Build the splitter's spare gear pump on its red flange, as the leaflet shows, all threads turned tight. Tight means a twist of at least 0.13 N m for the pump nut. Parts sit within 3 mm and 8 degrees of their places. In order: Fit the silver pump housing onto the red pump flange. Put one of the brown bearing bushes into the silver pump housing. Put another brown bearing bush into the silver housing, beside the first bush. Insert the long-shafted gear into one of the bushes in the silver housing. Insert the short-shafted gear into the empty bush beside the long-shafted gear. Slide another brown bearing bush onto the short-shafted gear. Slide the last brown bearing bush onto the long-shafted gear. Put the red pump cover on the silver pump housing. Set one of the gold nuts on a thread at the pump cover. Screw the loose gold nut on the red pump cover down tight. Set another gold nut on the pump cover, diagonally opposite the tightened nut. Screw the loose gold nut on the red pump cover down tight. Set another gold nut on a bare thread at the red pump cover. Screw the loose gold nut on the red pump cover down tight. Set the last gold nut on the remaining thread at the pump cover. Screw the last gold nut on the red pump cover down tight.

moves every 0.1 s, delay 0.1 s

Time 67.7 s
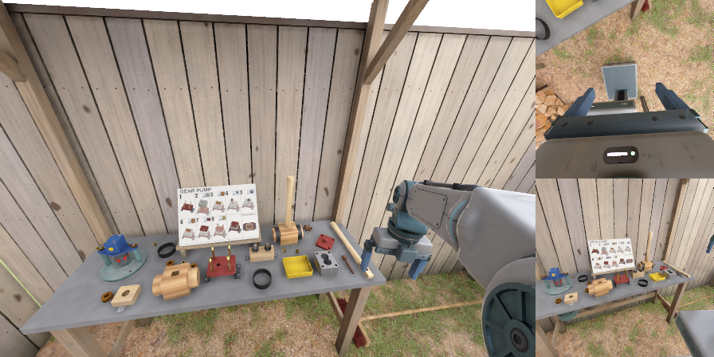C525 R581608335500600500598500481110e543527258 E511525

hold
B500500503
B500500511
B500500524
B500500538
R499500500 B500500550
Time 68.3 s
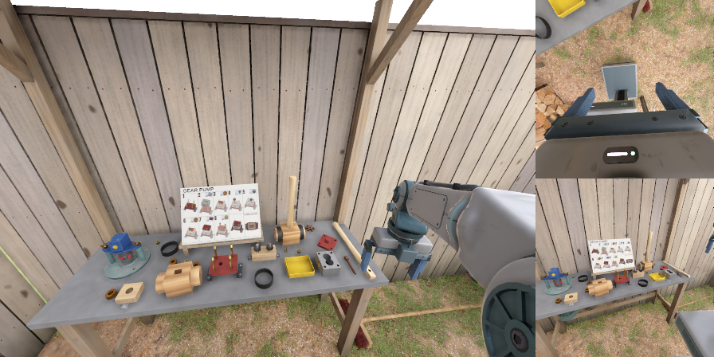C525 R581608335500600500598500481110e543527258 E511525

B500500560
R499500500 B500500568
B500500575
B500500580
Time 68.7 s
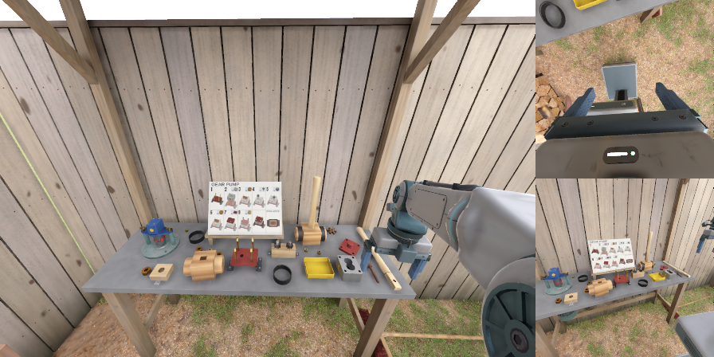C525 R580608335500600500598500481110e543527258 E511525

B500500585
B500500587
B500500587
B500500585
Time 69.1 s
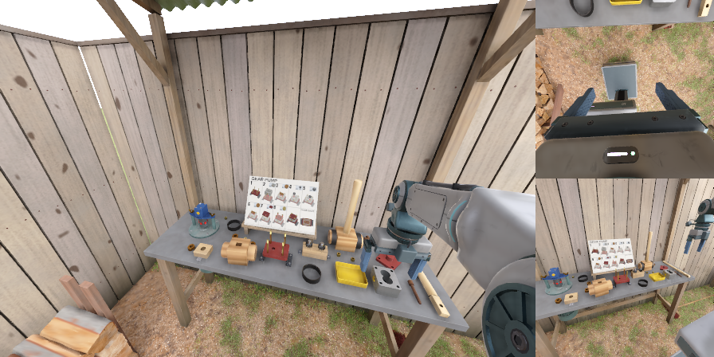C525 R580608335500600500598500481110e543527258 E511525

R500500501 B500500581
B500500575
R500500500 B500500567
B500500558
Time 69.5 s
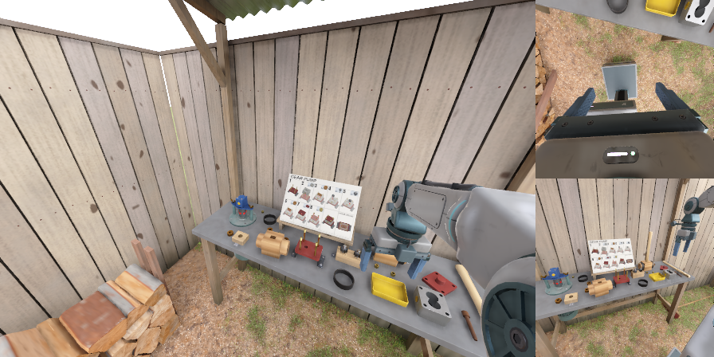C525 R580608335500600500598500481110e543527258 E511525

B500500548
B500500537
R501500500 B500500524
B500500511
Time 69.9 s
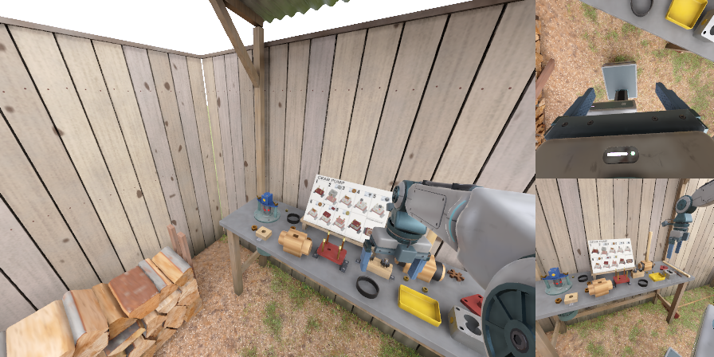C525 R580608335500600500598500481110e543527258 E511525

B505500503
R501500500 B515500500
B528500501
B541500502
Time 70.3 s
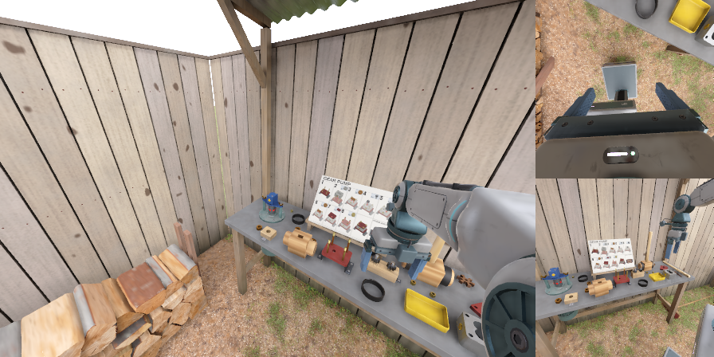C525 R581608335500600500598500481110e543527261 E511525

B552500504
B560500505
B566500506
B570501506
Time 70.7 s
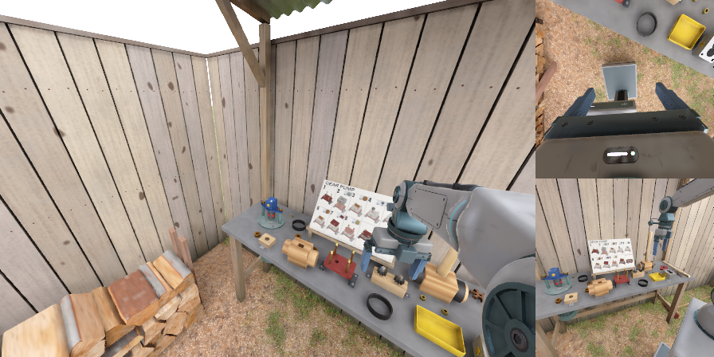C525 R581608335500600500598500481110e543527258 E511525

B571501507
B569501506
B564500503
B557500503
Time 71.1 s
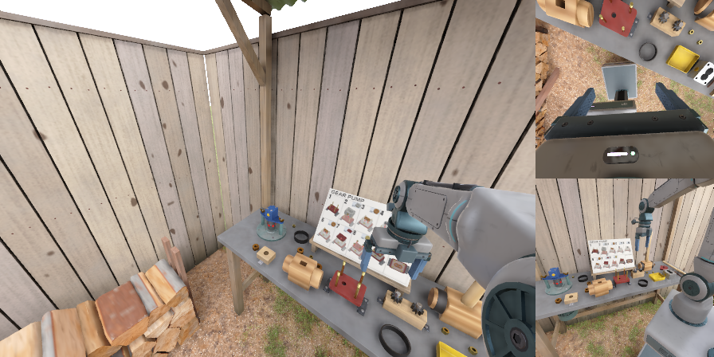C525 R581608335500600500598500481110e543527258 E511525

B548500503
B537500504
B525500502
R500499498
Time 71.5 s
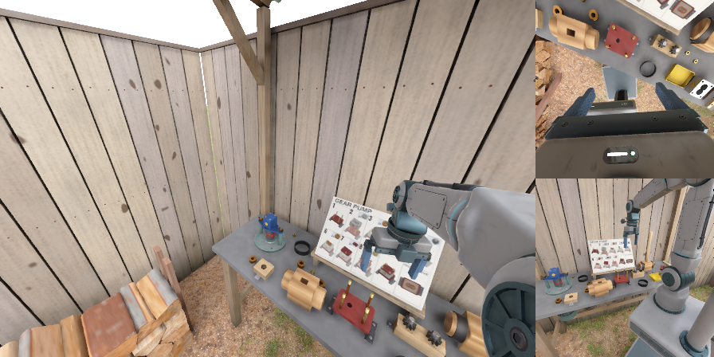C525 R581609334500600500598500481110e543527258 E511525

B504500493
B502500479
B506500460
B509500443
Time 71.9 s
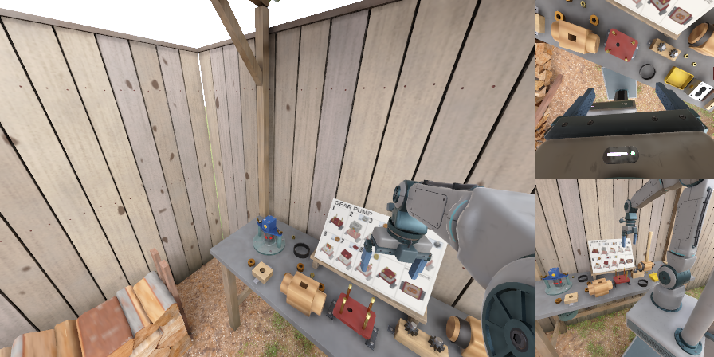C525 R581608335500600500598500481110e544527259 E511525

R502500500 B512499432
B513499425
B513499423
B513499426
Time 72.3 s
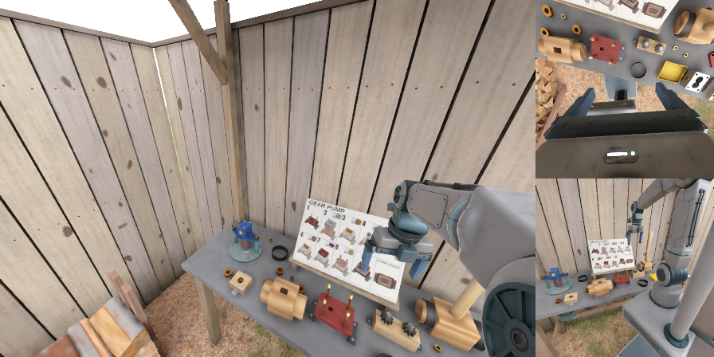C525 R581608334500600500598500481110e543527258 E511525

B512499432
B510500443
B507500457
R499500499 B504500475
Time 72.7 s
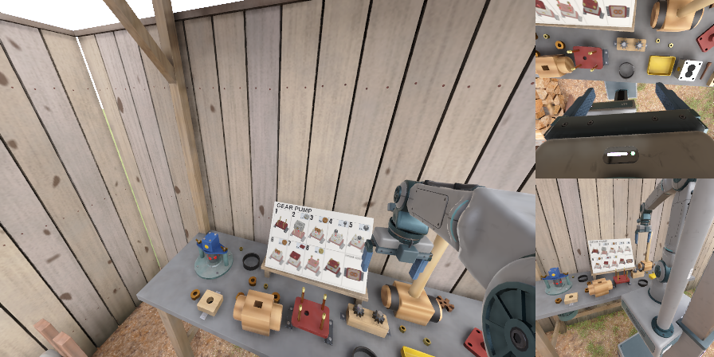C525 R581608334500600500598500481110e543527258 E511525

hold
R498500500
hold
hold
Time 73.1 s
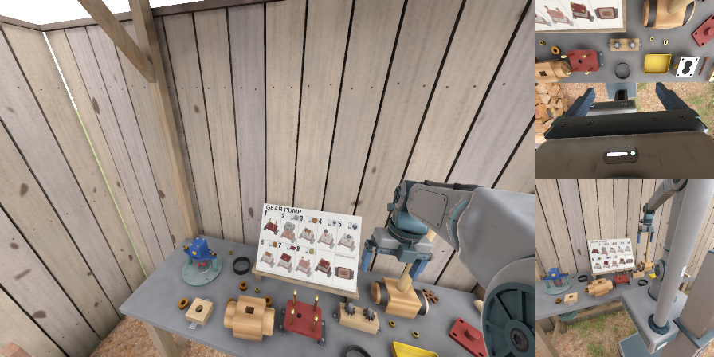C525 R581608334500600500598500481110e543527258 E511525

hold
hold
E499501
E486509
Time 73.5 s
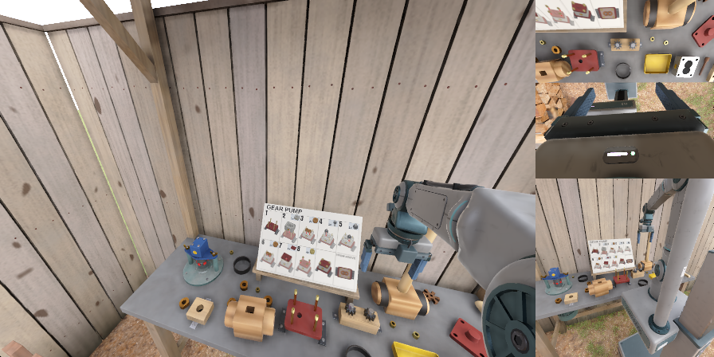C525 R581608334500600500598500481110e543527258 E511525

E458528
E424550
E397568
E389574
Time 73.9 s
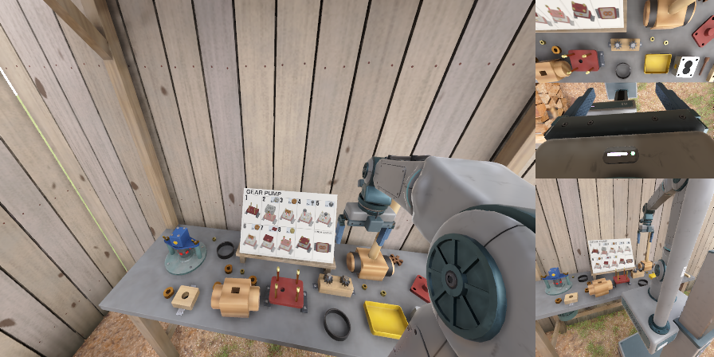C533 R555605351500600500600500503110e535524268 E498533

E402566
E433545
hold
hold
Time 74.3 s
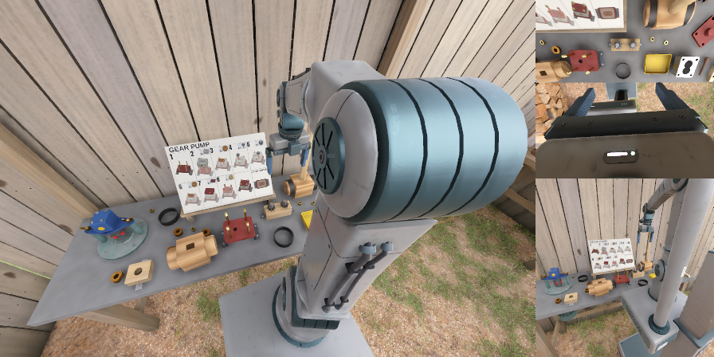C546 R513601365500600500594500535110e521520280 E479546

hold
hold
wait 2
R508506501
R518513503500501500500
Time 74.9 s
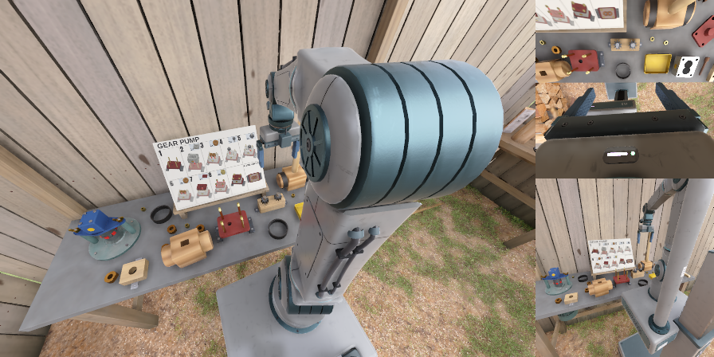C547 R509601365500600500593500538110e520520281 E477547

R530521506
R537527508500502500500
R542531508500502500500
R545532508500502500500
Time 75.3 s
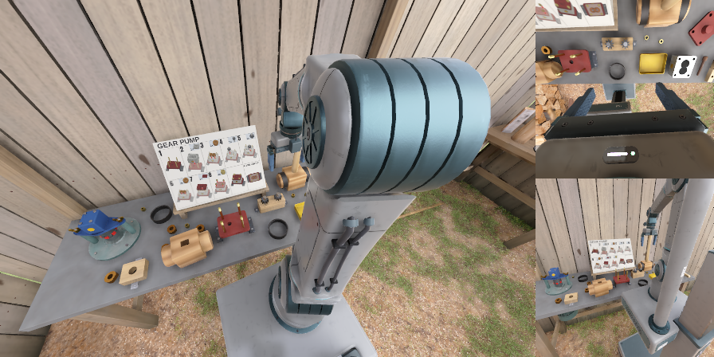C547 R519608367500600500593500536110e521520285 E477547

R546532508500502500500
R546533509500502500500
R546533509500502499500
R546533509501502499500
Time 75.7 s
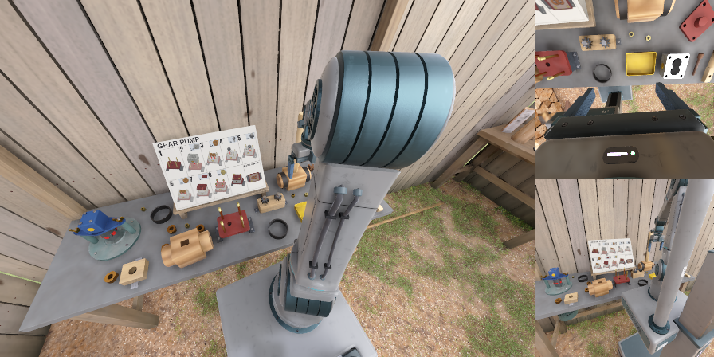C547 R537621370499600499594501534110e524521294 E477547

R546533509501502499500
R546533508500502500500
R546533509500502500500
R546533509500502500500
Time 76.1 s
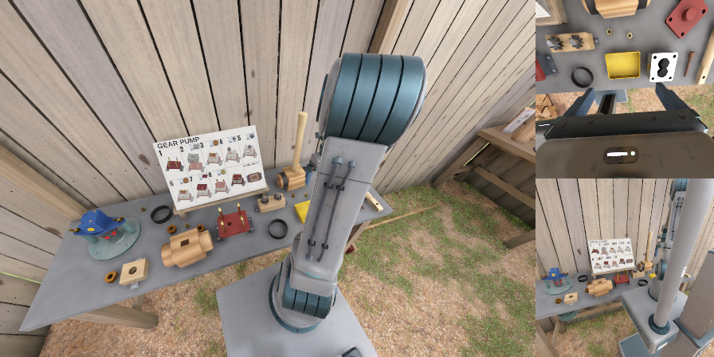C547 R558636374500600499595501531110e532526311 E477547

R544533509501502499500
R542533508501502500500
R539534507500502500500
R536534506500502500500
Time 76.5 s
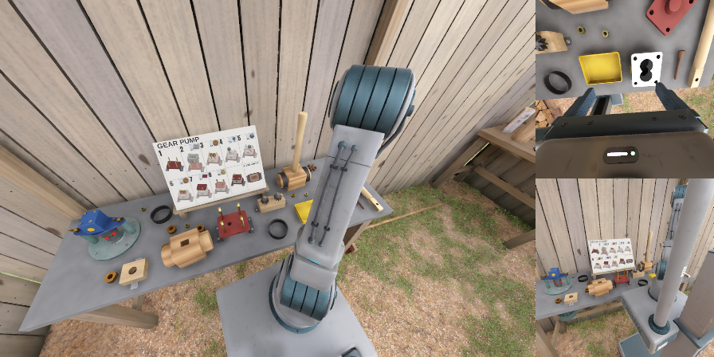C547 R575649377499600500596501528110e542533323 E477547

R529536506
R522535504501501499500
R513531503
R506524501
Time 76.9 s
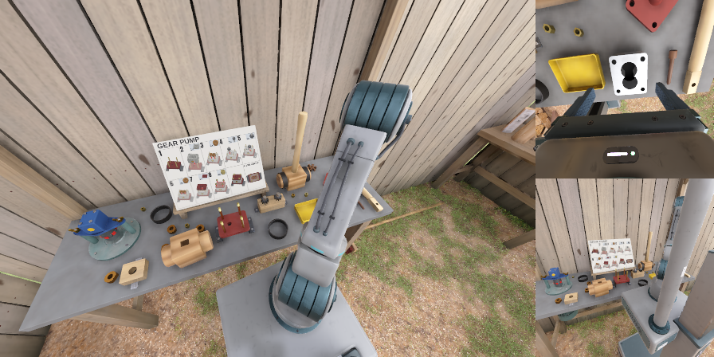C547 R586662379500600500596501527110e549540330 E477547

R502513500
R500505500
hold
hold
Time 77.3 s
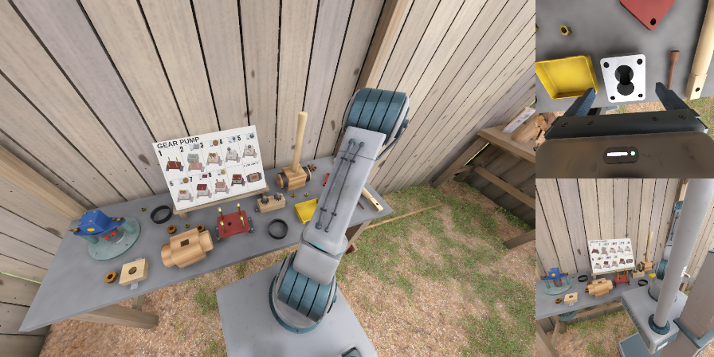C547 R587669379500600500596500527110e551543333 E477547

hold
R500508500
R500518501500499500500
R500524501
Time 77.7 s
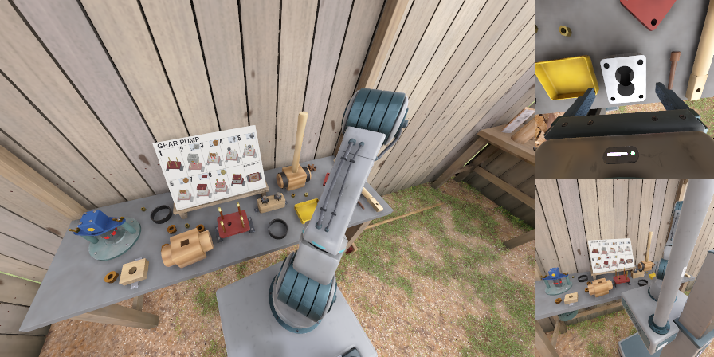C547 R587670379500600500596500527110e552544334 E477547

R500523501
R500520501500499500500
R500517500
R500511500
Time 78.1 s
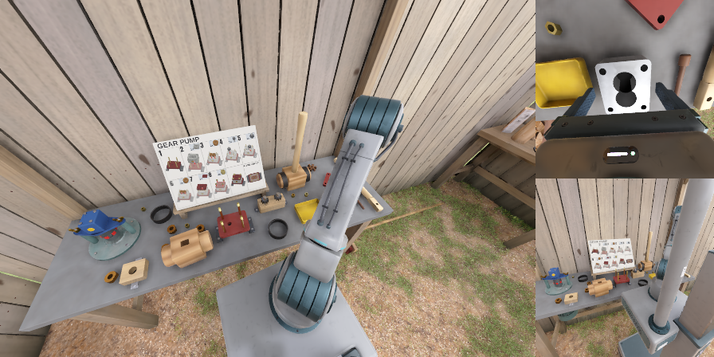C547 R587679380500600500596500528110e555549338 E477547

hold
hold
R500499500500500500460
R500500500500500500460
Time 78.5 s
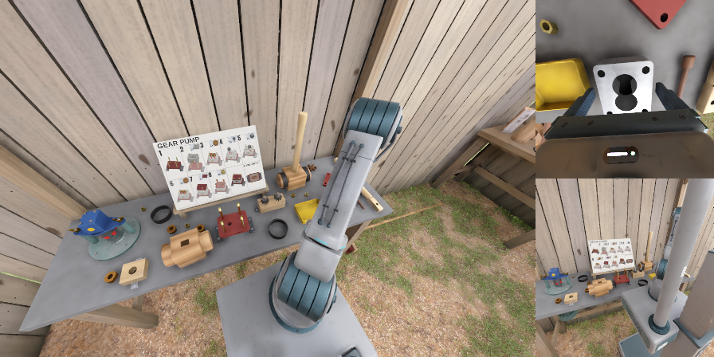C547 R587681380500600500596500528093e556551339 E477547

R500500500500500500460
R500500500500500500490
R500500500500500500490
R500500500500500500490
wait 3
R500500500
hold
hold
R500490500
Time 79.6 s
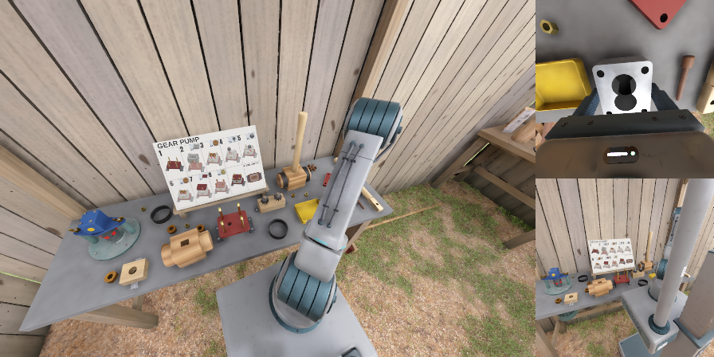C547 R587681380500600500596500528088e556551339 E477547

R498479499500501500500
R491465498500504500500
R480458495500508500500
R467461493500512500500
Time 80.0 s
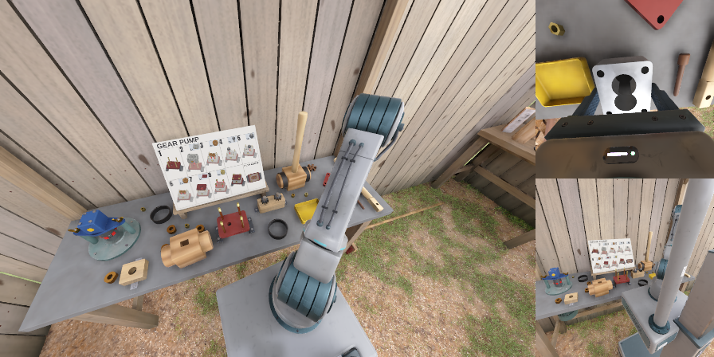C547 R586675379500600500597500526088e552547336 E477547

R457469491500515500500
R451477489500518500500
R450480489500519500500
R449483488500519500500
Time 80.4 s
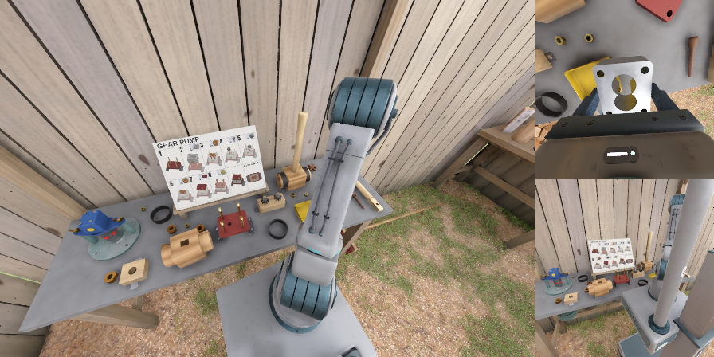C547 R571663376500600500600500506088e539536329 E477547

R450484488500519500500
R449484488500519500500
R450484488500519501500
R450484488500519501500
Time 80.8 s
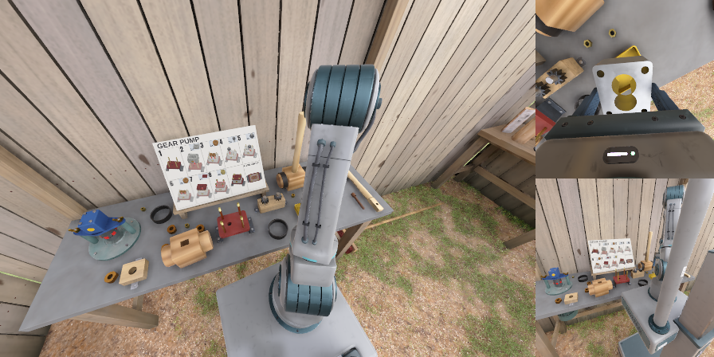C547 R551657372500600500598500479088e527530321 E477547

R450484488500519500500
R449484488500519500500
R449484488500519500500
R450484488500519500500
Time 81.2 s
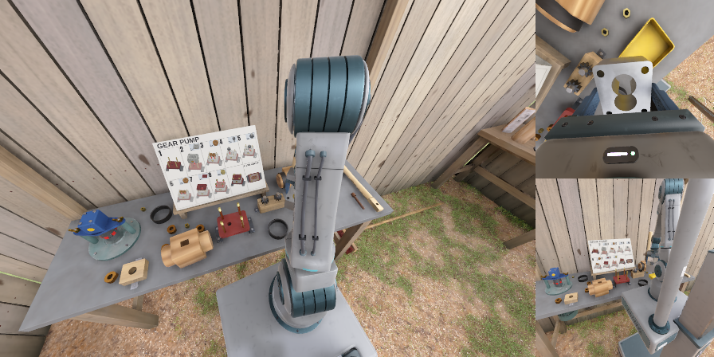C547 R528651366500600500587500452088e516525309 E477547

R450484488500519500500
R450484487500519501500
R450485487500519501500
R451484487500519501500
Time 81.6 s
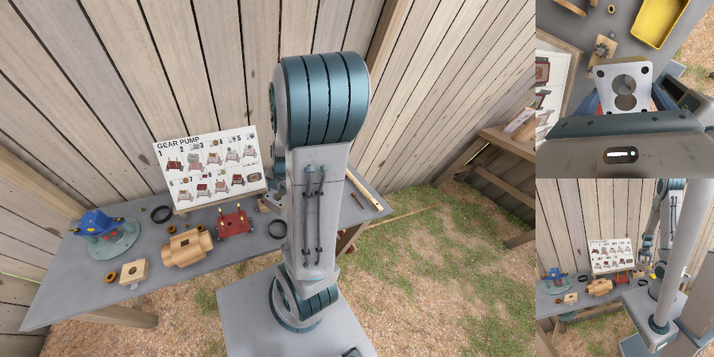C547 R510646362500600500574500433088e513523302 E477547

R450484486500519500500
R450484486500520500500
R451485485500520500500
R454487487500518501500
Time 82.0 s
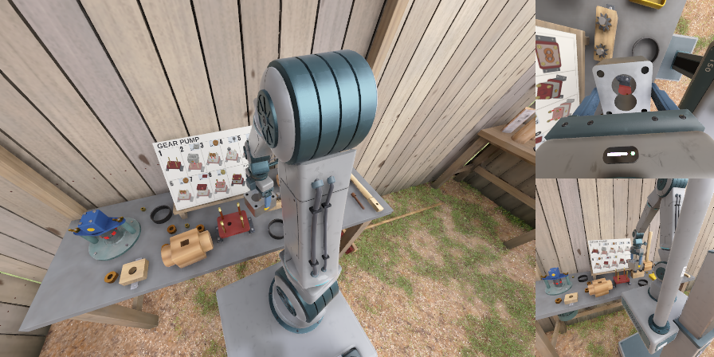C547 R488641357500600500551499414088e510522296 E477547

R459491488500516501500
R469497491500512500500
R479502494500508500500
R490502497500504500500
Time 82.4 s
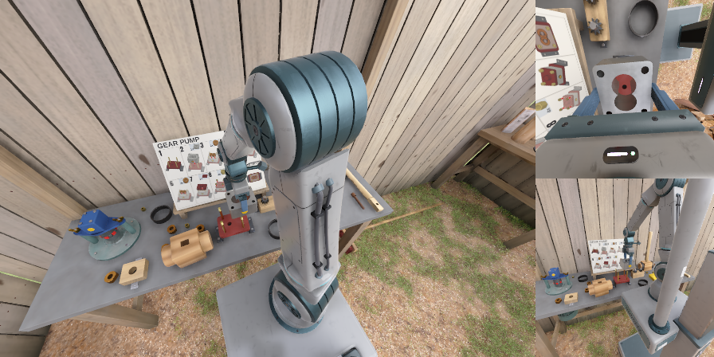C547 R473639352500600500533499405088e506522295 E477547

hold
R500497500
hold
hold
R493499498
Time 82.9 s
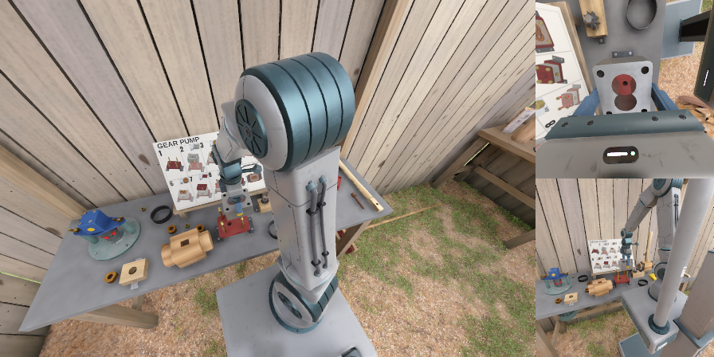C547 R471640352500600500530500405088e506523296 E477547

R486502497
R481504495
R481504496
R487503496500501500500
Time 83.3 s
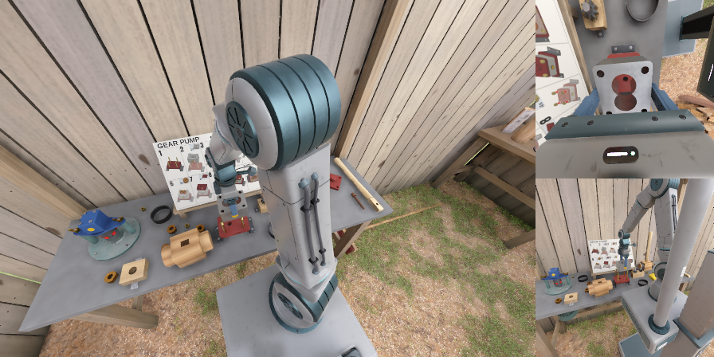C547 R465642350500600500530500405088e502524298 E477547

R492504498
R497505499
R499504499
R500501500
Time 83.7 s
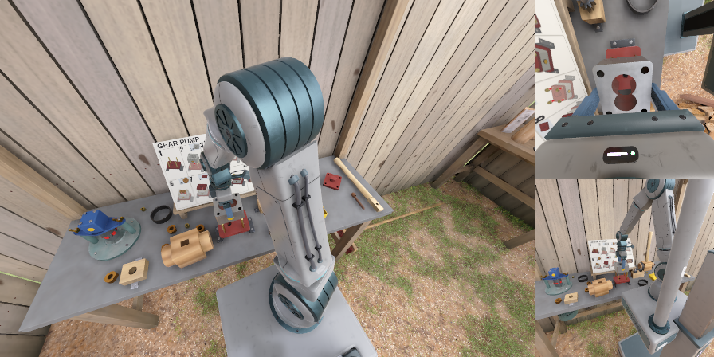C547 R463645350501600499530499404088e500524299 E477547

hold
hold
hold
R500505500
R500514500
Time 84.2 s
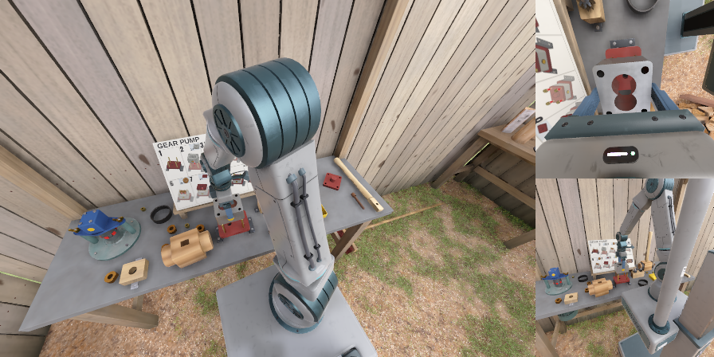C547 R463646350500600499530499404088e499525300 E477547

R500522500
R500523500
R500523500
R500523500
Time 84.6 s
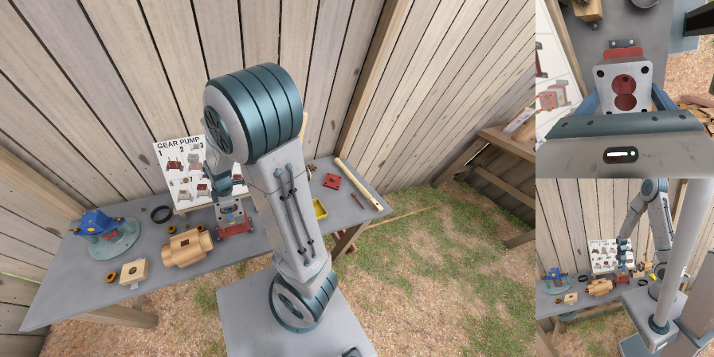C547 R463655350500600500530499404088e493528306 E477547

R500521500
R500518500
R500512500
R500507500
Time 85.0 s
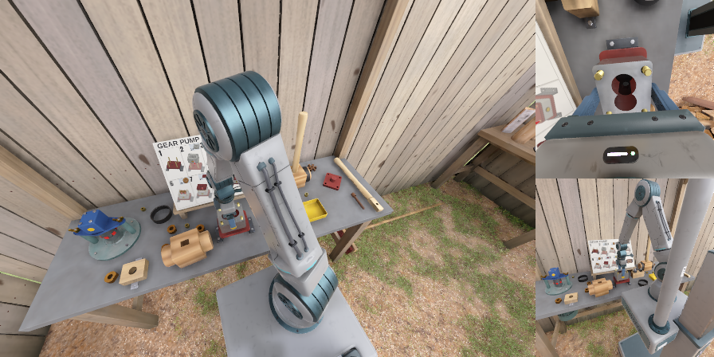C547 R463663350501600500529500404088e489531310 E477547

hold
hold
R500502500500500501516
hold
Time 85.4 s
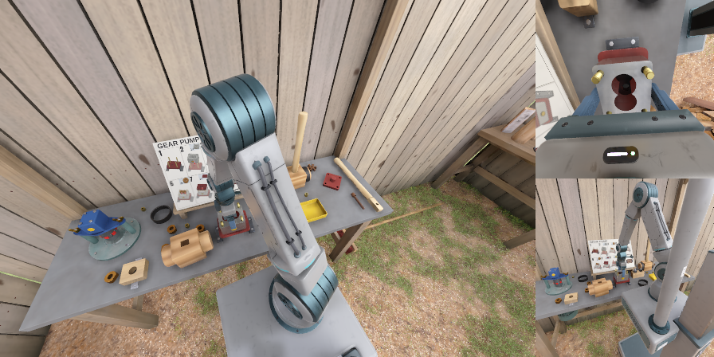C547 R463666350500600500529500404088e488532311 E477547

R501502499
hold
hold
hold
R500489500
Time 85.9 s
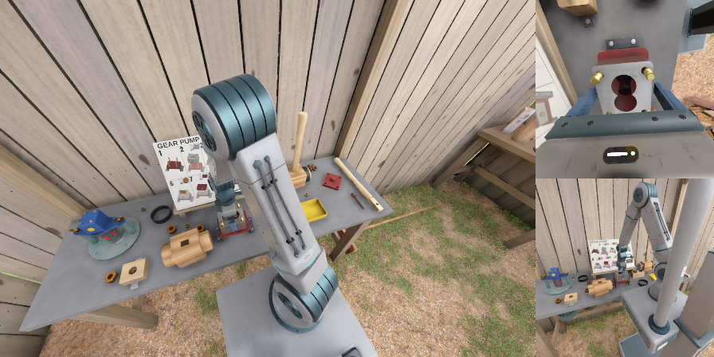C547 R463666350500600500529500404104e488532312 E477547

R500477500500499499500
R497464500500497500500
R491461499500494500491
R476468500500483500500
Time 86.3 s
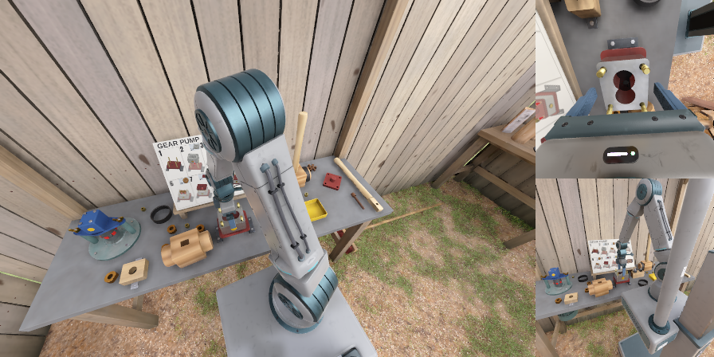C547 R462658350500600500531500405104e492529307 E477547

R460480499500472500490
R449493499500464499500
R446500499500462500491
R446505499500462500500
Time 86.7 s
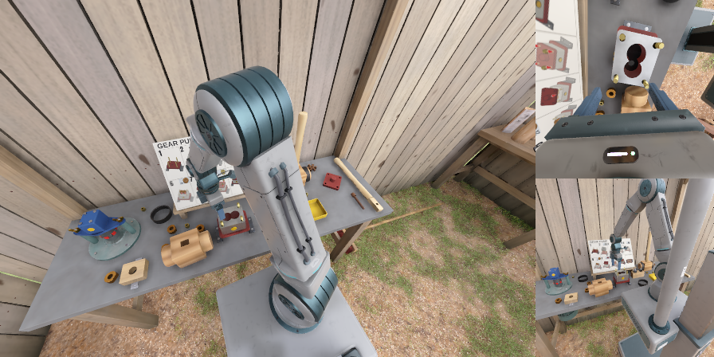C547 R446649350500600500566500424077e489529306 E477547

R446507499500462500492
R446508499500462500500
R446507499500462501491
R446507499500462501500
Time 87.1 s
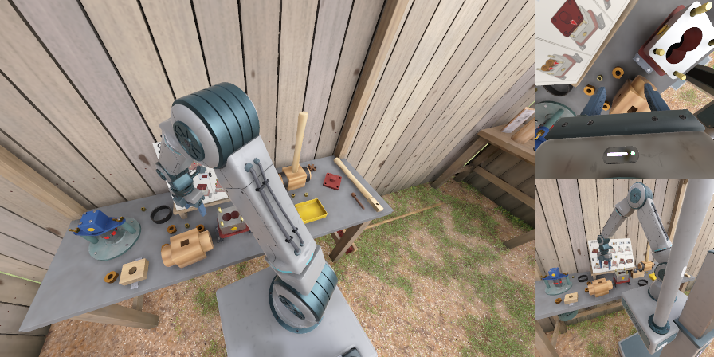C547 R427651350501600500592499462069e481535311 E477547

R446509499500462501492
R447512499500463500500
R451515499500465500495
R457520500500470501500
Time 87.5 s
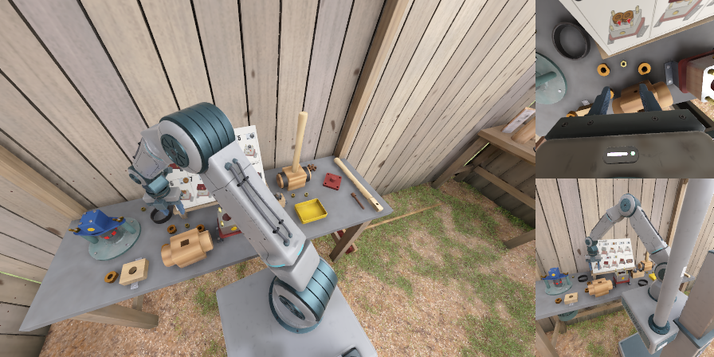C547 R406655350500600500599500514052e469545317 E477547

R465525500500476501500
R478526500500485501500
R490523499501492500500
R498513500
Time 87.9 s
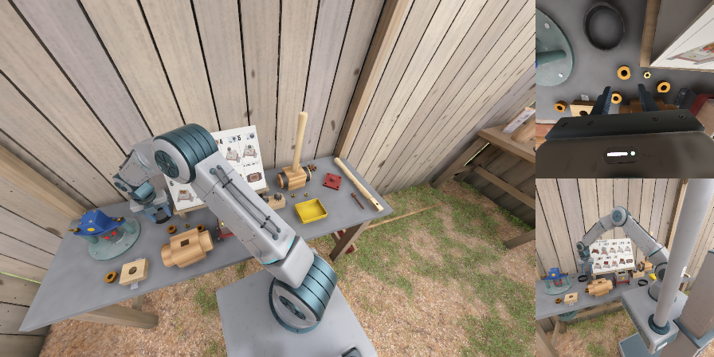C547 R391664349500600499589500546047e460557323 E477547

R500505500
hold
hold
hold
hold
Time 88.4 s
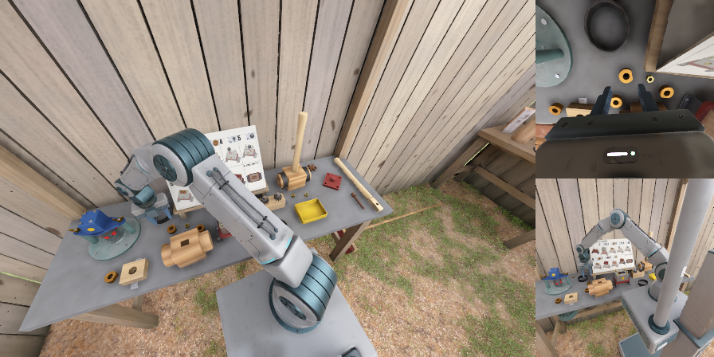C547 R390668350500600500587499548047e458559323 E477547

R502505500499494501493
R502512499499489501500
R502522500500491500500
R501529500
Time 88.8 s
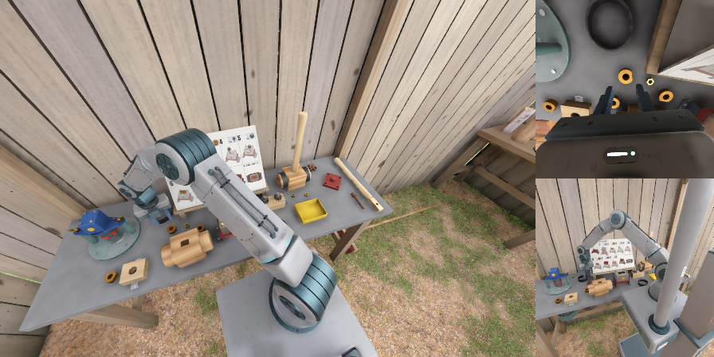C547 R391672349500600500582500557040e458561325 E477547

R500533500
R500533500
R500529500
R500524499
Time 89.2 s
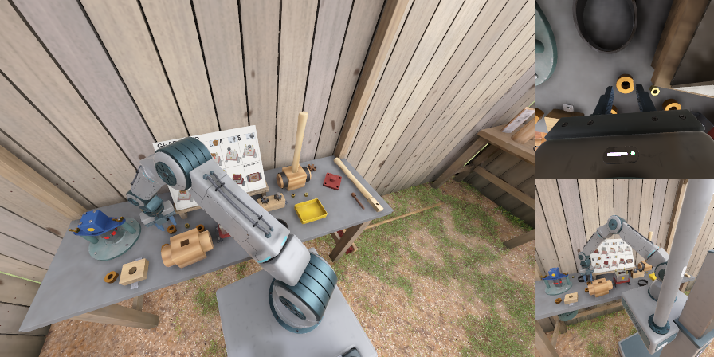C547 R391684349500600500582500557040e454566326 E477547

R500513500
hold
hold
R501500500500500500460
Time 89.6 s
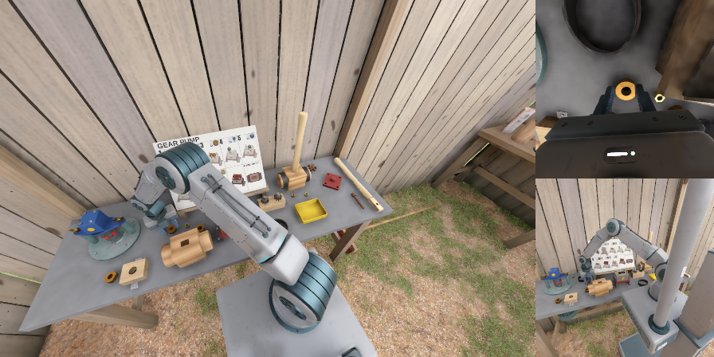C547 R391688349500600500582500557040e452570327 E477547

hold
hold
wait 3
R500489500
R500476500
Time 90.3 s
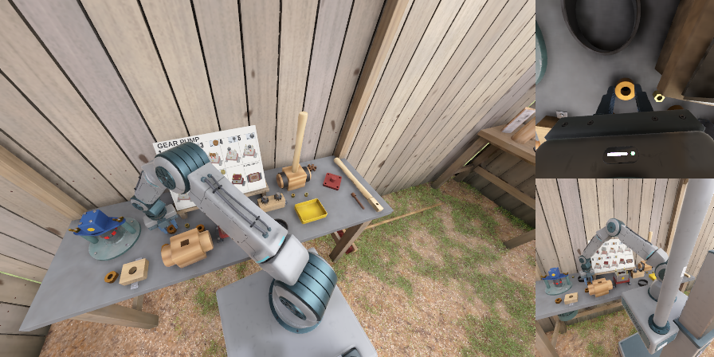C547 R391688349500600500582500557034e452570327 E477547

R500461500
R502454500
R505450500
R512452500500501500500
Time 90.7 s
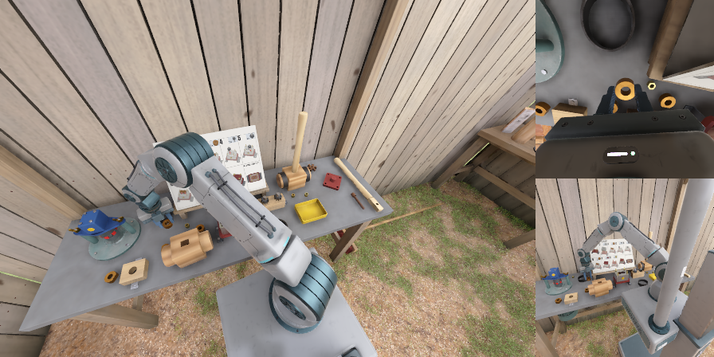C547 R391673349500600500582500557034e457563325 E477547

R526460500500503500500e529467495
R540468501500506500500
R551475501499507500500
R555479500499507500500
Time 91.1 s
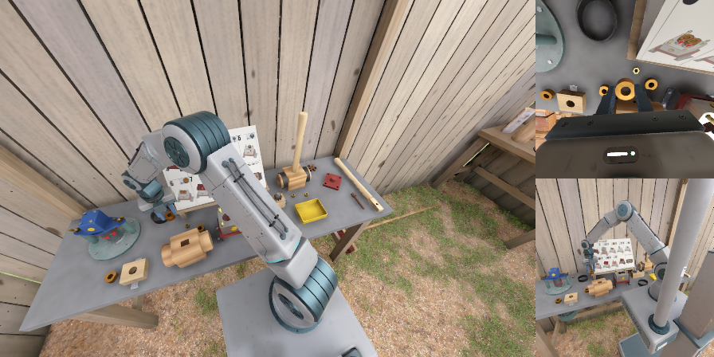C547 R403658349499600500585500553034e467550322 E477547

R558483499500507499500
R559485500500508499500
R559485500500508499500
R559486500500508500500
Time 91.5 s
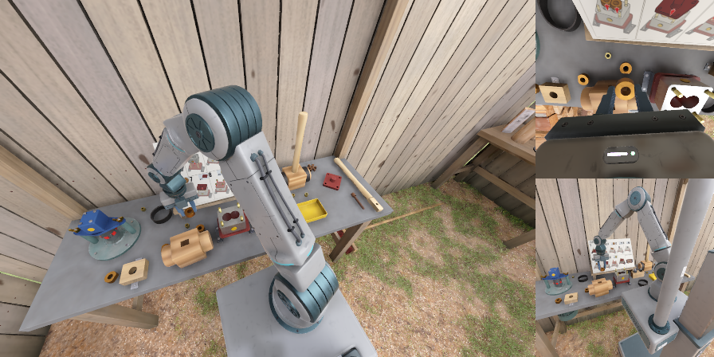C547 R426652349500600500590500543034e483537317 E477547

R558488500500508499500
R556492500500508499500
R551501500500507499500
R544511500500506500500
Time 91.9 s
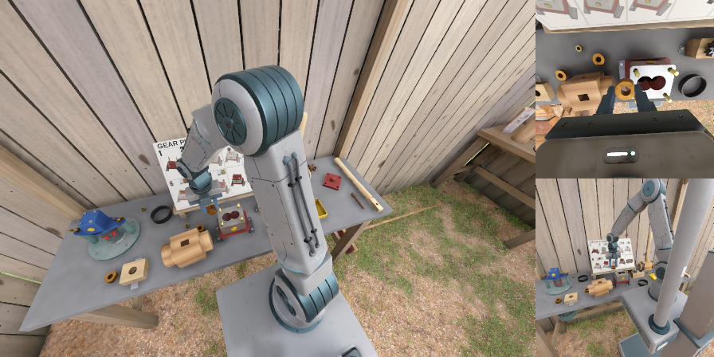C547 R449647349500600500594500533034e496528309 E477547

R528518500
R512520501
R502514501
R500506500
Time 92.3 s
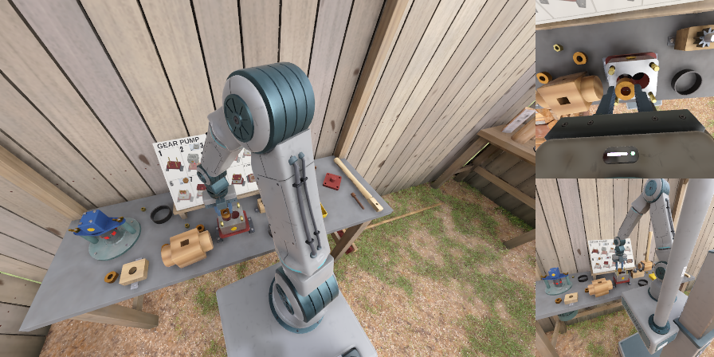C547 R458654349500600500595500530034e500527309 E477547

hold
hold
hold
R500501500
R500503500
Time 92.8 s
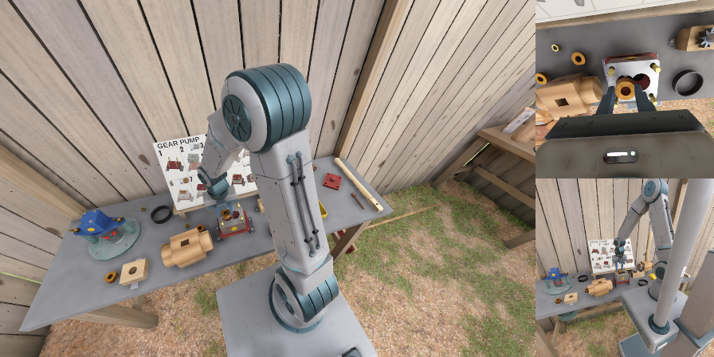C547 R458655349500600500595500530034e499528310 E477547

R500505500
R500506500
R500506500
R500506500
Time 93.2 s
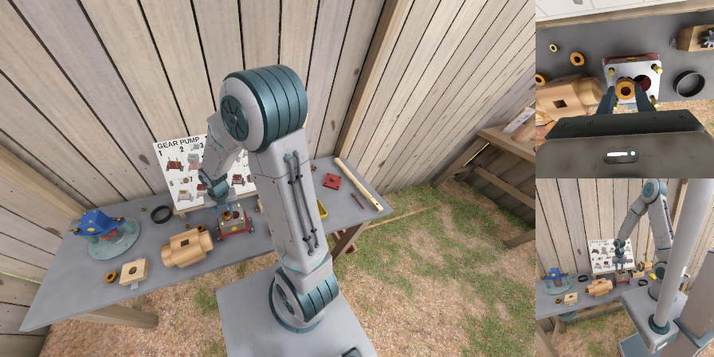C547 R458658349500600500595500530034e498529312 E477547

R500506500
R500506500
R500505500
R500505500
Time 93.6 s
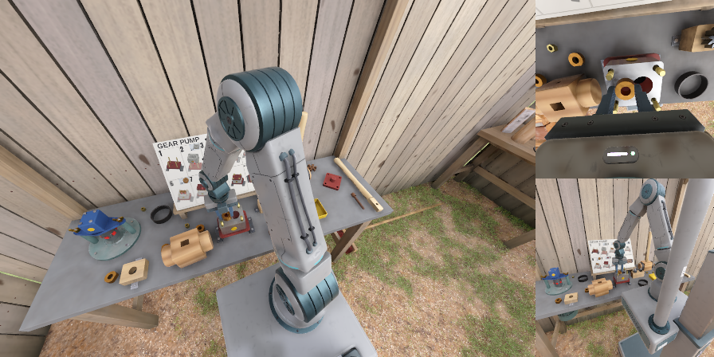C547 R458660349500600500595500530034e497530313 E477547

R500504500
hold
hold
hold
R500500500500500500510
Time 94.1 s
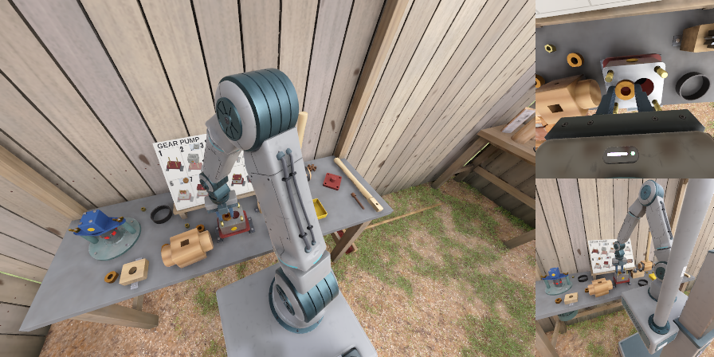C547 R458661349500600500595500530034e496530314 E477547

R500500500500500500507
hold
hold
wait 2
R500489500
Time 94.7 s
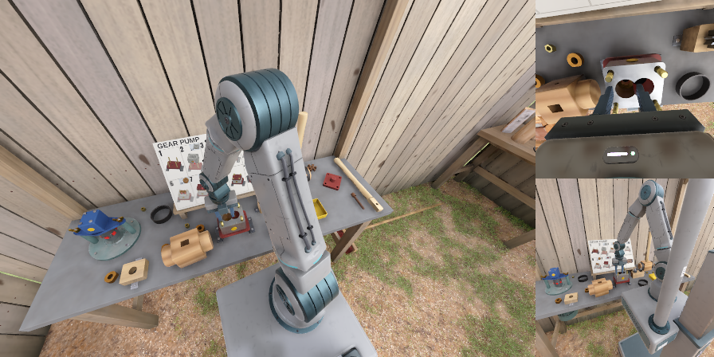C547 R458661349500600500595500530041e496530314 E477547

R500478501
R498466505
R497463510
R496468513
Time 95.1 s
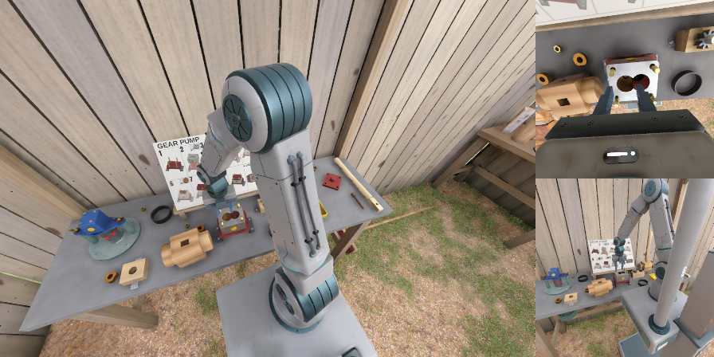C547 R458652350500600500595500530041e499528310 E477547

R497477512
R498488507
hold
R500500500
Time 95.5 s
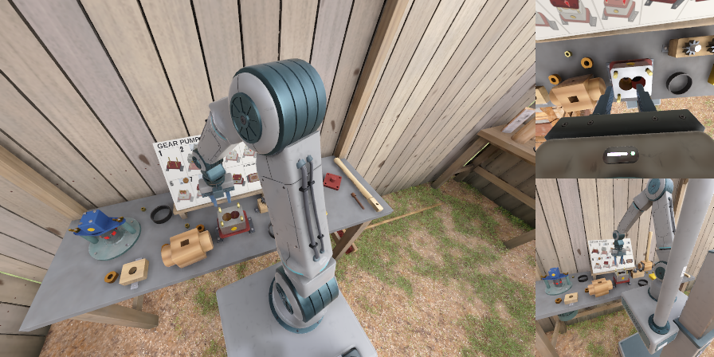C547 R457644354500600500595500530041e502526307 E477547

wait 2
R491502499
R481503498499500500503
R468506496499499500500
R460507496500499500503
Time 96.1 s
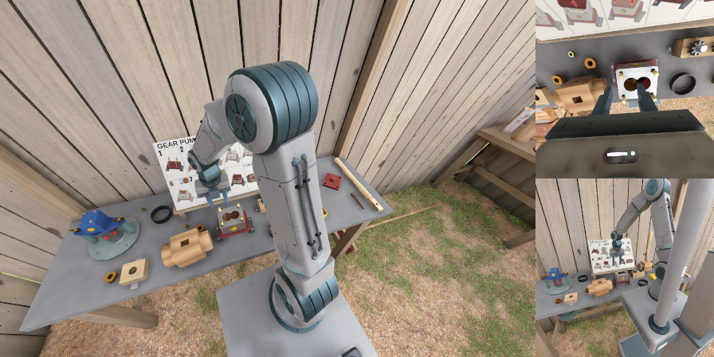C547 R452644353500600500595500530044e501527308 E477547

R454510494500498500500
R452512494
R454518494
R459524495500499501503
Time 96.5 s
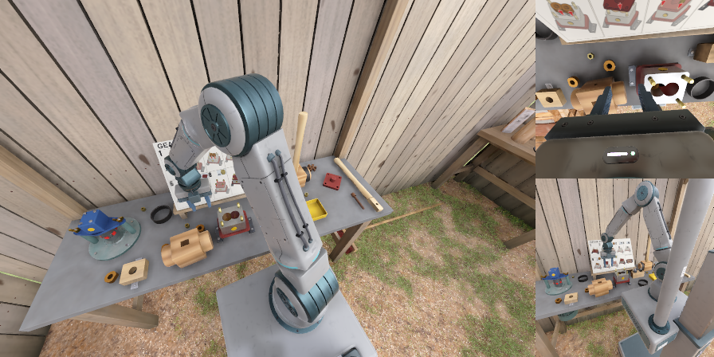C547 R434649351500600499595500532047e490532313 E477547

R471531496
R483534498
R493530500
R498522500
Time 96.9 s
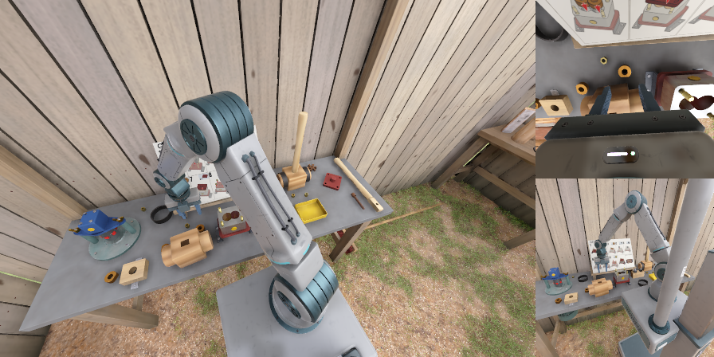C547 R423661350500600499595500533050e479540319 E477547

R500512500
hold
hold
hold
R501510499500499500494
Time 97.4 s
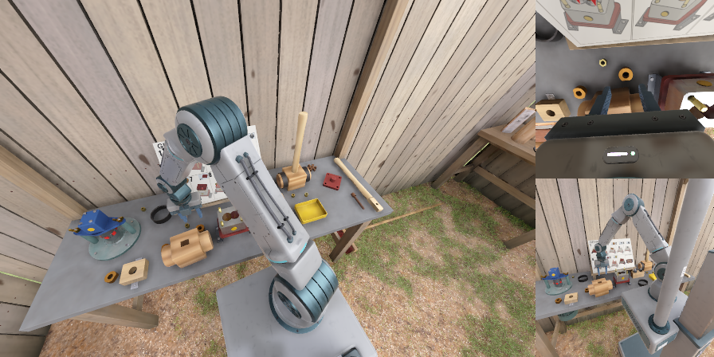C547 R423666350500600499595501533050e476543321 E477547

R502520499
R501529499
R500531500e487517511
R500533500e485519512
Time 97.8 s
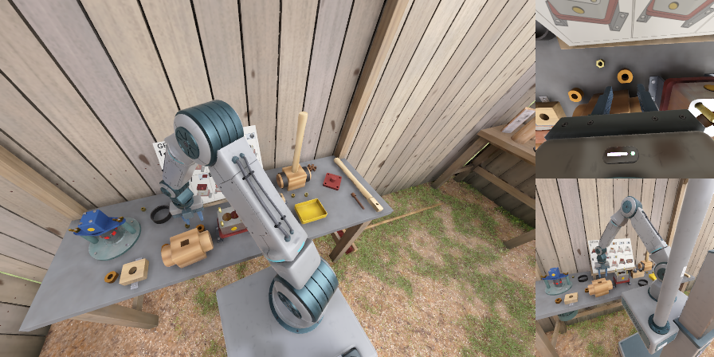C547 R423672350500600499594500533044e473546323 E477547

R500533500501501500500e486519511
R500530500e486518508
R500525500500500500500e488516506
R500514500e493509503
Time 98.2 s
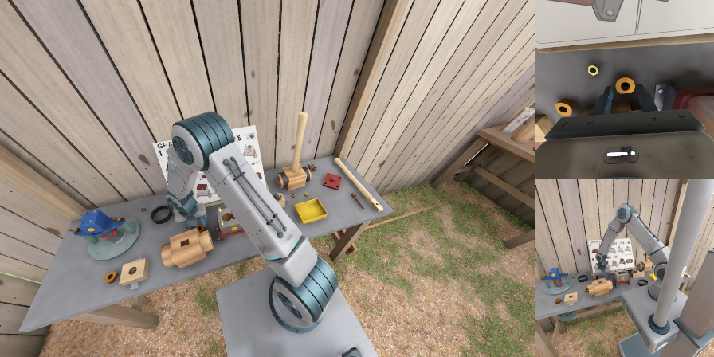C547 R423685350500600500594500533044e468553328 E477547

R500505500e498503501
hold
R501499500500500500460
R500500500500500500460
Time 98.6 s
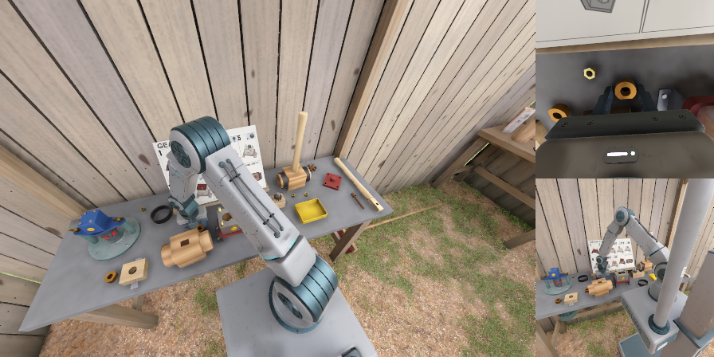C547 R423689350500600500594500533044e466556328 E477547

R500500500500500500462
hold
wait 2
R500488500
R500476500
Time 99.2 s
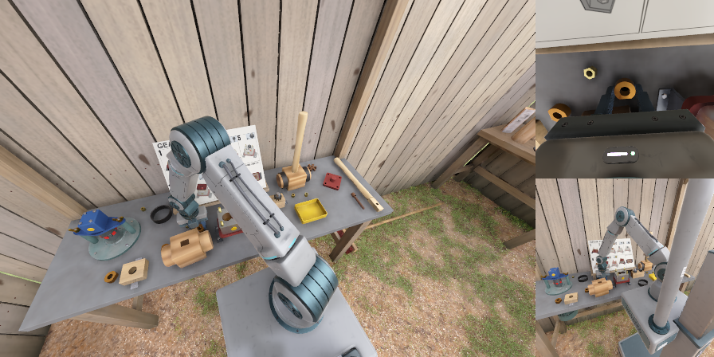C547 R423687349500600500594500533037e466555328 E477547

R500462500
R501455500
R501450501500501500500
R505450500500504500500
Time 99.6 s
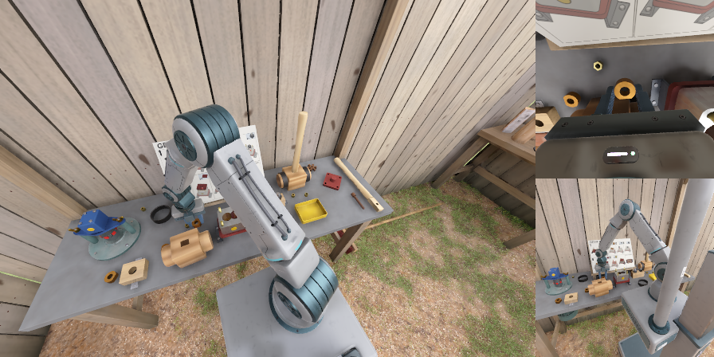C547 R423673350500600500594500533037e472548324 E477547

R515455500500515500500
R526462501500528500500
R534471502500536500500
R536479502500539500500
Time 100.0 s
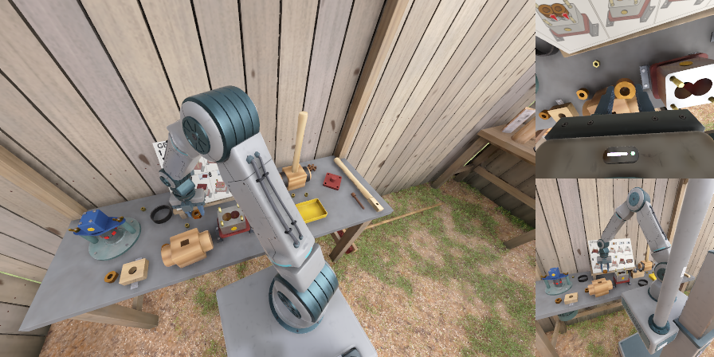C547 R430656350499600500600501508037e482537316 E477547

R537485501499539499500
R537487502499539499500
R537488502500539500500
R537488502500540500500
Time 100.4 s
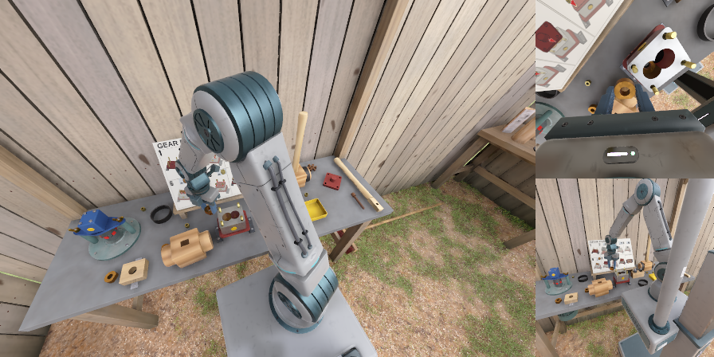C547 R445650350500600500589500455037e490530309 E477547

R537490501500540500500
R536494502500539500500
R534503502500537500500
R530512502500532500500
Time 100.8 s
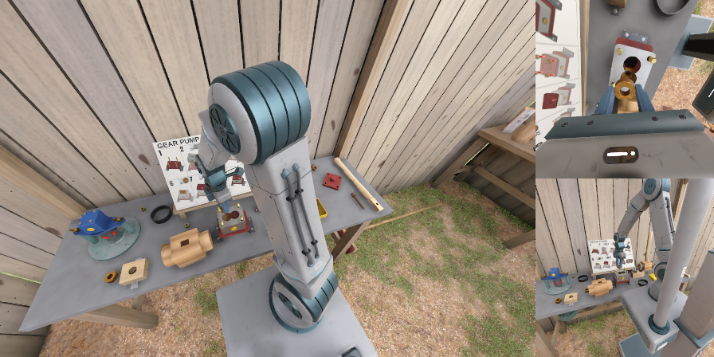C547 R461647351499600500547501412037e498525302 E477547

R520520501500521499500
R509521500500509499500
R502515500
hold
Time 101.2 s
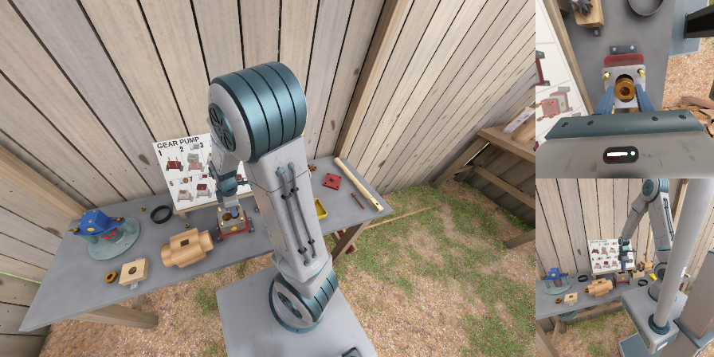C547 R466654351500600500530500404037e497527304 E477547

R500500500
hold
hold
R500501500
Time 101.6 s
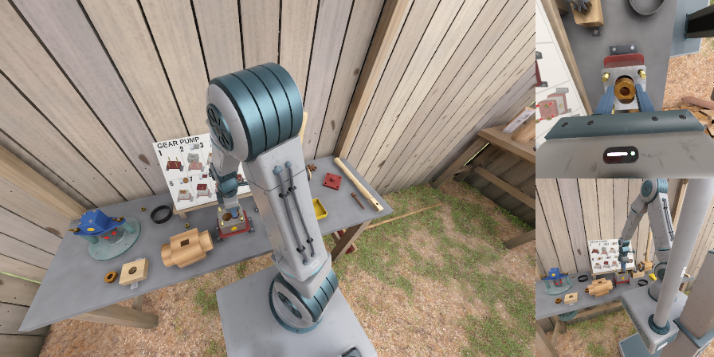C547 R466655351500600500530500405037e496527305 E477547

R500503500
R500505500
R500505500
R500505500
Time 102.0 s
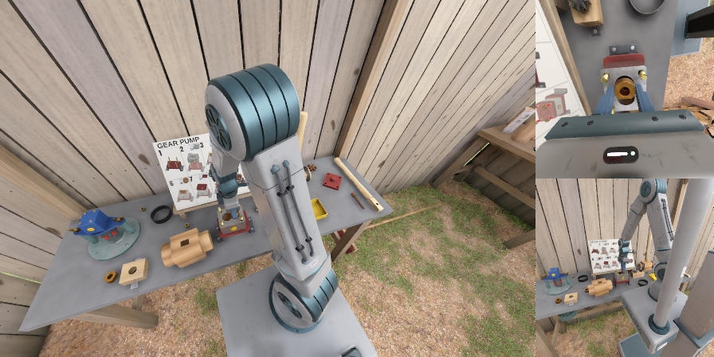C547 R466657351500600500530500405037e495527306 E477547

R500505500
R500506500
R500506500
R500505500
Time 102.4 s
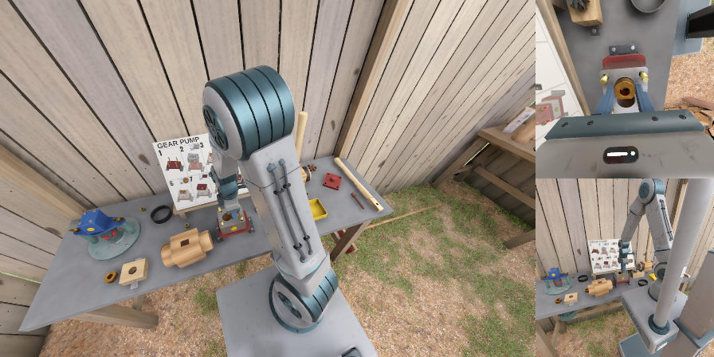C547 R466659351500600500530500405037e494528307 E477547

R500505500
R500504500
hold
hold
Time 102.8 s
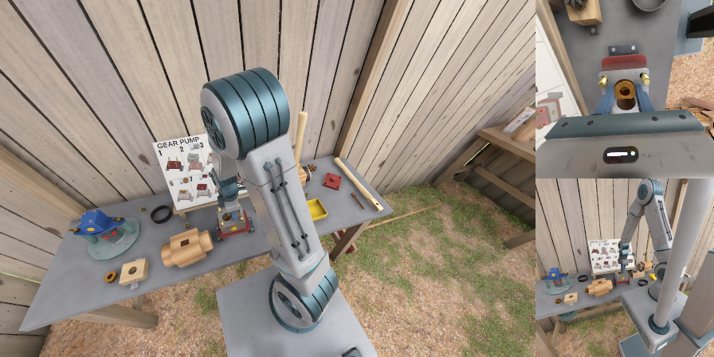C547 R466661351500600500530500405037e492529309 E477547

hold
R500500500500500501510
R500500500500500501507
hold
hold
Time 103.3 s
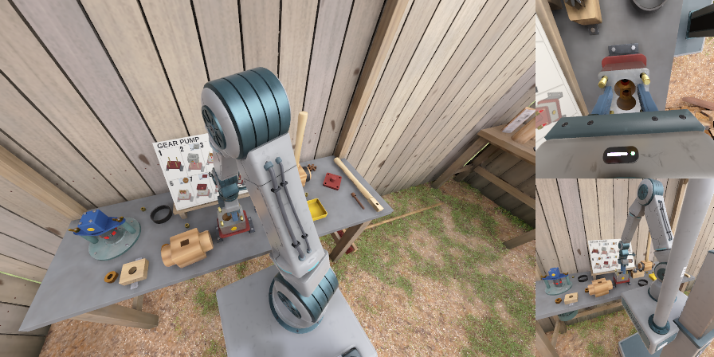C547 R466661351499600500530500405044e493529309 E477547

hold
hold
R501489500
R502478500
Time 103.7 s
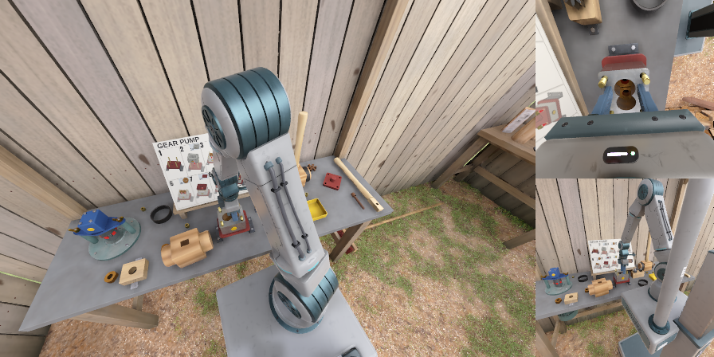C547 R466661351499600500530500405044e493529309 E477547

R506466502
R511463503500500499500
R513467505
R512477504
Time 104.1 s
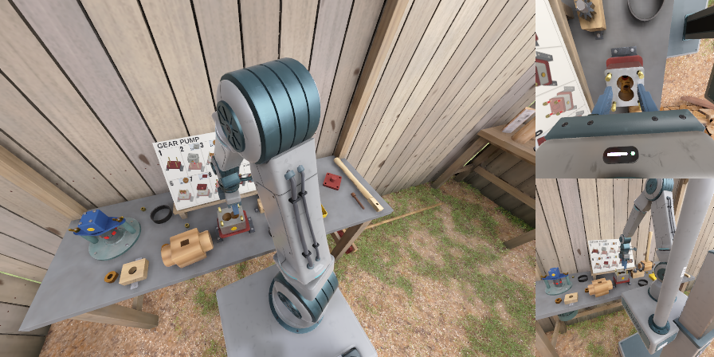C547 R469648352500600500530500405044e500525302 E477547

R508488502
R503496501
hold
hold
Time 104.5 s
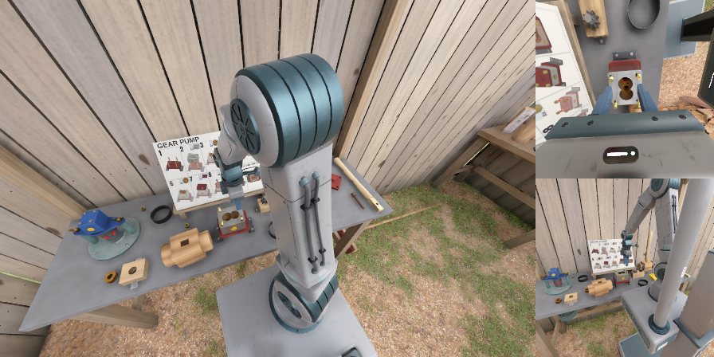C547 R471643353500600500530500405044e504523298 E477547

hold
R508501506500497500500
R517502513500493500497
R528504521500488500500
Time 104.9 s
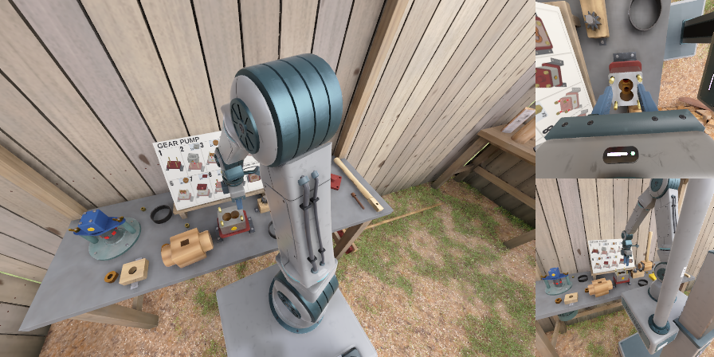C547 R473644354500600500532500405044e504523299 E477547

R534505526500485500500
R539505530500482500500
R542506533500481500496
R543507533500481500500
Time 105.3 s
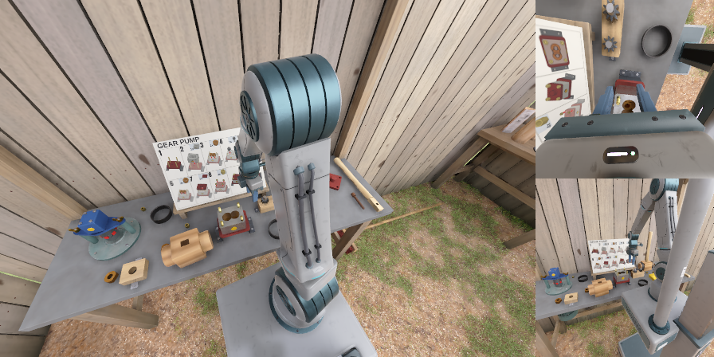C547 R487645365500600500552500415037e506524304 E477547

R542508532500482499500
R540510530500482499500
R537513528501483500497
R532520524501486500500
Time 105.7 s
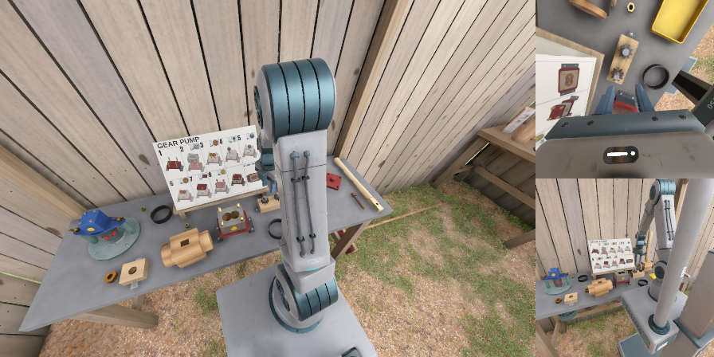C547 R505650378500600500573500432034e510528317 E477547

R525524519500489500500e510513530
R515524512500493500500
R507521506
R501513501
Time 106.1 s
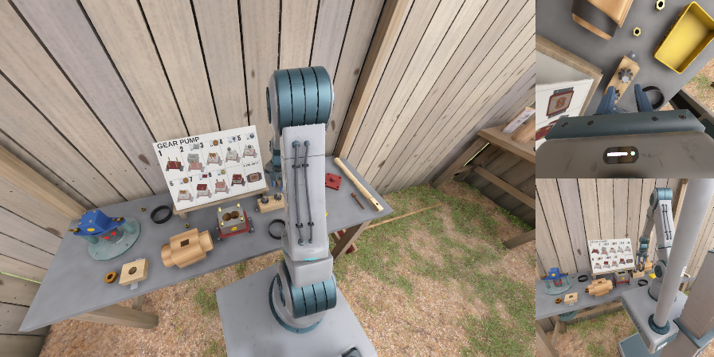C547 R512659383500600499580500440034e512533327 E477547

hold
R500500500
hold
hold
R501510500500499500494
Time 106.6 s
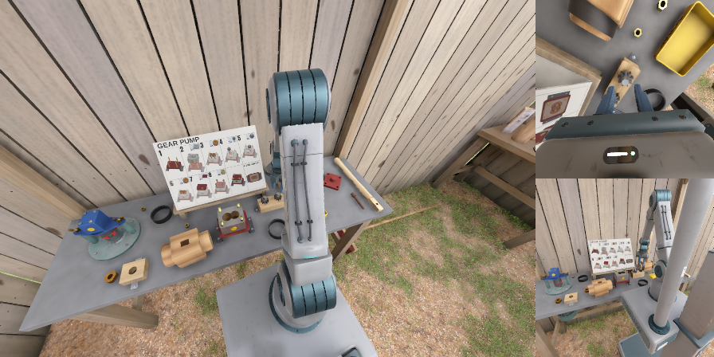C547 R512660384500600500580500440034e512534328 E477547

R502519500
R502524500500499500500
R501520500
R500512499
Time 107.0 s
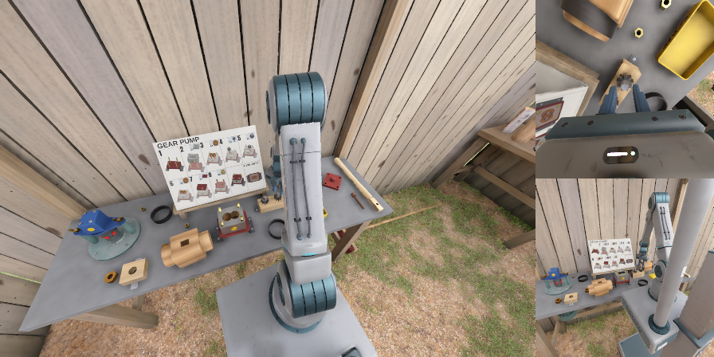C547 R513666384500600500581500441028e512537332 E477547

R500505500
hold
R500500500500500500472
hold
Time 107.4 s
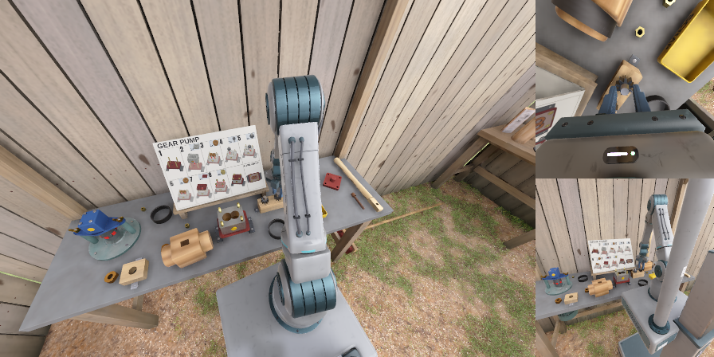C547 R513670384500600500581500441028e512538334 E477547

hold
hold
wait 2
R501489500
R500476499
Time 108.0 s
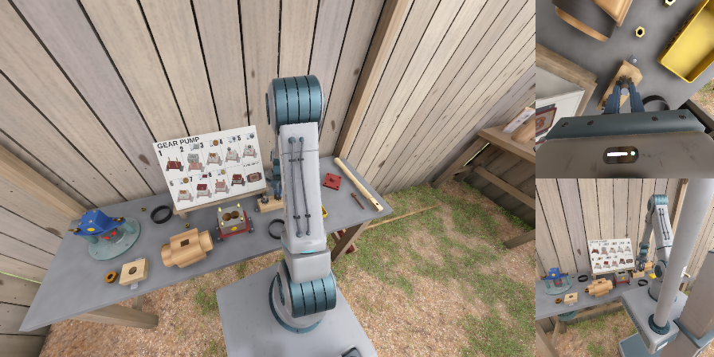C547 R513669383500600500581500441016e512538333 E477547

R499462499500499500500
R497455497500497500500
R491451495500494500500
R484450490500490500500
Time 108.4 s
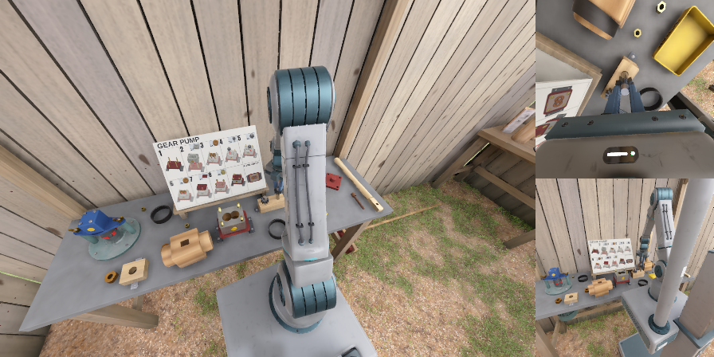C547 R512652382500600500583500445016e513530321 E477547

R477451485500485499500
R471454481500482499500
R466459477500480500500
R461465475500478501500
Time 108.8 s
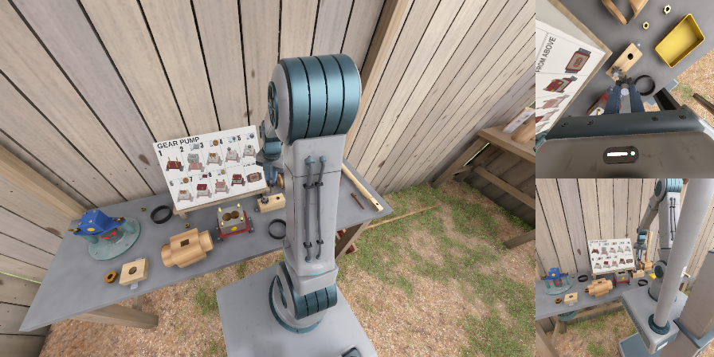C547 R503636377501600500592499462016e513525309 E477547

R456475472500477500500
R453485469500478500500
R451493468499479500500
R451497467499479500500
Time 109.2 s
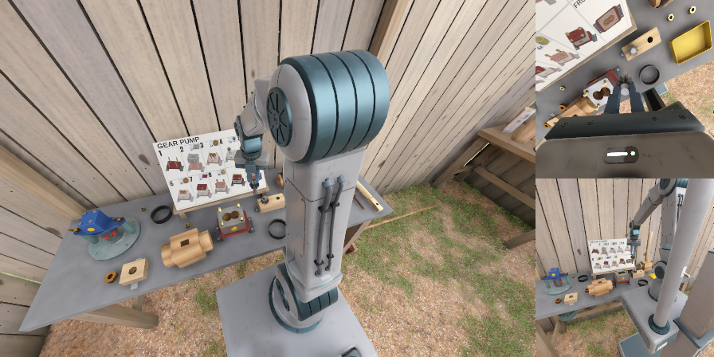C547 R485627365500600500600500492016e514522297 E477547

R450499468500479500500
R451501469500480501500
R458509473500483501500
R468520479499487500500
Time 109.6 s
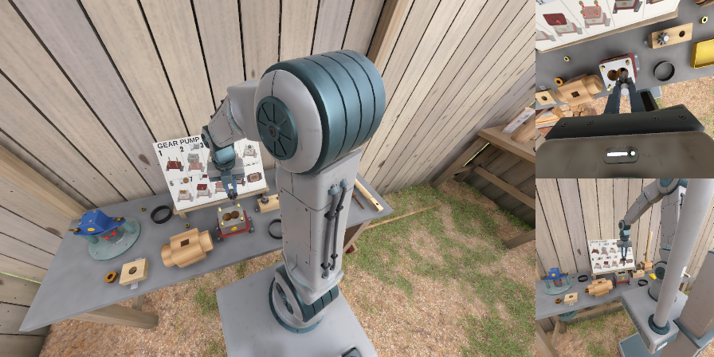C547 R465627353500600500598500520016e511521294 E477547

R482526488500492500500
R492523495
R499513499
hold
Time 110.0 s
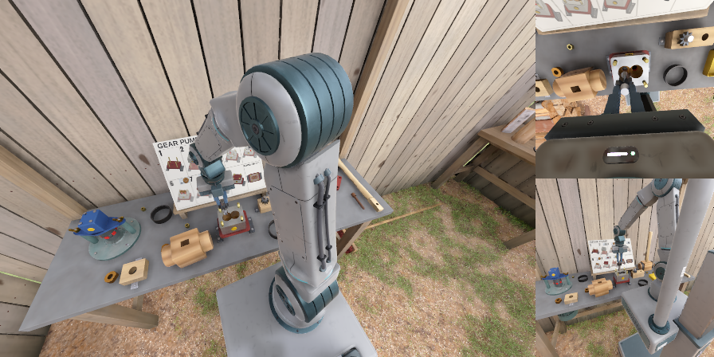C547 R458636349500600500596500529016e506523298 E477547

R501500500
hold
hold
R500507500
R501515500499499500500
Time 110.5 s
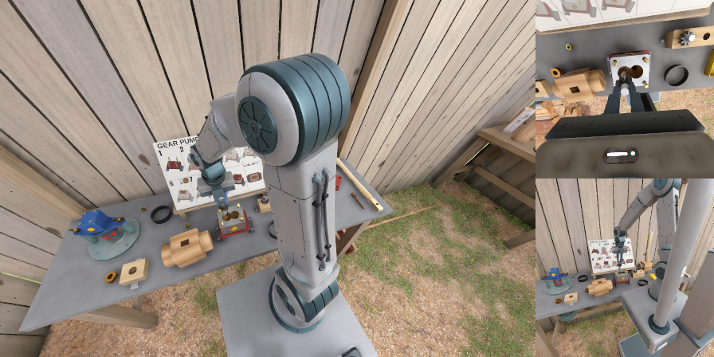C547 R459638349500600500596500529016e505523299 E477547

R501521500
R500522501
R500521500
R500519500
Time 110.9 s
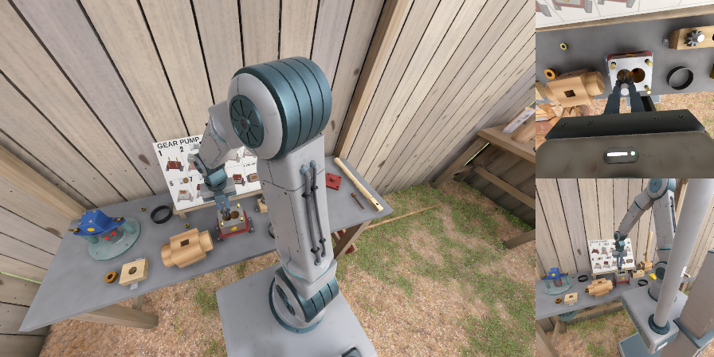C547 R459646349500600499595500530016e503525303 E477547

R501511500
hold
R500499500
R500499500
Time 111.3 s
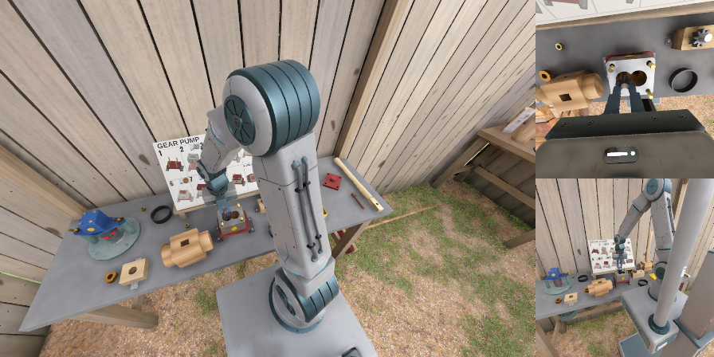C547 R459650349500600499595500530016e501526306 E477547

hold
R500500500
R500502500
R500504500
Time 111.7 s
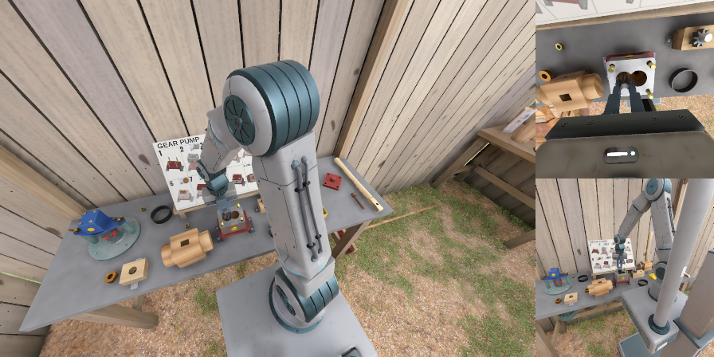C547 R459650349500600499595500530016e500526307 E477547

R500505500
R500505500
R501506500
R501506500
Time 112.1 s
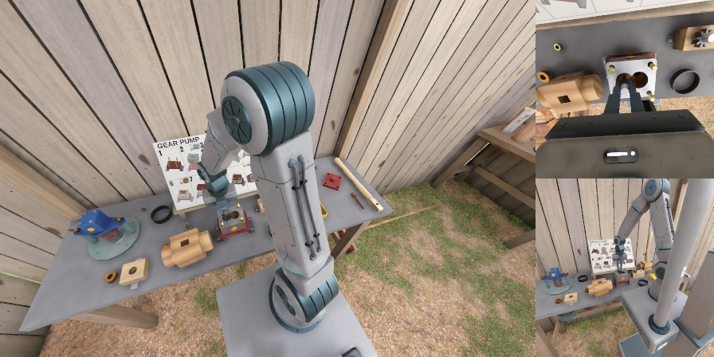C547 R459653349500600499595500530016e499527308 E477547

R500505500
R500504500
R500504499
R500505499
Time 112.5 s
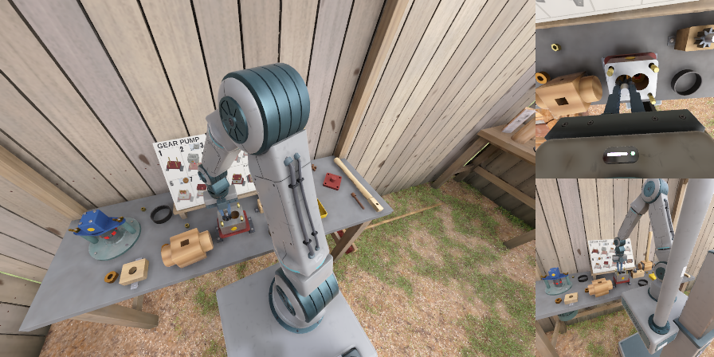C547 R459655349500600499595500530016e498528309 E477547

R500505500
R500505500
R500505500
R500505500
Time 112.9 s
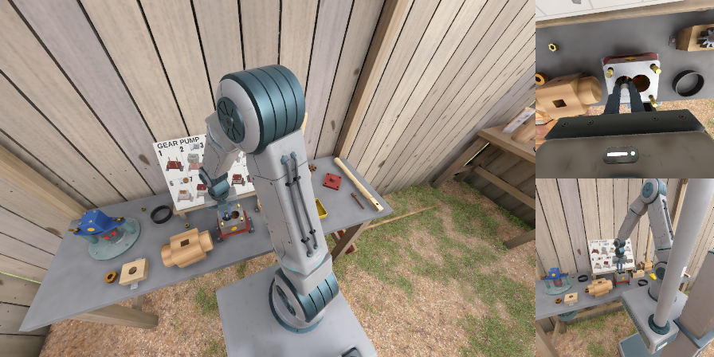C547 R459657349500600499595500530016e497528311 E477547

R500505500
R500505500
R500505500
R500505500
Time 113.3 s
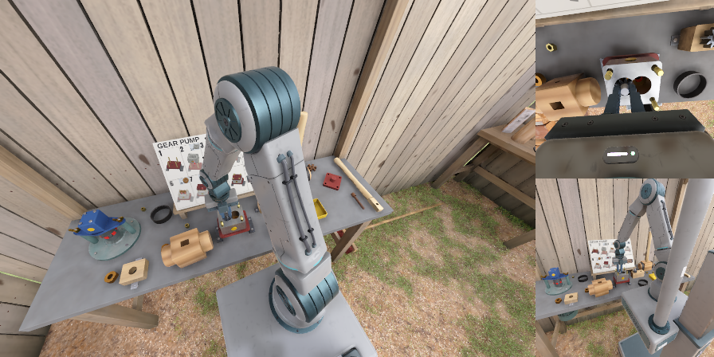C547 R459659349500600499595500530016e496529312 E477547

R500505500
R500503500
R500501500
hold
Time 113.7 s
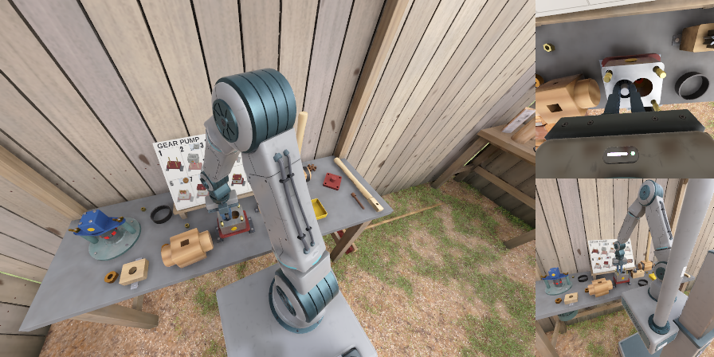C547 R459661349500600499595500530016e495530314 E477547

hold
R501500500500500500510
R501500500500500500508
hold
hold
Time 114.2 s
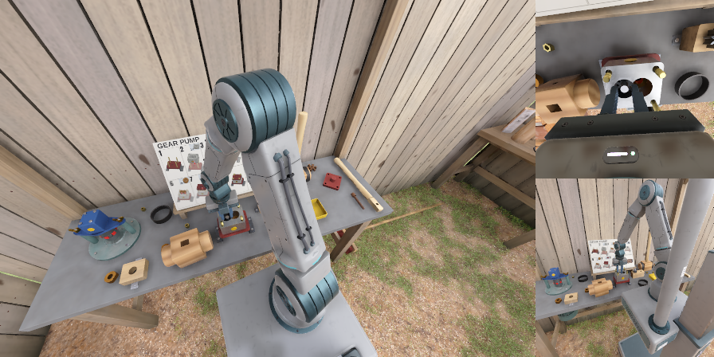C547 R459661349500600499595500530024e495530314 E477547

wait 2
R500489500
R501477501
R510468508500499500500
R522469516500496500504
R534478527500494500500
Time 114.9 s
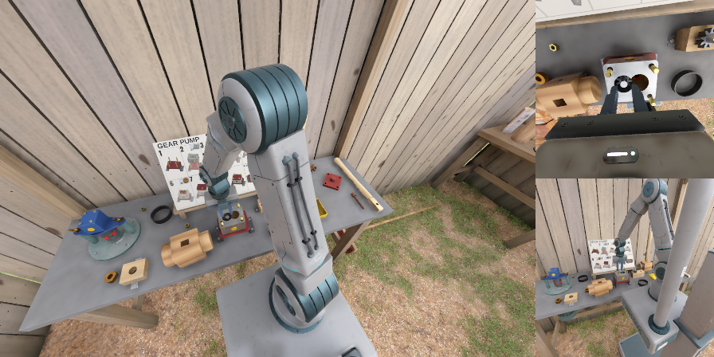C547 R461652351500600499595500531025e502526308 E477547

R541488532500493500500
R545497535500492500500
R545502536500491500504
R545506536500492499500
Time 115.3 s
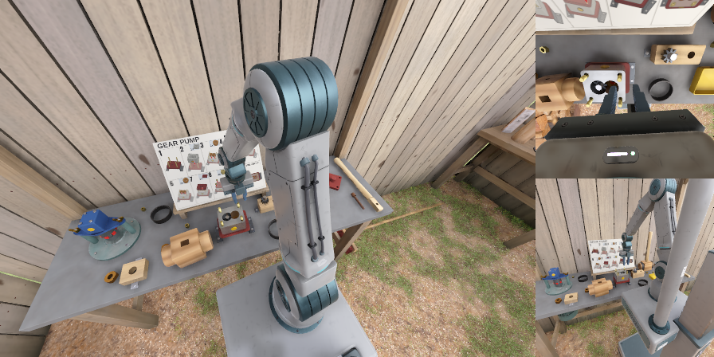C547 R475648361500600499592501539028e507526309 E477547

R542510534501493499500
R537517530501493500500
R531523524501494500500
R520525516
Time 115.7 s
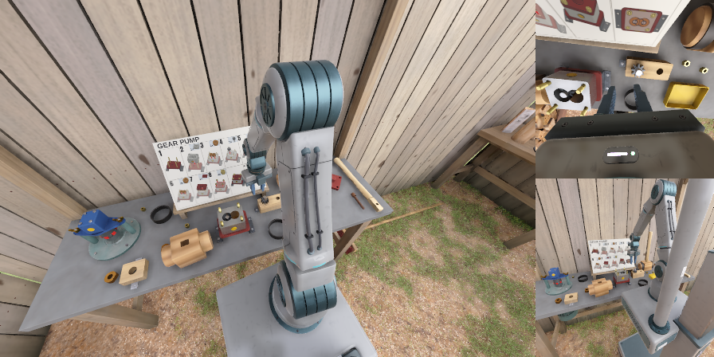C547 R492652374500600500587500549032e512529318 E477547

R509523507
R502514501500499500500
hold
hold
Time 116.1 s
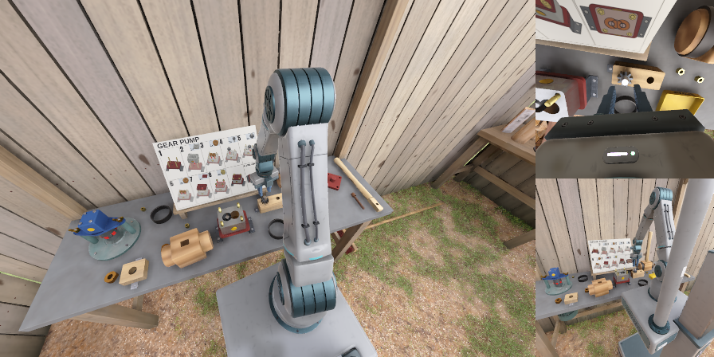C547 R497660378500600500586500552032e513533326 E477547

hold
hold
R500510501500501500497
R500520501500501500496
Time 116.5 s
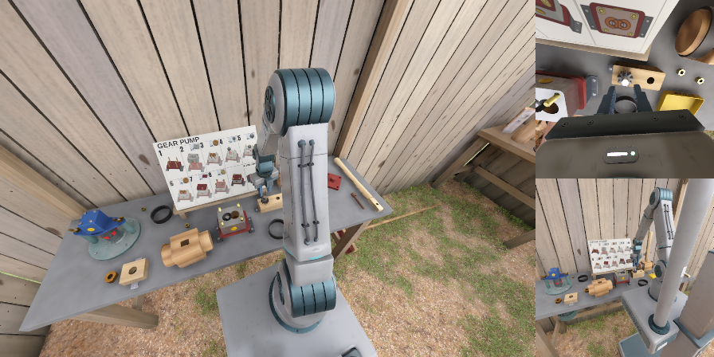C547 R497660378500600500585500552031e512533326 E477547

R500525500500501500500
R500521500
R500512499
hold
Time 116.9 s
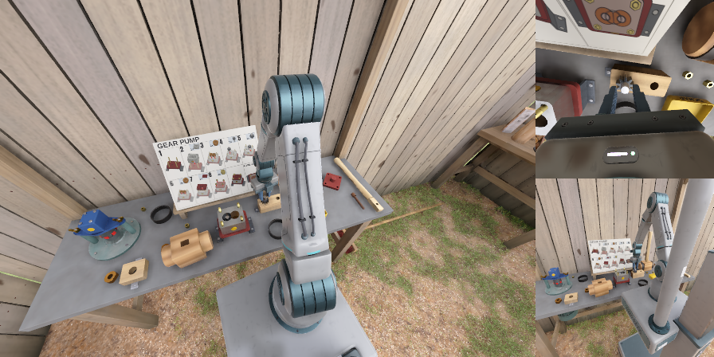C547 R497670379500600500586500551028e511537332 E477547

R500500500
R501500500500500500472
hold
hold
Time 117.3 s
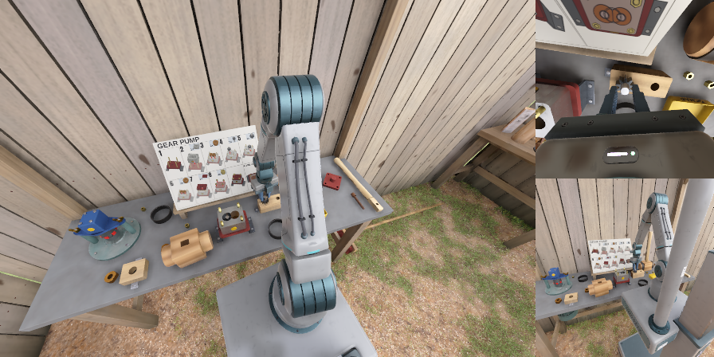C547 R497670379500600500586500551016e511537332 E477547

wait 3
R499490500
R498478499
R493465494500502500500
R487459487500504500500
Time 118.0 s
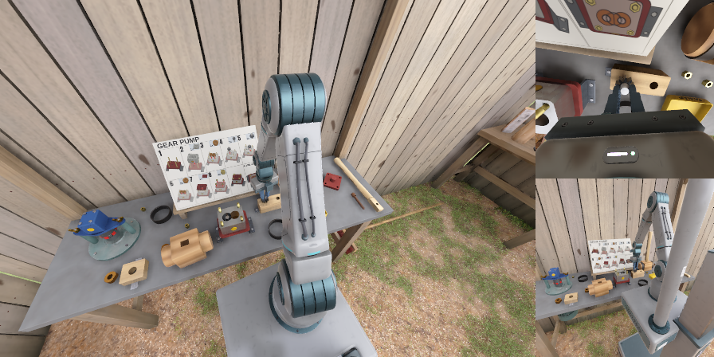C547 R497666378500600500586500551016e511535329 E477547

R477460479500505500500
R470465473500506500500
R466470468500508500500
R464472467500508500500
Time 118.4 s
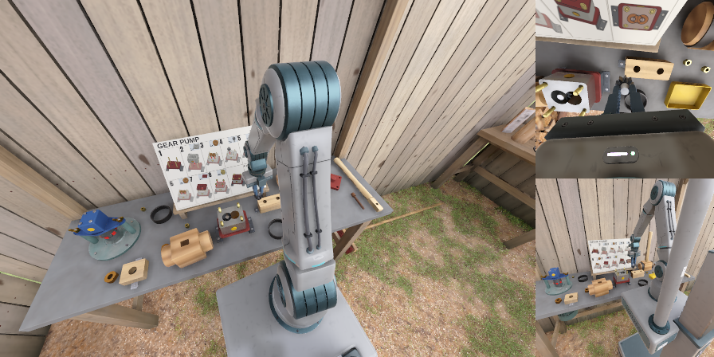C547 R489651371500600500589500545016e510528315 E477547

R463474466500508500500
R464478467500508500500
R467490469500507500500
R471502474499506500500
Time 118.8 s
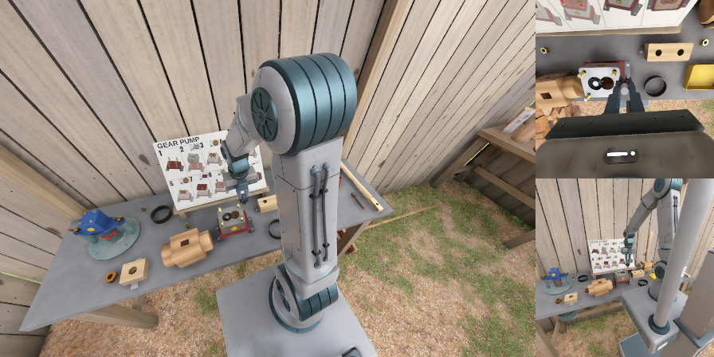C547 R475641358500600501594499535016e509523302 E477547

R481514484499504500500
R491518493
R499513498
hold
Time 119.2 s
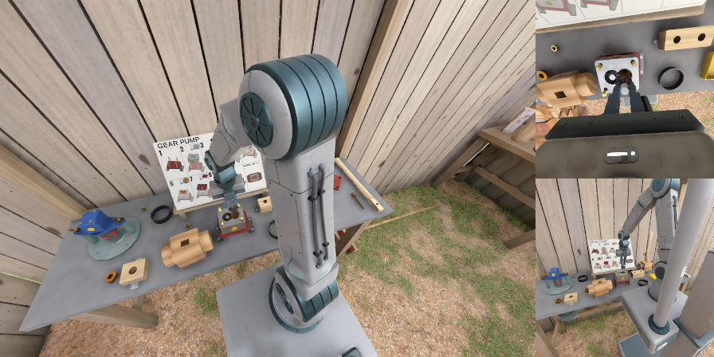C547 R466645351501600500596499529016e506524302 E477547

hold
hold
hold
R500506501500497500500
R500512501500494500500
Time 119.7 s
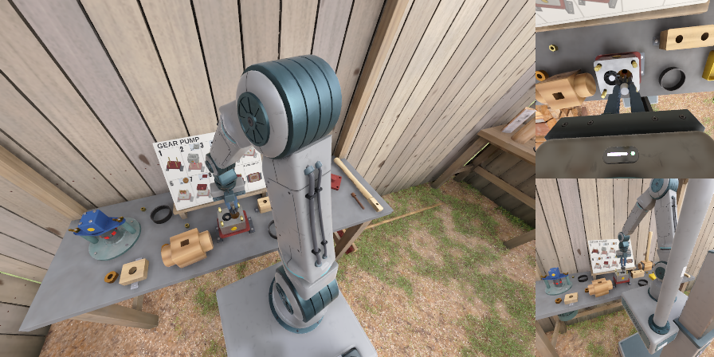C547 R466646351500600500596500529016e505524303 E477547

R500519500500495500500
R500521500
R500521500
R500519500
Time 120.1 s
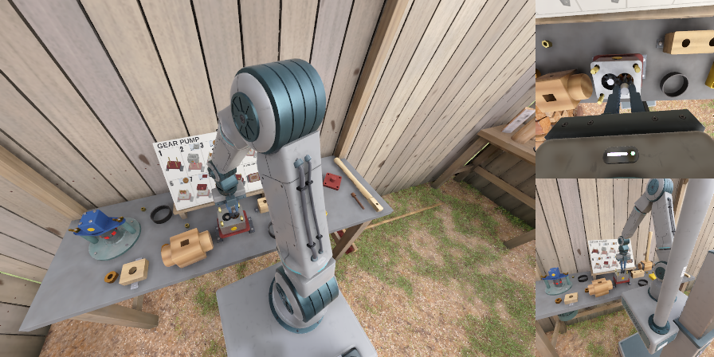C547 R466655351501600500594499535016e502527309 E477547

R500512500
hold
hold
hold
R500500500
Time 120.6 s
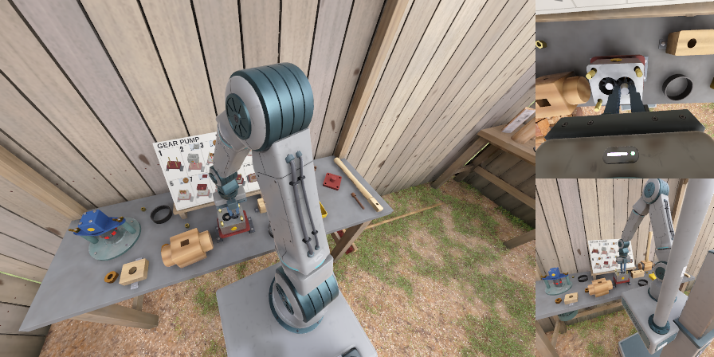C547 R466658351500600500594500535016e500528311 E477547

R501502500
R501505500
R501506500
R500505500
R500505500
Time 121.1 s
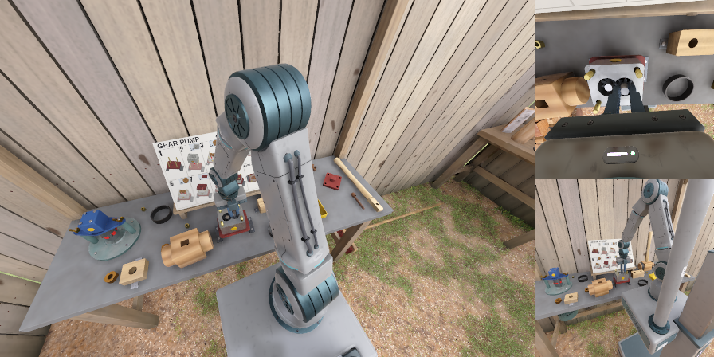C547 R466660351501600500594500535016e499529313 E477547

R500504499
hold
hold
hold
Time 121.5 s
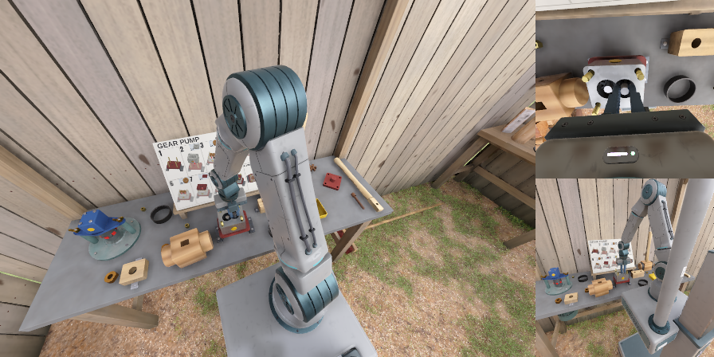C547 R466661351500600500594499535016e498529314 E477547

R500500500500500501510
R500500500500500501508
hold
hold
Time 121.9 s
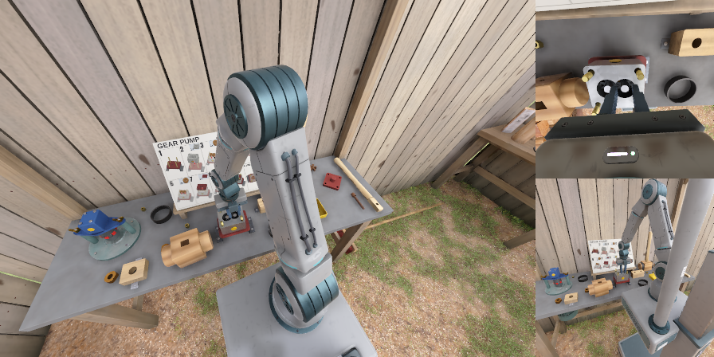C547 R466661351500600500594500535026e499529314 E477547

hold
hold
hold
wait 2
R500489500
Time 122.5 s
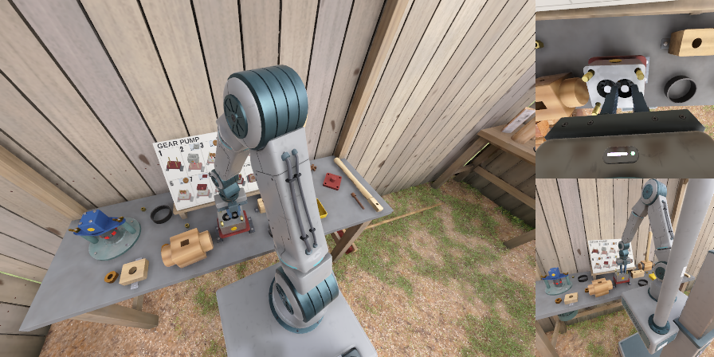C547 R466661351500600500594500535024e499529314 E477547

R499479500500499499500
R490470496500498499503
R478471492499496499505
R463478488498495499500
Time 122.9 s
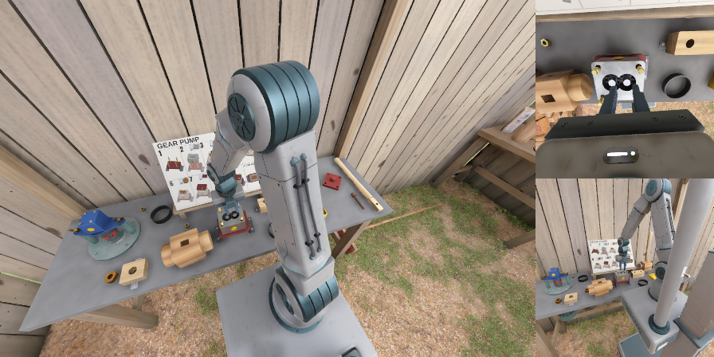C547 R462651350501600500593500537029e501526307 E477547

R455489485498494498504
R450498483498493498500
R448502483497492498504
R447504482497492499500
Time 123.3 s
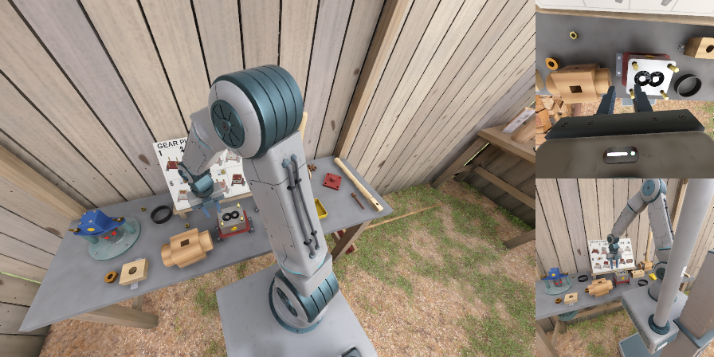C547 R446649344503600498590498544037e496528308 E477547

R447505482497492499504
R447506482498492499500
R447506483498492499503e468520512
R447506483497493499500
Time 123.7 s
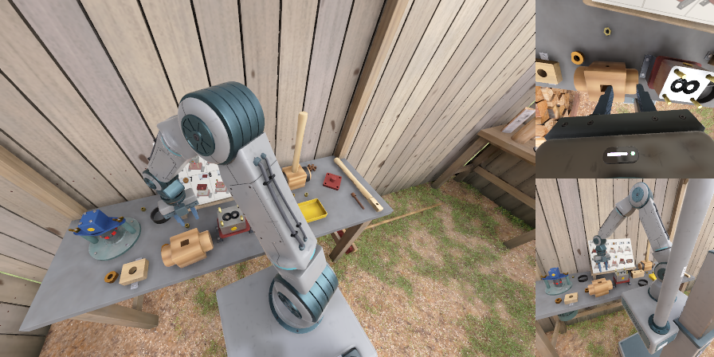C547 R425651337506600494584498554044e484534312 E477547

R449507483497493499504
R451509483497493499500
R454513484498493500500
R461519487498494500500
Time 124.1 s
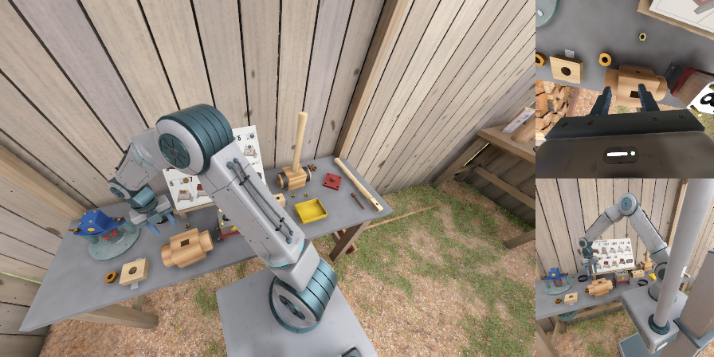C547 R402655330508599491577499563048e467546316 E477547

R469524490498495500500
R480524494
R490521497500499500500
R498513500
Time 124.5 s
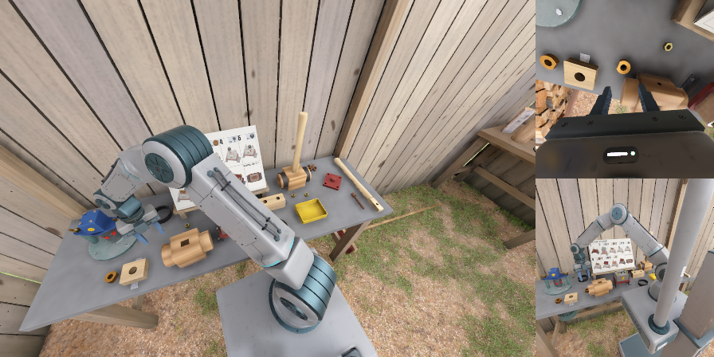C547 R393663327510599489574500567048e459554317 E477547

hold
hold
hold
hold
R500510499500500500496
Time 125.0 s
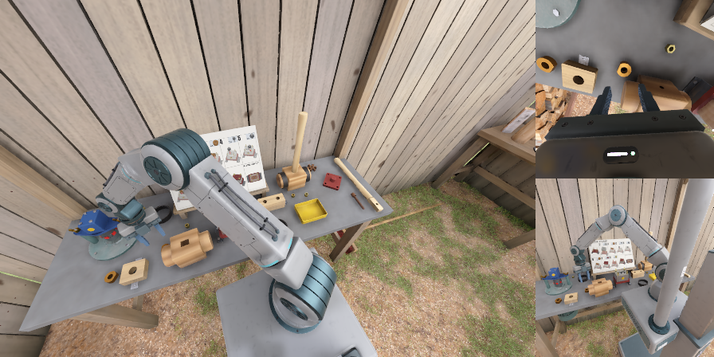C547 R393665327509599490574500567048e457556318 E477547

R500520499
R500529499
R500531500
R500533500
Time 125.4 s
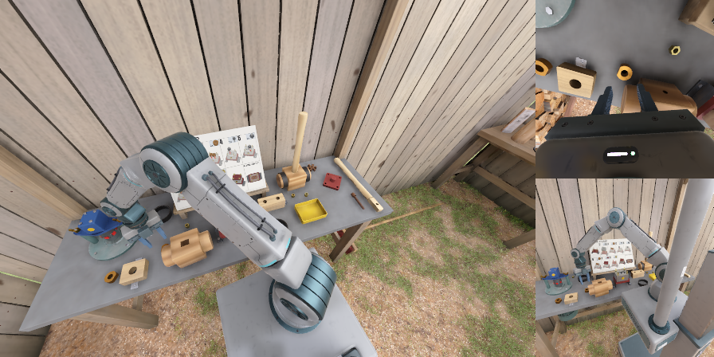C547 R393672327510599490574500567044e455559319 E477547

R500533500
R500529501
R500524501
R500514500
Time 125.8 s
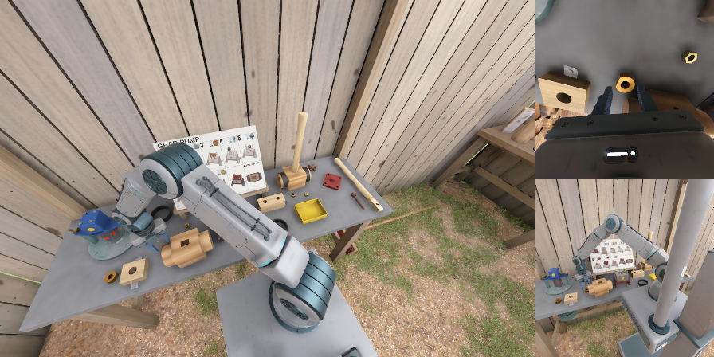C547 R393685327510599490574500567044e451566320 E477547

hold
hold
R501499500500501500460
R501500500500501500460
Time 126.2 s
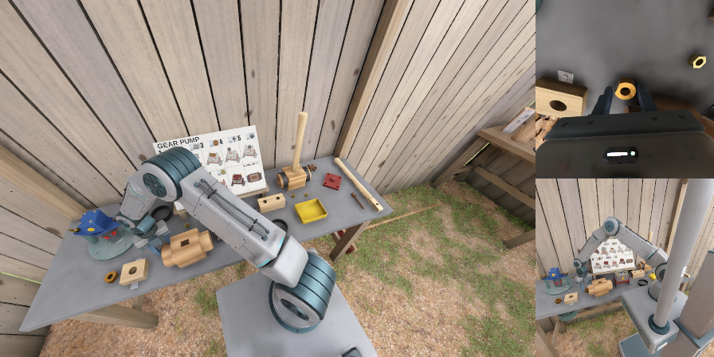C547 R393688327510599490574500567044e449569321 E477547

R500500500500500500460
R500500500500500500490
R500500500500500500490
R500500500500500500490
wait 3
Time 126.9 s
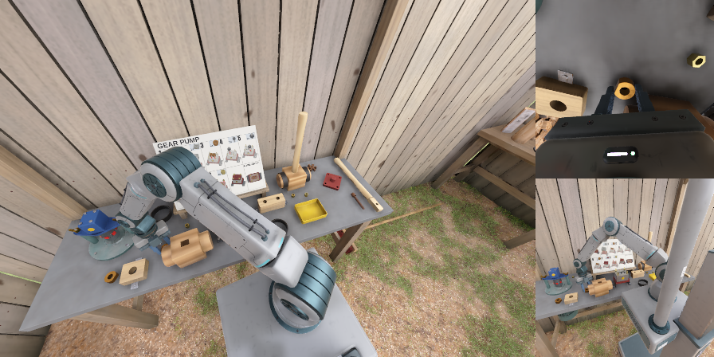C547 R393688327510599490575499566037e449569321 E477547

hold
R500488500
R501476500
R500461500
R501454500
R502450501
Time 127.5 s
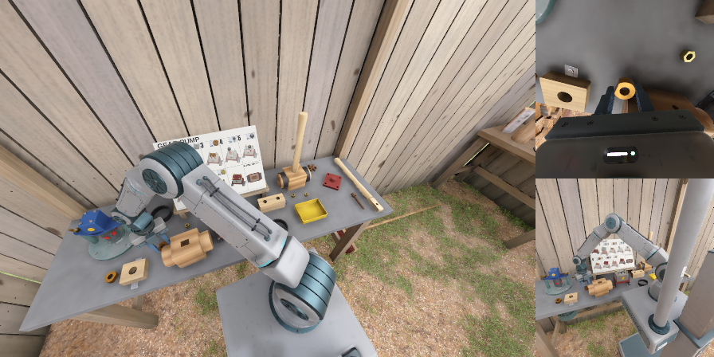C547 R393680327509599490575500566037e452564319 E477547

R508451503
R521458507499499500500
R534466512
R546475516500498500500
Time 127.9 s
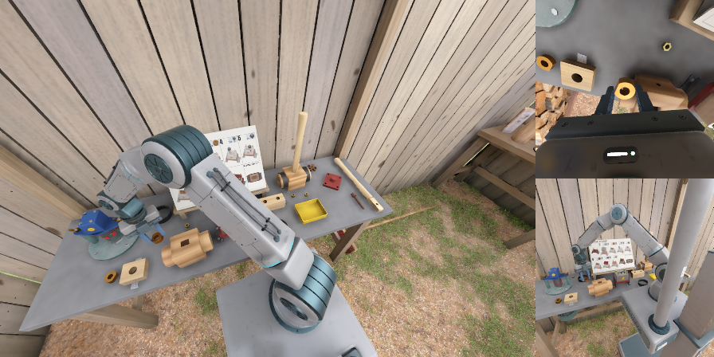C547 R398660329509599490574500567037e464549317 E477547

R551480517
R555485518500498500500
R556487519500498499500
R557489520500498499500
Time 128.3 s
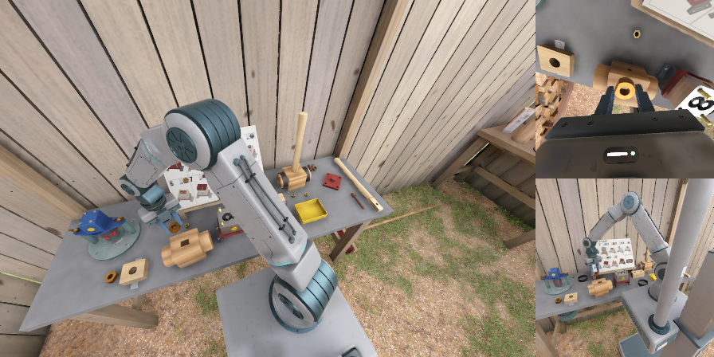C547 R416653334509599490573500568037e476540317 E477547

R557489519500498499500
R558489519
R557490520500498500500
R555492519
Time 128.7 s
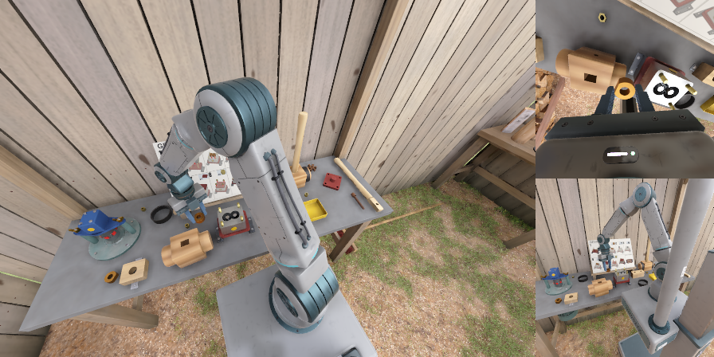C547 R441648343509599490571500570037e493531313 E477547

R553496518500498499500
R548505516
R541513514
R526520509500499500500
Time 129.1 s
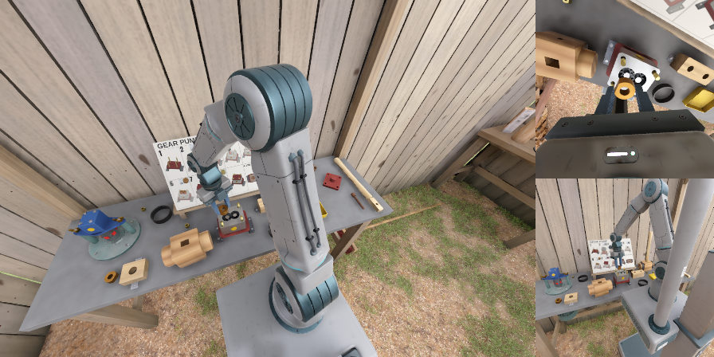C547 R460648349510599490569500572037e500528312 E477547

R511521504
R502515501e498506511
Re500503506
hold
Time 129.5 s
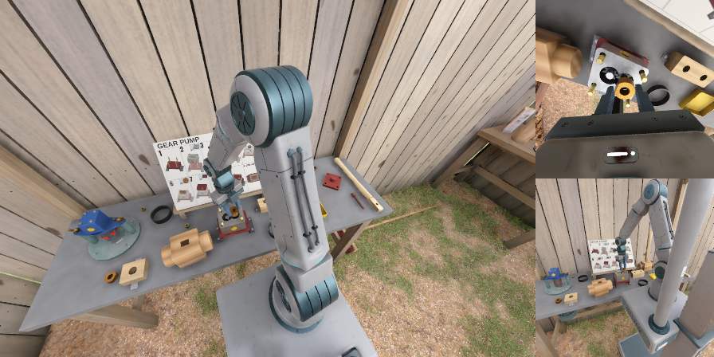C547 R467655351510599490569500573037e501530316 E477547

hold
hold
R500501500
R500503500
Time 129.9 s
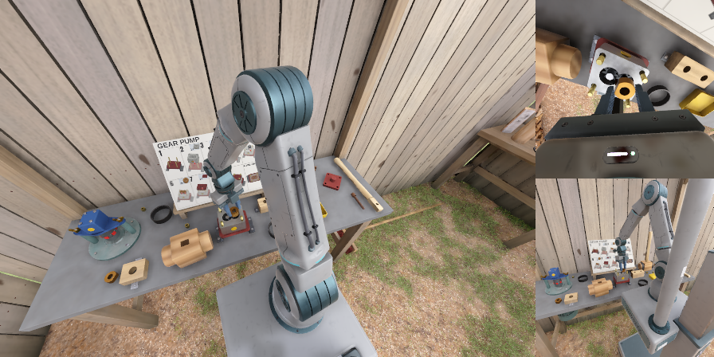C547 R467655351510599490569500573037e501530316 E477547

R500505500
R500505500
R500505500
R500505499
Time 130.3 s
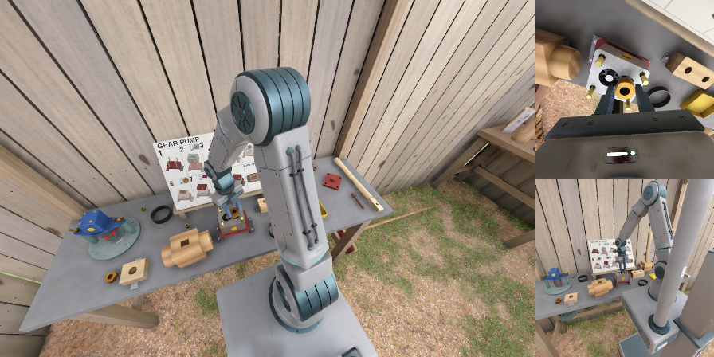C547 R466657351510599490569500573037e501531317 E477547

R500505500
R500505500
R500505500
R500505500
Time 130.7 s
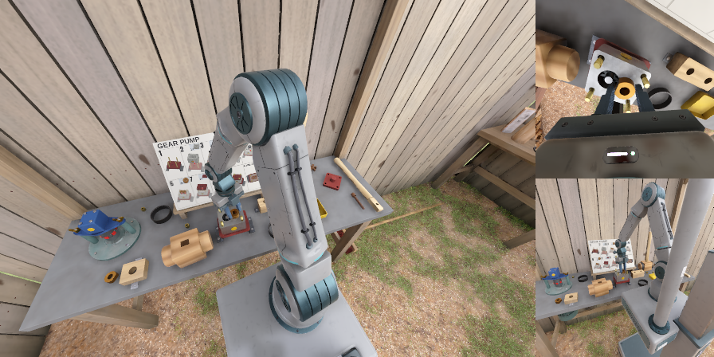C547 R466659351510599490569500573037e499532319 E477547

R500504500
hold
hold
hold
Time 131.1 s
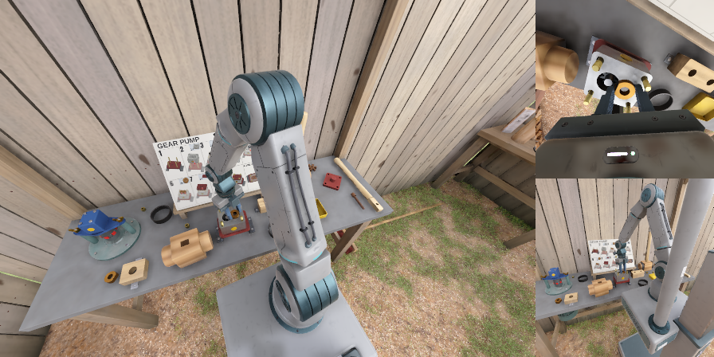C547 R466661351510599490569500573037e499532320 E477547

R501500500500499499510
R501500500500499499507
R500500500500500500500
hold
hold
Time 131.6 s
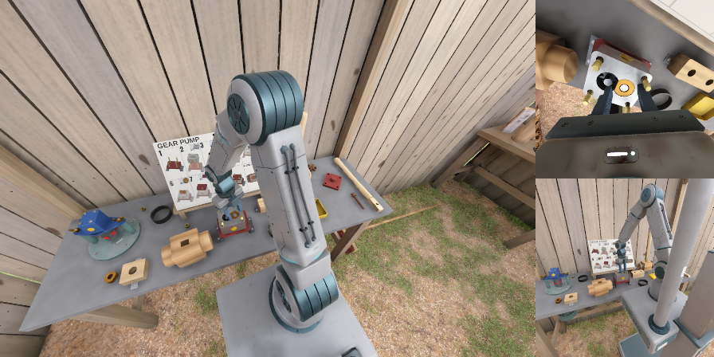C547 R467661351510599491569500573044e499532320 E477547

hold
R500489500
R498478499
R488471494501503500500
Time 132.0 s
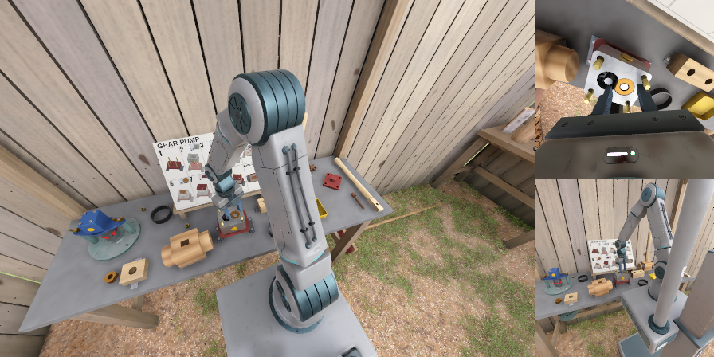C547 R466657351510599491569500573044e500531317 E477547

R475473488502506500500
R462483483502509500500
R454494479502511500500
R450503477502512500500
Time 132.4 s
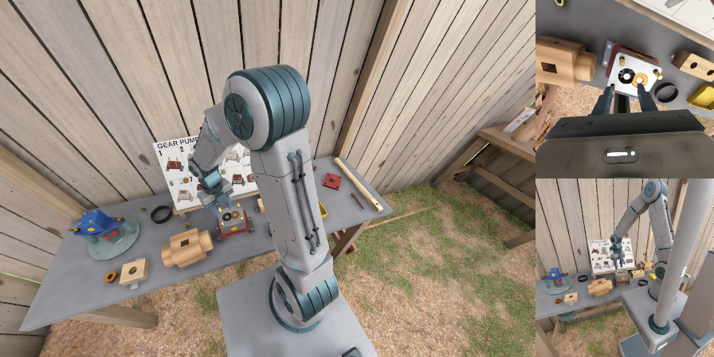C547 R456650346510599492575498566044e499528312 E477547

R448507476502512501500
R448509476502513501500
R448510476502513501500
R447510477502513501500
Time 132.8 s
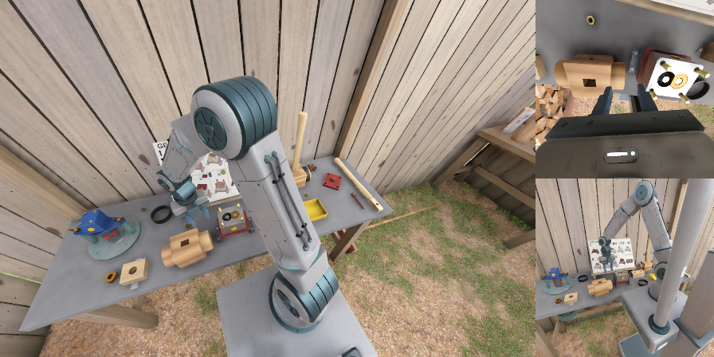C547 R435652337508599494585496552044e488532312 E477547

R448510476502512501500
R448510476502512501500
R448510476502513502500
R448510476502513502500
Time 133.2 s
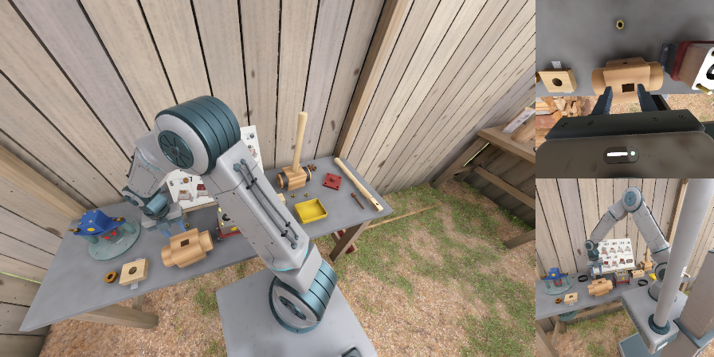C547 R411657327506600495594496534044e471540310 E477547

R448509476502513502500
R448509477502512501500
R448509477501512501500
R448510477501513502500
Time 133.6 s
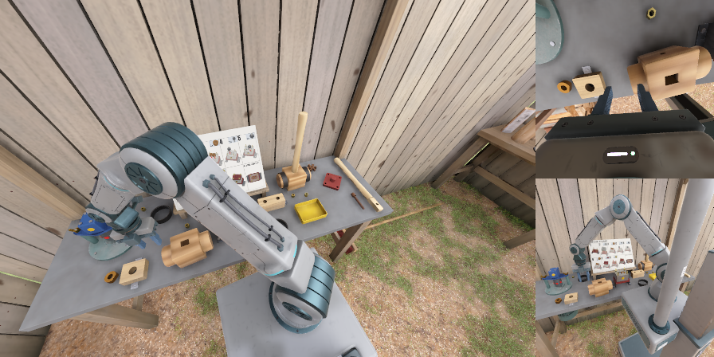C547 R390661318504600497598496518044e457549305 E477547

R449510476501513502503
R449510476502512502500
R450511477502512501500
R452513478501512502500
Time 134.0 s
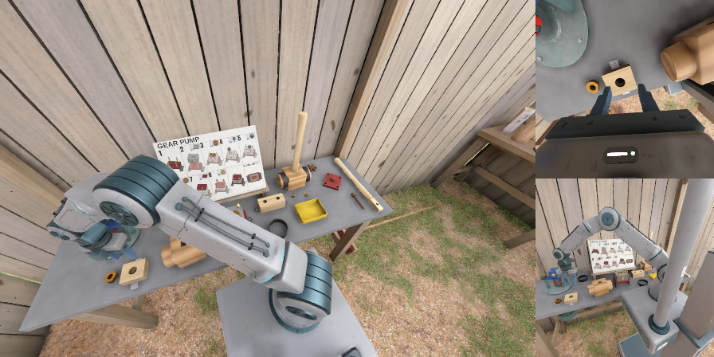C547 R372664309502600498600498502047e447558300 E477547

R455517480501511502500
R462522483501509502500
R469526486501507501500
R481526492501505501500
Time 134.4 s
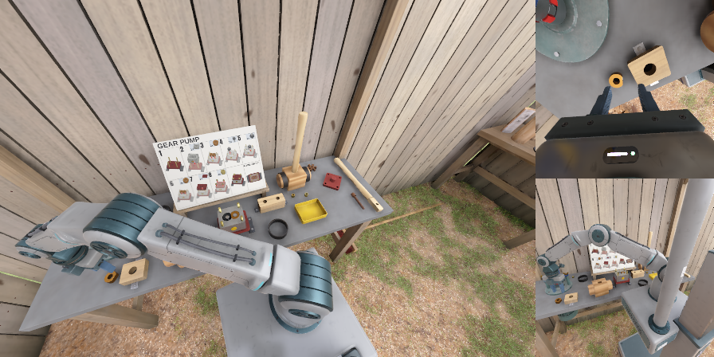C547 R355672302501600500599499488047e436575294 E477547

R491522496
R497513500
hold
hold
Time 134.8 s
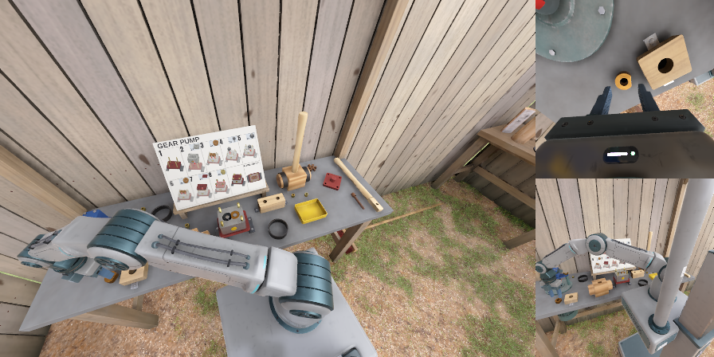C547 R351679300500600501599500485047e431585292 E477547

R501500500
hold
R500503500
R499509501
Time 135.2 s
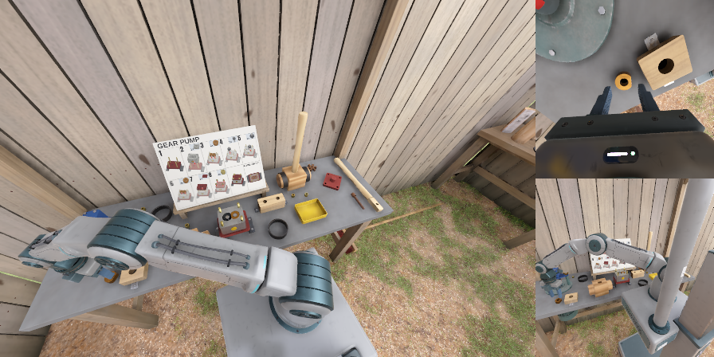C547 R351679300500600501599500485047e431585292 E477547

R499515501
R499517501
R499516501
R500515501
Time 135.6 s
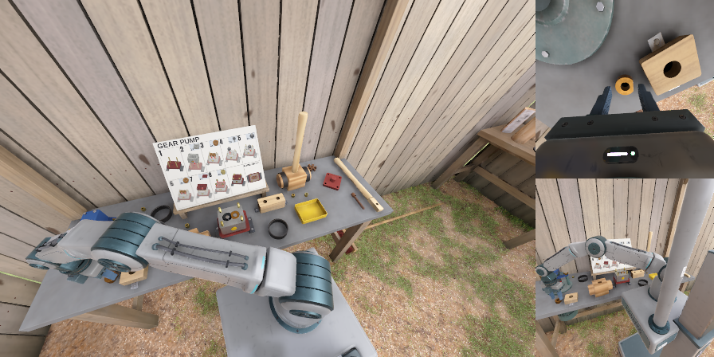C547 R351685301500600500599500485047e430588292 E477547

R500511500
hold
hold
hold
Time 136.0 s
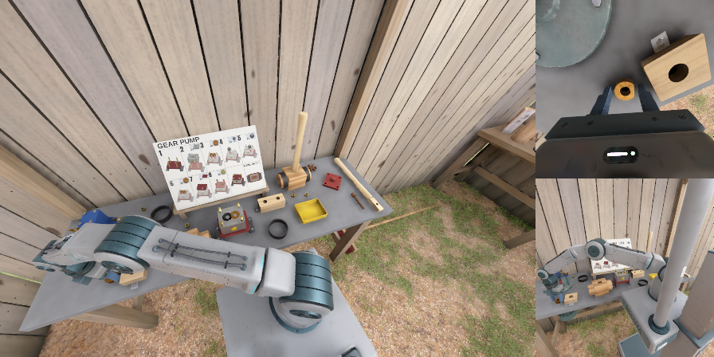C547 R351689301500600501599500485047e430591292 E477547

R500500500499499500460
R500500500499499500460
R500500501500500500460
R500500501500500500490
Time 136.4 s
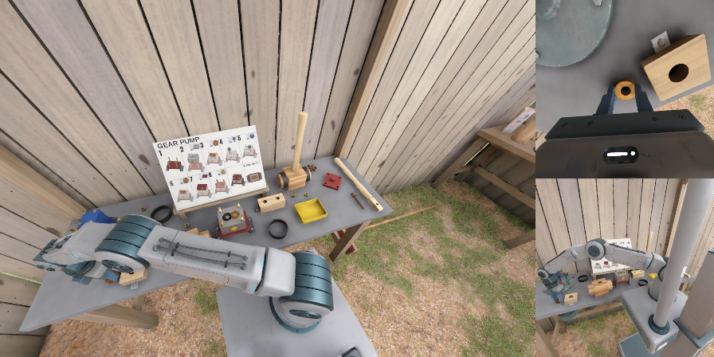C547 R351689301500600500599500486034e430592292 E477547

R500499500500500500490
R501499500500500500490
hold
hold
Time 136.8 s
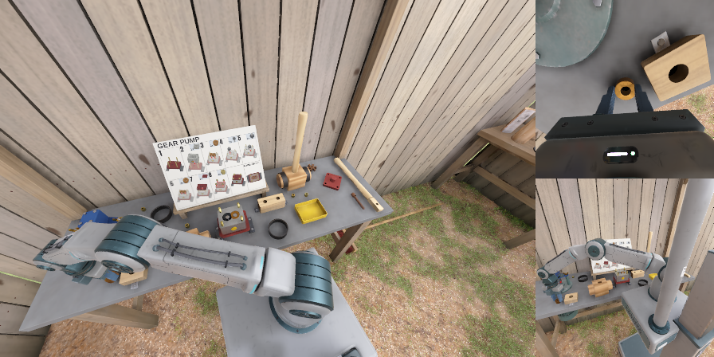C547 R351689301500600500599500486034e430592292 E477547

hold
hold
R500500500
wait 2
R500488500
R501476500
R506462503
R514457506500498500500e515461507
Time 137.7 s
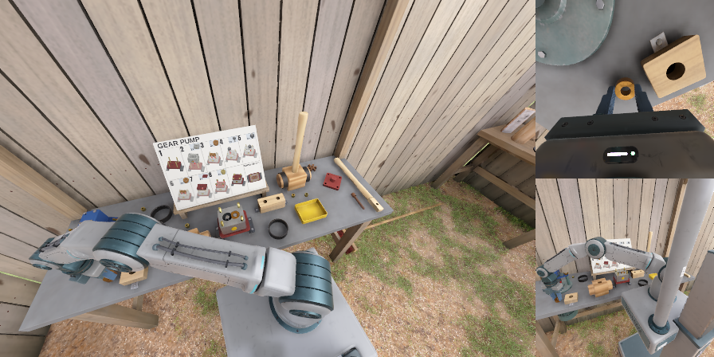C547 R351685301500600500599500486034e431589292 E477547

R522454511500496500500
R530456514500495500500
R536459516500495500500
R540460517500495499500
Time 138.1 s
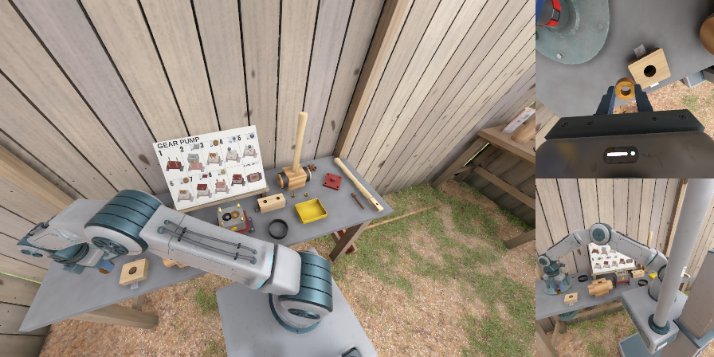C547 R360666305500600500600500491034e441566296 E477547

R543463519500494499500
R545467520500494499500
R548472522500493500500
R550476523500493499500
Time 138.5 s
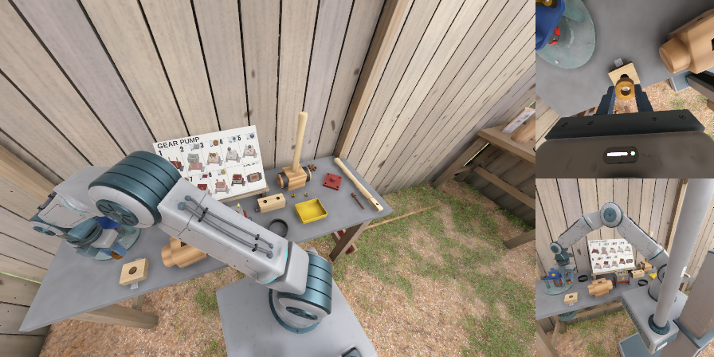C547 R378652312500600500600500499034e456549299 E477547

R552481524500493499500
R552487524500494499500
R553493524500494500500
R554496524500494500500
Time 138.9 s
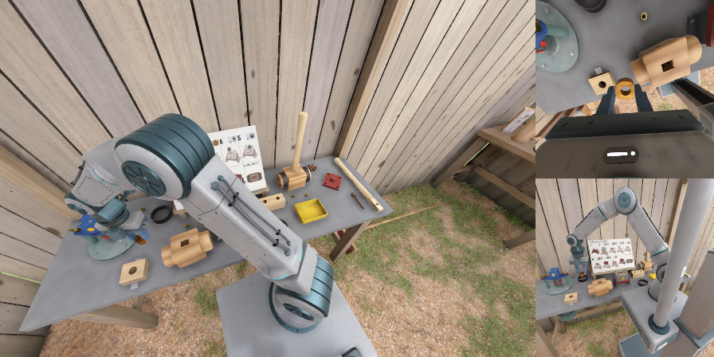C547 R396645321500600500600500507034e468539301 E477547

R555498525500494499500
R554499525500494499500
R554499525500494499500
R555499525500494500500
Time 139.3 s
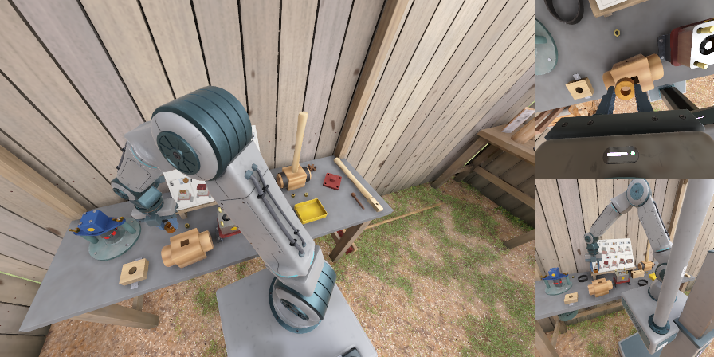C547 R417645330500600500599500515034e481532303 E477547

R555498525500494500500
R554499525500494500500
R552501524500494499500
R550505523500494499500
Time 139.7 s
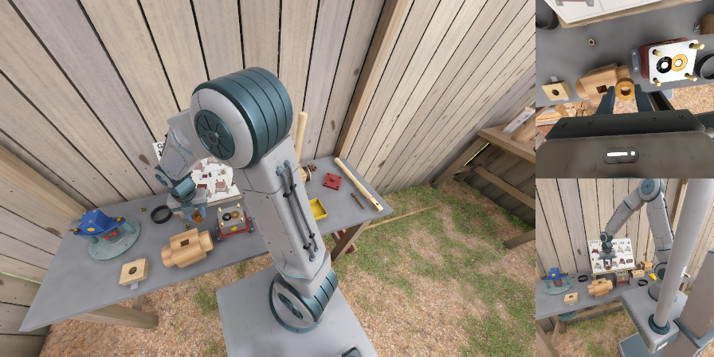C547 R439644340500600500597500524034e494527303 E477547

R543513520500495499500
R534522516500496500500
R519526509
R508524504
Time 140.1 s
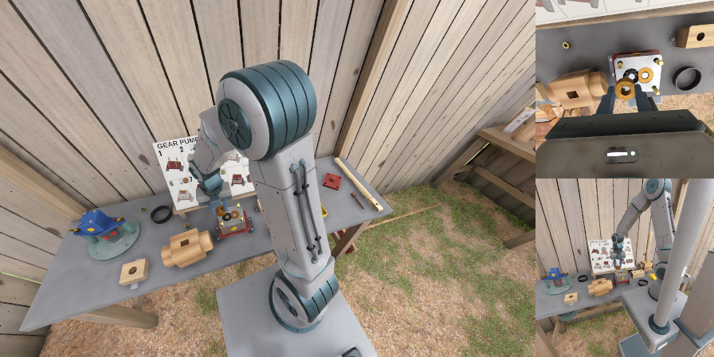C547 R456649348500600500595500531034e499526305 E477547

R501514500
hold
hold
hold
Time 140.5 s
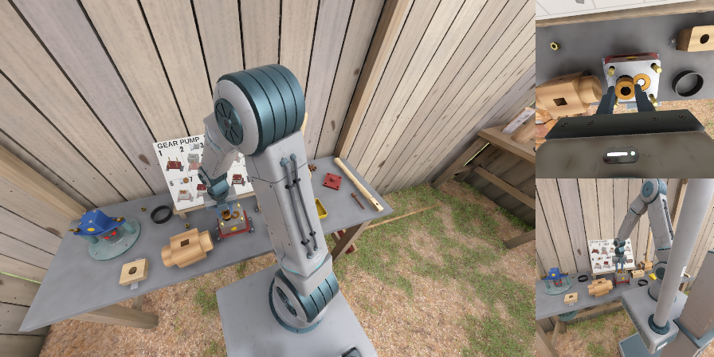C547 R458656348500600500595500531034e497528309 E477547

R500500500
R500501500
R500503500
R500504500
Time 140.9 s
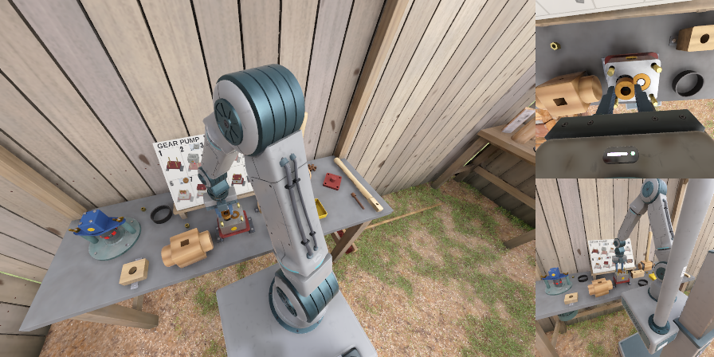C547 R458656348500600500595500531034e497528309 E477547

R500505500
R501505500
R501505500
R500505500
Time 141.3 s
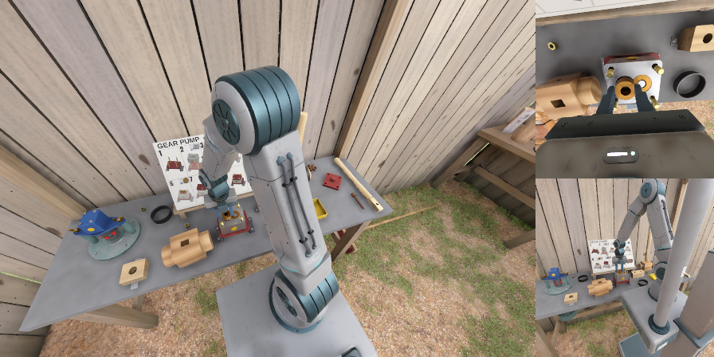C547 R459658348500600500595500531034e496529311 E477547

R500505500
R500506500
R500506500
R500504500
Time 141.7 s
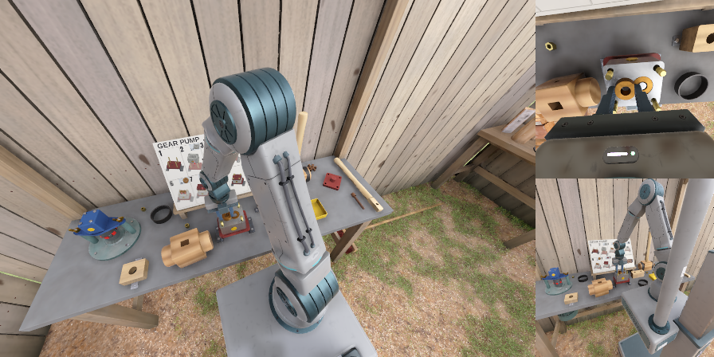C547 R458661348500600500595500531034e495530312 E477547

hold
hold
R501500500501500500510
R500500500500500500507
hold
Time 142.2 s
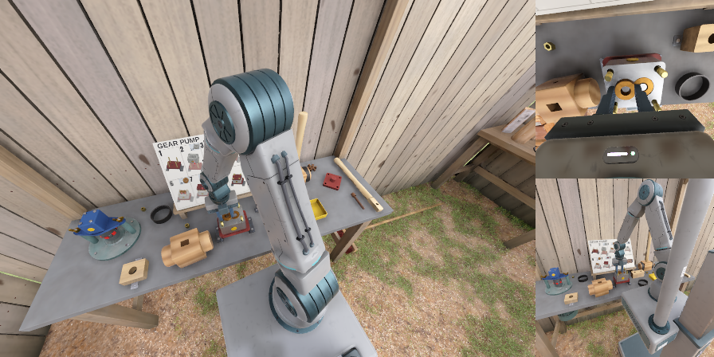C547 R459661348500600500595500531036e494530312 E477547

hold
hold
hold
R501489500
R503478501
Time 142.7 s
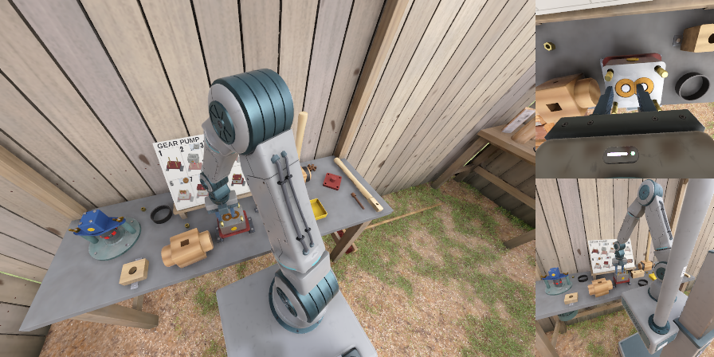C547 R458661348500600500595500531041e494530313 E477547

R512469506501498500500
R524470513500496500500
R536479521500494500500
R545491526500493500503
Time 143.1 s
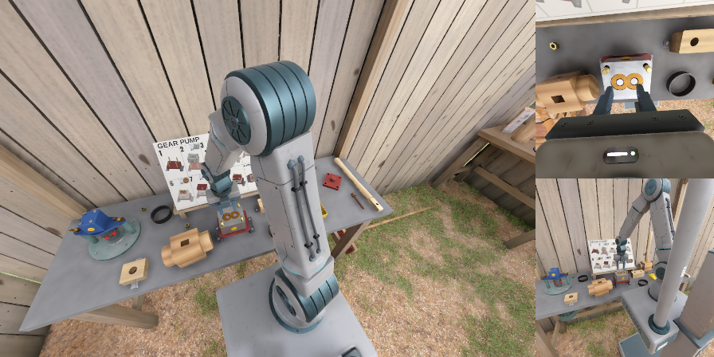C547 R463651351500600500594500534041e501526307 E477547

R549500527500492499500
R551504528500491499500
R551506529500491500500
R552506529500491500500
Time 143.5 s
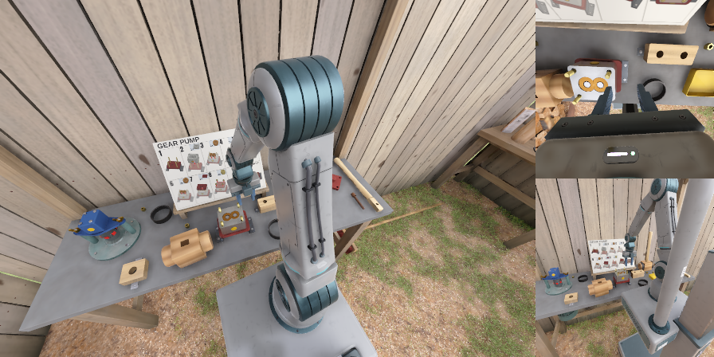C547 R484650362500600500589500545044e510526310 E477547

R552506529500491500500
R552506529500491499503
R552507529501491499500
R551507529501491499500
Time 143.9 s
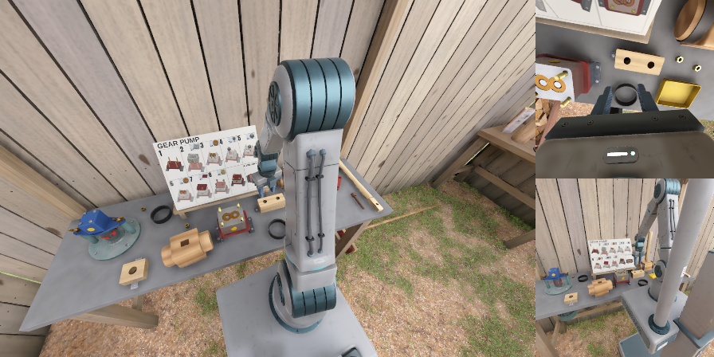C547 R505652374500600500583500556047e516528317 E477547

R551506528500491500500
R551506529500491500500
R552506529500491500500
R552507529500491500503
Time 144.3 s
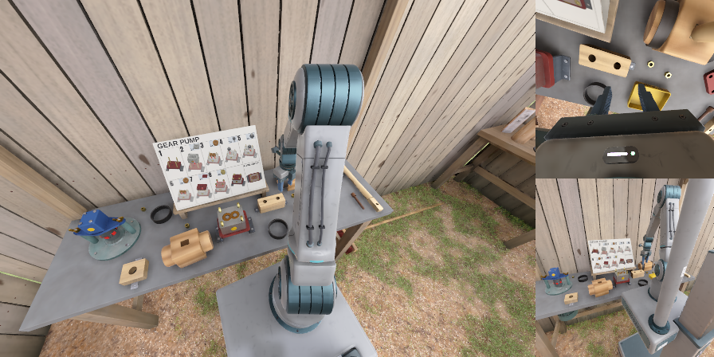C547 R523654383500600500577500564047e523531324 E477547

R551506528500491500500
R551506529501491499500
R551506528501492499500
R552506529501492500500
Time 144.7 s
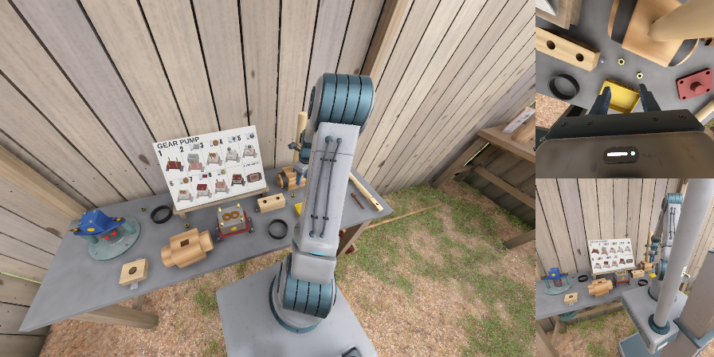C547 R543657395500600500568500574050e533537332 E477547

R552506529500491500500
R552506529500491500503
R550507528500491499500
R550508528501492499500
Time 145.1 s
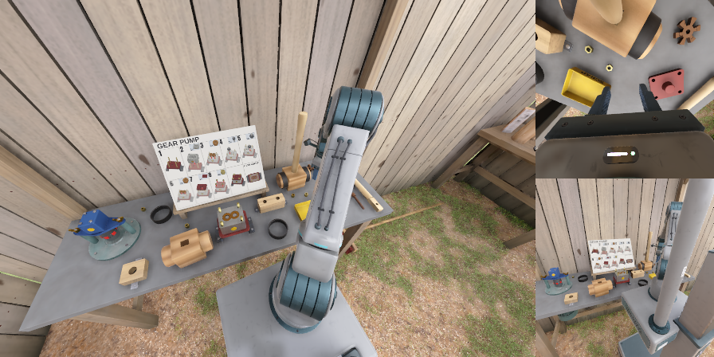C547 R564660406500600500558501581053e545546340 E477547

R548510527501492500500
R546513525501492500500
R540519521500493500500
R532524518500495500500
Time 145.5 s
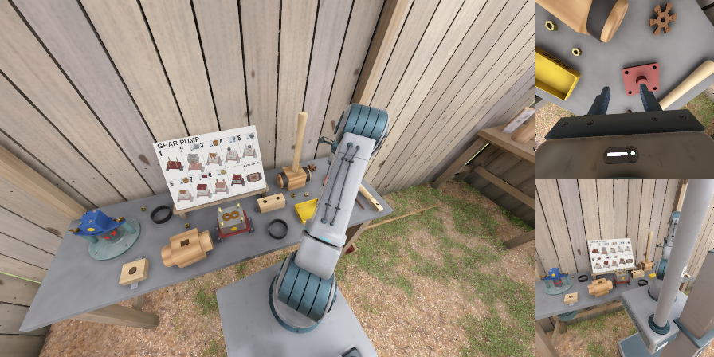C547 R583664416500600500549500587053e556559347 E477547

R519526512501497500500
R509523506501498499500
R502514501
hold
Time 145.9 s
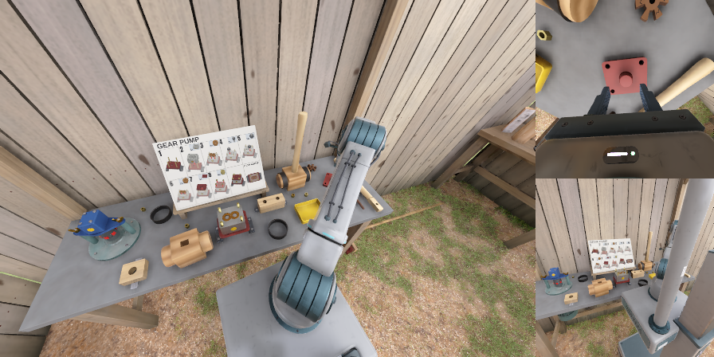C547 R593674422500600500543500590053e562571352 E477547

hold
hold
hold
R500509500500500500494
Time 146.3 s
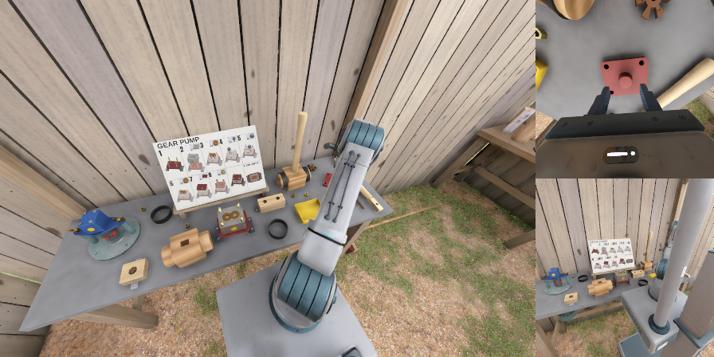C547 R593675422500600500543500590053e562571352 E477547

R501518501500499500492
R501524501
R501522501500499500500
R500520499
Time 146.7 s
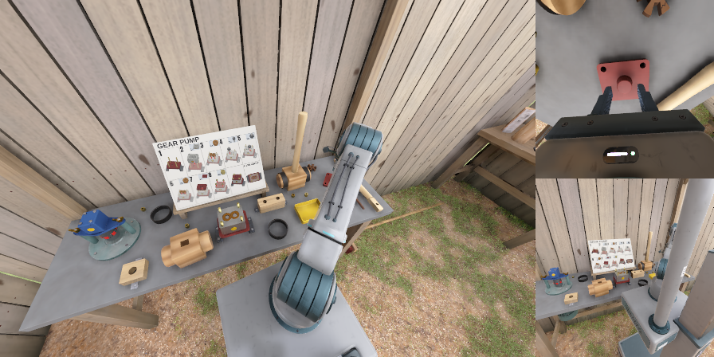C547 R593682422500600500542500591045e564576354 E477547

R500517500
R500511500
hold
hold
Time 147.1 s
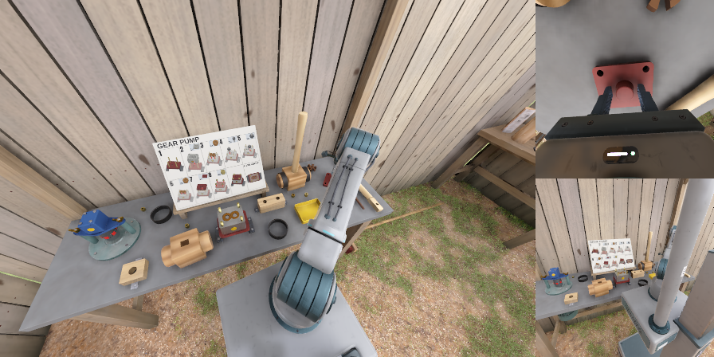C547 R593687422500600500542500591045e564579355 E477547

R500500500500500500460
R500500500500500500460
R499500500500500500468
hold
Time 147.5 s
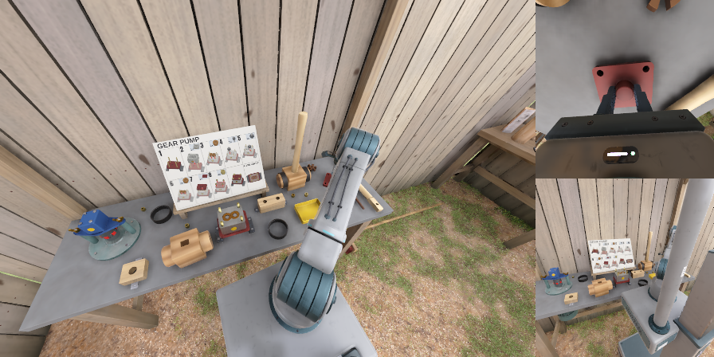C547 R593687422500600500542500591032e564579355 E477547

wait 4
R500489500
R499477499
R494461495501501500500
R486451489501503500500
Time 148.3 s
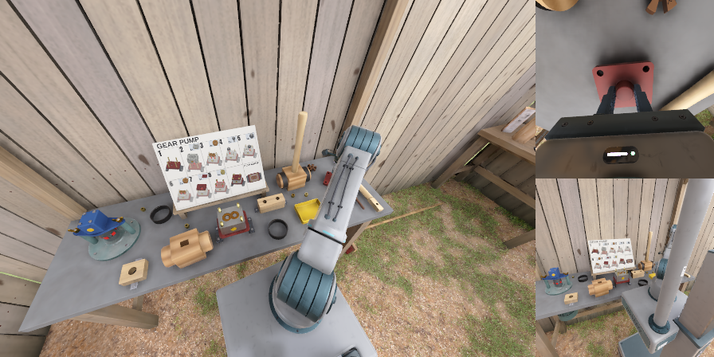C547 R593683421500600500542500591032e564577354 E477547

R477451483500505500500
R471456479500506500500
R466461474500508500500
R463462472500508500500
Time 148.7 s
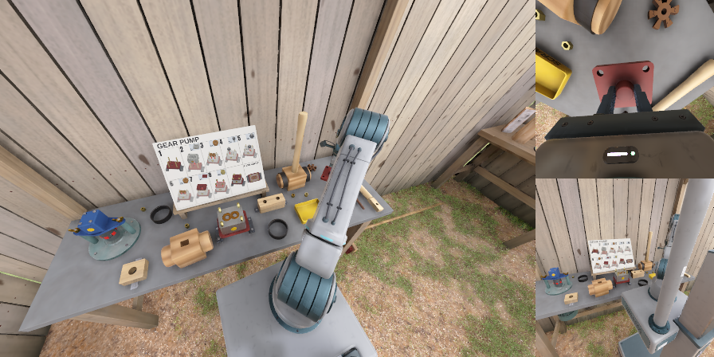C547 R582664413500600501550500587032e555556344 E477547

R460465470500509500500
R459467470500509500500
R457470470500509500500
R454472471500509500500
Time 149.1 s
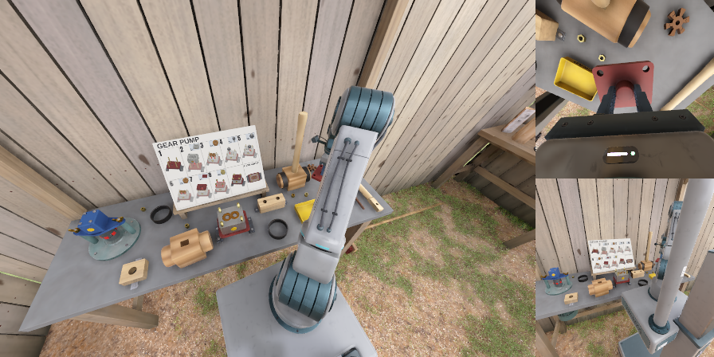C547 R567653403500600501559499581032e547544336 E477547

R452477473500509500500
R450480474499510500500
R448484475499510501500
R447487476500509501500
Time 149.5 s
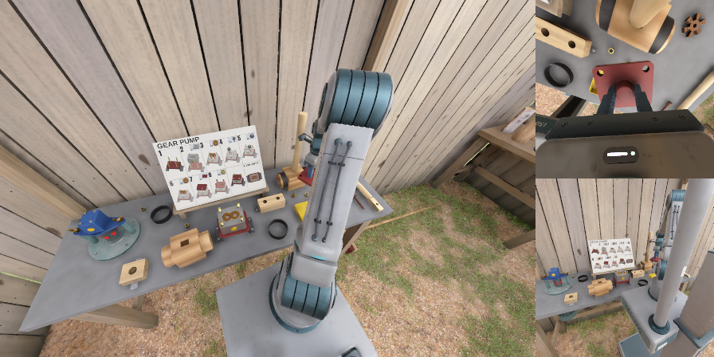C547 R548645392500600500569500572032e535533325 E477547

R446491477500509500500
R445494478500509500500
R444496479500509500500
R445497479500509500500
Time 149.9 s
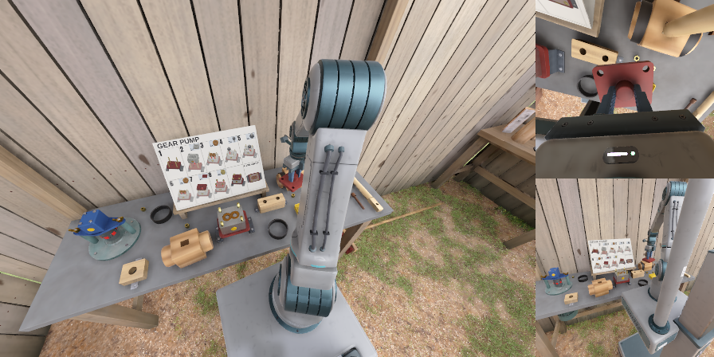C547 R524643383500600500579500561032e524527315 E477547

R445496478500509500500
R445497477500509501500
R446496477500508501500
R447497476500508500500
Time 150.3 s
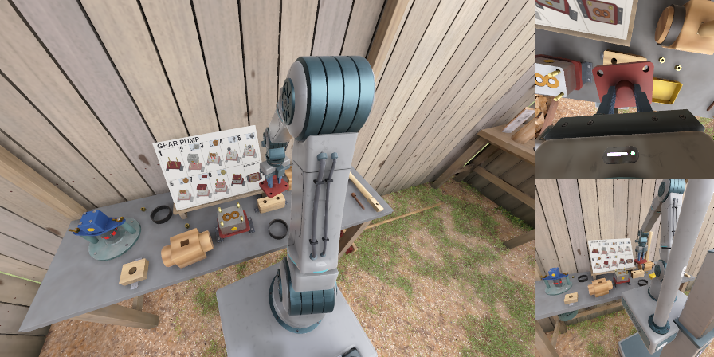C547 R505643375500600500585500552032e518526311 E477547

R446496476500509500500
R446497474500509500500
R448496474500509501500
R450497474500509501500
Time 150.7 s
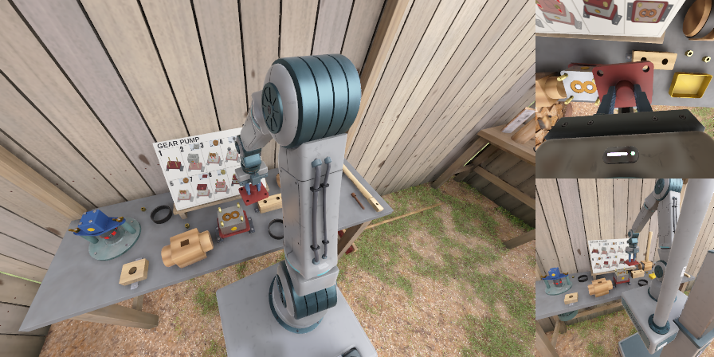C547 R483643366501600500591499542032e512525307 E477547

R453498475500508501500
R458501477500507500500
R468504483500505500500
R479506489499504500500
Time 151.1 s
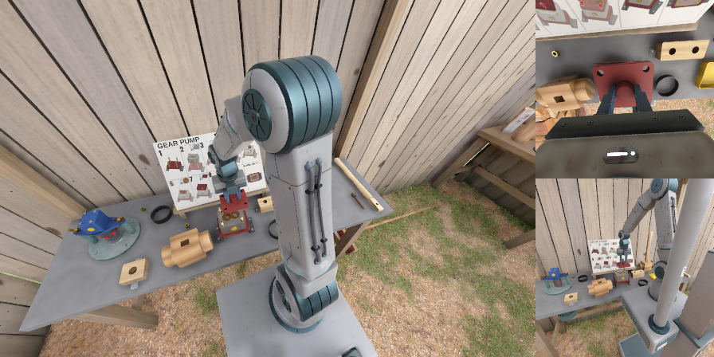C547 R464644356500600500595500531032e505525306 E477547

R490504495
hold
hold
hold
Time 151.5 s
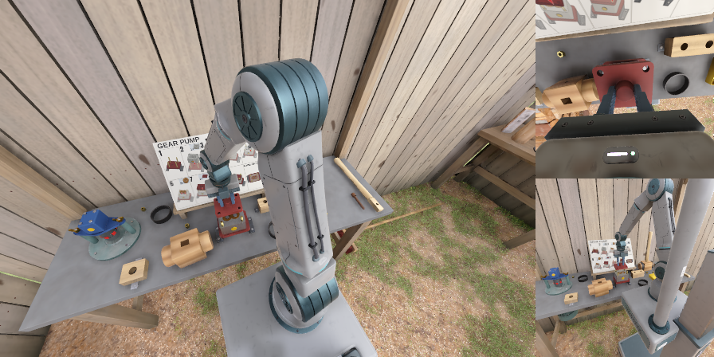C547 R461646354500600500596500529032e503526307 E477547

hold
R503501493
R505505486501500500500
R505507485
R503506490
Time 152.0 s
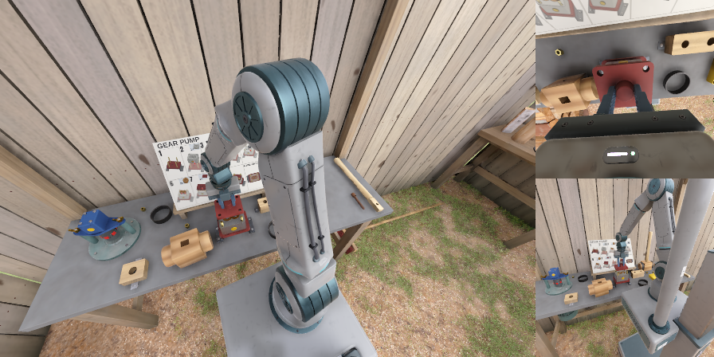C547 R462648352500600500596500529032e503526306 E477547

R502505496
R501505499
hold
hold
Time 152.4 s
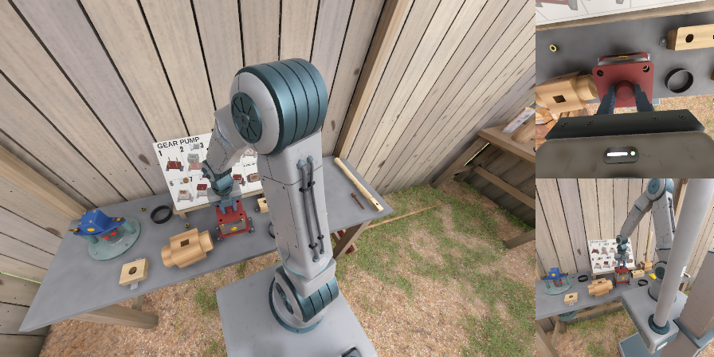C547 R463651349500600500596500529032e502526307 E477547

hold
hold
hold
R500506500
R500514500
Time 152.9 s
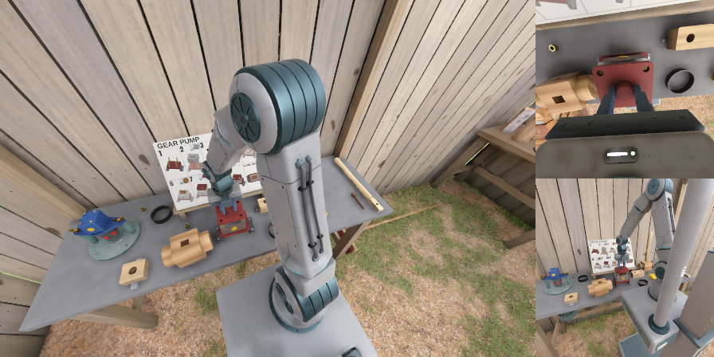C547 R463651349500600500596500529032e502526307 E477547

R500515500
R500509500
R501502499
hold
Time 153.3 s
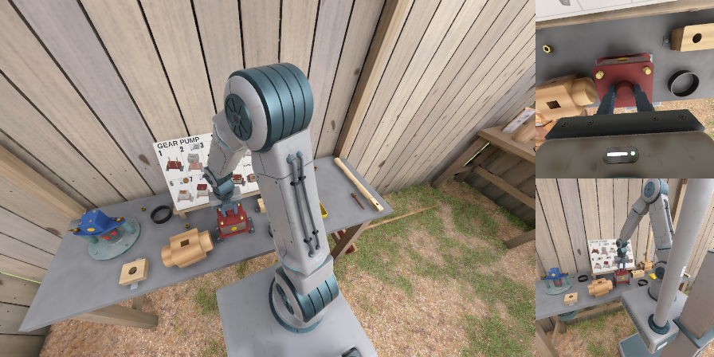C547 R463657350500600500596500529032e500528311 E477547

hold
R500497500
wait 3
R500500500500500500513
hold
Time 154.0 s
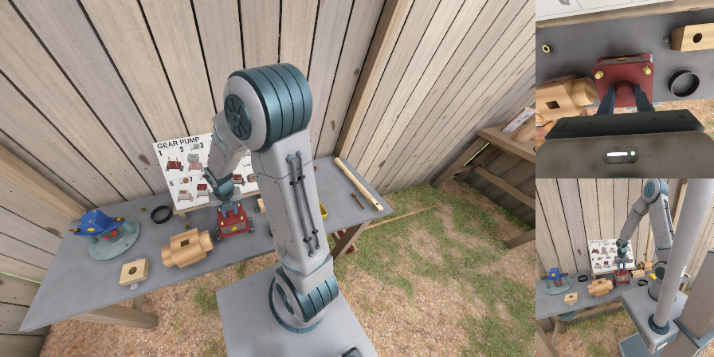C547 R463657350500600500596500529032e500528311 E477547

hold
hold
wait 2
R500491499
R497482499500500500497
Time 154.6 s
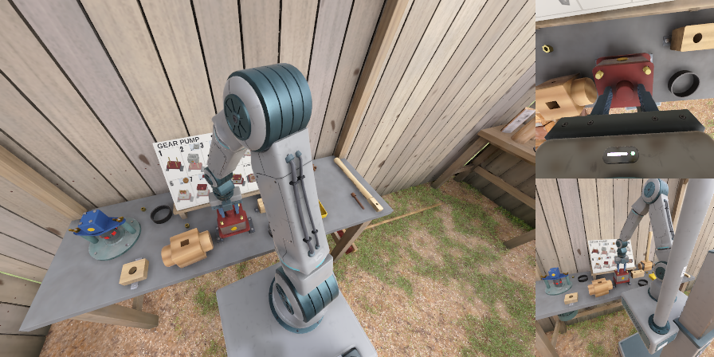C547 R463657350500600500596500529045e499528311 E477547

R485476500500502501500
R470479502500503500500
R456488504500505500500
R449498504500506500494
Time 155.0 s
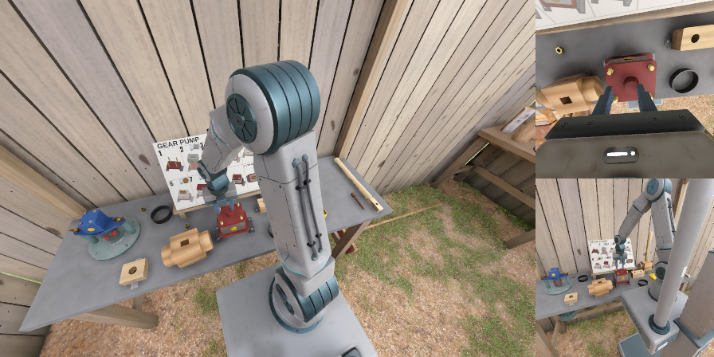C547 R455649350500600501596500527042e498527308 E477547

R447506503500506500500
R446510503500506500497
R446512504500506501500
R447513504500506501497
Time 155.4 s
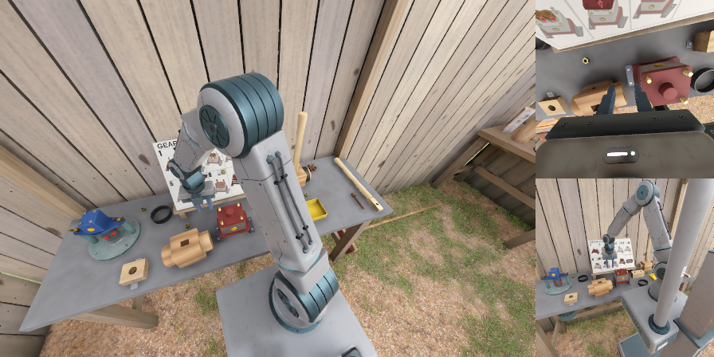C547 R436651351501600500598499519033e489532313 E477547

R450516503500506501500
R454519502500505500500
R461523503500505500500
R469526503500504501500
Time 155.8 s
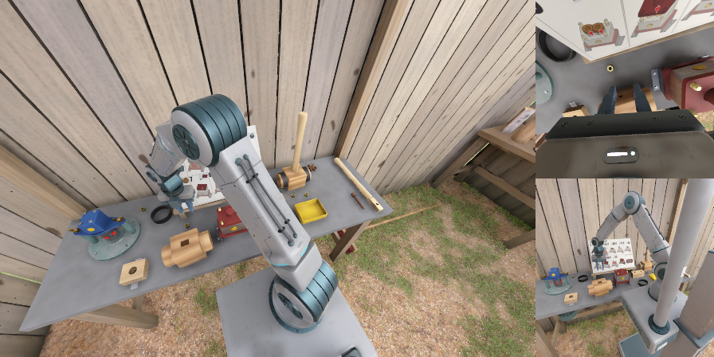C547 R416657353500600500599500511030e475542318 E477547

R481526502
R491522501
R498513500
hold
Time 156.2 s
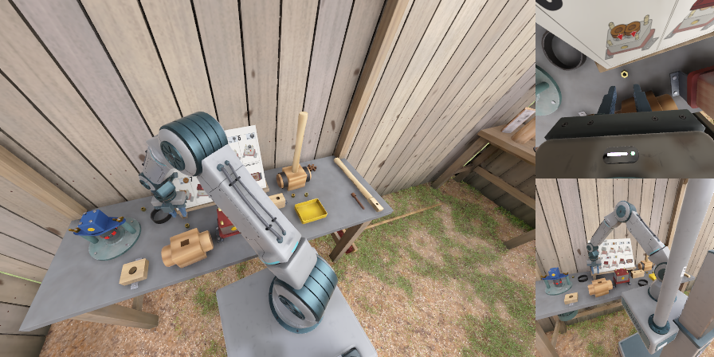C547 R407667354500600500600500508030e466550321 E477547

R501500500500500500500
hold
R500500500
R500505500500500500492
R500513500
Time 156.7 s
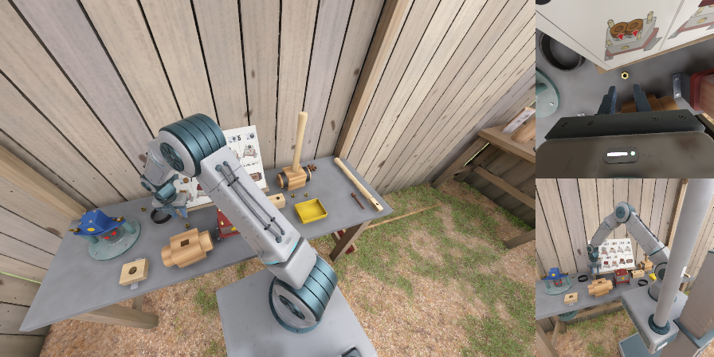C547 R407668354500600500600500508030e465551322 E477547

R501523500
R500529500
R500531500
R500531500
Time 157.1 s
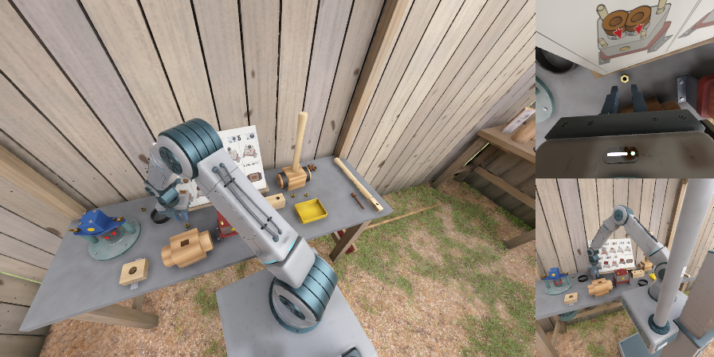C547 R407677354500600500600500508022e461557324 E477547

R500529500
R500526500
R500518500
hold
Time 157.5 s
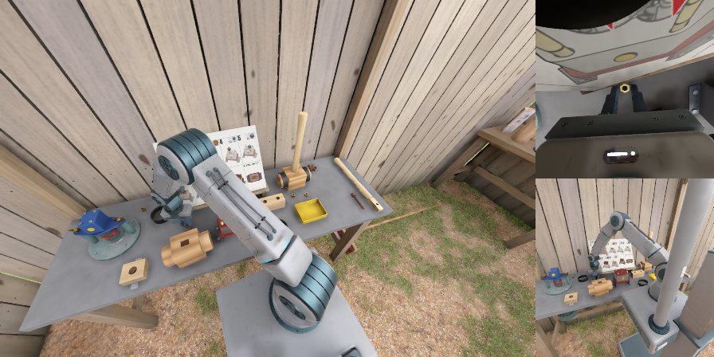C547 R407688354500600500600500508022e458562326 E477547

hold
hold
R500500500500500500477
hold
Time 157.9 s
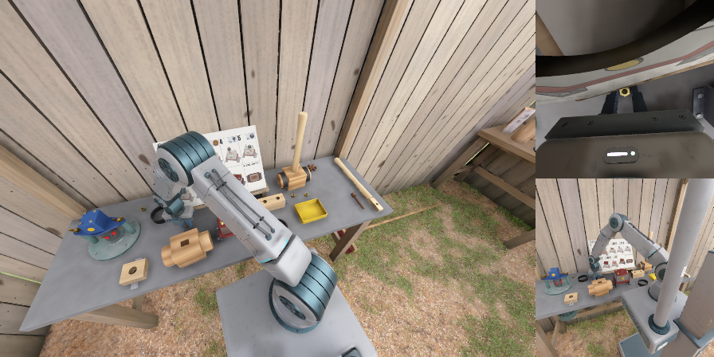C547 R407690354500600500600500508022e457563327 E477547

hold
hold
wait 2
R500489500
R500476500
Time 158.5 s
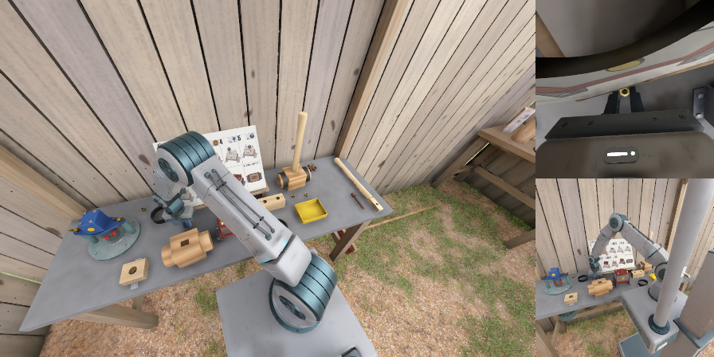C547 R407690354500600500600500508016e457563327 E477547

R500462500
R501455500500499500500
R503451500500493500500
R507452500500485500500
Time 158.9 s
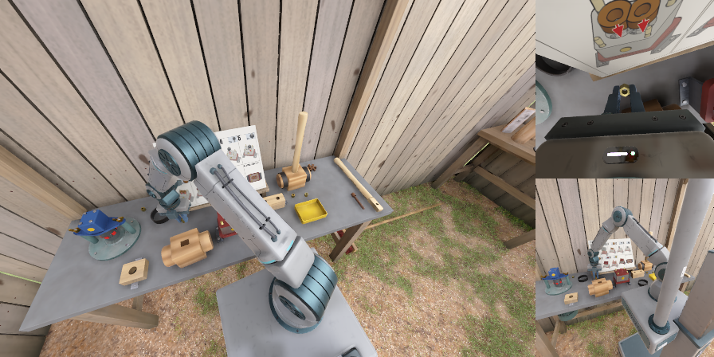C547 R407675354500600500600500509016e462556323 E477547

R513461501500469499500
R518471501500454499500e531482508
R522481501500445499500
R523486500500443500500
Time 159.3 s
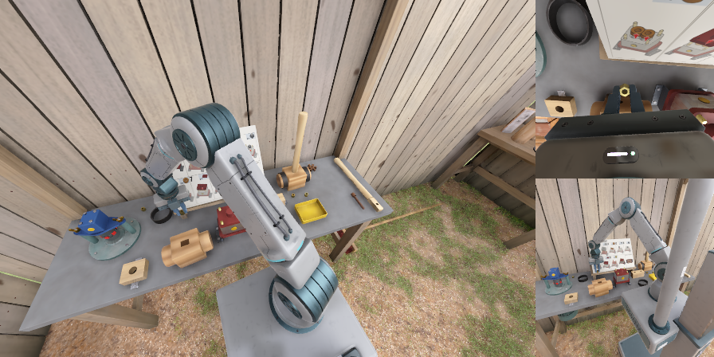C547 R413660354500600500584500554016e472546323 E477547

R522489500500443500500
R521491500500443499500
R522491501500443499500
R522492500500443499500
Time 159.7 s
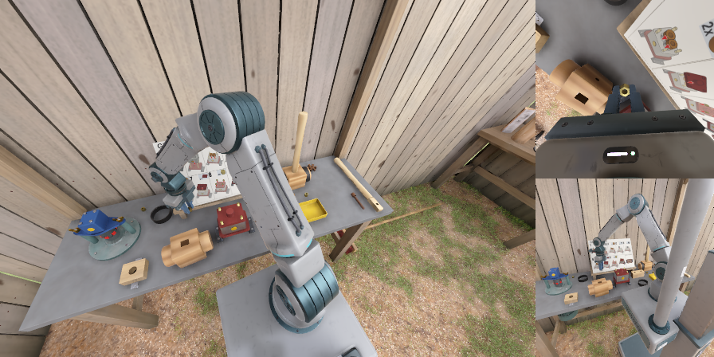C547 R421656354500600500521500598016e484542327 E477547

R522491500500444500500
R522491500500444500500
R522491500500443500500
R522492500500443499500e529498511
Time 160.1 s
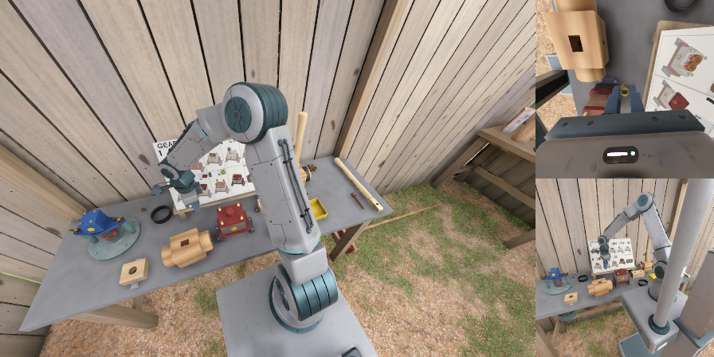C547 R430652354500600500447500585016e494539330 E477547

R522491500500443499500
R522491501500443499500
R522491501500443500500
R522492500499443500500
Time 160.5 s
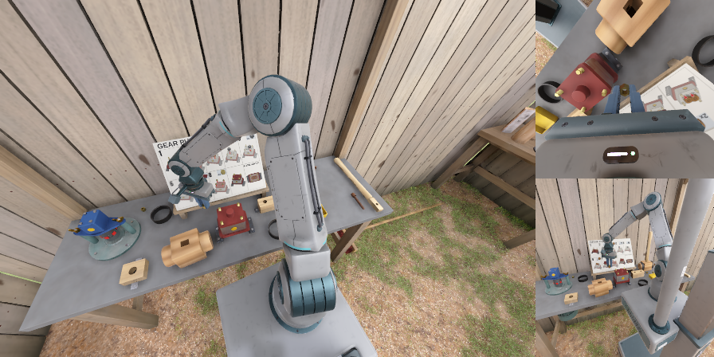C547 R439649354500600500402500522016e506538333 E477547

R522492500499443500500
R522493500500444499500
R520496500500446500500
R519499500500450500500
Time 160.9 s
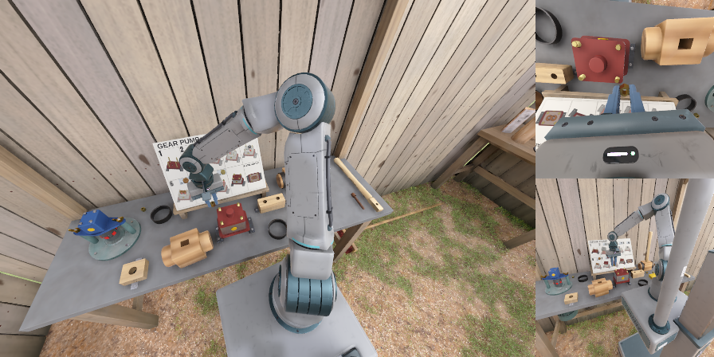C547 R447646354500600500415500447016e518539336 E477547

R515506501500462500500
R510509501500475499500
R503508499500488499500
R501504500500495500500
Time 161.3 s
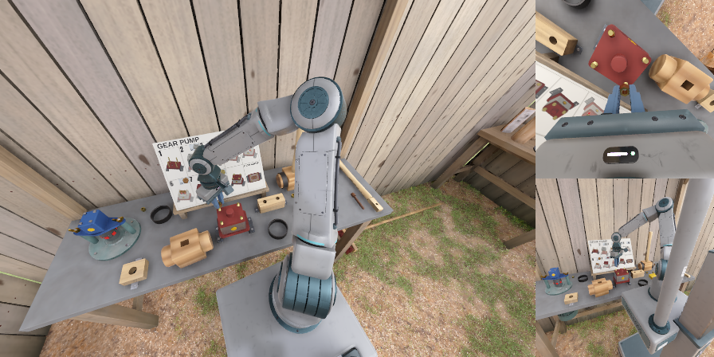C547 R453648354501600500449500414016e526542340 E477547

R500501500
hold
hold
R499501500
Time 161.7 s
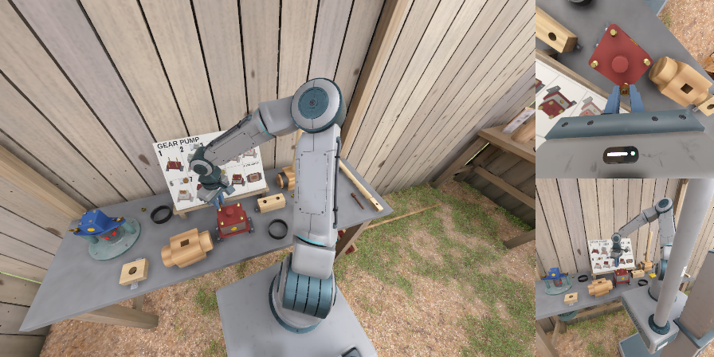C547 R453649354500600500451500413016e527543341 E477547

R499502500
R498504501
R498505501
R497505501
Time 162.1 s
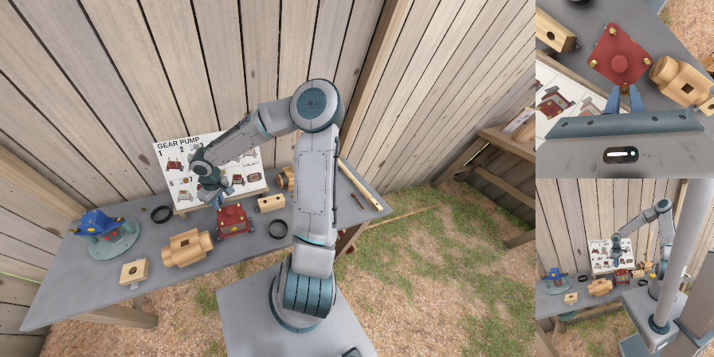C547 R452650354500600500451500413016e526544342 E477547

R498505501
R498505501
R498505501
R498505501
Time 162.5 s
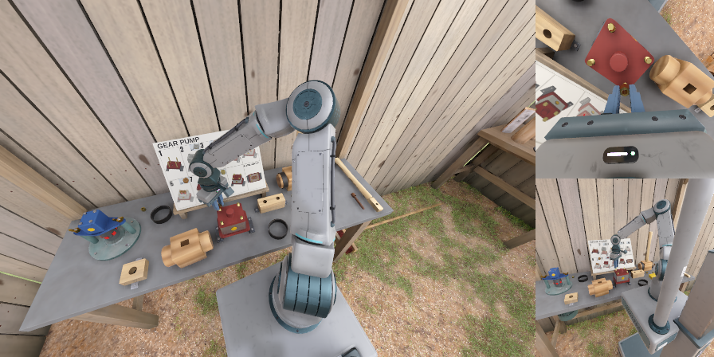C547 R451652354500600500451500413016e525545343 E477547

R499506501
R500506500
R500506500e500505505
R500506500
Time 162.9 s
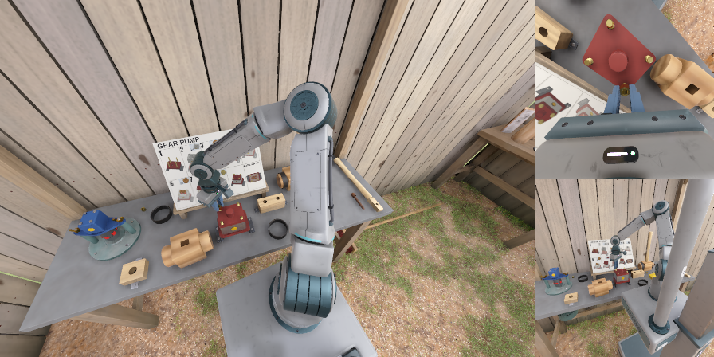C547 R451654355500600500451500413016e524546344 E477547

R500506500
R500504500
R500500500
hold
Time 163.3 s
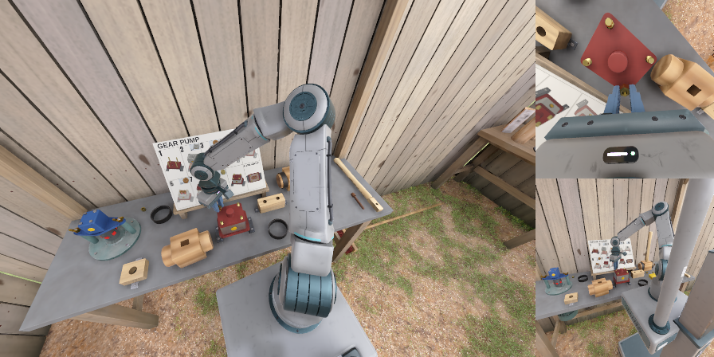C547 R451655355500600500451500413016e523547345 E477547

hold
hold
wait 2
R501500500500525500500
R501500500500550500500
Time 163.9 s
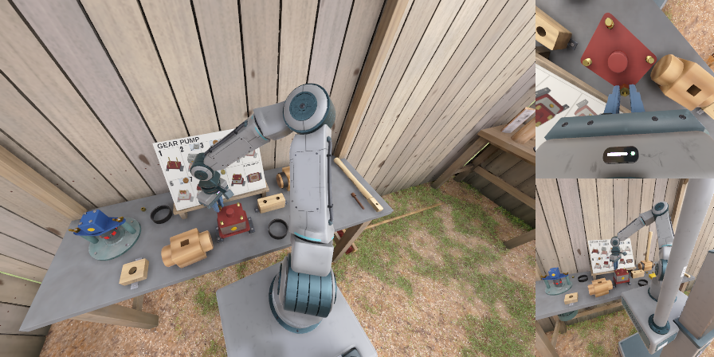C547 R451655354500600500442500418016e523546344 E477547

R501500500500564500500
R501500500500565500500
R501500500500565500500
R501500499500565500500
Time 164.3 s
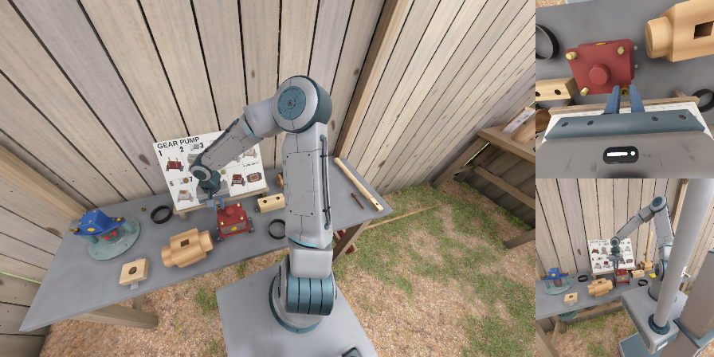C547 R451655355500600500402500482016e517541338 E477547

R501500499500565500500
R500500499500566500500
R500500499500566500500
R500500499500565500500
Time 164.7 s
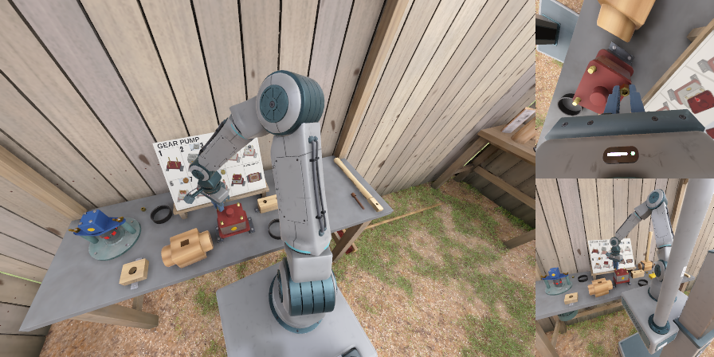C547 R451655355500600500425500566016e510536330 E477547

R500500499500565500500
R500500499500565500500
R500500499500565501500
R500500499500565501500
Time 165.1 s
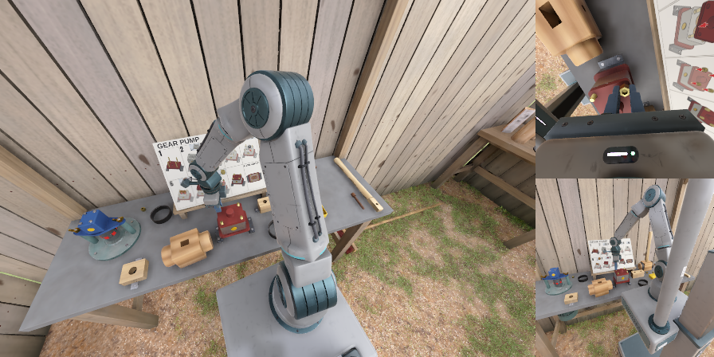C547 R451655355500600500504500600016e503533324 E477547

R500500499500565500500
R500500499500565500500
R500500499500565500500
R500500499500565500500
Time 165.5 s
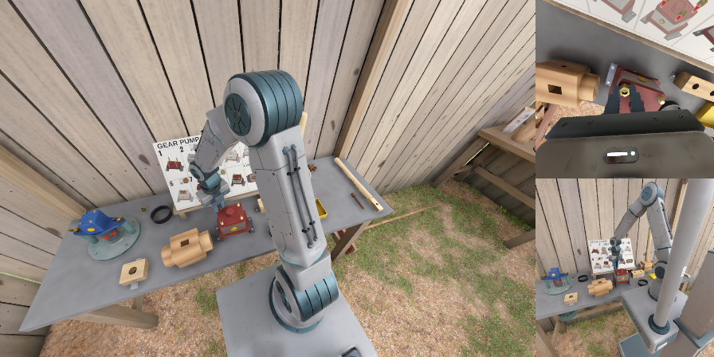C547 R451655355500600500581500559016e498531318 E477547

R500500499500565501500
R500500499500565501500e492499492
R500500499499565501500
R500500498499565501500
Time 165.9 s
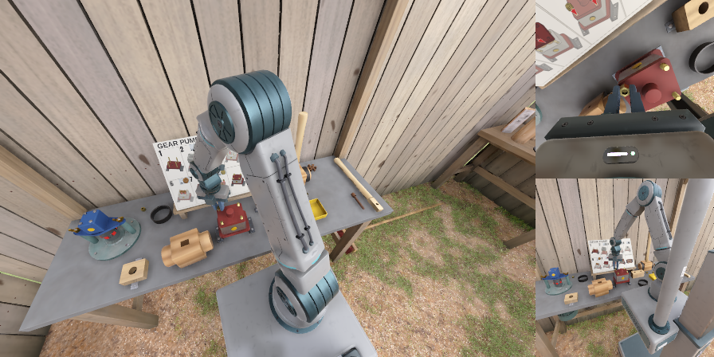C547 R451655355500600501596500474016e493531314 E477547

R500500498500565500500
R500500498500565500500
R500500498500565500500
R500500498499565500500
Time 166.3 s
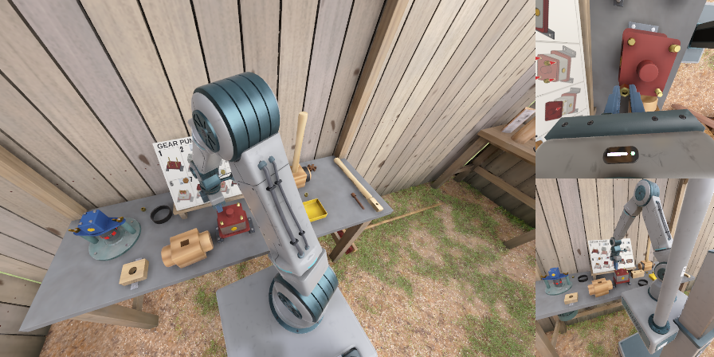C547 R451655355500600500540500408016e489531310 E477547

R500500498499565501500
R500500498500561500512
R500500498500540500500
R500500499500517500500
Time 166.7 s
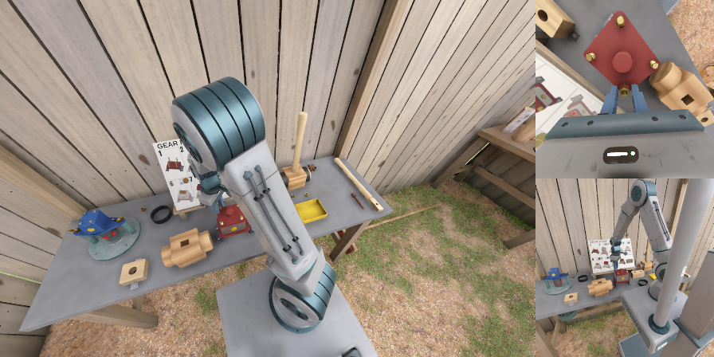C547 R451655354500600500457501410028e484531306 E477547

hold
R500500501500496500500
R500500500500475500500
R500500500500452500500
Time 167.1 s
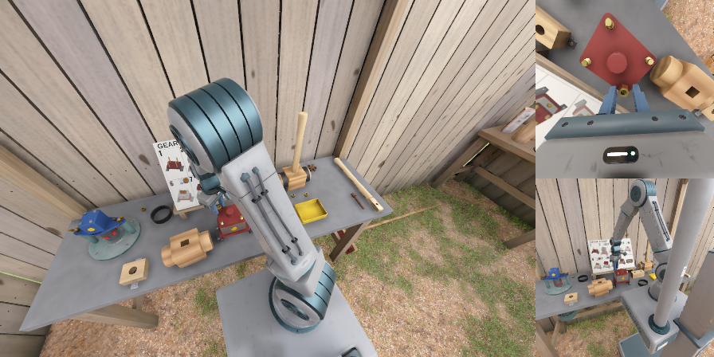C547 R451655355500600500454500411028e483531305 E477547

R501500501500438500500
R500500500500435500500
R500500500500434500500
R500500500500434500500
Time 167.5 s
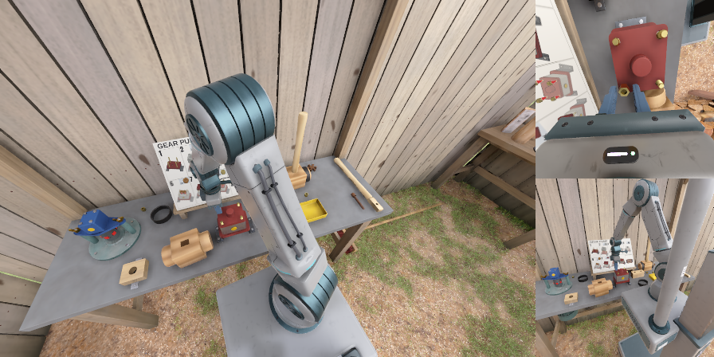C547 R451656355500600500535500406028e487531308 E477547

R500500500500435500500
R500500500500435500500
R500500500500435500500
R501500500500435499500e514501513
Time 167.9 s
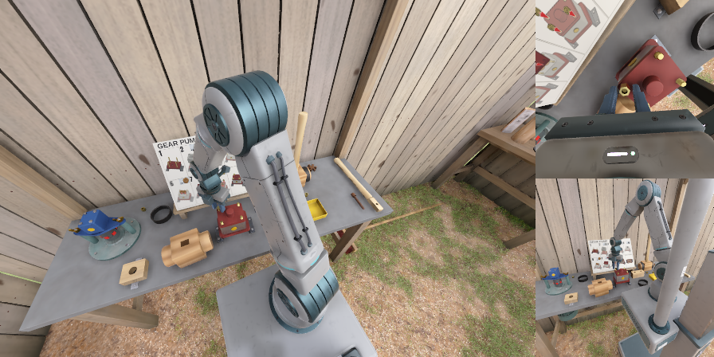C547 R451656355500600500595500469028e492531313 E477547

R500500500500435499500
R500500500500435500500
R500500500500435500500
R500500500500435500500
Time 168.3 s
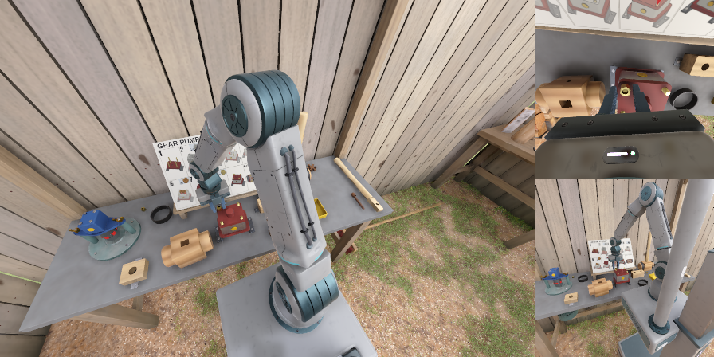C547 R451656354500600500583500555028e497531318 E477547

R500500501500435500500
R500500501500435500500
R501500500500435500500
R501499499500435500500
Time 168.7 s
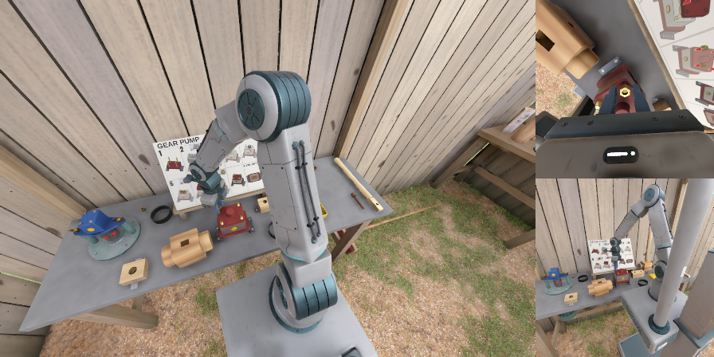C547 R451656355500600500509500600028e502533322 E477547

R500500500500435500500
R500500501501435500500e516508518
R500500501501435500500
R501500500500435500500
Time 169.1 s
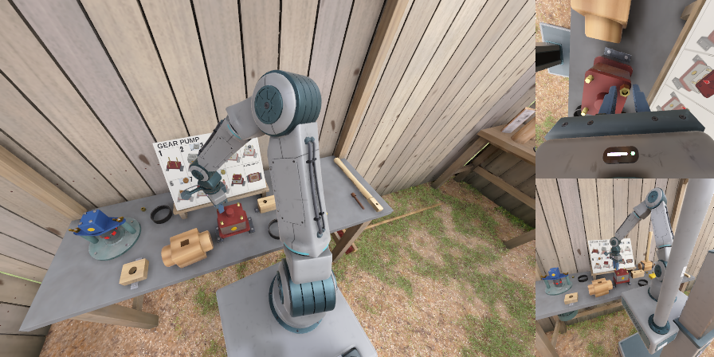C547 R451656355500600500428500569028e508535328 E477547

R500500500500435499500
R500500500500435499500
R500500500500435500500
R501500500500435500500
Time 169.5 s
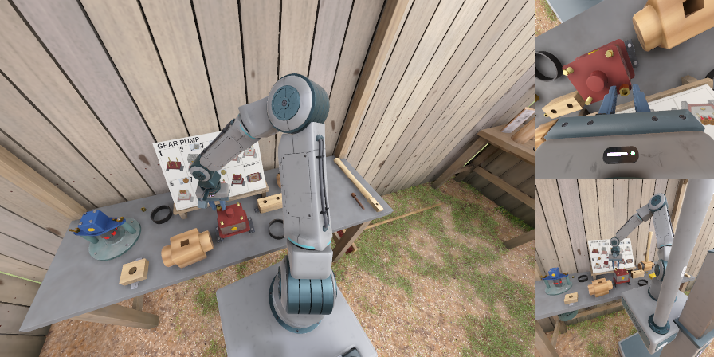C547 R451656355501600500401501486028e515539336 E477547

R500500500500435500500
R500500500500439500500
R500500500500460500500
R501500500500483500500
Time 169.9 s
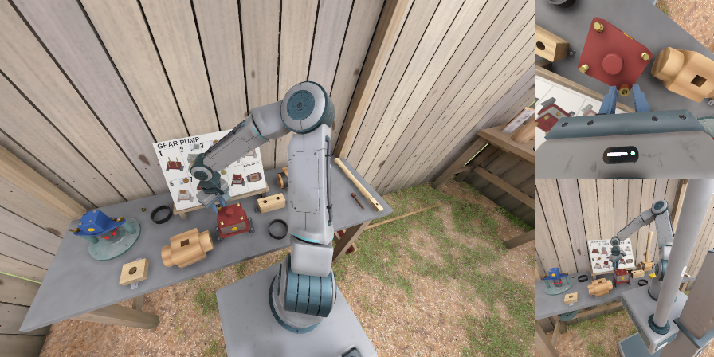C547 R451655355500600500445500416028e522546344 E477547

R500500500
hold
hold
R500500500500500500472
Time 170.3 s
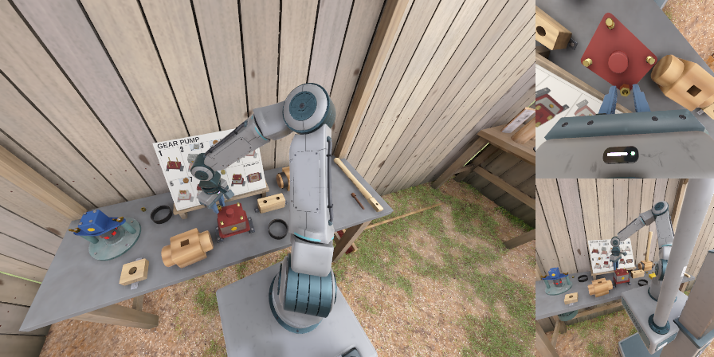C547 R451656355500600500451500413028e523547345 E477547

hold
hold
hold
R500500500500514500500e498498497
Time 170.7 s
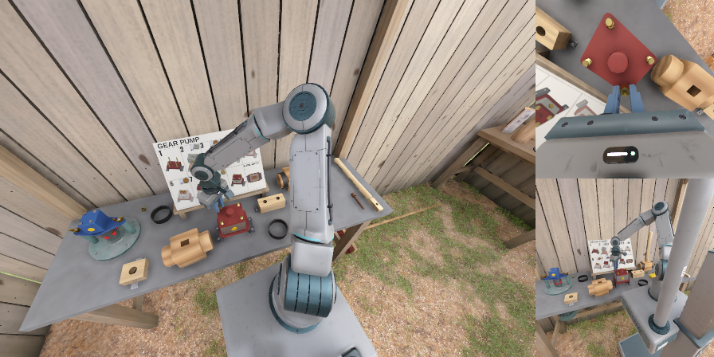C547 R451656355500600500451500413016e523547345 E477547

R500500500500538500500
R500500500500557500500
R500500500500564500500
R500500500500565500500
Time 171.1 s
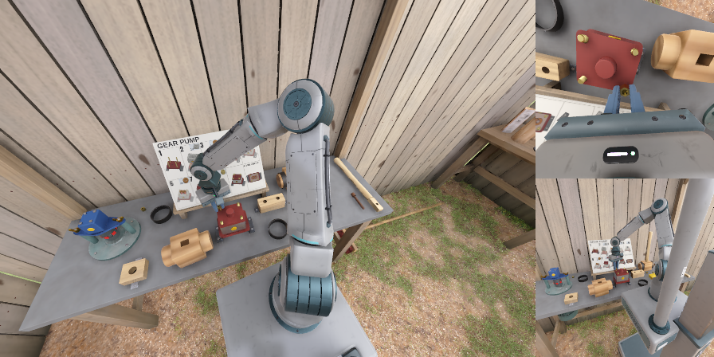C547 R451655355500600500413500451016e520544341 E477547

R500500500500565500500
R500500500500565500500
R500500500500565500500
R500501500500565500500
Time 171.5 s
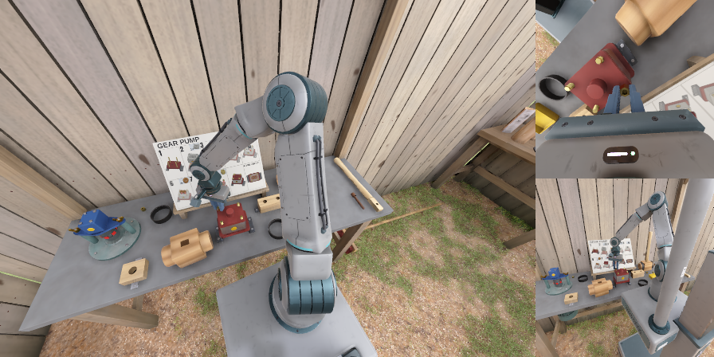C547 R451655355500600500407500537016e513537333 E477547

R500501500500565500500
R500501500500565500500
R500501499500565500500
R500501499500565500500
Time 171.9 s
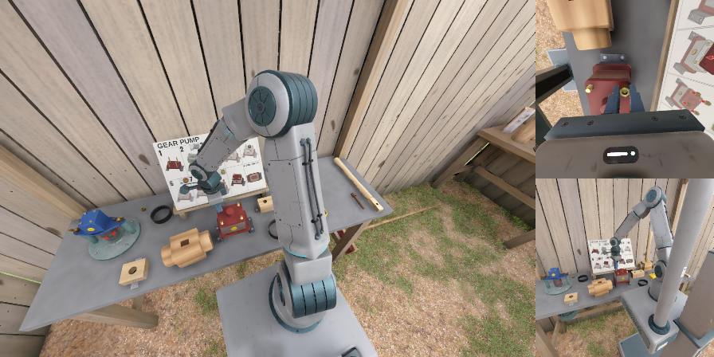C547 R451655355500600500482500598016e504533324 E477547

R500501499500565500500
R500501499500565501500
R500501499500565501500
R500501499500565500500
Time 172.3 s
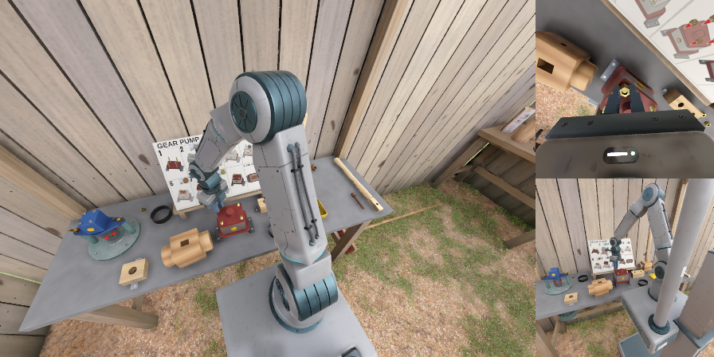C547 R451655355500600500566500575016e499532319 E477547

R500501499499565500500
R500501499499565501500e491499492
R500501499500565500500
R500501499500565500500
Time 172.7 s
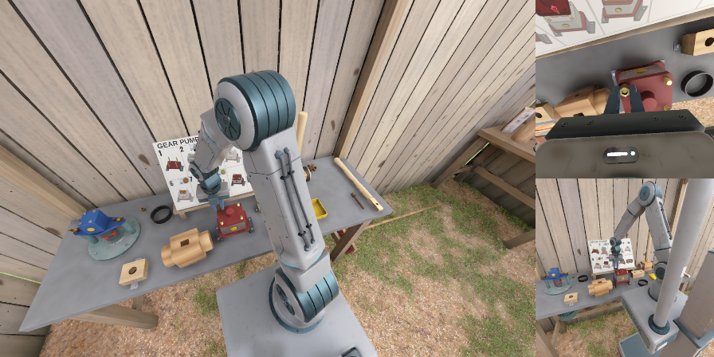C547 R451655355500600500600500507016e495531316 E477547

R500501499500565500500
R500501498500565501500
R500501498500565501500
R499501498499565501500
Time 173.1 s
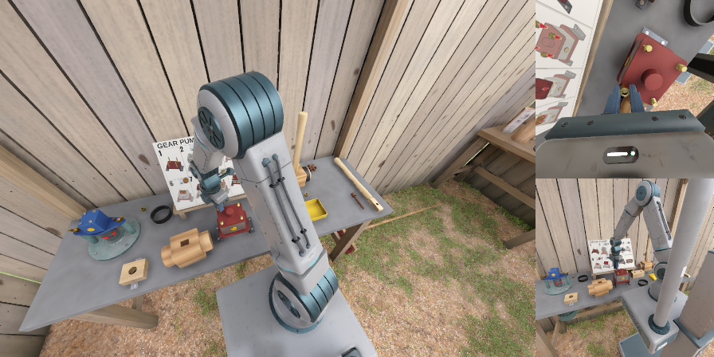C547 R451656355500600501568500426016e490531311 E477547

R499501498499565500500
R499501498499565500500
R499501498500565500500
R499501498500552500512
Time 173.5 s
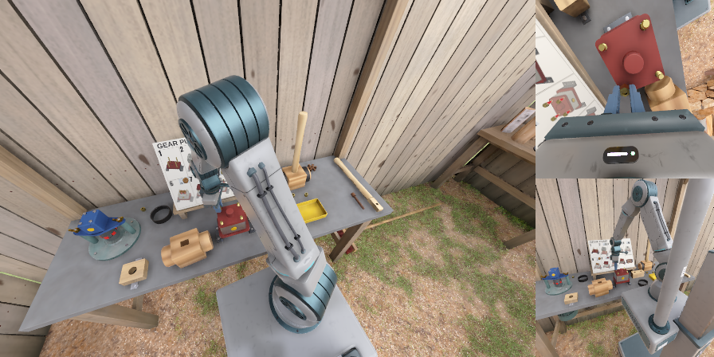C547 R451656355500600500485500401016e485531307 E477547

R499501499500528500500
hold
hold
R501500500500486500500
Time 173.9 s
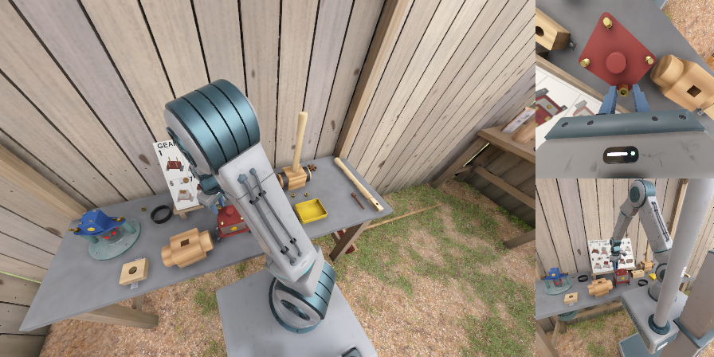C547 R451656355500600500450501413028e482532304 E477547

R500500499500462500500
R500500500500443500500
R500499500500436500500
R500499500500435500500e515498514
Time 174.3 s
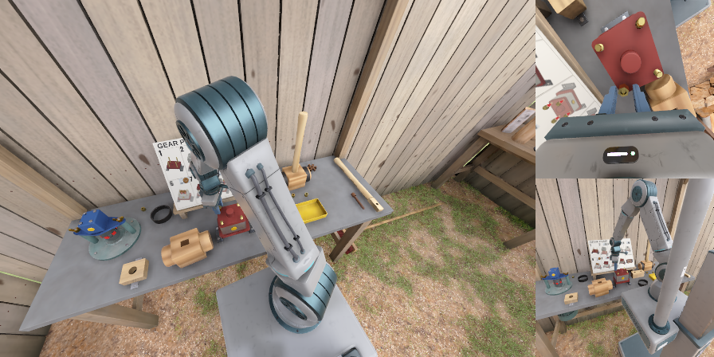C547 R451656355500600501502501400028e485531307 E477547

R501500500500435500500
R501500501500435500500
R500500500500435500500
R499500500500435500500
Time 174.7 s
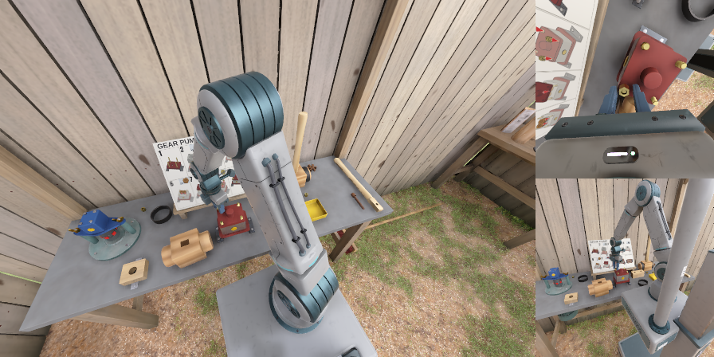C547 R451656355500600500580500439028e490531311 E477547

R500500500500435499500
R501500501500435499500
R500500500500435500500
R501500500500435500500
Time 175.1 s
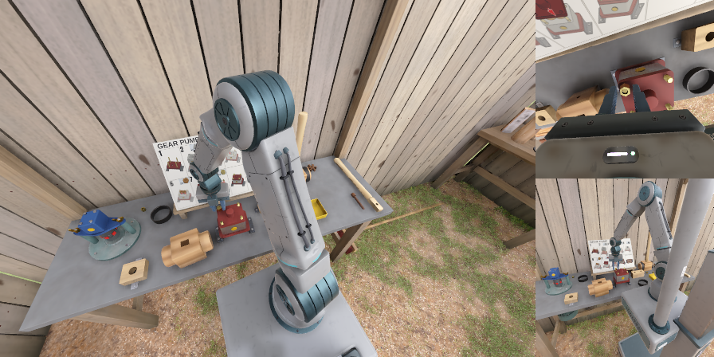C547 R451656355500600500597500524028e495531316 E477547

R500500500500435500500
R500500500500435499500
R500500500500435499500
R500500500500435500500e516505515
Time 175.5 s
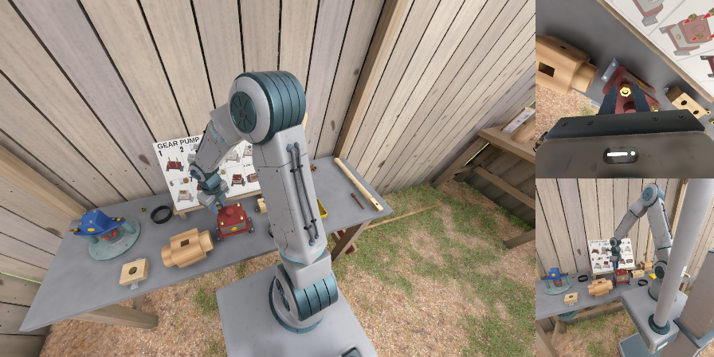C547 R451656355500600500542500591028e500532320 E477547

R501500500500435500500
R501500501500435500500
R500500500500434500500
R500500500500434500500
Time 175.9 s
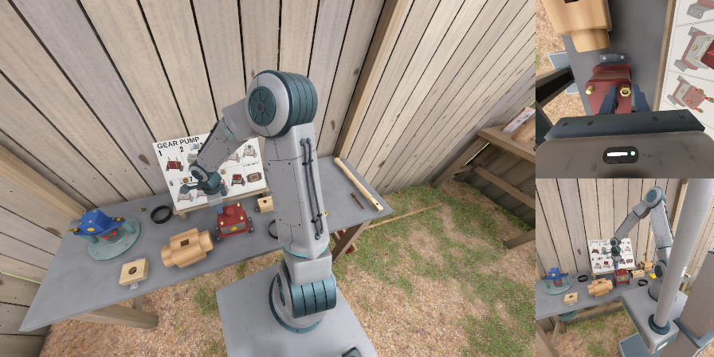C547 R451656355500600500455500589028e506534326 E477547

R500500500500435500500
R500500500500436500500
R500500500501435500500e519512521
R501500500501435500500
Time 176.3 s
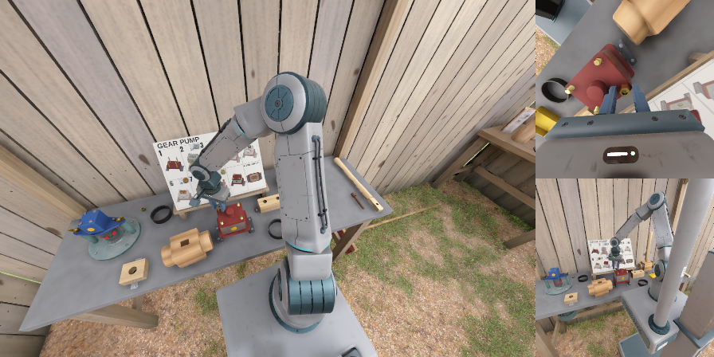C547 R451656354500600500402500520028e512537333 E477547

R501500501500435500500
R500500501500435499500
R499500500500435499500
R500500500500448500500
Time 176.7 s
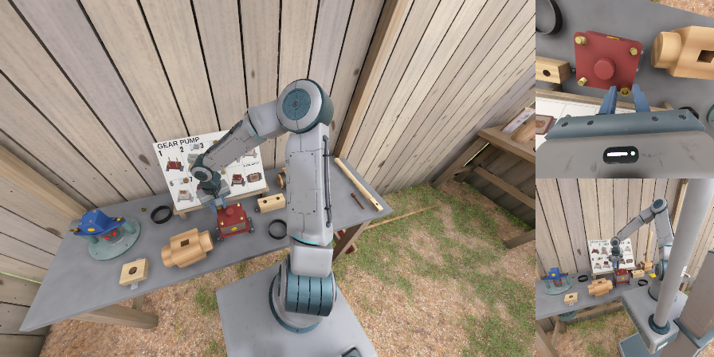C547 R451656355500600500423500436028e520544341 E477547

R500500500500472500500
hold
hold
hold
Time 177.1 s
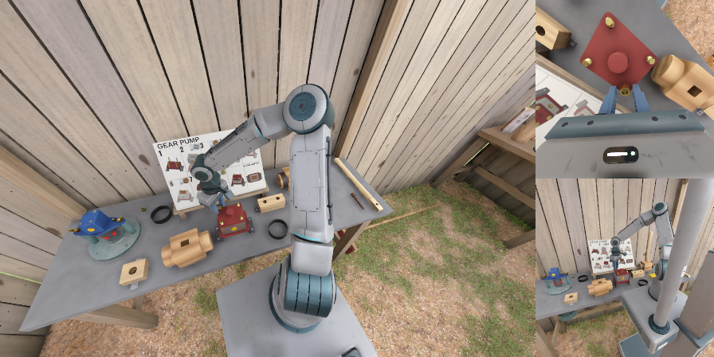C547 R451656355500600500451500413028e523548346 E477547

R501500500500500500472
hold
hold
hold
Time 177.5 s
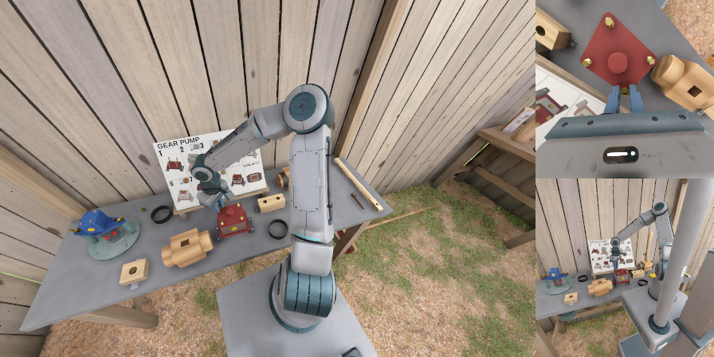C547 R451656355500600500451500413016e523547346 E477547

R500500500500505500500
R500500500500525500500
R500500500500548500500
R500500500500562500500
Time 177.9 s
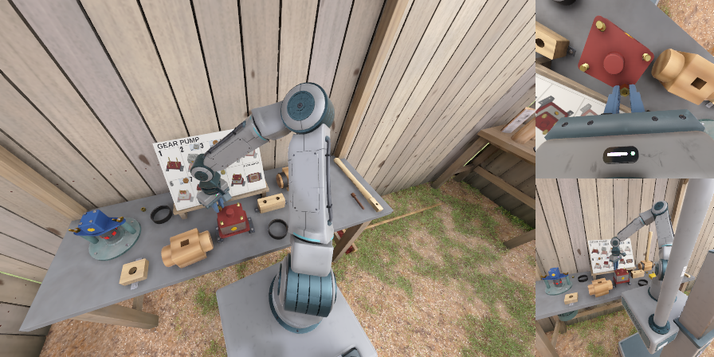C547 R451656355500600500434500425016e522546344 E477547

R500500500500565501500
R500500500500565501500
R500500500500565500500
R500500500500565500500
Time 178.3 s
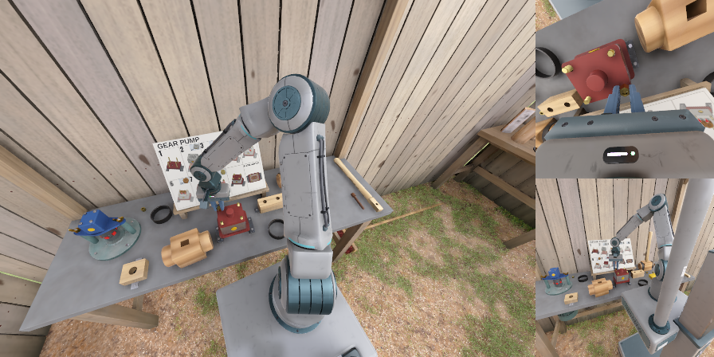C547 R451656355500600500401500515016e513538334 E477547

R500500500500565500500
R500500500500565500500
R500500499500565500500
R500500499500565501500
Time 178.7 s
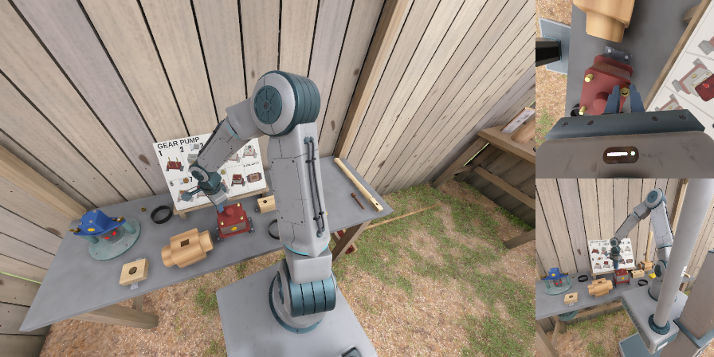C547 R451656355500600500441500581016e508535329 E477547

R500500499500565501500
R500500499500565501500
R500500499499565500500
R500500499499565500500e490498490
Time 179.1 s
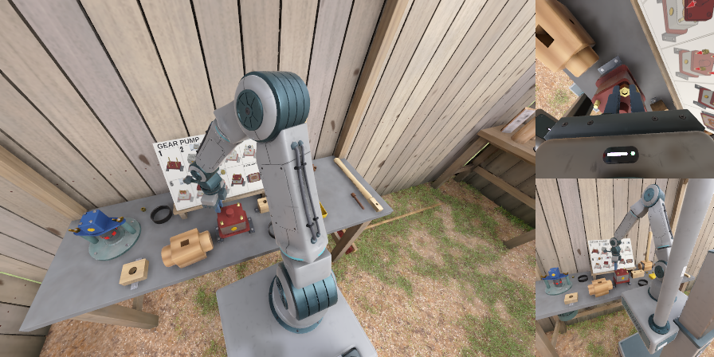C547 R451656355500600501526499596016e502533322 E477547

R500500499499565501500
R500500499500565501500
R500500499500565500500
R500500499499565500500
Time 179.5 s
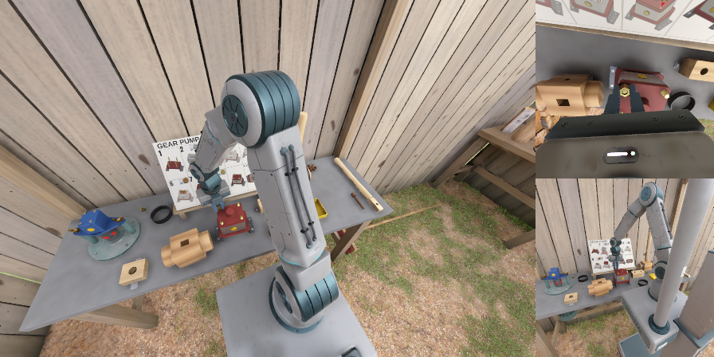C547 R451656355500600500592500540016e497532318 E477547

R500500499499565500500
R500500498500565500500
R500500498500565500500
R500500498500565501500
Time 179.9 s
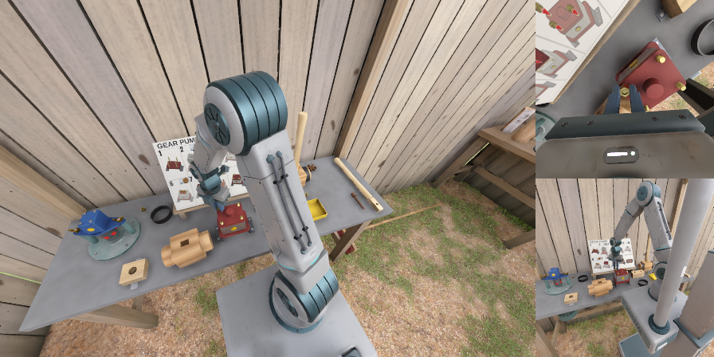C547 R451656355500600500588500453016e492531313 E477547

R500501498499565501500
R500501498499565501500
R500501498499565500500
R500501498499566500500
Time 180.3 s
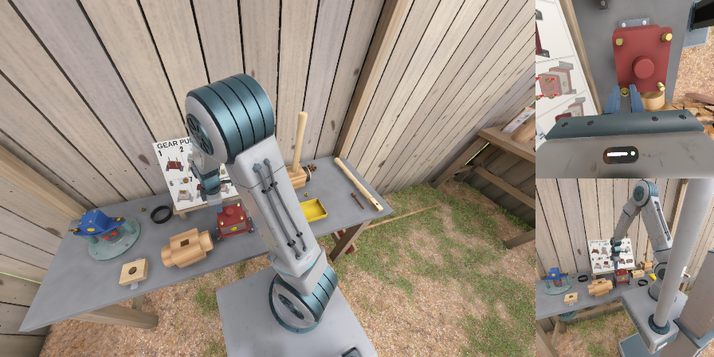C547 R451656355500600500507500400016e486531308 E477547

R499501498499561500512
R499501498499540500500
R500500500500517500500
hold
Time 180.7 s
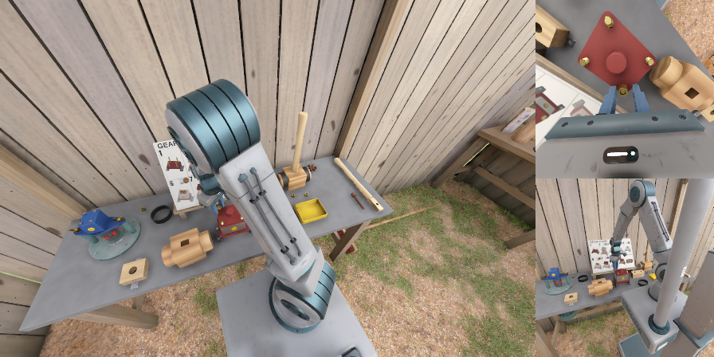C547 R451656355500600500452500413028e483532305 E477547

R501500500500496500500
R500500500500475500500
R500500500500452500500
R501500501500438500500
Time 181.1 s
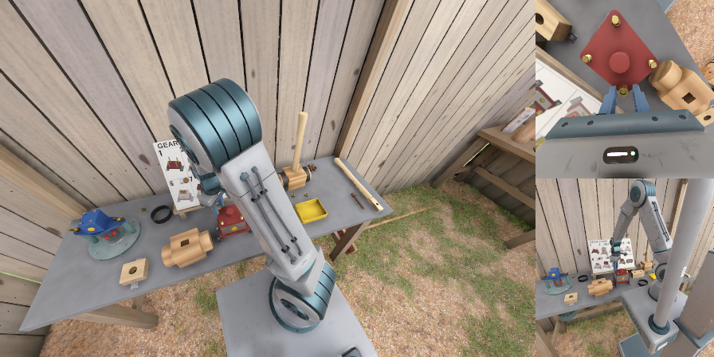C547 R451656355500600500480500402028e484532306 E477547

R501500500500435500500e515498514
R500499500500434500500
R500499500500434500500
R500500500500435500500
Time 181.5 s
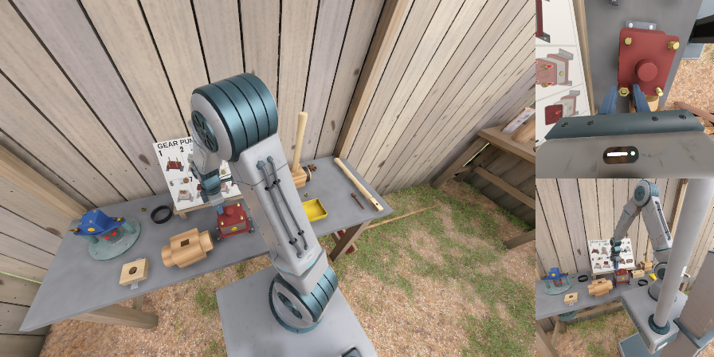C547 R451656355500600500555500417028e488531310 E477547

R500500500501435500500
R500500500500435500500
R500500500500435500500
R500500501500435500500
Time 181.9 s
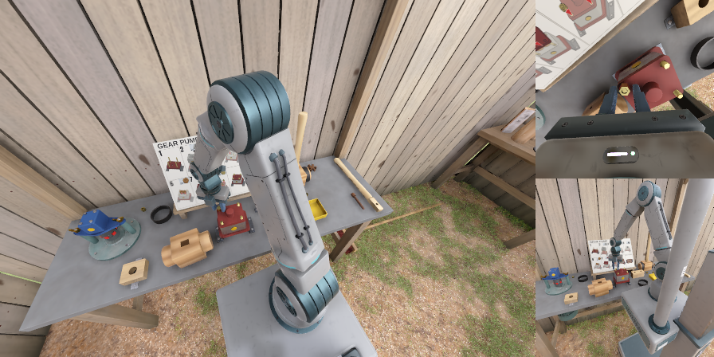C547 R451656355500600500600500491028e493531314 E477547

R500500500500435500500
R501500500500435500500
R500500500500435500500
R500500500500435500500e515504515
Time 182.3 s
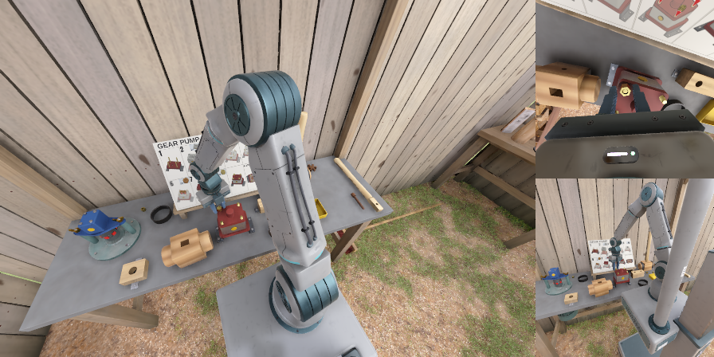C547 R451656355500600500560500580028e499532320 E477547

R500500500501435500500
R501500501501435500500
R501500500500435500500
R500500500500435499500
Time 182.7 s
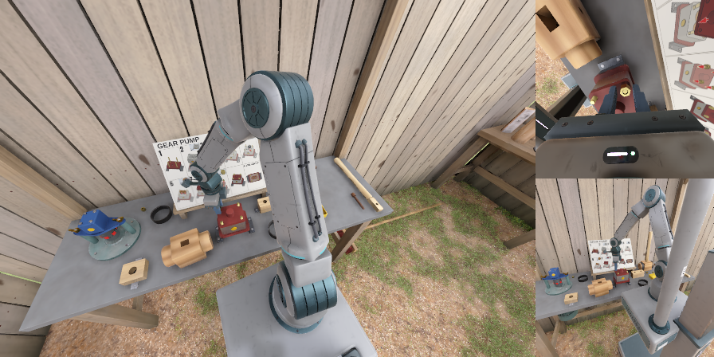C547 R451656355500600500486500599028e503533324 E477547

R500500500500435500500
R500500500500435500500
R501500500500435500500e519511520
R500500501501435500500
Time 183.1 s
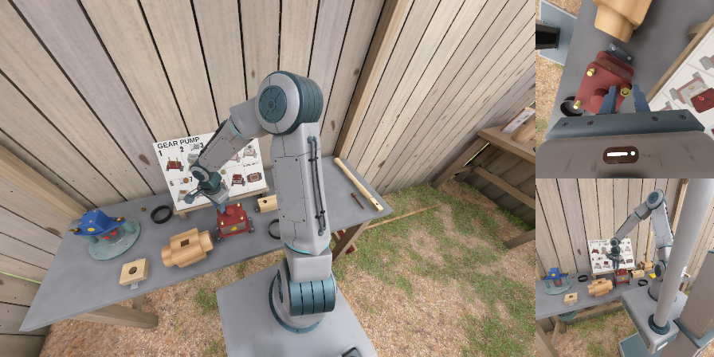C547 R451656355500600500414500551028e509536330 E477547

R500500501501435500500
R500500500500435500500
R500500500500435499500
R500500500500435500500
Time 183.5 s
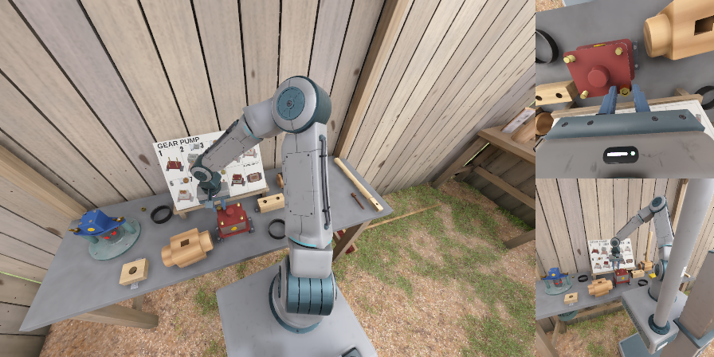C547 R451656355500600500406500465028e517541338 E477547

R500500500500439500500
R500500500500460500500
R500500500500483500500
hold
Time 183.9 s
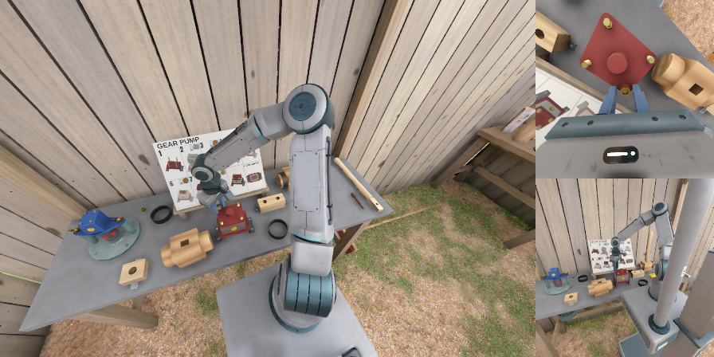C547 R451656355500600500450500413028e523547345 E477547

hold
hold
R500500500500500500472
R500500500
hold
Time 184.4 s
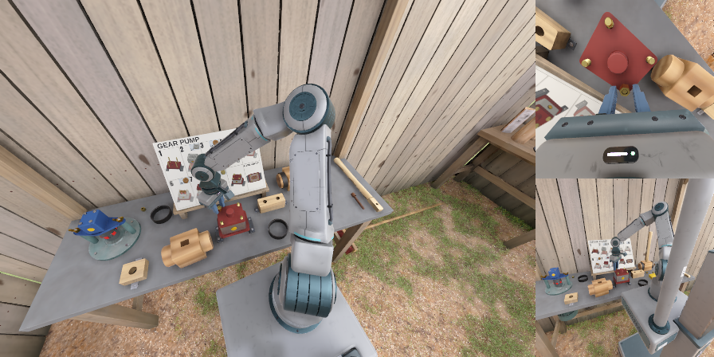C547 R451656355500600500451500413018e523548346 E477547

hold
R500500500500514500500
R500500500500537500500
R500500500500556500500
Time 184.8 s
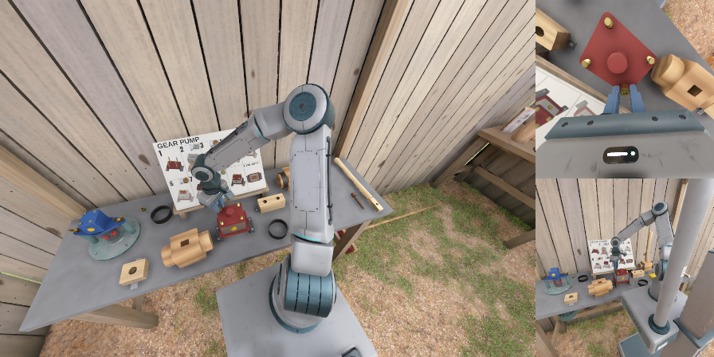C547 R451656354500600500441500419017e521546344 E477547

R500500500500563500500
R500500500500563500500
R500500500500563500500e484487482
R500500500500564500500
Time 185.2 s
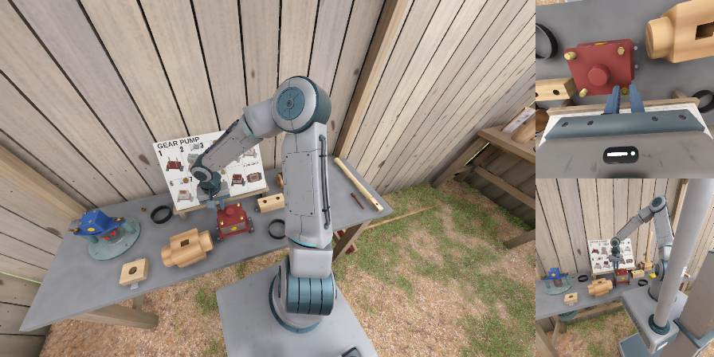C547 R451656355500600500402500480016e516540338 E477547

R500500500500564500500
R500500500500564500500
R500500499500564500500
R500500499500564500500
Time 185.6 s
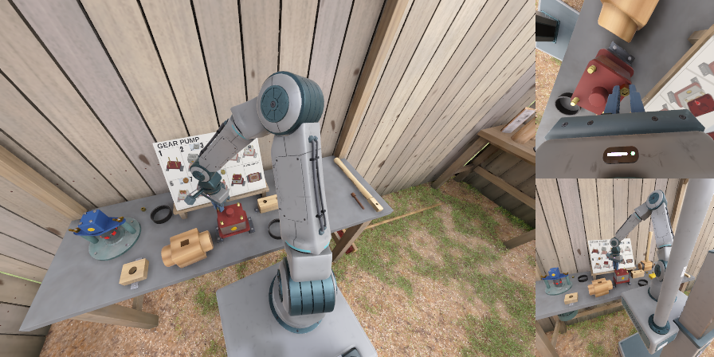C547 R451656355500600500422500563016e509536331 E477547

R500500499500564500500
R500500499500564500500
R500500499500563500500
R500500499500563501500
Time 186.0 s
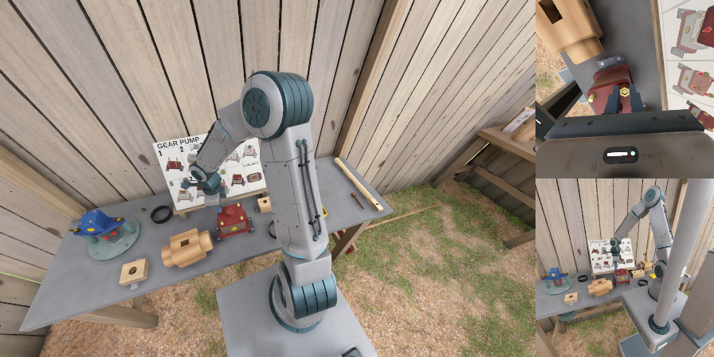C547 R451656355500600500499500600016e503533324 E477547

R500500499500564501500
R500500499500564500500
R500500499499564500500
R500500499499564500500
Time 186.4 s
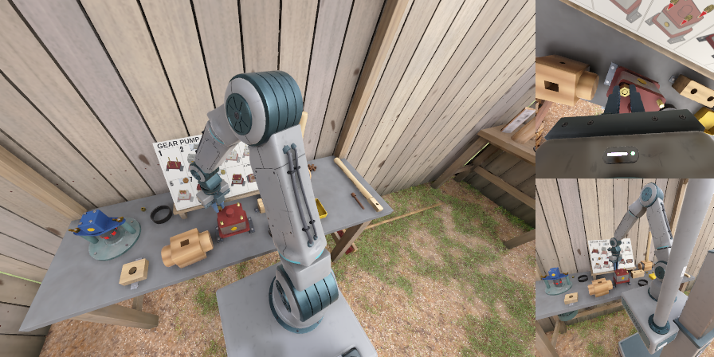C547 R451656355500600500577500564016e497532319 E477547

R500501499499564500500
R500501498500563500500
R500501498500563500500
R500501498500564500500
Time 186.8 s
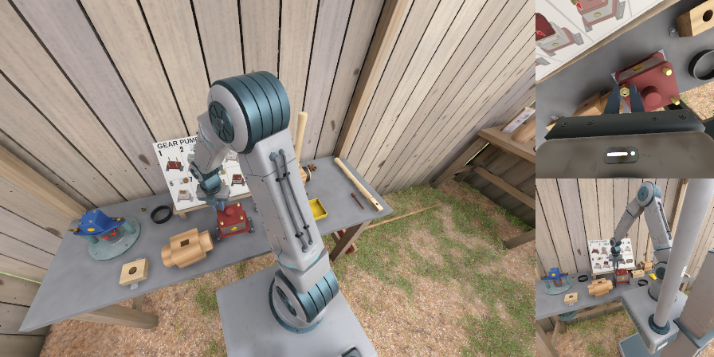C547 R451656355500600500598500482016e492531314 E477547

R500501498500564501500
R500501498500564501500e491500492
R500501498500564501500
R500501498499564500500
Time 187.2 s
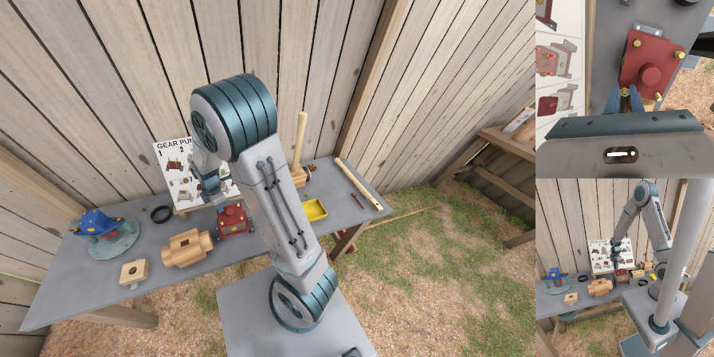C547 R451656355500600501549500413016e488531310 E477547

R500501498499564500500
R499501498499555500500
R499501498499539500500
R499501498500525500500
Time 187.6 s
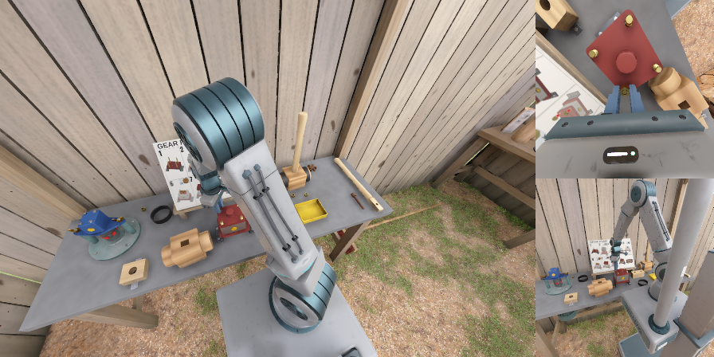C547 R451657355500600500467500406016e483532306 E477547

R499501498500520500500
R499501498499516500500
hold
hold
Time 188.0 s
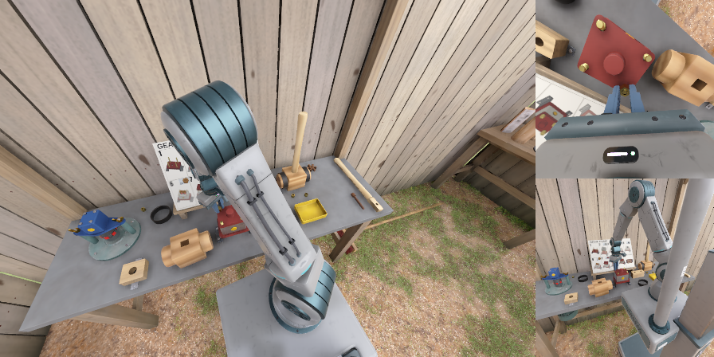C547 R451657355500600500440501420016e481532304 E477547

hold
R500500500500500500500
hold
hold
hold
R500500500
hold
hold
hold
R500500500500500500511
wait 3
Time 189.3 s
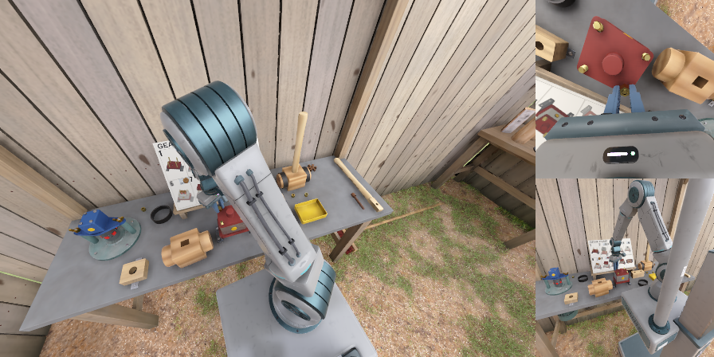C547 R451656355500600500438500421016e481532305 E477547

hold
hold
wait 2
R501490500
R505480501500496501500
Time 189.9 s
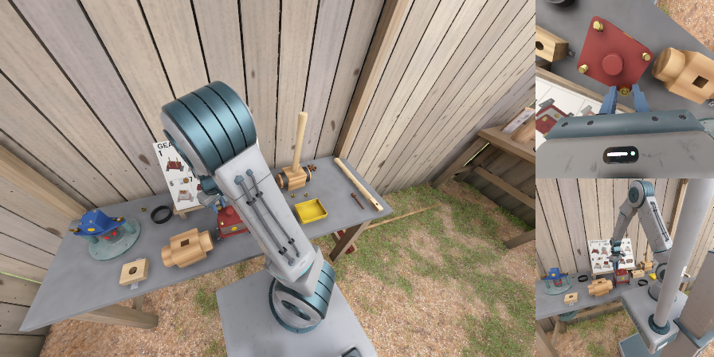C547 R451656355501600500438500421027e482532304 E477547

R517475507502484501500
R531479515504472501500
R542487522505462501500
R547494524506457501500
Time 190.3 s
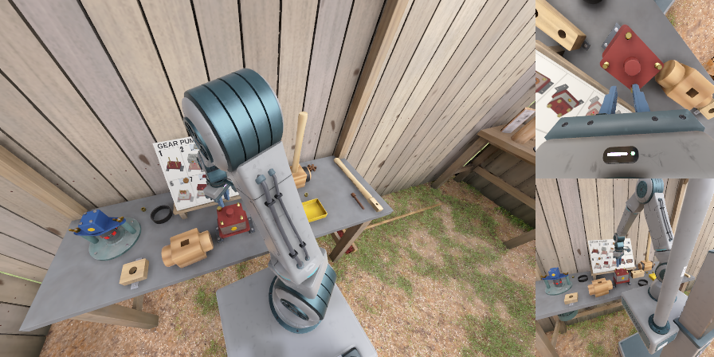C547 R459648359498600504460503408027e490528302 E477547

R550500525507454500500
R550503525508453499500
R551505526508452497500
R551506526509452497500
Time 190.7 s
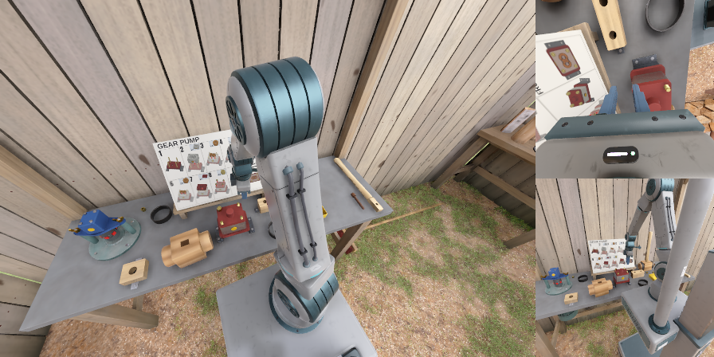C547 R481648370494599512530513405027e504525306 E477547

R551505526509452496500
R552505525510452495500
R551505526511453494500
R552505526511453493500
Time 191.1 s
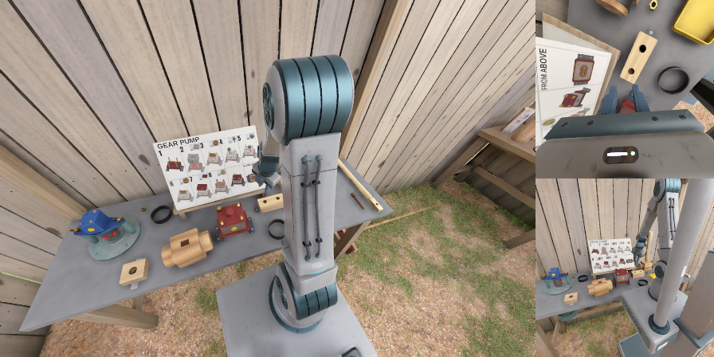C547 R501650380490598519582520446027e515526312 E477547

R551505526511454492500
R551506525512454491500
R549509524512457491500
R546513523511460491503
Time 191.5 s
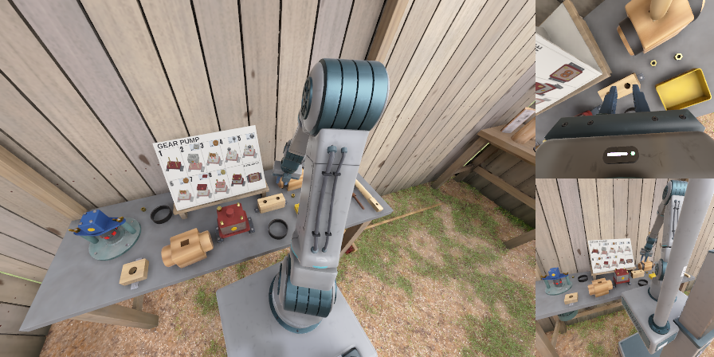C547 R519652388486596526599514499027e526528316 E477547

R540519519510465492500
R532523516509472493500
R520524510506482495500
R509522504
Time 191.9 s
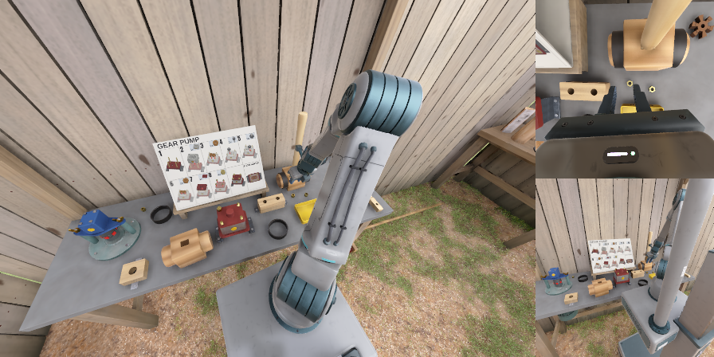C547 R534660395483593531590502543030e544534323 E477547

R502514501501498499500
hold
R500500500500500500500
hold
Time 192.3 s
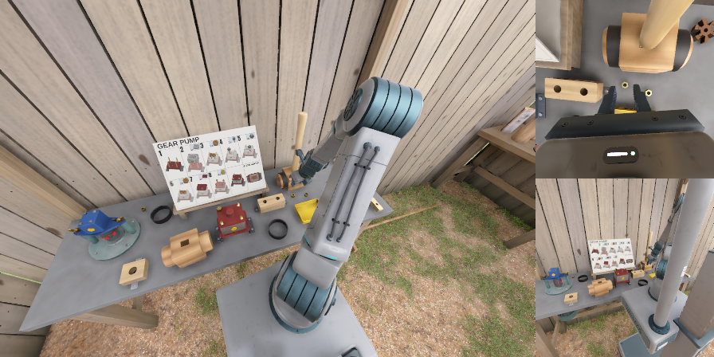C547 R535665396483593532588500547030e549538327 E477547

hold
R499508500500499500493
R498516500
R498524500
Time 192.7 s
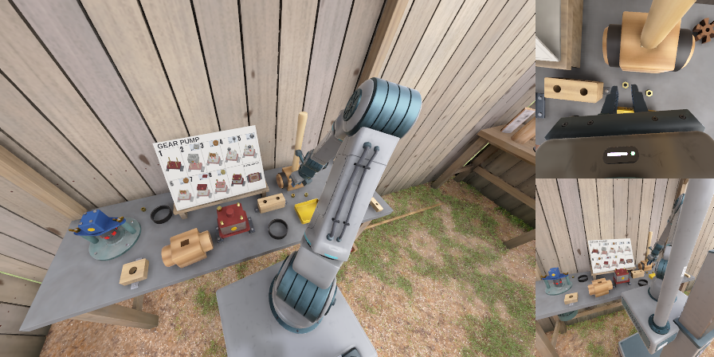C547 R534668396483593532588500547023e550540329 E477547

R499527500
R500529499
R501530500
R501529500
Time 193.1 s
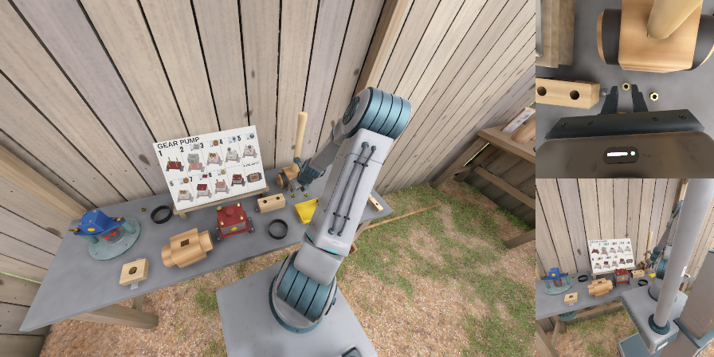C547 R534678396483593531588500548023e553545334 E477547

R500528500
R499525500
R499520500
R500511500
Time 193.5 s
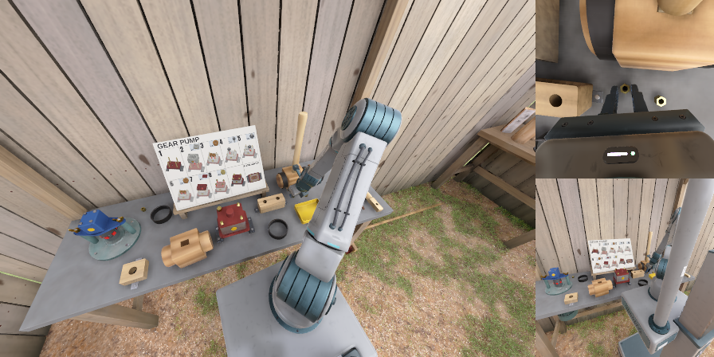C547 R534688396483593531588500548023e556553341 E477547

hold
hold
R500500500500500500477
hold
hold
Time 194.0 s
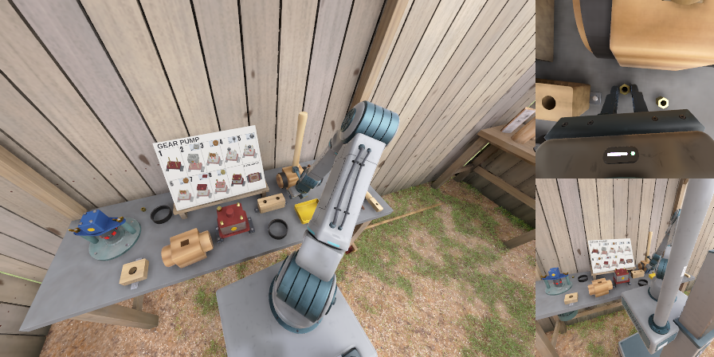C547 R534690396483593531588500548023e557555343 E477547

hold
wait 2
R500489500
R500476500
R500462500
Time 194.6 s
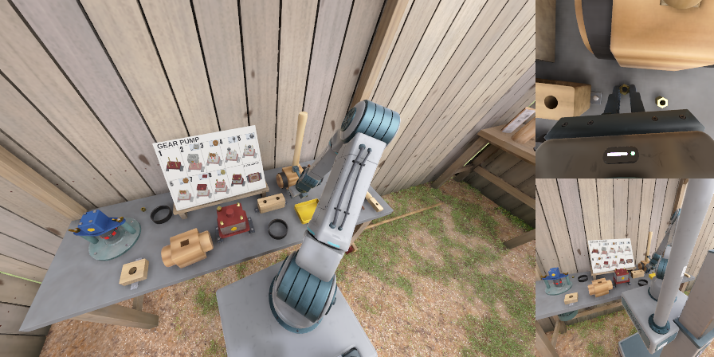C547 R534688396483593532588500548016e557554342 E477547

R499456499
R499452499
R498452497500497499500
R489457490498486495500
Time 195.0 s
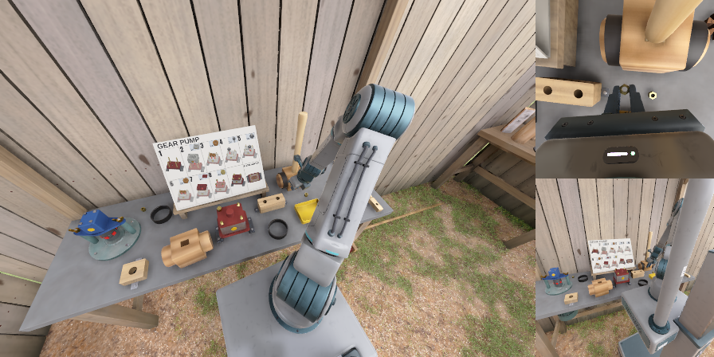C547 R534670396483593532588500548016e552542332 E477547

R479464481497474490500
R470474474496465488500
R468482471496461488500
R467488470495459489500
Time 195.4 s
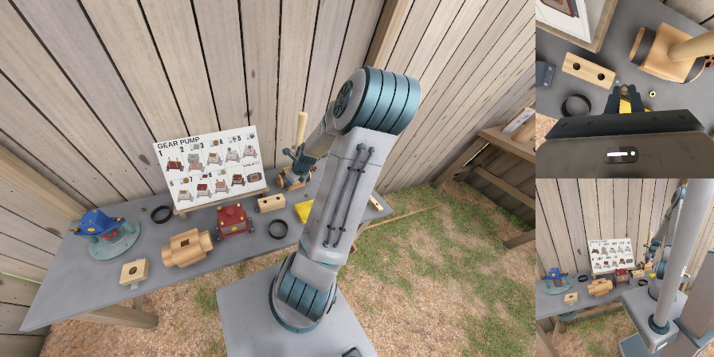C547 R524656387486597520559492581016e539531320 E477547

R467491470494458491500
R467492470494457492500
R467492471494457494500
R467492470493458496500
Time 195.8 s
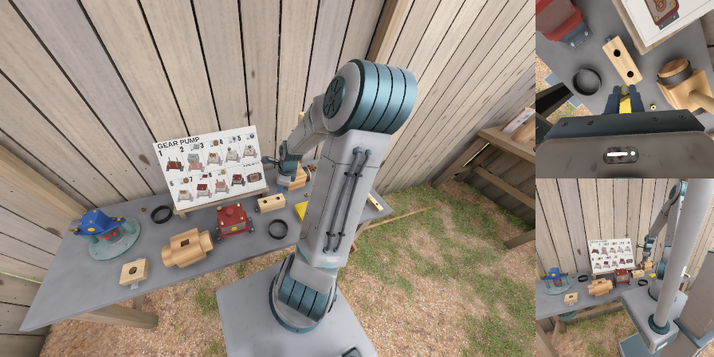C547 R511653375490599505503495600016e534528316 E477547

R467492470493458497500
R467492470493458499500
R467491470492458501500
R467491471491458502500
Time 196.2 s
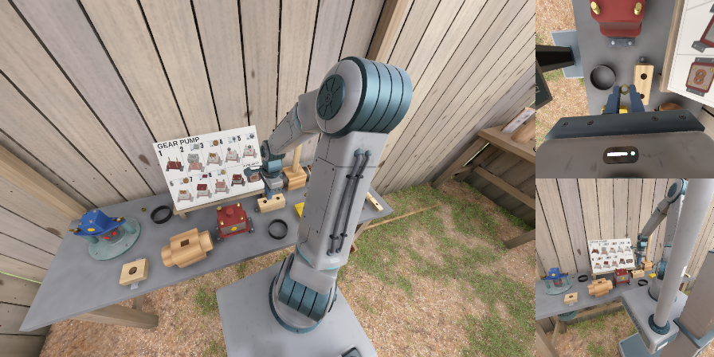C547 R499650364493599492453504588016e532528315 E477547

R467491471491458503500
R467492470491458505500
R467493470490459507500e505509518
R469496472490461508500
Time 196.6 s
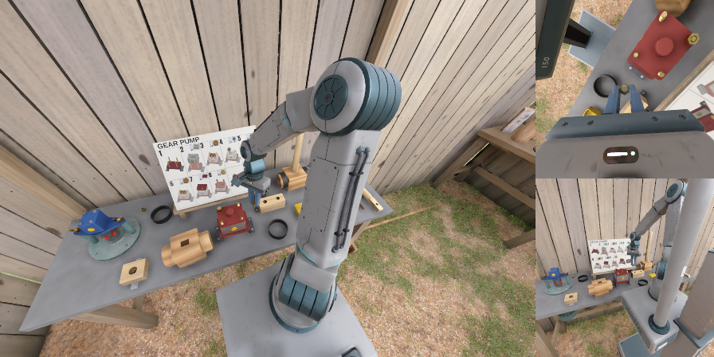C547 R484646351498597475409508540016e532530320 E477547

R472500475491465509500
R478506480493474507500
R486511487495483505500
R493509494
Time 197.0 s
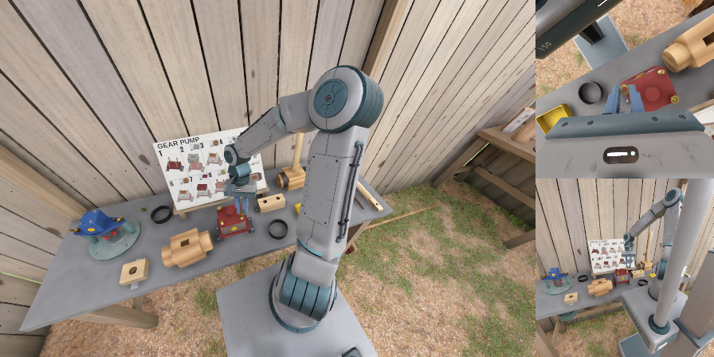C547 R475648343500594465400501502016e533535329 E477547

R498504498499498501500
hold
hold
R500500501
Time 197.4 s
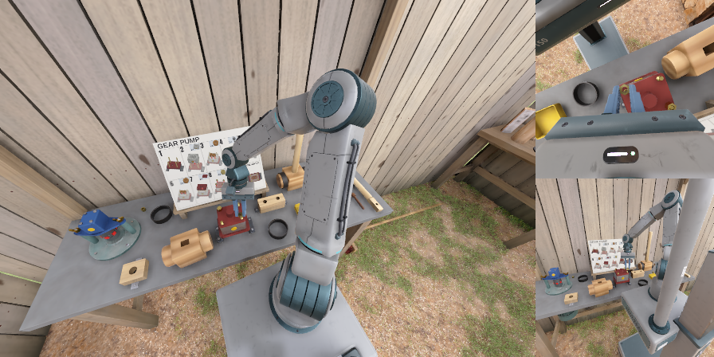C547 R474649343500593464400500500016e533536331 E477547

hold
hold
R500502501
R500504503
R500505503
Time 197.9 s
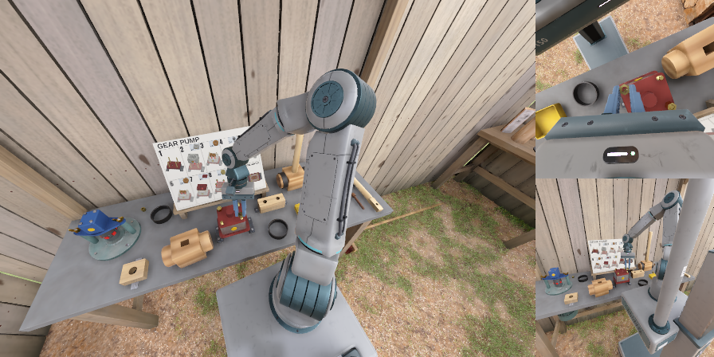C547 R474649343500593464400500500016e532536331 E477547

R500505503
R500504503
R499504503
R499505503
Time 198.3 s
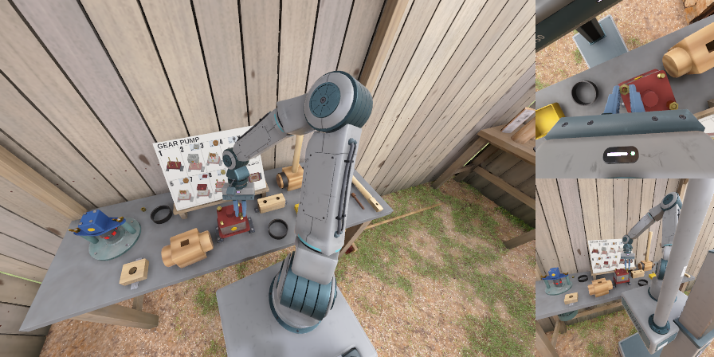C547 R474651344500593464400500500016e532538333 E477547

R500505502
R500505502
R500505501
R500506500
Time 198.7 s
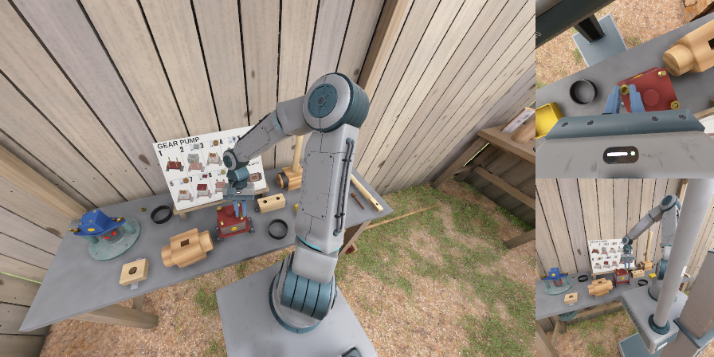C547 R474653345500593464400500500016e532539335 E477547

R500506500
R500506500
R500505500
hold
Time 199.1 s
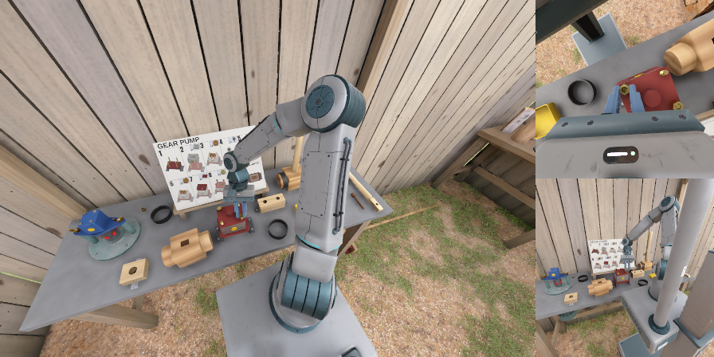C547 R474655345500593464400500501016e532540337 E477547

R500500500
hold
hold
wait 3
R500500500500500500511
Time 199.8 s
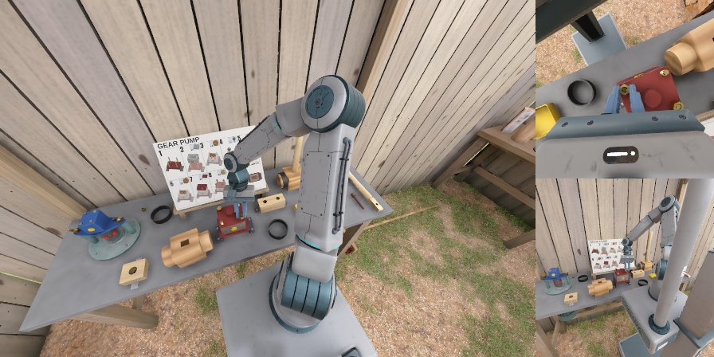C547 R474655345500593464400500501016e532541337 E477547

hold
hold
hold
R500500500502500500500
R500500500504500500500
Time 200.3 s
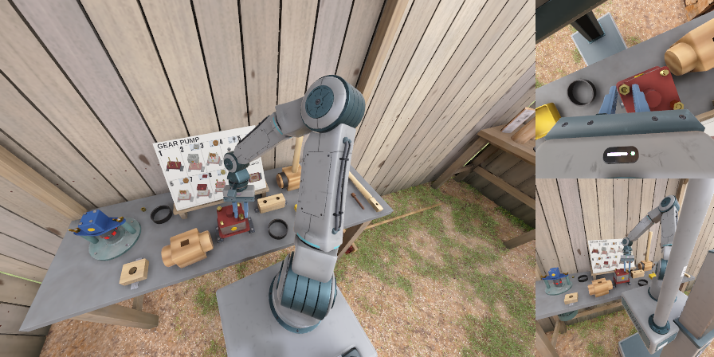C547 R474655345500593464400500501027e532541337 E477547

R500500499507500500500
R500500499510500500500
R500500499513500501500
R500500499514500501500
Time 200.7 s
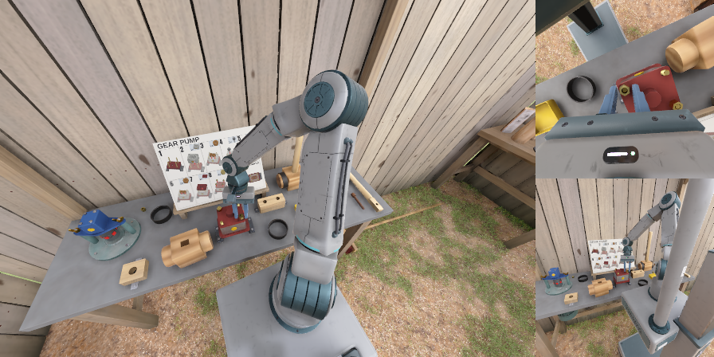C547 R474656345500597474400500501027e530537332 E477547

R500500499514500500500
R500499500514500500500
R500499500512500500500
R500499500509500500500
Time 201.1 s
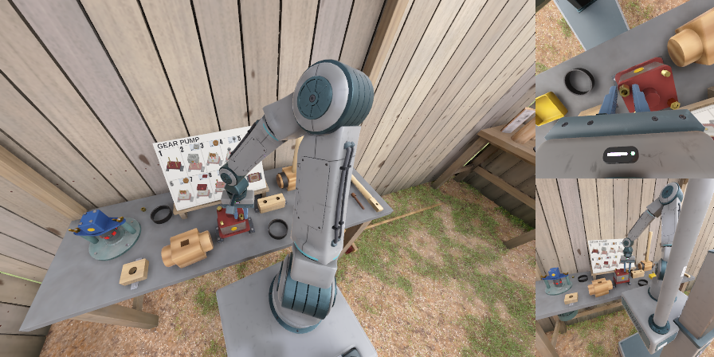C547 R474655345500600494400500500027e525530322 E477547

R500500500505500500500
hold
R500500500501500500500
hold
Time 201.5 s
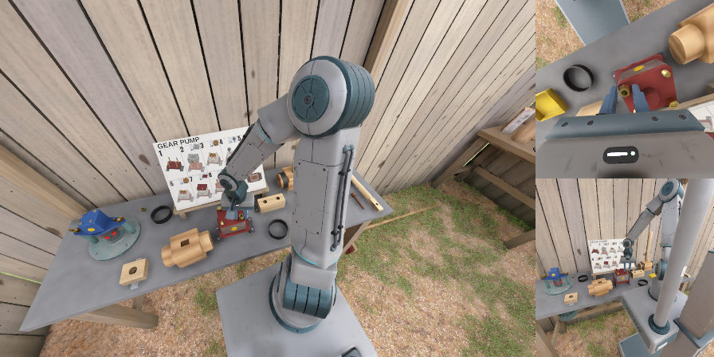C547 R474655345500600500400500500027e522528317 E477547

hold
R500500500500500500473
hold
hold
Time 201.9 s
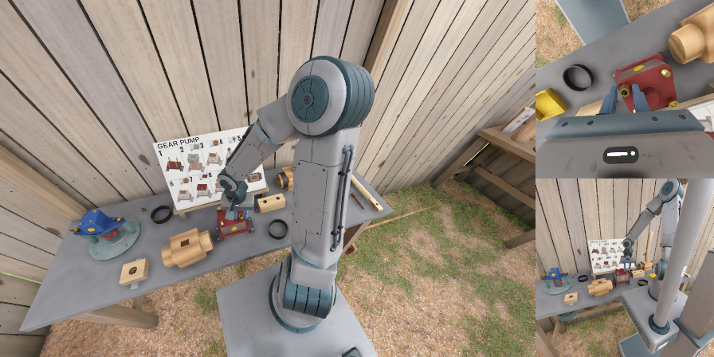C547 R474655345500600500400500500016e522528317 E477547

hold
R500500500500503500500
R500500500500523500500
R500500500500546500500
R499500500500561501500
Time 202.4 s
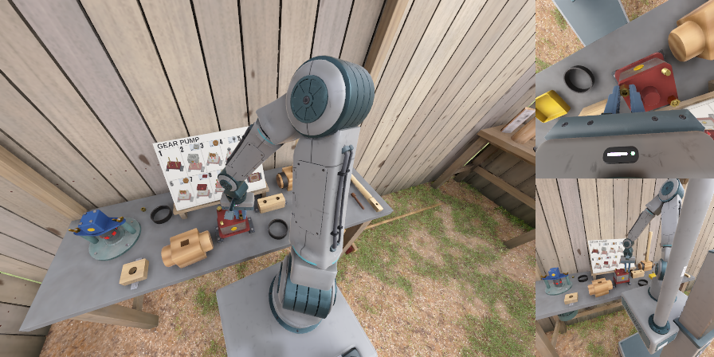C547 R474655345500600500401500511016e521527316 E477547

R499500500500565501500
R499500500500565501500
R500500500500565501500
R500500500500565501500
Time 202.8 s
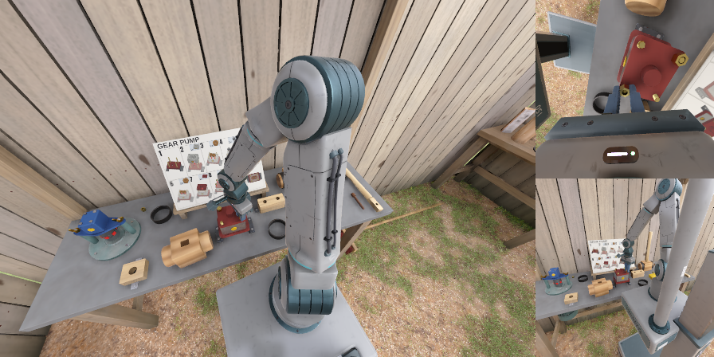C547 R474655345500600500444500583016e515526312 E477547

R500500500500566501500
R500500500500566501500
R499500499500565501500
R499500499500565501500
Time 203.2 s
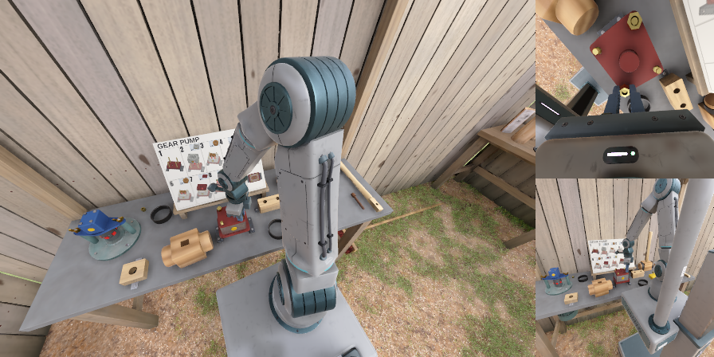C547 R474655345500600501530499595016e511525308 E477547

R499500499499565501500
R499500499499565501500
R499500499500565501500
R499500499500565501500
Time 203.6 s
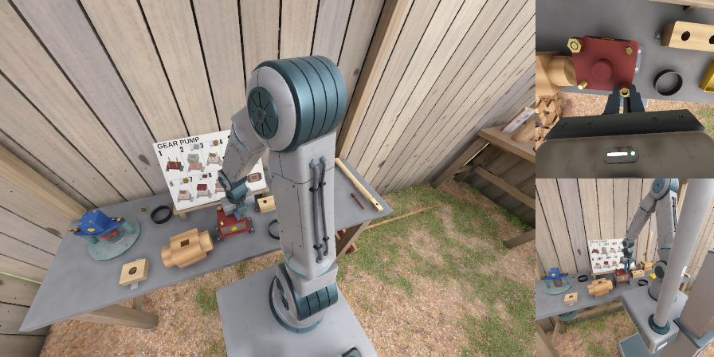C547 R474656345500600500593500537016e507525306 E477547

R499500499500565501500
R499500499500566501500
R499500499500566501500
R499500499500565501500
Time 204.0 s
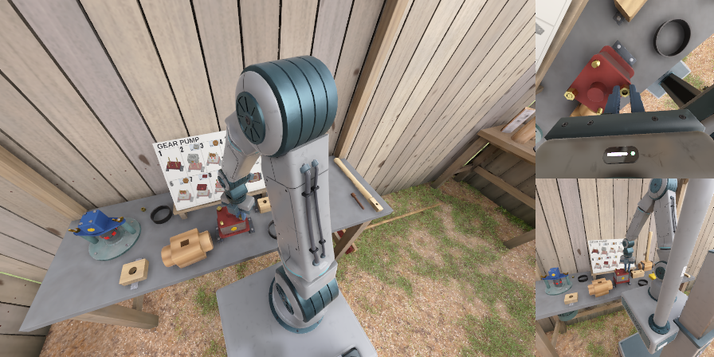C547 R474656345501600500587500450016e504525304 E477547

R499500499500565501500
R499500499500565501500
R499501499500565501500
R499501499500565501500
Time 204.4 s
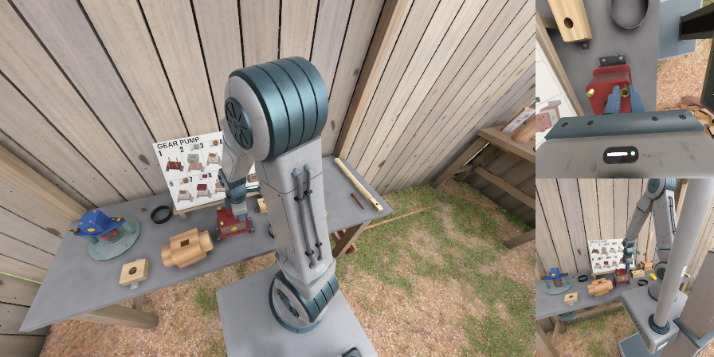C547 R474656345500600500515500401016e501525302 E477547

R499501499500564501500
R499500499500551500500
R499500499500536500500
R499500499500525500500
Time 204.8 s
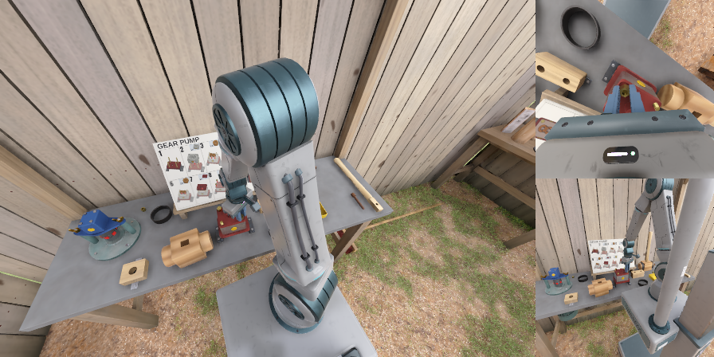C547 R474656345500600500436500423016e498525300 E477547

R499501499500523500500
R499501499500523500500
R499501499500520500512
R499501499500511500500
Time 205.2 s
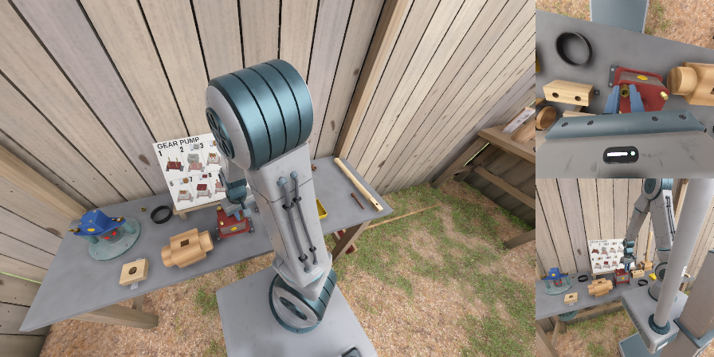C547 R474656345500600500414500449016e496525299 E477547

hold
R501500500
R501500500500491500500e497500497
R500500500500468500500
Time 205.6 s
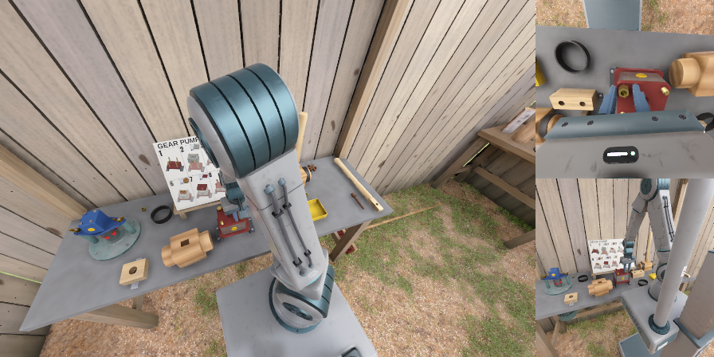C547 R474656345500600500409500458028e493526297 E477547

R500500500500448500500
R500499501500438500500
R500500500500437500500
R500500500501436500500
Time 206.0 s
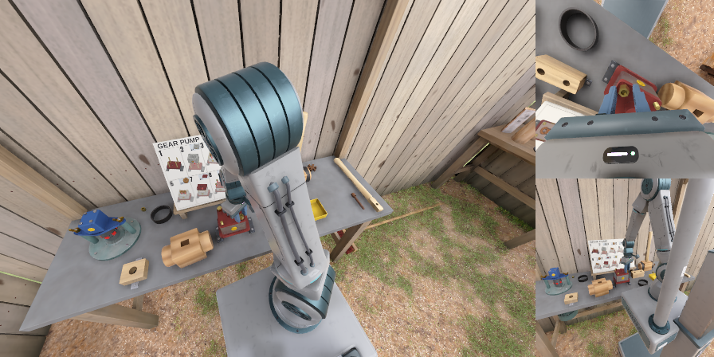C547 R474656345500600500448500415028e495525298 E477547

R500500500500437500500
R501499500500437500500
R500500500500437500500
R500500500500436500500
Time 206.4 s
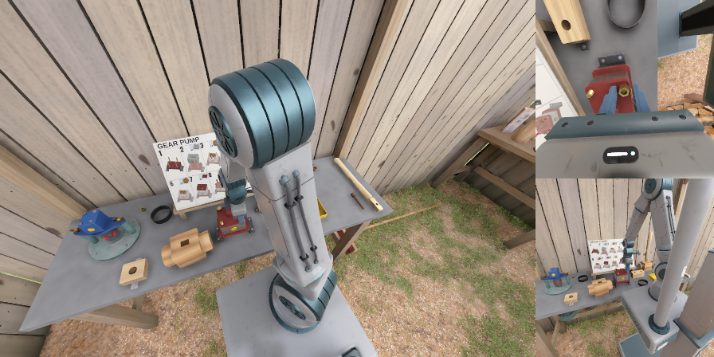C547 R474656345500600500532500405028e498525300 E477547

R500500500500436500500
R500500500500436500500
R500500500500437500500
R500500500500437500500
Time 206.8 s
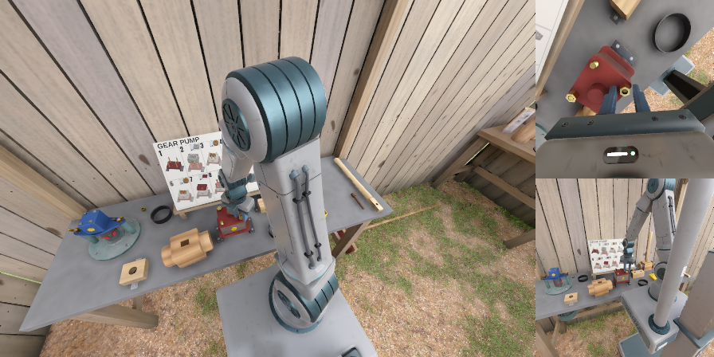C547 R474656345500600500597500474028e502525303 E477547

R500500500500437500500
R500500500500437500500
R500500500500437500500
R500500500501436500500
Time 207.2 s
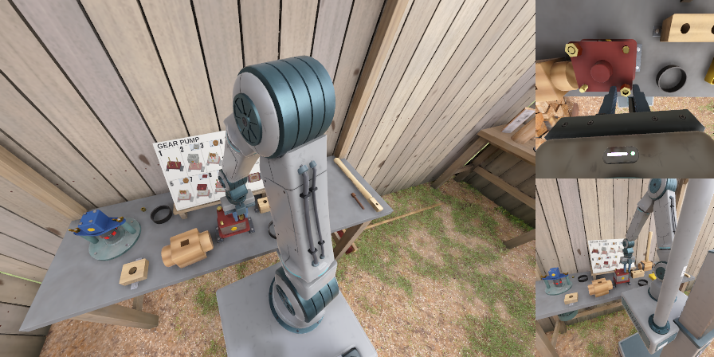C547 R474656344500600500582500557028e505525305 E477547

R501500500501436500500
R501500500500437499500
R500500500500437499500
R500500501500436500500
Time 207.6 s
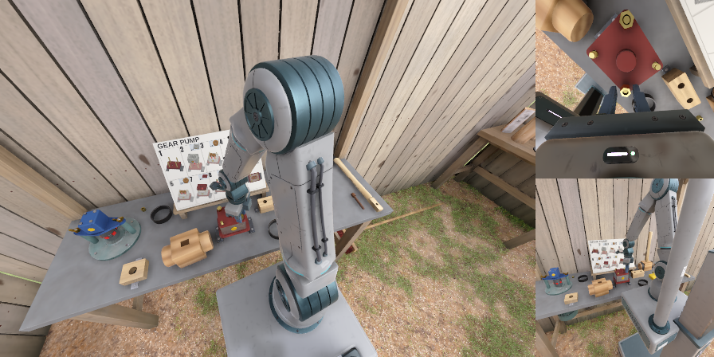C547 R474656345500600500520500598028e507525306 E477547

R500500500500436500500
R500499500500437500500
R500500500501446500500
R500500501501468500500
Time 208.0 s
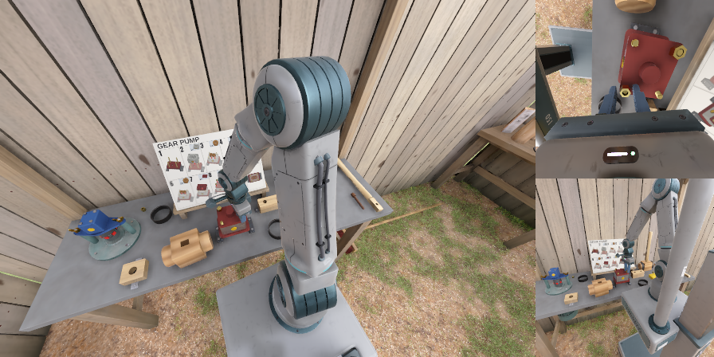C547 R474656344500600500437500578028e510525308 E477547

R500500500
hold
hold
R501500500500500500472
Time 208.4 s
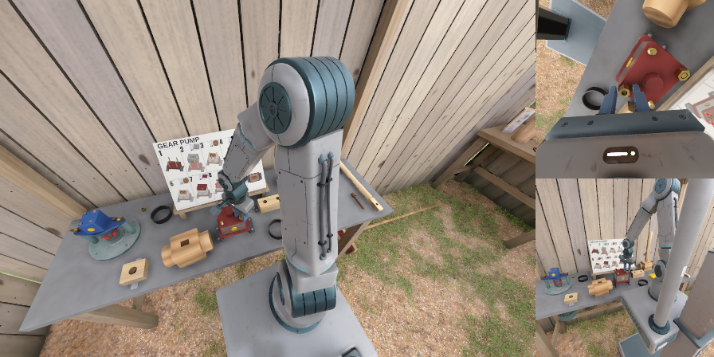C547 R474656345500600501418500557028e511525309 E477547

hold
R500500500
hold
R500500500500502500500
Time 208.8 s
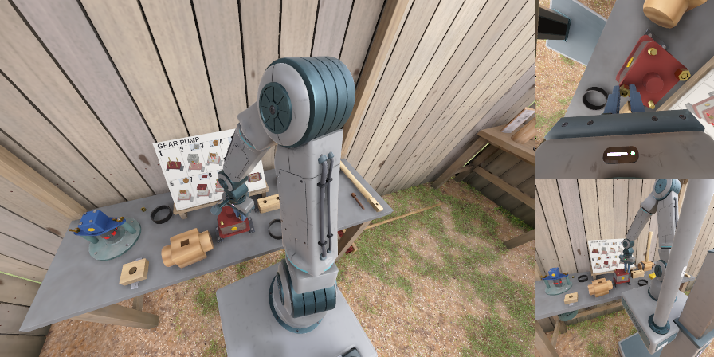C547 R474656345500600500418500557016e511525309 E477547

R500500500500520500500
R500500500500543501500
R500500500500559501500
R500500500499563500500
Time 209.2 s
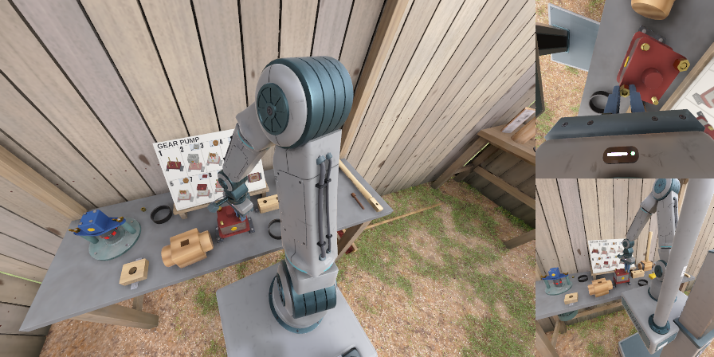C547 R474656345500600500436500577016e510525308 E477547

R500500500499563500500
R500500500500563500500
R500500499500563500500
R500500499500564501500
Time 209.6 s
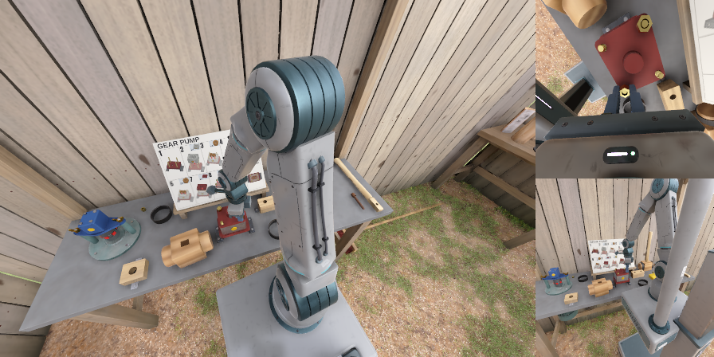C547 R474656345500600500517500599016e507525306 E477547

R500500499500564501500
R500500499500564501500
R500500499499563501500
R500500499499563501500
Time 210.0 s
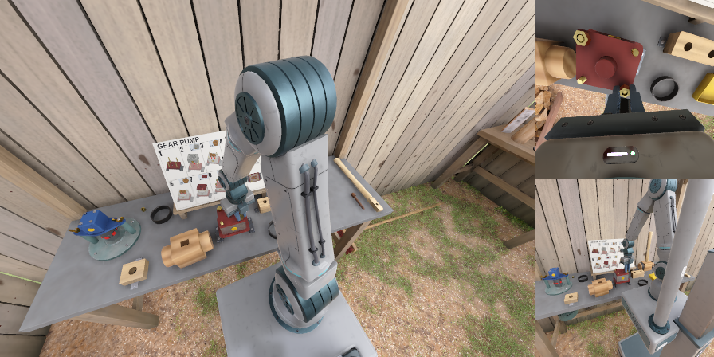C547 R474656345500600501587500550016e504525304 E477547

R500500499499563501500
R500500498499564500500
R499500498499564500500
R499500498500563501500
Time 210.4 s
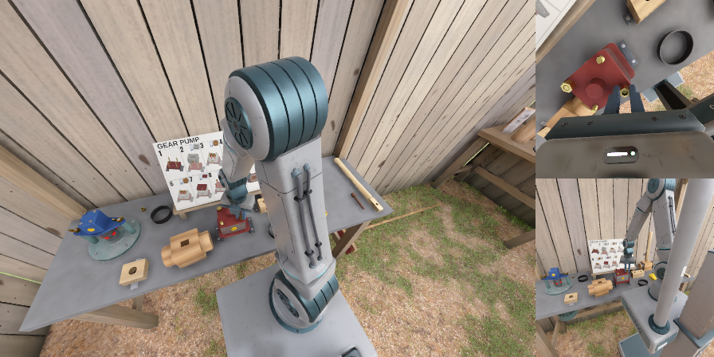C547 R474656345500600500590500456016e500525302 E477547

R499500498500563501500
R499500498499563501500
R499500499499563501500
R499500499500563501500
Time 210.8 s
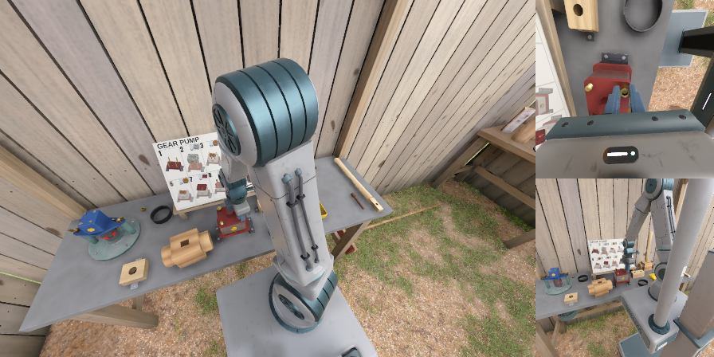C547 R474656345500600500534500406016e498525300 E477547

R499500499500564500500
R498500499500564500500
R498500499500564501500e487502492
R499501499500562501512e483503489
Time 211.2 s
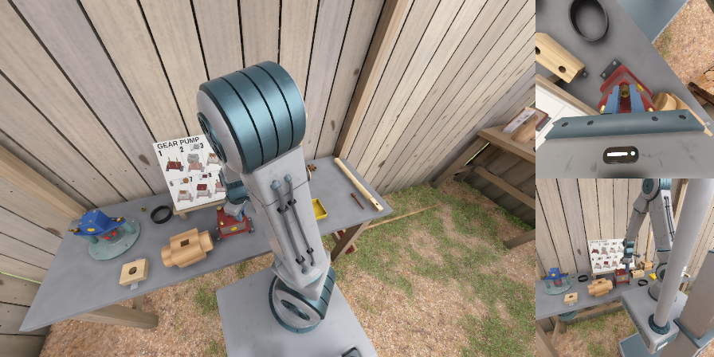C547 R474656345500600500441500419016e493526297 E477547

R499500499500544500500
R499500499500520500500
hold
R500500501500498500500
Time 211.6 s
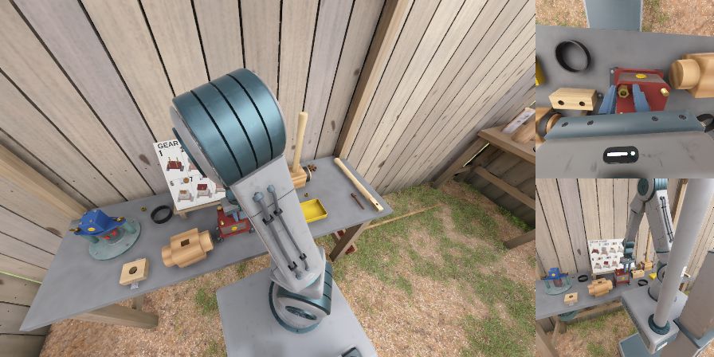C547 R474656345500600500409500458028e490526295 E477547

R500500500500480500500e497501499
R500500500500457500500
R501500500500441500500
R501500501500437500500
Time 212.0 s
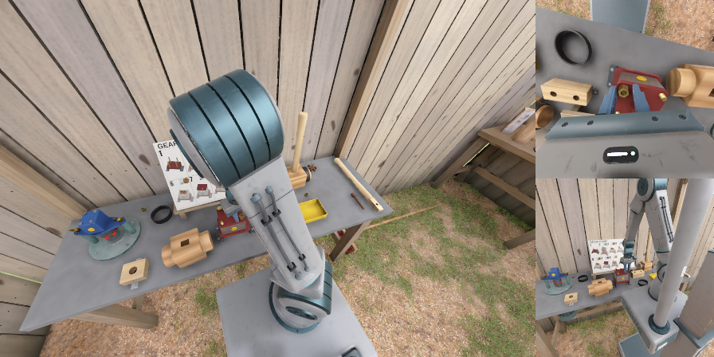C547 R474656344500600500424500435028e490526295 E477547

R500500500500436500500
R499500500500436500500
R500500500500437500500
R501500501500437500500
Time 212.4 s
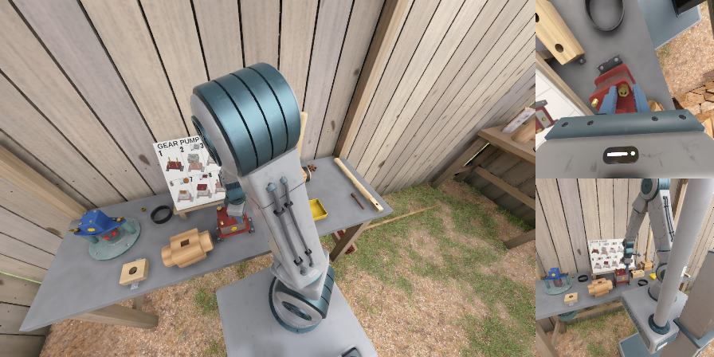C547 R474656345500600500511500401028e495525299 E477547

R500500500500437500500
R500499500500437500500
R500499500500437500500
R500500500500436500500
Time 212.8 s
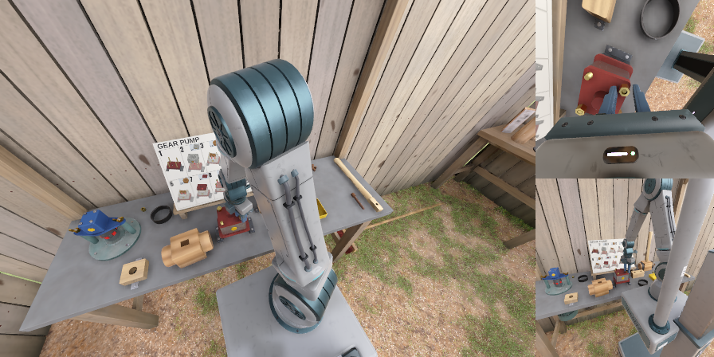C547 R474656345500600500576500436028e498525300 E477547

R500500500500436500500
R500500500500437500500
R501500500500437500500
R501500500500437500500
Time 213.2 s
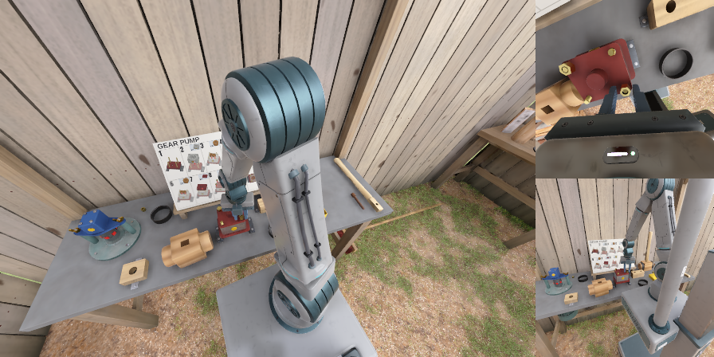C547 R474656345500600500598500517028e501525302 E477547

R500500500500436500500
R500500500500436500500
R500500500500437500500
R500500500501437500500
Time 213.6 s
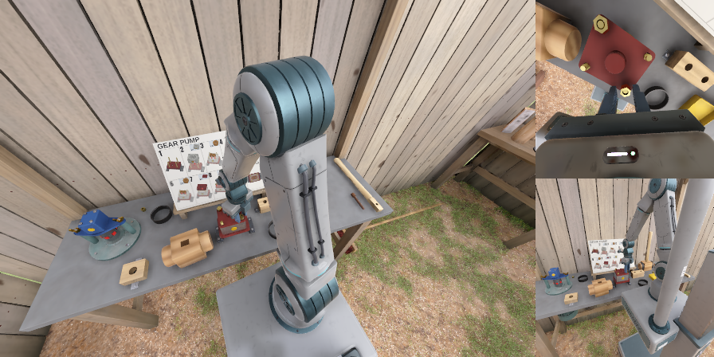C547 R474656345500600500550500587028e504525305 E477547

R500500500501437500500
R500500500500436500500
R500500500500437499500
R500500500500438500500
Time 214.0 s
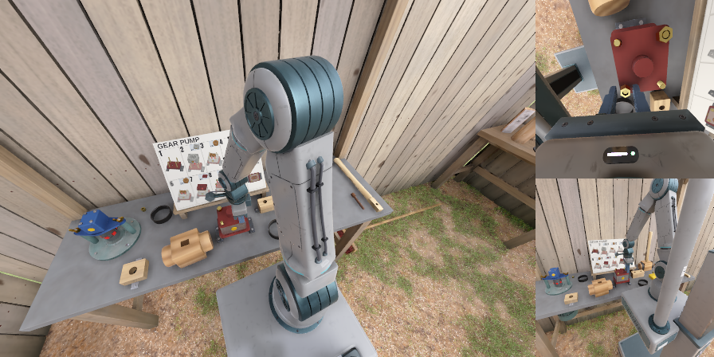C547 R474656345500600500466500594028e507525307 E477547

R500500500500456500500
R501500500500479500500
hold
hold
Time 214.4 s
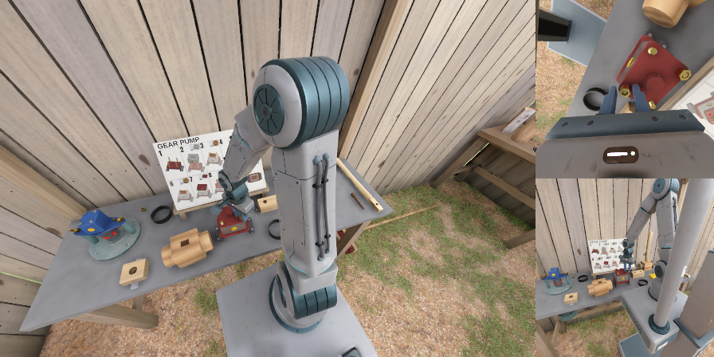C547 R474656345500600500418500557028e509525308 E477547

hold
R500500501500501500472
hold
hold
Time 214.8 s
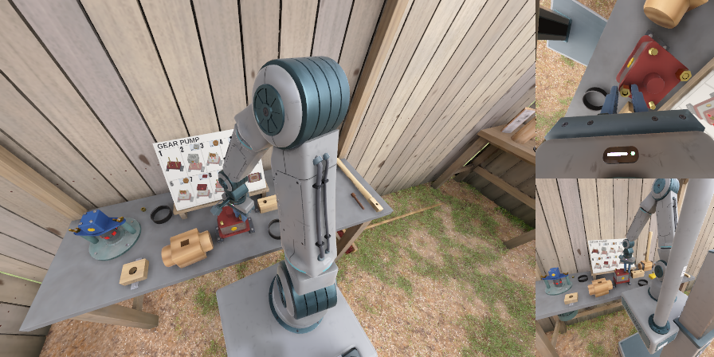C547 R474656345500600500418500557017e509525308 E477547

hold
R500499500500509500500
R500500500500531500500
R500500500500552500500
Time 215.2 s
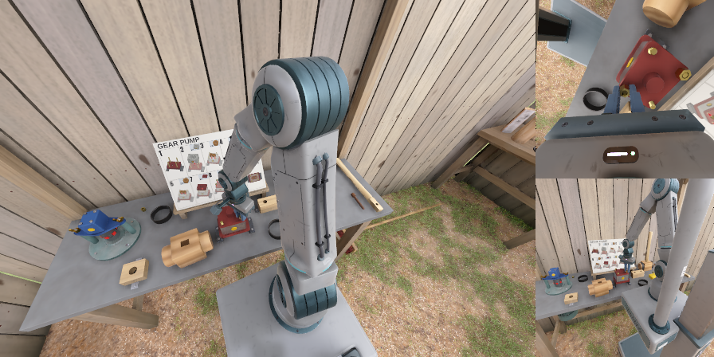C547 R474656345500600500420500560016e509525308 E477547

R500500500500562500500
R500500500500563500500
R500500499500563500500
R500500499500563500500
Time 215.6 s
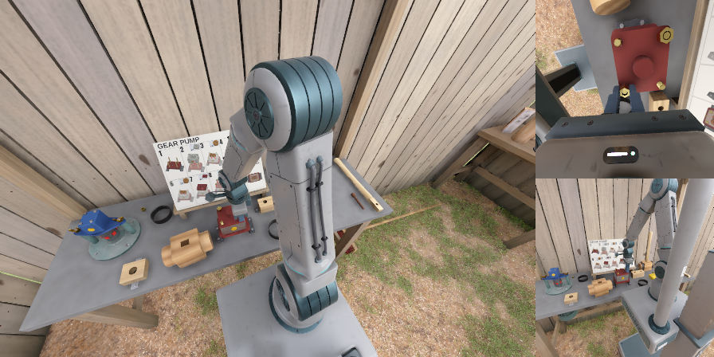C547 R474656345500600500485500599016e506525306 E477547

R500500499500564500500
R500500499500564501500
R500500499500563501500
R500500499500563500500
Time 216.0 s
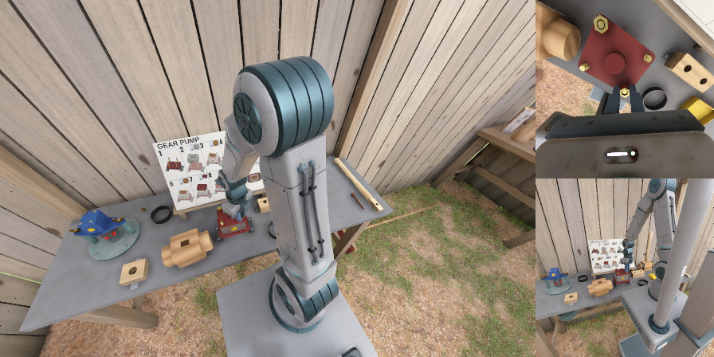C547 R474656345500600500566500575016e503525304 E477547

R500500499499564500500
R499500499499564500500
R499500499500563500500
R499500499500563501500
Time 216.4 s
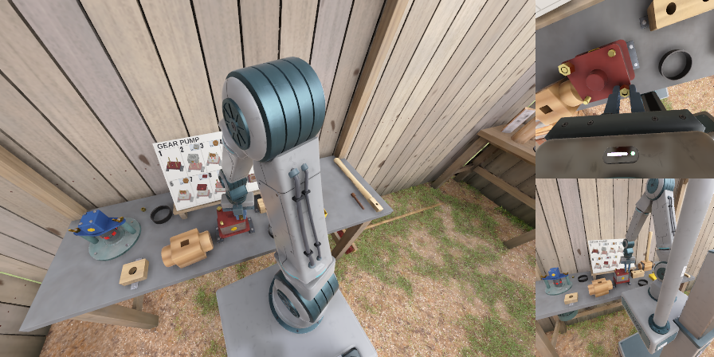C547 R474656345500600500600500498016e500525302 E477547

R499500499500563501500
R499500499500564501500e489501492
R499500499499564501500
R499500499500564501500
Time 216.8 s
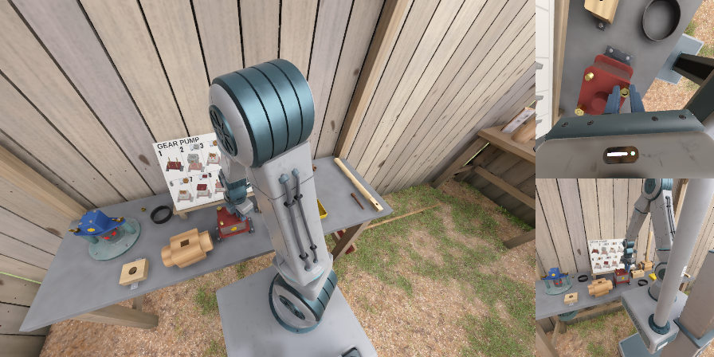C547 R474656345500600500554500416016e495525299 E477547

R499500499500563501500
R499500499500563501500
R499500499500563500500
R499500499500563500500
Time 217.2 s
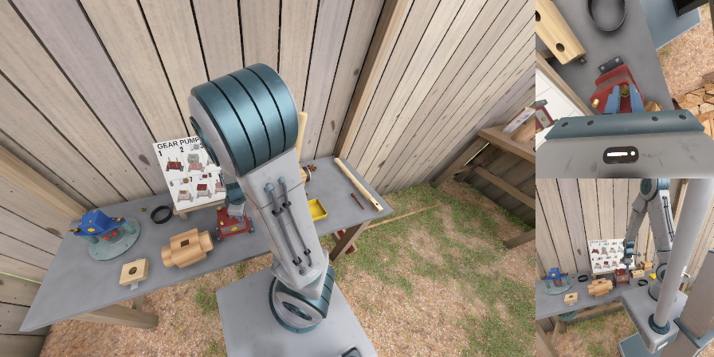C547 R475656345500600500480500402016e493526297 E477547

R499500499500563501500
R499500499500555501512e485504490
R499500499500532500500
R499500499500512500500
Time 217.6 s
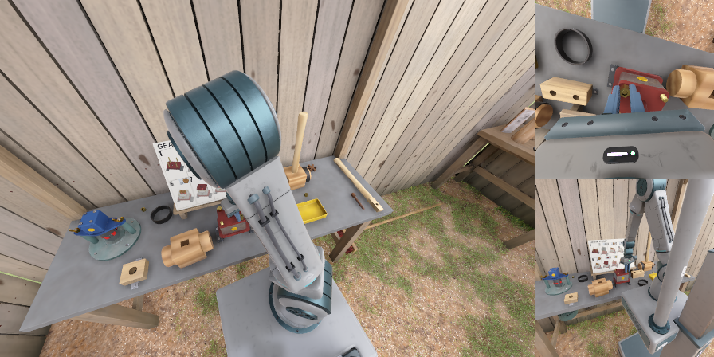C547 R474656345500600500414500449016e487527294 E477547

hold
R501500501500491500500
R500500500500468500500
R500500500500447500500
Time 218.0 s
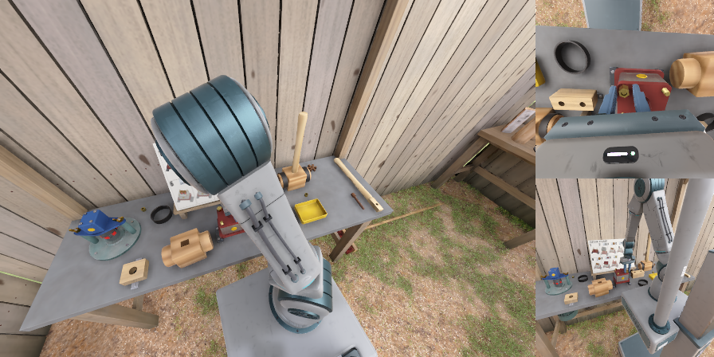C547 R474656345500600500411500455028e486527293 E477547

R501500501500438500500
R500499500500437500500
R500500500500437500500
R500500500500436500500
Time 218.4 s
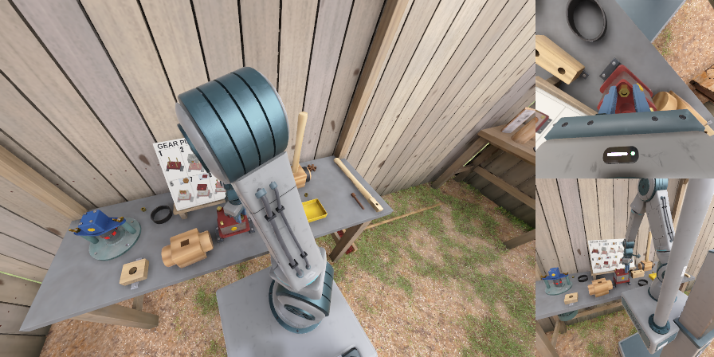C547 R474657345500600500467500405028e491526296 E477547

R500500500500436500500
R500499500500437500500
R500500500500437500500
R500500500500437500500
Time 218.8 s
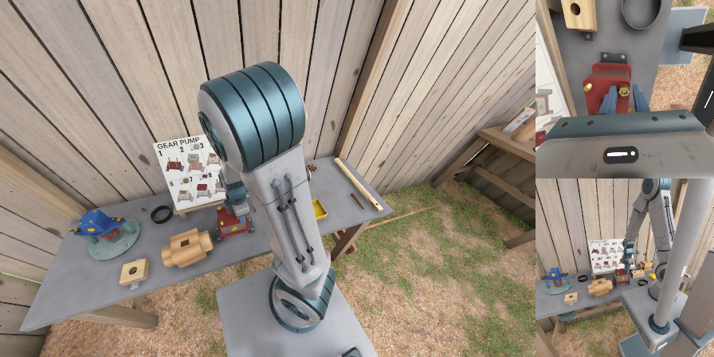C547 R474656345500600500561500420028e497525300 E477547

R500500500500437500500
R500499500500437500500
R501500500500436500500
R500500501500436500500
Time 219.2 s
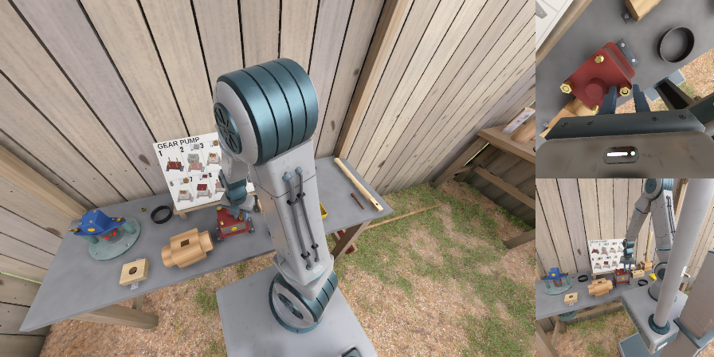C547 R474656345500600500599500484028e499525301 E477547

R500500500500437500500
R500500500500437500500
R501500500500437500500
R501500500501437500500
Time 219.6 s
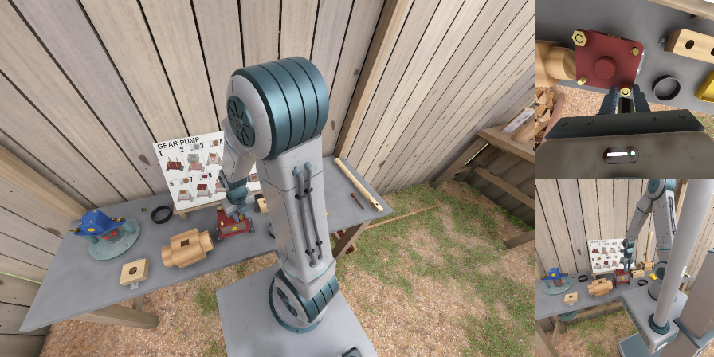C547 R474656345500600500575500566028e502525304 E477547

R500500500501436500500
R500500500500436500500
R500500500500437499500
R500500500500437499500
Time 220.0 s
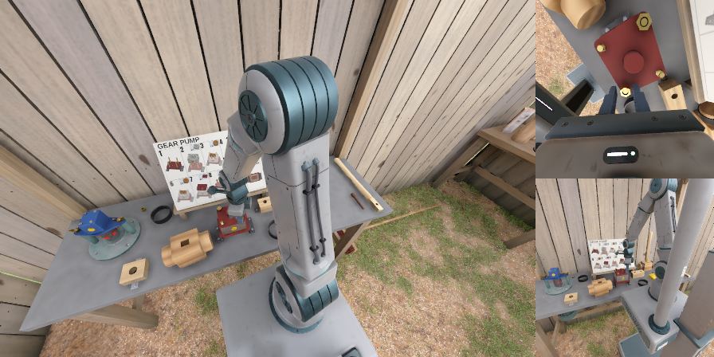C547 R474657345500600500487500599028e506525307 E477547

R500500500501437500500
R500500500500446500500
R500500500500468500500
R500499500500488500500
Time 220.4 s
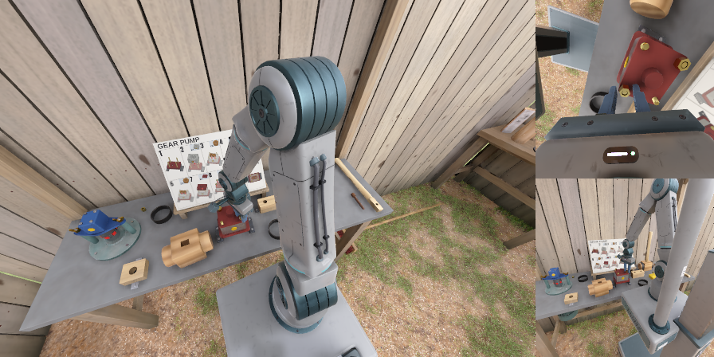C547 R474657345500600500425500566028e508525308 E477547

hold
hold
R500500500500501500472
hold
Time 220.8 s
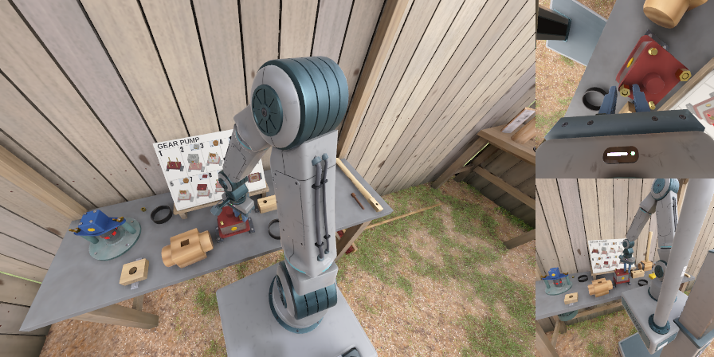C547 R474656345500600500418500557028e509525308 E477547

R500500500
hold
R500500500500501500500
R500500500500519500500
R500500500500543500500
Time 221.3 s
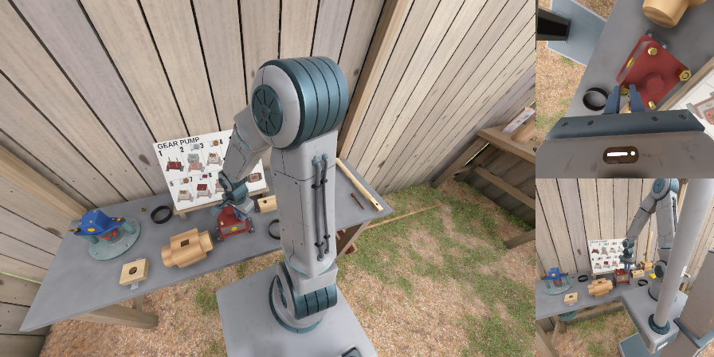C547 R474656345500600500418500558016e509525308 E477547

R500500500500559500500
R500501500500563500500
R500501500500563501500
R501501500500563501500
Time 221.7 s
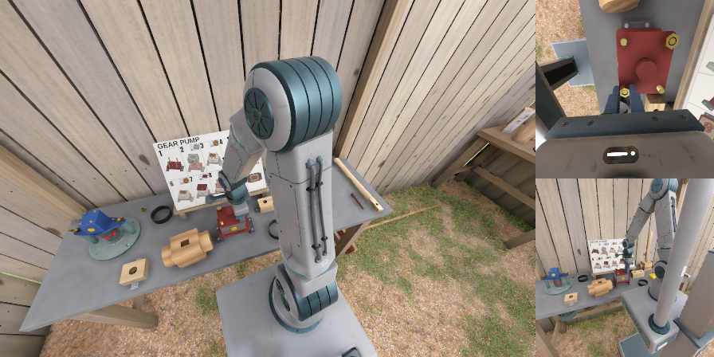C547 R474656345500600500474500597016e506525306 E477547

R501501499500564501500
R501501499499564500500
R500501499499564500500
R500501499499563500500
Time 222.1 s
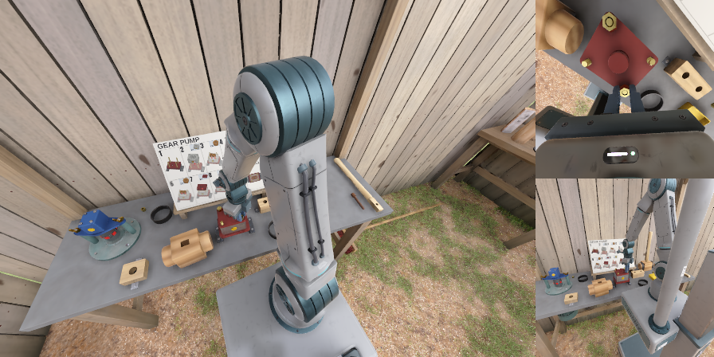C547 R474656345500600500558500582016e504525304 E477547

R500501499499563500500
R500501498499563501500
R500501498499564501500
R500501498499564501500
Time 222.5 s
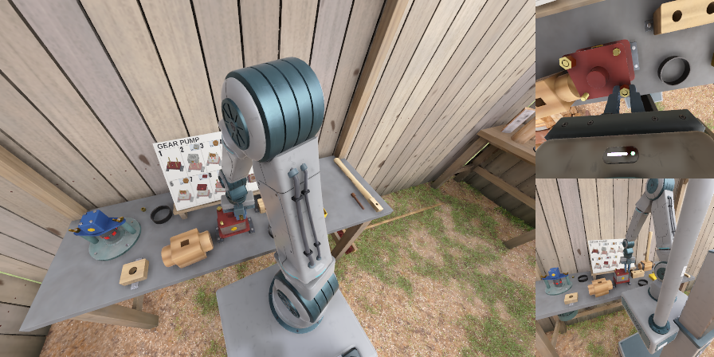C547 R474657345500600500600500498016e500525302 E477547

R500501498499563500500
R499501498499563500500
R499501498499563500500e488502492
R499501498499564501500
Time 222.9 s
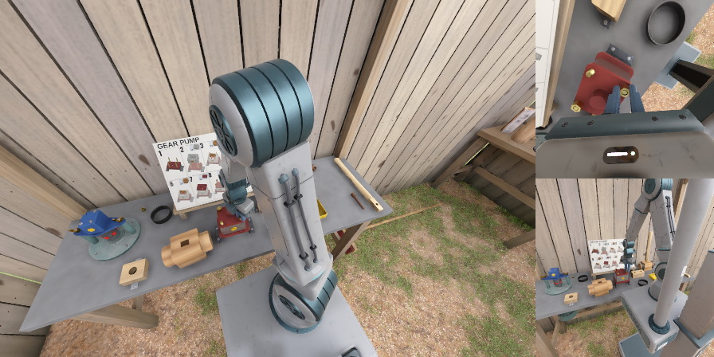C547 R474657345500600500571500429016e497525300 E477547

R499501499500564501500
R499501499500563500500
R499501499499563500500
R499501499499563500500
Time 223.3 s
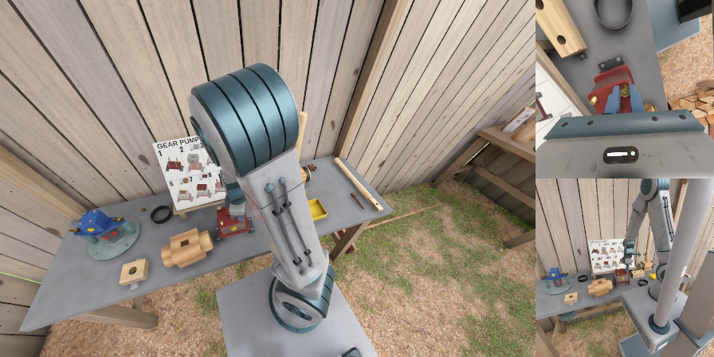C547 R474656345500600500491500400016e493526297 E477547

R499501499500564500500
R499501499500562500512e482504490
R499501499500544500500
R499501500500520500500
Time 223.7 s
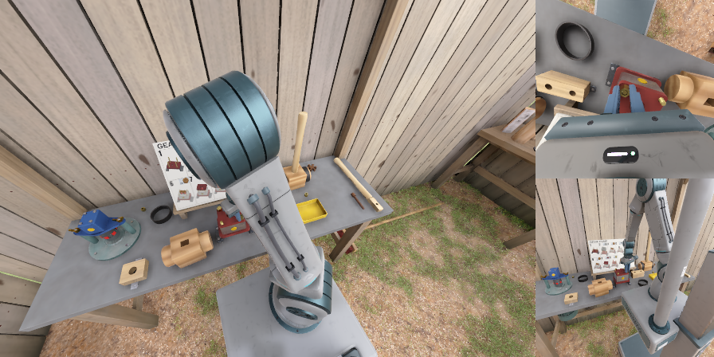C547 R474656345500600500418500442024e487527294 E477547

hold
R500500501500498500500
R500500500500481500500
R500499500500459500500
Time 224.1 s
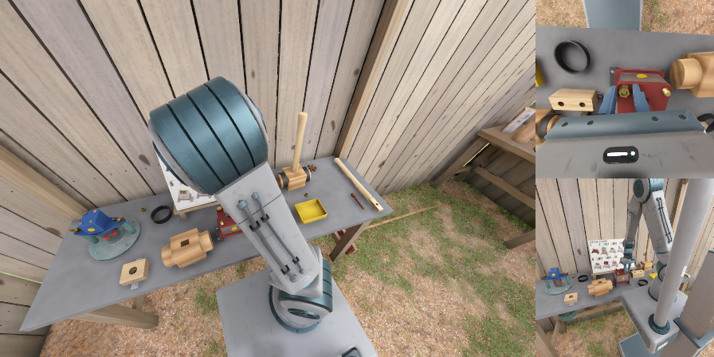C547 R474657345500600500410500457028e485528293 E477547

R501499500500444500500
R500500500500439500500
R500500500500439500500
R500500500500439500500
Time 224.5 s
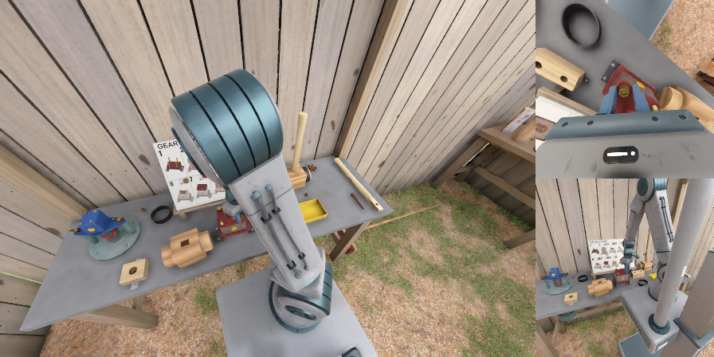C547 R474657345500600500455500411028e490527296 E477547

R501500500500439501500
R500500500500439501500
R500500500500440500500
R500500500500440500500
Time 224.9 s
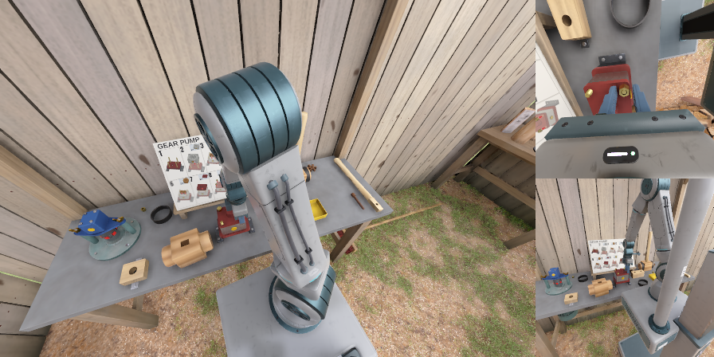C547 R474657345500600500537500407028e495526299 E477547

R500500500500439500500
R500499501500439500500
R500499500501439500500
R500500500500439500500
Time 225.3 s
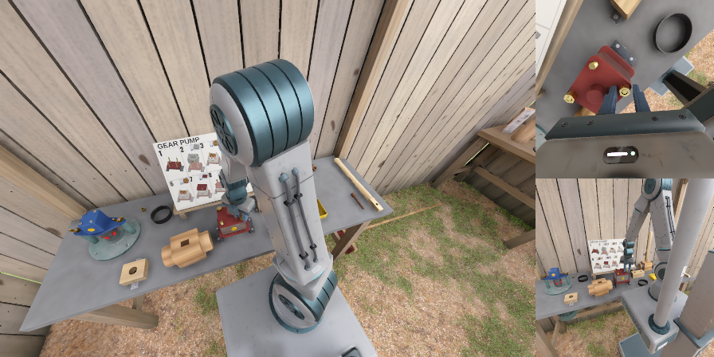C547 R474657345500600500597500475028e499525302 E477547

R501500500500439500500
R500500501500439500500
R500500500501439500500
R500500499501440500500
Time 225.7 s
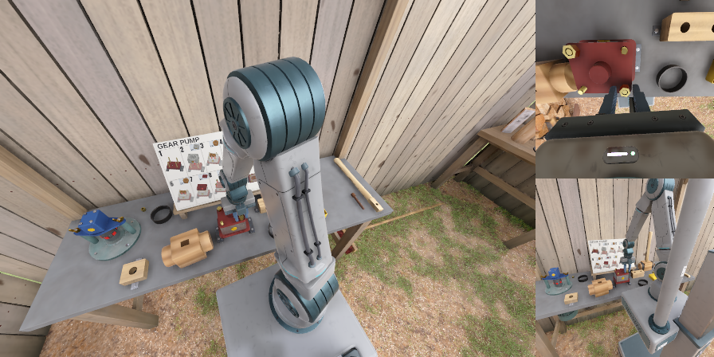C547 R474657345500600500583500555028e502525304 E477547

R500500500500440499500
R500500500500441499500
R500500500500458500500
R501500500500480500500
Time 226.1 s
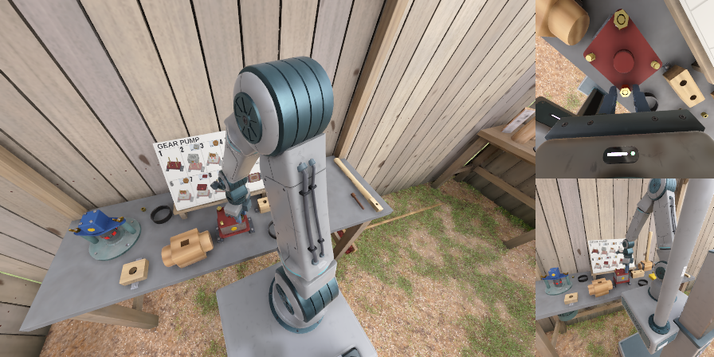C547 R474657345500600500526500597028e504525305 E477547

hold
hold
R500500500500501500472
hold
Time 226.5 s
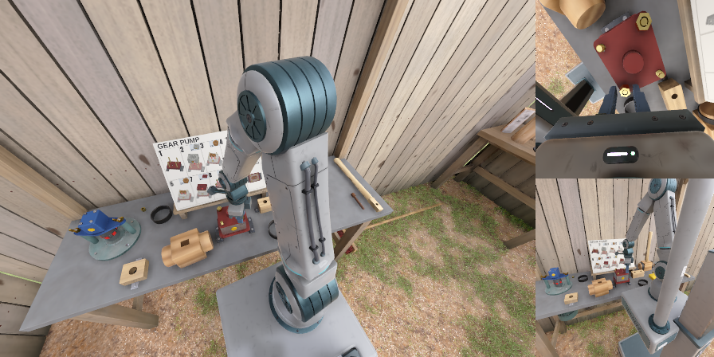C547 R474657345500600500509500600028e505525306 E477547

hold
hold
R500500499500501500500
R500500499500519500500
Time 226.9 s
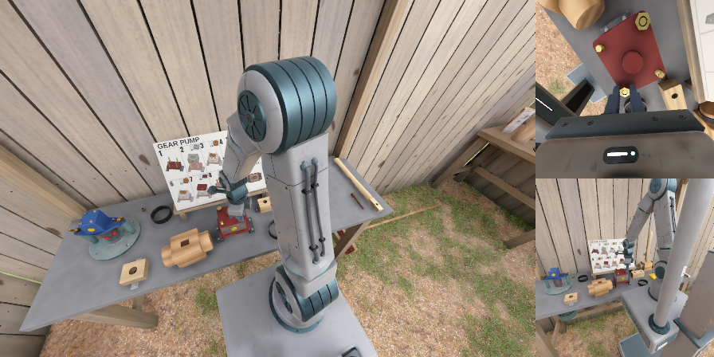C547 R474657345500600500509500600016e505525306 E477547

R500500499500542500500
R500500499500558500500
R500500499500563501500
R500500499500564501500
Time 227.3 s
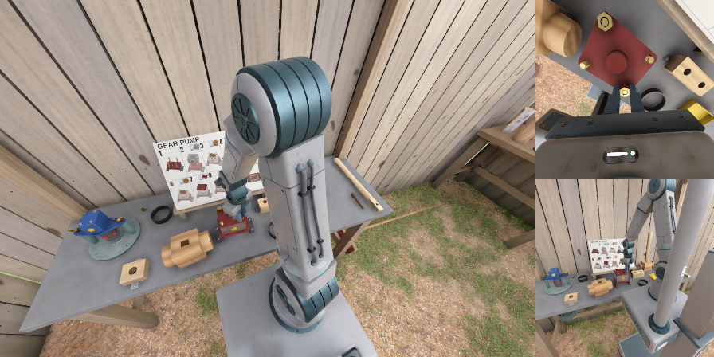C547 R474657345500600500570500571016e503525304 E477547

R499500499500563501500
R499500499499563500500
R499500499499563500500
R499500499499563501500e489501492
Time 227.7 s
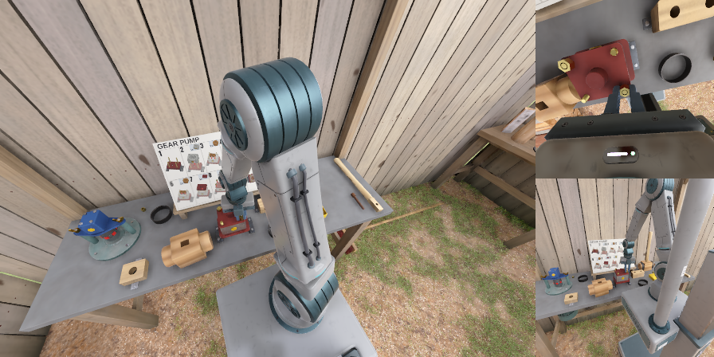C547 R474657345500600500600500504016e500525302 E477547

R499500499500563501500
R499500499500563500500
R499500499500563500500
R499500499500563501500
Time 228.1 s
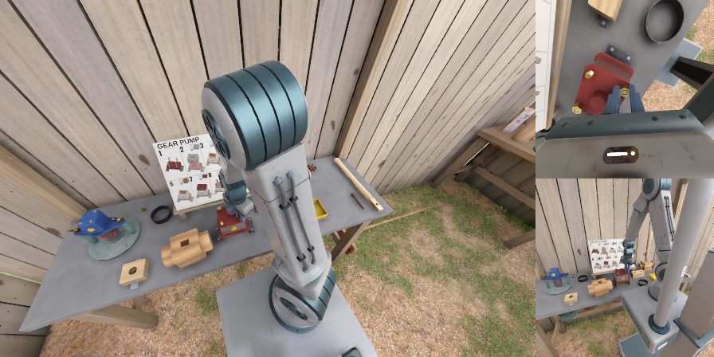C547 R474657345500600500559500419016e495526299 E477547

R499500499500563501500
R499500499500563501500
R499500499499562501500
R499500499499550501500
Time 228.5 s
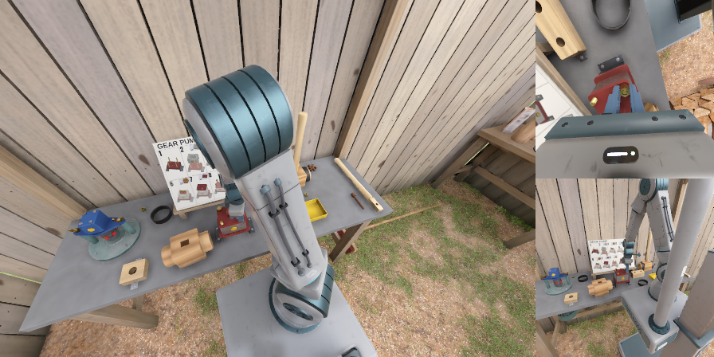C547 R474657345500600500477500403016e491526296 E477547

R499500499500534500500
R499500499500524500500
R499500499500520500500
R499500499500514500500
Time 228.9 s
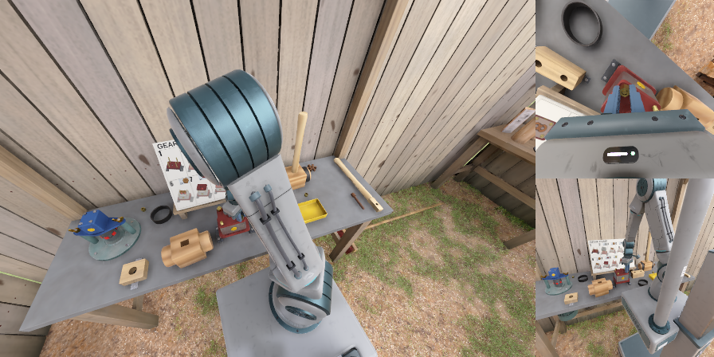C547 R474657345500600500444500417016e489527295 E477547

hold
hold
R500500500500500500500
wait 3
R500500500500500500511
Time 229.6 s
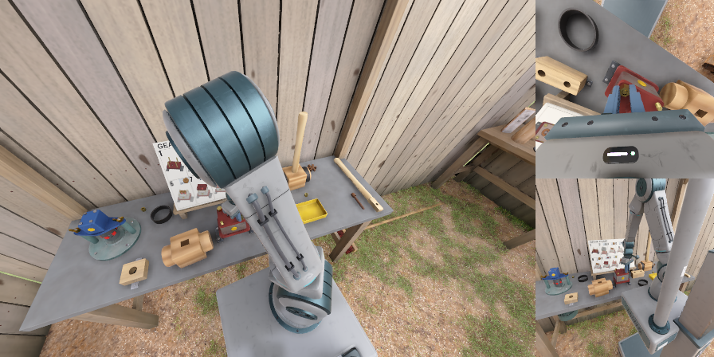C547 R474657345500600501437501422016e488527295 E477547

hold
hold
R500500500
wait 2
R501489500
R505480502500496501500
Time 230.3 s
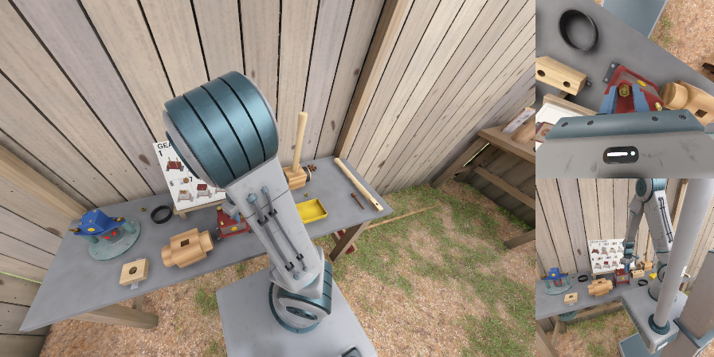C547 R474657345500600501437501422027e488527295 E477547

R517477511500484501500
R531484521501470500500
R540495529502460500500
R544504530503456500500
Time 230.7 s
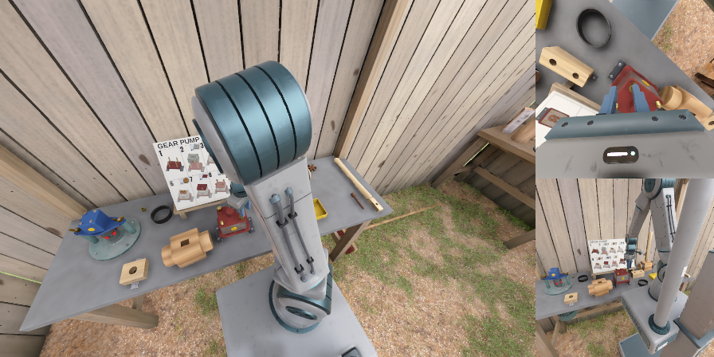C547 R480649349499600501454501411027e497524294 E477547

R547510532503454500500
R547513533503453499500
R548515533503453498500
R547515533504453498500
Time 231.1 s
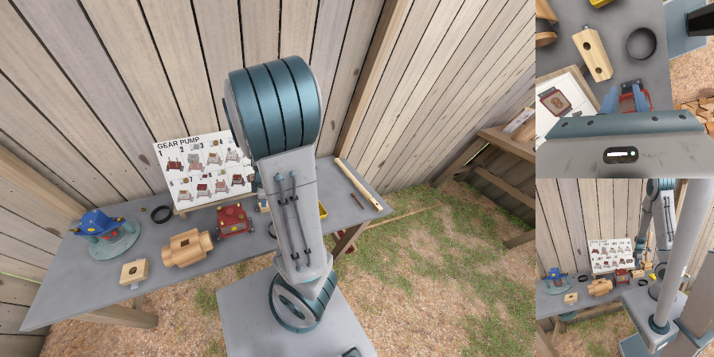C547 R498652361498600504514504401027e501525304 E477547

R547514532504452498500
R548514532504452498500
R548514532504453498500
R548514533504453497500
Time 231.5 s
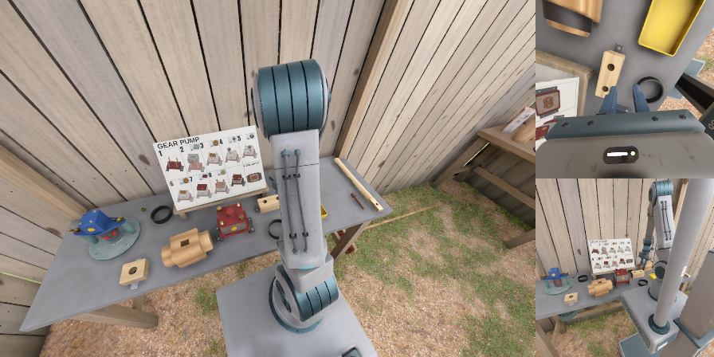C547 R517658374497600507571507430027e509529318 E477547

R547515532505453497500
R546516531505454497500
R544517529505457496500
R541520528504460496500
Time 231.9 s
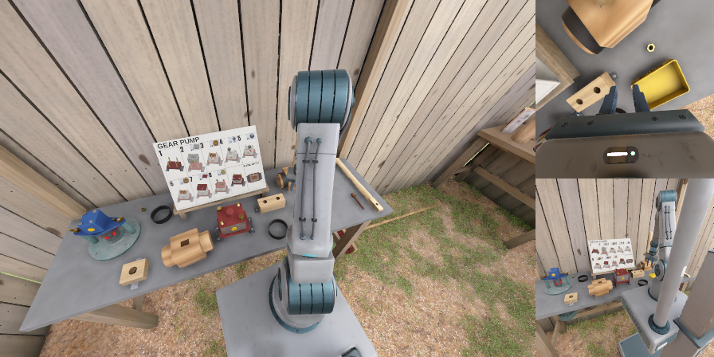C547 R536664386495599510599506487027e524535330 E477547

R534525523504466497500
R528528519503473497500
R517527511503483498500
R507523506502491499500
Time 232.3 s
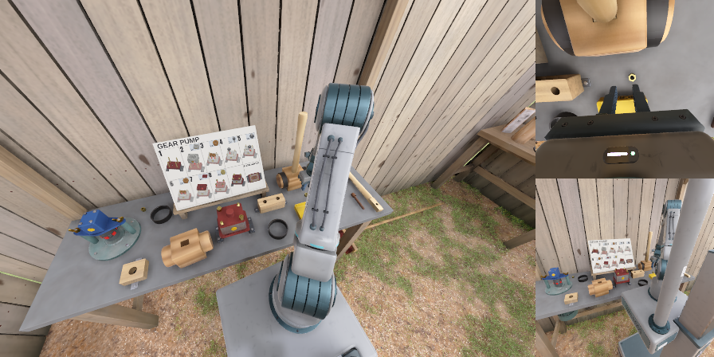C547 R550674396494599512594502535027e539544339 E477547

R502514502
hold
hold
hold
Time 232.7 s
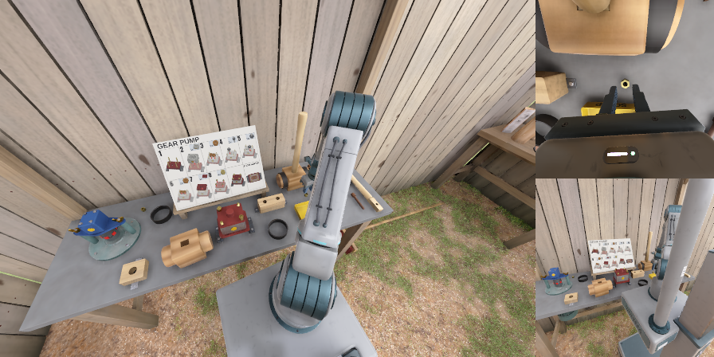C547 R552680397494599513591500542027e543549343 E477547

hold
R500507500
R500514500
R501519500
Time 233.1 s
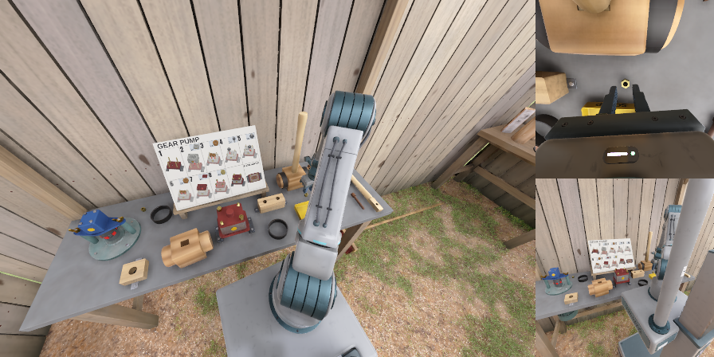C547 R552681397494599513591500542027e543549343 E477547

R501517500
R500516500
R499514500
R500509500
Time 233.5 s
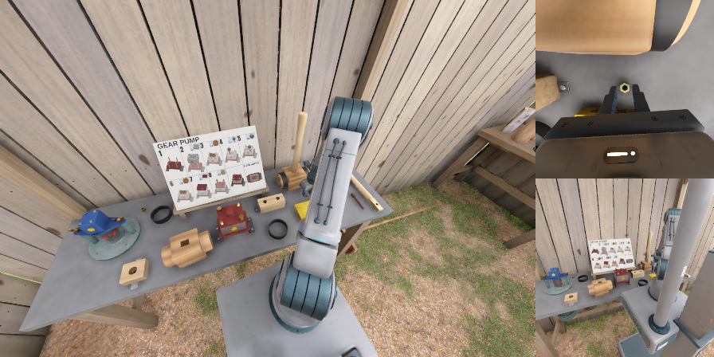C547 R552688397494599513591500542027e545553347 E477547

hold
hold
R500500500500500500473
R500500500
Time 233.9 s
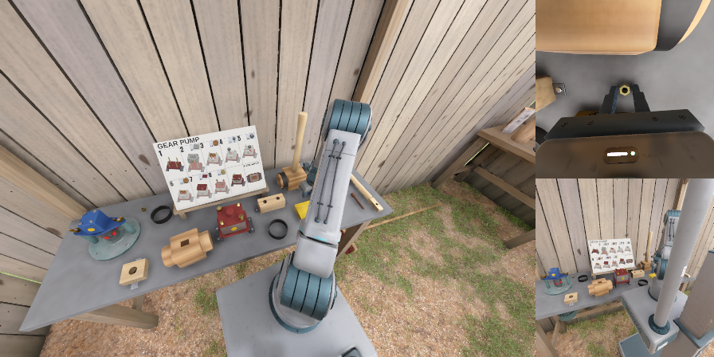C547 R552690397494599513591500542027e546555348 E477547

hold
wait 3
R500489500
R498477499500499499500
R491465496500490498500
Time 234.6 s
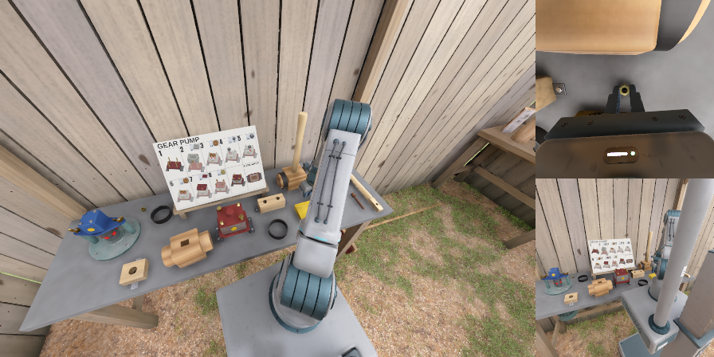C547 R552689397494599513591500542016e546554347 E477547

R482462491499478496500
R472464487499464494500
R463470483499455493500
R458476480499449493500
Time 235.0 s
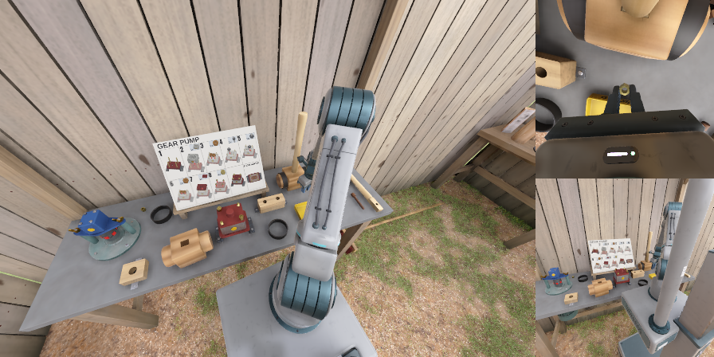C547 R546675394495599511576496565016e539544339 E477547

R458480480498447493500
R458483480498447493500
R458484480497447494500
R457484480497447495500
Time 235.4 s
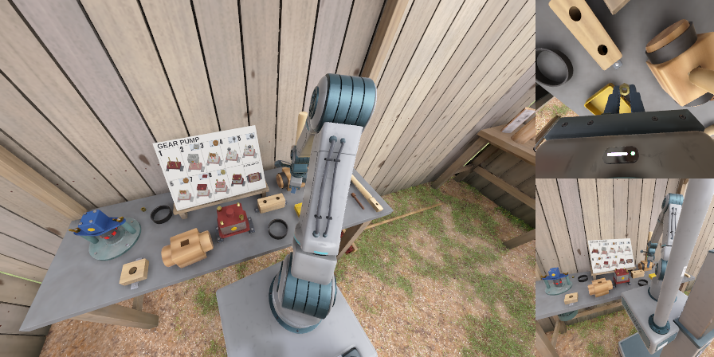C547 R529666387499600507514493599016e532536331 E477547

R458483480496447495500
R458483480496447496500
R457483480495446496500
R457483480494446497500
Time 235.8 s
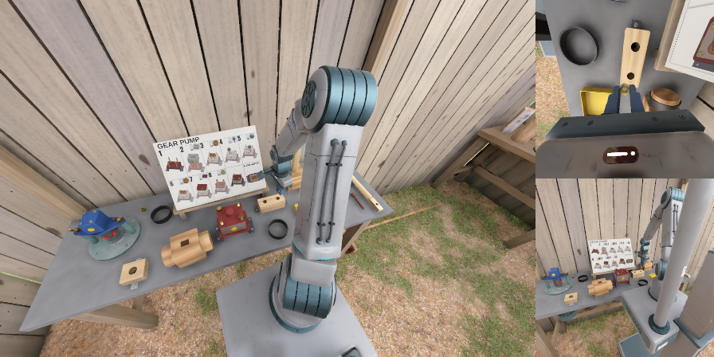C547 R512660379503600502443500582016e528532325 E477547

R457484480494447498500
R458484480494447499500
R458484480493447499500
R458484480493447500500
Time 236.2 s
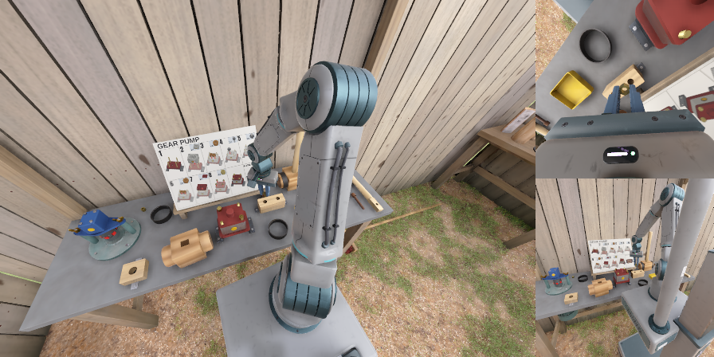C547 R495653371506600498403507522016e525530322 E477547

R458485480492448500500e493502504
R460488481492450501500e493504507
R463493483492454501500e497509515
R473502487494465501500e504513523
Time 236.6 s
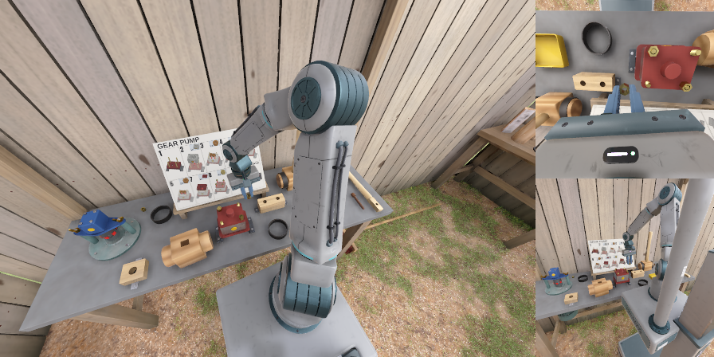C547 R479647363510599493413505452016e523531323 E477547

R483507492496478501500e507514524
R492507496498490501500e506510516
R497503499
hold
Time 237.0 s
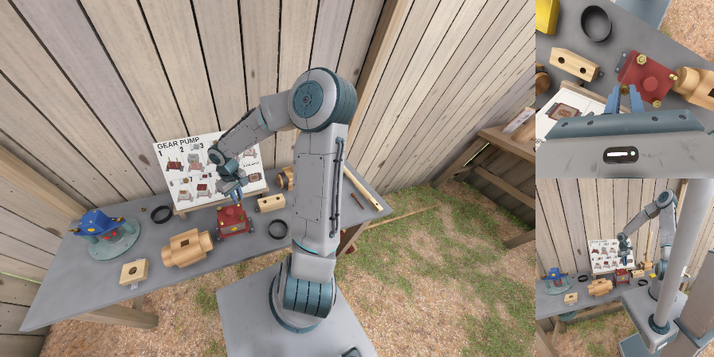C547 R470649359511599491435500424016e524536331 E477547

hold
R500501501
R499503501e502504506
R498505502e504506509
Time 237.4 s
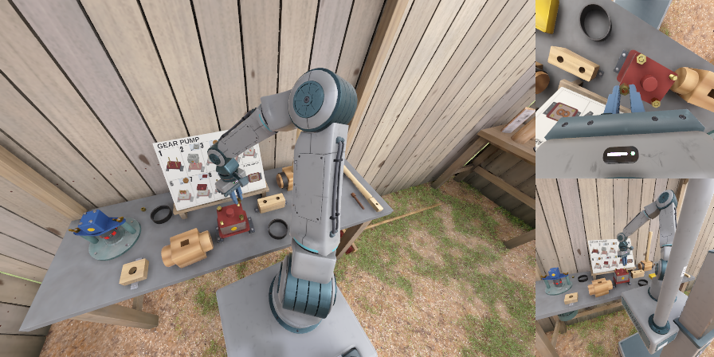C547 R470649360511599491435500424016e525536332 E477547

R498505502e504507510
R498505502e503506508
R498505502
R498505502
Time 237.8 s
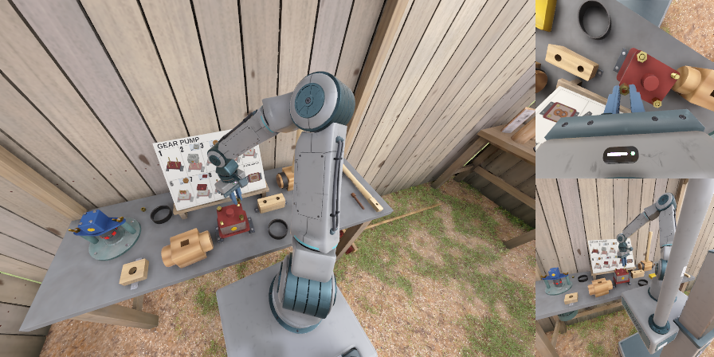C547 R470651360511599491435500424016e526539335 E477547

R498505502
R499505501
R500505500
R500505500
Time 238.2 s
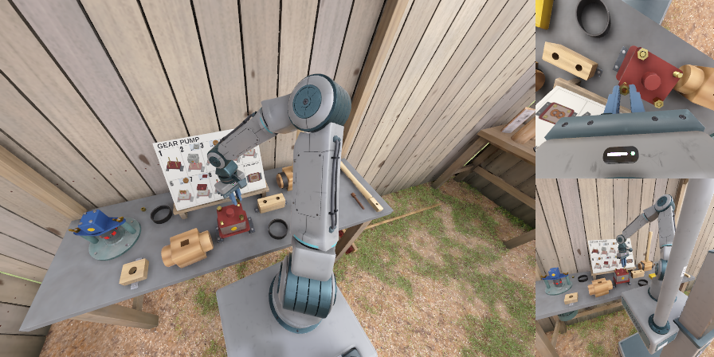C547 R469653361511599491435500424016e525540337 E477547

R500506500
R499506500
R500506500
R500504500
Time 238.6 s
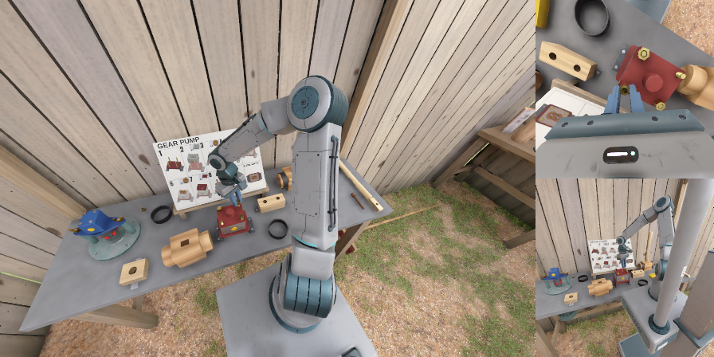C547 R469655361511599491435500424016e524541339 E477547

R500500500
hold
hold
hold
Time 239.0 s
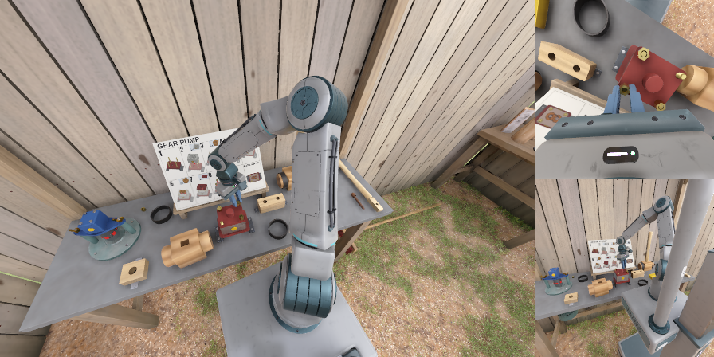C547 R469655361511599491435500424016e525541339 E477547

hold
hold
R500500500500500500511
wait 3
R500500500501500501500
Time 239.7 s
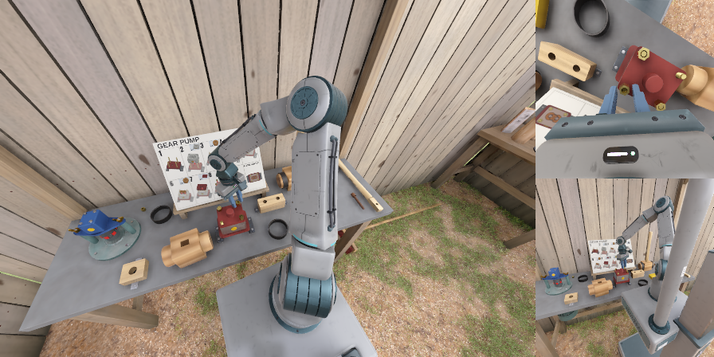C547 R469656361511599491435500424027e524541339 E477547

R500500500502500502500
R501499500503500504500
R501499500505500506500
R501500499506500507500
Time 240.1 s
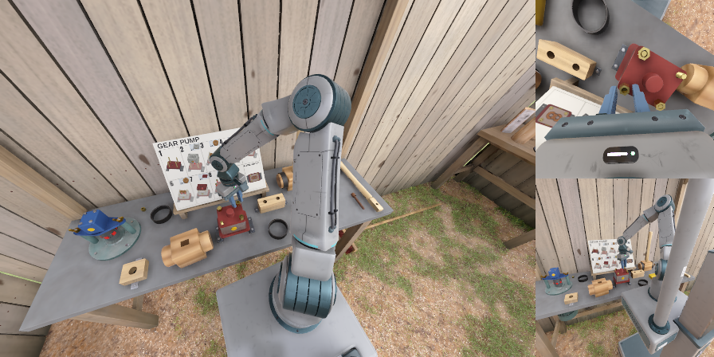C547 R469655361508599494435500424027e525540337 E477547

R500500499505500506500
R500500499503500505500
hold
R501500500501500501500
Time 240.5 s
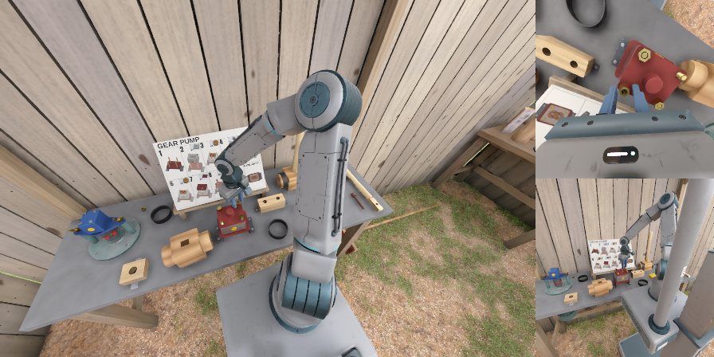C547 R469655360500600500435500424027e528537333 E477547

hold
hold
R500500500500500500473
hold
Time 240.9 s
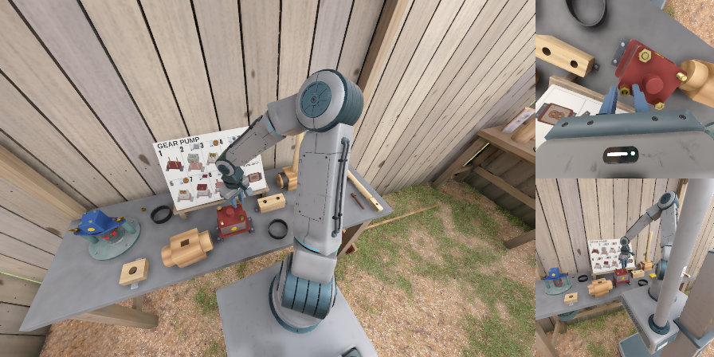C547 R469655360500600501435500424027e528537332 E477547

hold
hold
R500500500500506500500
R500500500500527500500
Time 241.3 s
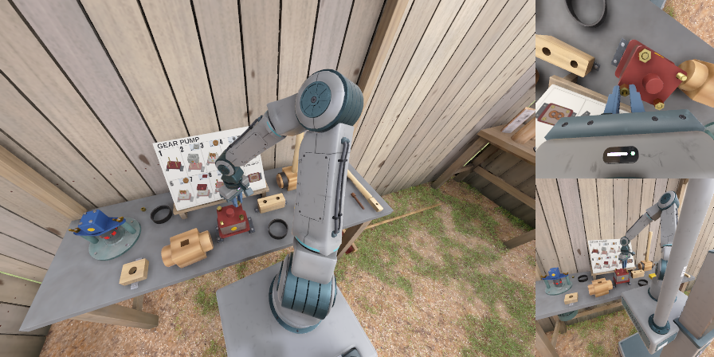C547 R469655360500600500435500424016e528537332 E477547

R500500500500550500500
R500500500500562501500
R500500500500565501500
R500500499499565501500
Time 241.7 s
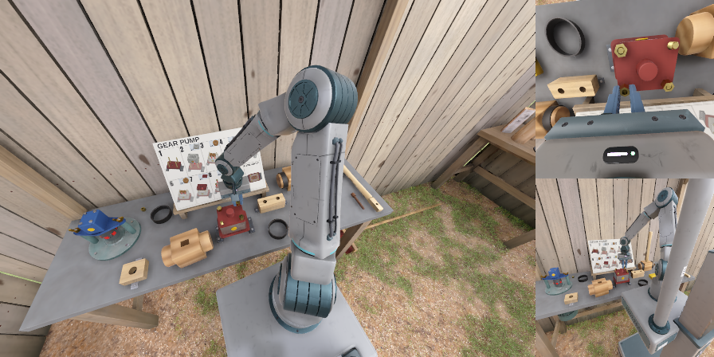C547 R469655361500600501402500481016e522534328 E477547

R500500499499565501500
R499500499500565501500
R499500499500565500500
R499500499500565501500
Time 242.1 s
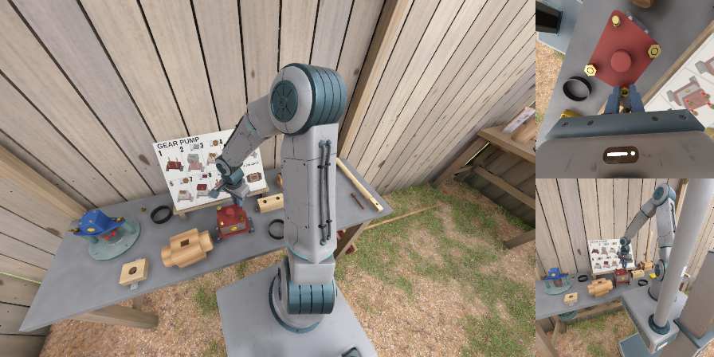C547 R469655361500600501424500565016e515531323 E477547

R499500499500565501500
R499500499499565501500
R499500499499565501500
R499500499500565501500
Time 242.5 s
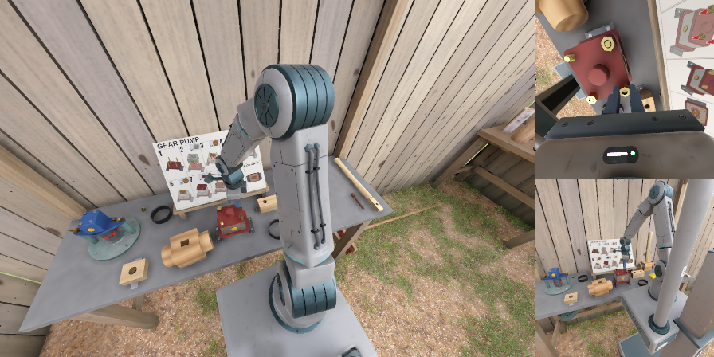C547 R469655360500600500503500600016e509530319 E477547

R498500500500565501500
R498500500500565501500
R498500500500565501500
R498500500500565501500
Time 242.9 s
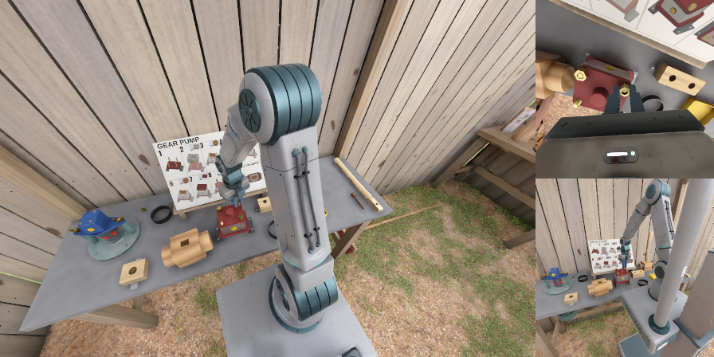C547 R469656360500600500580499560016e504529316 E477547

R498500500500565501500
R498500500500565501500
R499500500500565501500
R499500500500565501500
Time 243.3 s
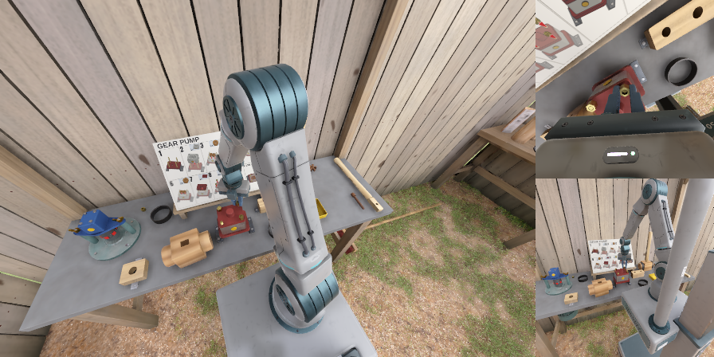C547 R469656360501600500597499475016e499529313 E477547

R499500500500565501500
R499500500500565501500
R499500500500565501500
R499500500500565501500
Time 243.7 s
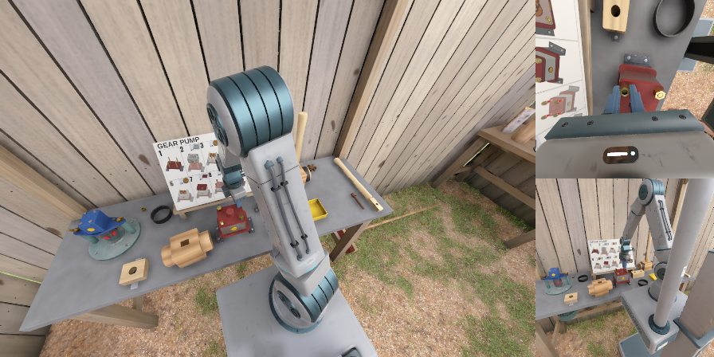C547 R469656361500600500541500409016e494529310 E477547

R499500499500566501500
R499500499500566500500
R499500499500559500512
R499500499500537500500
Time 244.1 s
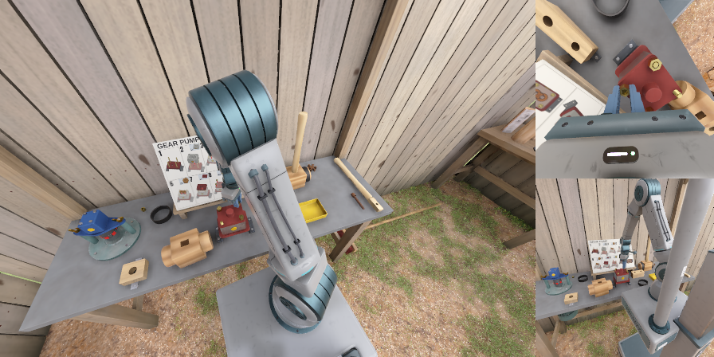C547 R469656361500600500454500411016e489530307 E477547

R500500499500515500500
hold
R501501500500494500500
R500500500500472500500
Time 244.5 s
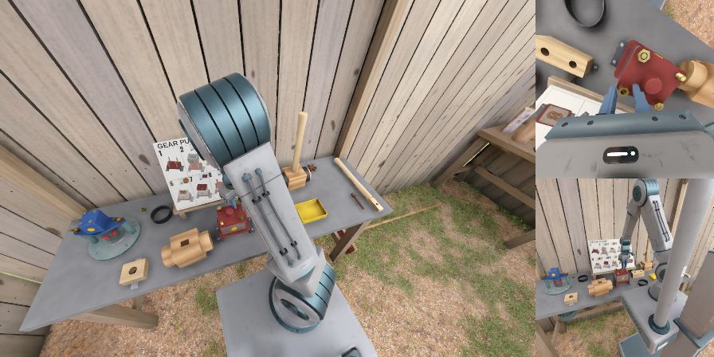C547 R469656360500600500437500422028e487530305 E477547

R500500500500450500500
R501500501500438500500
R501500500500435500500
R500500500500435500500
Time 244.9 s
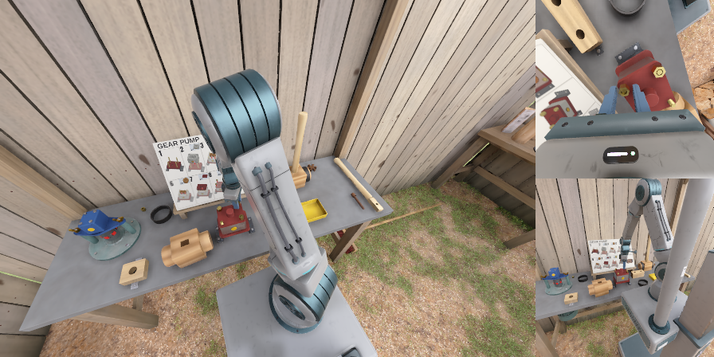C547 R469656361500600500496500400028e490530308 E477547

R500499500500435500500
R500500500500435500500
R500500500500434500500
R500500500500434500500
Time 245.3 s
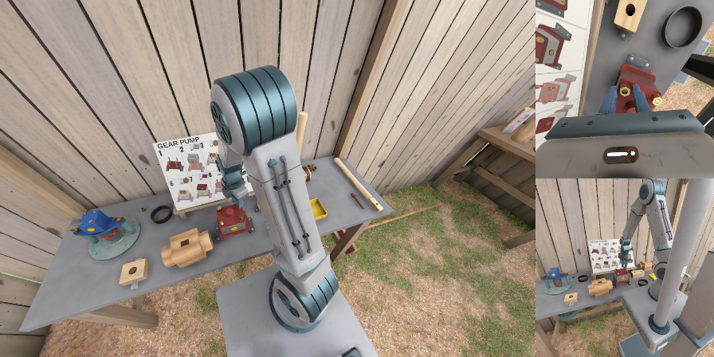C547 R469656360500600500576500435028e495529311 E477547

R500499501500435500500
R500500500500435500500
R500500500500435500500
R501500500500435500500
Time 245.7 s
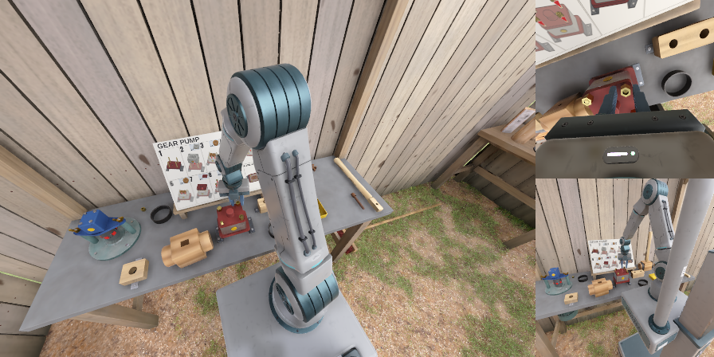C547 R469656360500600500598500519028e500529313 E477547

R501500500501435500500
R501500500501435500500
R500500500500435500500e515502510
R500500501500435499500
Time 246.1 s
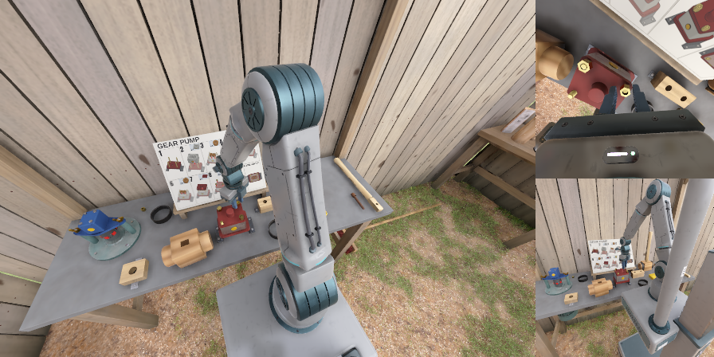C547 R469656360500600501546500589028e505529316 E477547

R500500501500435499500
R500500500500435500500
R500500500500435500500
R501500500500435500500
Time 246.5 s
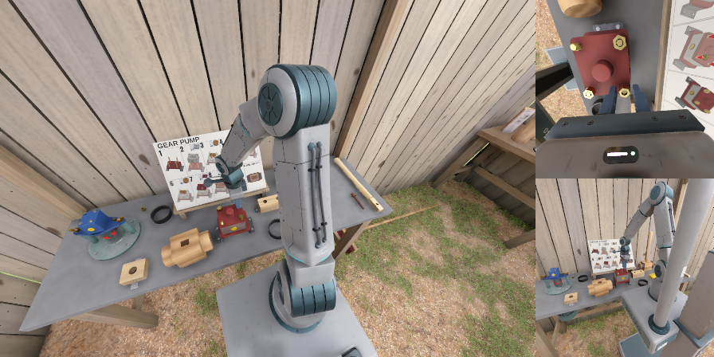C547 R469656361500600500460500591028e510530320 E477547

R500500500501435500500
R500500500501435500500
R500500500500435500500
R500500500500435499500
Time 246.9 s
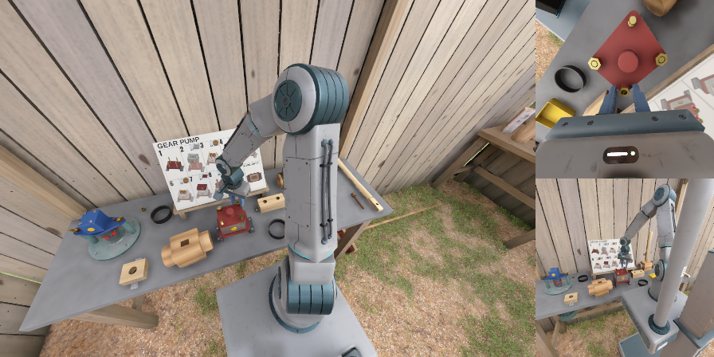C547 R469656361500600500403500525028e516532324 E477547

R500500500500435499500e522509516
R500500500500435500500
R501500500500441500500
R501500501500462500500
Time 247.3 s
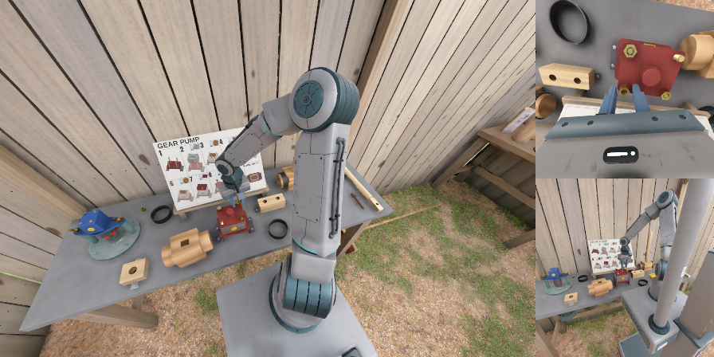C547 R469656361500600500420500440028e525535330 E477547

hold
R499500500500498500500
hold
R500500500500500500472
hold
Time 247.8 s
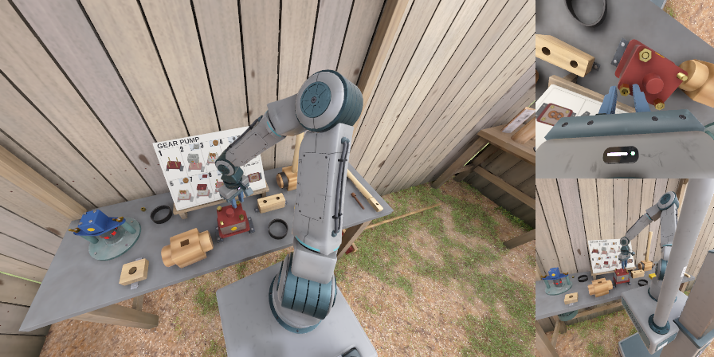C547 R469656361500600500435500424028e528537333 E477547

hold
hold
hold
R501500500500516500500
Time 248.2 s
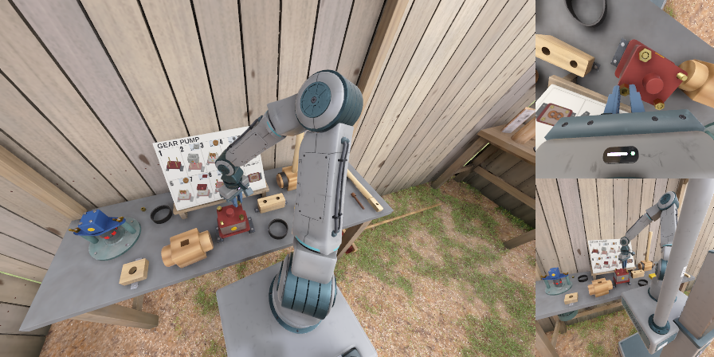C547 R469656361500600500435500424016e528537333 E477547

R501500499500540500500
R500500499500558500500
R500500499500565500500
R500500499500566500500
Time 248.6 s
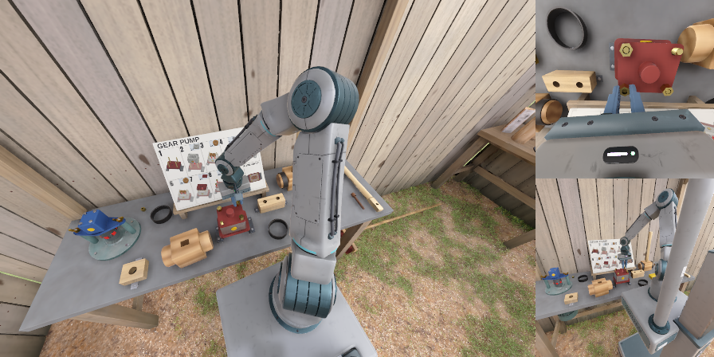C547 R469656361500600500405500469016e524535330 E477547

R500500499500566501500
R500500499500565501500
R499500499500565501500
R499500499499565500500
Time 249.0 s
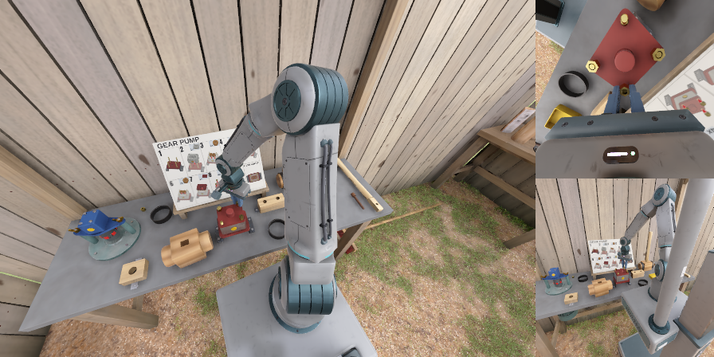C547 R469656361500600501417500556016e516531324 E477547

R499500499499565501500
R498500499500565501500
R498500499500565501500
R498500499500565501500
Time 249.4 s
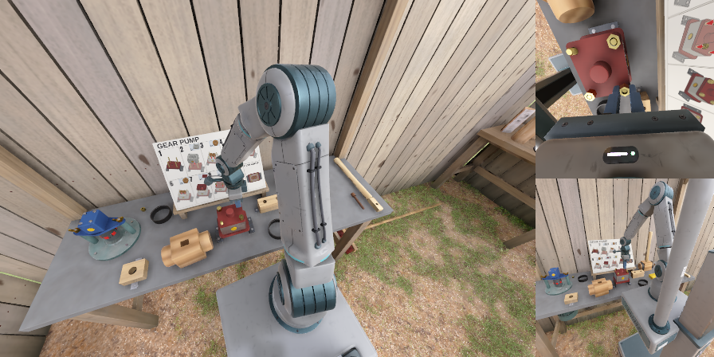C547 R469656360500600500492500600016e510530320 E477547

R498500499500565501500
R498500500500565501500
R498500500500565501500
R498500500500565501500
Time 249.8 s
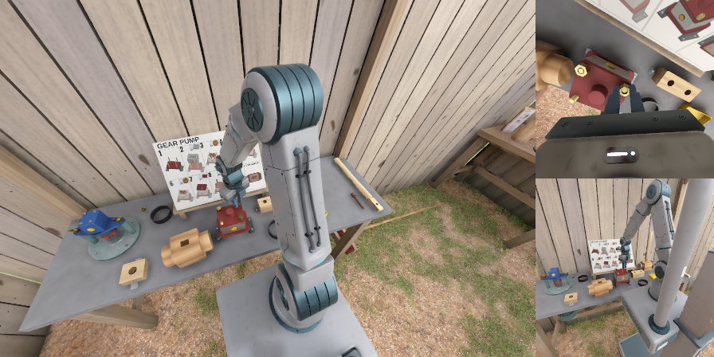C547 R469656360500600500573500569016e504529316 E477547

R498500500500566501500
R498500500500566501500
R498500500500565501500
R498500500500565501500
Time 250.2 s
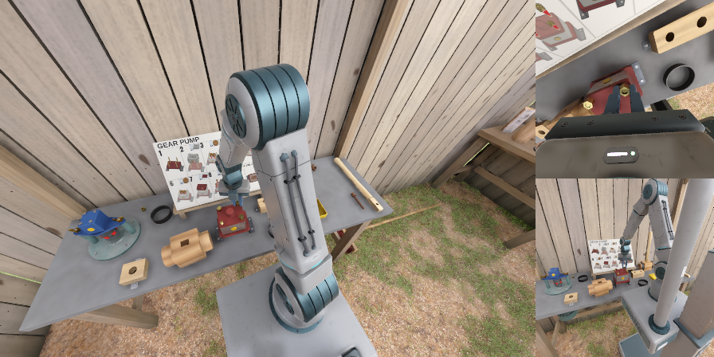C547 R469656360500600500599500485016e499529313 E477547

R499500500500565501500
R499500500500565501500
R499500500500565501500
R499500500500565500500
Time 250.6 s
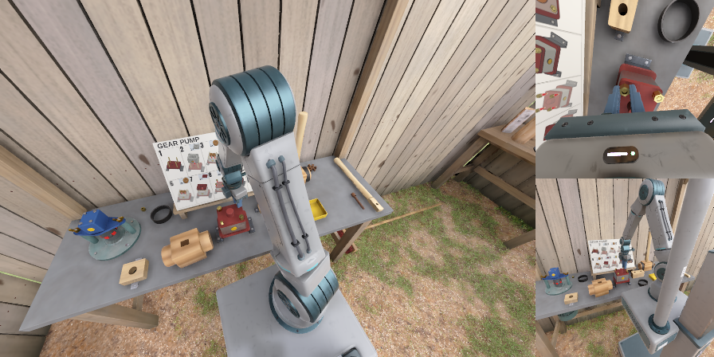C547 R469656360500600500551500414016e495529310 E477547

R499500500500565500500
R500500499500565500500
R500501499500565500512
R500500499500550500500
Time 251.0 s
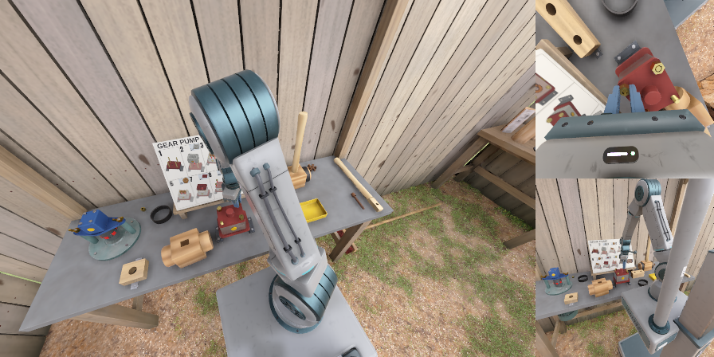C547 R469656361500600500464500407016e489530307 E477547

R500500499500526500500
R500500500
hold
R500500500500484500500
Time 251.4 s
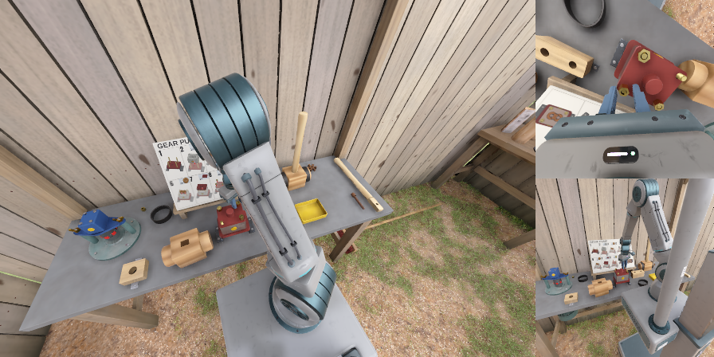C547 R469656360500600500435500424028e486530305 E477547

R500500500500460500500
R501500501500441500500
R501500501500435500500
R500500500501435500500
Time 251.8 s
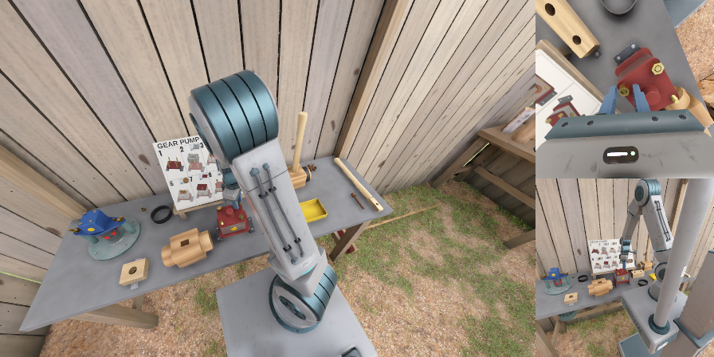C547 R469656361500600500486500401028e489530307 E477547

R500500500501435500500
R500500500500435500500
R500499500500435500500
R500499500500435500500
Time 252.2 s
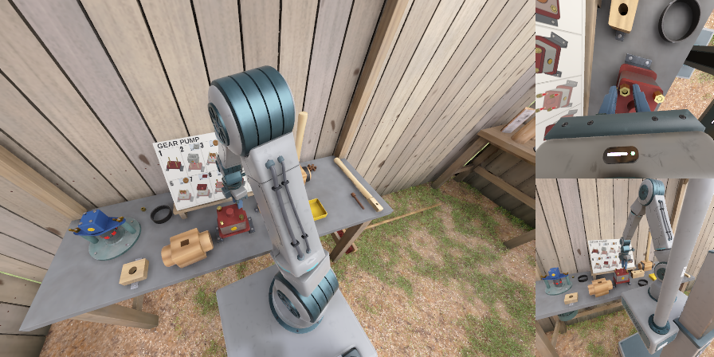C547 R469656361500600500568500427028e494529310 E477547

R501500500500435500500
R500500500500435499500
R500500500500435499500
R500500500500435500500
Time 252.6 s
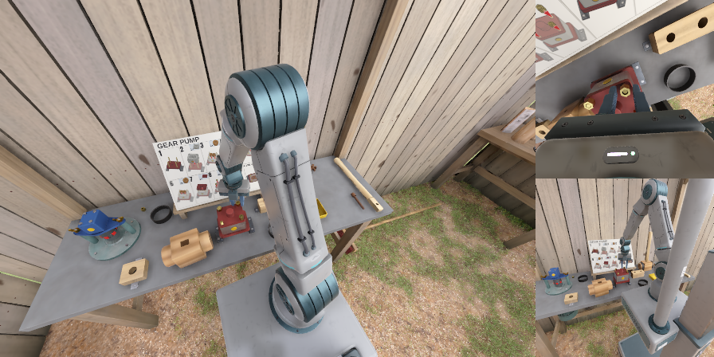C547 R469656360500600500600500508028e499529313 E477547

R501500500500435500500
R500500500500435500500
R500500500500435500500
R500500500500435500500
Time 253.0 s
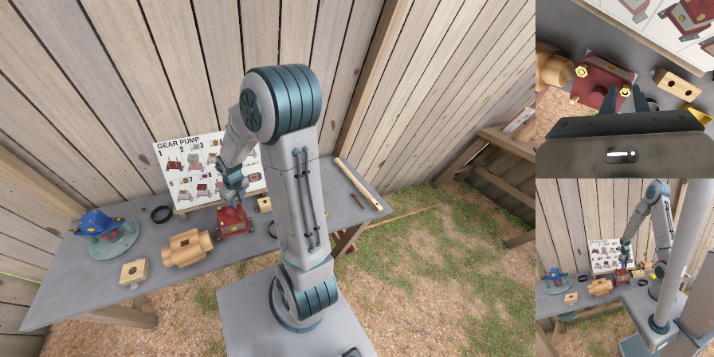C547 R469656360500600500556500583028e504529316 E477547

R501500500500435500500e516502511
R500500500501434499500
R500500500501435500500
R500500500500435500500
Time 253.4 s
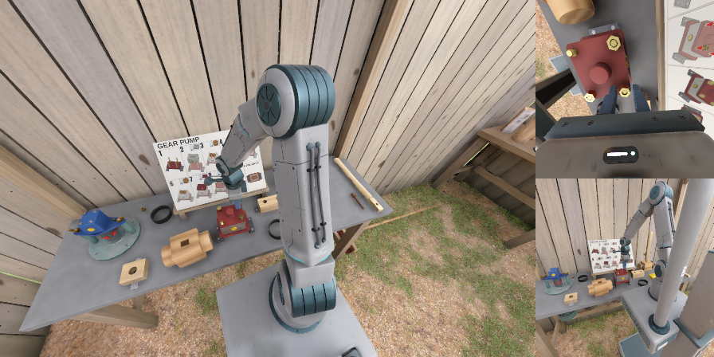C547 R469656361500600501470499595028e510530320 E477547

R501500500500435500500
R500500501500435499500
R500500500501435499500
R500500500500435500500
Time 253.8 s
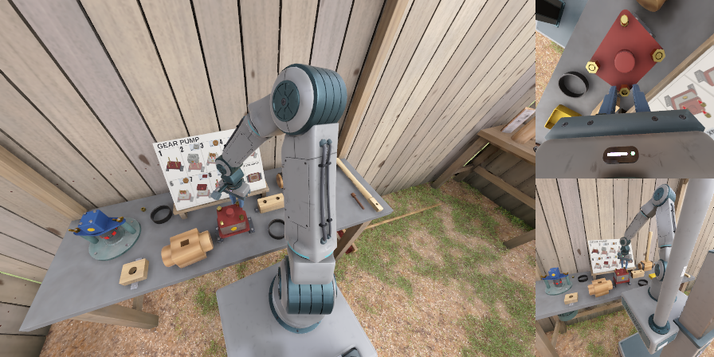C547 R469656361500600500407500536028e516532324 E477547

R501500500500435500500
R501500500500435500500
R500500500500435500500
R500500500500451500500
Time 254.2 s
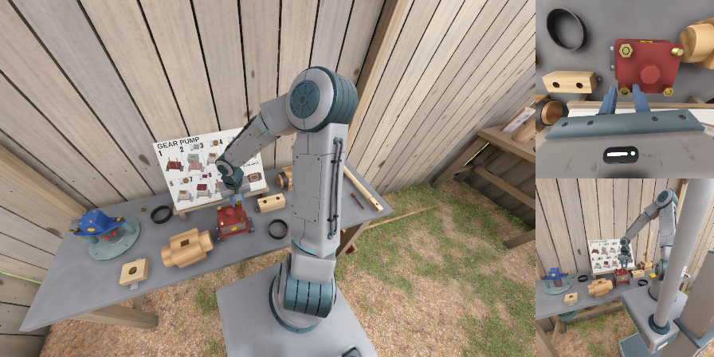C547 R469656360500600500414500449028e523535329 E477547

R500500501500475500500
hold
hold
R500500500500500500500
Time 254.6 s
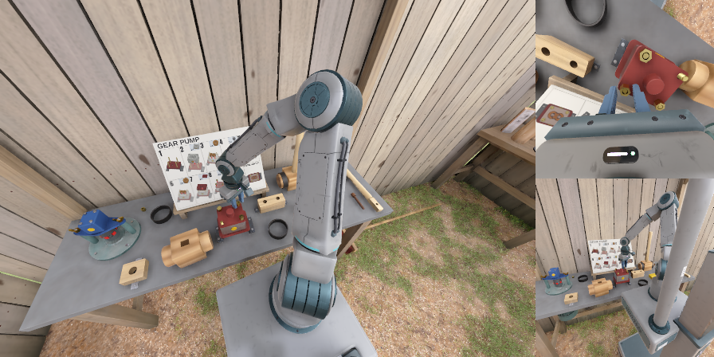C547 R469656361500600500435500424028e528537333 E477547

hold
hold
R500500500500501500472
R500500500
R500500500500500500500
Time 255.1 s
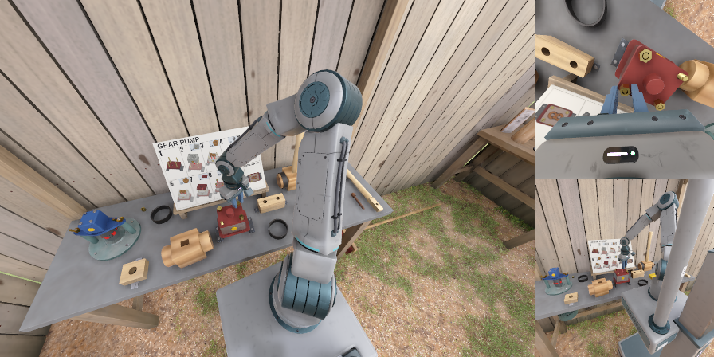C547 R469656361500600500435500424016e527537333 E477547

hold
R500500500500505500500
R500500500500527500500
R500500500500550500500
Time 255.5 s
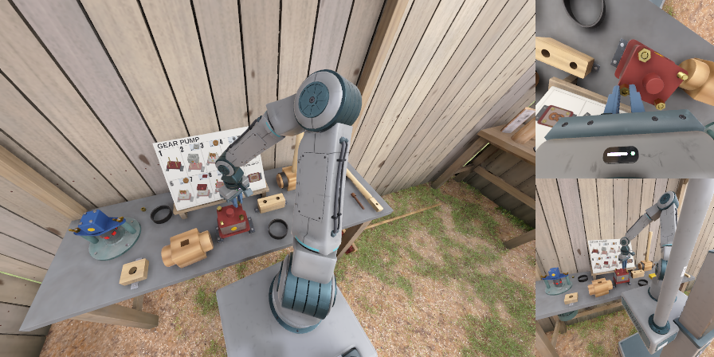C547 R469656360500600500426500433016e526536332 E477547

R500500500500563500500
R500500499500565500500
R500500499500565500500
R500500499500565501500
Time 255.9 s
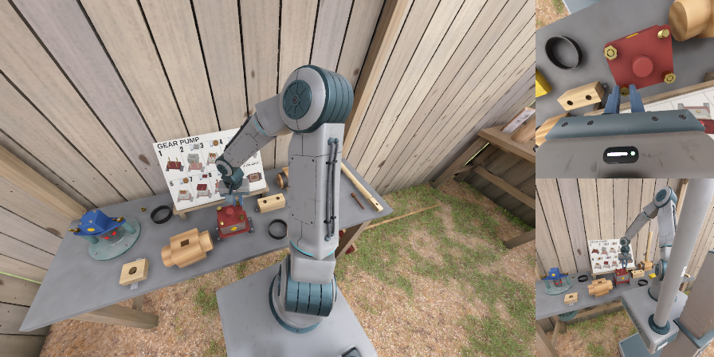C547 R469656361500600500400500503016e520533327 E477547

R499500499500565501500
R499500499500565500500
R499500499499565500500
R499500499500565501500
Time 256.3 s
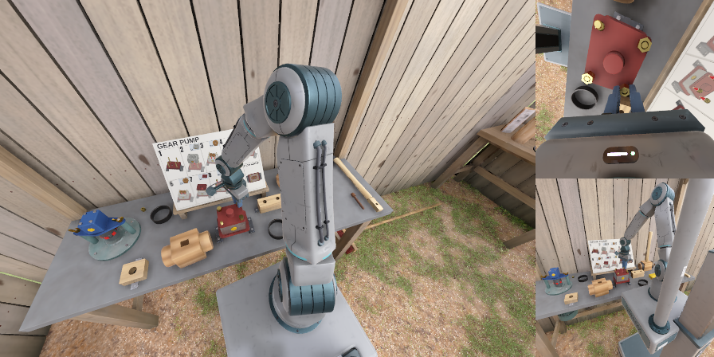C547 R469656360500600501440500580016e513531322 E477547

R499500499500565501500
R499500499500565501500
R498500499500565501500
R498500500500565501500
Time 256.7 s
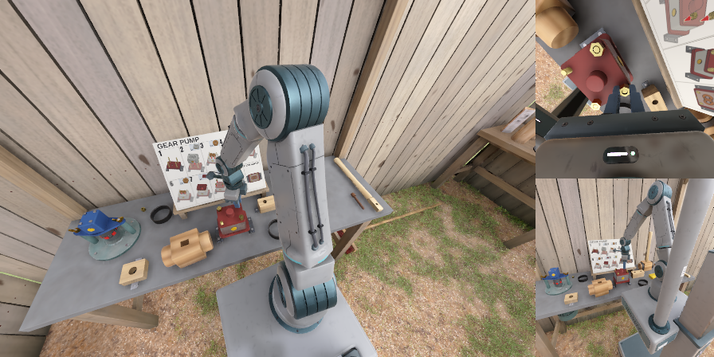C547 R469656360500600500536499593016e506529317 E477547

R498500500500565501500
R498500500500565501500
R498500500500565501500
R498500500500565501500
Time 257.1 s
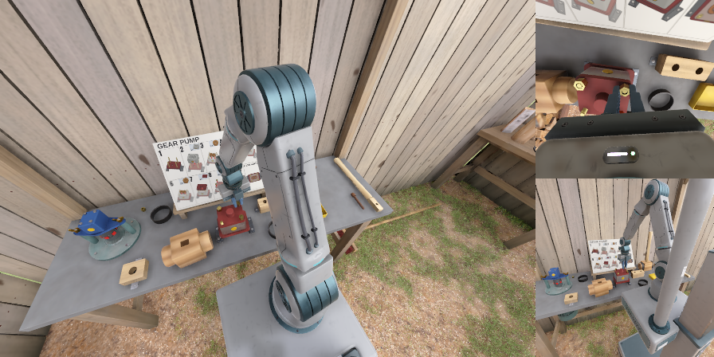C547 R469656360501600500591499541016e502529315 E477547

R498500500500565501500
R498500500500565501500
R499500500500565501500
R499500500500565501500
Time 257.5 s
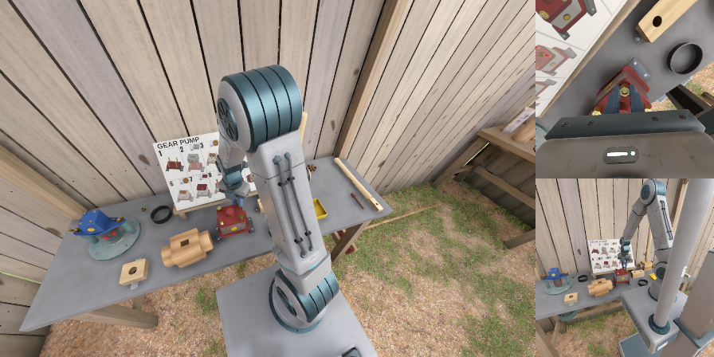C547 R469656360501600500589499454016e497529312 E477547

R499500500500565501500
R499500500500565501500
R499500500500565500500
R499500499500565500500
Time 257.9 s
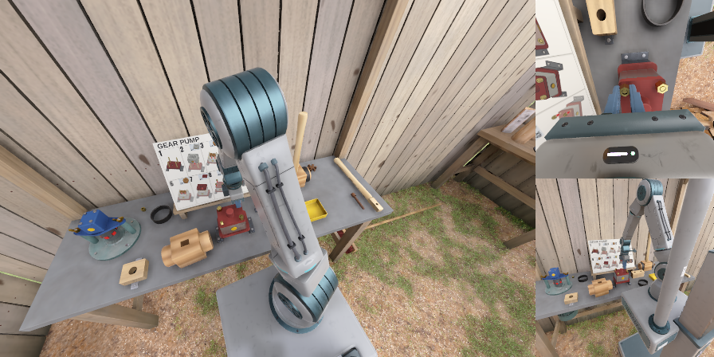C547 R469656361500600500519500402016e492530309 E477547

R499501499500565500500
R499500499500560500512
R499500499500538500500
R500501499500515500500
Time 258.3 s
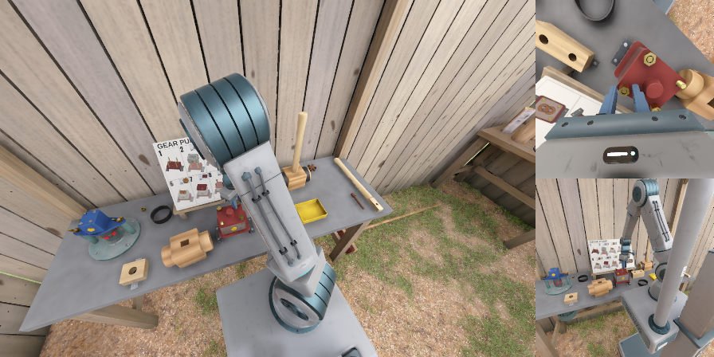C547 R469656361500600500437500422028e486531306 E477547

R501501500
R501500501500494500500
R500500500500473500500
R500500500500450500500
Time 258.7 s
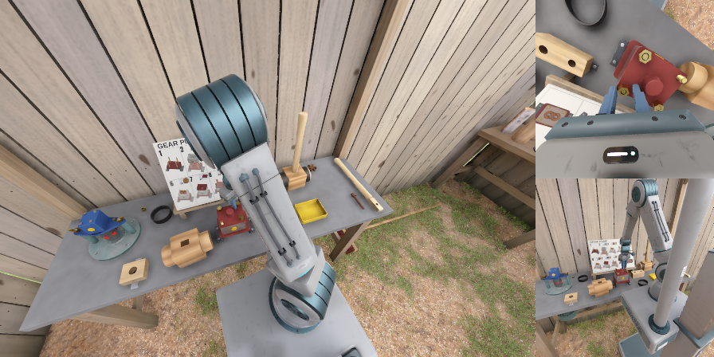C547 R469656361500600500440500420028e486531306 E477547

R501500500500437500500
R501499500501435500500
R500499500501435500500
R500500500500435500500
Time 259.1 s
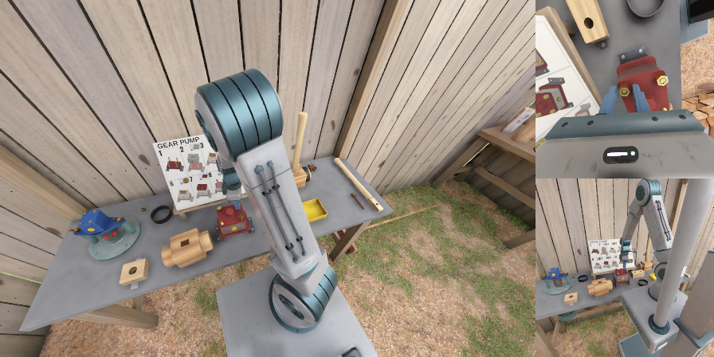C547 R469656360500600501519501402028e491530308 E477547

R500500501500435500500
R500500500500435500500
R500500500500435500500
R500500500500435499500
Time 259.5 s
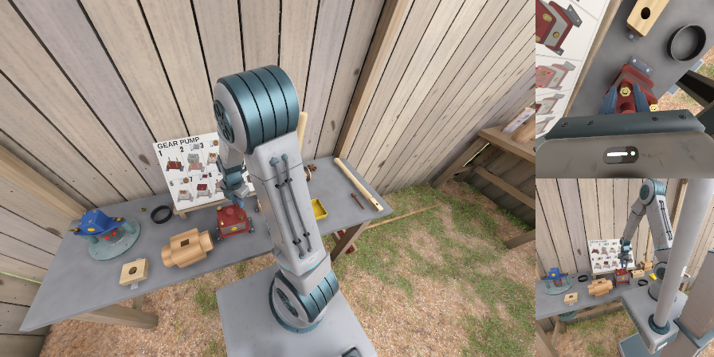C547 R469656360500600500589501454028e496529311 E477547

R500500501500435500500
R500500500500434500500e516500509
R501500500500435500500
R501500500501435500500
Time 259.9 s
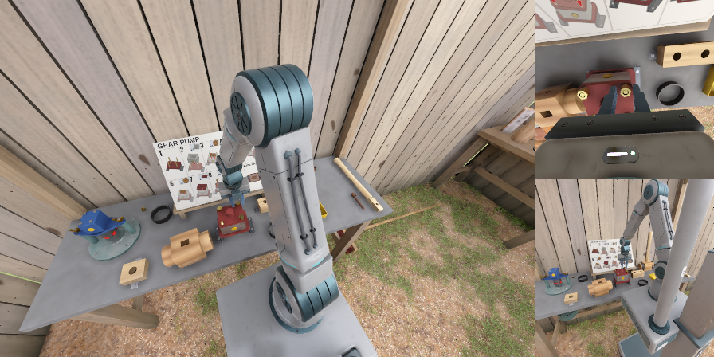C547 R469656361500600500591500541028e501529315 E477547

R500500500500435500500
R500500499500435499500
R500500500500435499500
R500500500500435500500
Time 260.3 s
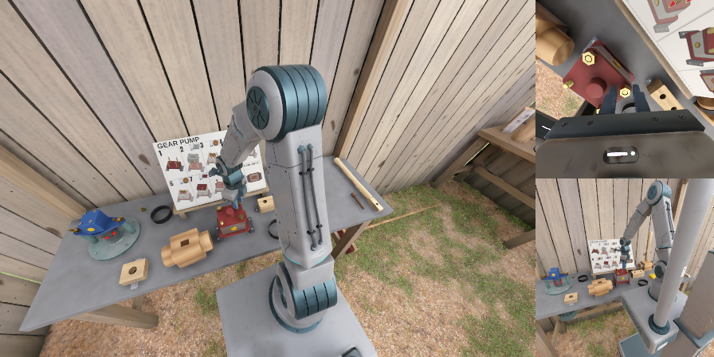C547 R469656360500600500514500599028e507530319 E477547

R500500500500435500500
R501500501501435500500
R500500500501435500500
R500500500500435500500
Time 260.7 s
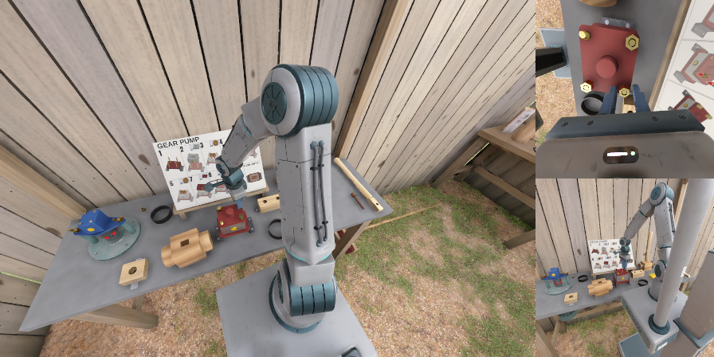C547 R469656361500600500440500580028e512531322 E477547

R500500500500435499500
R501500501500435499500
R500500500500435500500
R500500500500435500500e523510517
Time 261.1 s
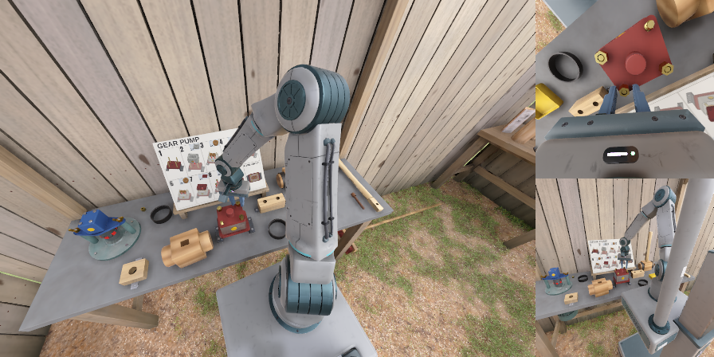C547 R469656361500600500400500503028e518533326 E477547

R500500500500435500500
R501500500500440500500
R500500500500462500500
R500500500
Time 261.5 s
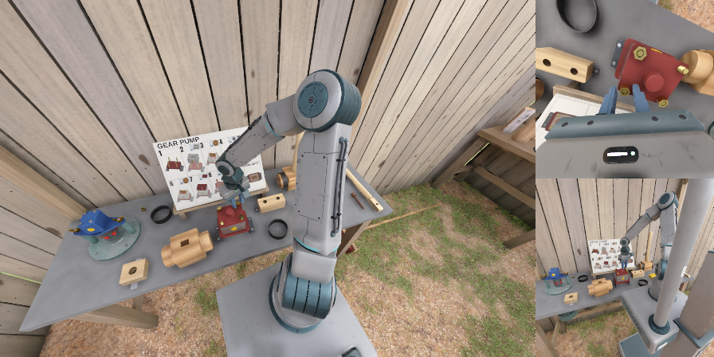C547 R469656360500600500431500427028e527537333 E477547

R500500500500498500500
R500500500
R500500500500500500472
hold
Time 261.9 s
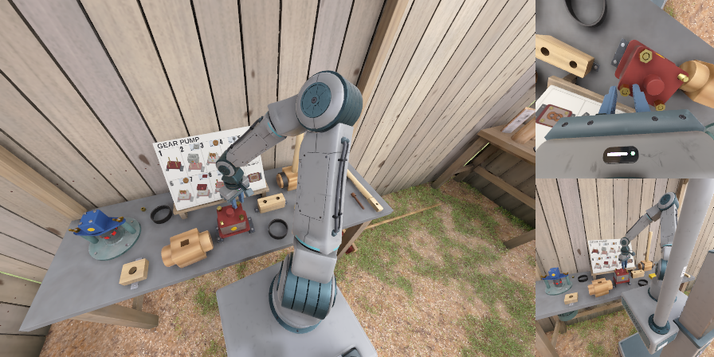C547 R469656361500600500435500424028e528538334 E477547

hold
hold
hold
R500500500500516500500
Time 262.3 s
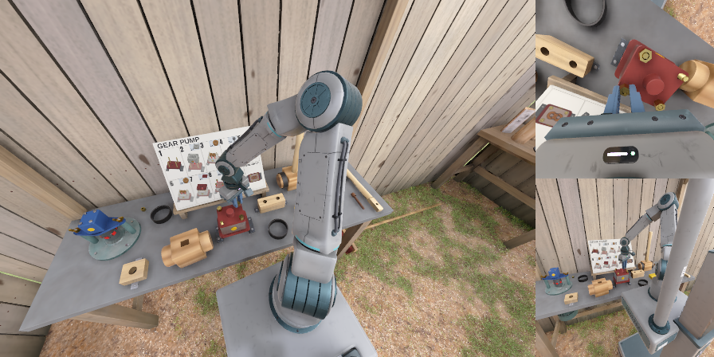C547 R469656361500600500435500424016e528538334 E477547

R500500500500539500500
R500500499500557500500
R500500499500563500500
R500500499500564501500
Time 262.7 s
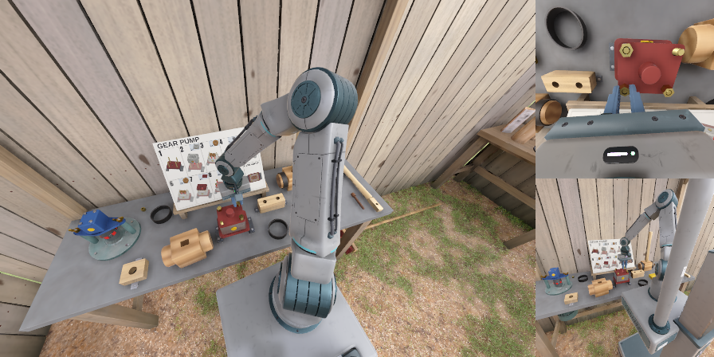C547 R469656361500600500405500469016e524535330 E477547

R500500499500564501500
R500500499500564500500
R499500499499564500500
R499500499499564501500
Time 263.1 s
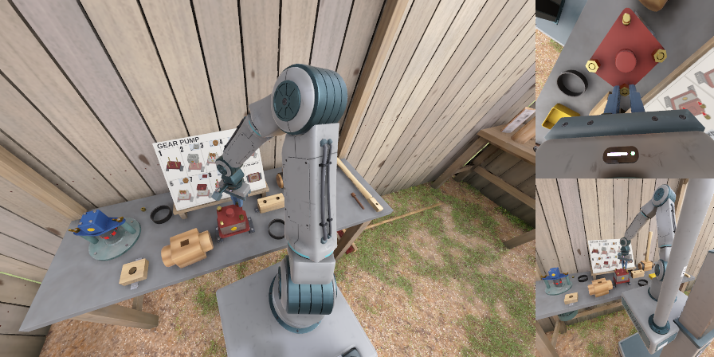C547 R469656361500600501416500554016e516532325 E477547

R499500499500564501500
R499500499500563501500
R498500499500563501500
R498500499500564501500
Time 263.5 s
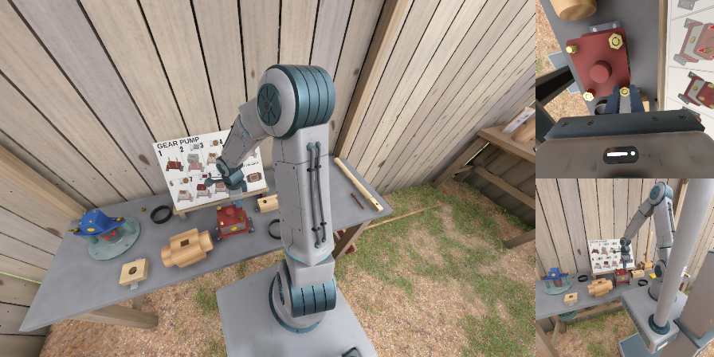C547 R470656360500600500487500599016e510530320 E477547

R498500499500564501500
R498500500500564501500
R498500500500564501500
R498500500500564501500
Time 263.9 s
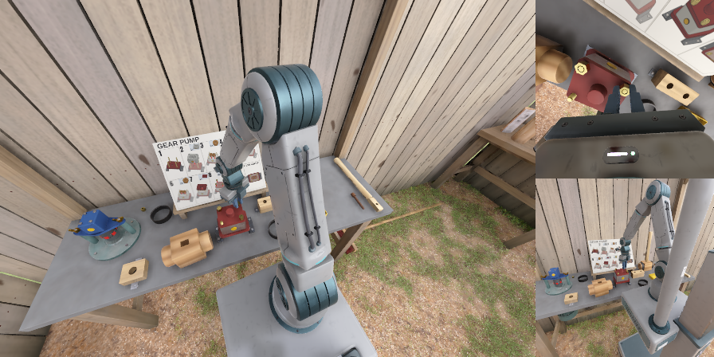C547 R469657360500600500569499573016e504529317 E477547

R498500500500563501500
R498500500500563501500
R498500500500564501500
R498500500500564501500
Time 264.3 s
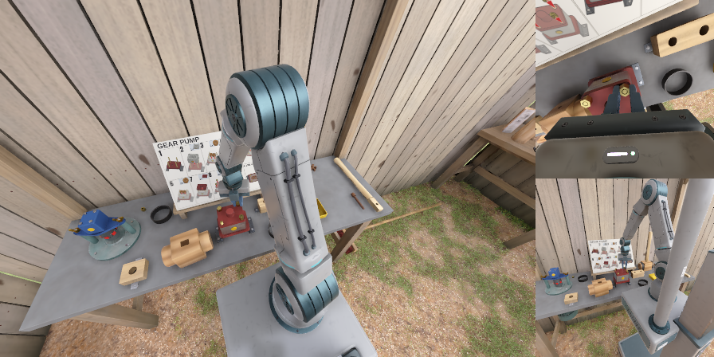C547 R469657360501600500600499494016e499529314 E477547

R499500500500564501500
R499500500500564501500
R499500500500564501500
R499500500500564501500
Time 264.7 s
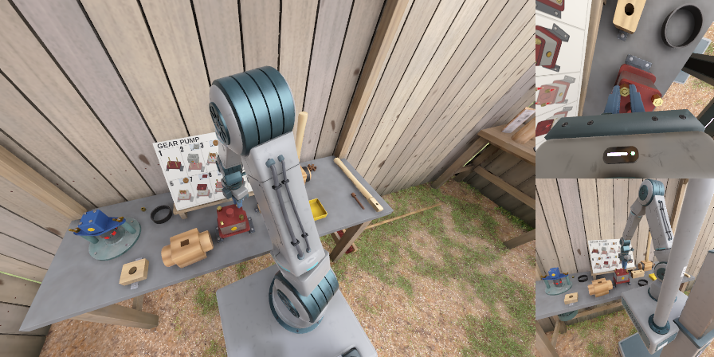C547 R469657360500600500559500419016e494529311 E477547

R499500500500564501500
R499500500500564500500
R499500499500563500500
R499500499500553500500
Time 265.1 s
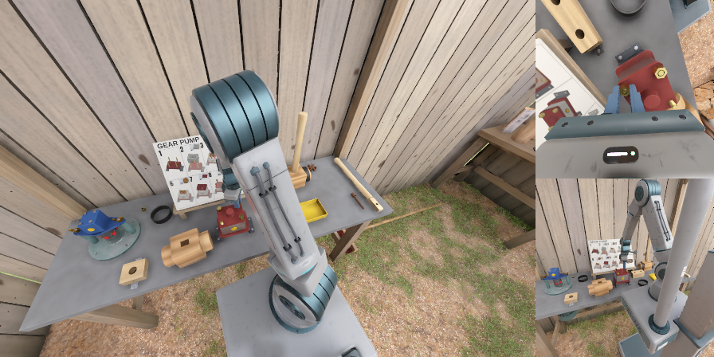C547 R469657361500600500475500403016e489530308 E477547

R499500499500537500500
R499500499500525500500
R499500499500521500500
R499500499500515500500
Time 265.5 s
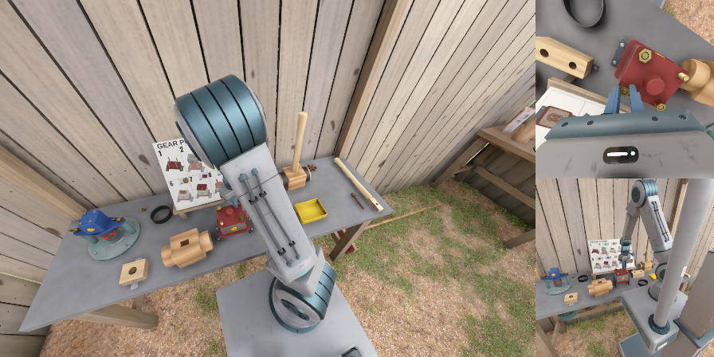C547 R469657361500600500431500427016e485531306 E477547

R499500499500508500500
hold
hold
R500500500500500500500
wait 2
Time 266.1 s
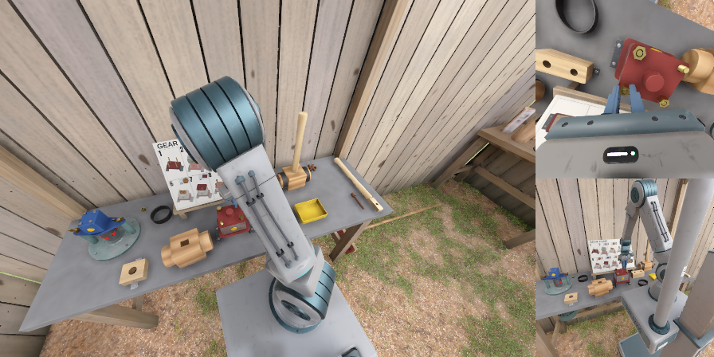C547 R469657361500600501424501435016e484531305 E477547

hold
R500500500500500500511
hold
hold
R500500500
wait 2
R500489499
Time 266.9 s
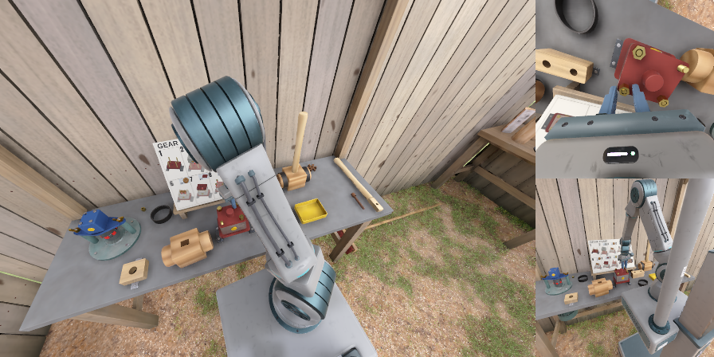C547 R469657361500600501424501435027e484531305 E477547

R502479499
R511472501
R520474504
R524484506
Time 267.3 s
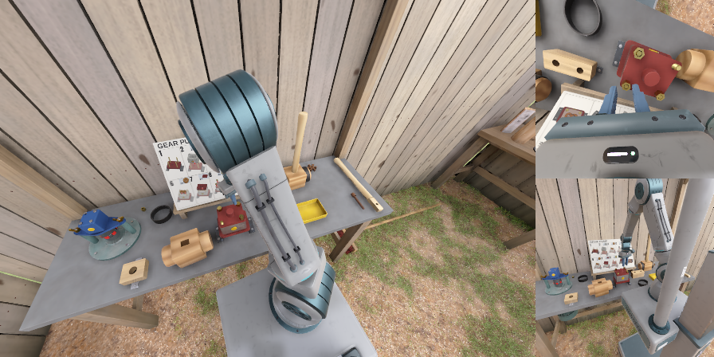C547 R472649361500600501424501435027e488528302 E477547

R523496505499500500500
R514502503
hold
hold
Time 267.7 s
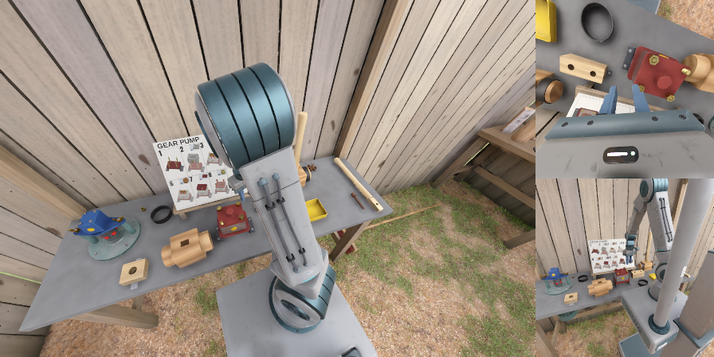C547 R479646363500600500424500435027e493526301 E477547

hold
B500500502
B499500509
B498500520
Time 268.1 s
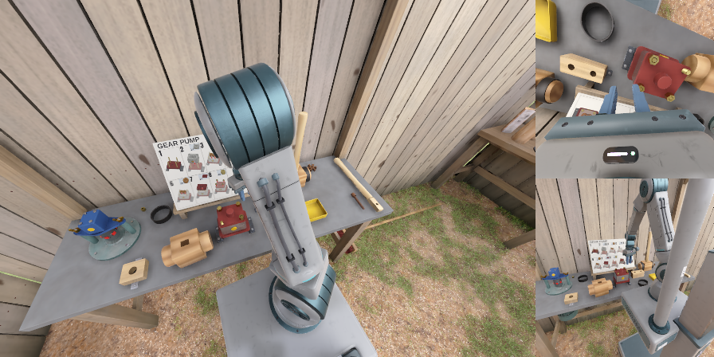C547 R479646363500600500424500435027e493527301 E477547

B496500533
R499500499 B495500544
B494500554
B493500562
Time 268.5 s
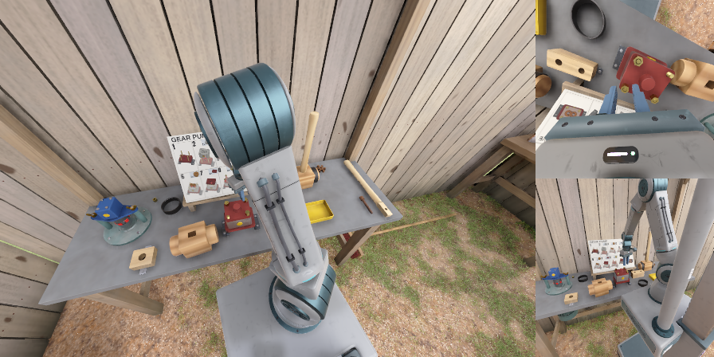C547 R479646363500600500424500435027e494527302 E477547

B492499569
B491499576
B490499582
R499500500 B490499586
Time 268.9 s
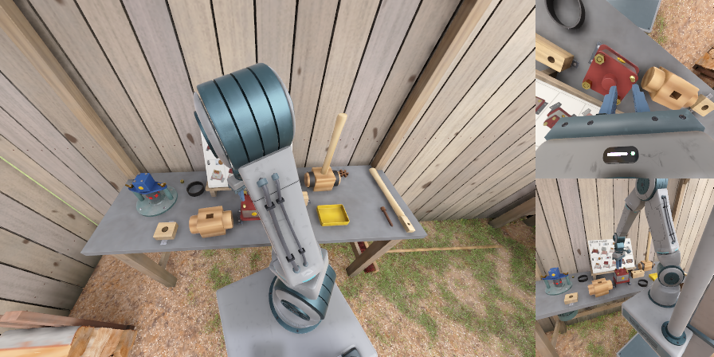C547 R479646363500600500424500435027e494527302 E477547

B490499589
B490499590
B489499589
B490499587
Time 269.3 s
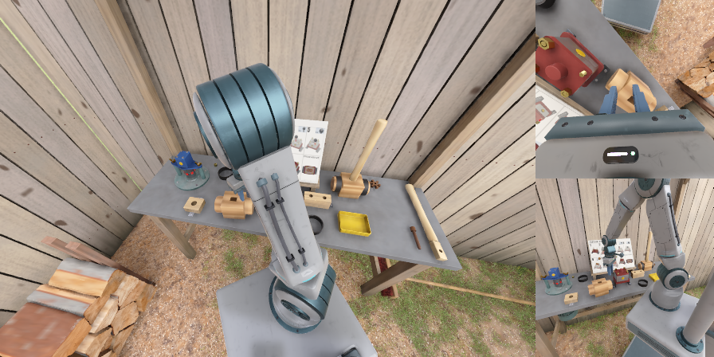C547 R478646363500600500424500435027e494527302 E477547

B490499584
B491499580
B491499573
B492499565
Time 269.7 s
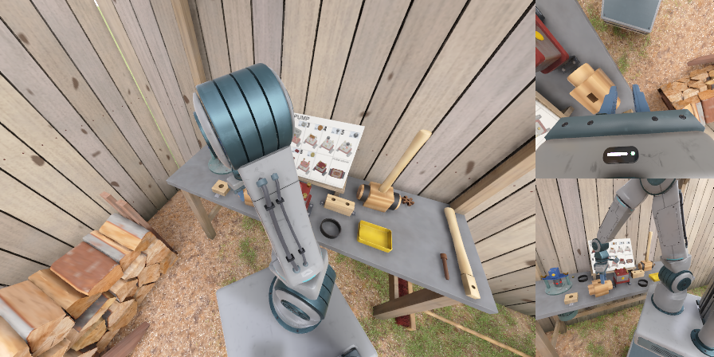C547 R478646363500600500424500435027e494527302 E477547

R501500500 B493499556
B495500546
B496500536
B497500526
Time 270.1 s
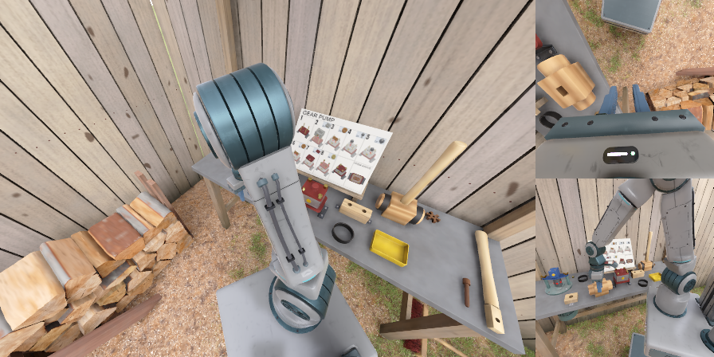C547 R479646363500600500424500435027e494527302 E477547

R501500501 B498500515
B502500508
R501500501 B510500511
B523500525
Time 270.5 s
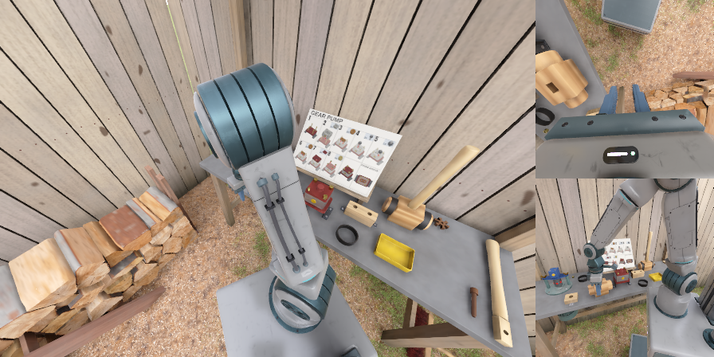C547 R479646363500600500424500435027e493527301 E477547

R499500501 B536501542
R498501501 B548502557
B557503568
R499500500 B564504575
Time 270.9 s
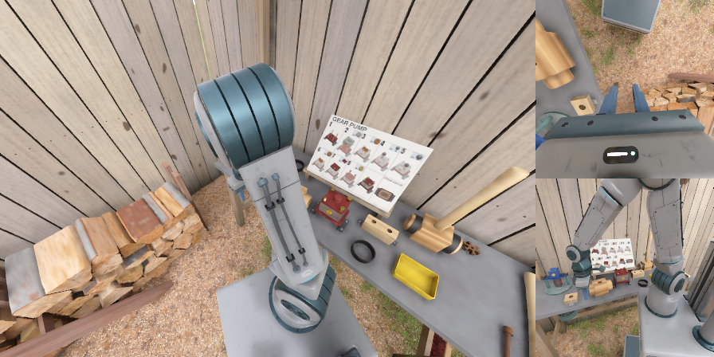C547 R479646363500600500424500435027e495527299 E477547

R499500500 B568505580
B570505582
B568505579
B564505574
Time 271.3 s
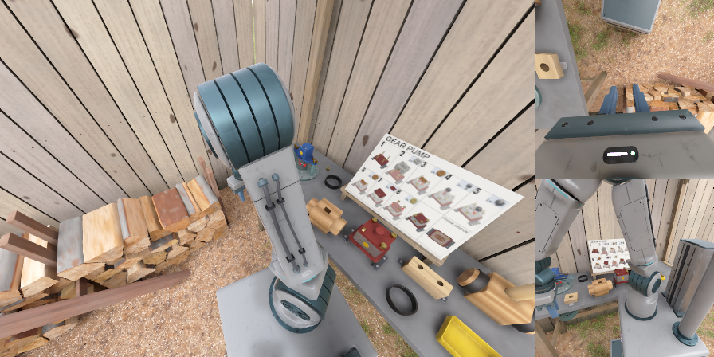C547 R479646362500600500424500435027e493527301 E477547

B557504567
B549503555
B538502541
B525501527
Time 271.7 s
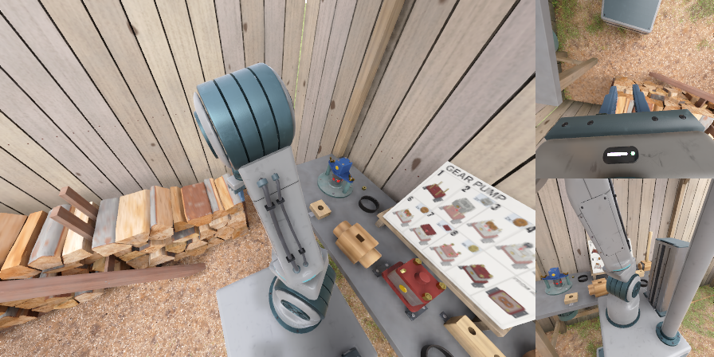C547 R479646362500600500424500435027e495527299 E477547

B511501513
R502499499
hold
hold
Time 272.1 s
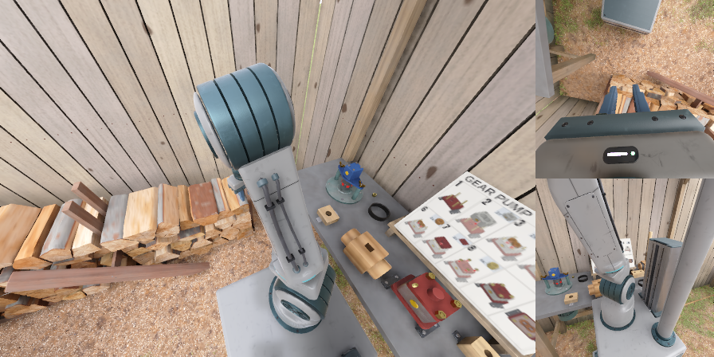C547 R479646363500600500424500435027e493527301 E477547

hold
hold
hold
B500500500 E494500
E474500
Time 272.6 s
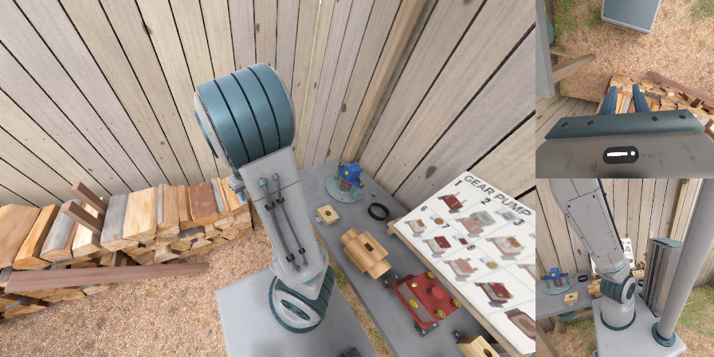C547 R479646363500600500424500435027e493526301 E477547

E443500
E407500
E376500
E356500
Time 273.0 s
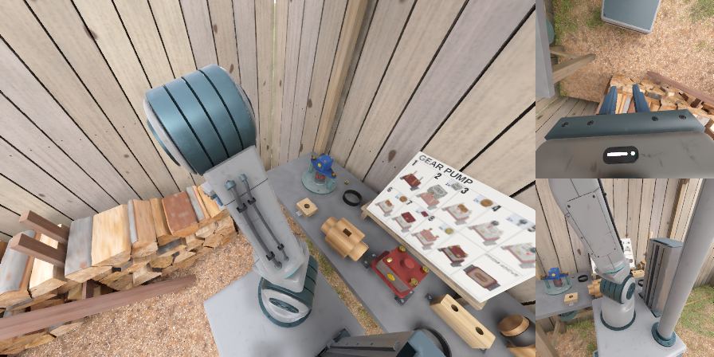C547 R442646351500600500447500415027e474526296 E460547

E350500
E358500
E379500
E412500
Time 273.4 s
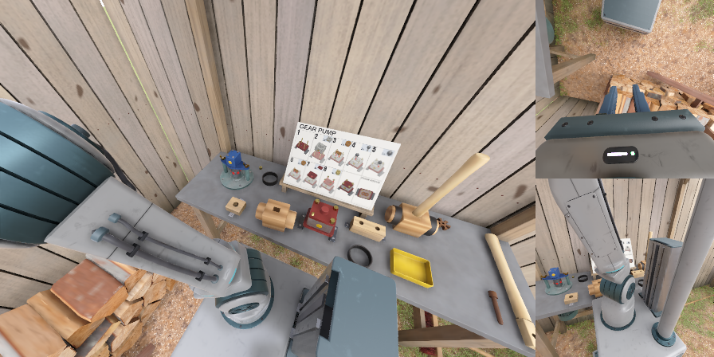C547 R390646306500600500496500400027e445526275 E430547

hold
hold
hold
hold
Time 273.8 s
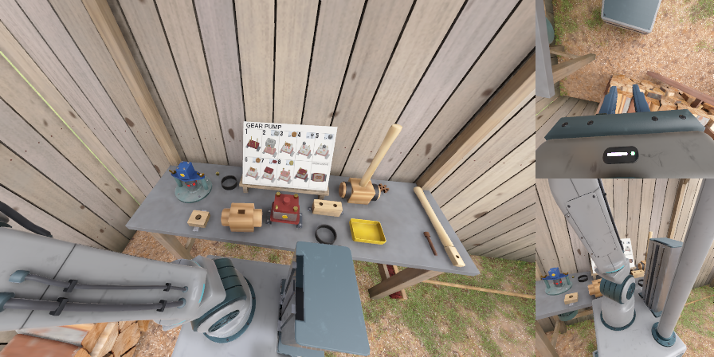C547 R376646279500600500520500402027e437526261 E417547

hold
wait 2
R503499511500497500500
R507497523500494500500
R512495538500490500500
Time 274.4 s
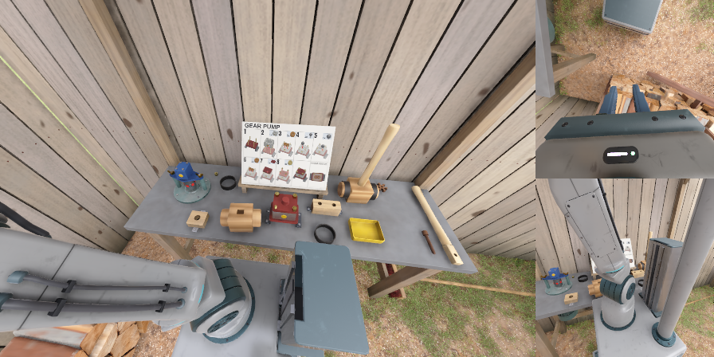C547 R376646281500600500523500403027e437526262 E417547

R515494546500487500500
R517493553500485500500
R517493556500485500500
R518493557500485500500
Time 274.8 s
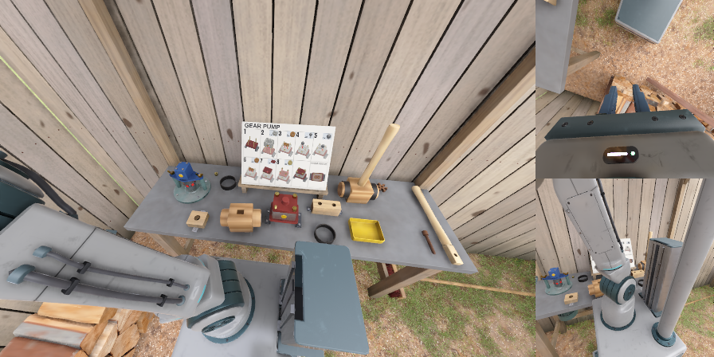C547 R382644299500600500540500408027e439525269 E417547

R518493556501484500500
R518493556501484500500
R517493556500484500500
R517493557500485500500
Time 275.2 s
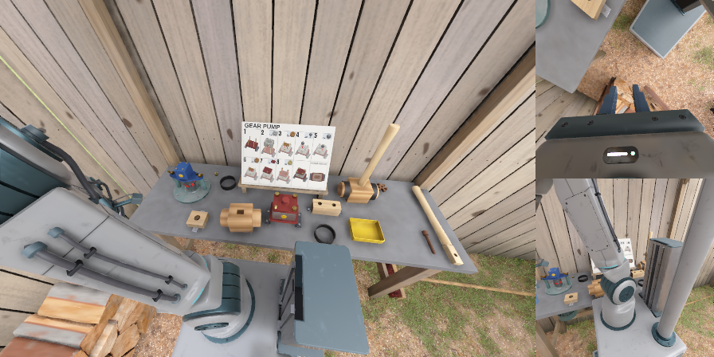C547 R390641321500600500558500419027e440524277 E417547

R518493557501484500500
R518493556501484500500
R518493556500483500500
R517494556500482500500
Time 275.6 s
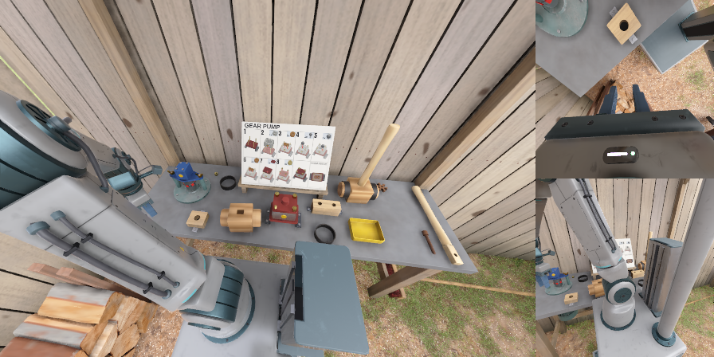C547 R398638347500600500576500435027e436527287 E417547

R518495556501481500500
R518495556501479500500
R518496556500476500500
R519498557500471500500
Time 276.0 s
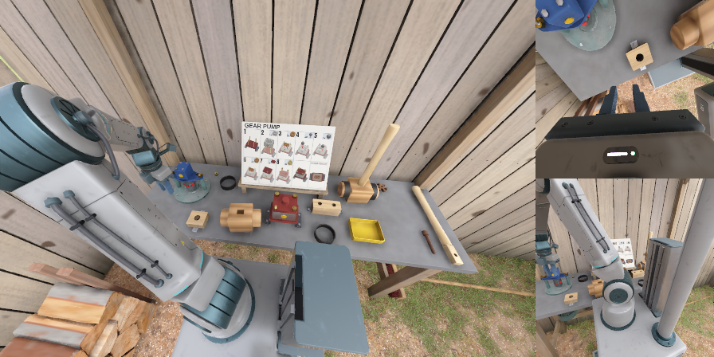C547 R405636369500600500592500460027e433531299 E417547

R519501556501466500500
R519505555501464500500
R517509555501465500500
R516514555500469500500
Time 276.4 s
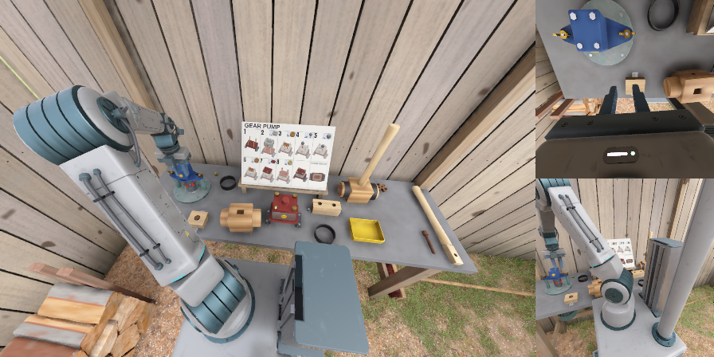C547 R412637388500600500600500500027e432536311 E417547

R515517555500472500500
R515520554501476500500
R514521553501478500500
R513524551501481500500
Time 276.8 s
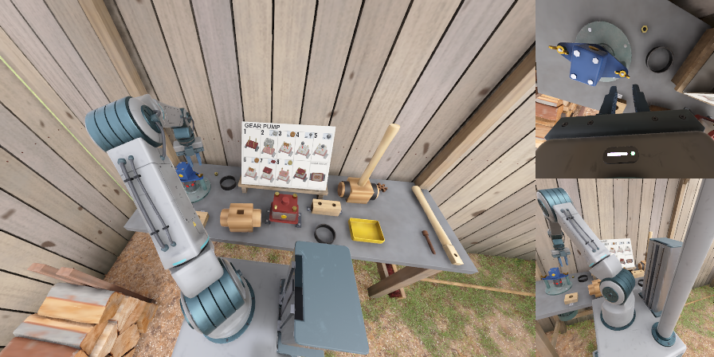C547 R418644410500600500593500536027e433547329 E417547

R511527548501482500500
R510532543501485501500
R509534537500487501500
R507538529500490500500
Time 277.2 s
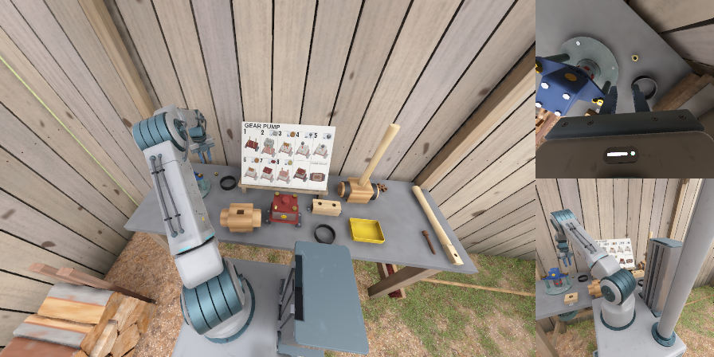C547 R423655428500600500582500557027e436562346 E417547

R505540523501492500500
R502541515501494500500
R502540510
R501534505500498500500
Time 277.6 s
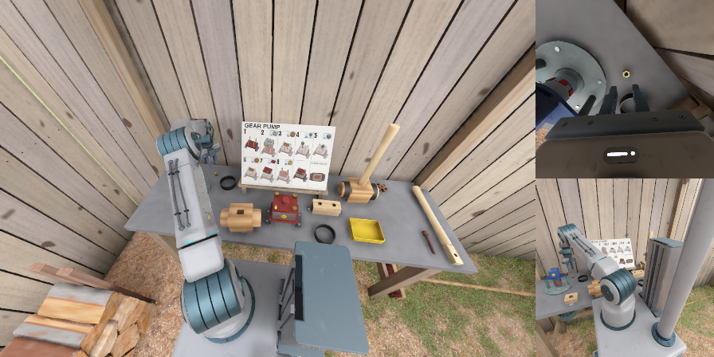C547 R425671437500600500575500566027e438578356 E417547

R500526503
R500514501
hold
hold
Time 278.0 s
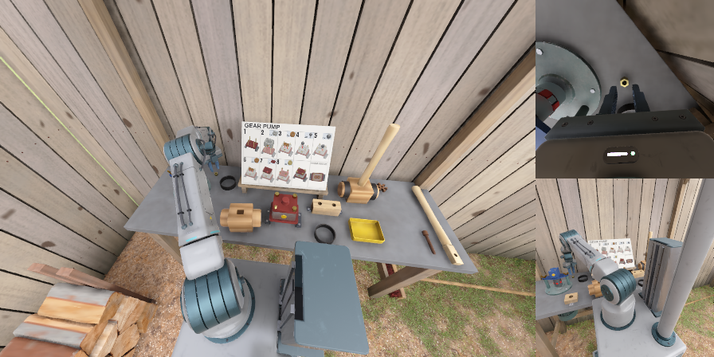C547 R425680438500600499575500567027e438586359 E417547

hold
hold
R500507500
R500514500
R500518499
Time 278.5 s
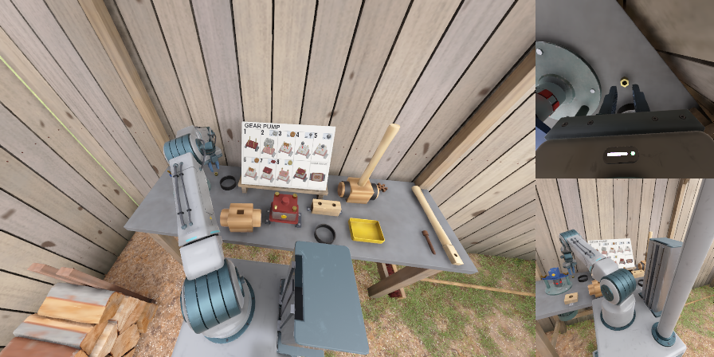C547 R425681438500600500575500567027e438586359 E417547

R499517500
R500515499
R500514500
hold
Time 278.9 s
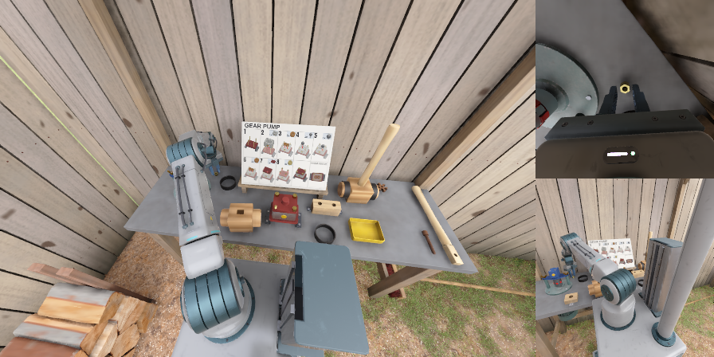C547 R425688438500600500575500567027e438590360 E417547

R500504500
hold
R500500500501500500473
hold
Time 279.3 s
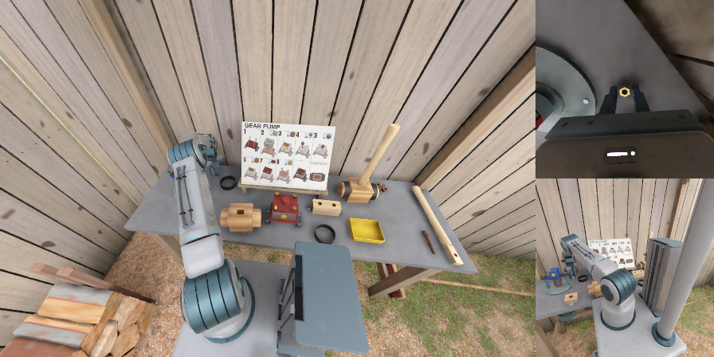C547 R425690438500600500575500567027e438591361 E417547

hold
hold
hold
hold
R500489500
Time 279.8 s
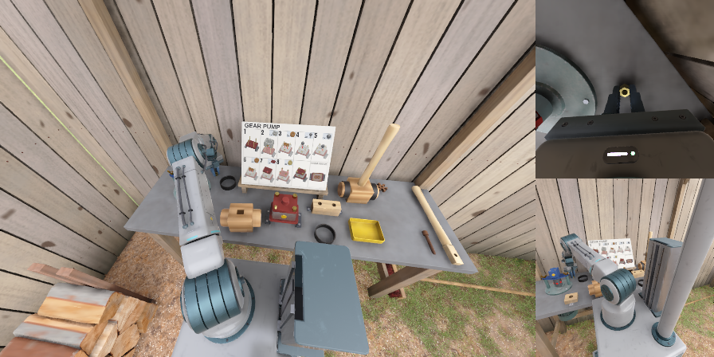C547 R425690438500600500575500567016e438591360 E417547

R501477498
R507466492500494500500
R516463484499488500500
R526466475499481500500
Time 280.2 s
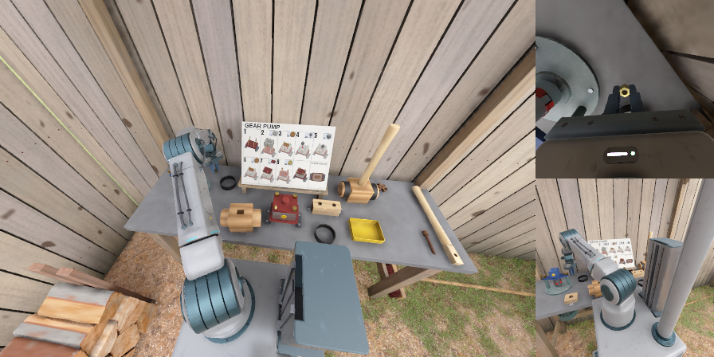C547 R428679435500600500569500572016e440580357 E417547

R532472468500476500500
R536478463500471500500
R538481462500470500500
R540484461500469499500
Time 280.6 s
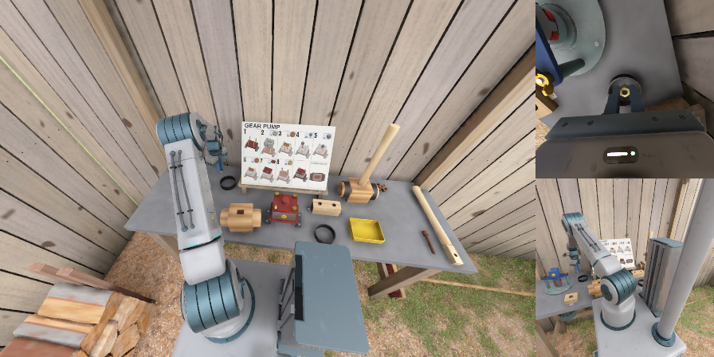C547 R439670423500600501543500590016e446564351 E417547

R540485460500469499500
R540484460499468500500
R541484460499468500500
R541484461500468500500
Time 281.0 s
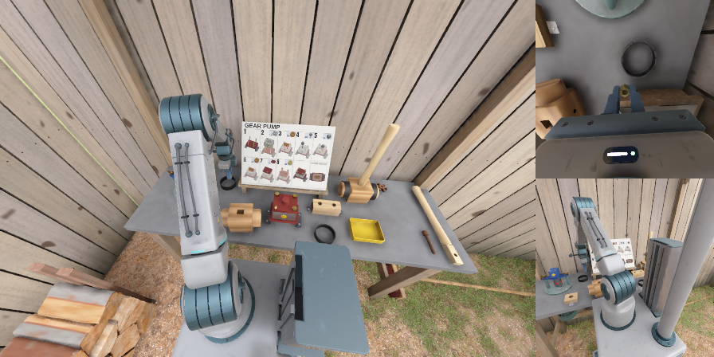C547 R455664407500600500502500600016e458549342 E417547

R540485460500469500500
R540484460500469500500
R541485460499469499500
R541485460499468499500
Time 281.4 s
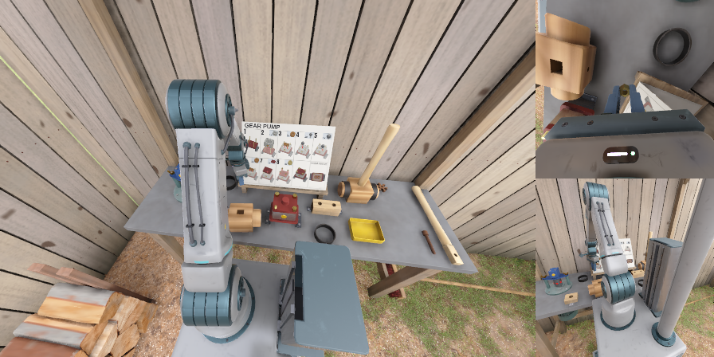C547 R471658391499600501459499591016e470538330 E417547

R540485460500468500500
R540484460500468500500
R541484460500469500500
R540485460499469500500
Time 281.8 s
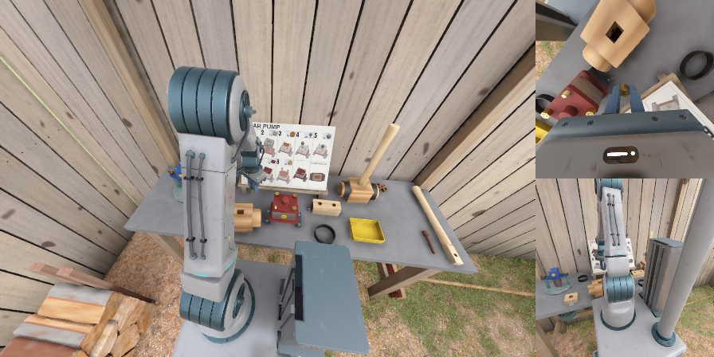C547 R489651373500600501421499561016e481528312 E417547

R538487463499470500500
R528491471499477500500e515493474
R519495481500485500500e522497479
R514498487500490499500e528500481
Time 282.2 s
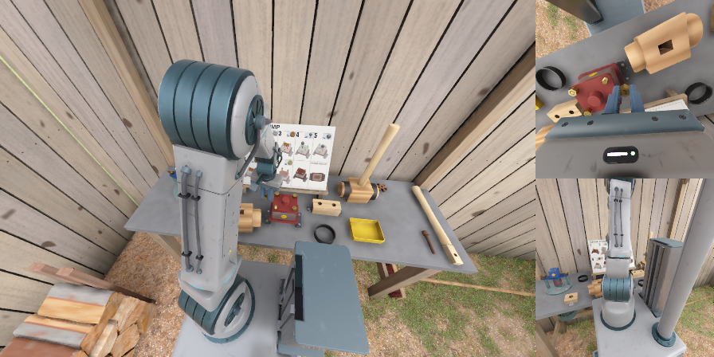C547 R500647362499600500406499535016e485525303 E417547

R513498488500490500500e529502481
R513497488500490500500e529503480
R513499488500490500500e530504481
R514503487500490500500e531506483
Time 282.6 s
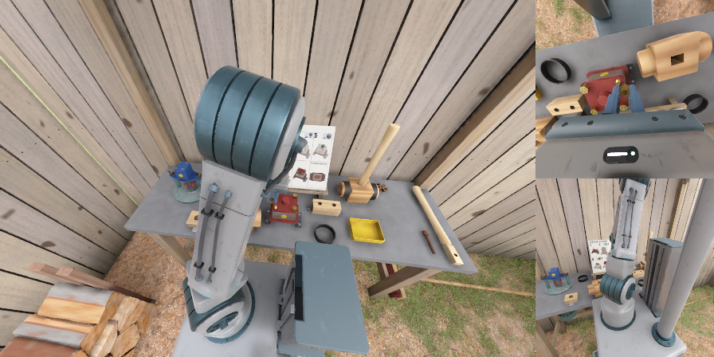C547 R505646357500600500402500521016e495526295 E417547

R510505490500493500500e525506487
R505503495
R501501499500499500500
hold
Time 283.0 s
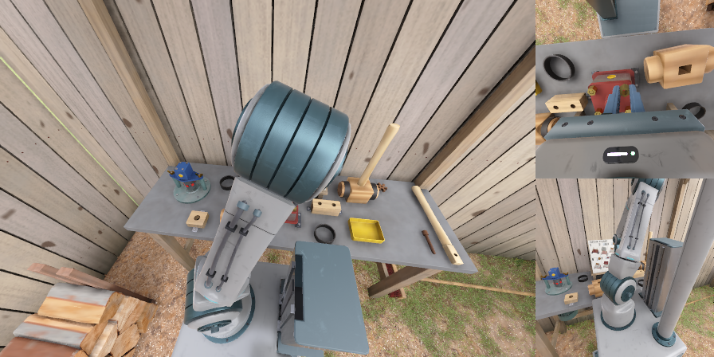C547 R508647353500600500401500513016e505528290 E417547

R500500500
hold
R499502502
R500504503
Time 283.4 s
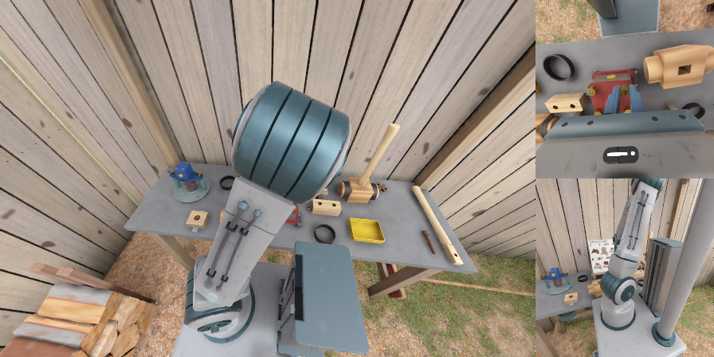C547 R508647353500600500401500513016e505528290 E417547

R500505503
R500505503
R499505503
R499505504
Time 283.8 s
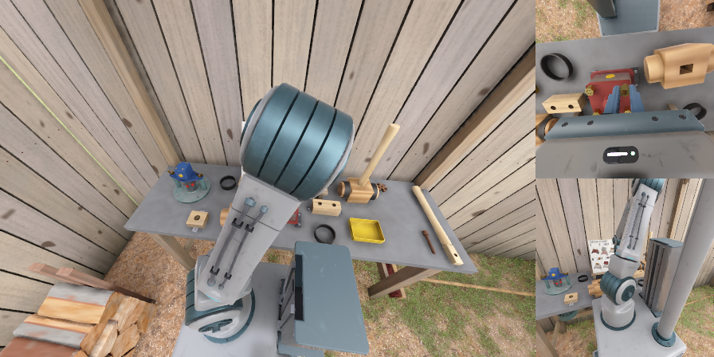C547 R508649355500600500401500513016e507529292 E417547

R500505504
R500505504
R500505503
R500505503
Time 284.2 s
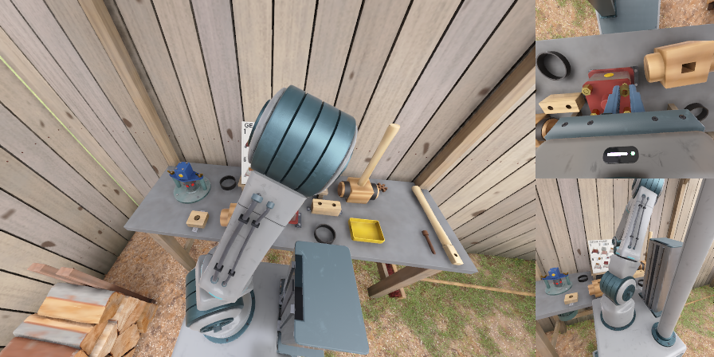C547 R508652356499600500401500513016e508530294 E417547

R499506502
R499506501
R500506500
R500500500
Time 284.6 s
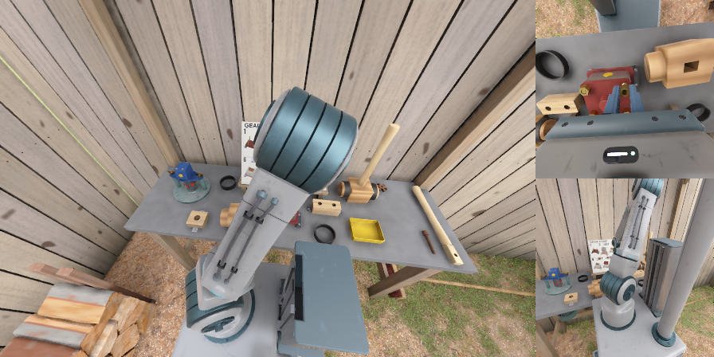C547 R508654357500600500401500513016e510531296 E417547

hold
hold
hold
hold
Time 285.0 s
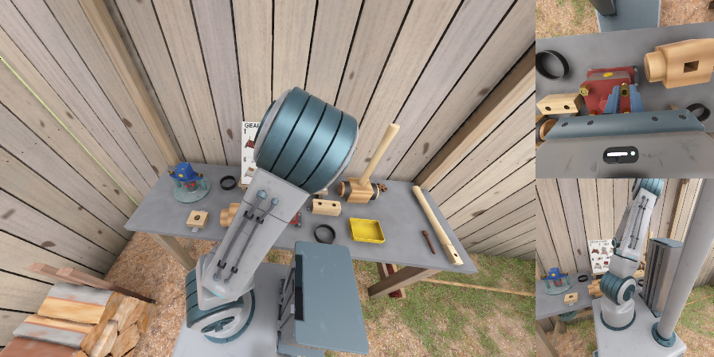C547 R508653357500600500401500513016e510531296 E417547

hold
R499496497
R499492495
R499490494
R500492495
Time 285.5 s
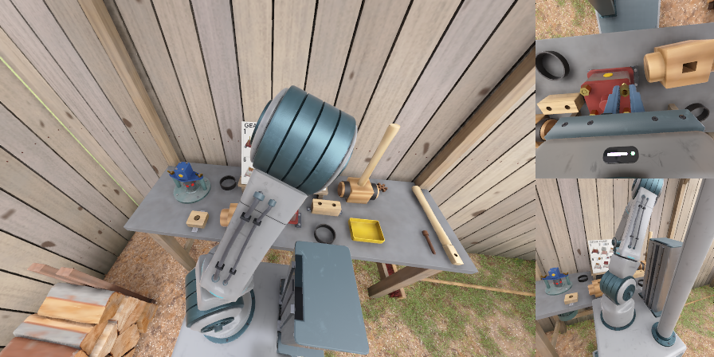C547 R508651356500600500401500513016e508530293 E417547

R500496497
hold
hold
hold
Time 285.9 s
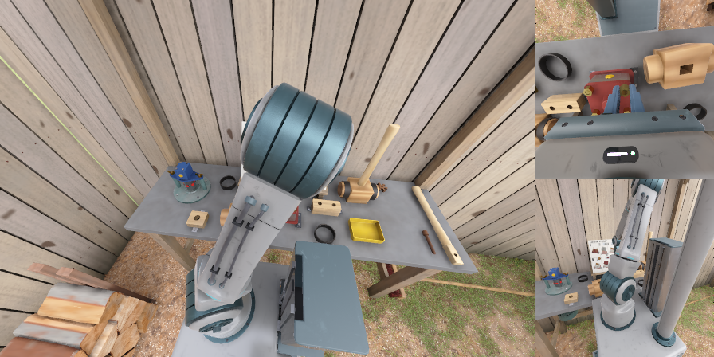C547 R507650355500600500401500513016e507529292 E417547

R500500501
R500502502
R501504503
R501505504
R501504504
R500504503
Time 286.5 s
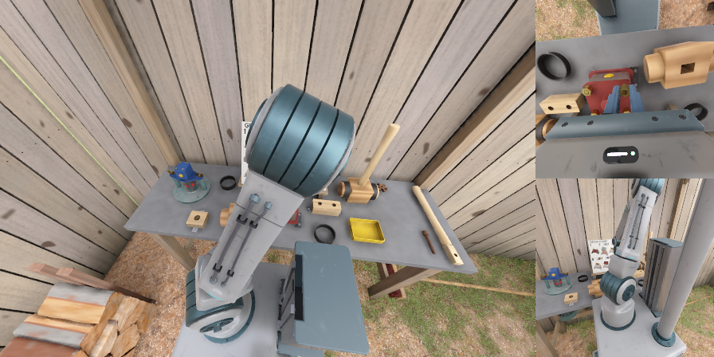C547 R508651356499600500401499513016e508530294 E417547

R500505502
R500506501
R501506500
R500500500
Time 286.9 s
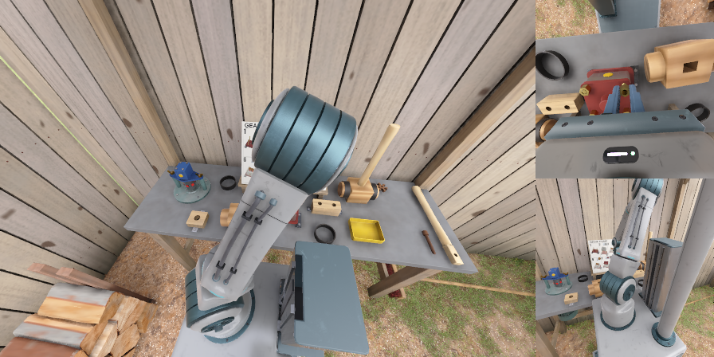C547 R508653357500600500401500513016e509531296 E417547

hold
hold
hold
hold
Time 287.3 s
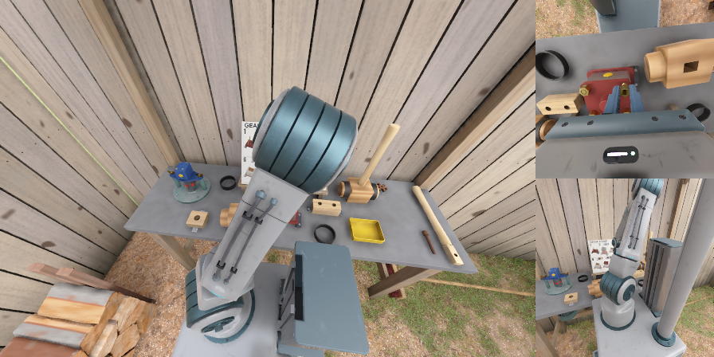C547 R508653357500600500401500513016e509531296 E417547

hold
R500499499
R500493496
R500488493
R500490494
hold
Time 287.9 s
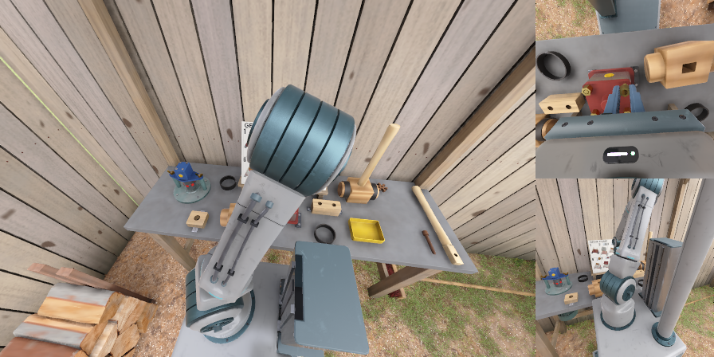C547 R508651355500600500401500513016e507529293 E417547

hold
hold
hold
R500500501
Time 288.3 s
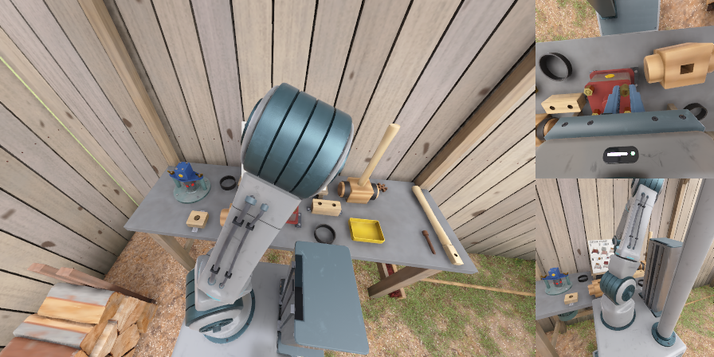C547 R508650355500600500401500513016e507529292 E417547

R500502502
R500504503
R500505504
R501505504
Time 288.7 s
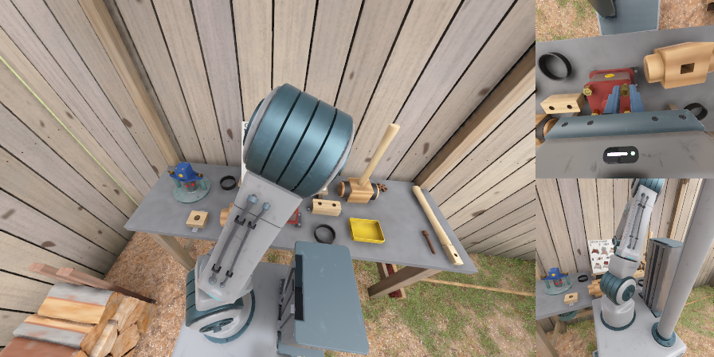C547 R508651355499600500401500513016e507529293 E417547

R501504504
R500504503
R500505501
R500506500
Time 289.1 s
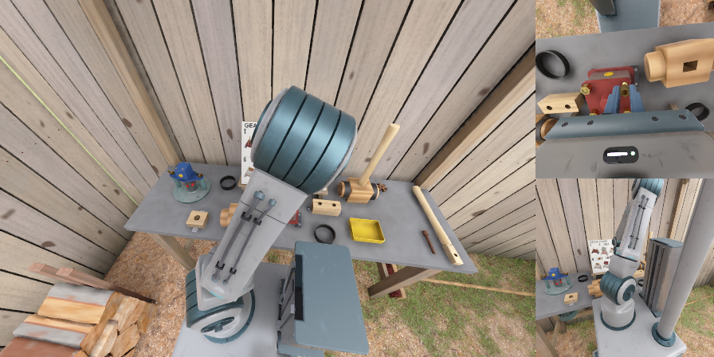C547 R508652357499600500401500513016e509531295 E417547

R500506500
R500506500
R500506500
R500505500
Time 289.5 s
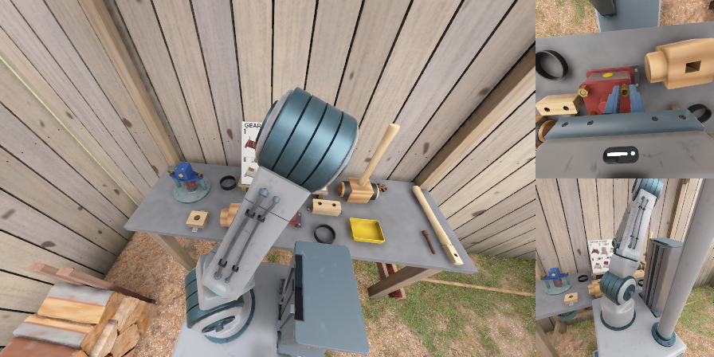C547 R508655357499600500401500513016e510532297 E417547

R500500500
hold
hold
hold
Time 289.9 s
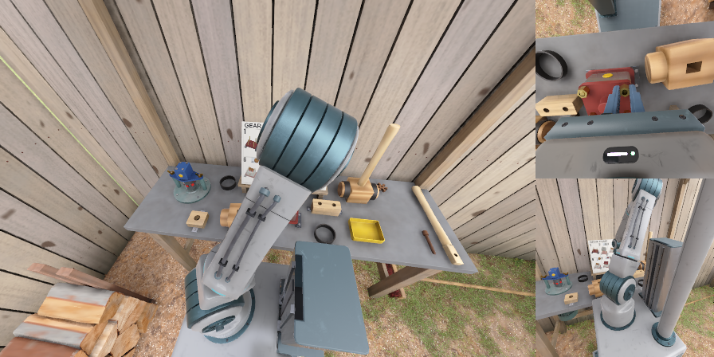C547 R508655357500600500401500513016e511532297 E417547

hold
hold
R500500500501525500500
R500500500501550500500
R500500500500564500500
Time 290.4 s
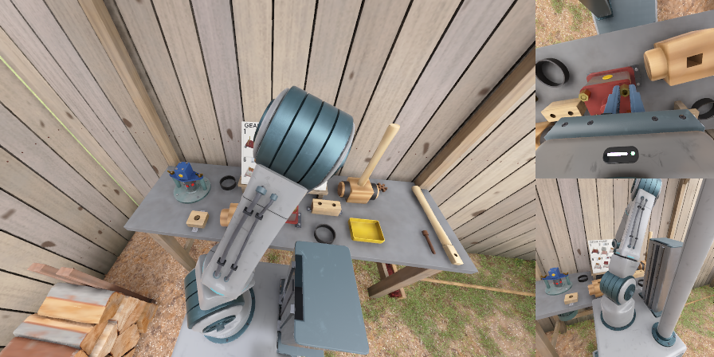C547 R508655357499600500405499533016e509532298 E417547

R500500500500565500500
R500500500500565500500
R500500500500565500500
R500500500500565500500e486497506
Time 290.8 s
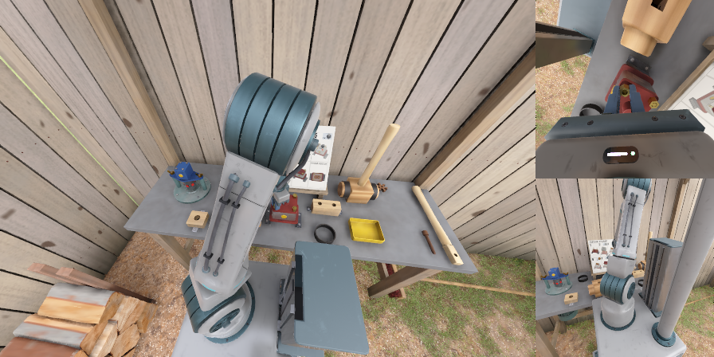C547 R508655357500600500466500594016e501529301 E417547

R499500500500565500500
R499500500500565500500
R499500500500565500500
R499500500501565501500
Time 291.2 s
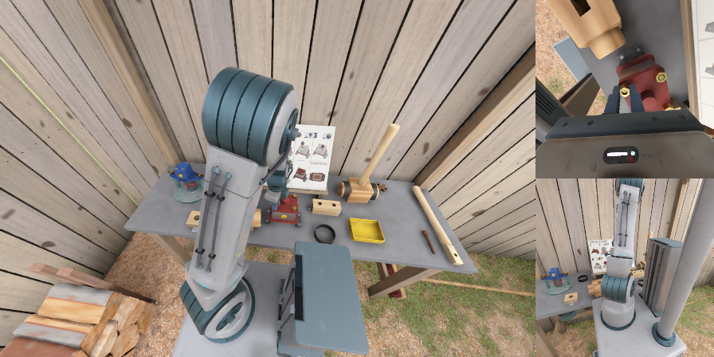C547 R508655357500600500552500585016e495528303 E417547

R499500500501565501500
R499500500501565500500e490499504
R499500500500565500500
R499500500500566501500
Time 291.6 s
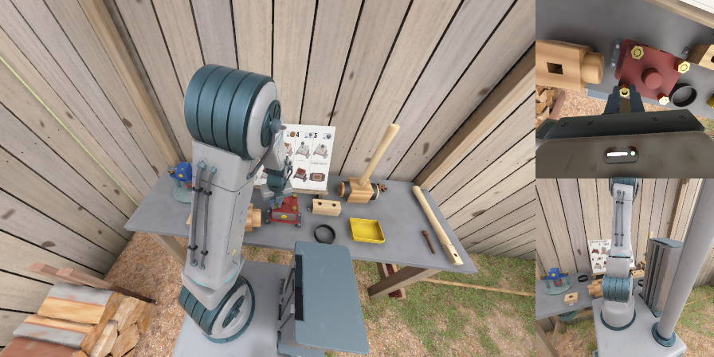C547 R508656357501600500599499512016e490527306 E417547

R499500500500565501500
R499500500501565501500
R499500501501565501500
R499500501501565501500e491501504
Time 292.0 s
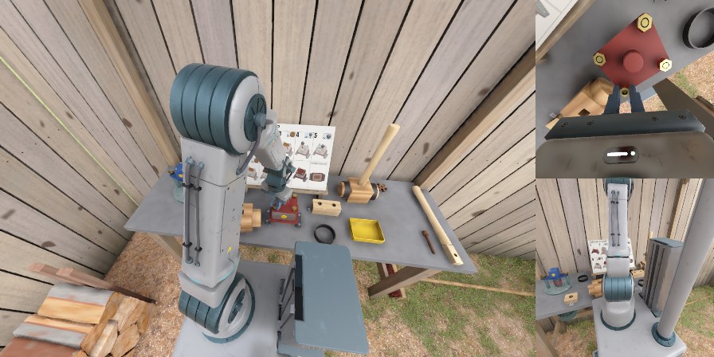C547 R508656357500600500572500430016e485527308 E417547

R499500501500565501500
R499500501501565501500
R499500501501566501500
R499500501501566501500
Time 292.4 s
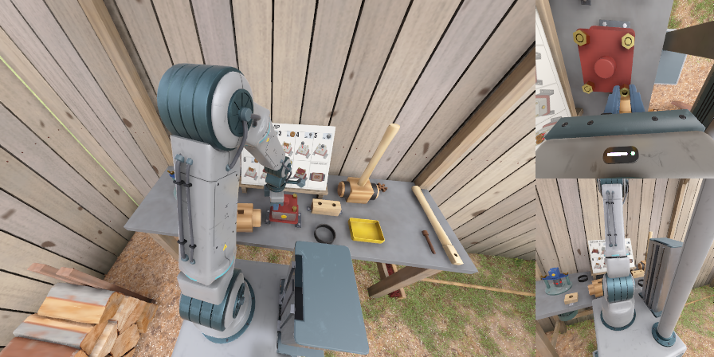C547 R508656357501600500490500400016e481527310 E417547

R499500501501565501500e491501504
R499500500501565501500
R499500500501565501500
R499500500500565501500
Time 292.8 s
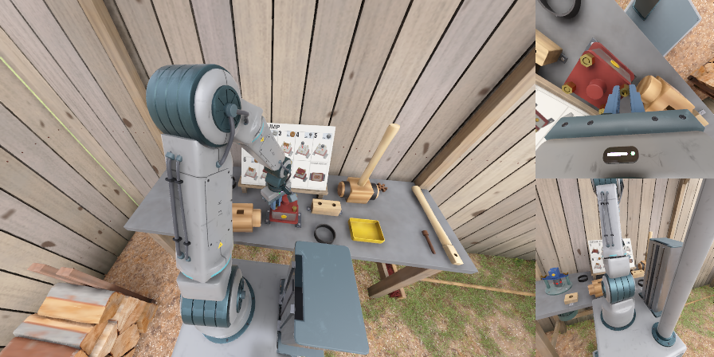C547 R508656357500600500410500456016e475528313 E417547

R499501500500561501512
R499500500500541500500
Re499500500
R500500500500503500500
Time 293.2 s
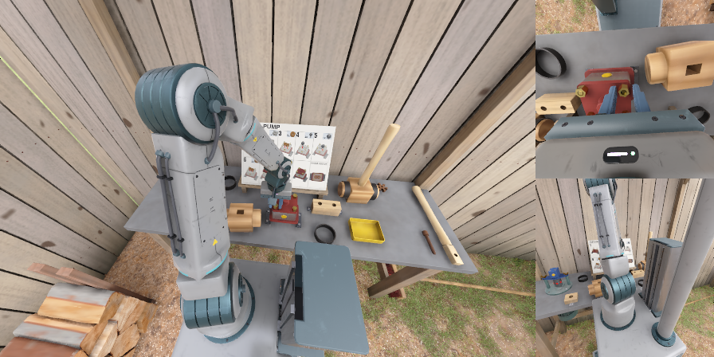C547 R508656357501600500401500512028e471529315 E417547

R501500500500496500500
R500500500500475500500
R500500500500451500500
R501500500500437500500
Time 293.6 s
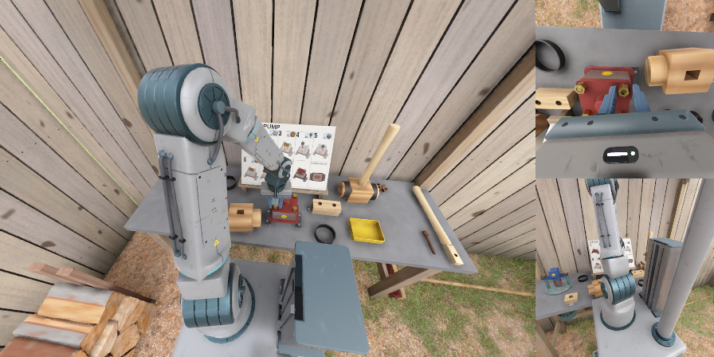C547 R508656357500600500400500492028e472529314 E417547

R500500500500435500500
R500500500500435500500
R500500500500435500500e515498493
R500500500500435499500
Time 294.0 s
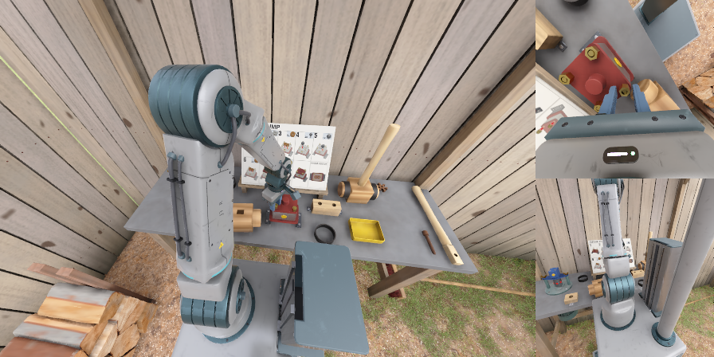C547 R508656357500600500444500417028e477528312 E417547

R500499500500435499500
R500499500500435500500
R500500500500435500500
R500500500500435500500
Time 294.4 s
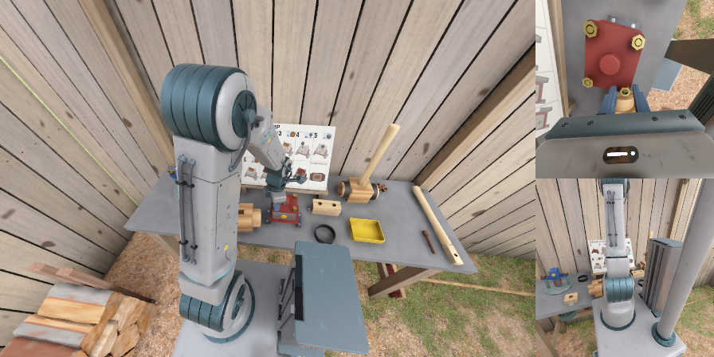C547 R508656357500600501540501408028e483527309 E417547

R500500500500434499500e513500494
R500500500500434499500
R501500499500435499500
R500500500499435500500
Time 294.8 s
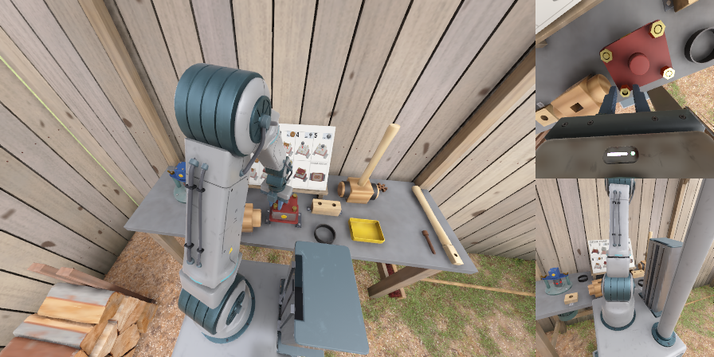C547 R508656357500600501597500474028e487527307 E417547

R500500500499435500500
R500500500500435499500e514501494
R500500499500435499500
R500500499500435499500
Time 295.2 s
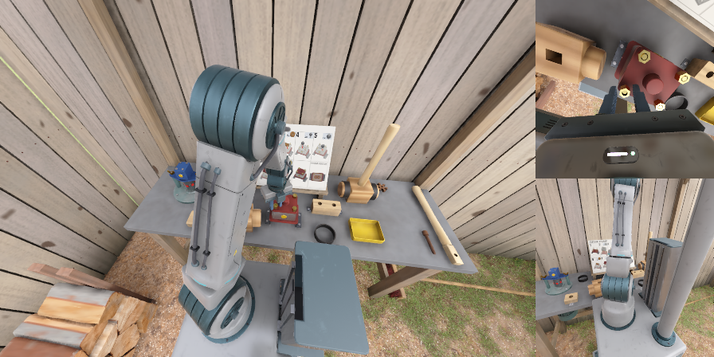C547 R508656357500600501587499550028e491528305 E417547

R500500500499435500500
R500500501499435500500
R500500500500435500500
R500500500500435500500e517503492
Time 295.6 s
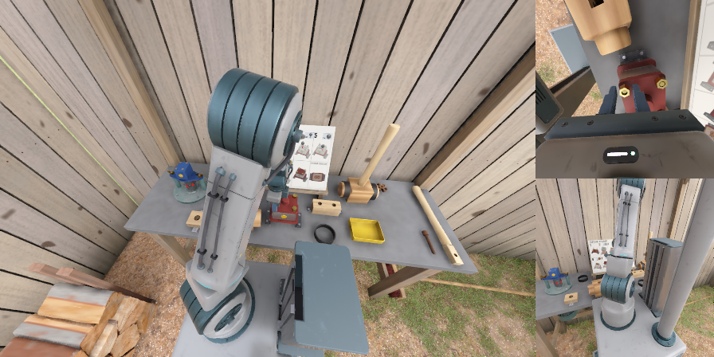C547 R508656357500600500515500599028e496528303 E417547

R500500500500435499500
R501500500500435499500
R500500500500435500500
R500500500500435500500e522506491
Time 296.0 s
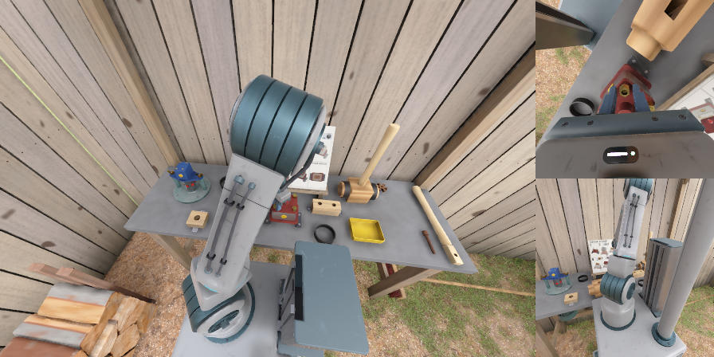C547 R508656357501600500432500573028e502529300 E417547

R500500500500439500500
R500500500500460500500
R500500500500483500500
hold
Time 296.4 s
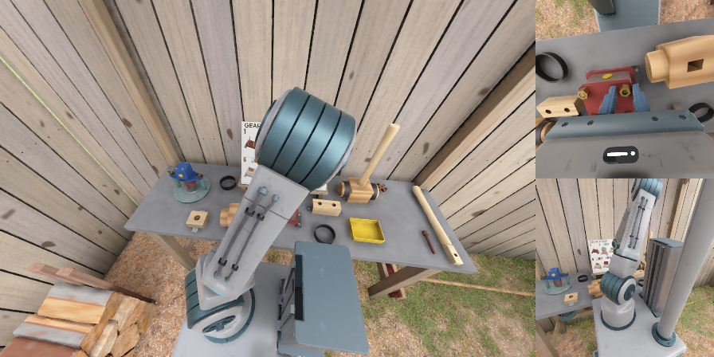C547 R508656357500600501401500513028e510532297 E417547

hold
R500500500500501500472
hold
hold
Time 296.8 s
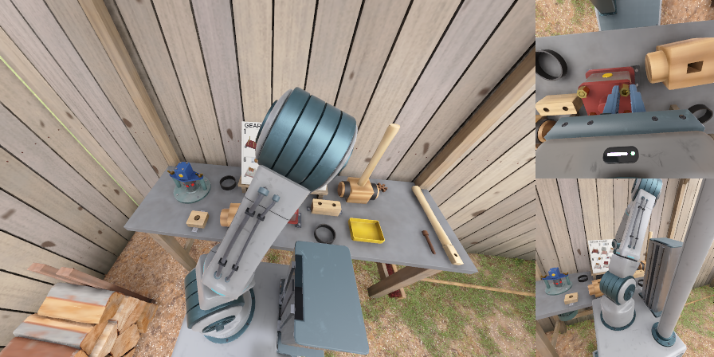C547 R508656357500600501401500513018e510532297 E417547

hold
R500500500500504500500
R500500500500524500500
R500500500500548500500
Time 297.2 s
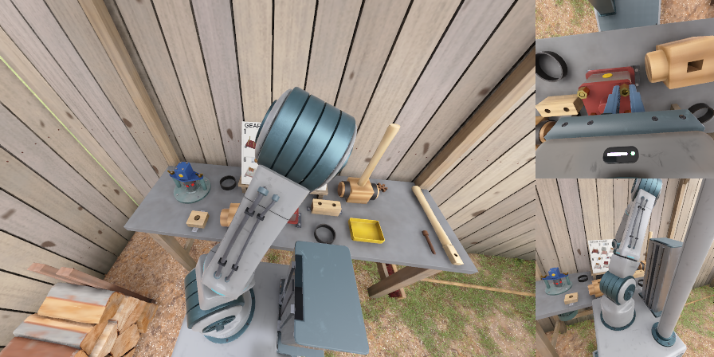C547 R508656357500600501401500517016e510532297 E417547

R500500500500562500500
R500500500500565500500
R499500500500565501500e484496506
R499500500500565501500
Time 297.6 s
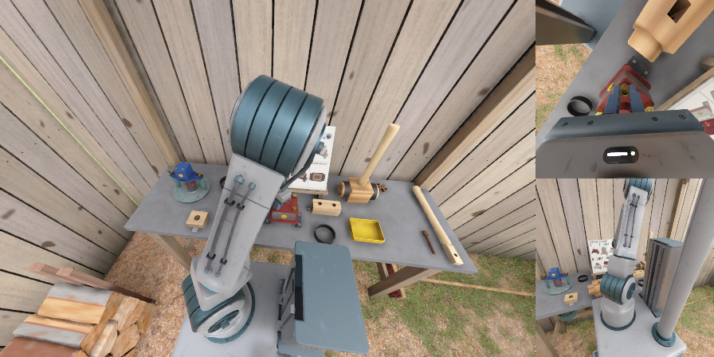C547 R508656357500600500446500584016e503529301 E417547

R499500500500565501500
R499500500500565500500
R499500500501565500500
R499500500501565501500
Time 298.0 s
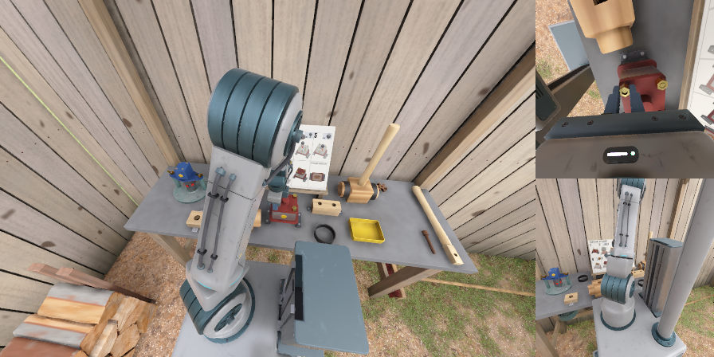C547 R508656357501600500532500595016e496528303 E417547

R499500501501565501500e490499504
R499500501500565501500
R499500501500566501500
R499500501501566500500
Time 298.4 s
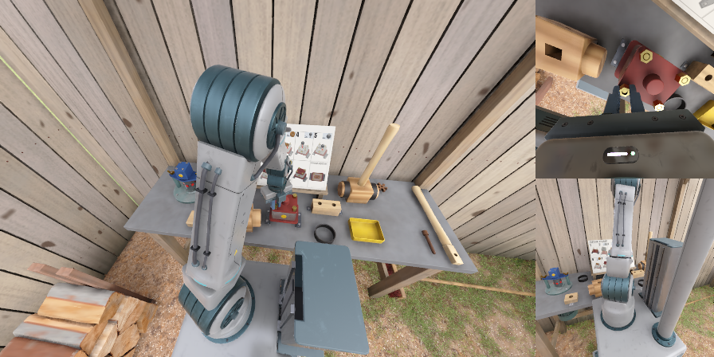C547 R508656357500600500594500534016e491527305 E417547

R499500501501565500500
R499500501501565501500
R499500501501565501500e492500504
R499500501501565501500
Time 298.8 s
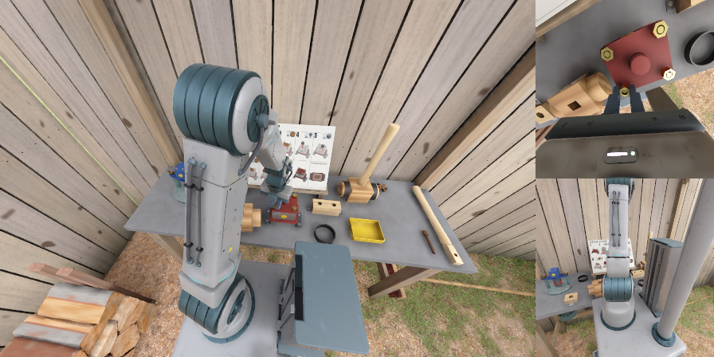C547 R508656357500600500579500438016e485527308 E417547

R499500501501565501500
R499500501500565500500
R499500501500565500500
R500500501501565501500e491501504
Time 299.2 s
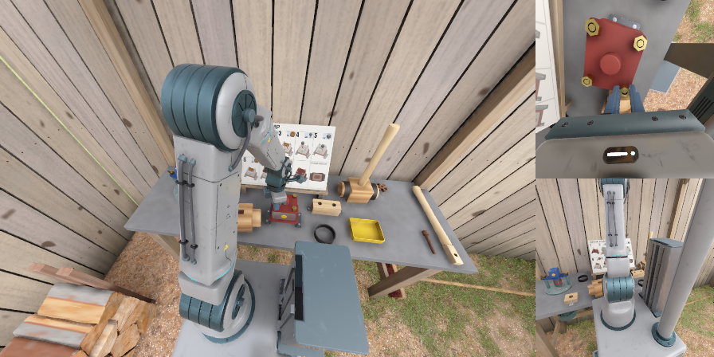C547 R508656357501600500512500401016e482527310 E417547

R500500501501565501500
R500500501501565500500
R499500500500565500500
R499500500500566500500e489501506
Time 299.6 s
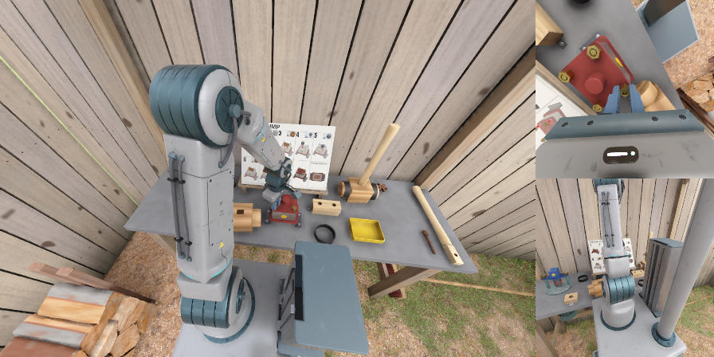C547 R508656357500600500422500437016e476528313 E417547

R499500500500566500500
R499500500501561501512
R499500500501540500500
R500500499500517500500
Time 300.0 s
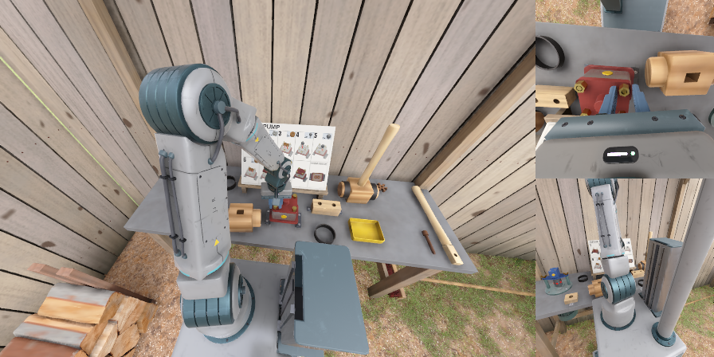C547 R508656357500600501400500506028e472529315 E417547

hold
R500501500500496500500
R500500500500475500500
R500500500500451500500
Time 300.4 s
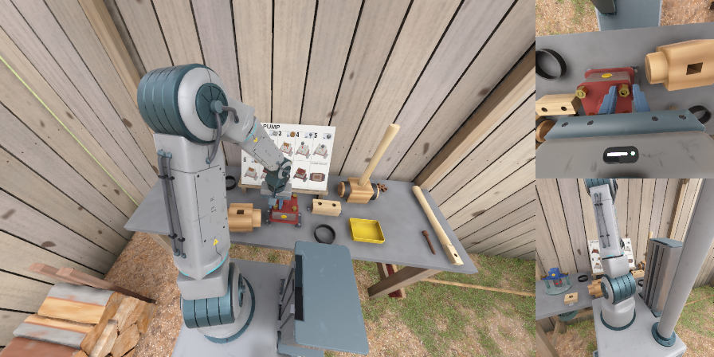C547 R508656357500600500400500502028e472529315 E417547

R501500500500437500500
R500500500500435499500
R500499500500435499500e515498491
R500499500500435500500
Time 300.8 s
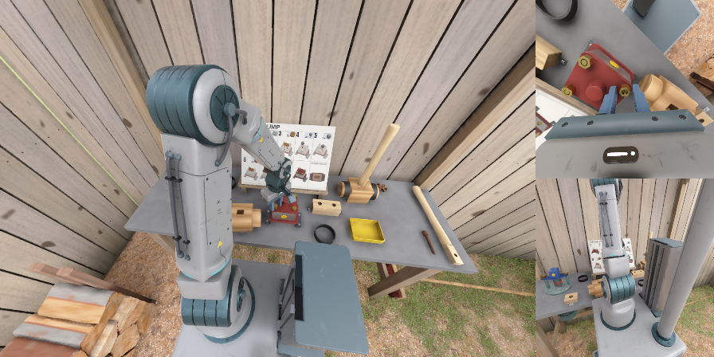C547 R508656357501600500435501424028e477528312 E417547

R501500500500435500500
R500500500500435500500
R499500500500435499500
R500500500500435500500
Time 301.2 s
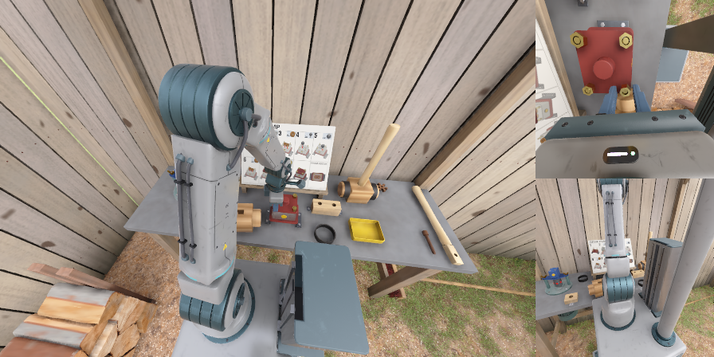C547 R508656357500600500507500400028e481527310 E417547

R500500500500435500500e514500494
R501500500499435500500
R501499499500435499500
R500500500500435499500
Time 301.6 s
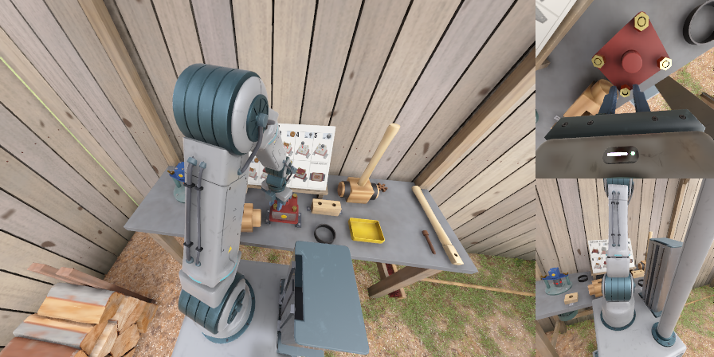C547 R508656357500600500582500443028e486527308 E417547

R499500500500434499500
R500500500499434500500e514501495
R500500500499435500500
R501500500500435500500
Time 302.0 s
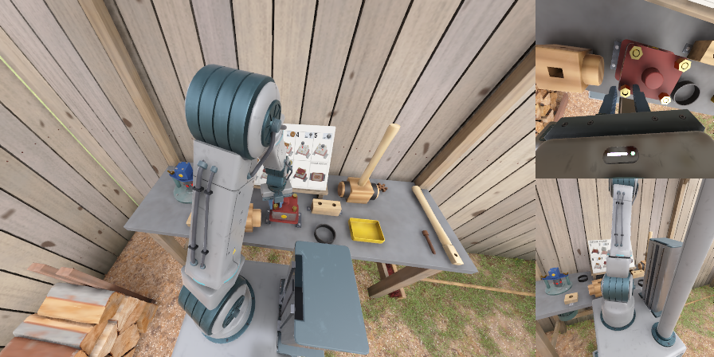C547 R508656357500600500595500530028e490527306 E417547

R500500500500435500500
R500500499500435500500e515501493
R500500500500435499500
R500500500500435499500
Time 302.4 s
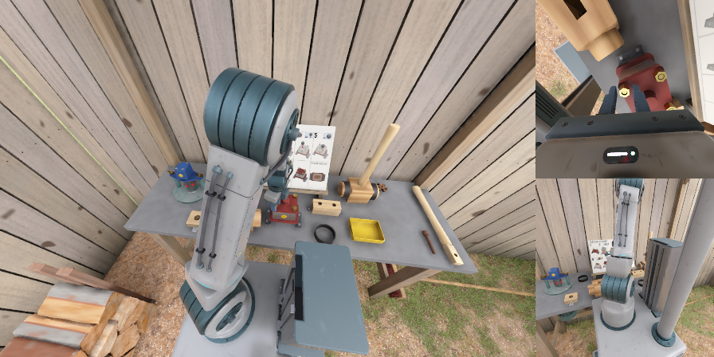C547 R508656357500600500526500597028e497528303 E417547

R500500500500435500500
R500500500500435500500e519504492
R501500500500435500500
R500500500500435499500
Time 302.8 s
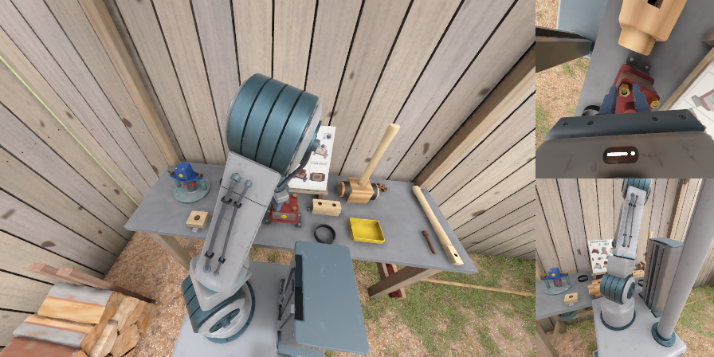C547 R508656357500600500450500587028e501529301 E417547

R500500500500435499500
R500500500500439500500
R500500500499460500500
R500500500500483500500
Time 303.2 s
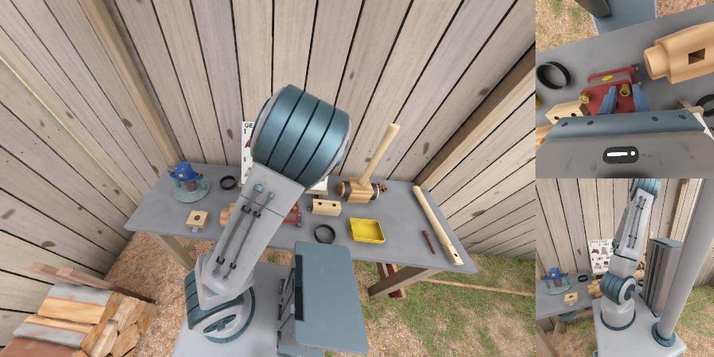C547 R508656357500600500402500519028e509531298 E417547

hold
hold
hold
R500500500500500500472
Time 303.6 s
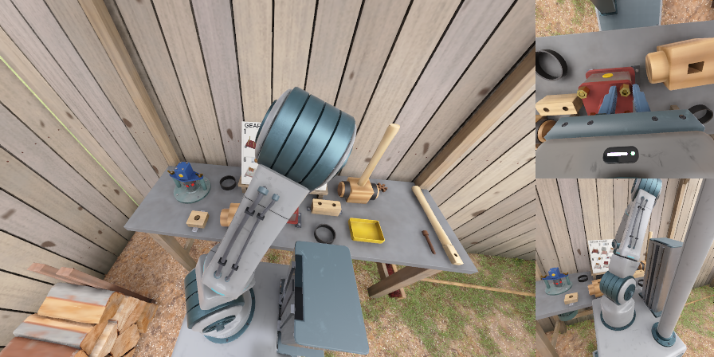C547 R508656357500600501401500513028e510532298 E417547

hold
hold
hold
R500500500500514500500
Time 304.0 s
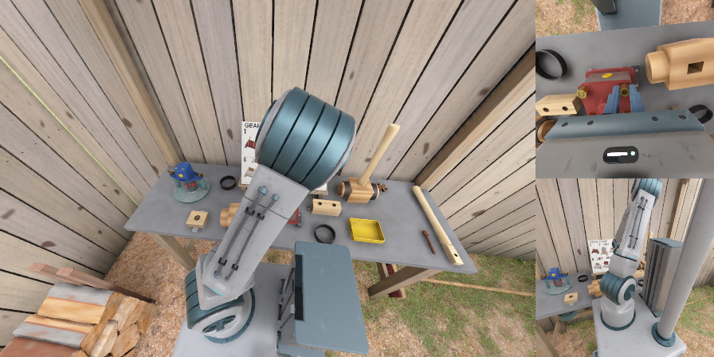C547 R508656357500600501401500513016e510532298 E417547

R500500500500538500500e490497504
R500500500500557500500
R500500500500564501500
R500500500500565501500
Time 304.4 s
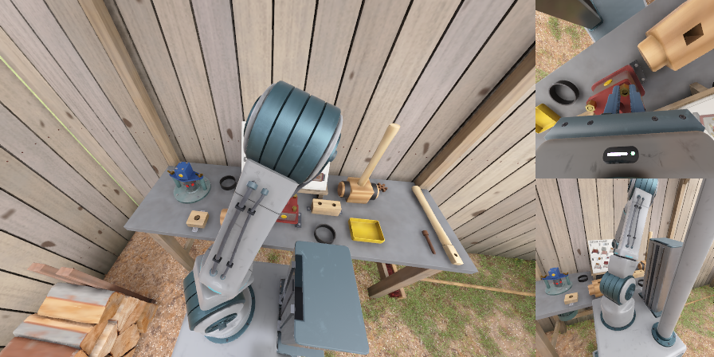C547 R508656357500600500422500562016e507531299 E417547

R500500500500565500500
R499500500500565500500
R499500500500565500500
R499500500500565501500
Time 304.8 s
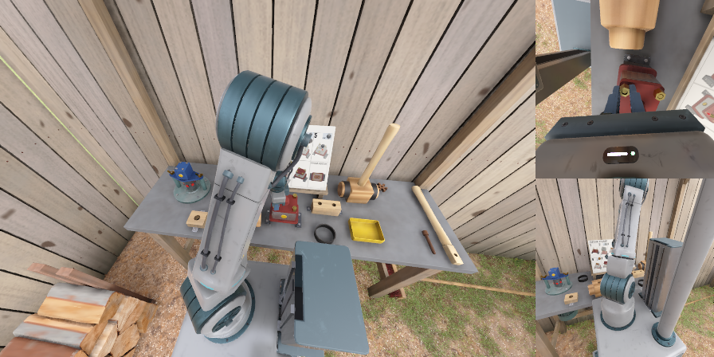C547 R508656357500600500500500600016e499529302 E417547

R499500500501565501500e489498505
R499500500501565500500
R499500500500565500500
R499500500500565500500
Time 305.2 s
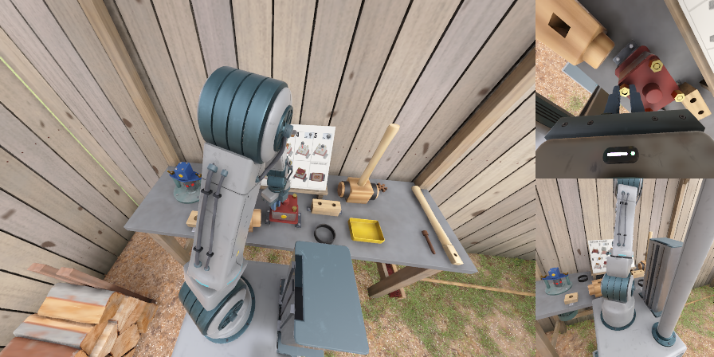C547 R508656357500600500578500563016e493528305 E417547

R499500500501565501500
R499500500501565501500e491500504
R499500501500565500500
R499500501500565500500
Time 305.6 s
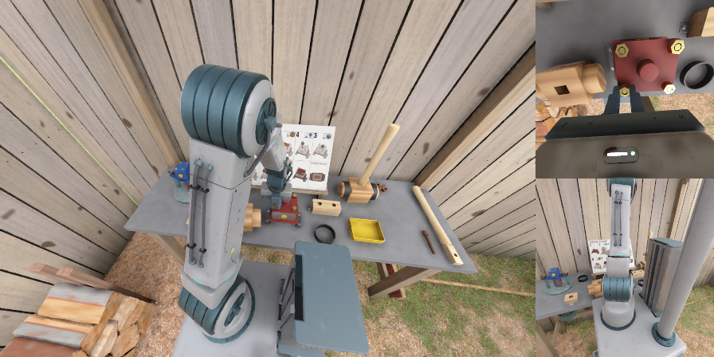C547 R508656357500600500598500478016e488527307 E417547

R499500501500565500500
R499500501500565501500
R499500501501565500500e491501504
R499500501501565500500
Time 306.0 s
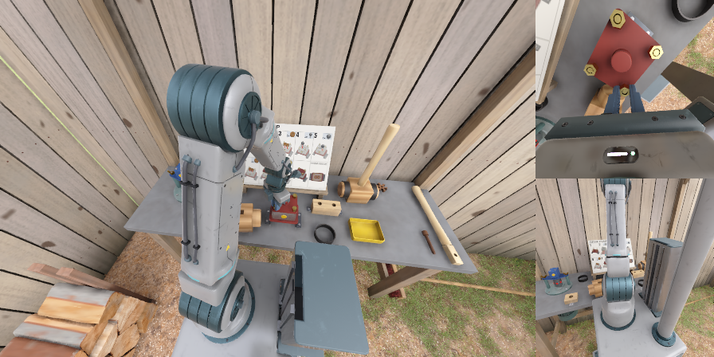C547 R508656357500600500544500410016e484528309 E417547

R499500501501565500500
R499500501501565501500
R499500500501565501500
R499500500501566500500
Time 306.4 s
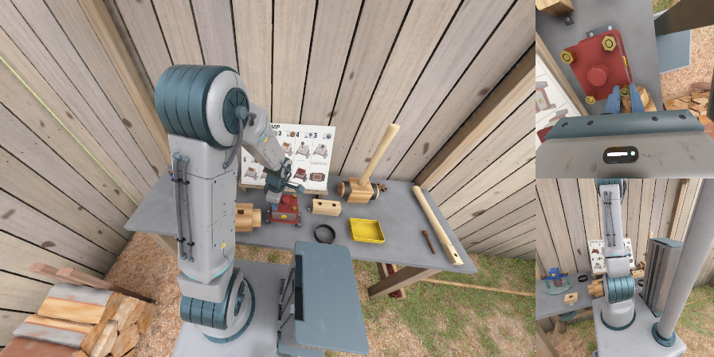C547 R508656357500600500448500415016e478528312 E417547

R499500500500566500500e489502506
R499500500500565500500
R499500500500565501500
R499500500500552501512
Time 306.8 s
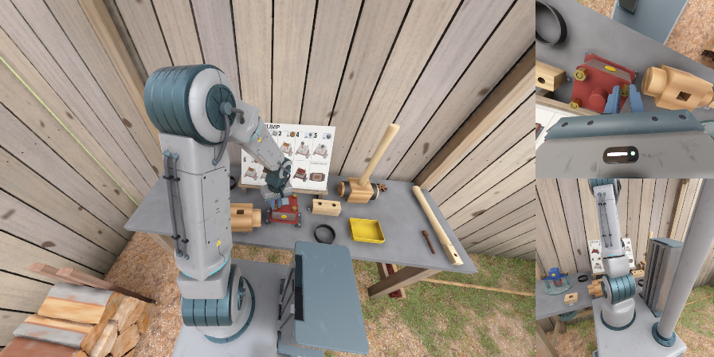C547 R508656357500600500403500477016e474529314 E417547

R499500500500528500500
hold
hold
R501500499500486500500
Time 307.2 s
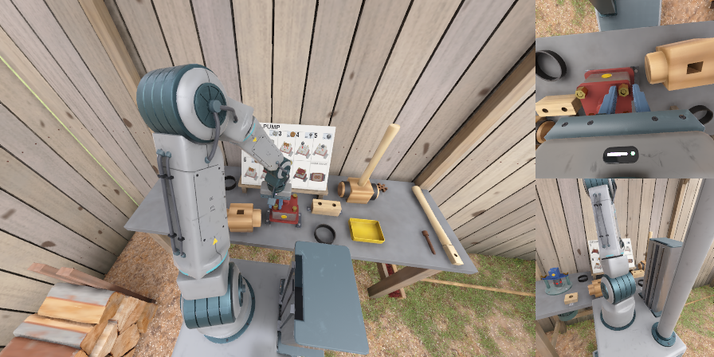C547 R508656357501600500401501513028e471529316 E417547

R500500500500463500500
R500500500500443500500
R500500500500436500500
R500500500500435500500e517498491
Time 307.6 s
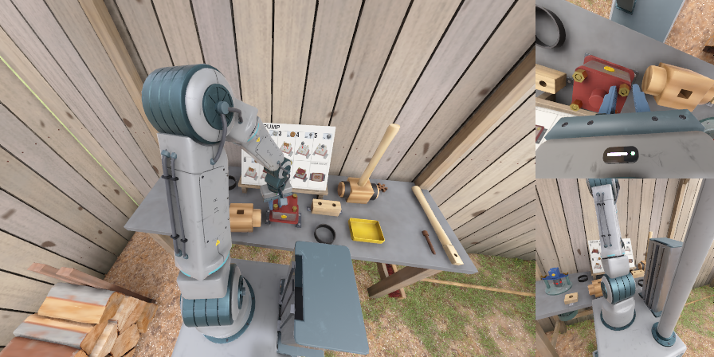C547 R508656357501600500408500460028e473529315 E417547

R500500500500435500500
R501500500500435500500
R500500500500434500500
R500500500500434500500
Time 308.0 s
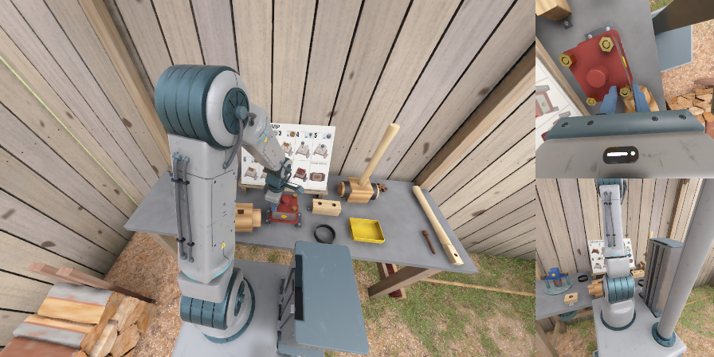C547 R508656357500600500474500404028e479528311 E417547

R500499500500435500500
R500499500500435500500e514499494
R500500500500435500500
R501500500500435499500
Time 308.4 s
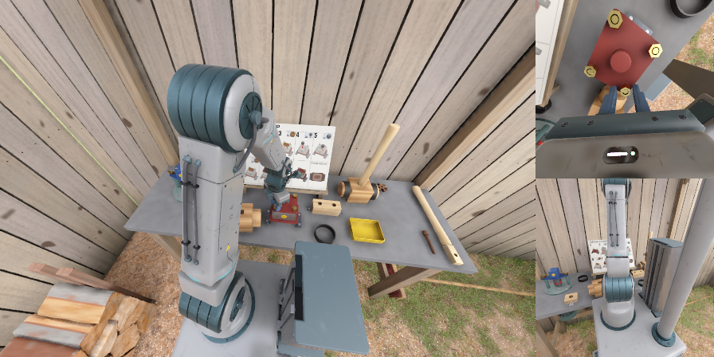C547 R508656357500600500560500420028e484528309 E417547

R500500500500435499500
R499500500500435500500
R500500499499435500500e514501494
R501500500500435500500
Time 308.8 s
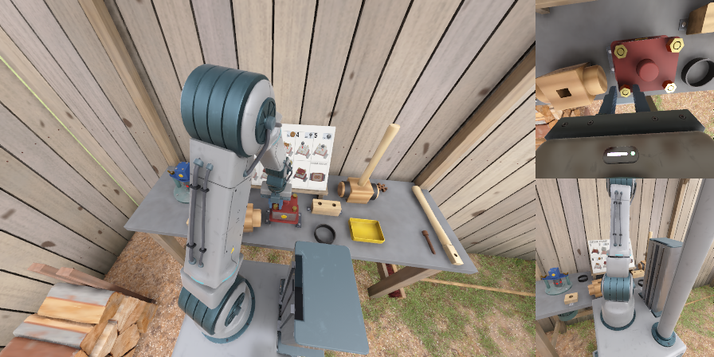C547 R508656357500600500600500507028e490528307 E417547

R500500500500435499500
R500500500500435499500
R500500500500435499500
R500500500499435500500e517502493
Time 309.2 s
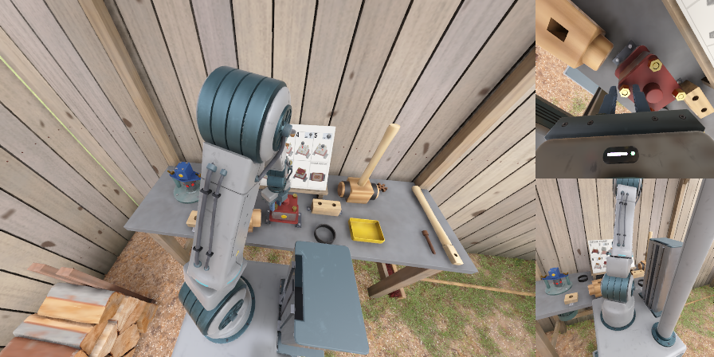C547 R508656357501600501557499582028e494528304 E417547

R500500499499435500500
R500500500500435500500
R500500500500435500500
R500500500500435500500
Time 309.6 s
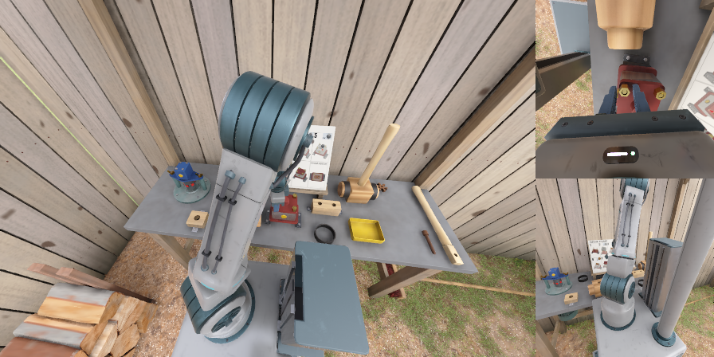C547 R508656357500600500482500598028e499529302 E417547

R501500500500435500500e520505492
R501500500500435500500
R500500500500435500500
R500500500500448499500
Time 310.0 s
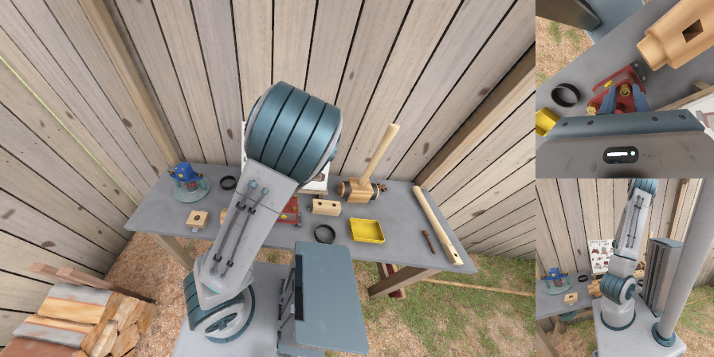C547 R508656357500600500412500547028e507531299 E417547

R500500500500472499500
hold
hold
hold
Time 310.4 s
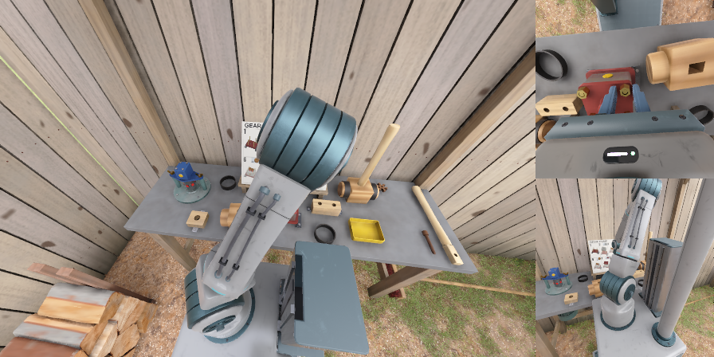C547 R508656357501600500401501513028e510532298 E417547

R500500500500500501472
hold
R500500500500500500500
hold
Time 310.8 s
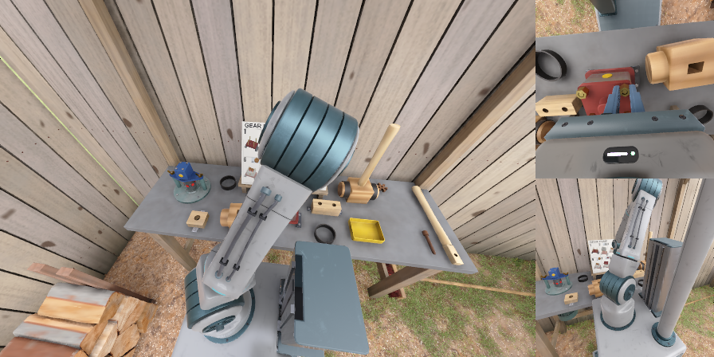C547 R508656357500600500401500513016e511532298 E417547

R500500500500513500500
R500500500500537500500
R500500500500556500500e483494506
R500500500500563500500
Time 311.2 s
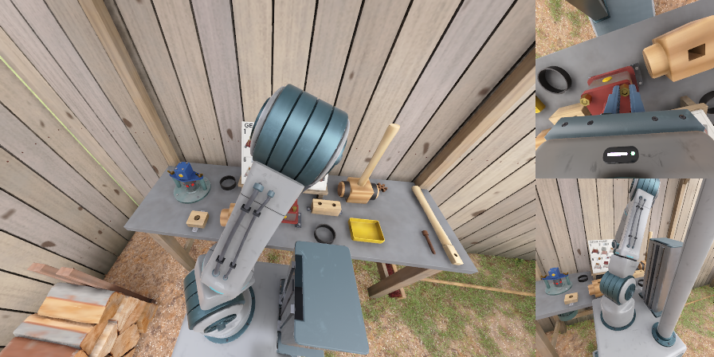C547 R508656357500600500415500552016e507531299 E417547

R500500500500564500500
R499500500500564500500
R499500500500564500500
R499500500501563500500
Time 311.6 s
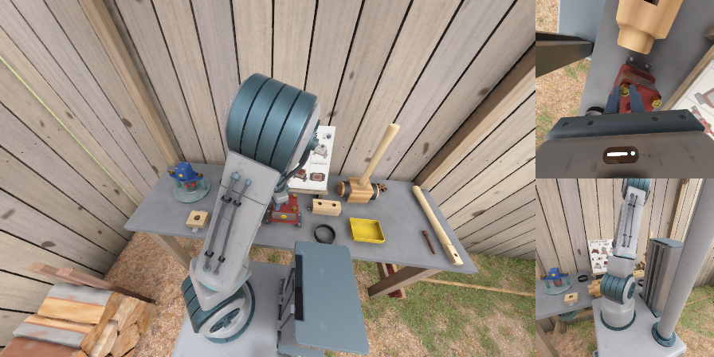C547 R508656357500600500475500597016e501529302 E417547

R499500500501563500500
R499500500501564501500e489498505
R499500500500564501500
R499500501500564501500
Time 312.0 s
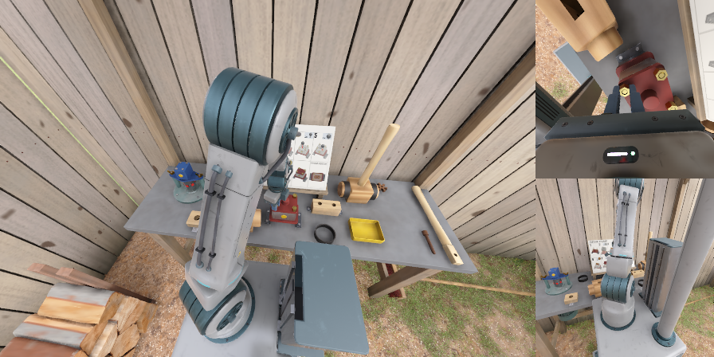C547 R508657357500600500567500574016e494528305 E417547

R499500501500564500500
R499500501500564500500
R499500501500564501500e490500504
R499500501501564500500
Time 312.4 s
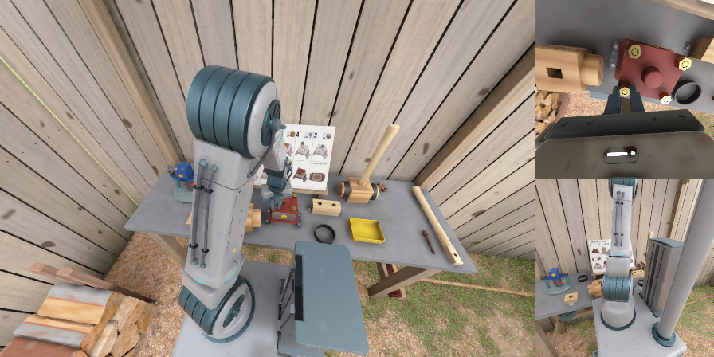C547 R508657357500600500600500506016e490528307 E417547

R499500501501564500500
R499500501500564500500
R499500501500564501500
R499500501501564501500e492500504
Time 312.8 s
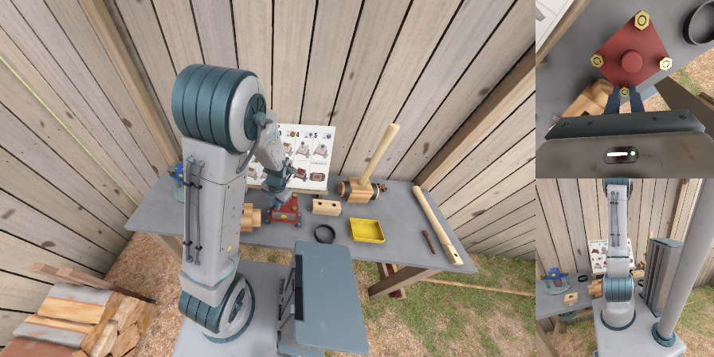C547 R508656357500600500568500427016e485528309 E417547

R499500501501564501500
R499500501500563500500
R499500501500563500500
R499500501500564500500
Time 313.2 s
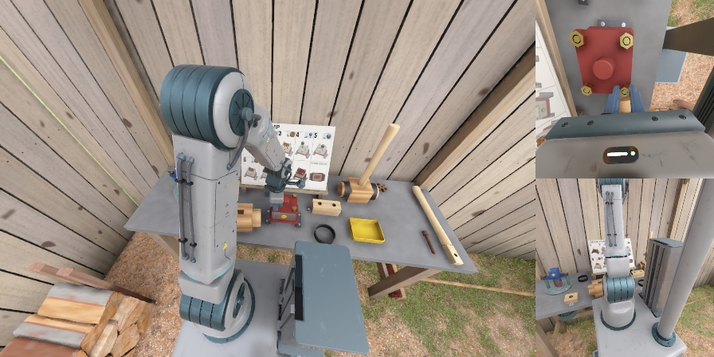C547 R508657357500600500488500401016e481528311 E417547

R499500500500564500500e490501505
R499500500500564500500
R499500500500564501500
R499501500501564500500
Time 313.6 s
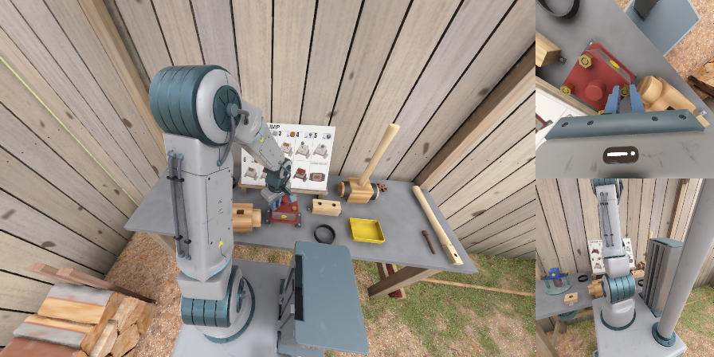C547 R508657357500600500410500456016e475529314 E417547

R499500500500555500500
R499500500500539500500
R499500500500526500500
R499500500500521501500
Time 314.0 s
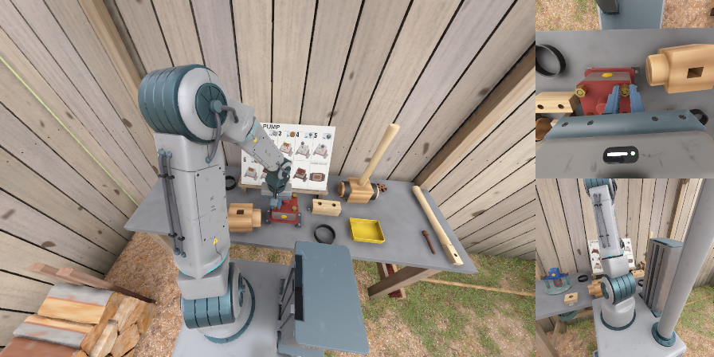C547 R508657357500600500401500511016e471529316 E417547

R499500500500516501500
hold
R499500500500503500500
hold
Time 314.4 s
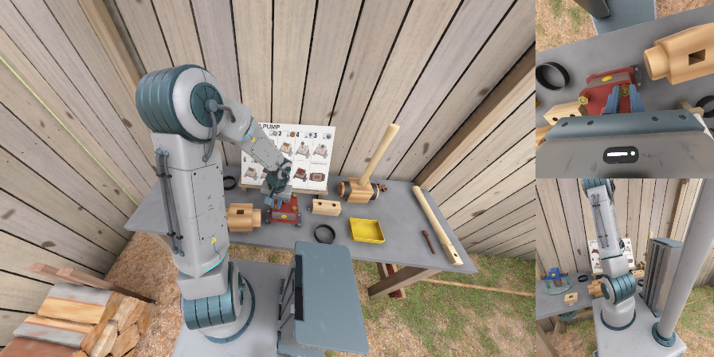C547 R508657357500600500404500527016e469530317 E417547

hold
R500500500500500500500
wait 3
R499500500500500500511
hold
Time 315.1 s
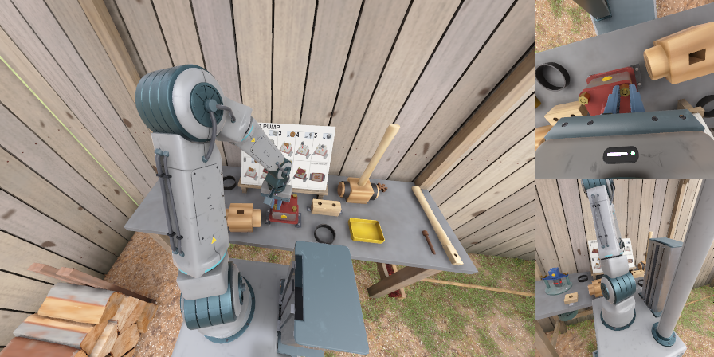C547 R508657357500600500404500528016e469530317 E417547

hold
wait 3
R500490500
R500479500500500500514
R500466499
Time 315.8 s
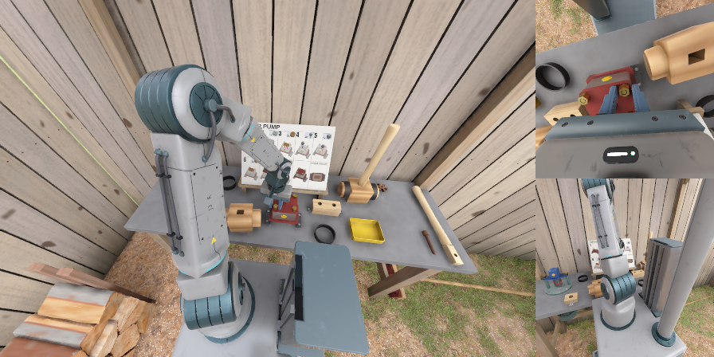C547 R508656357500600500404500528027e469529316 E417547

R500459499500500500526
R500456499
R500458500500500500513
R500467499
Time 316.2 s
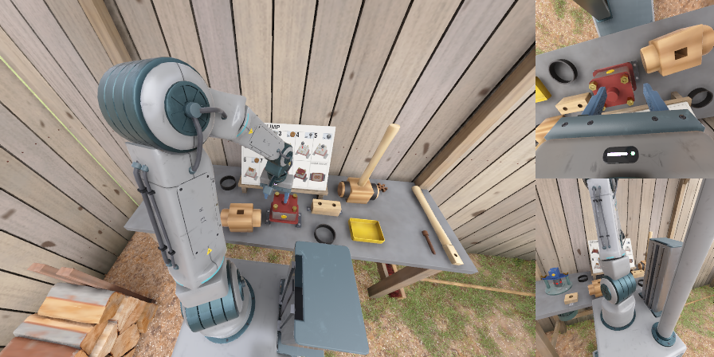C547 R508639357500600501404500528079e468523300 E417547

R500477500
R500489500
hold
hold
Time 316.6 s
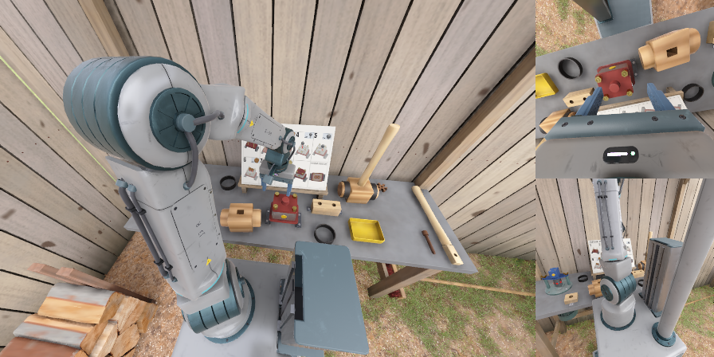C547 R508630357500600501404500528080e469522295 E417547

R500500500
hold
hold
hold
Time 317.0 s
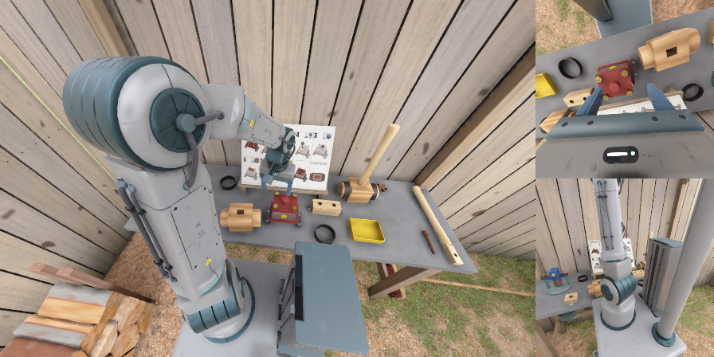C547 R508630357500600500404500528080e469522295 E417547

hold
hold
hold
hold
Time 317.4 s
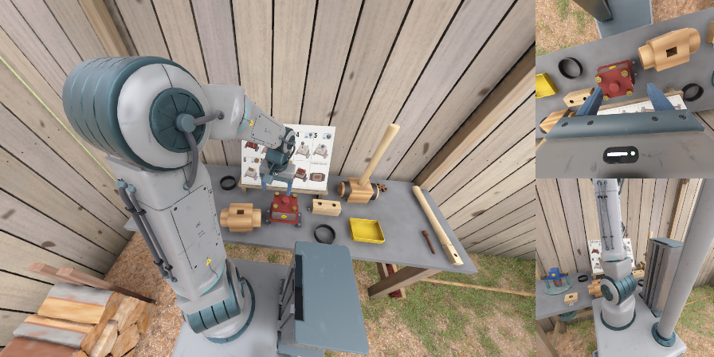C547 R508630357500600500404500528080e469522295 E417547

done
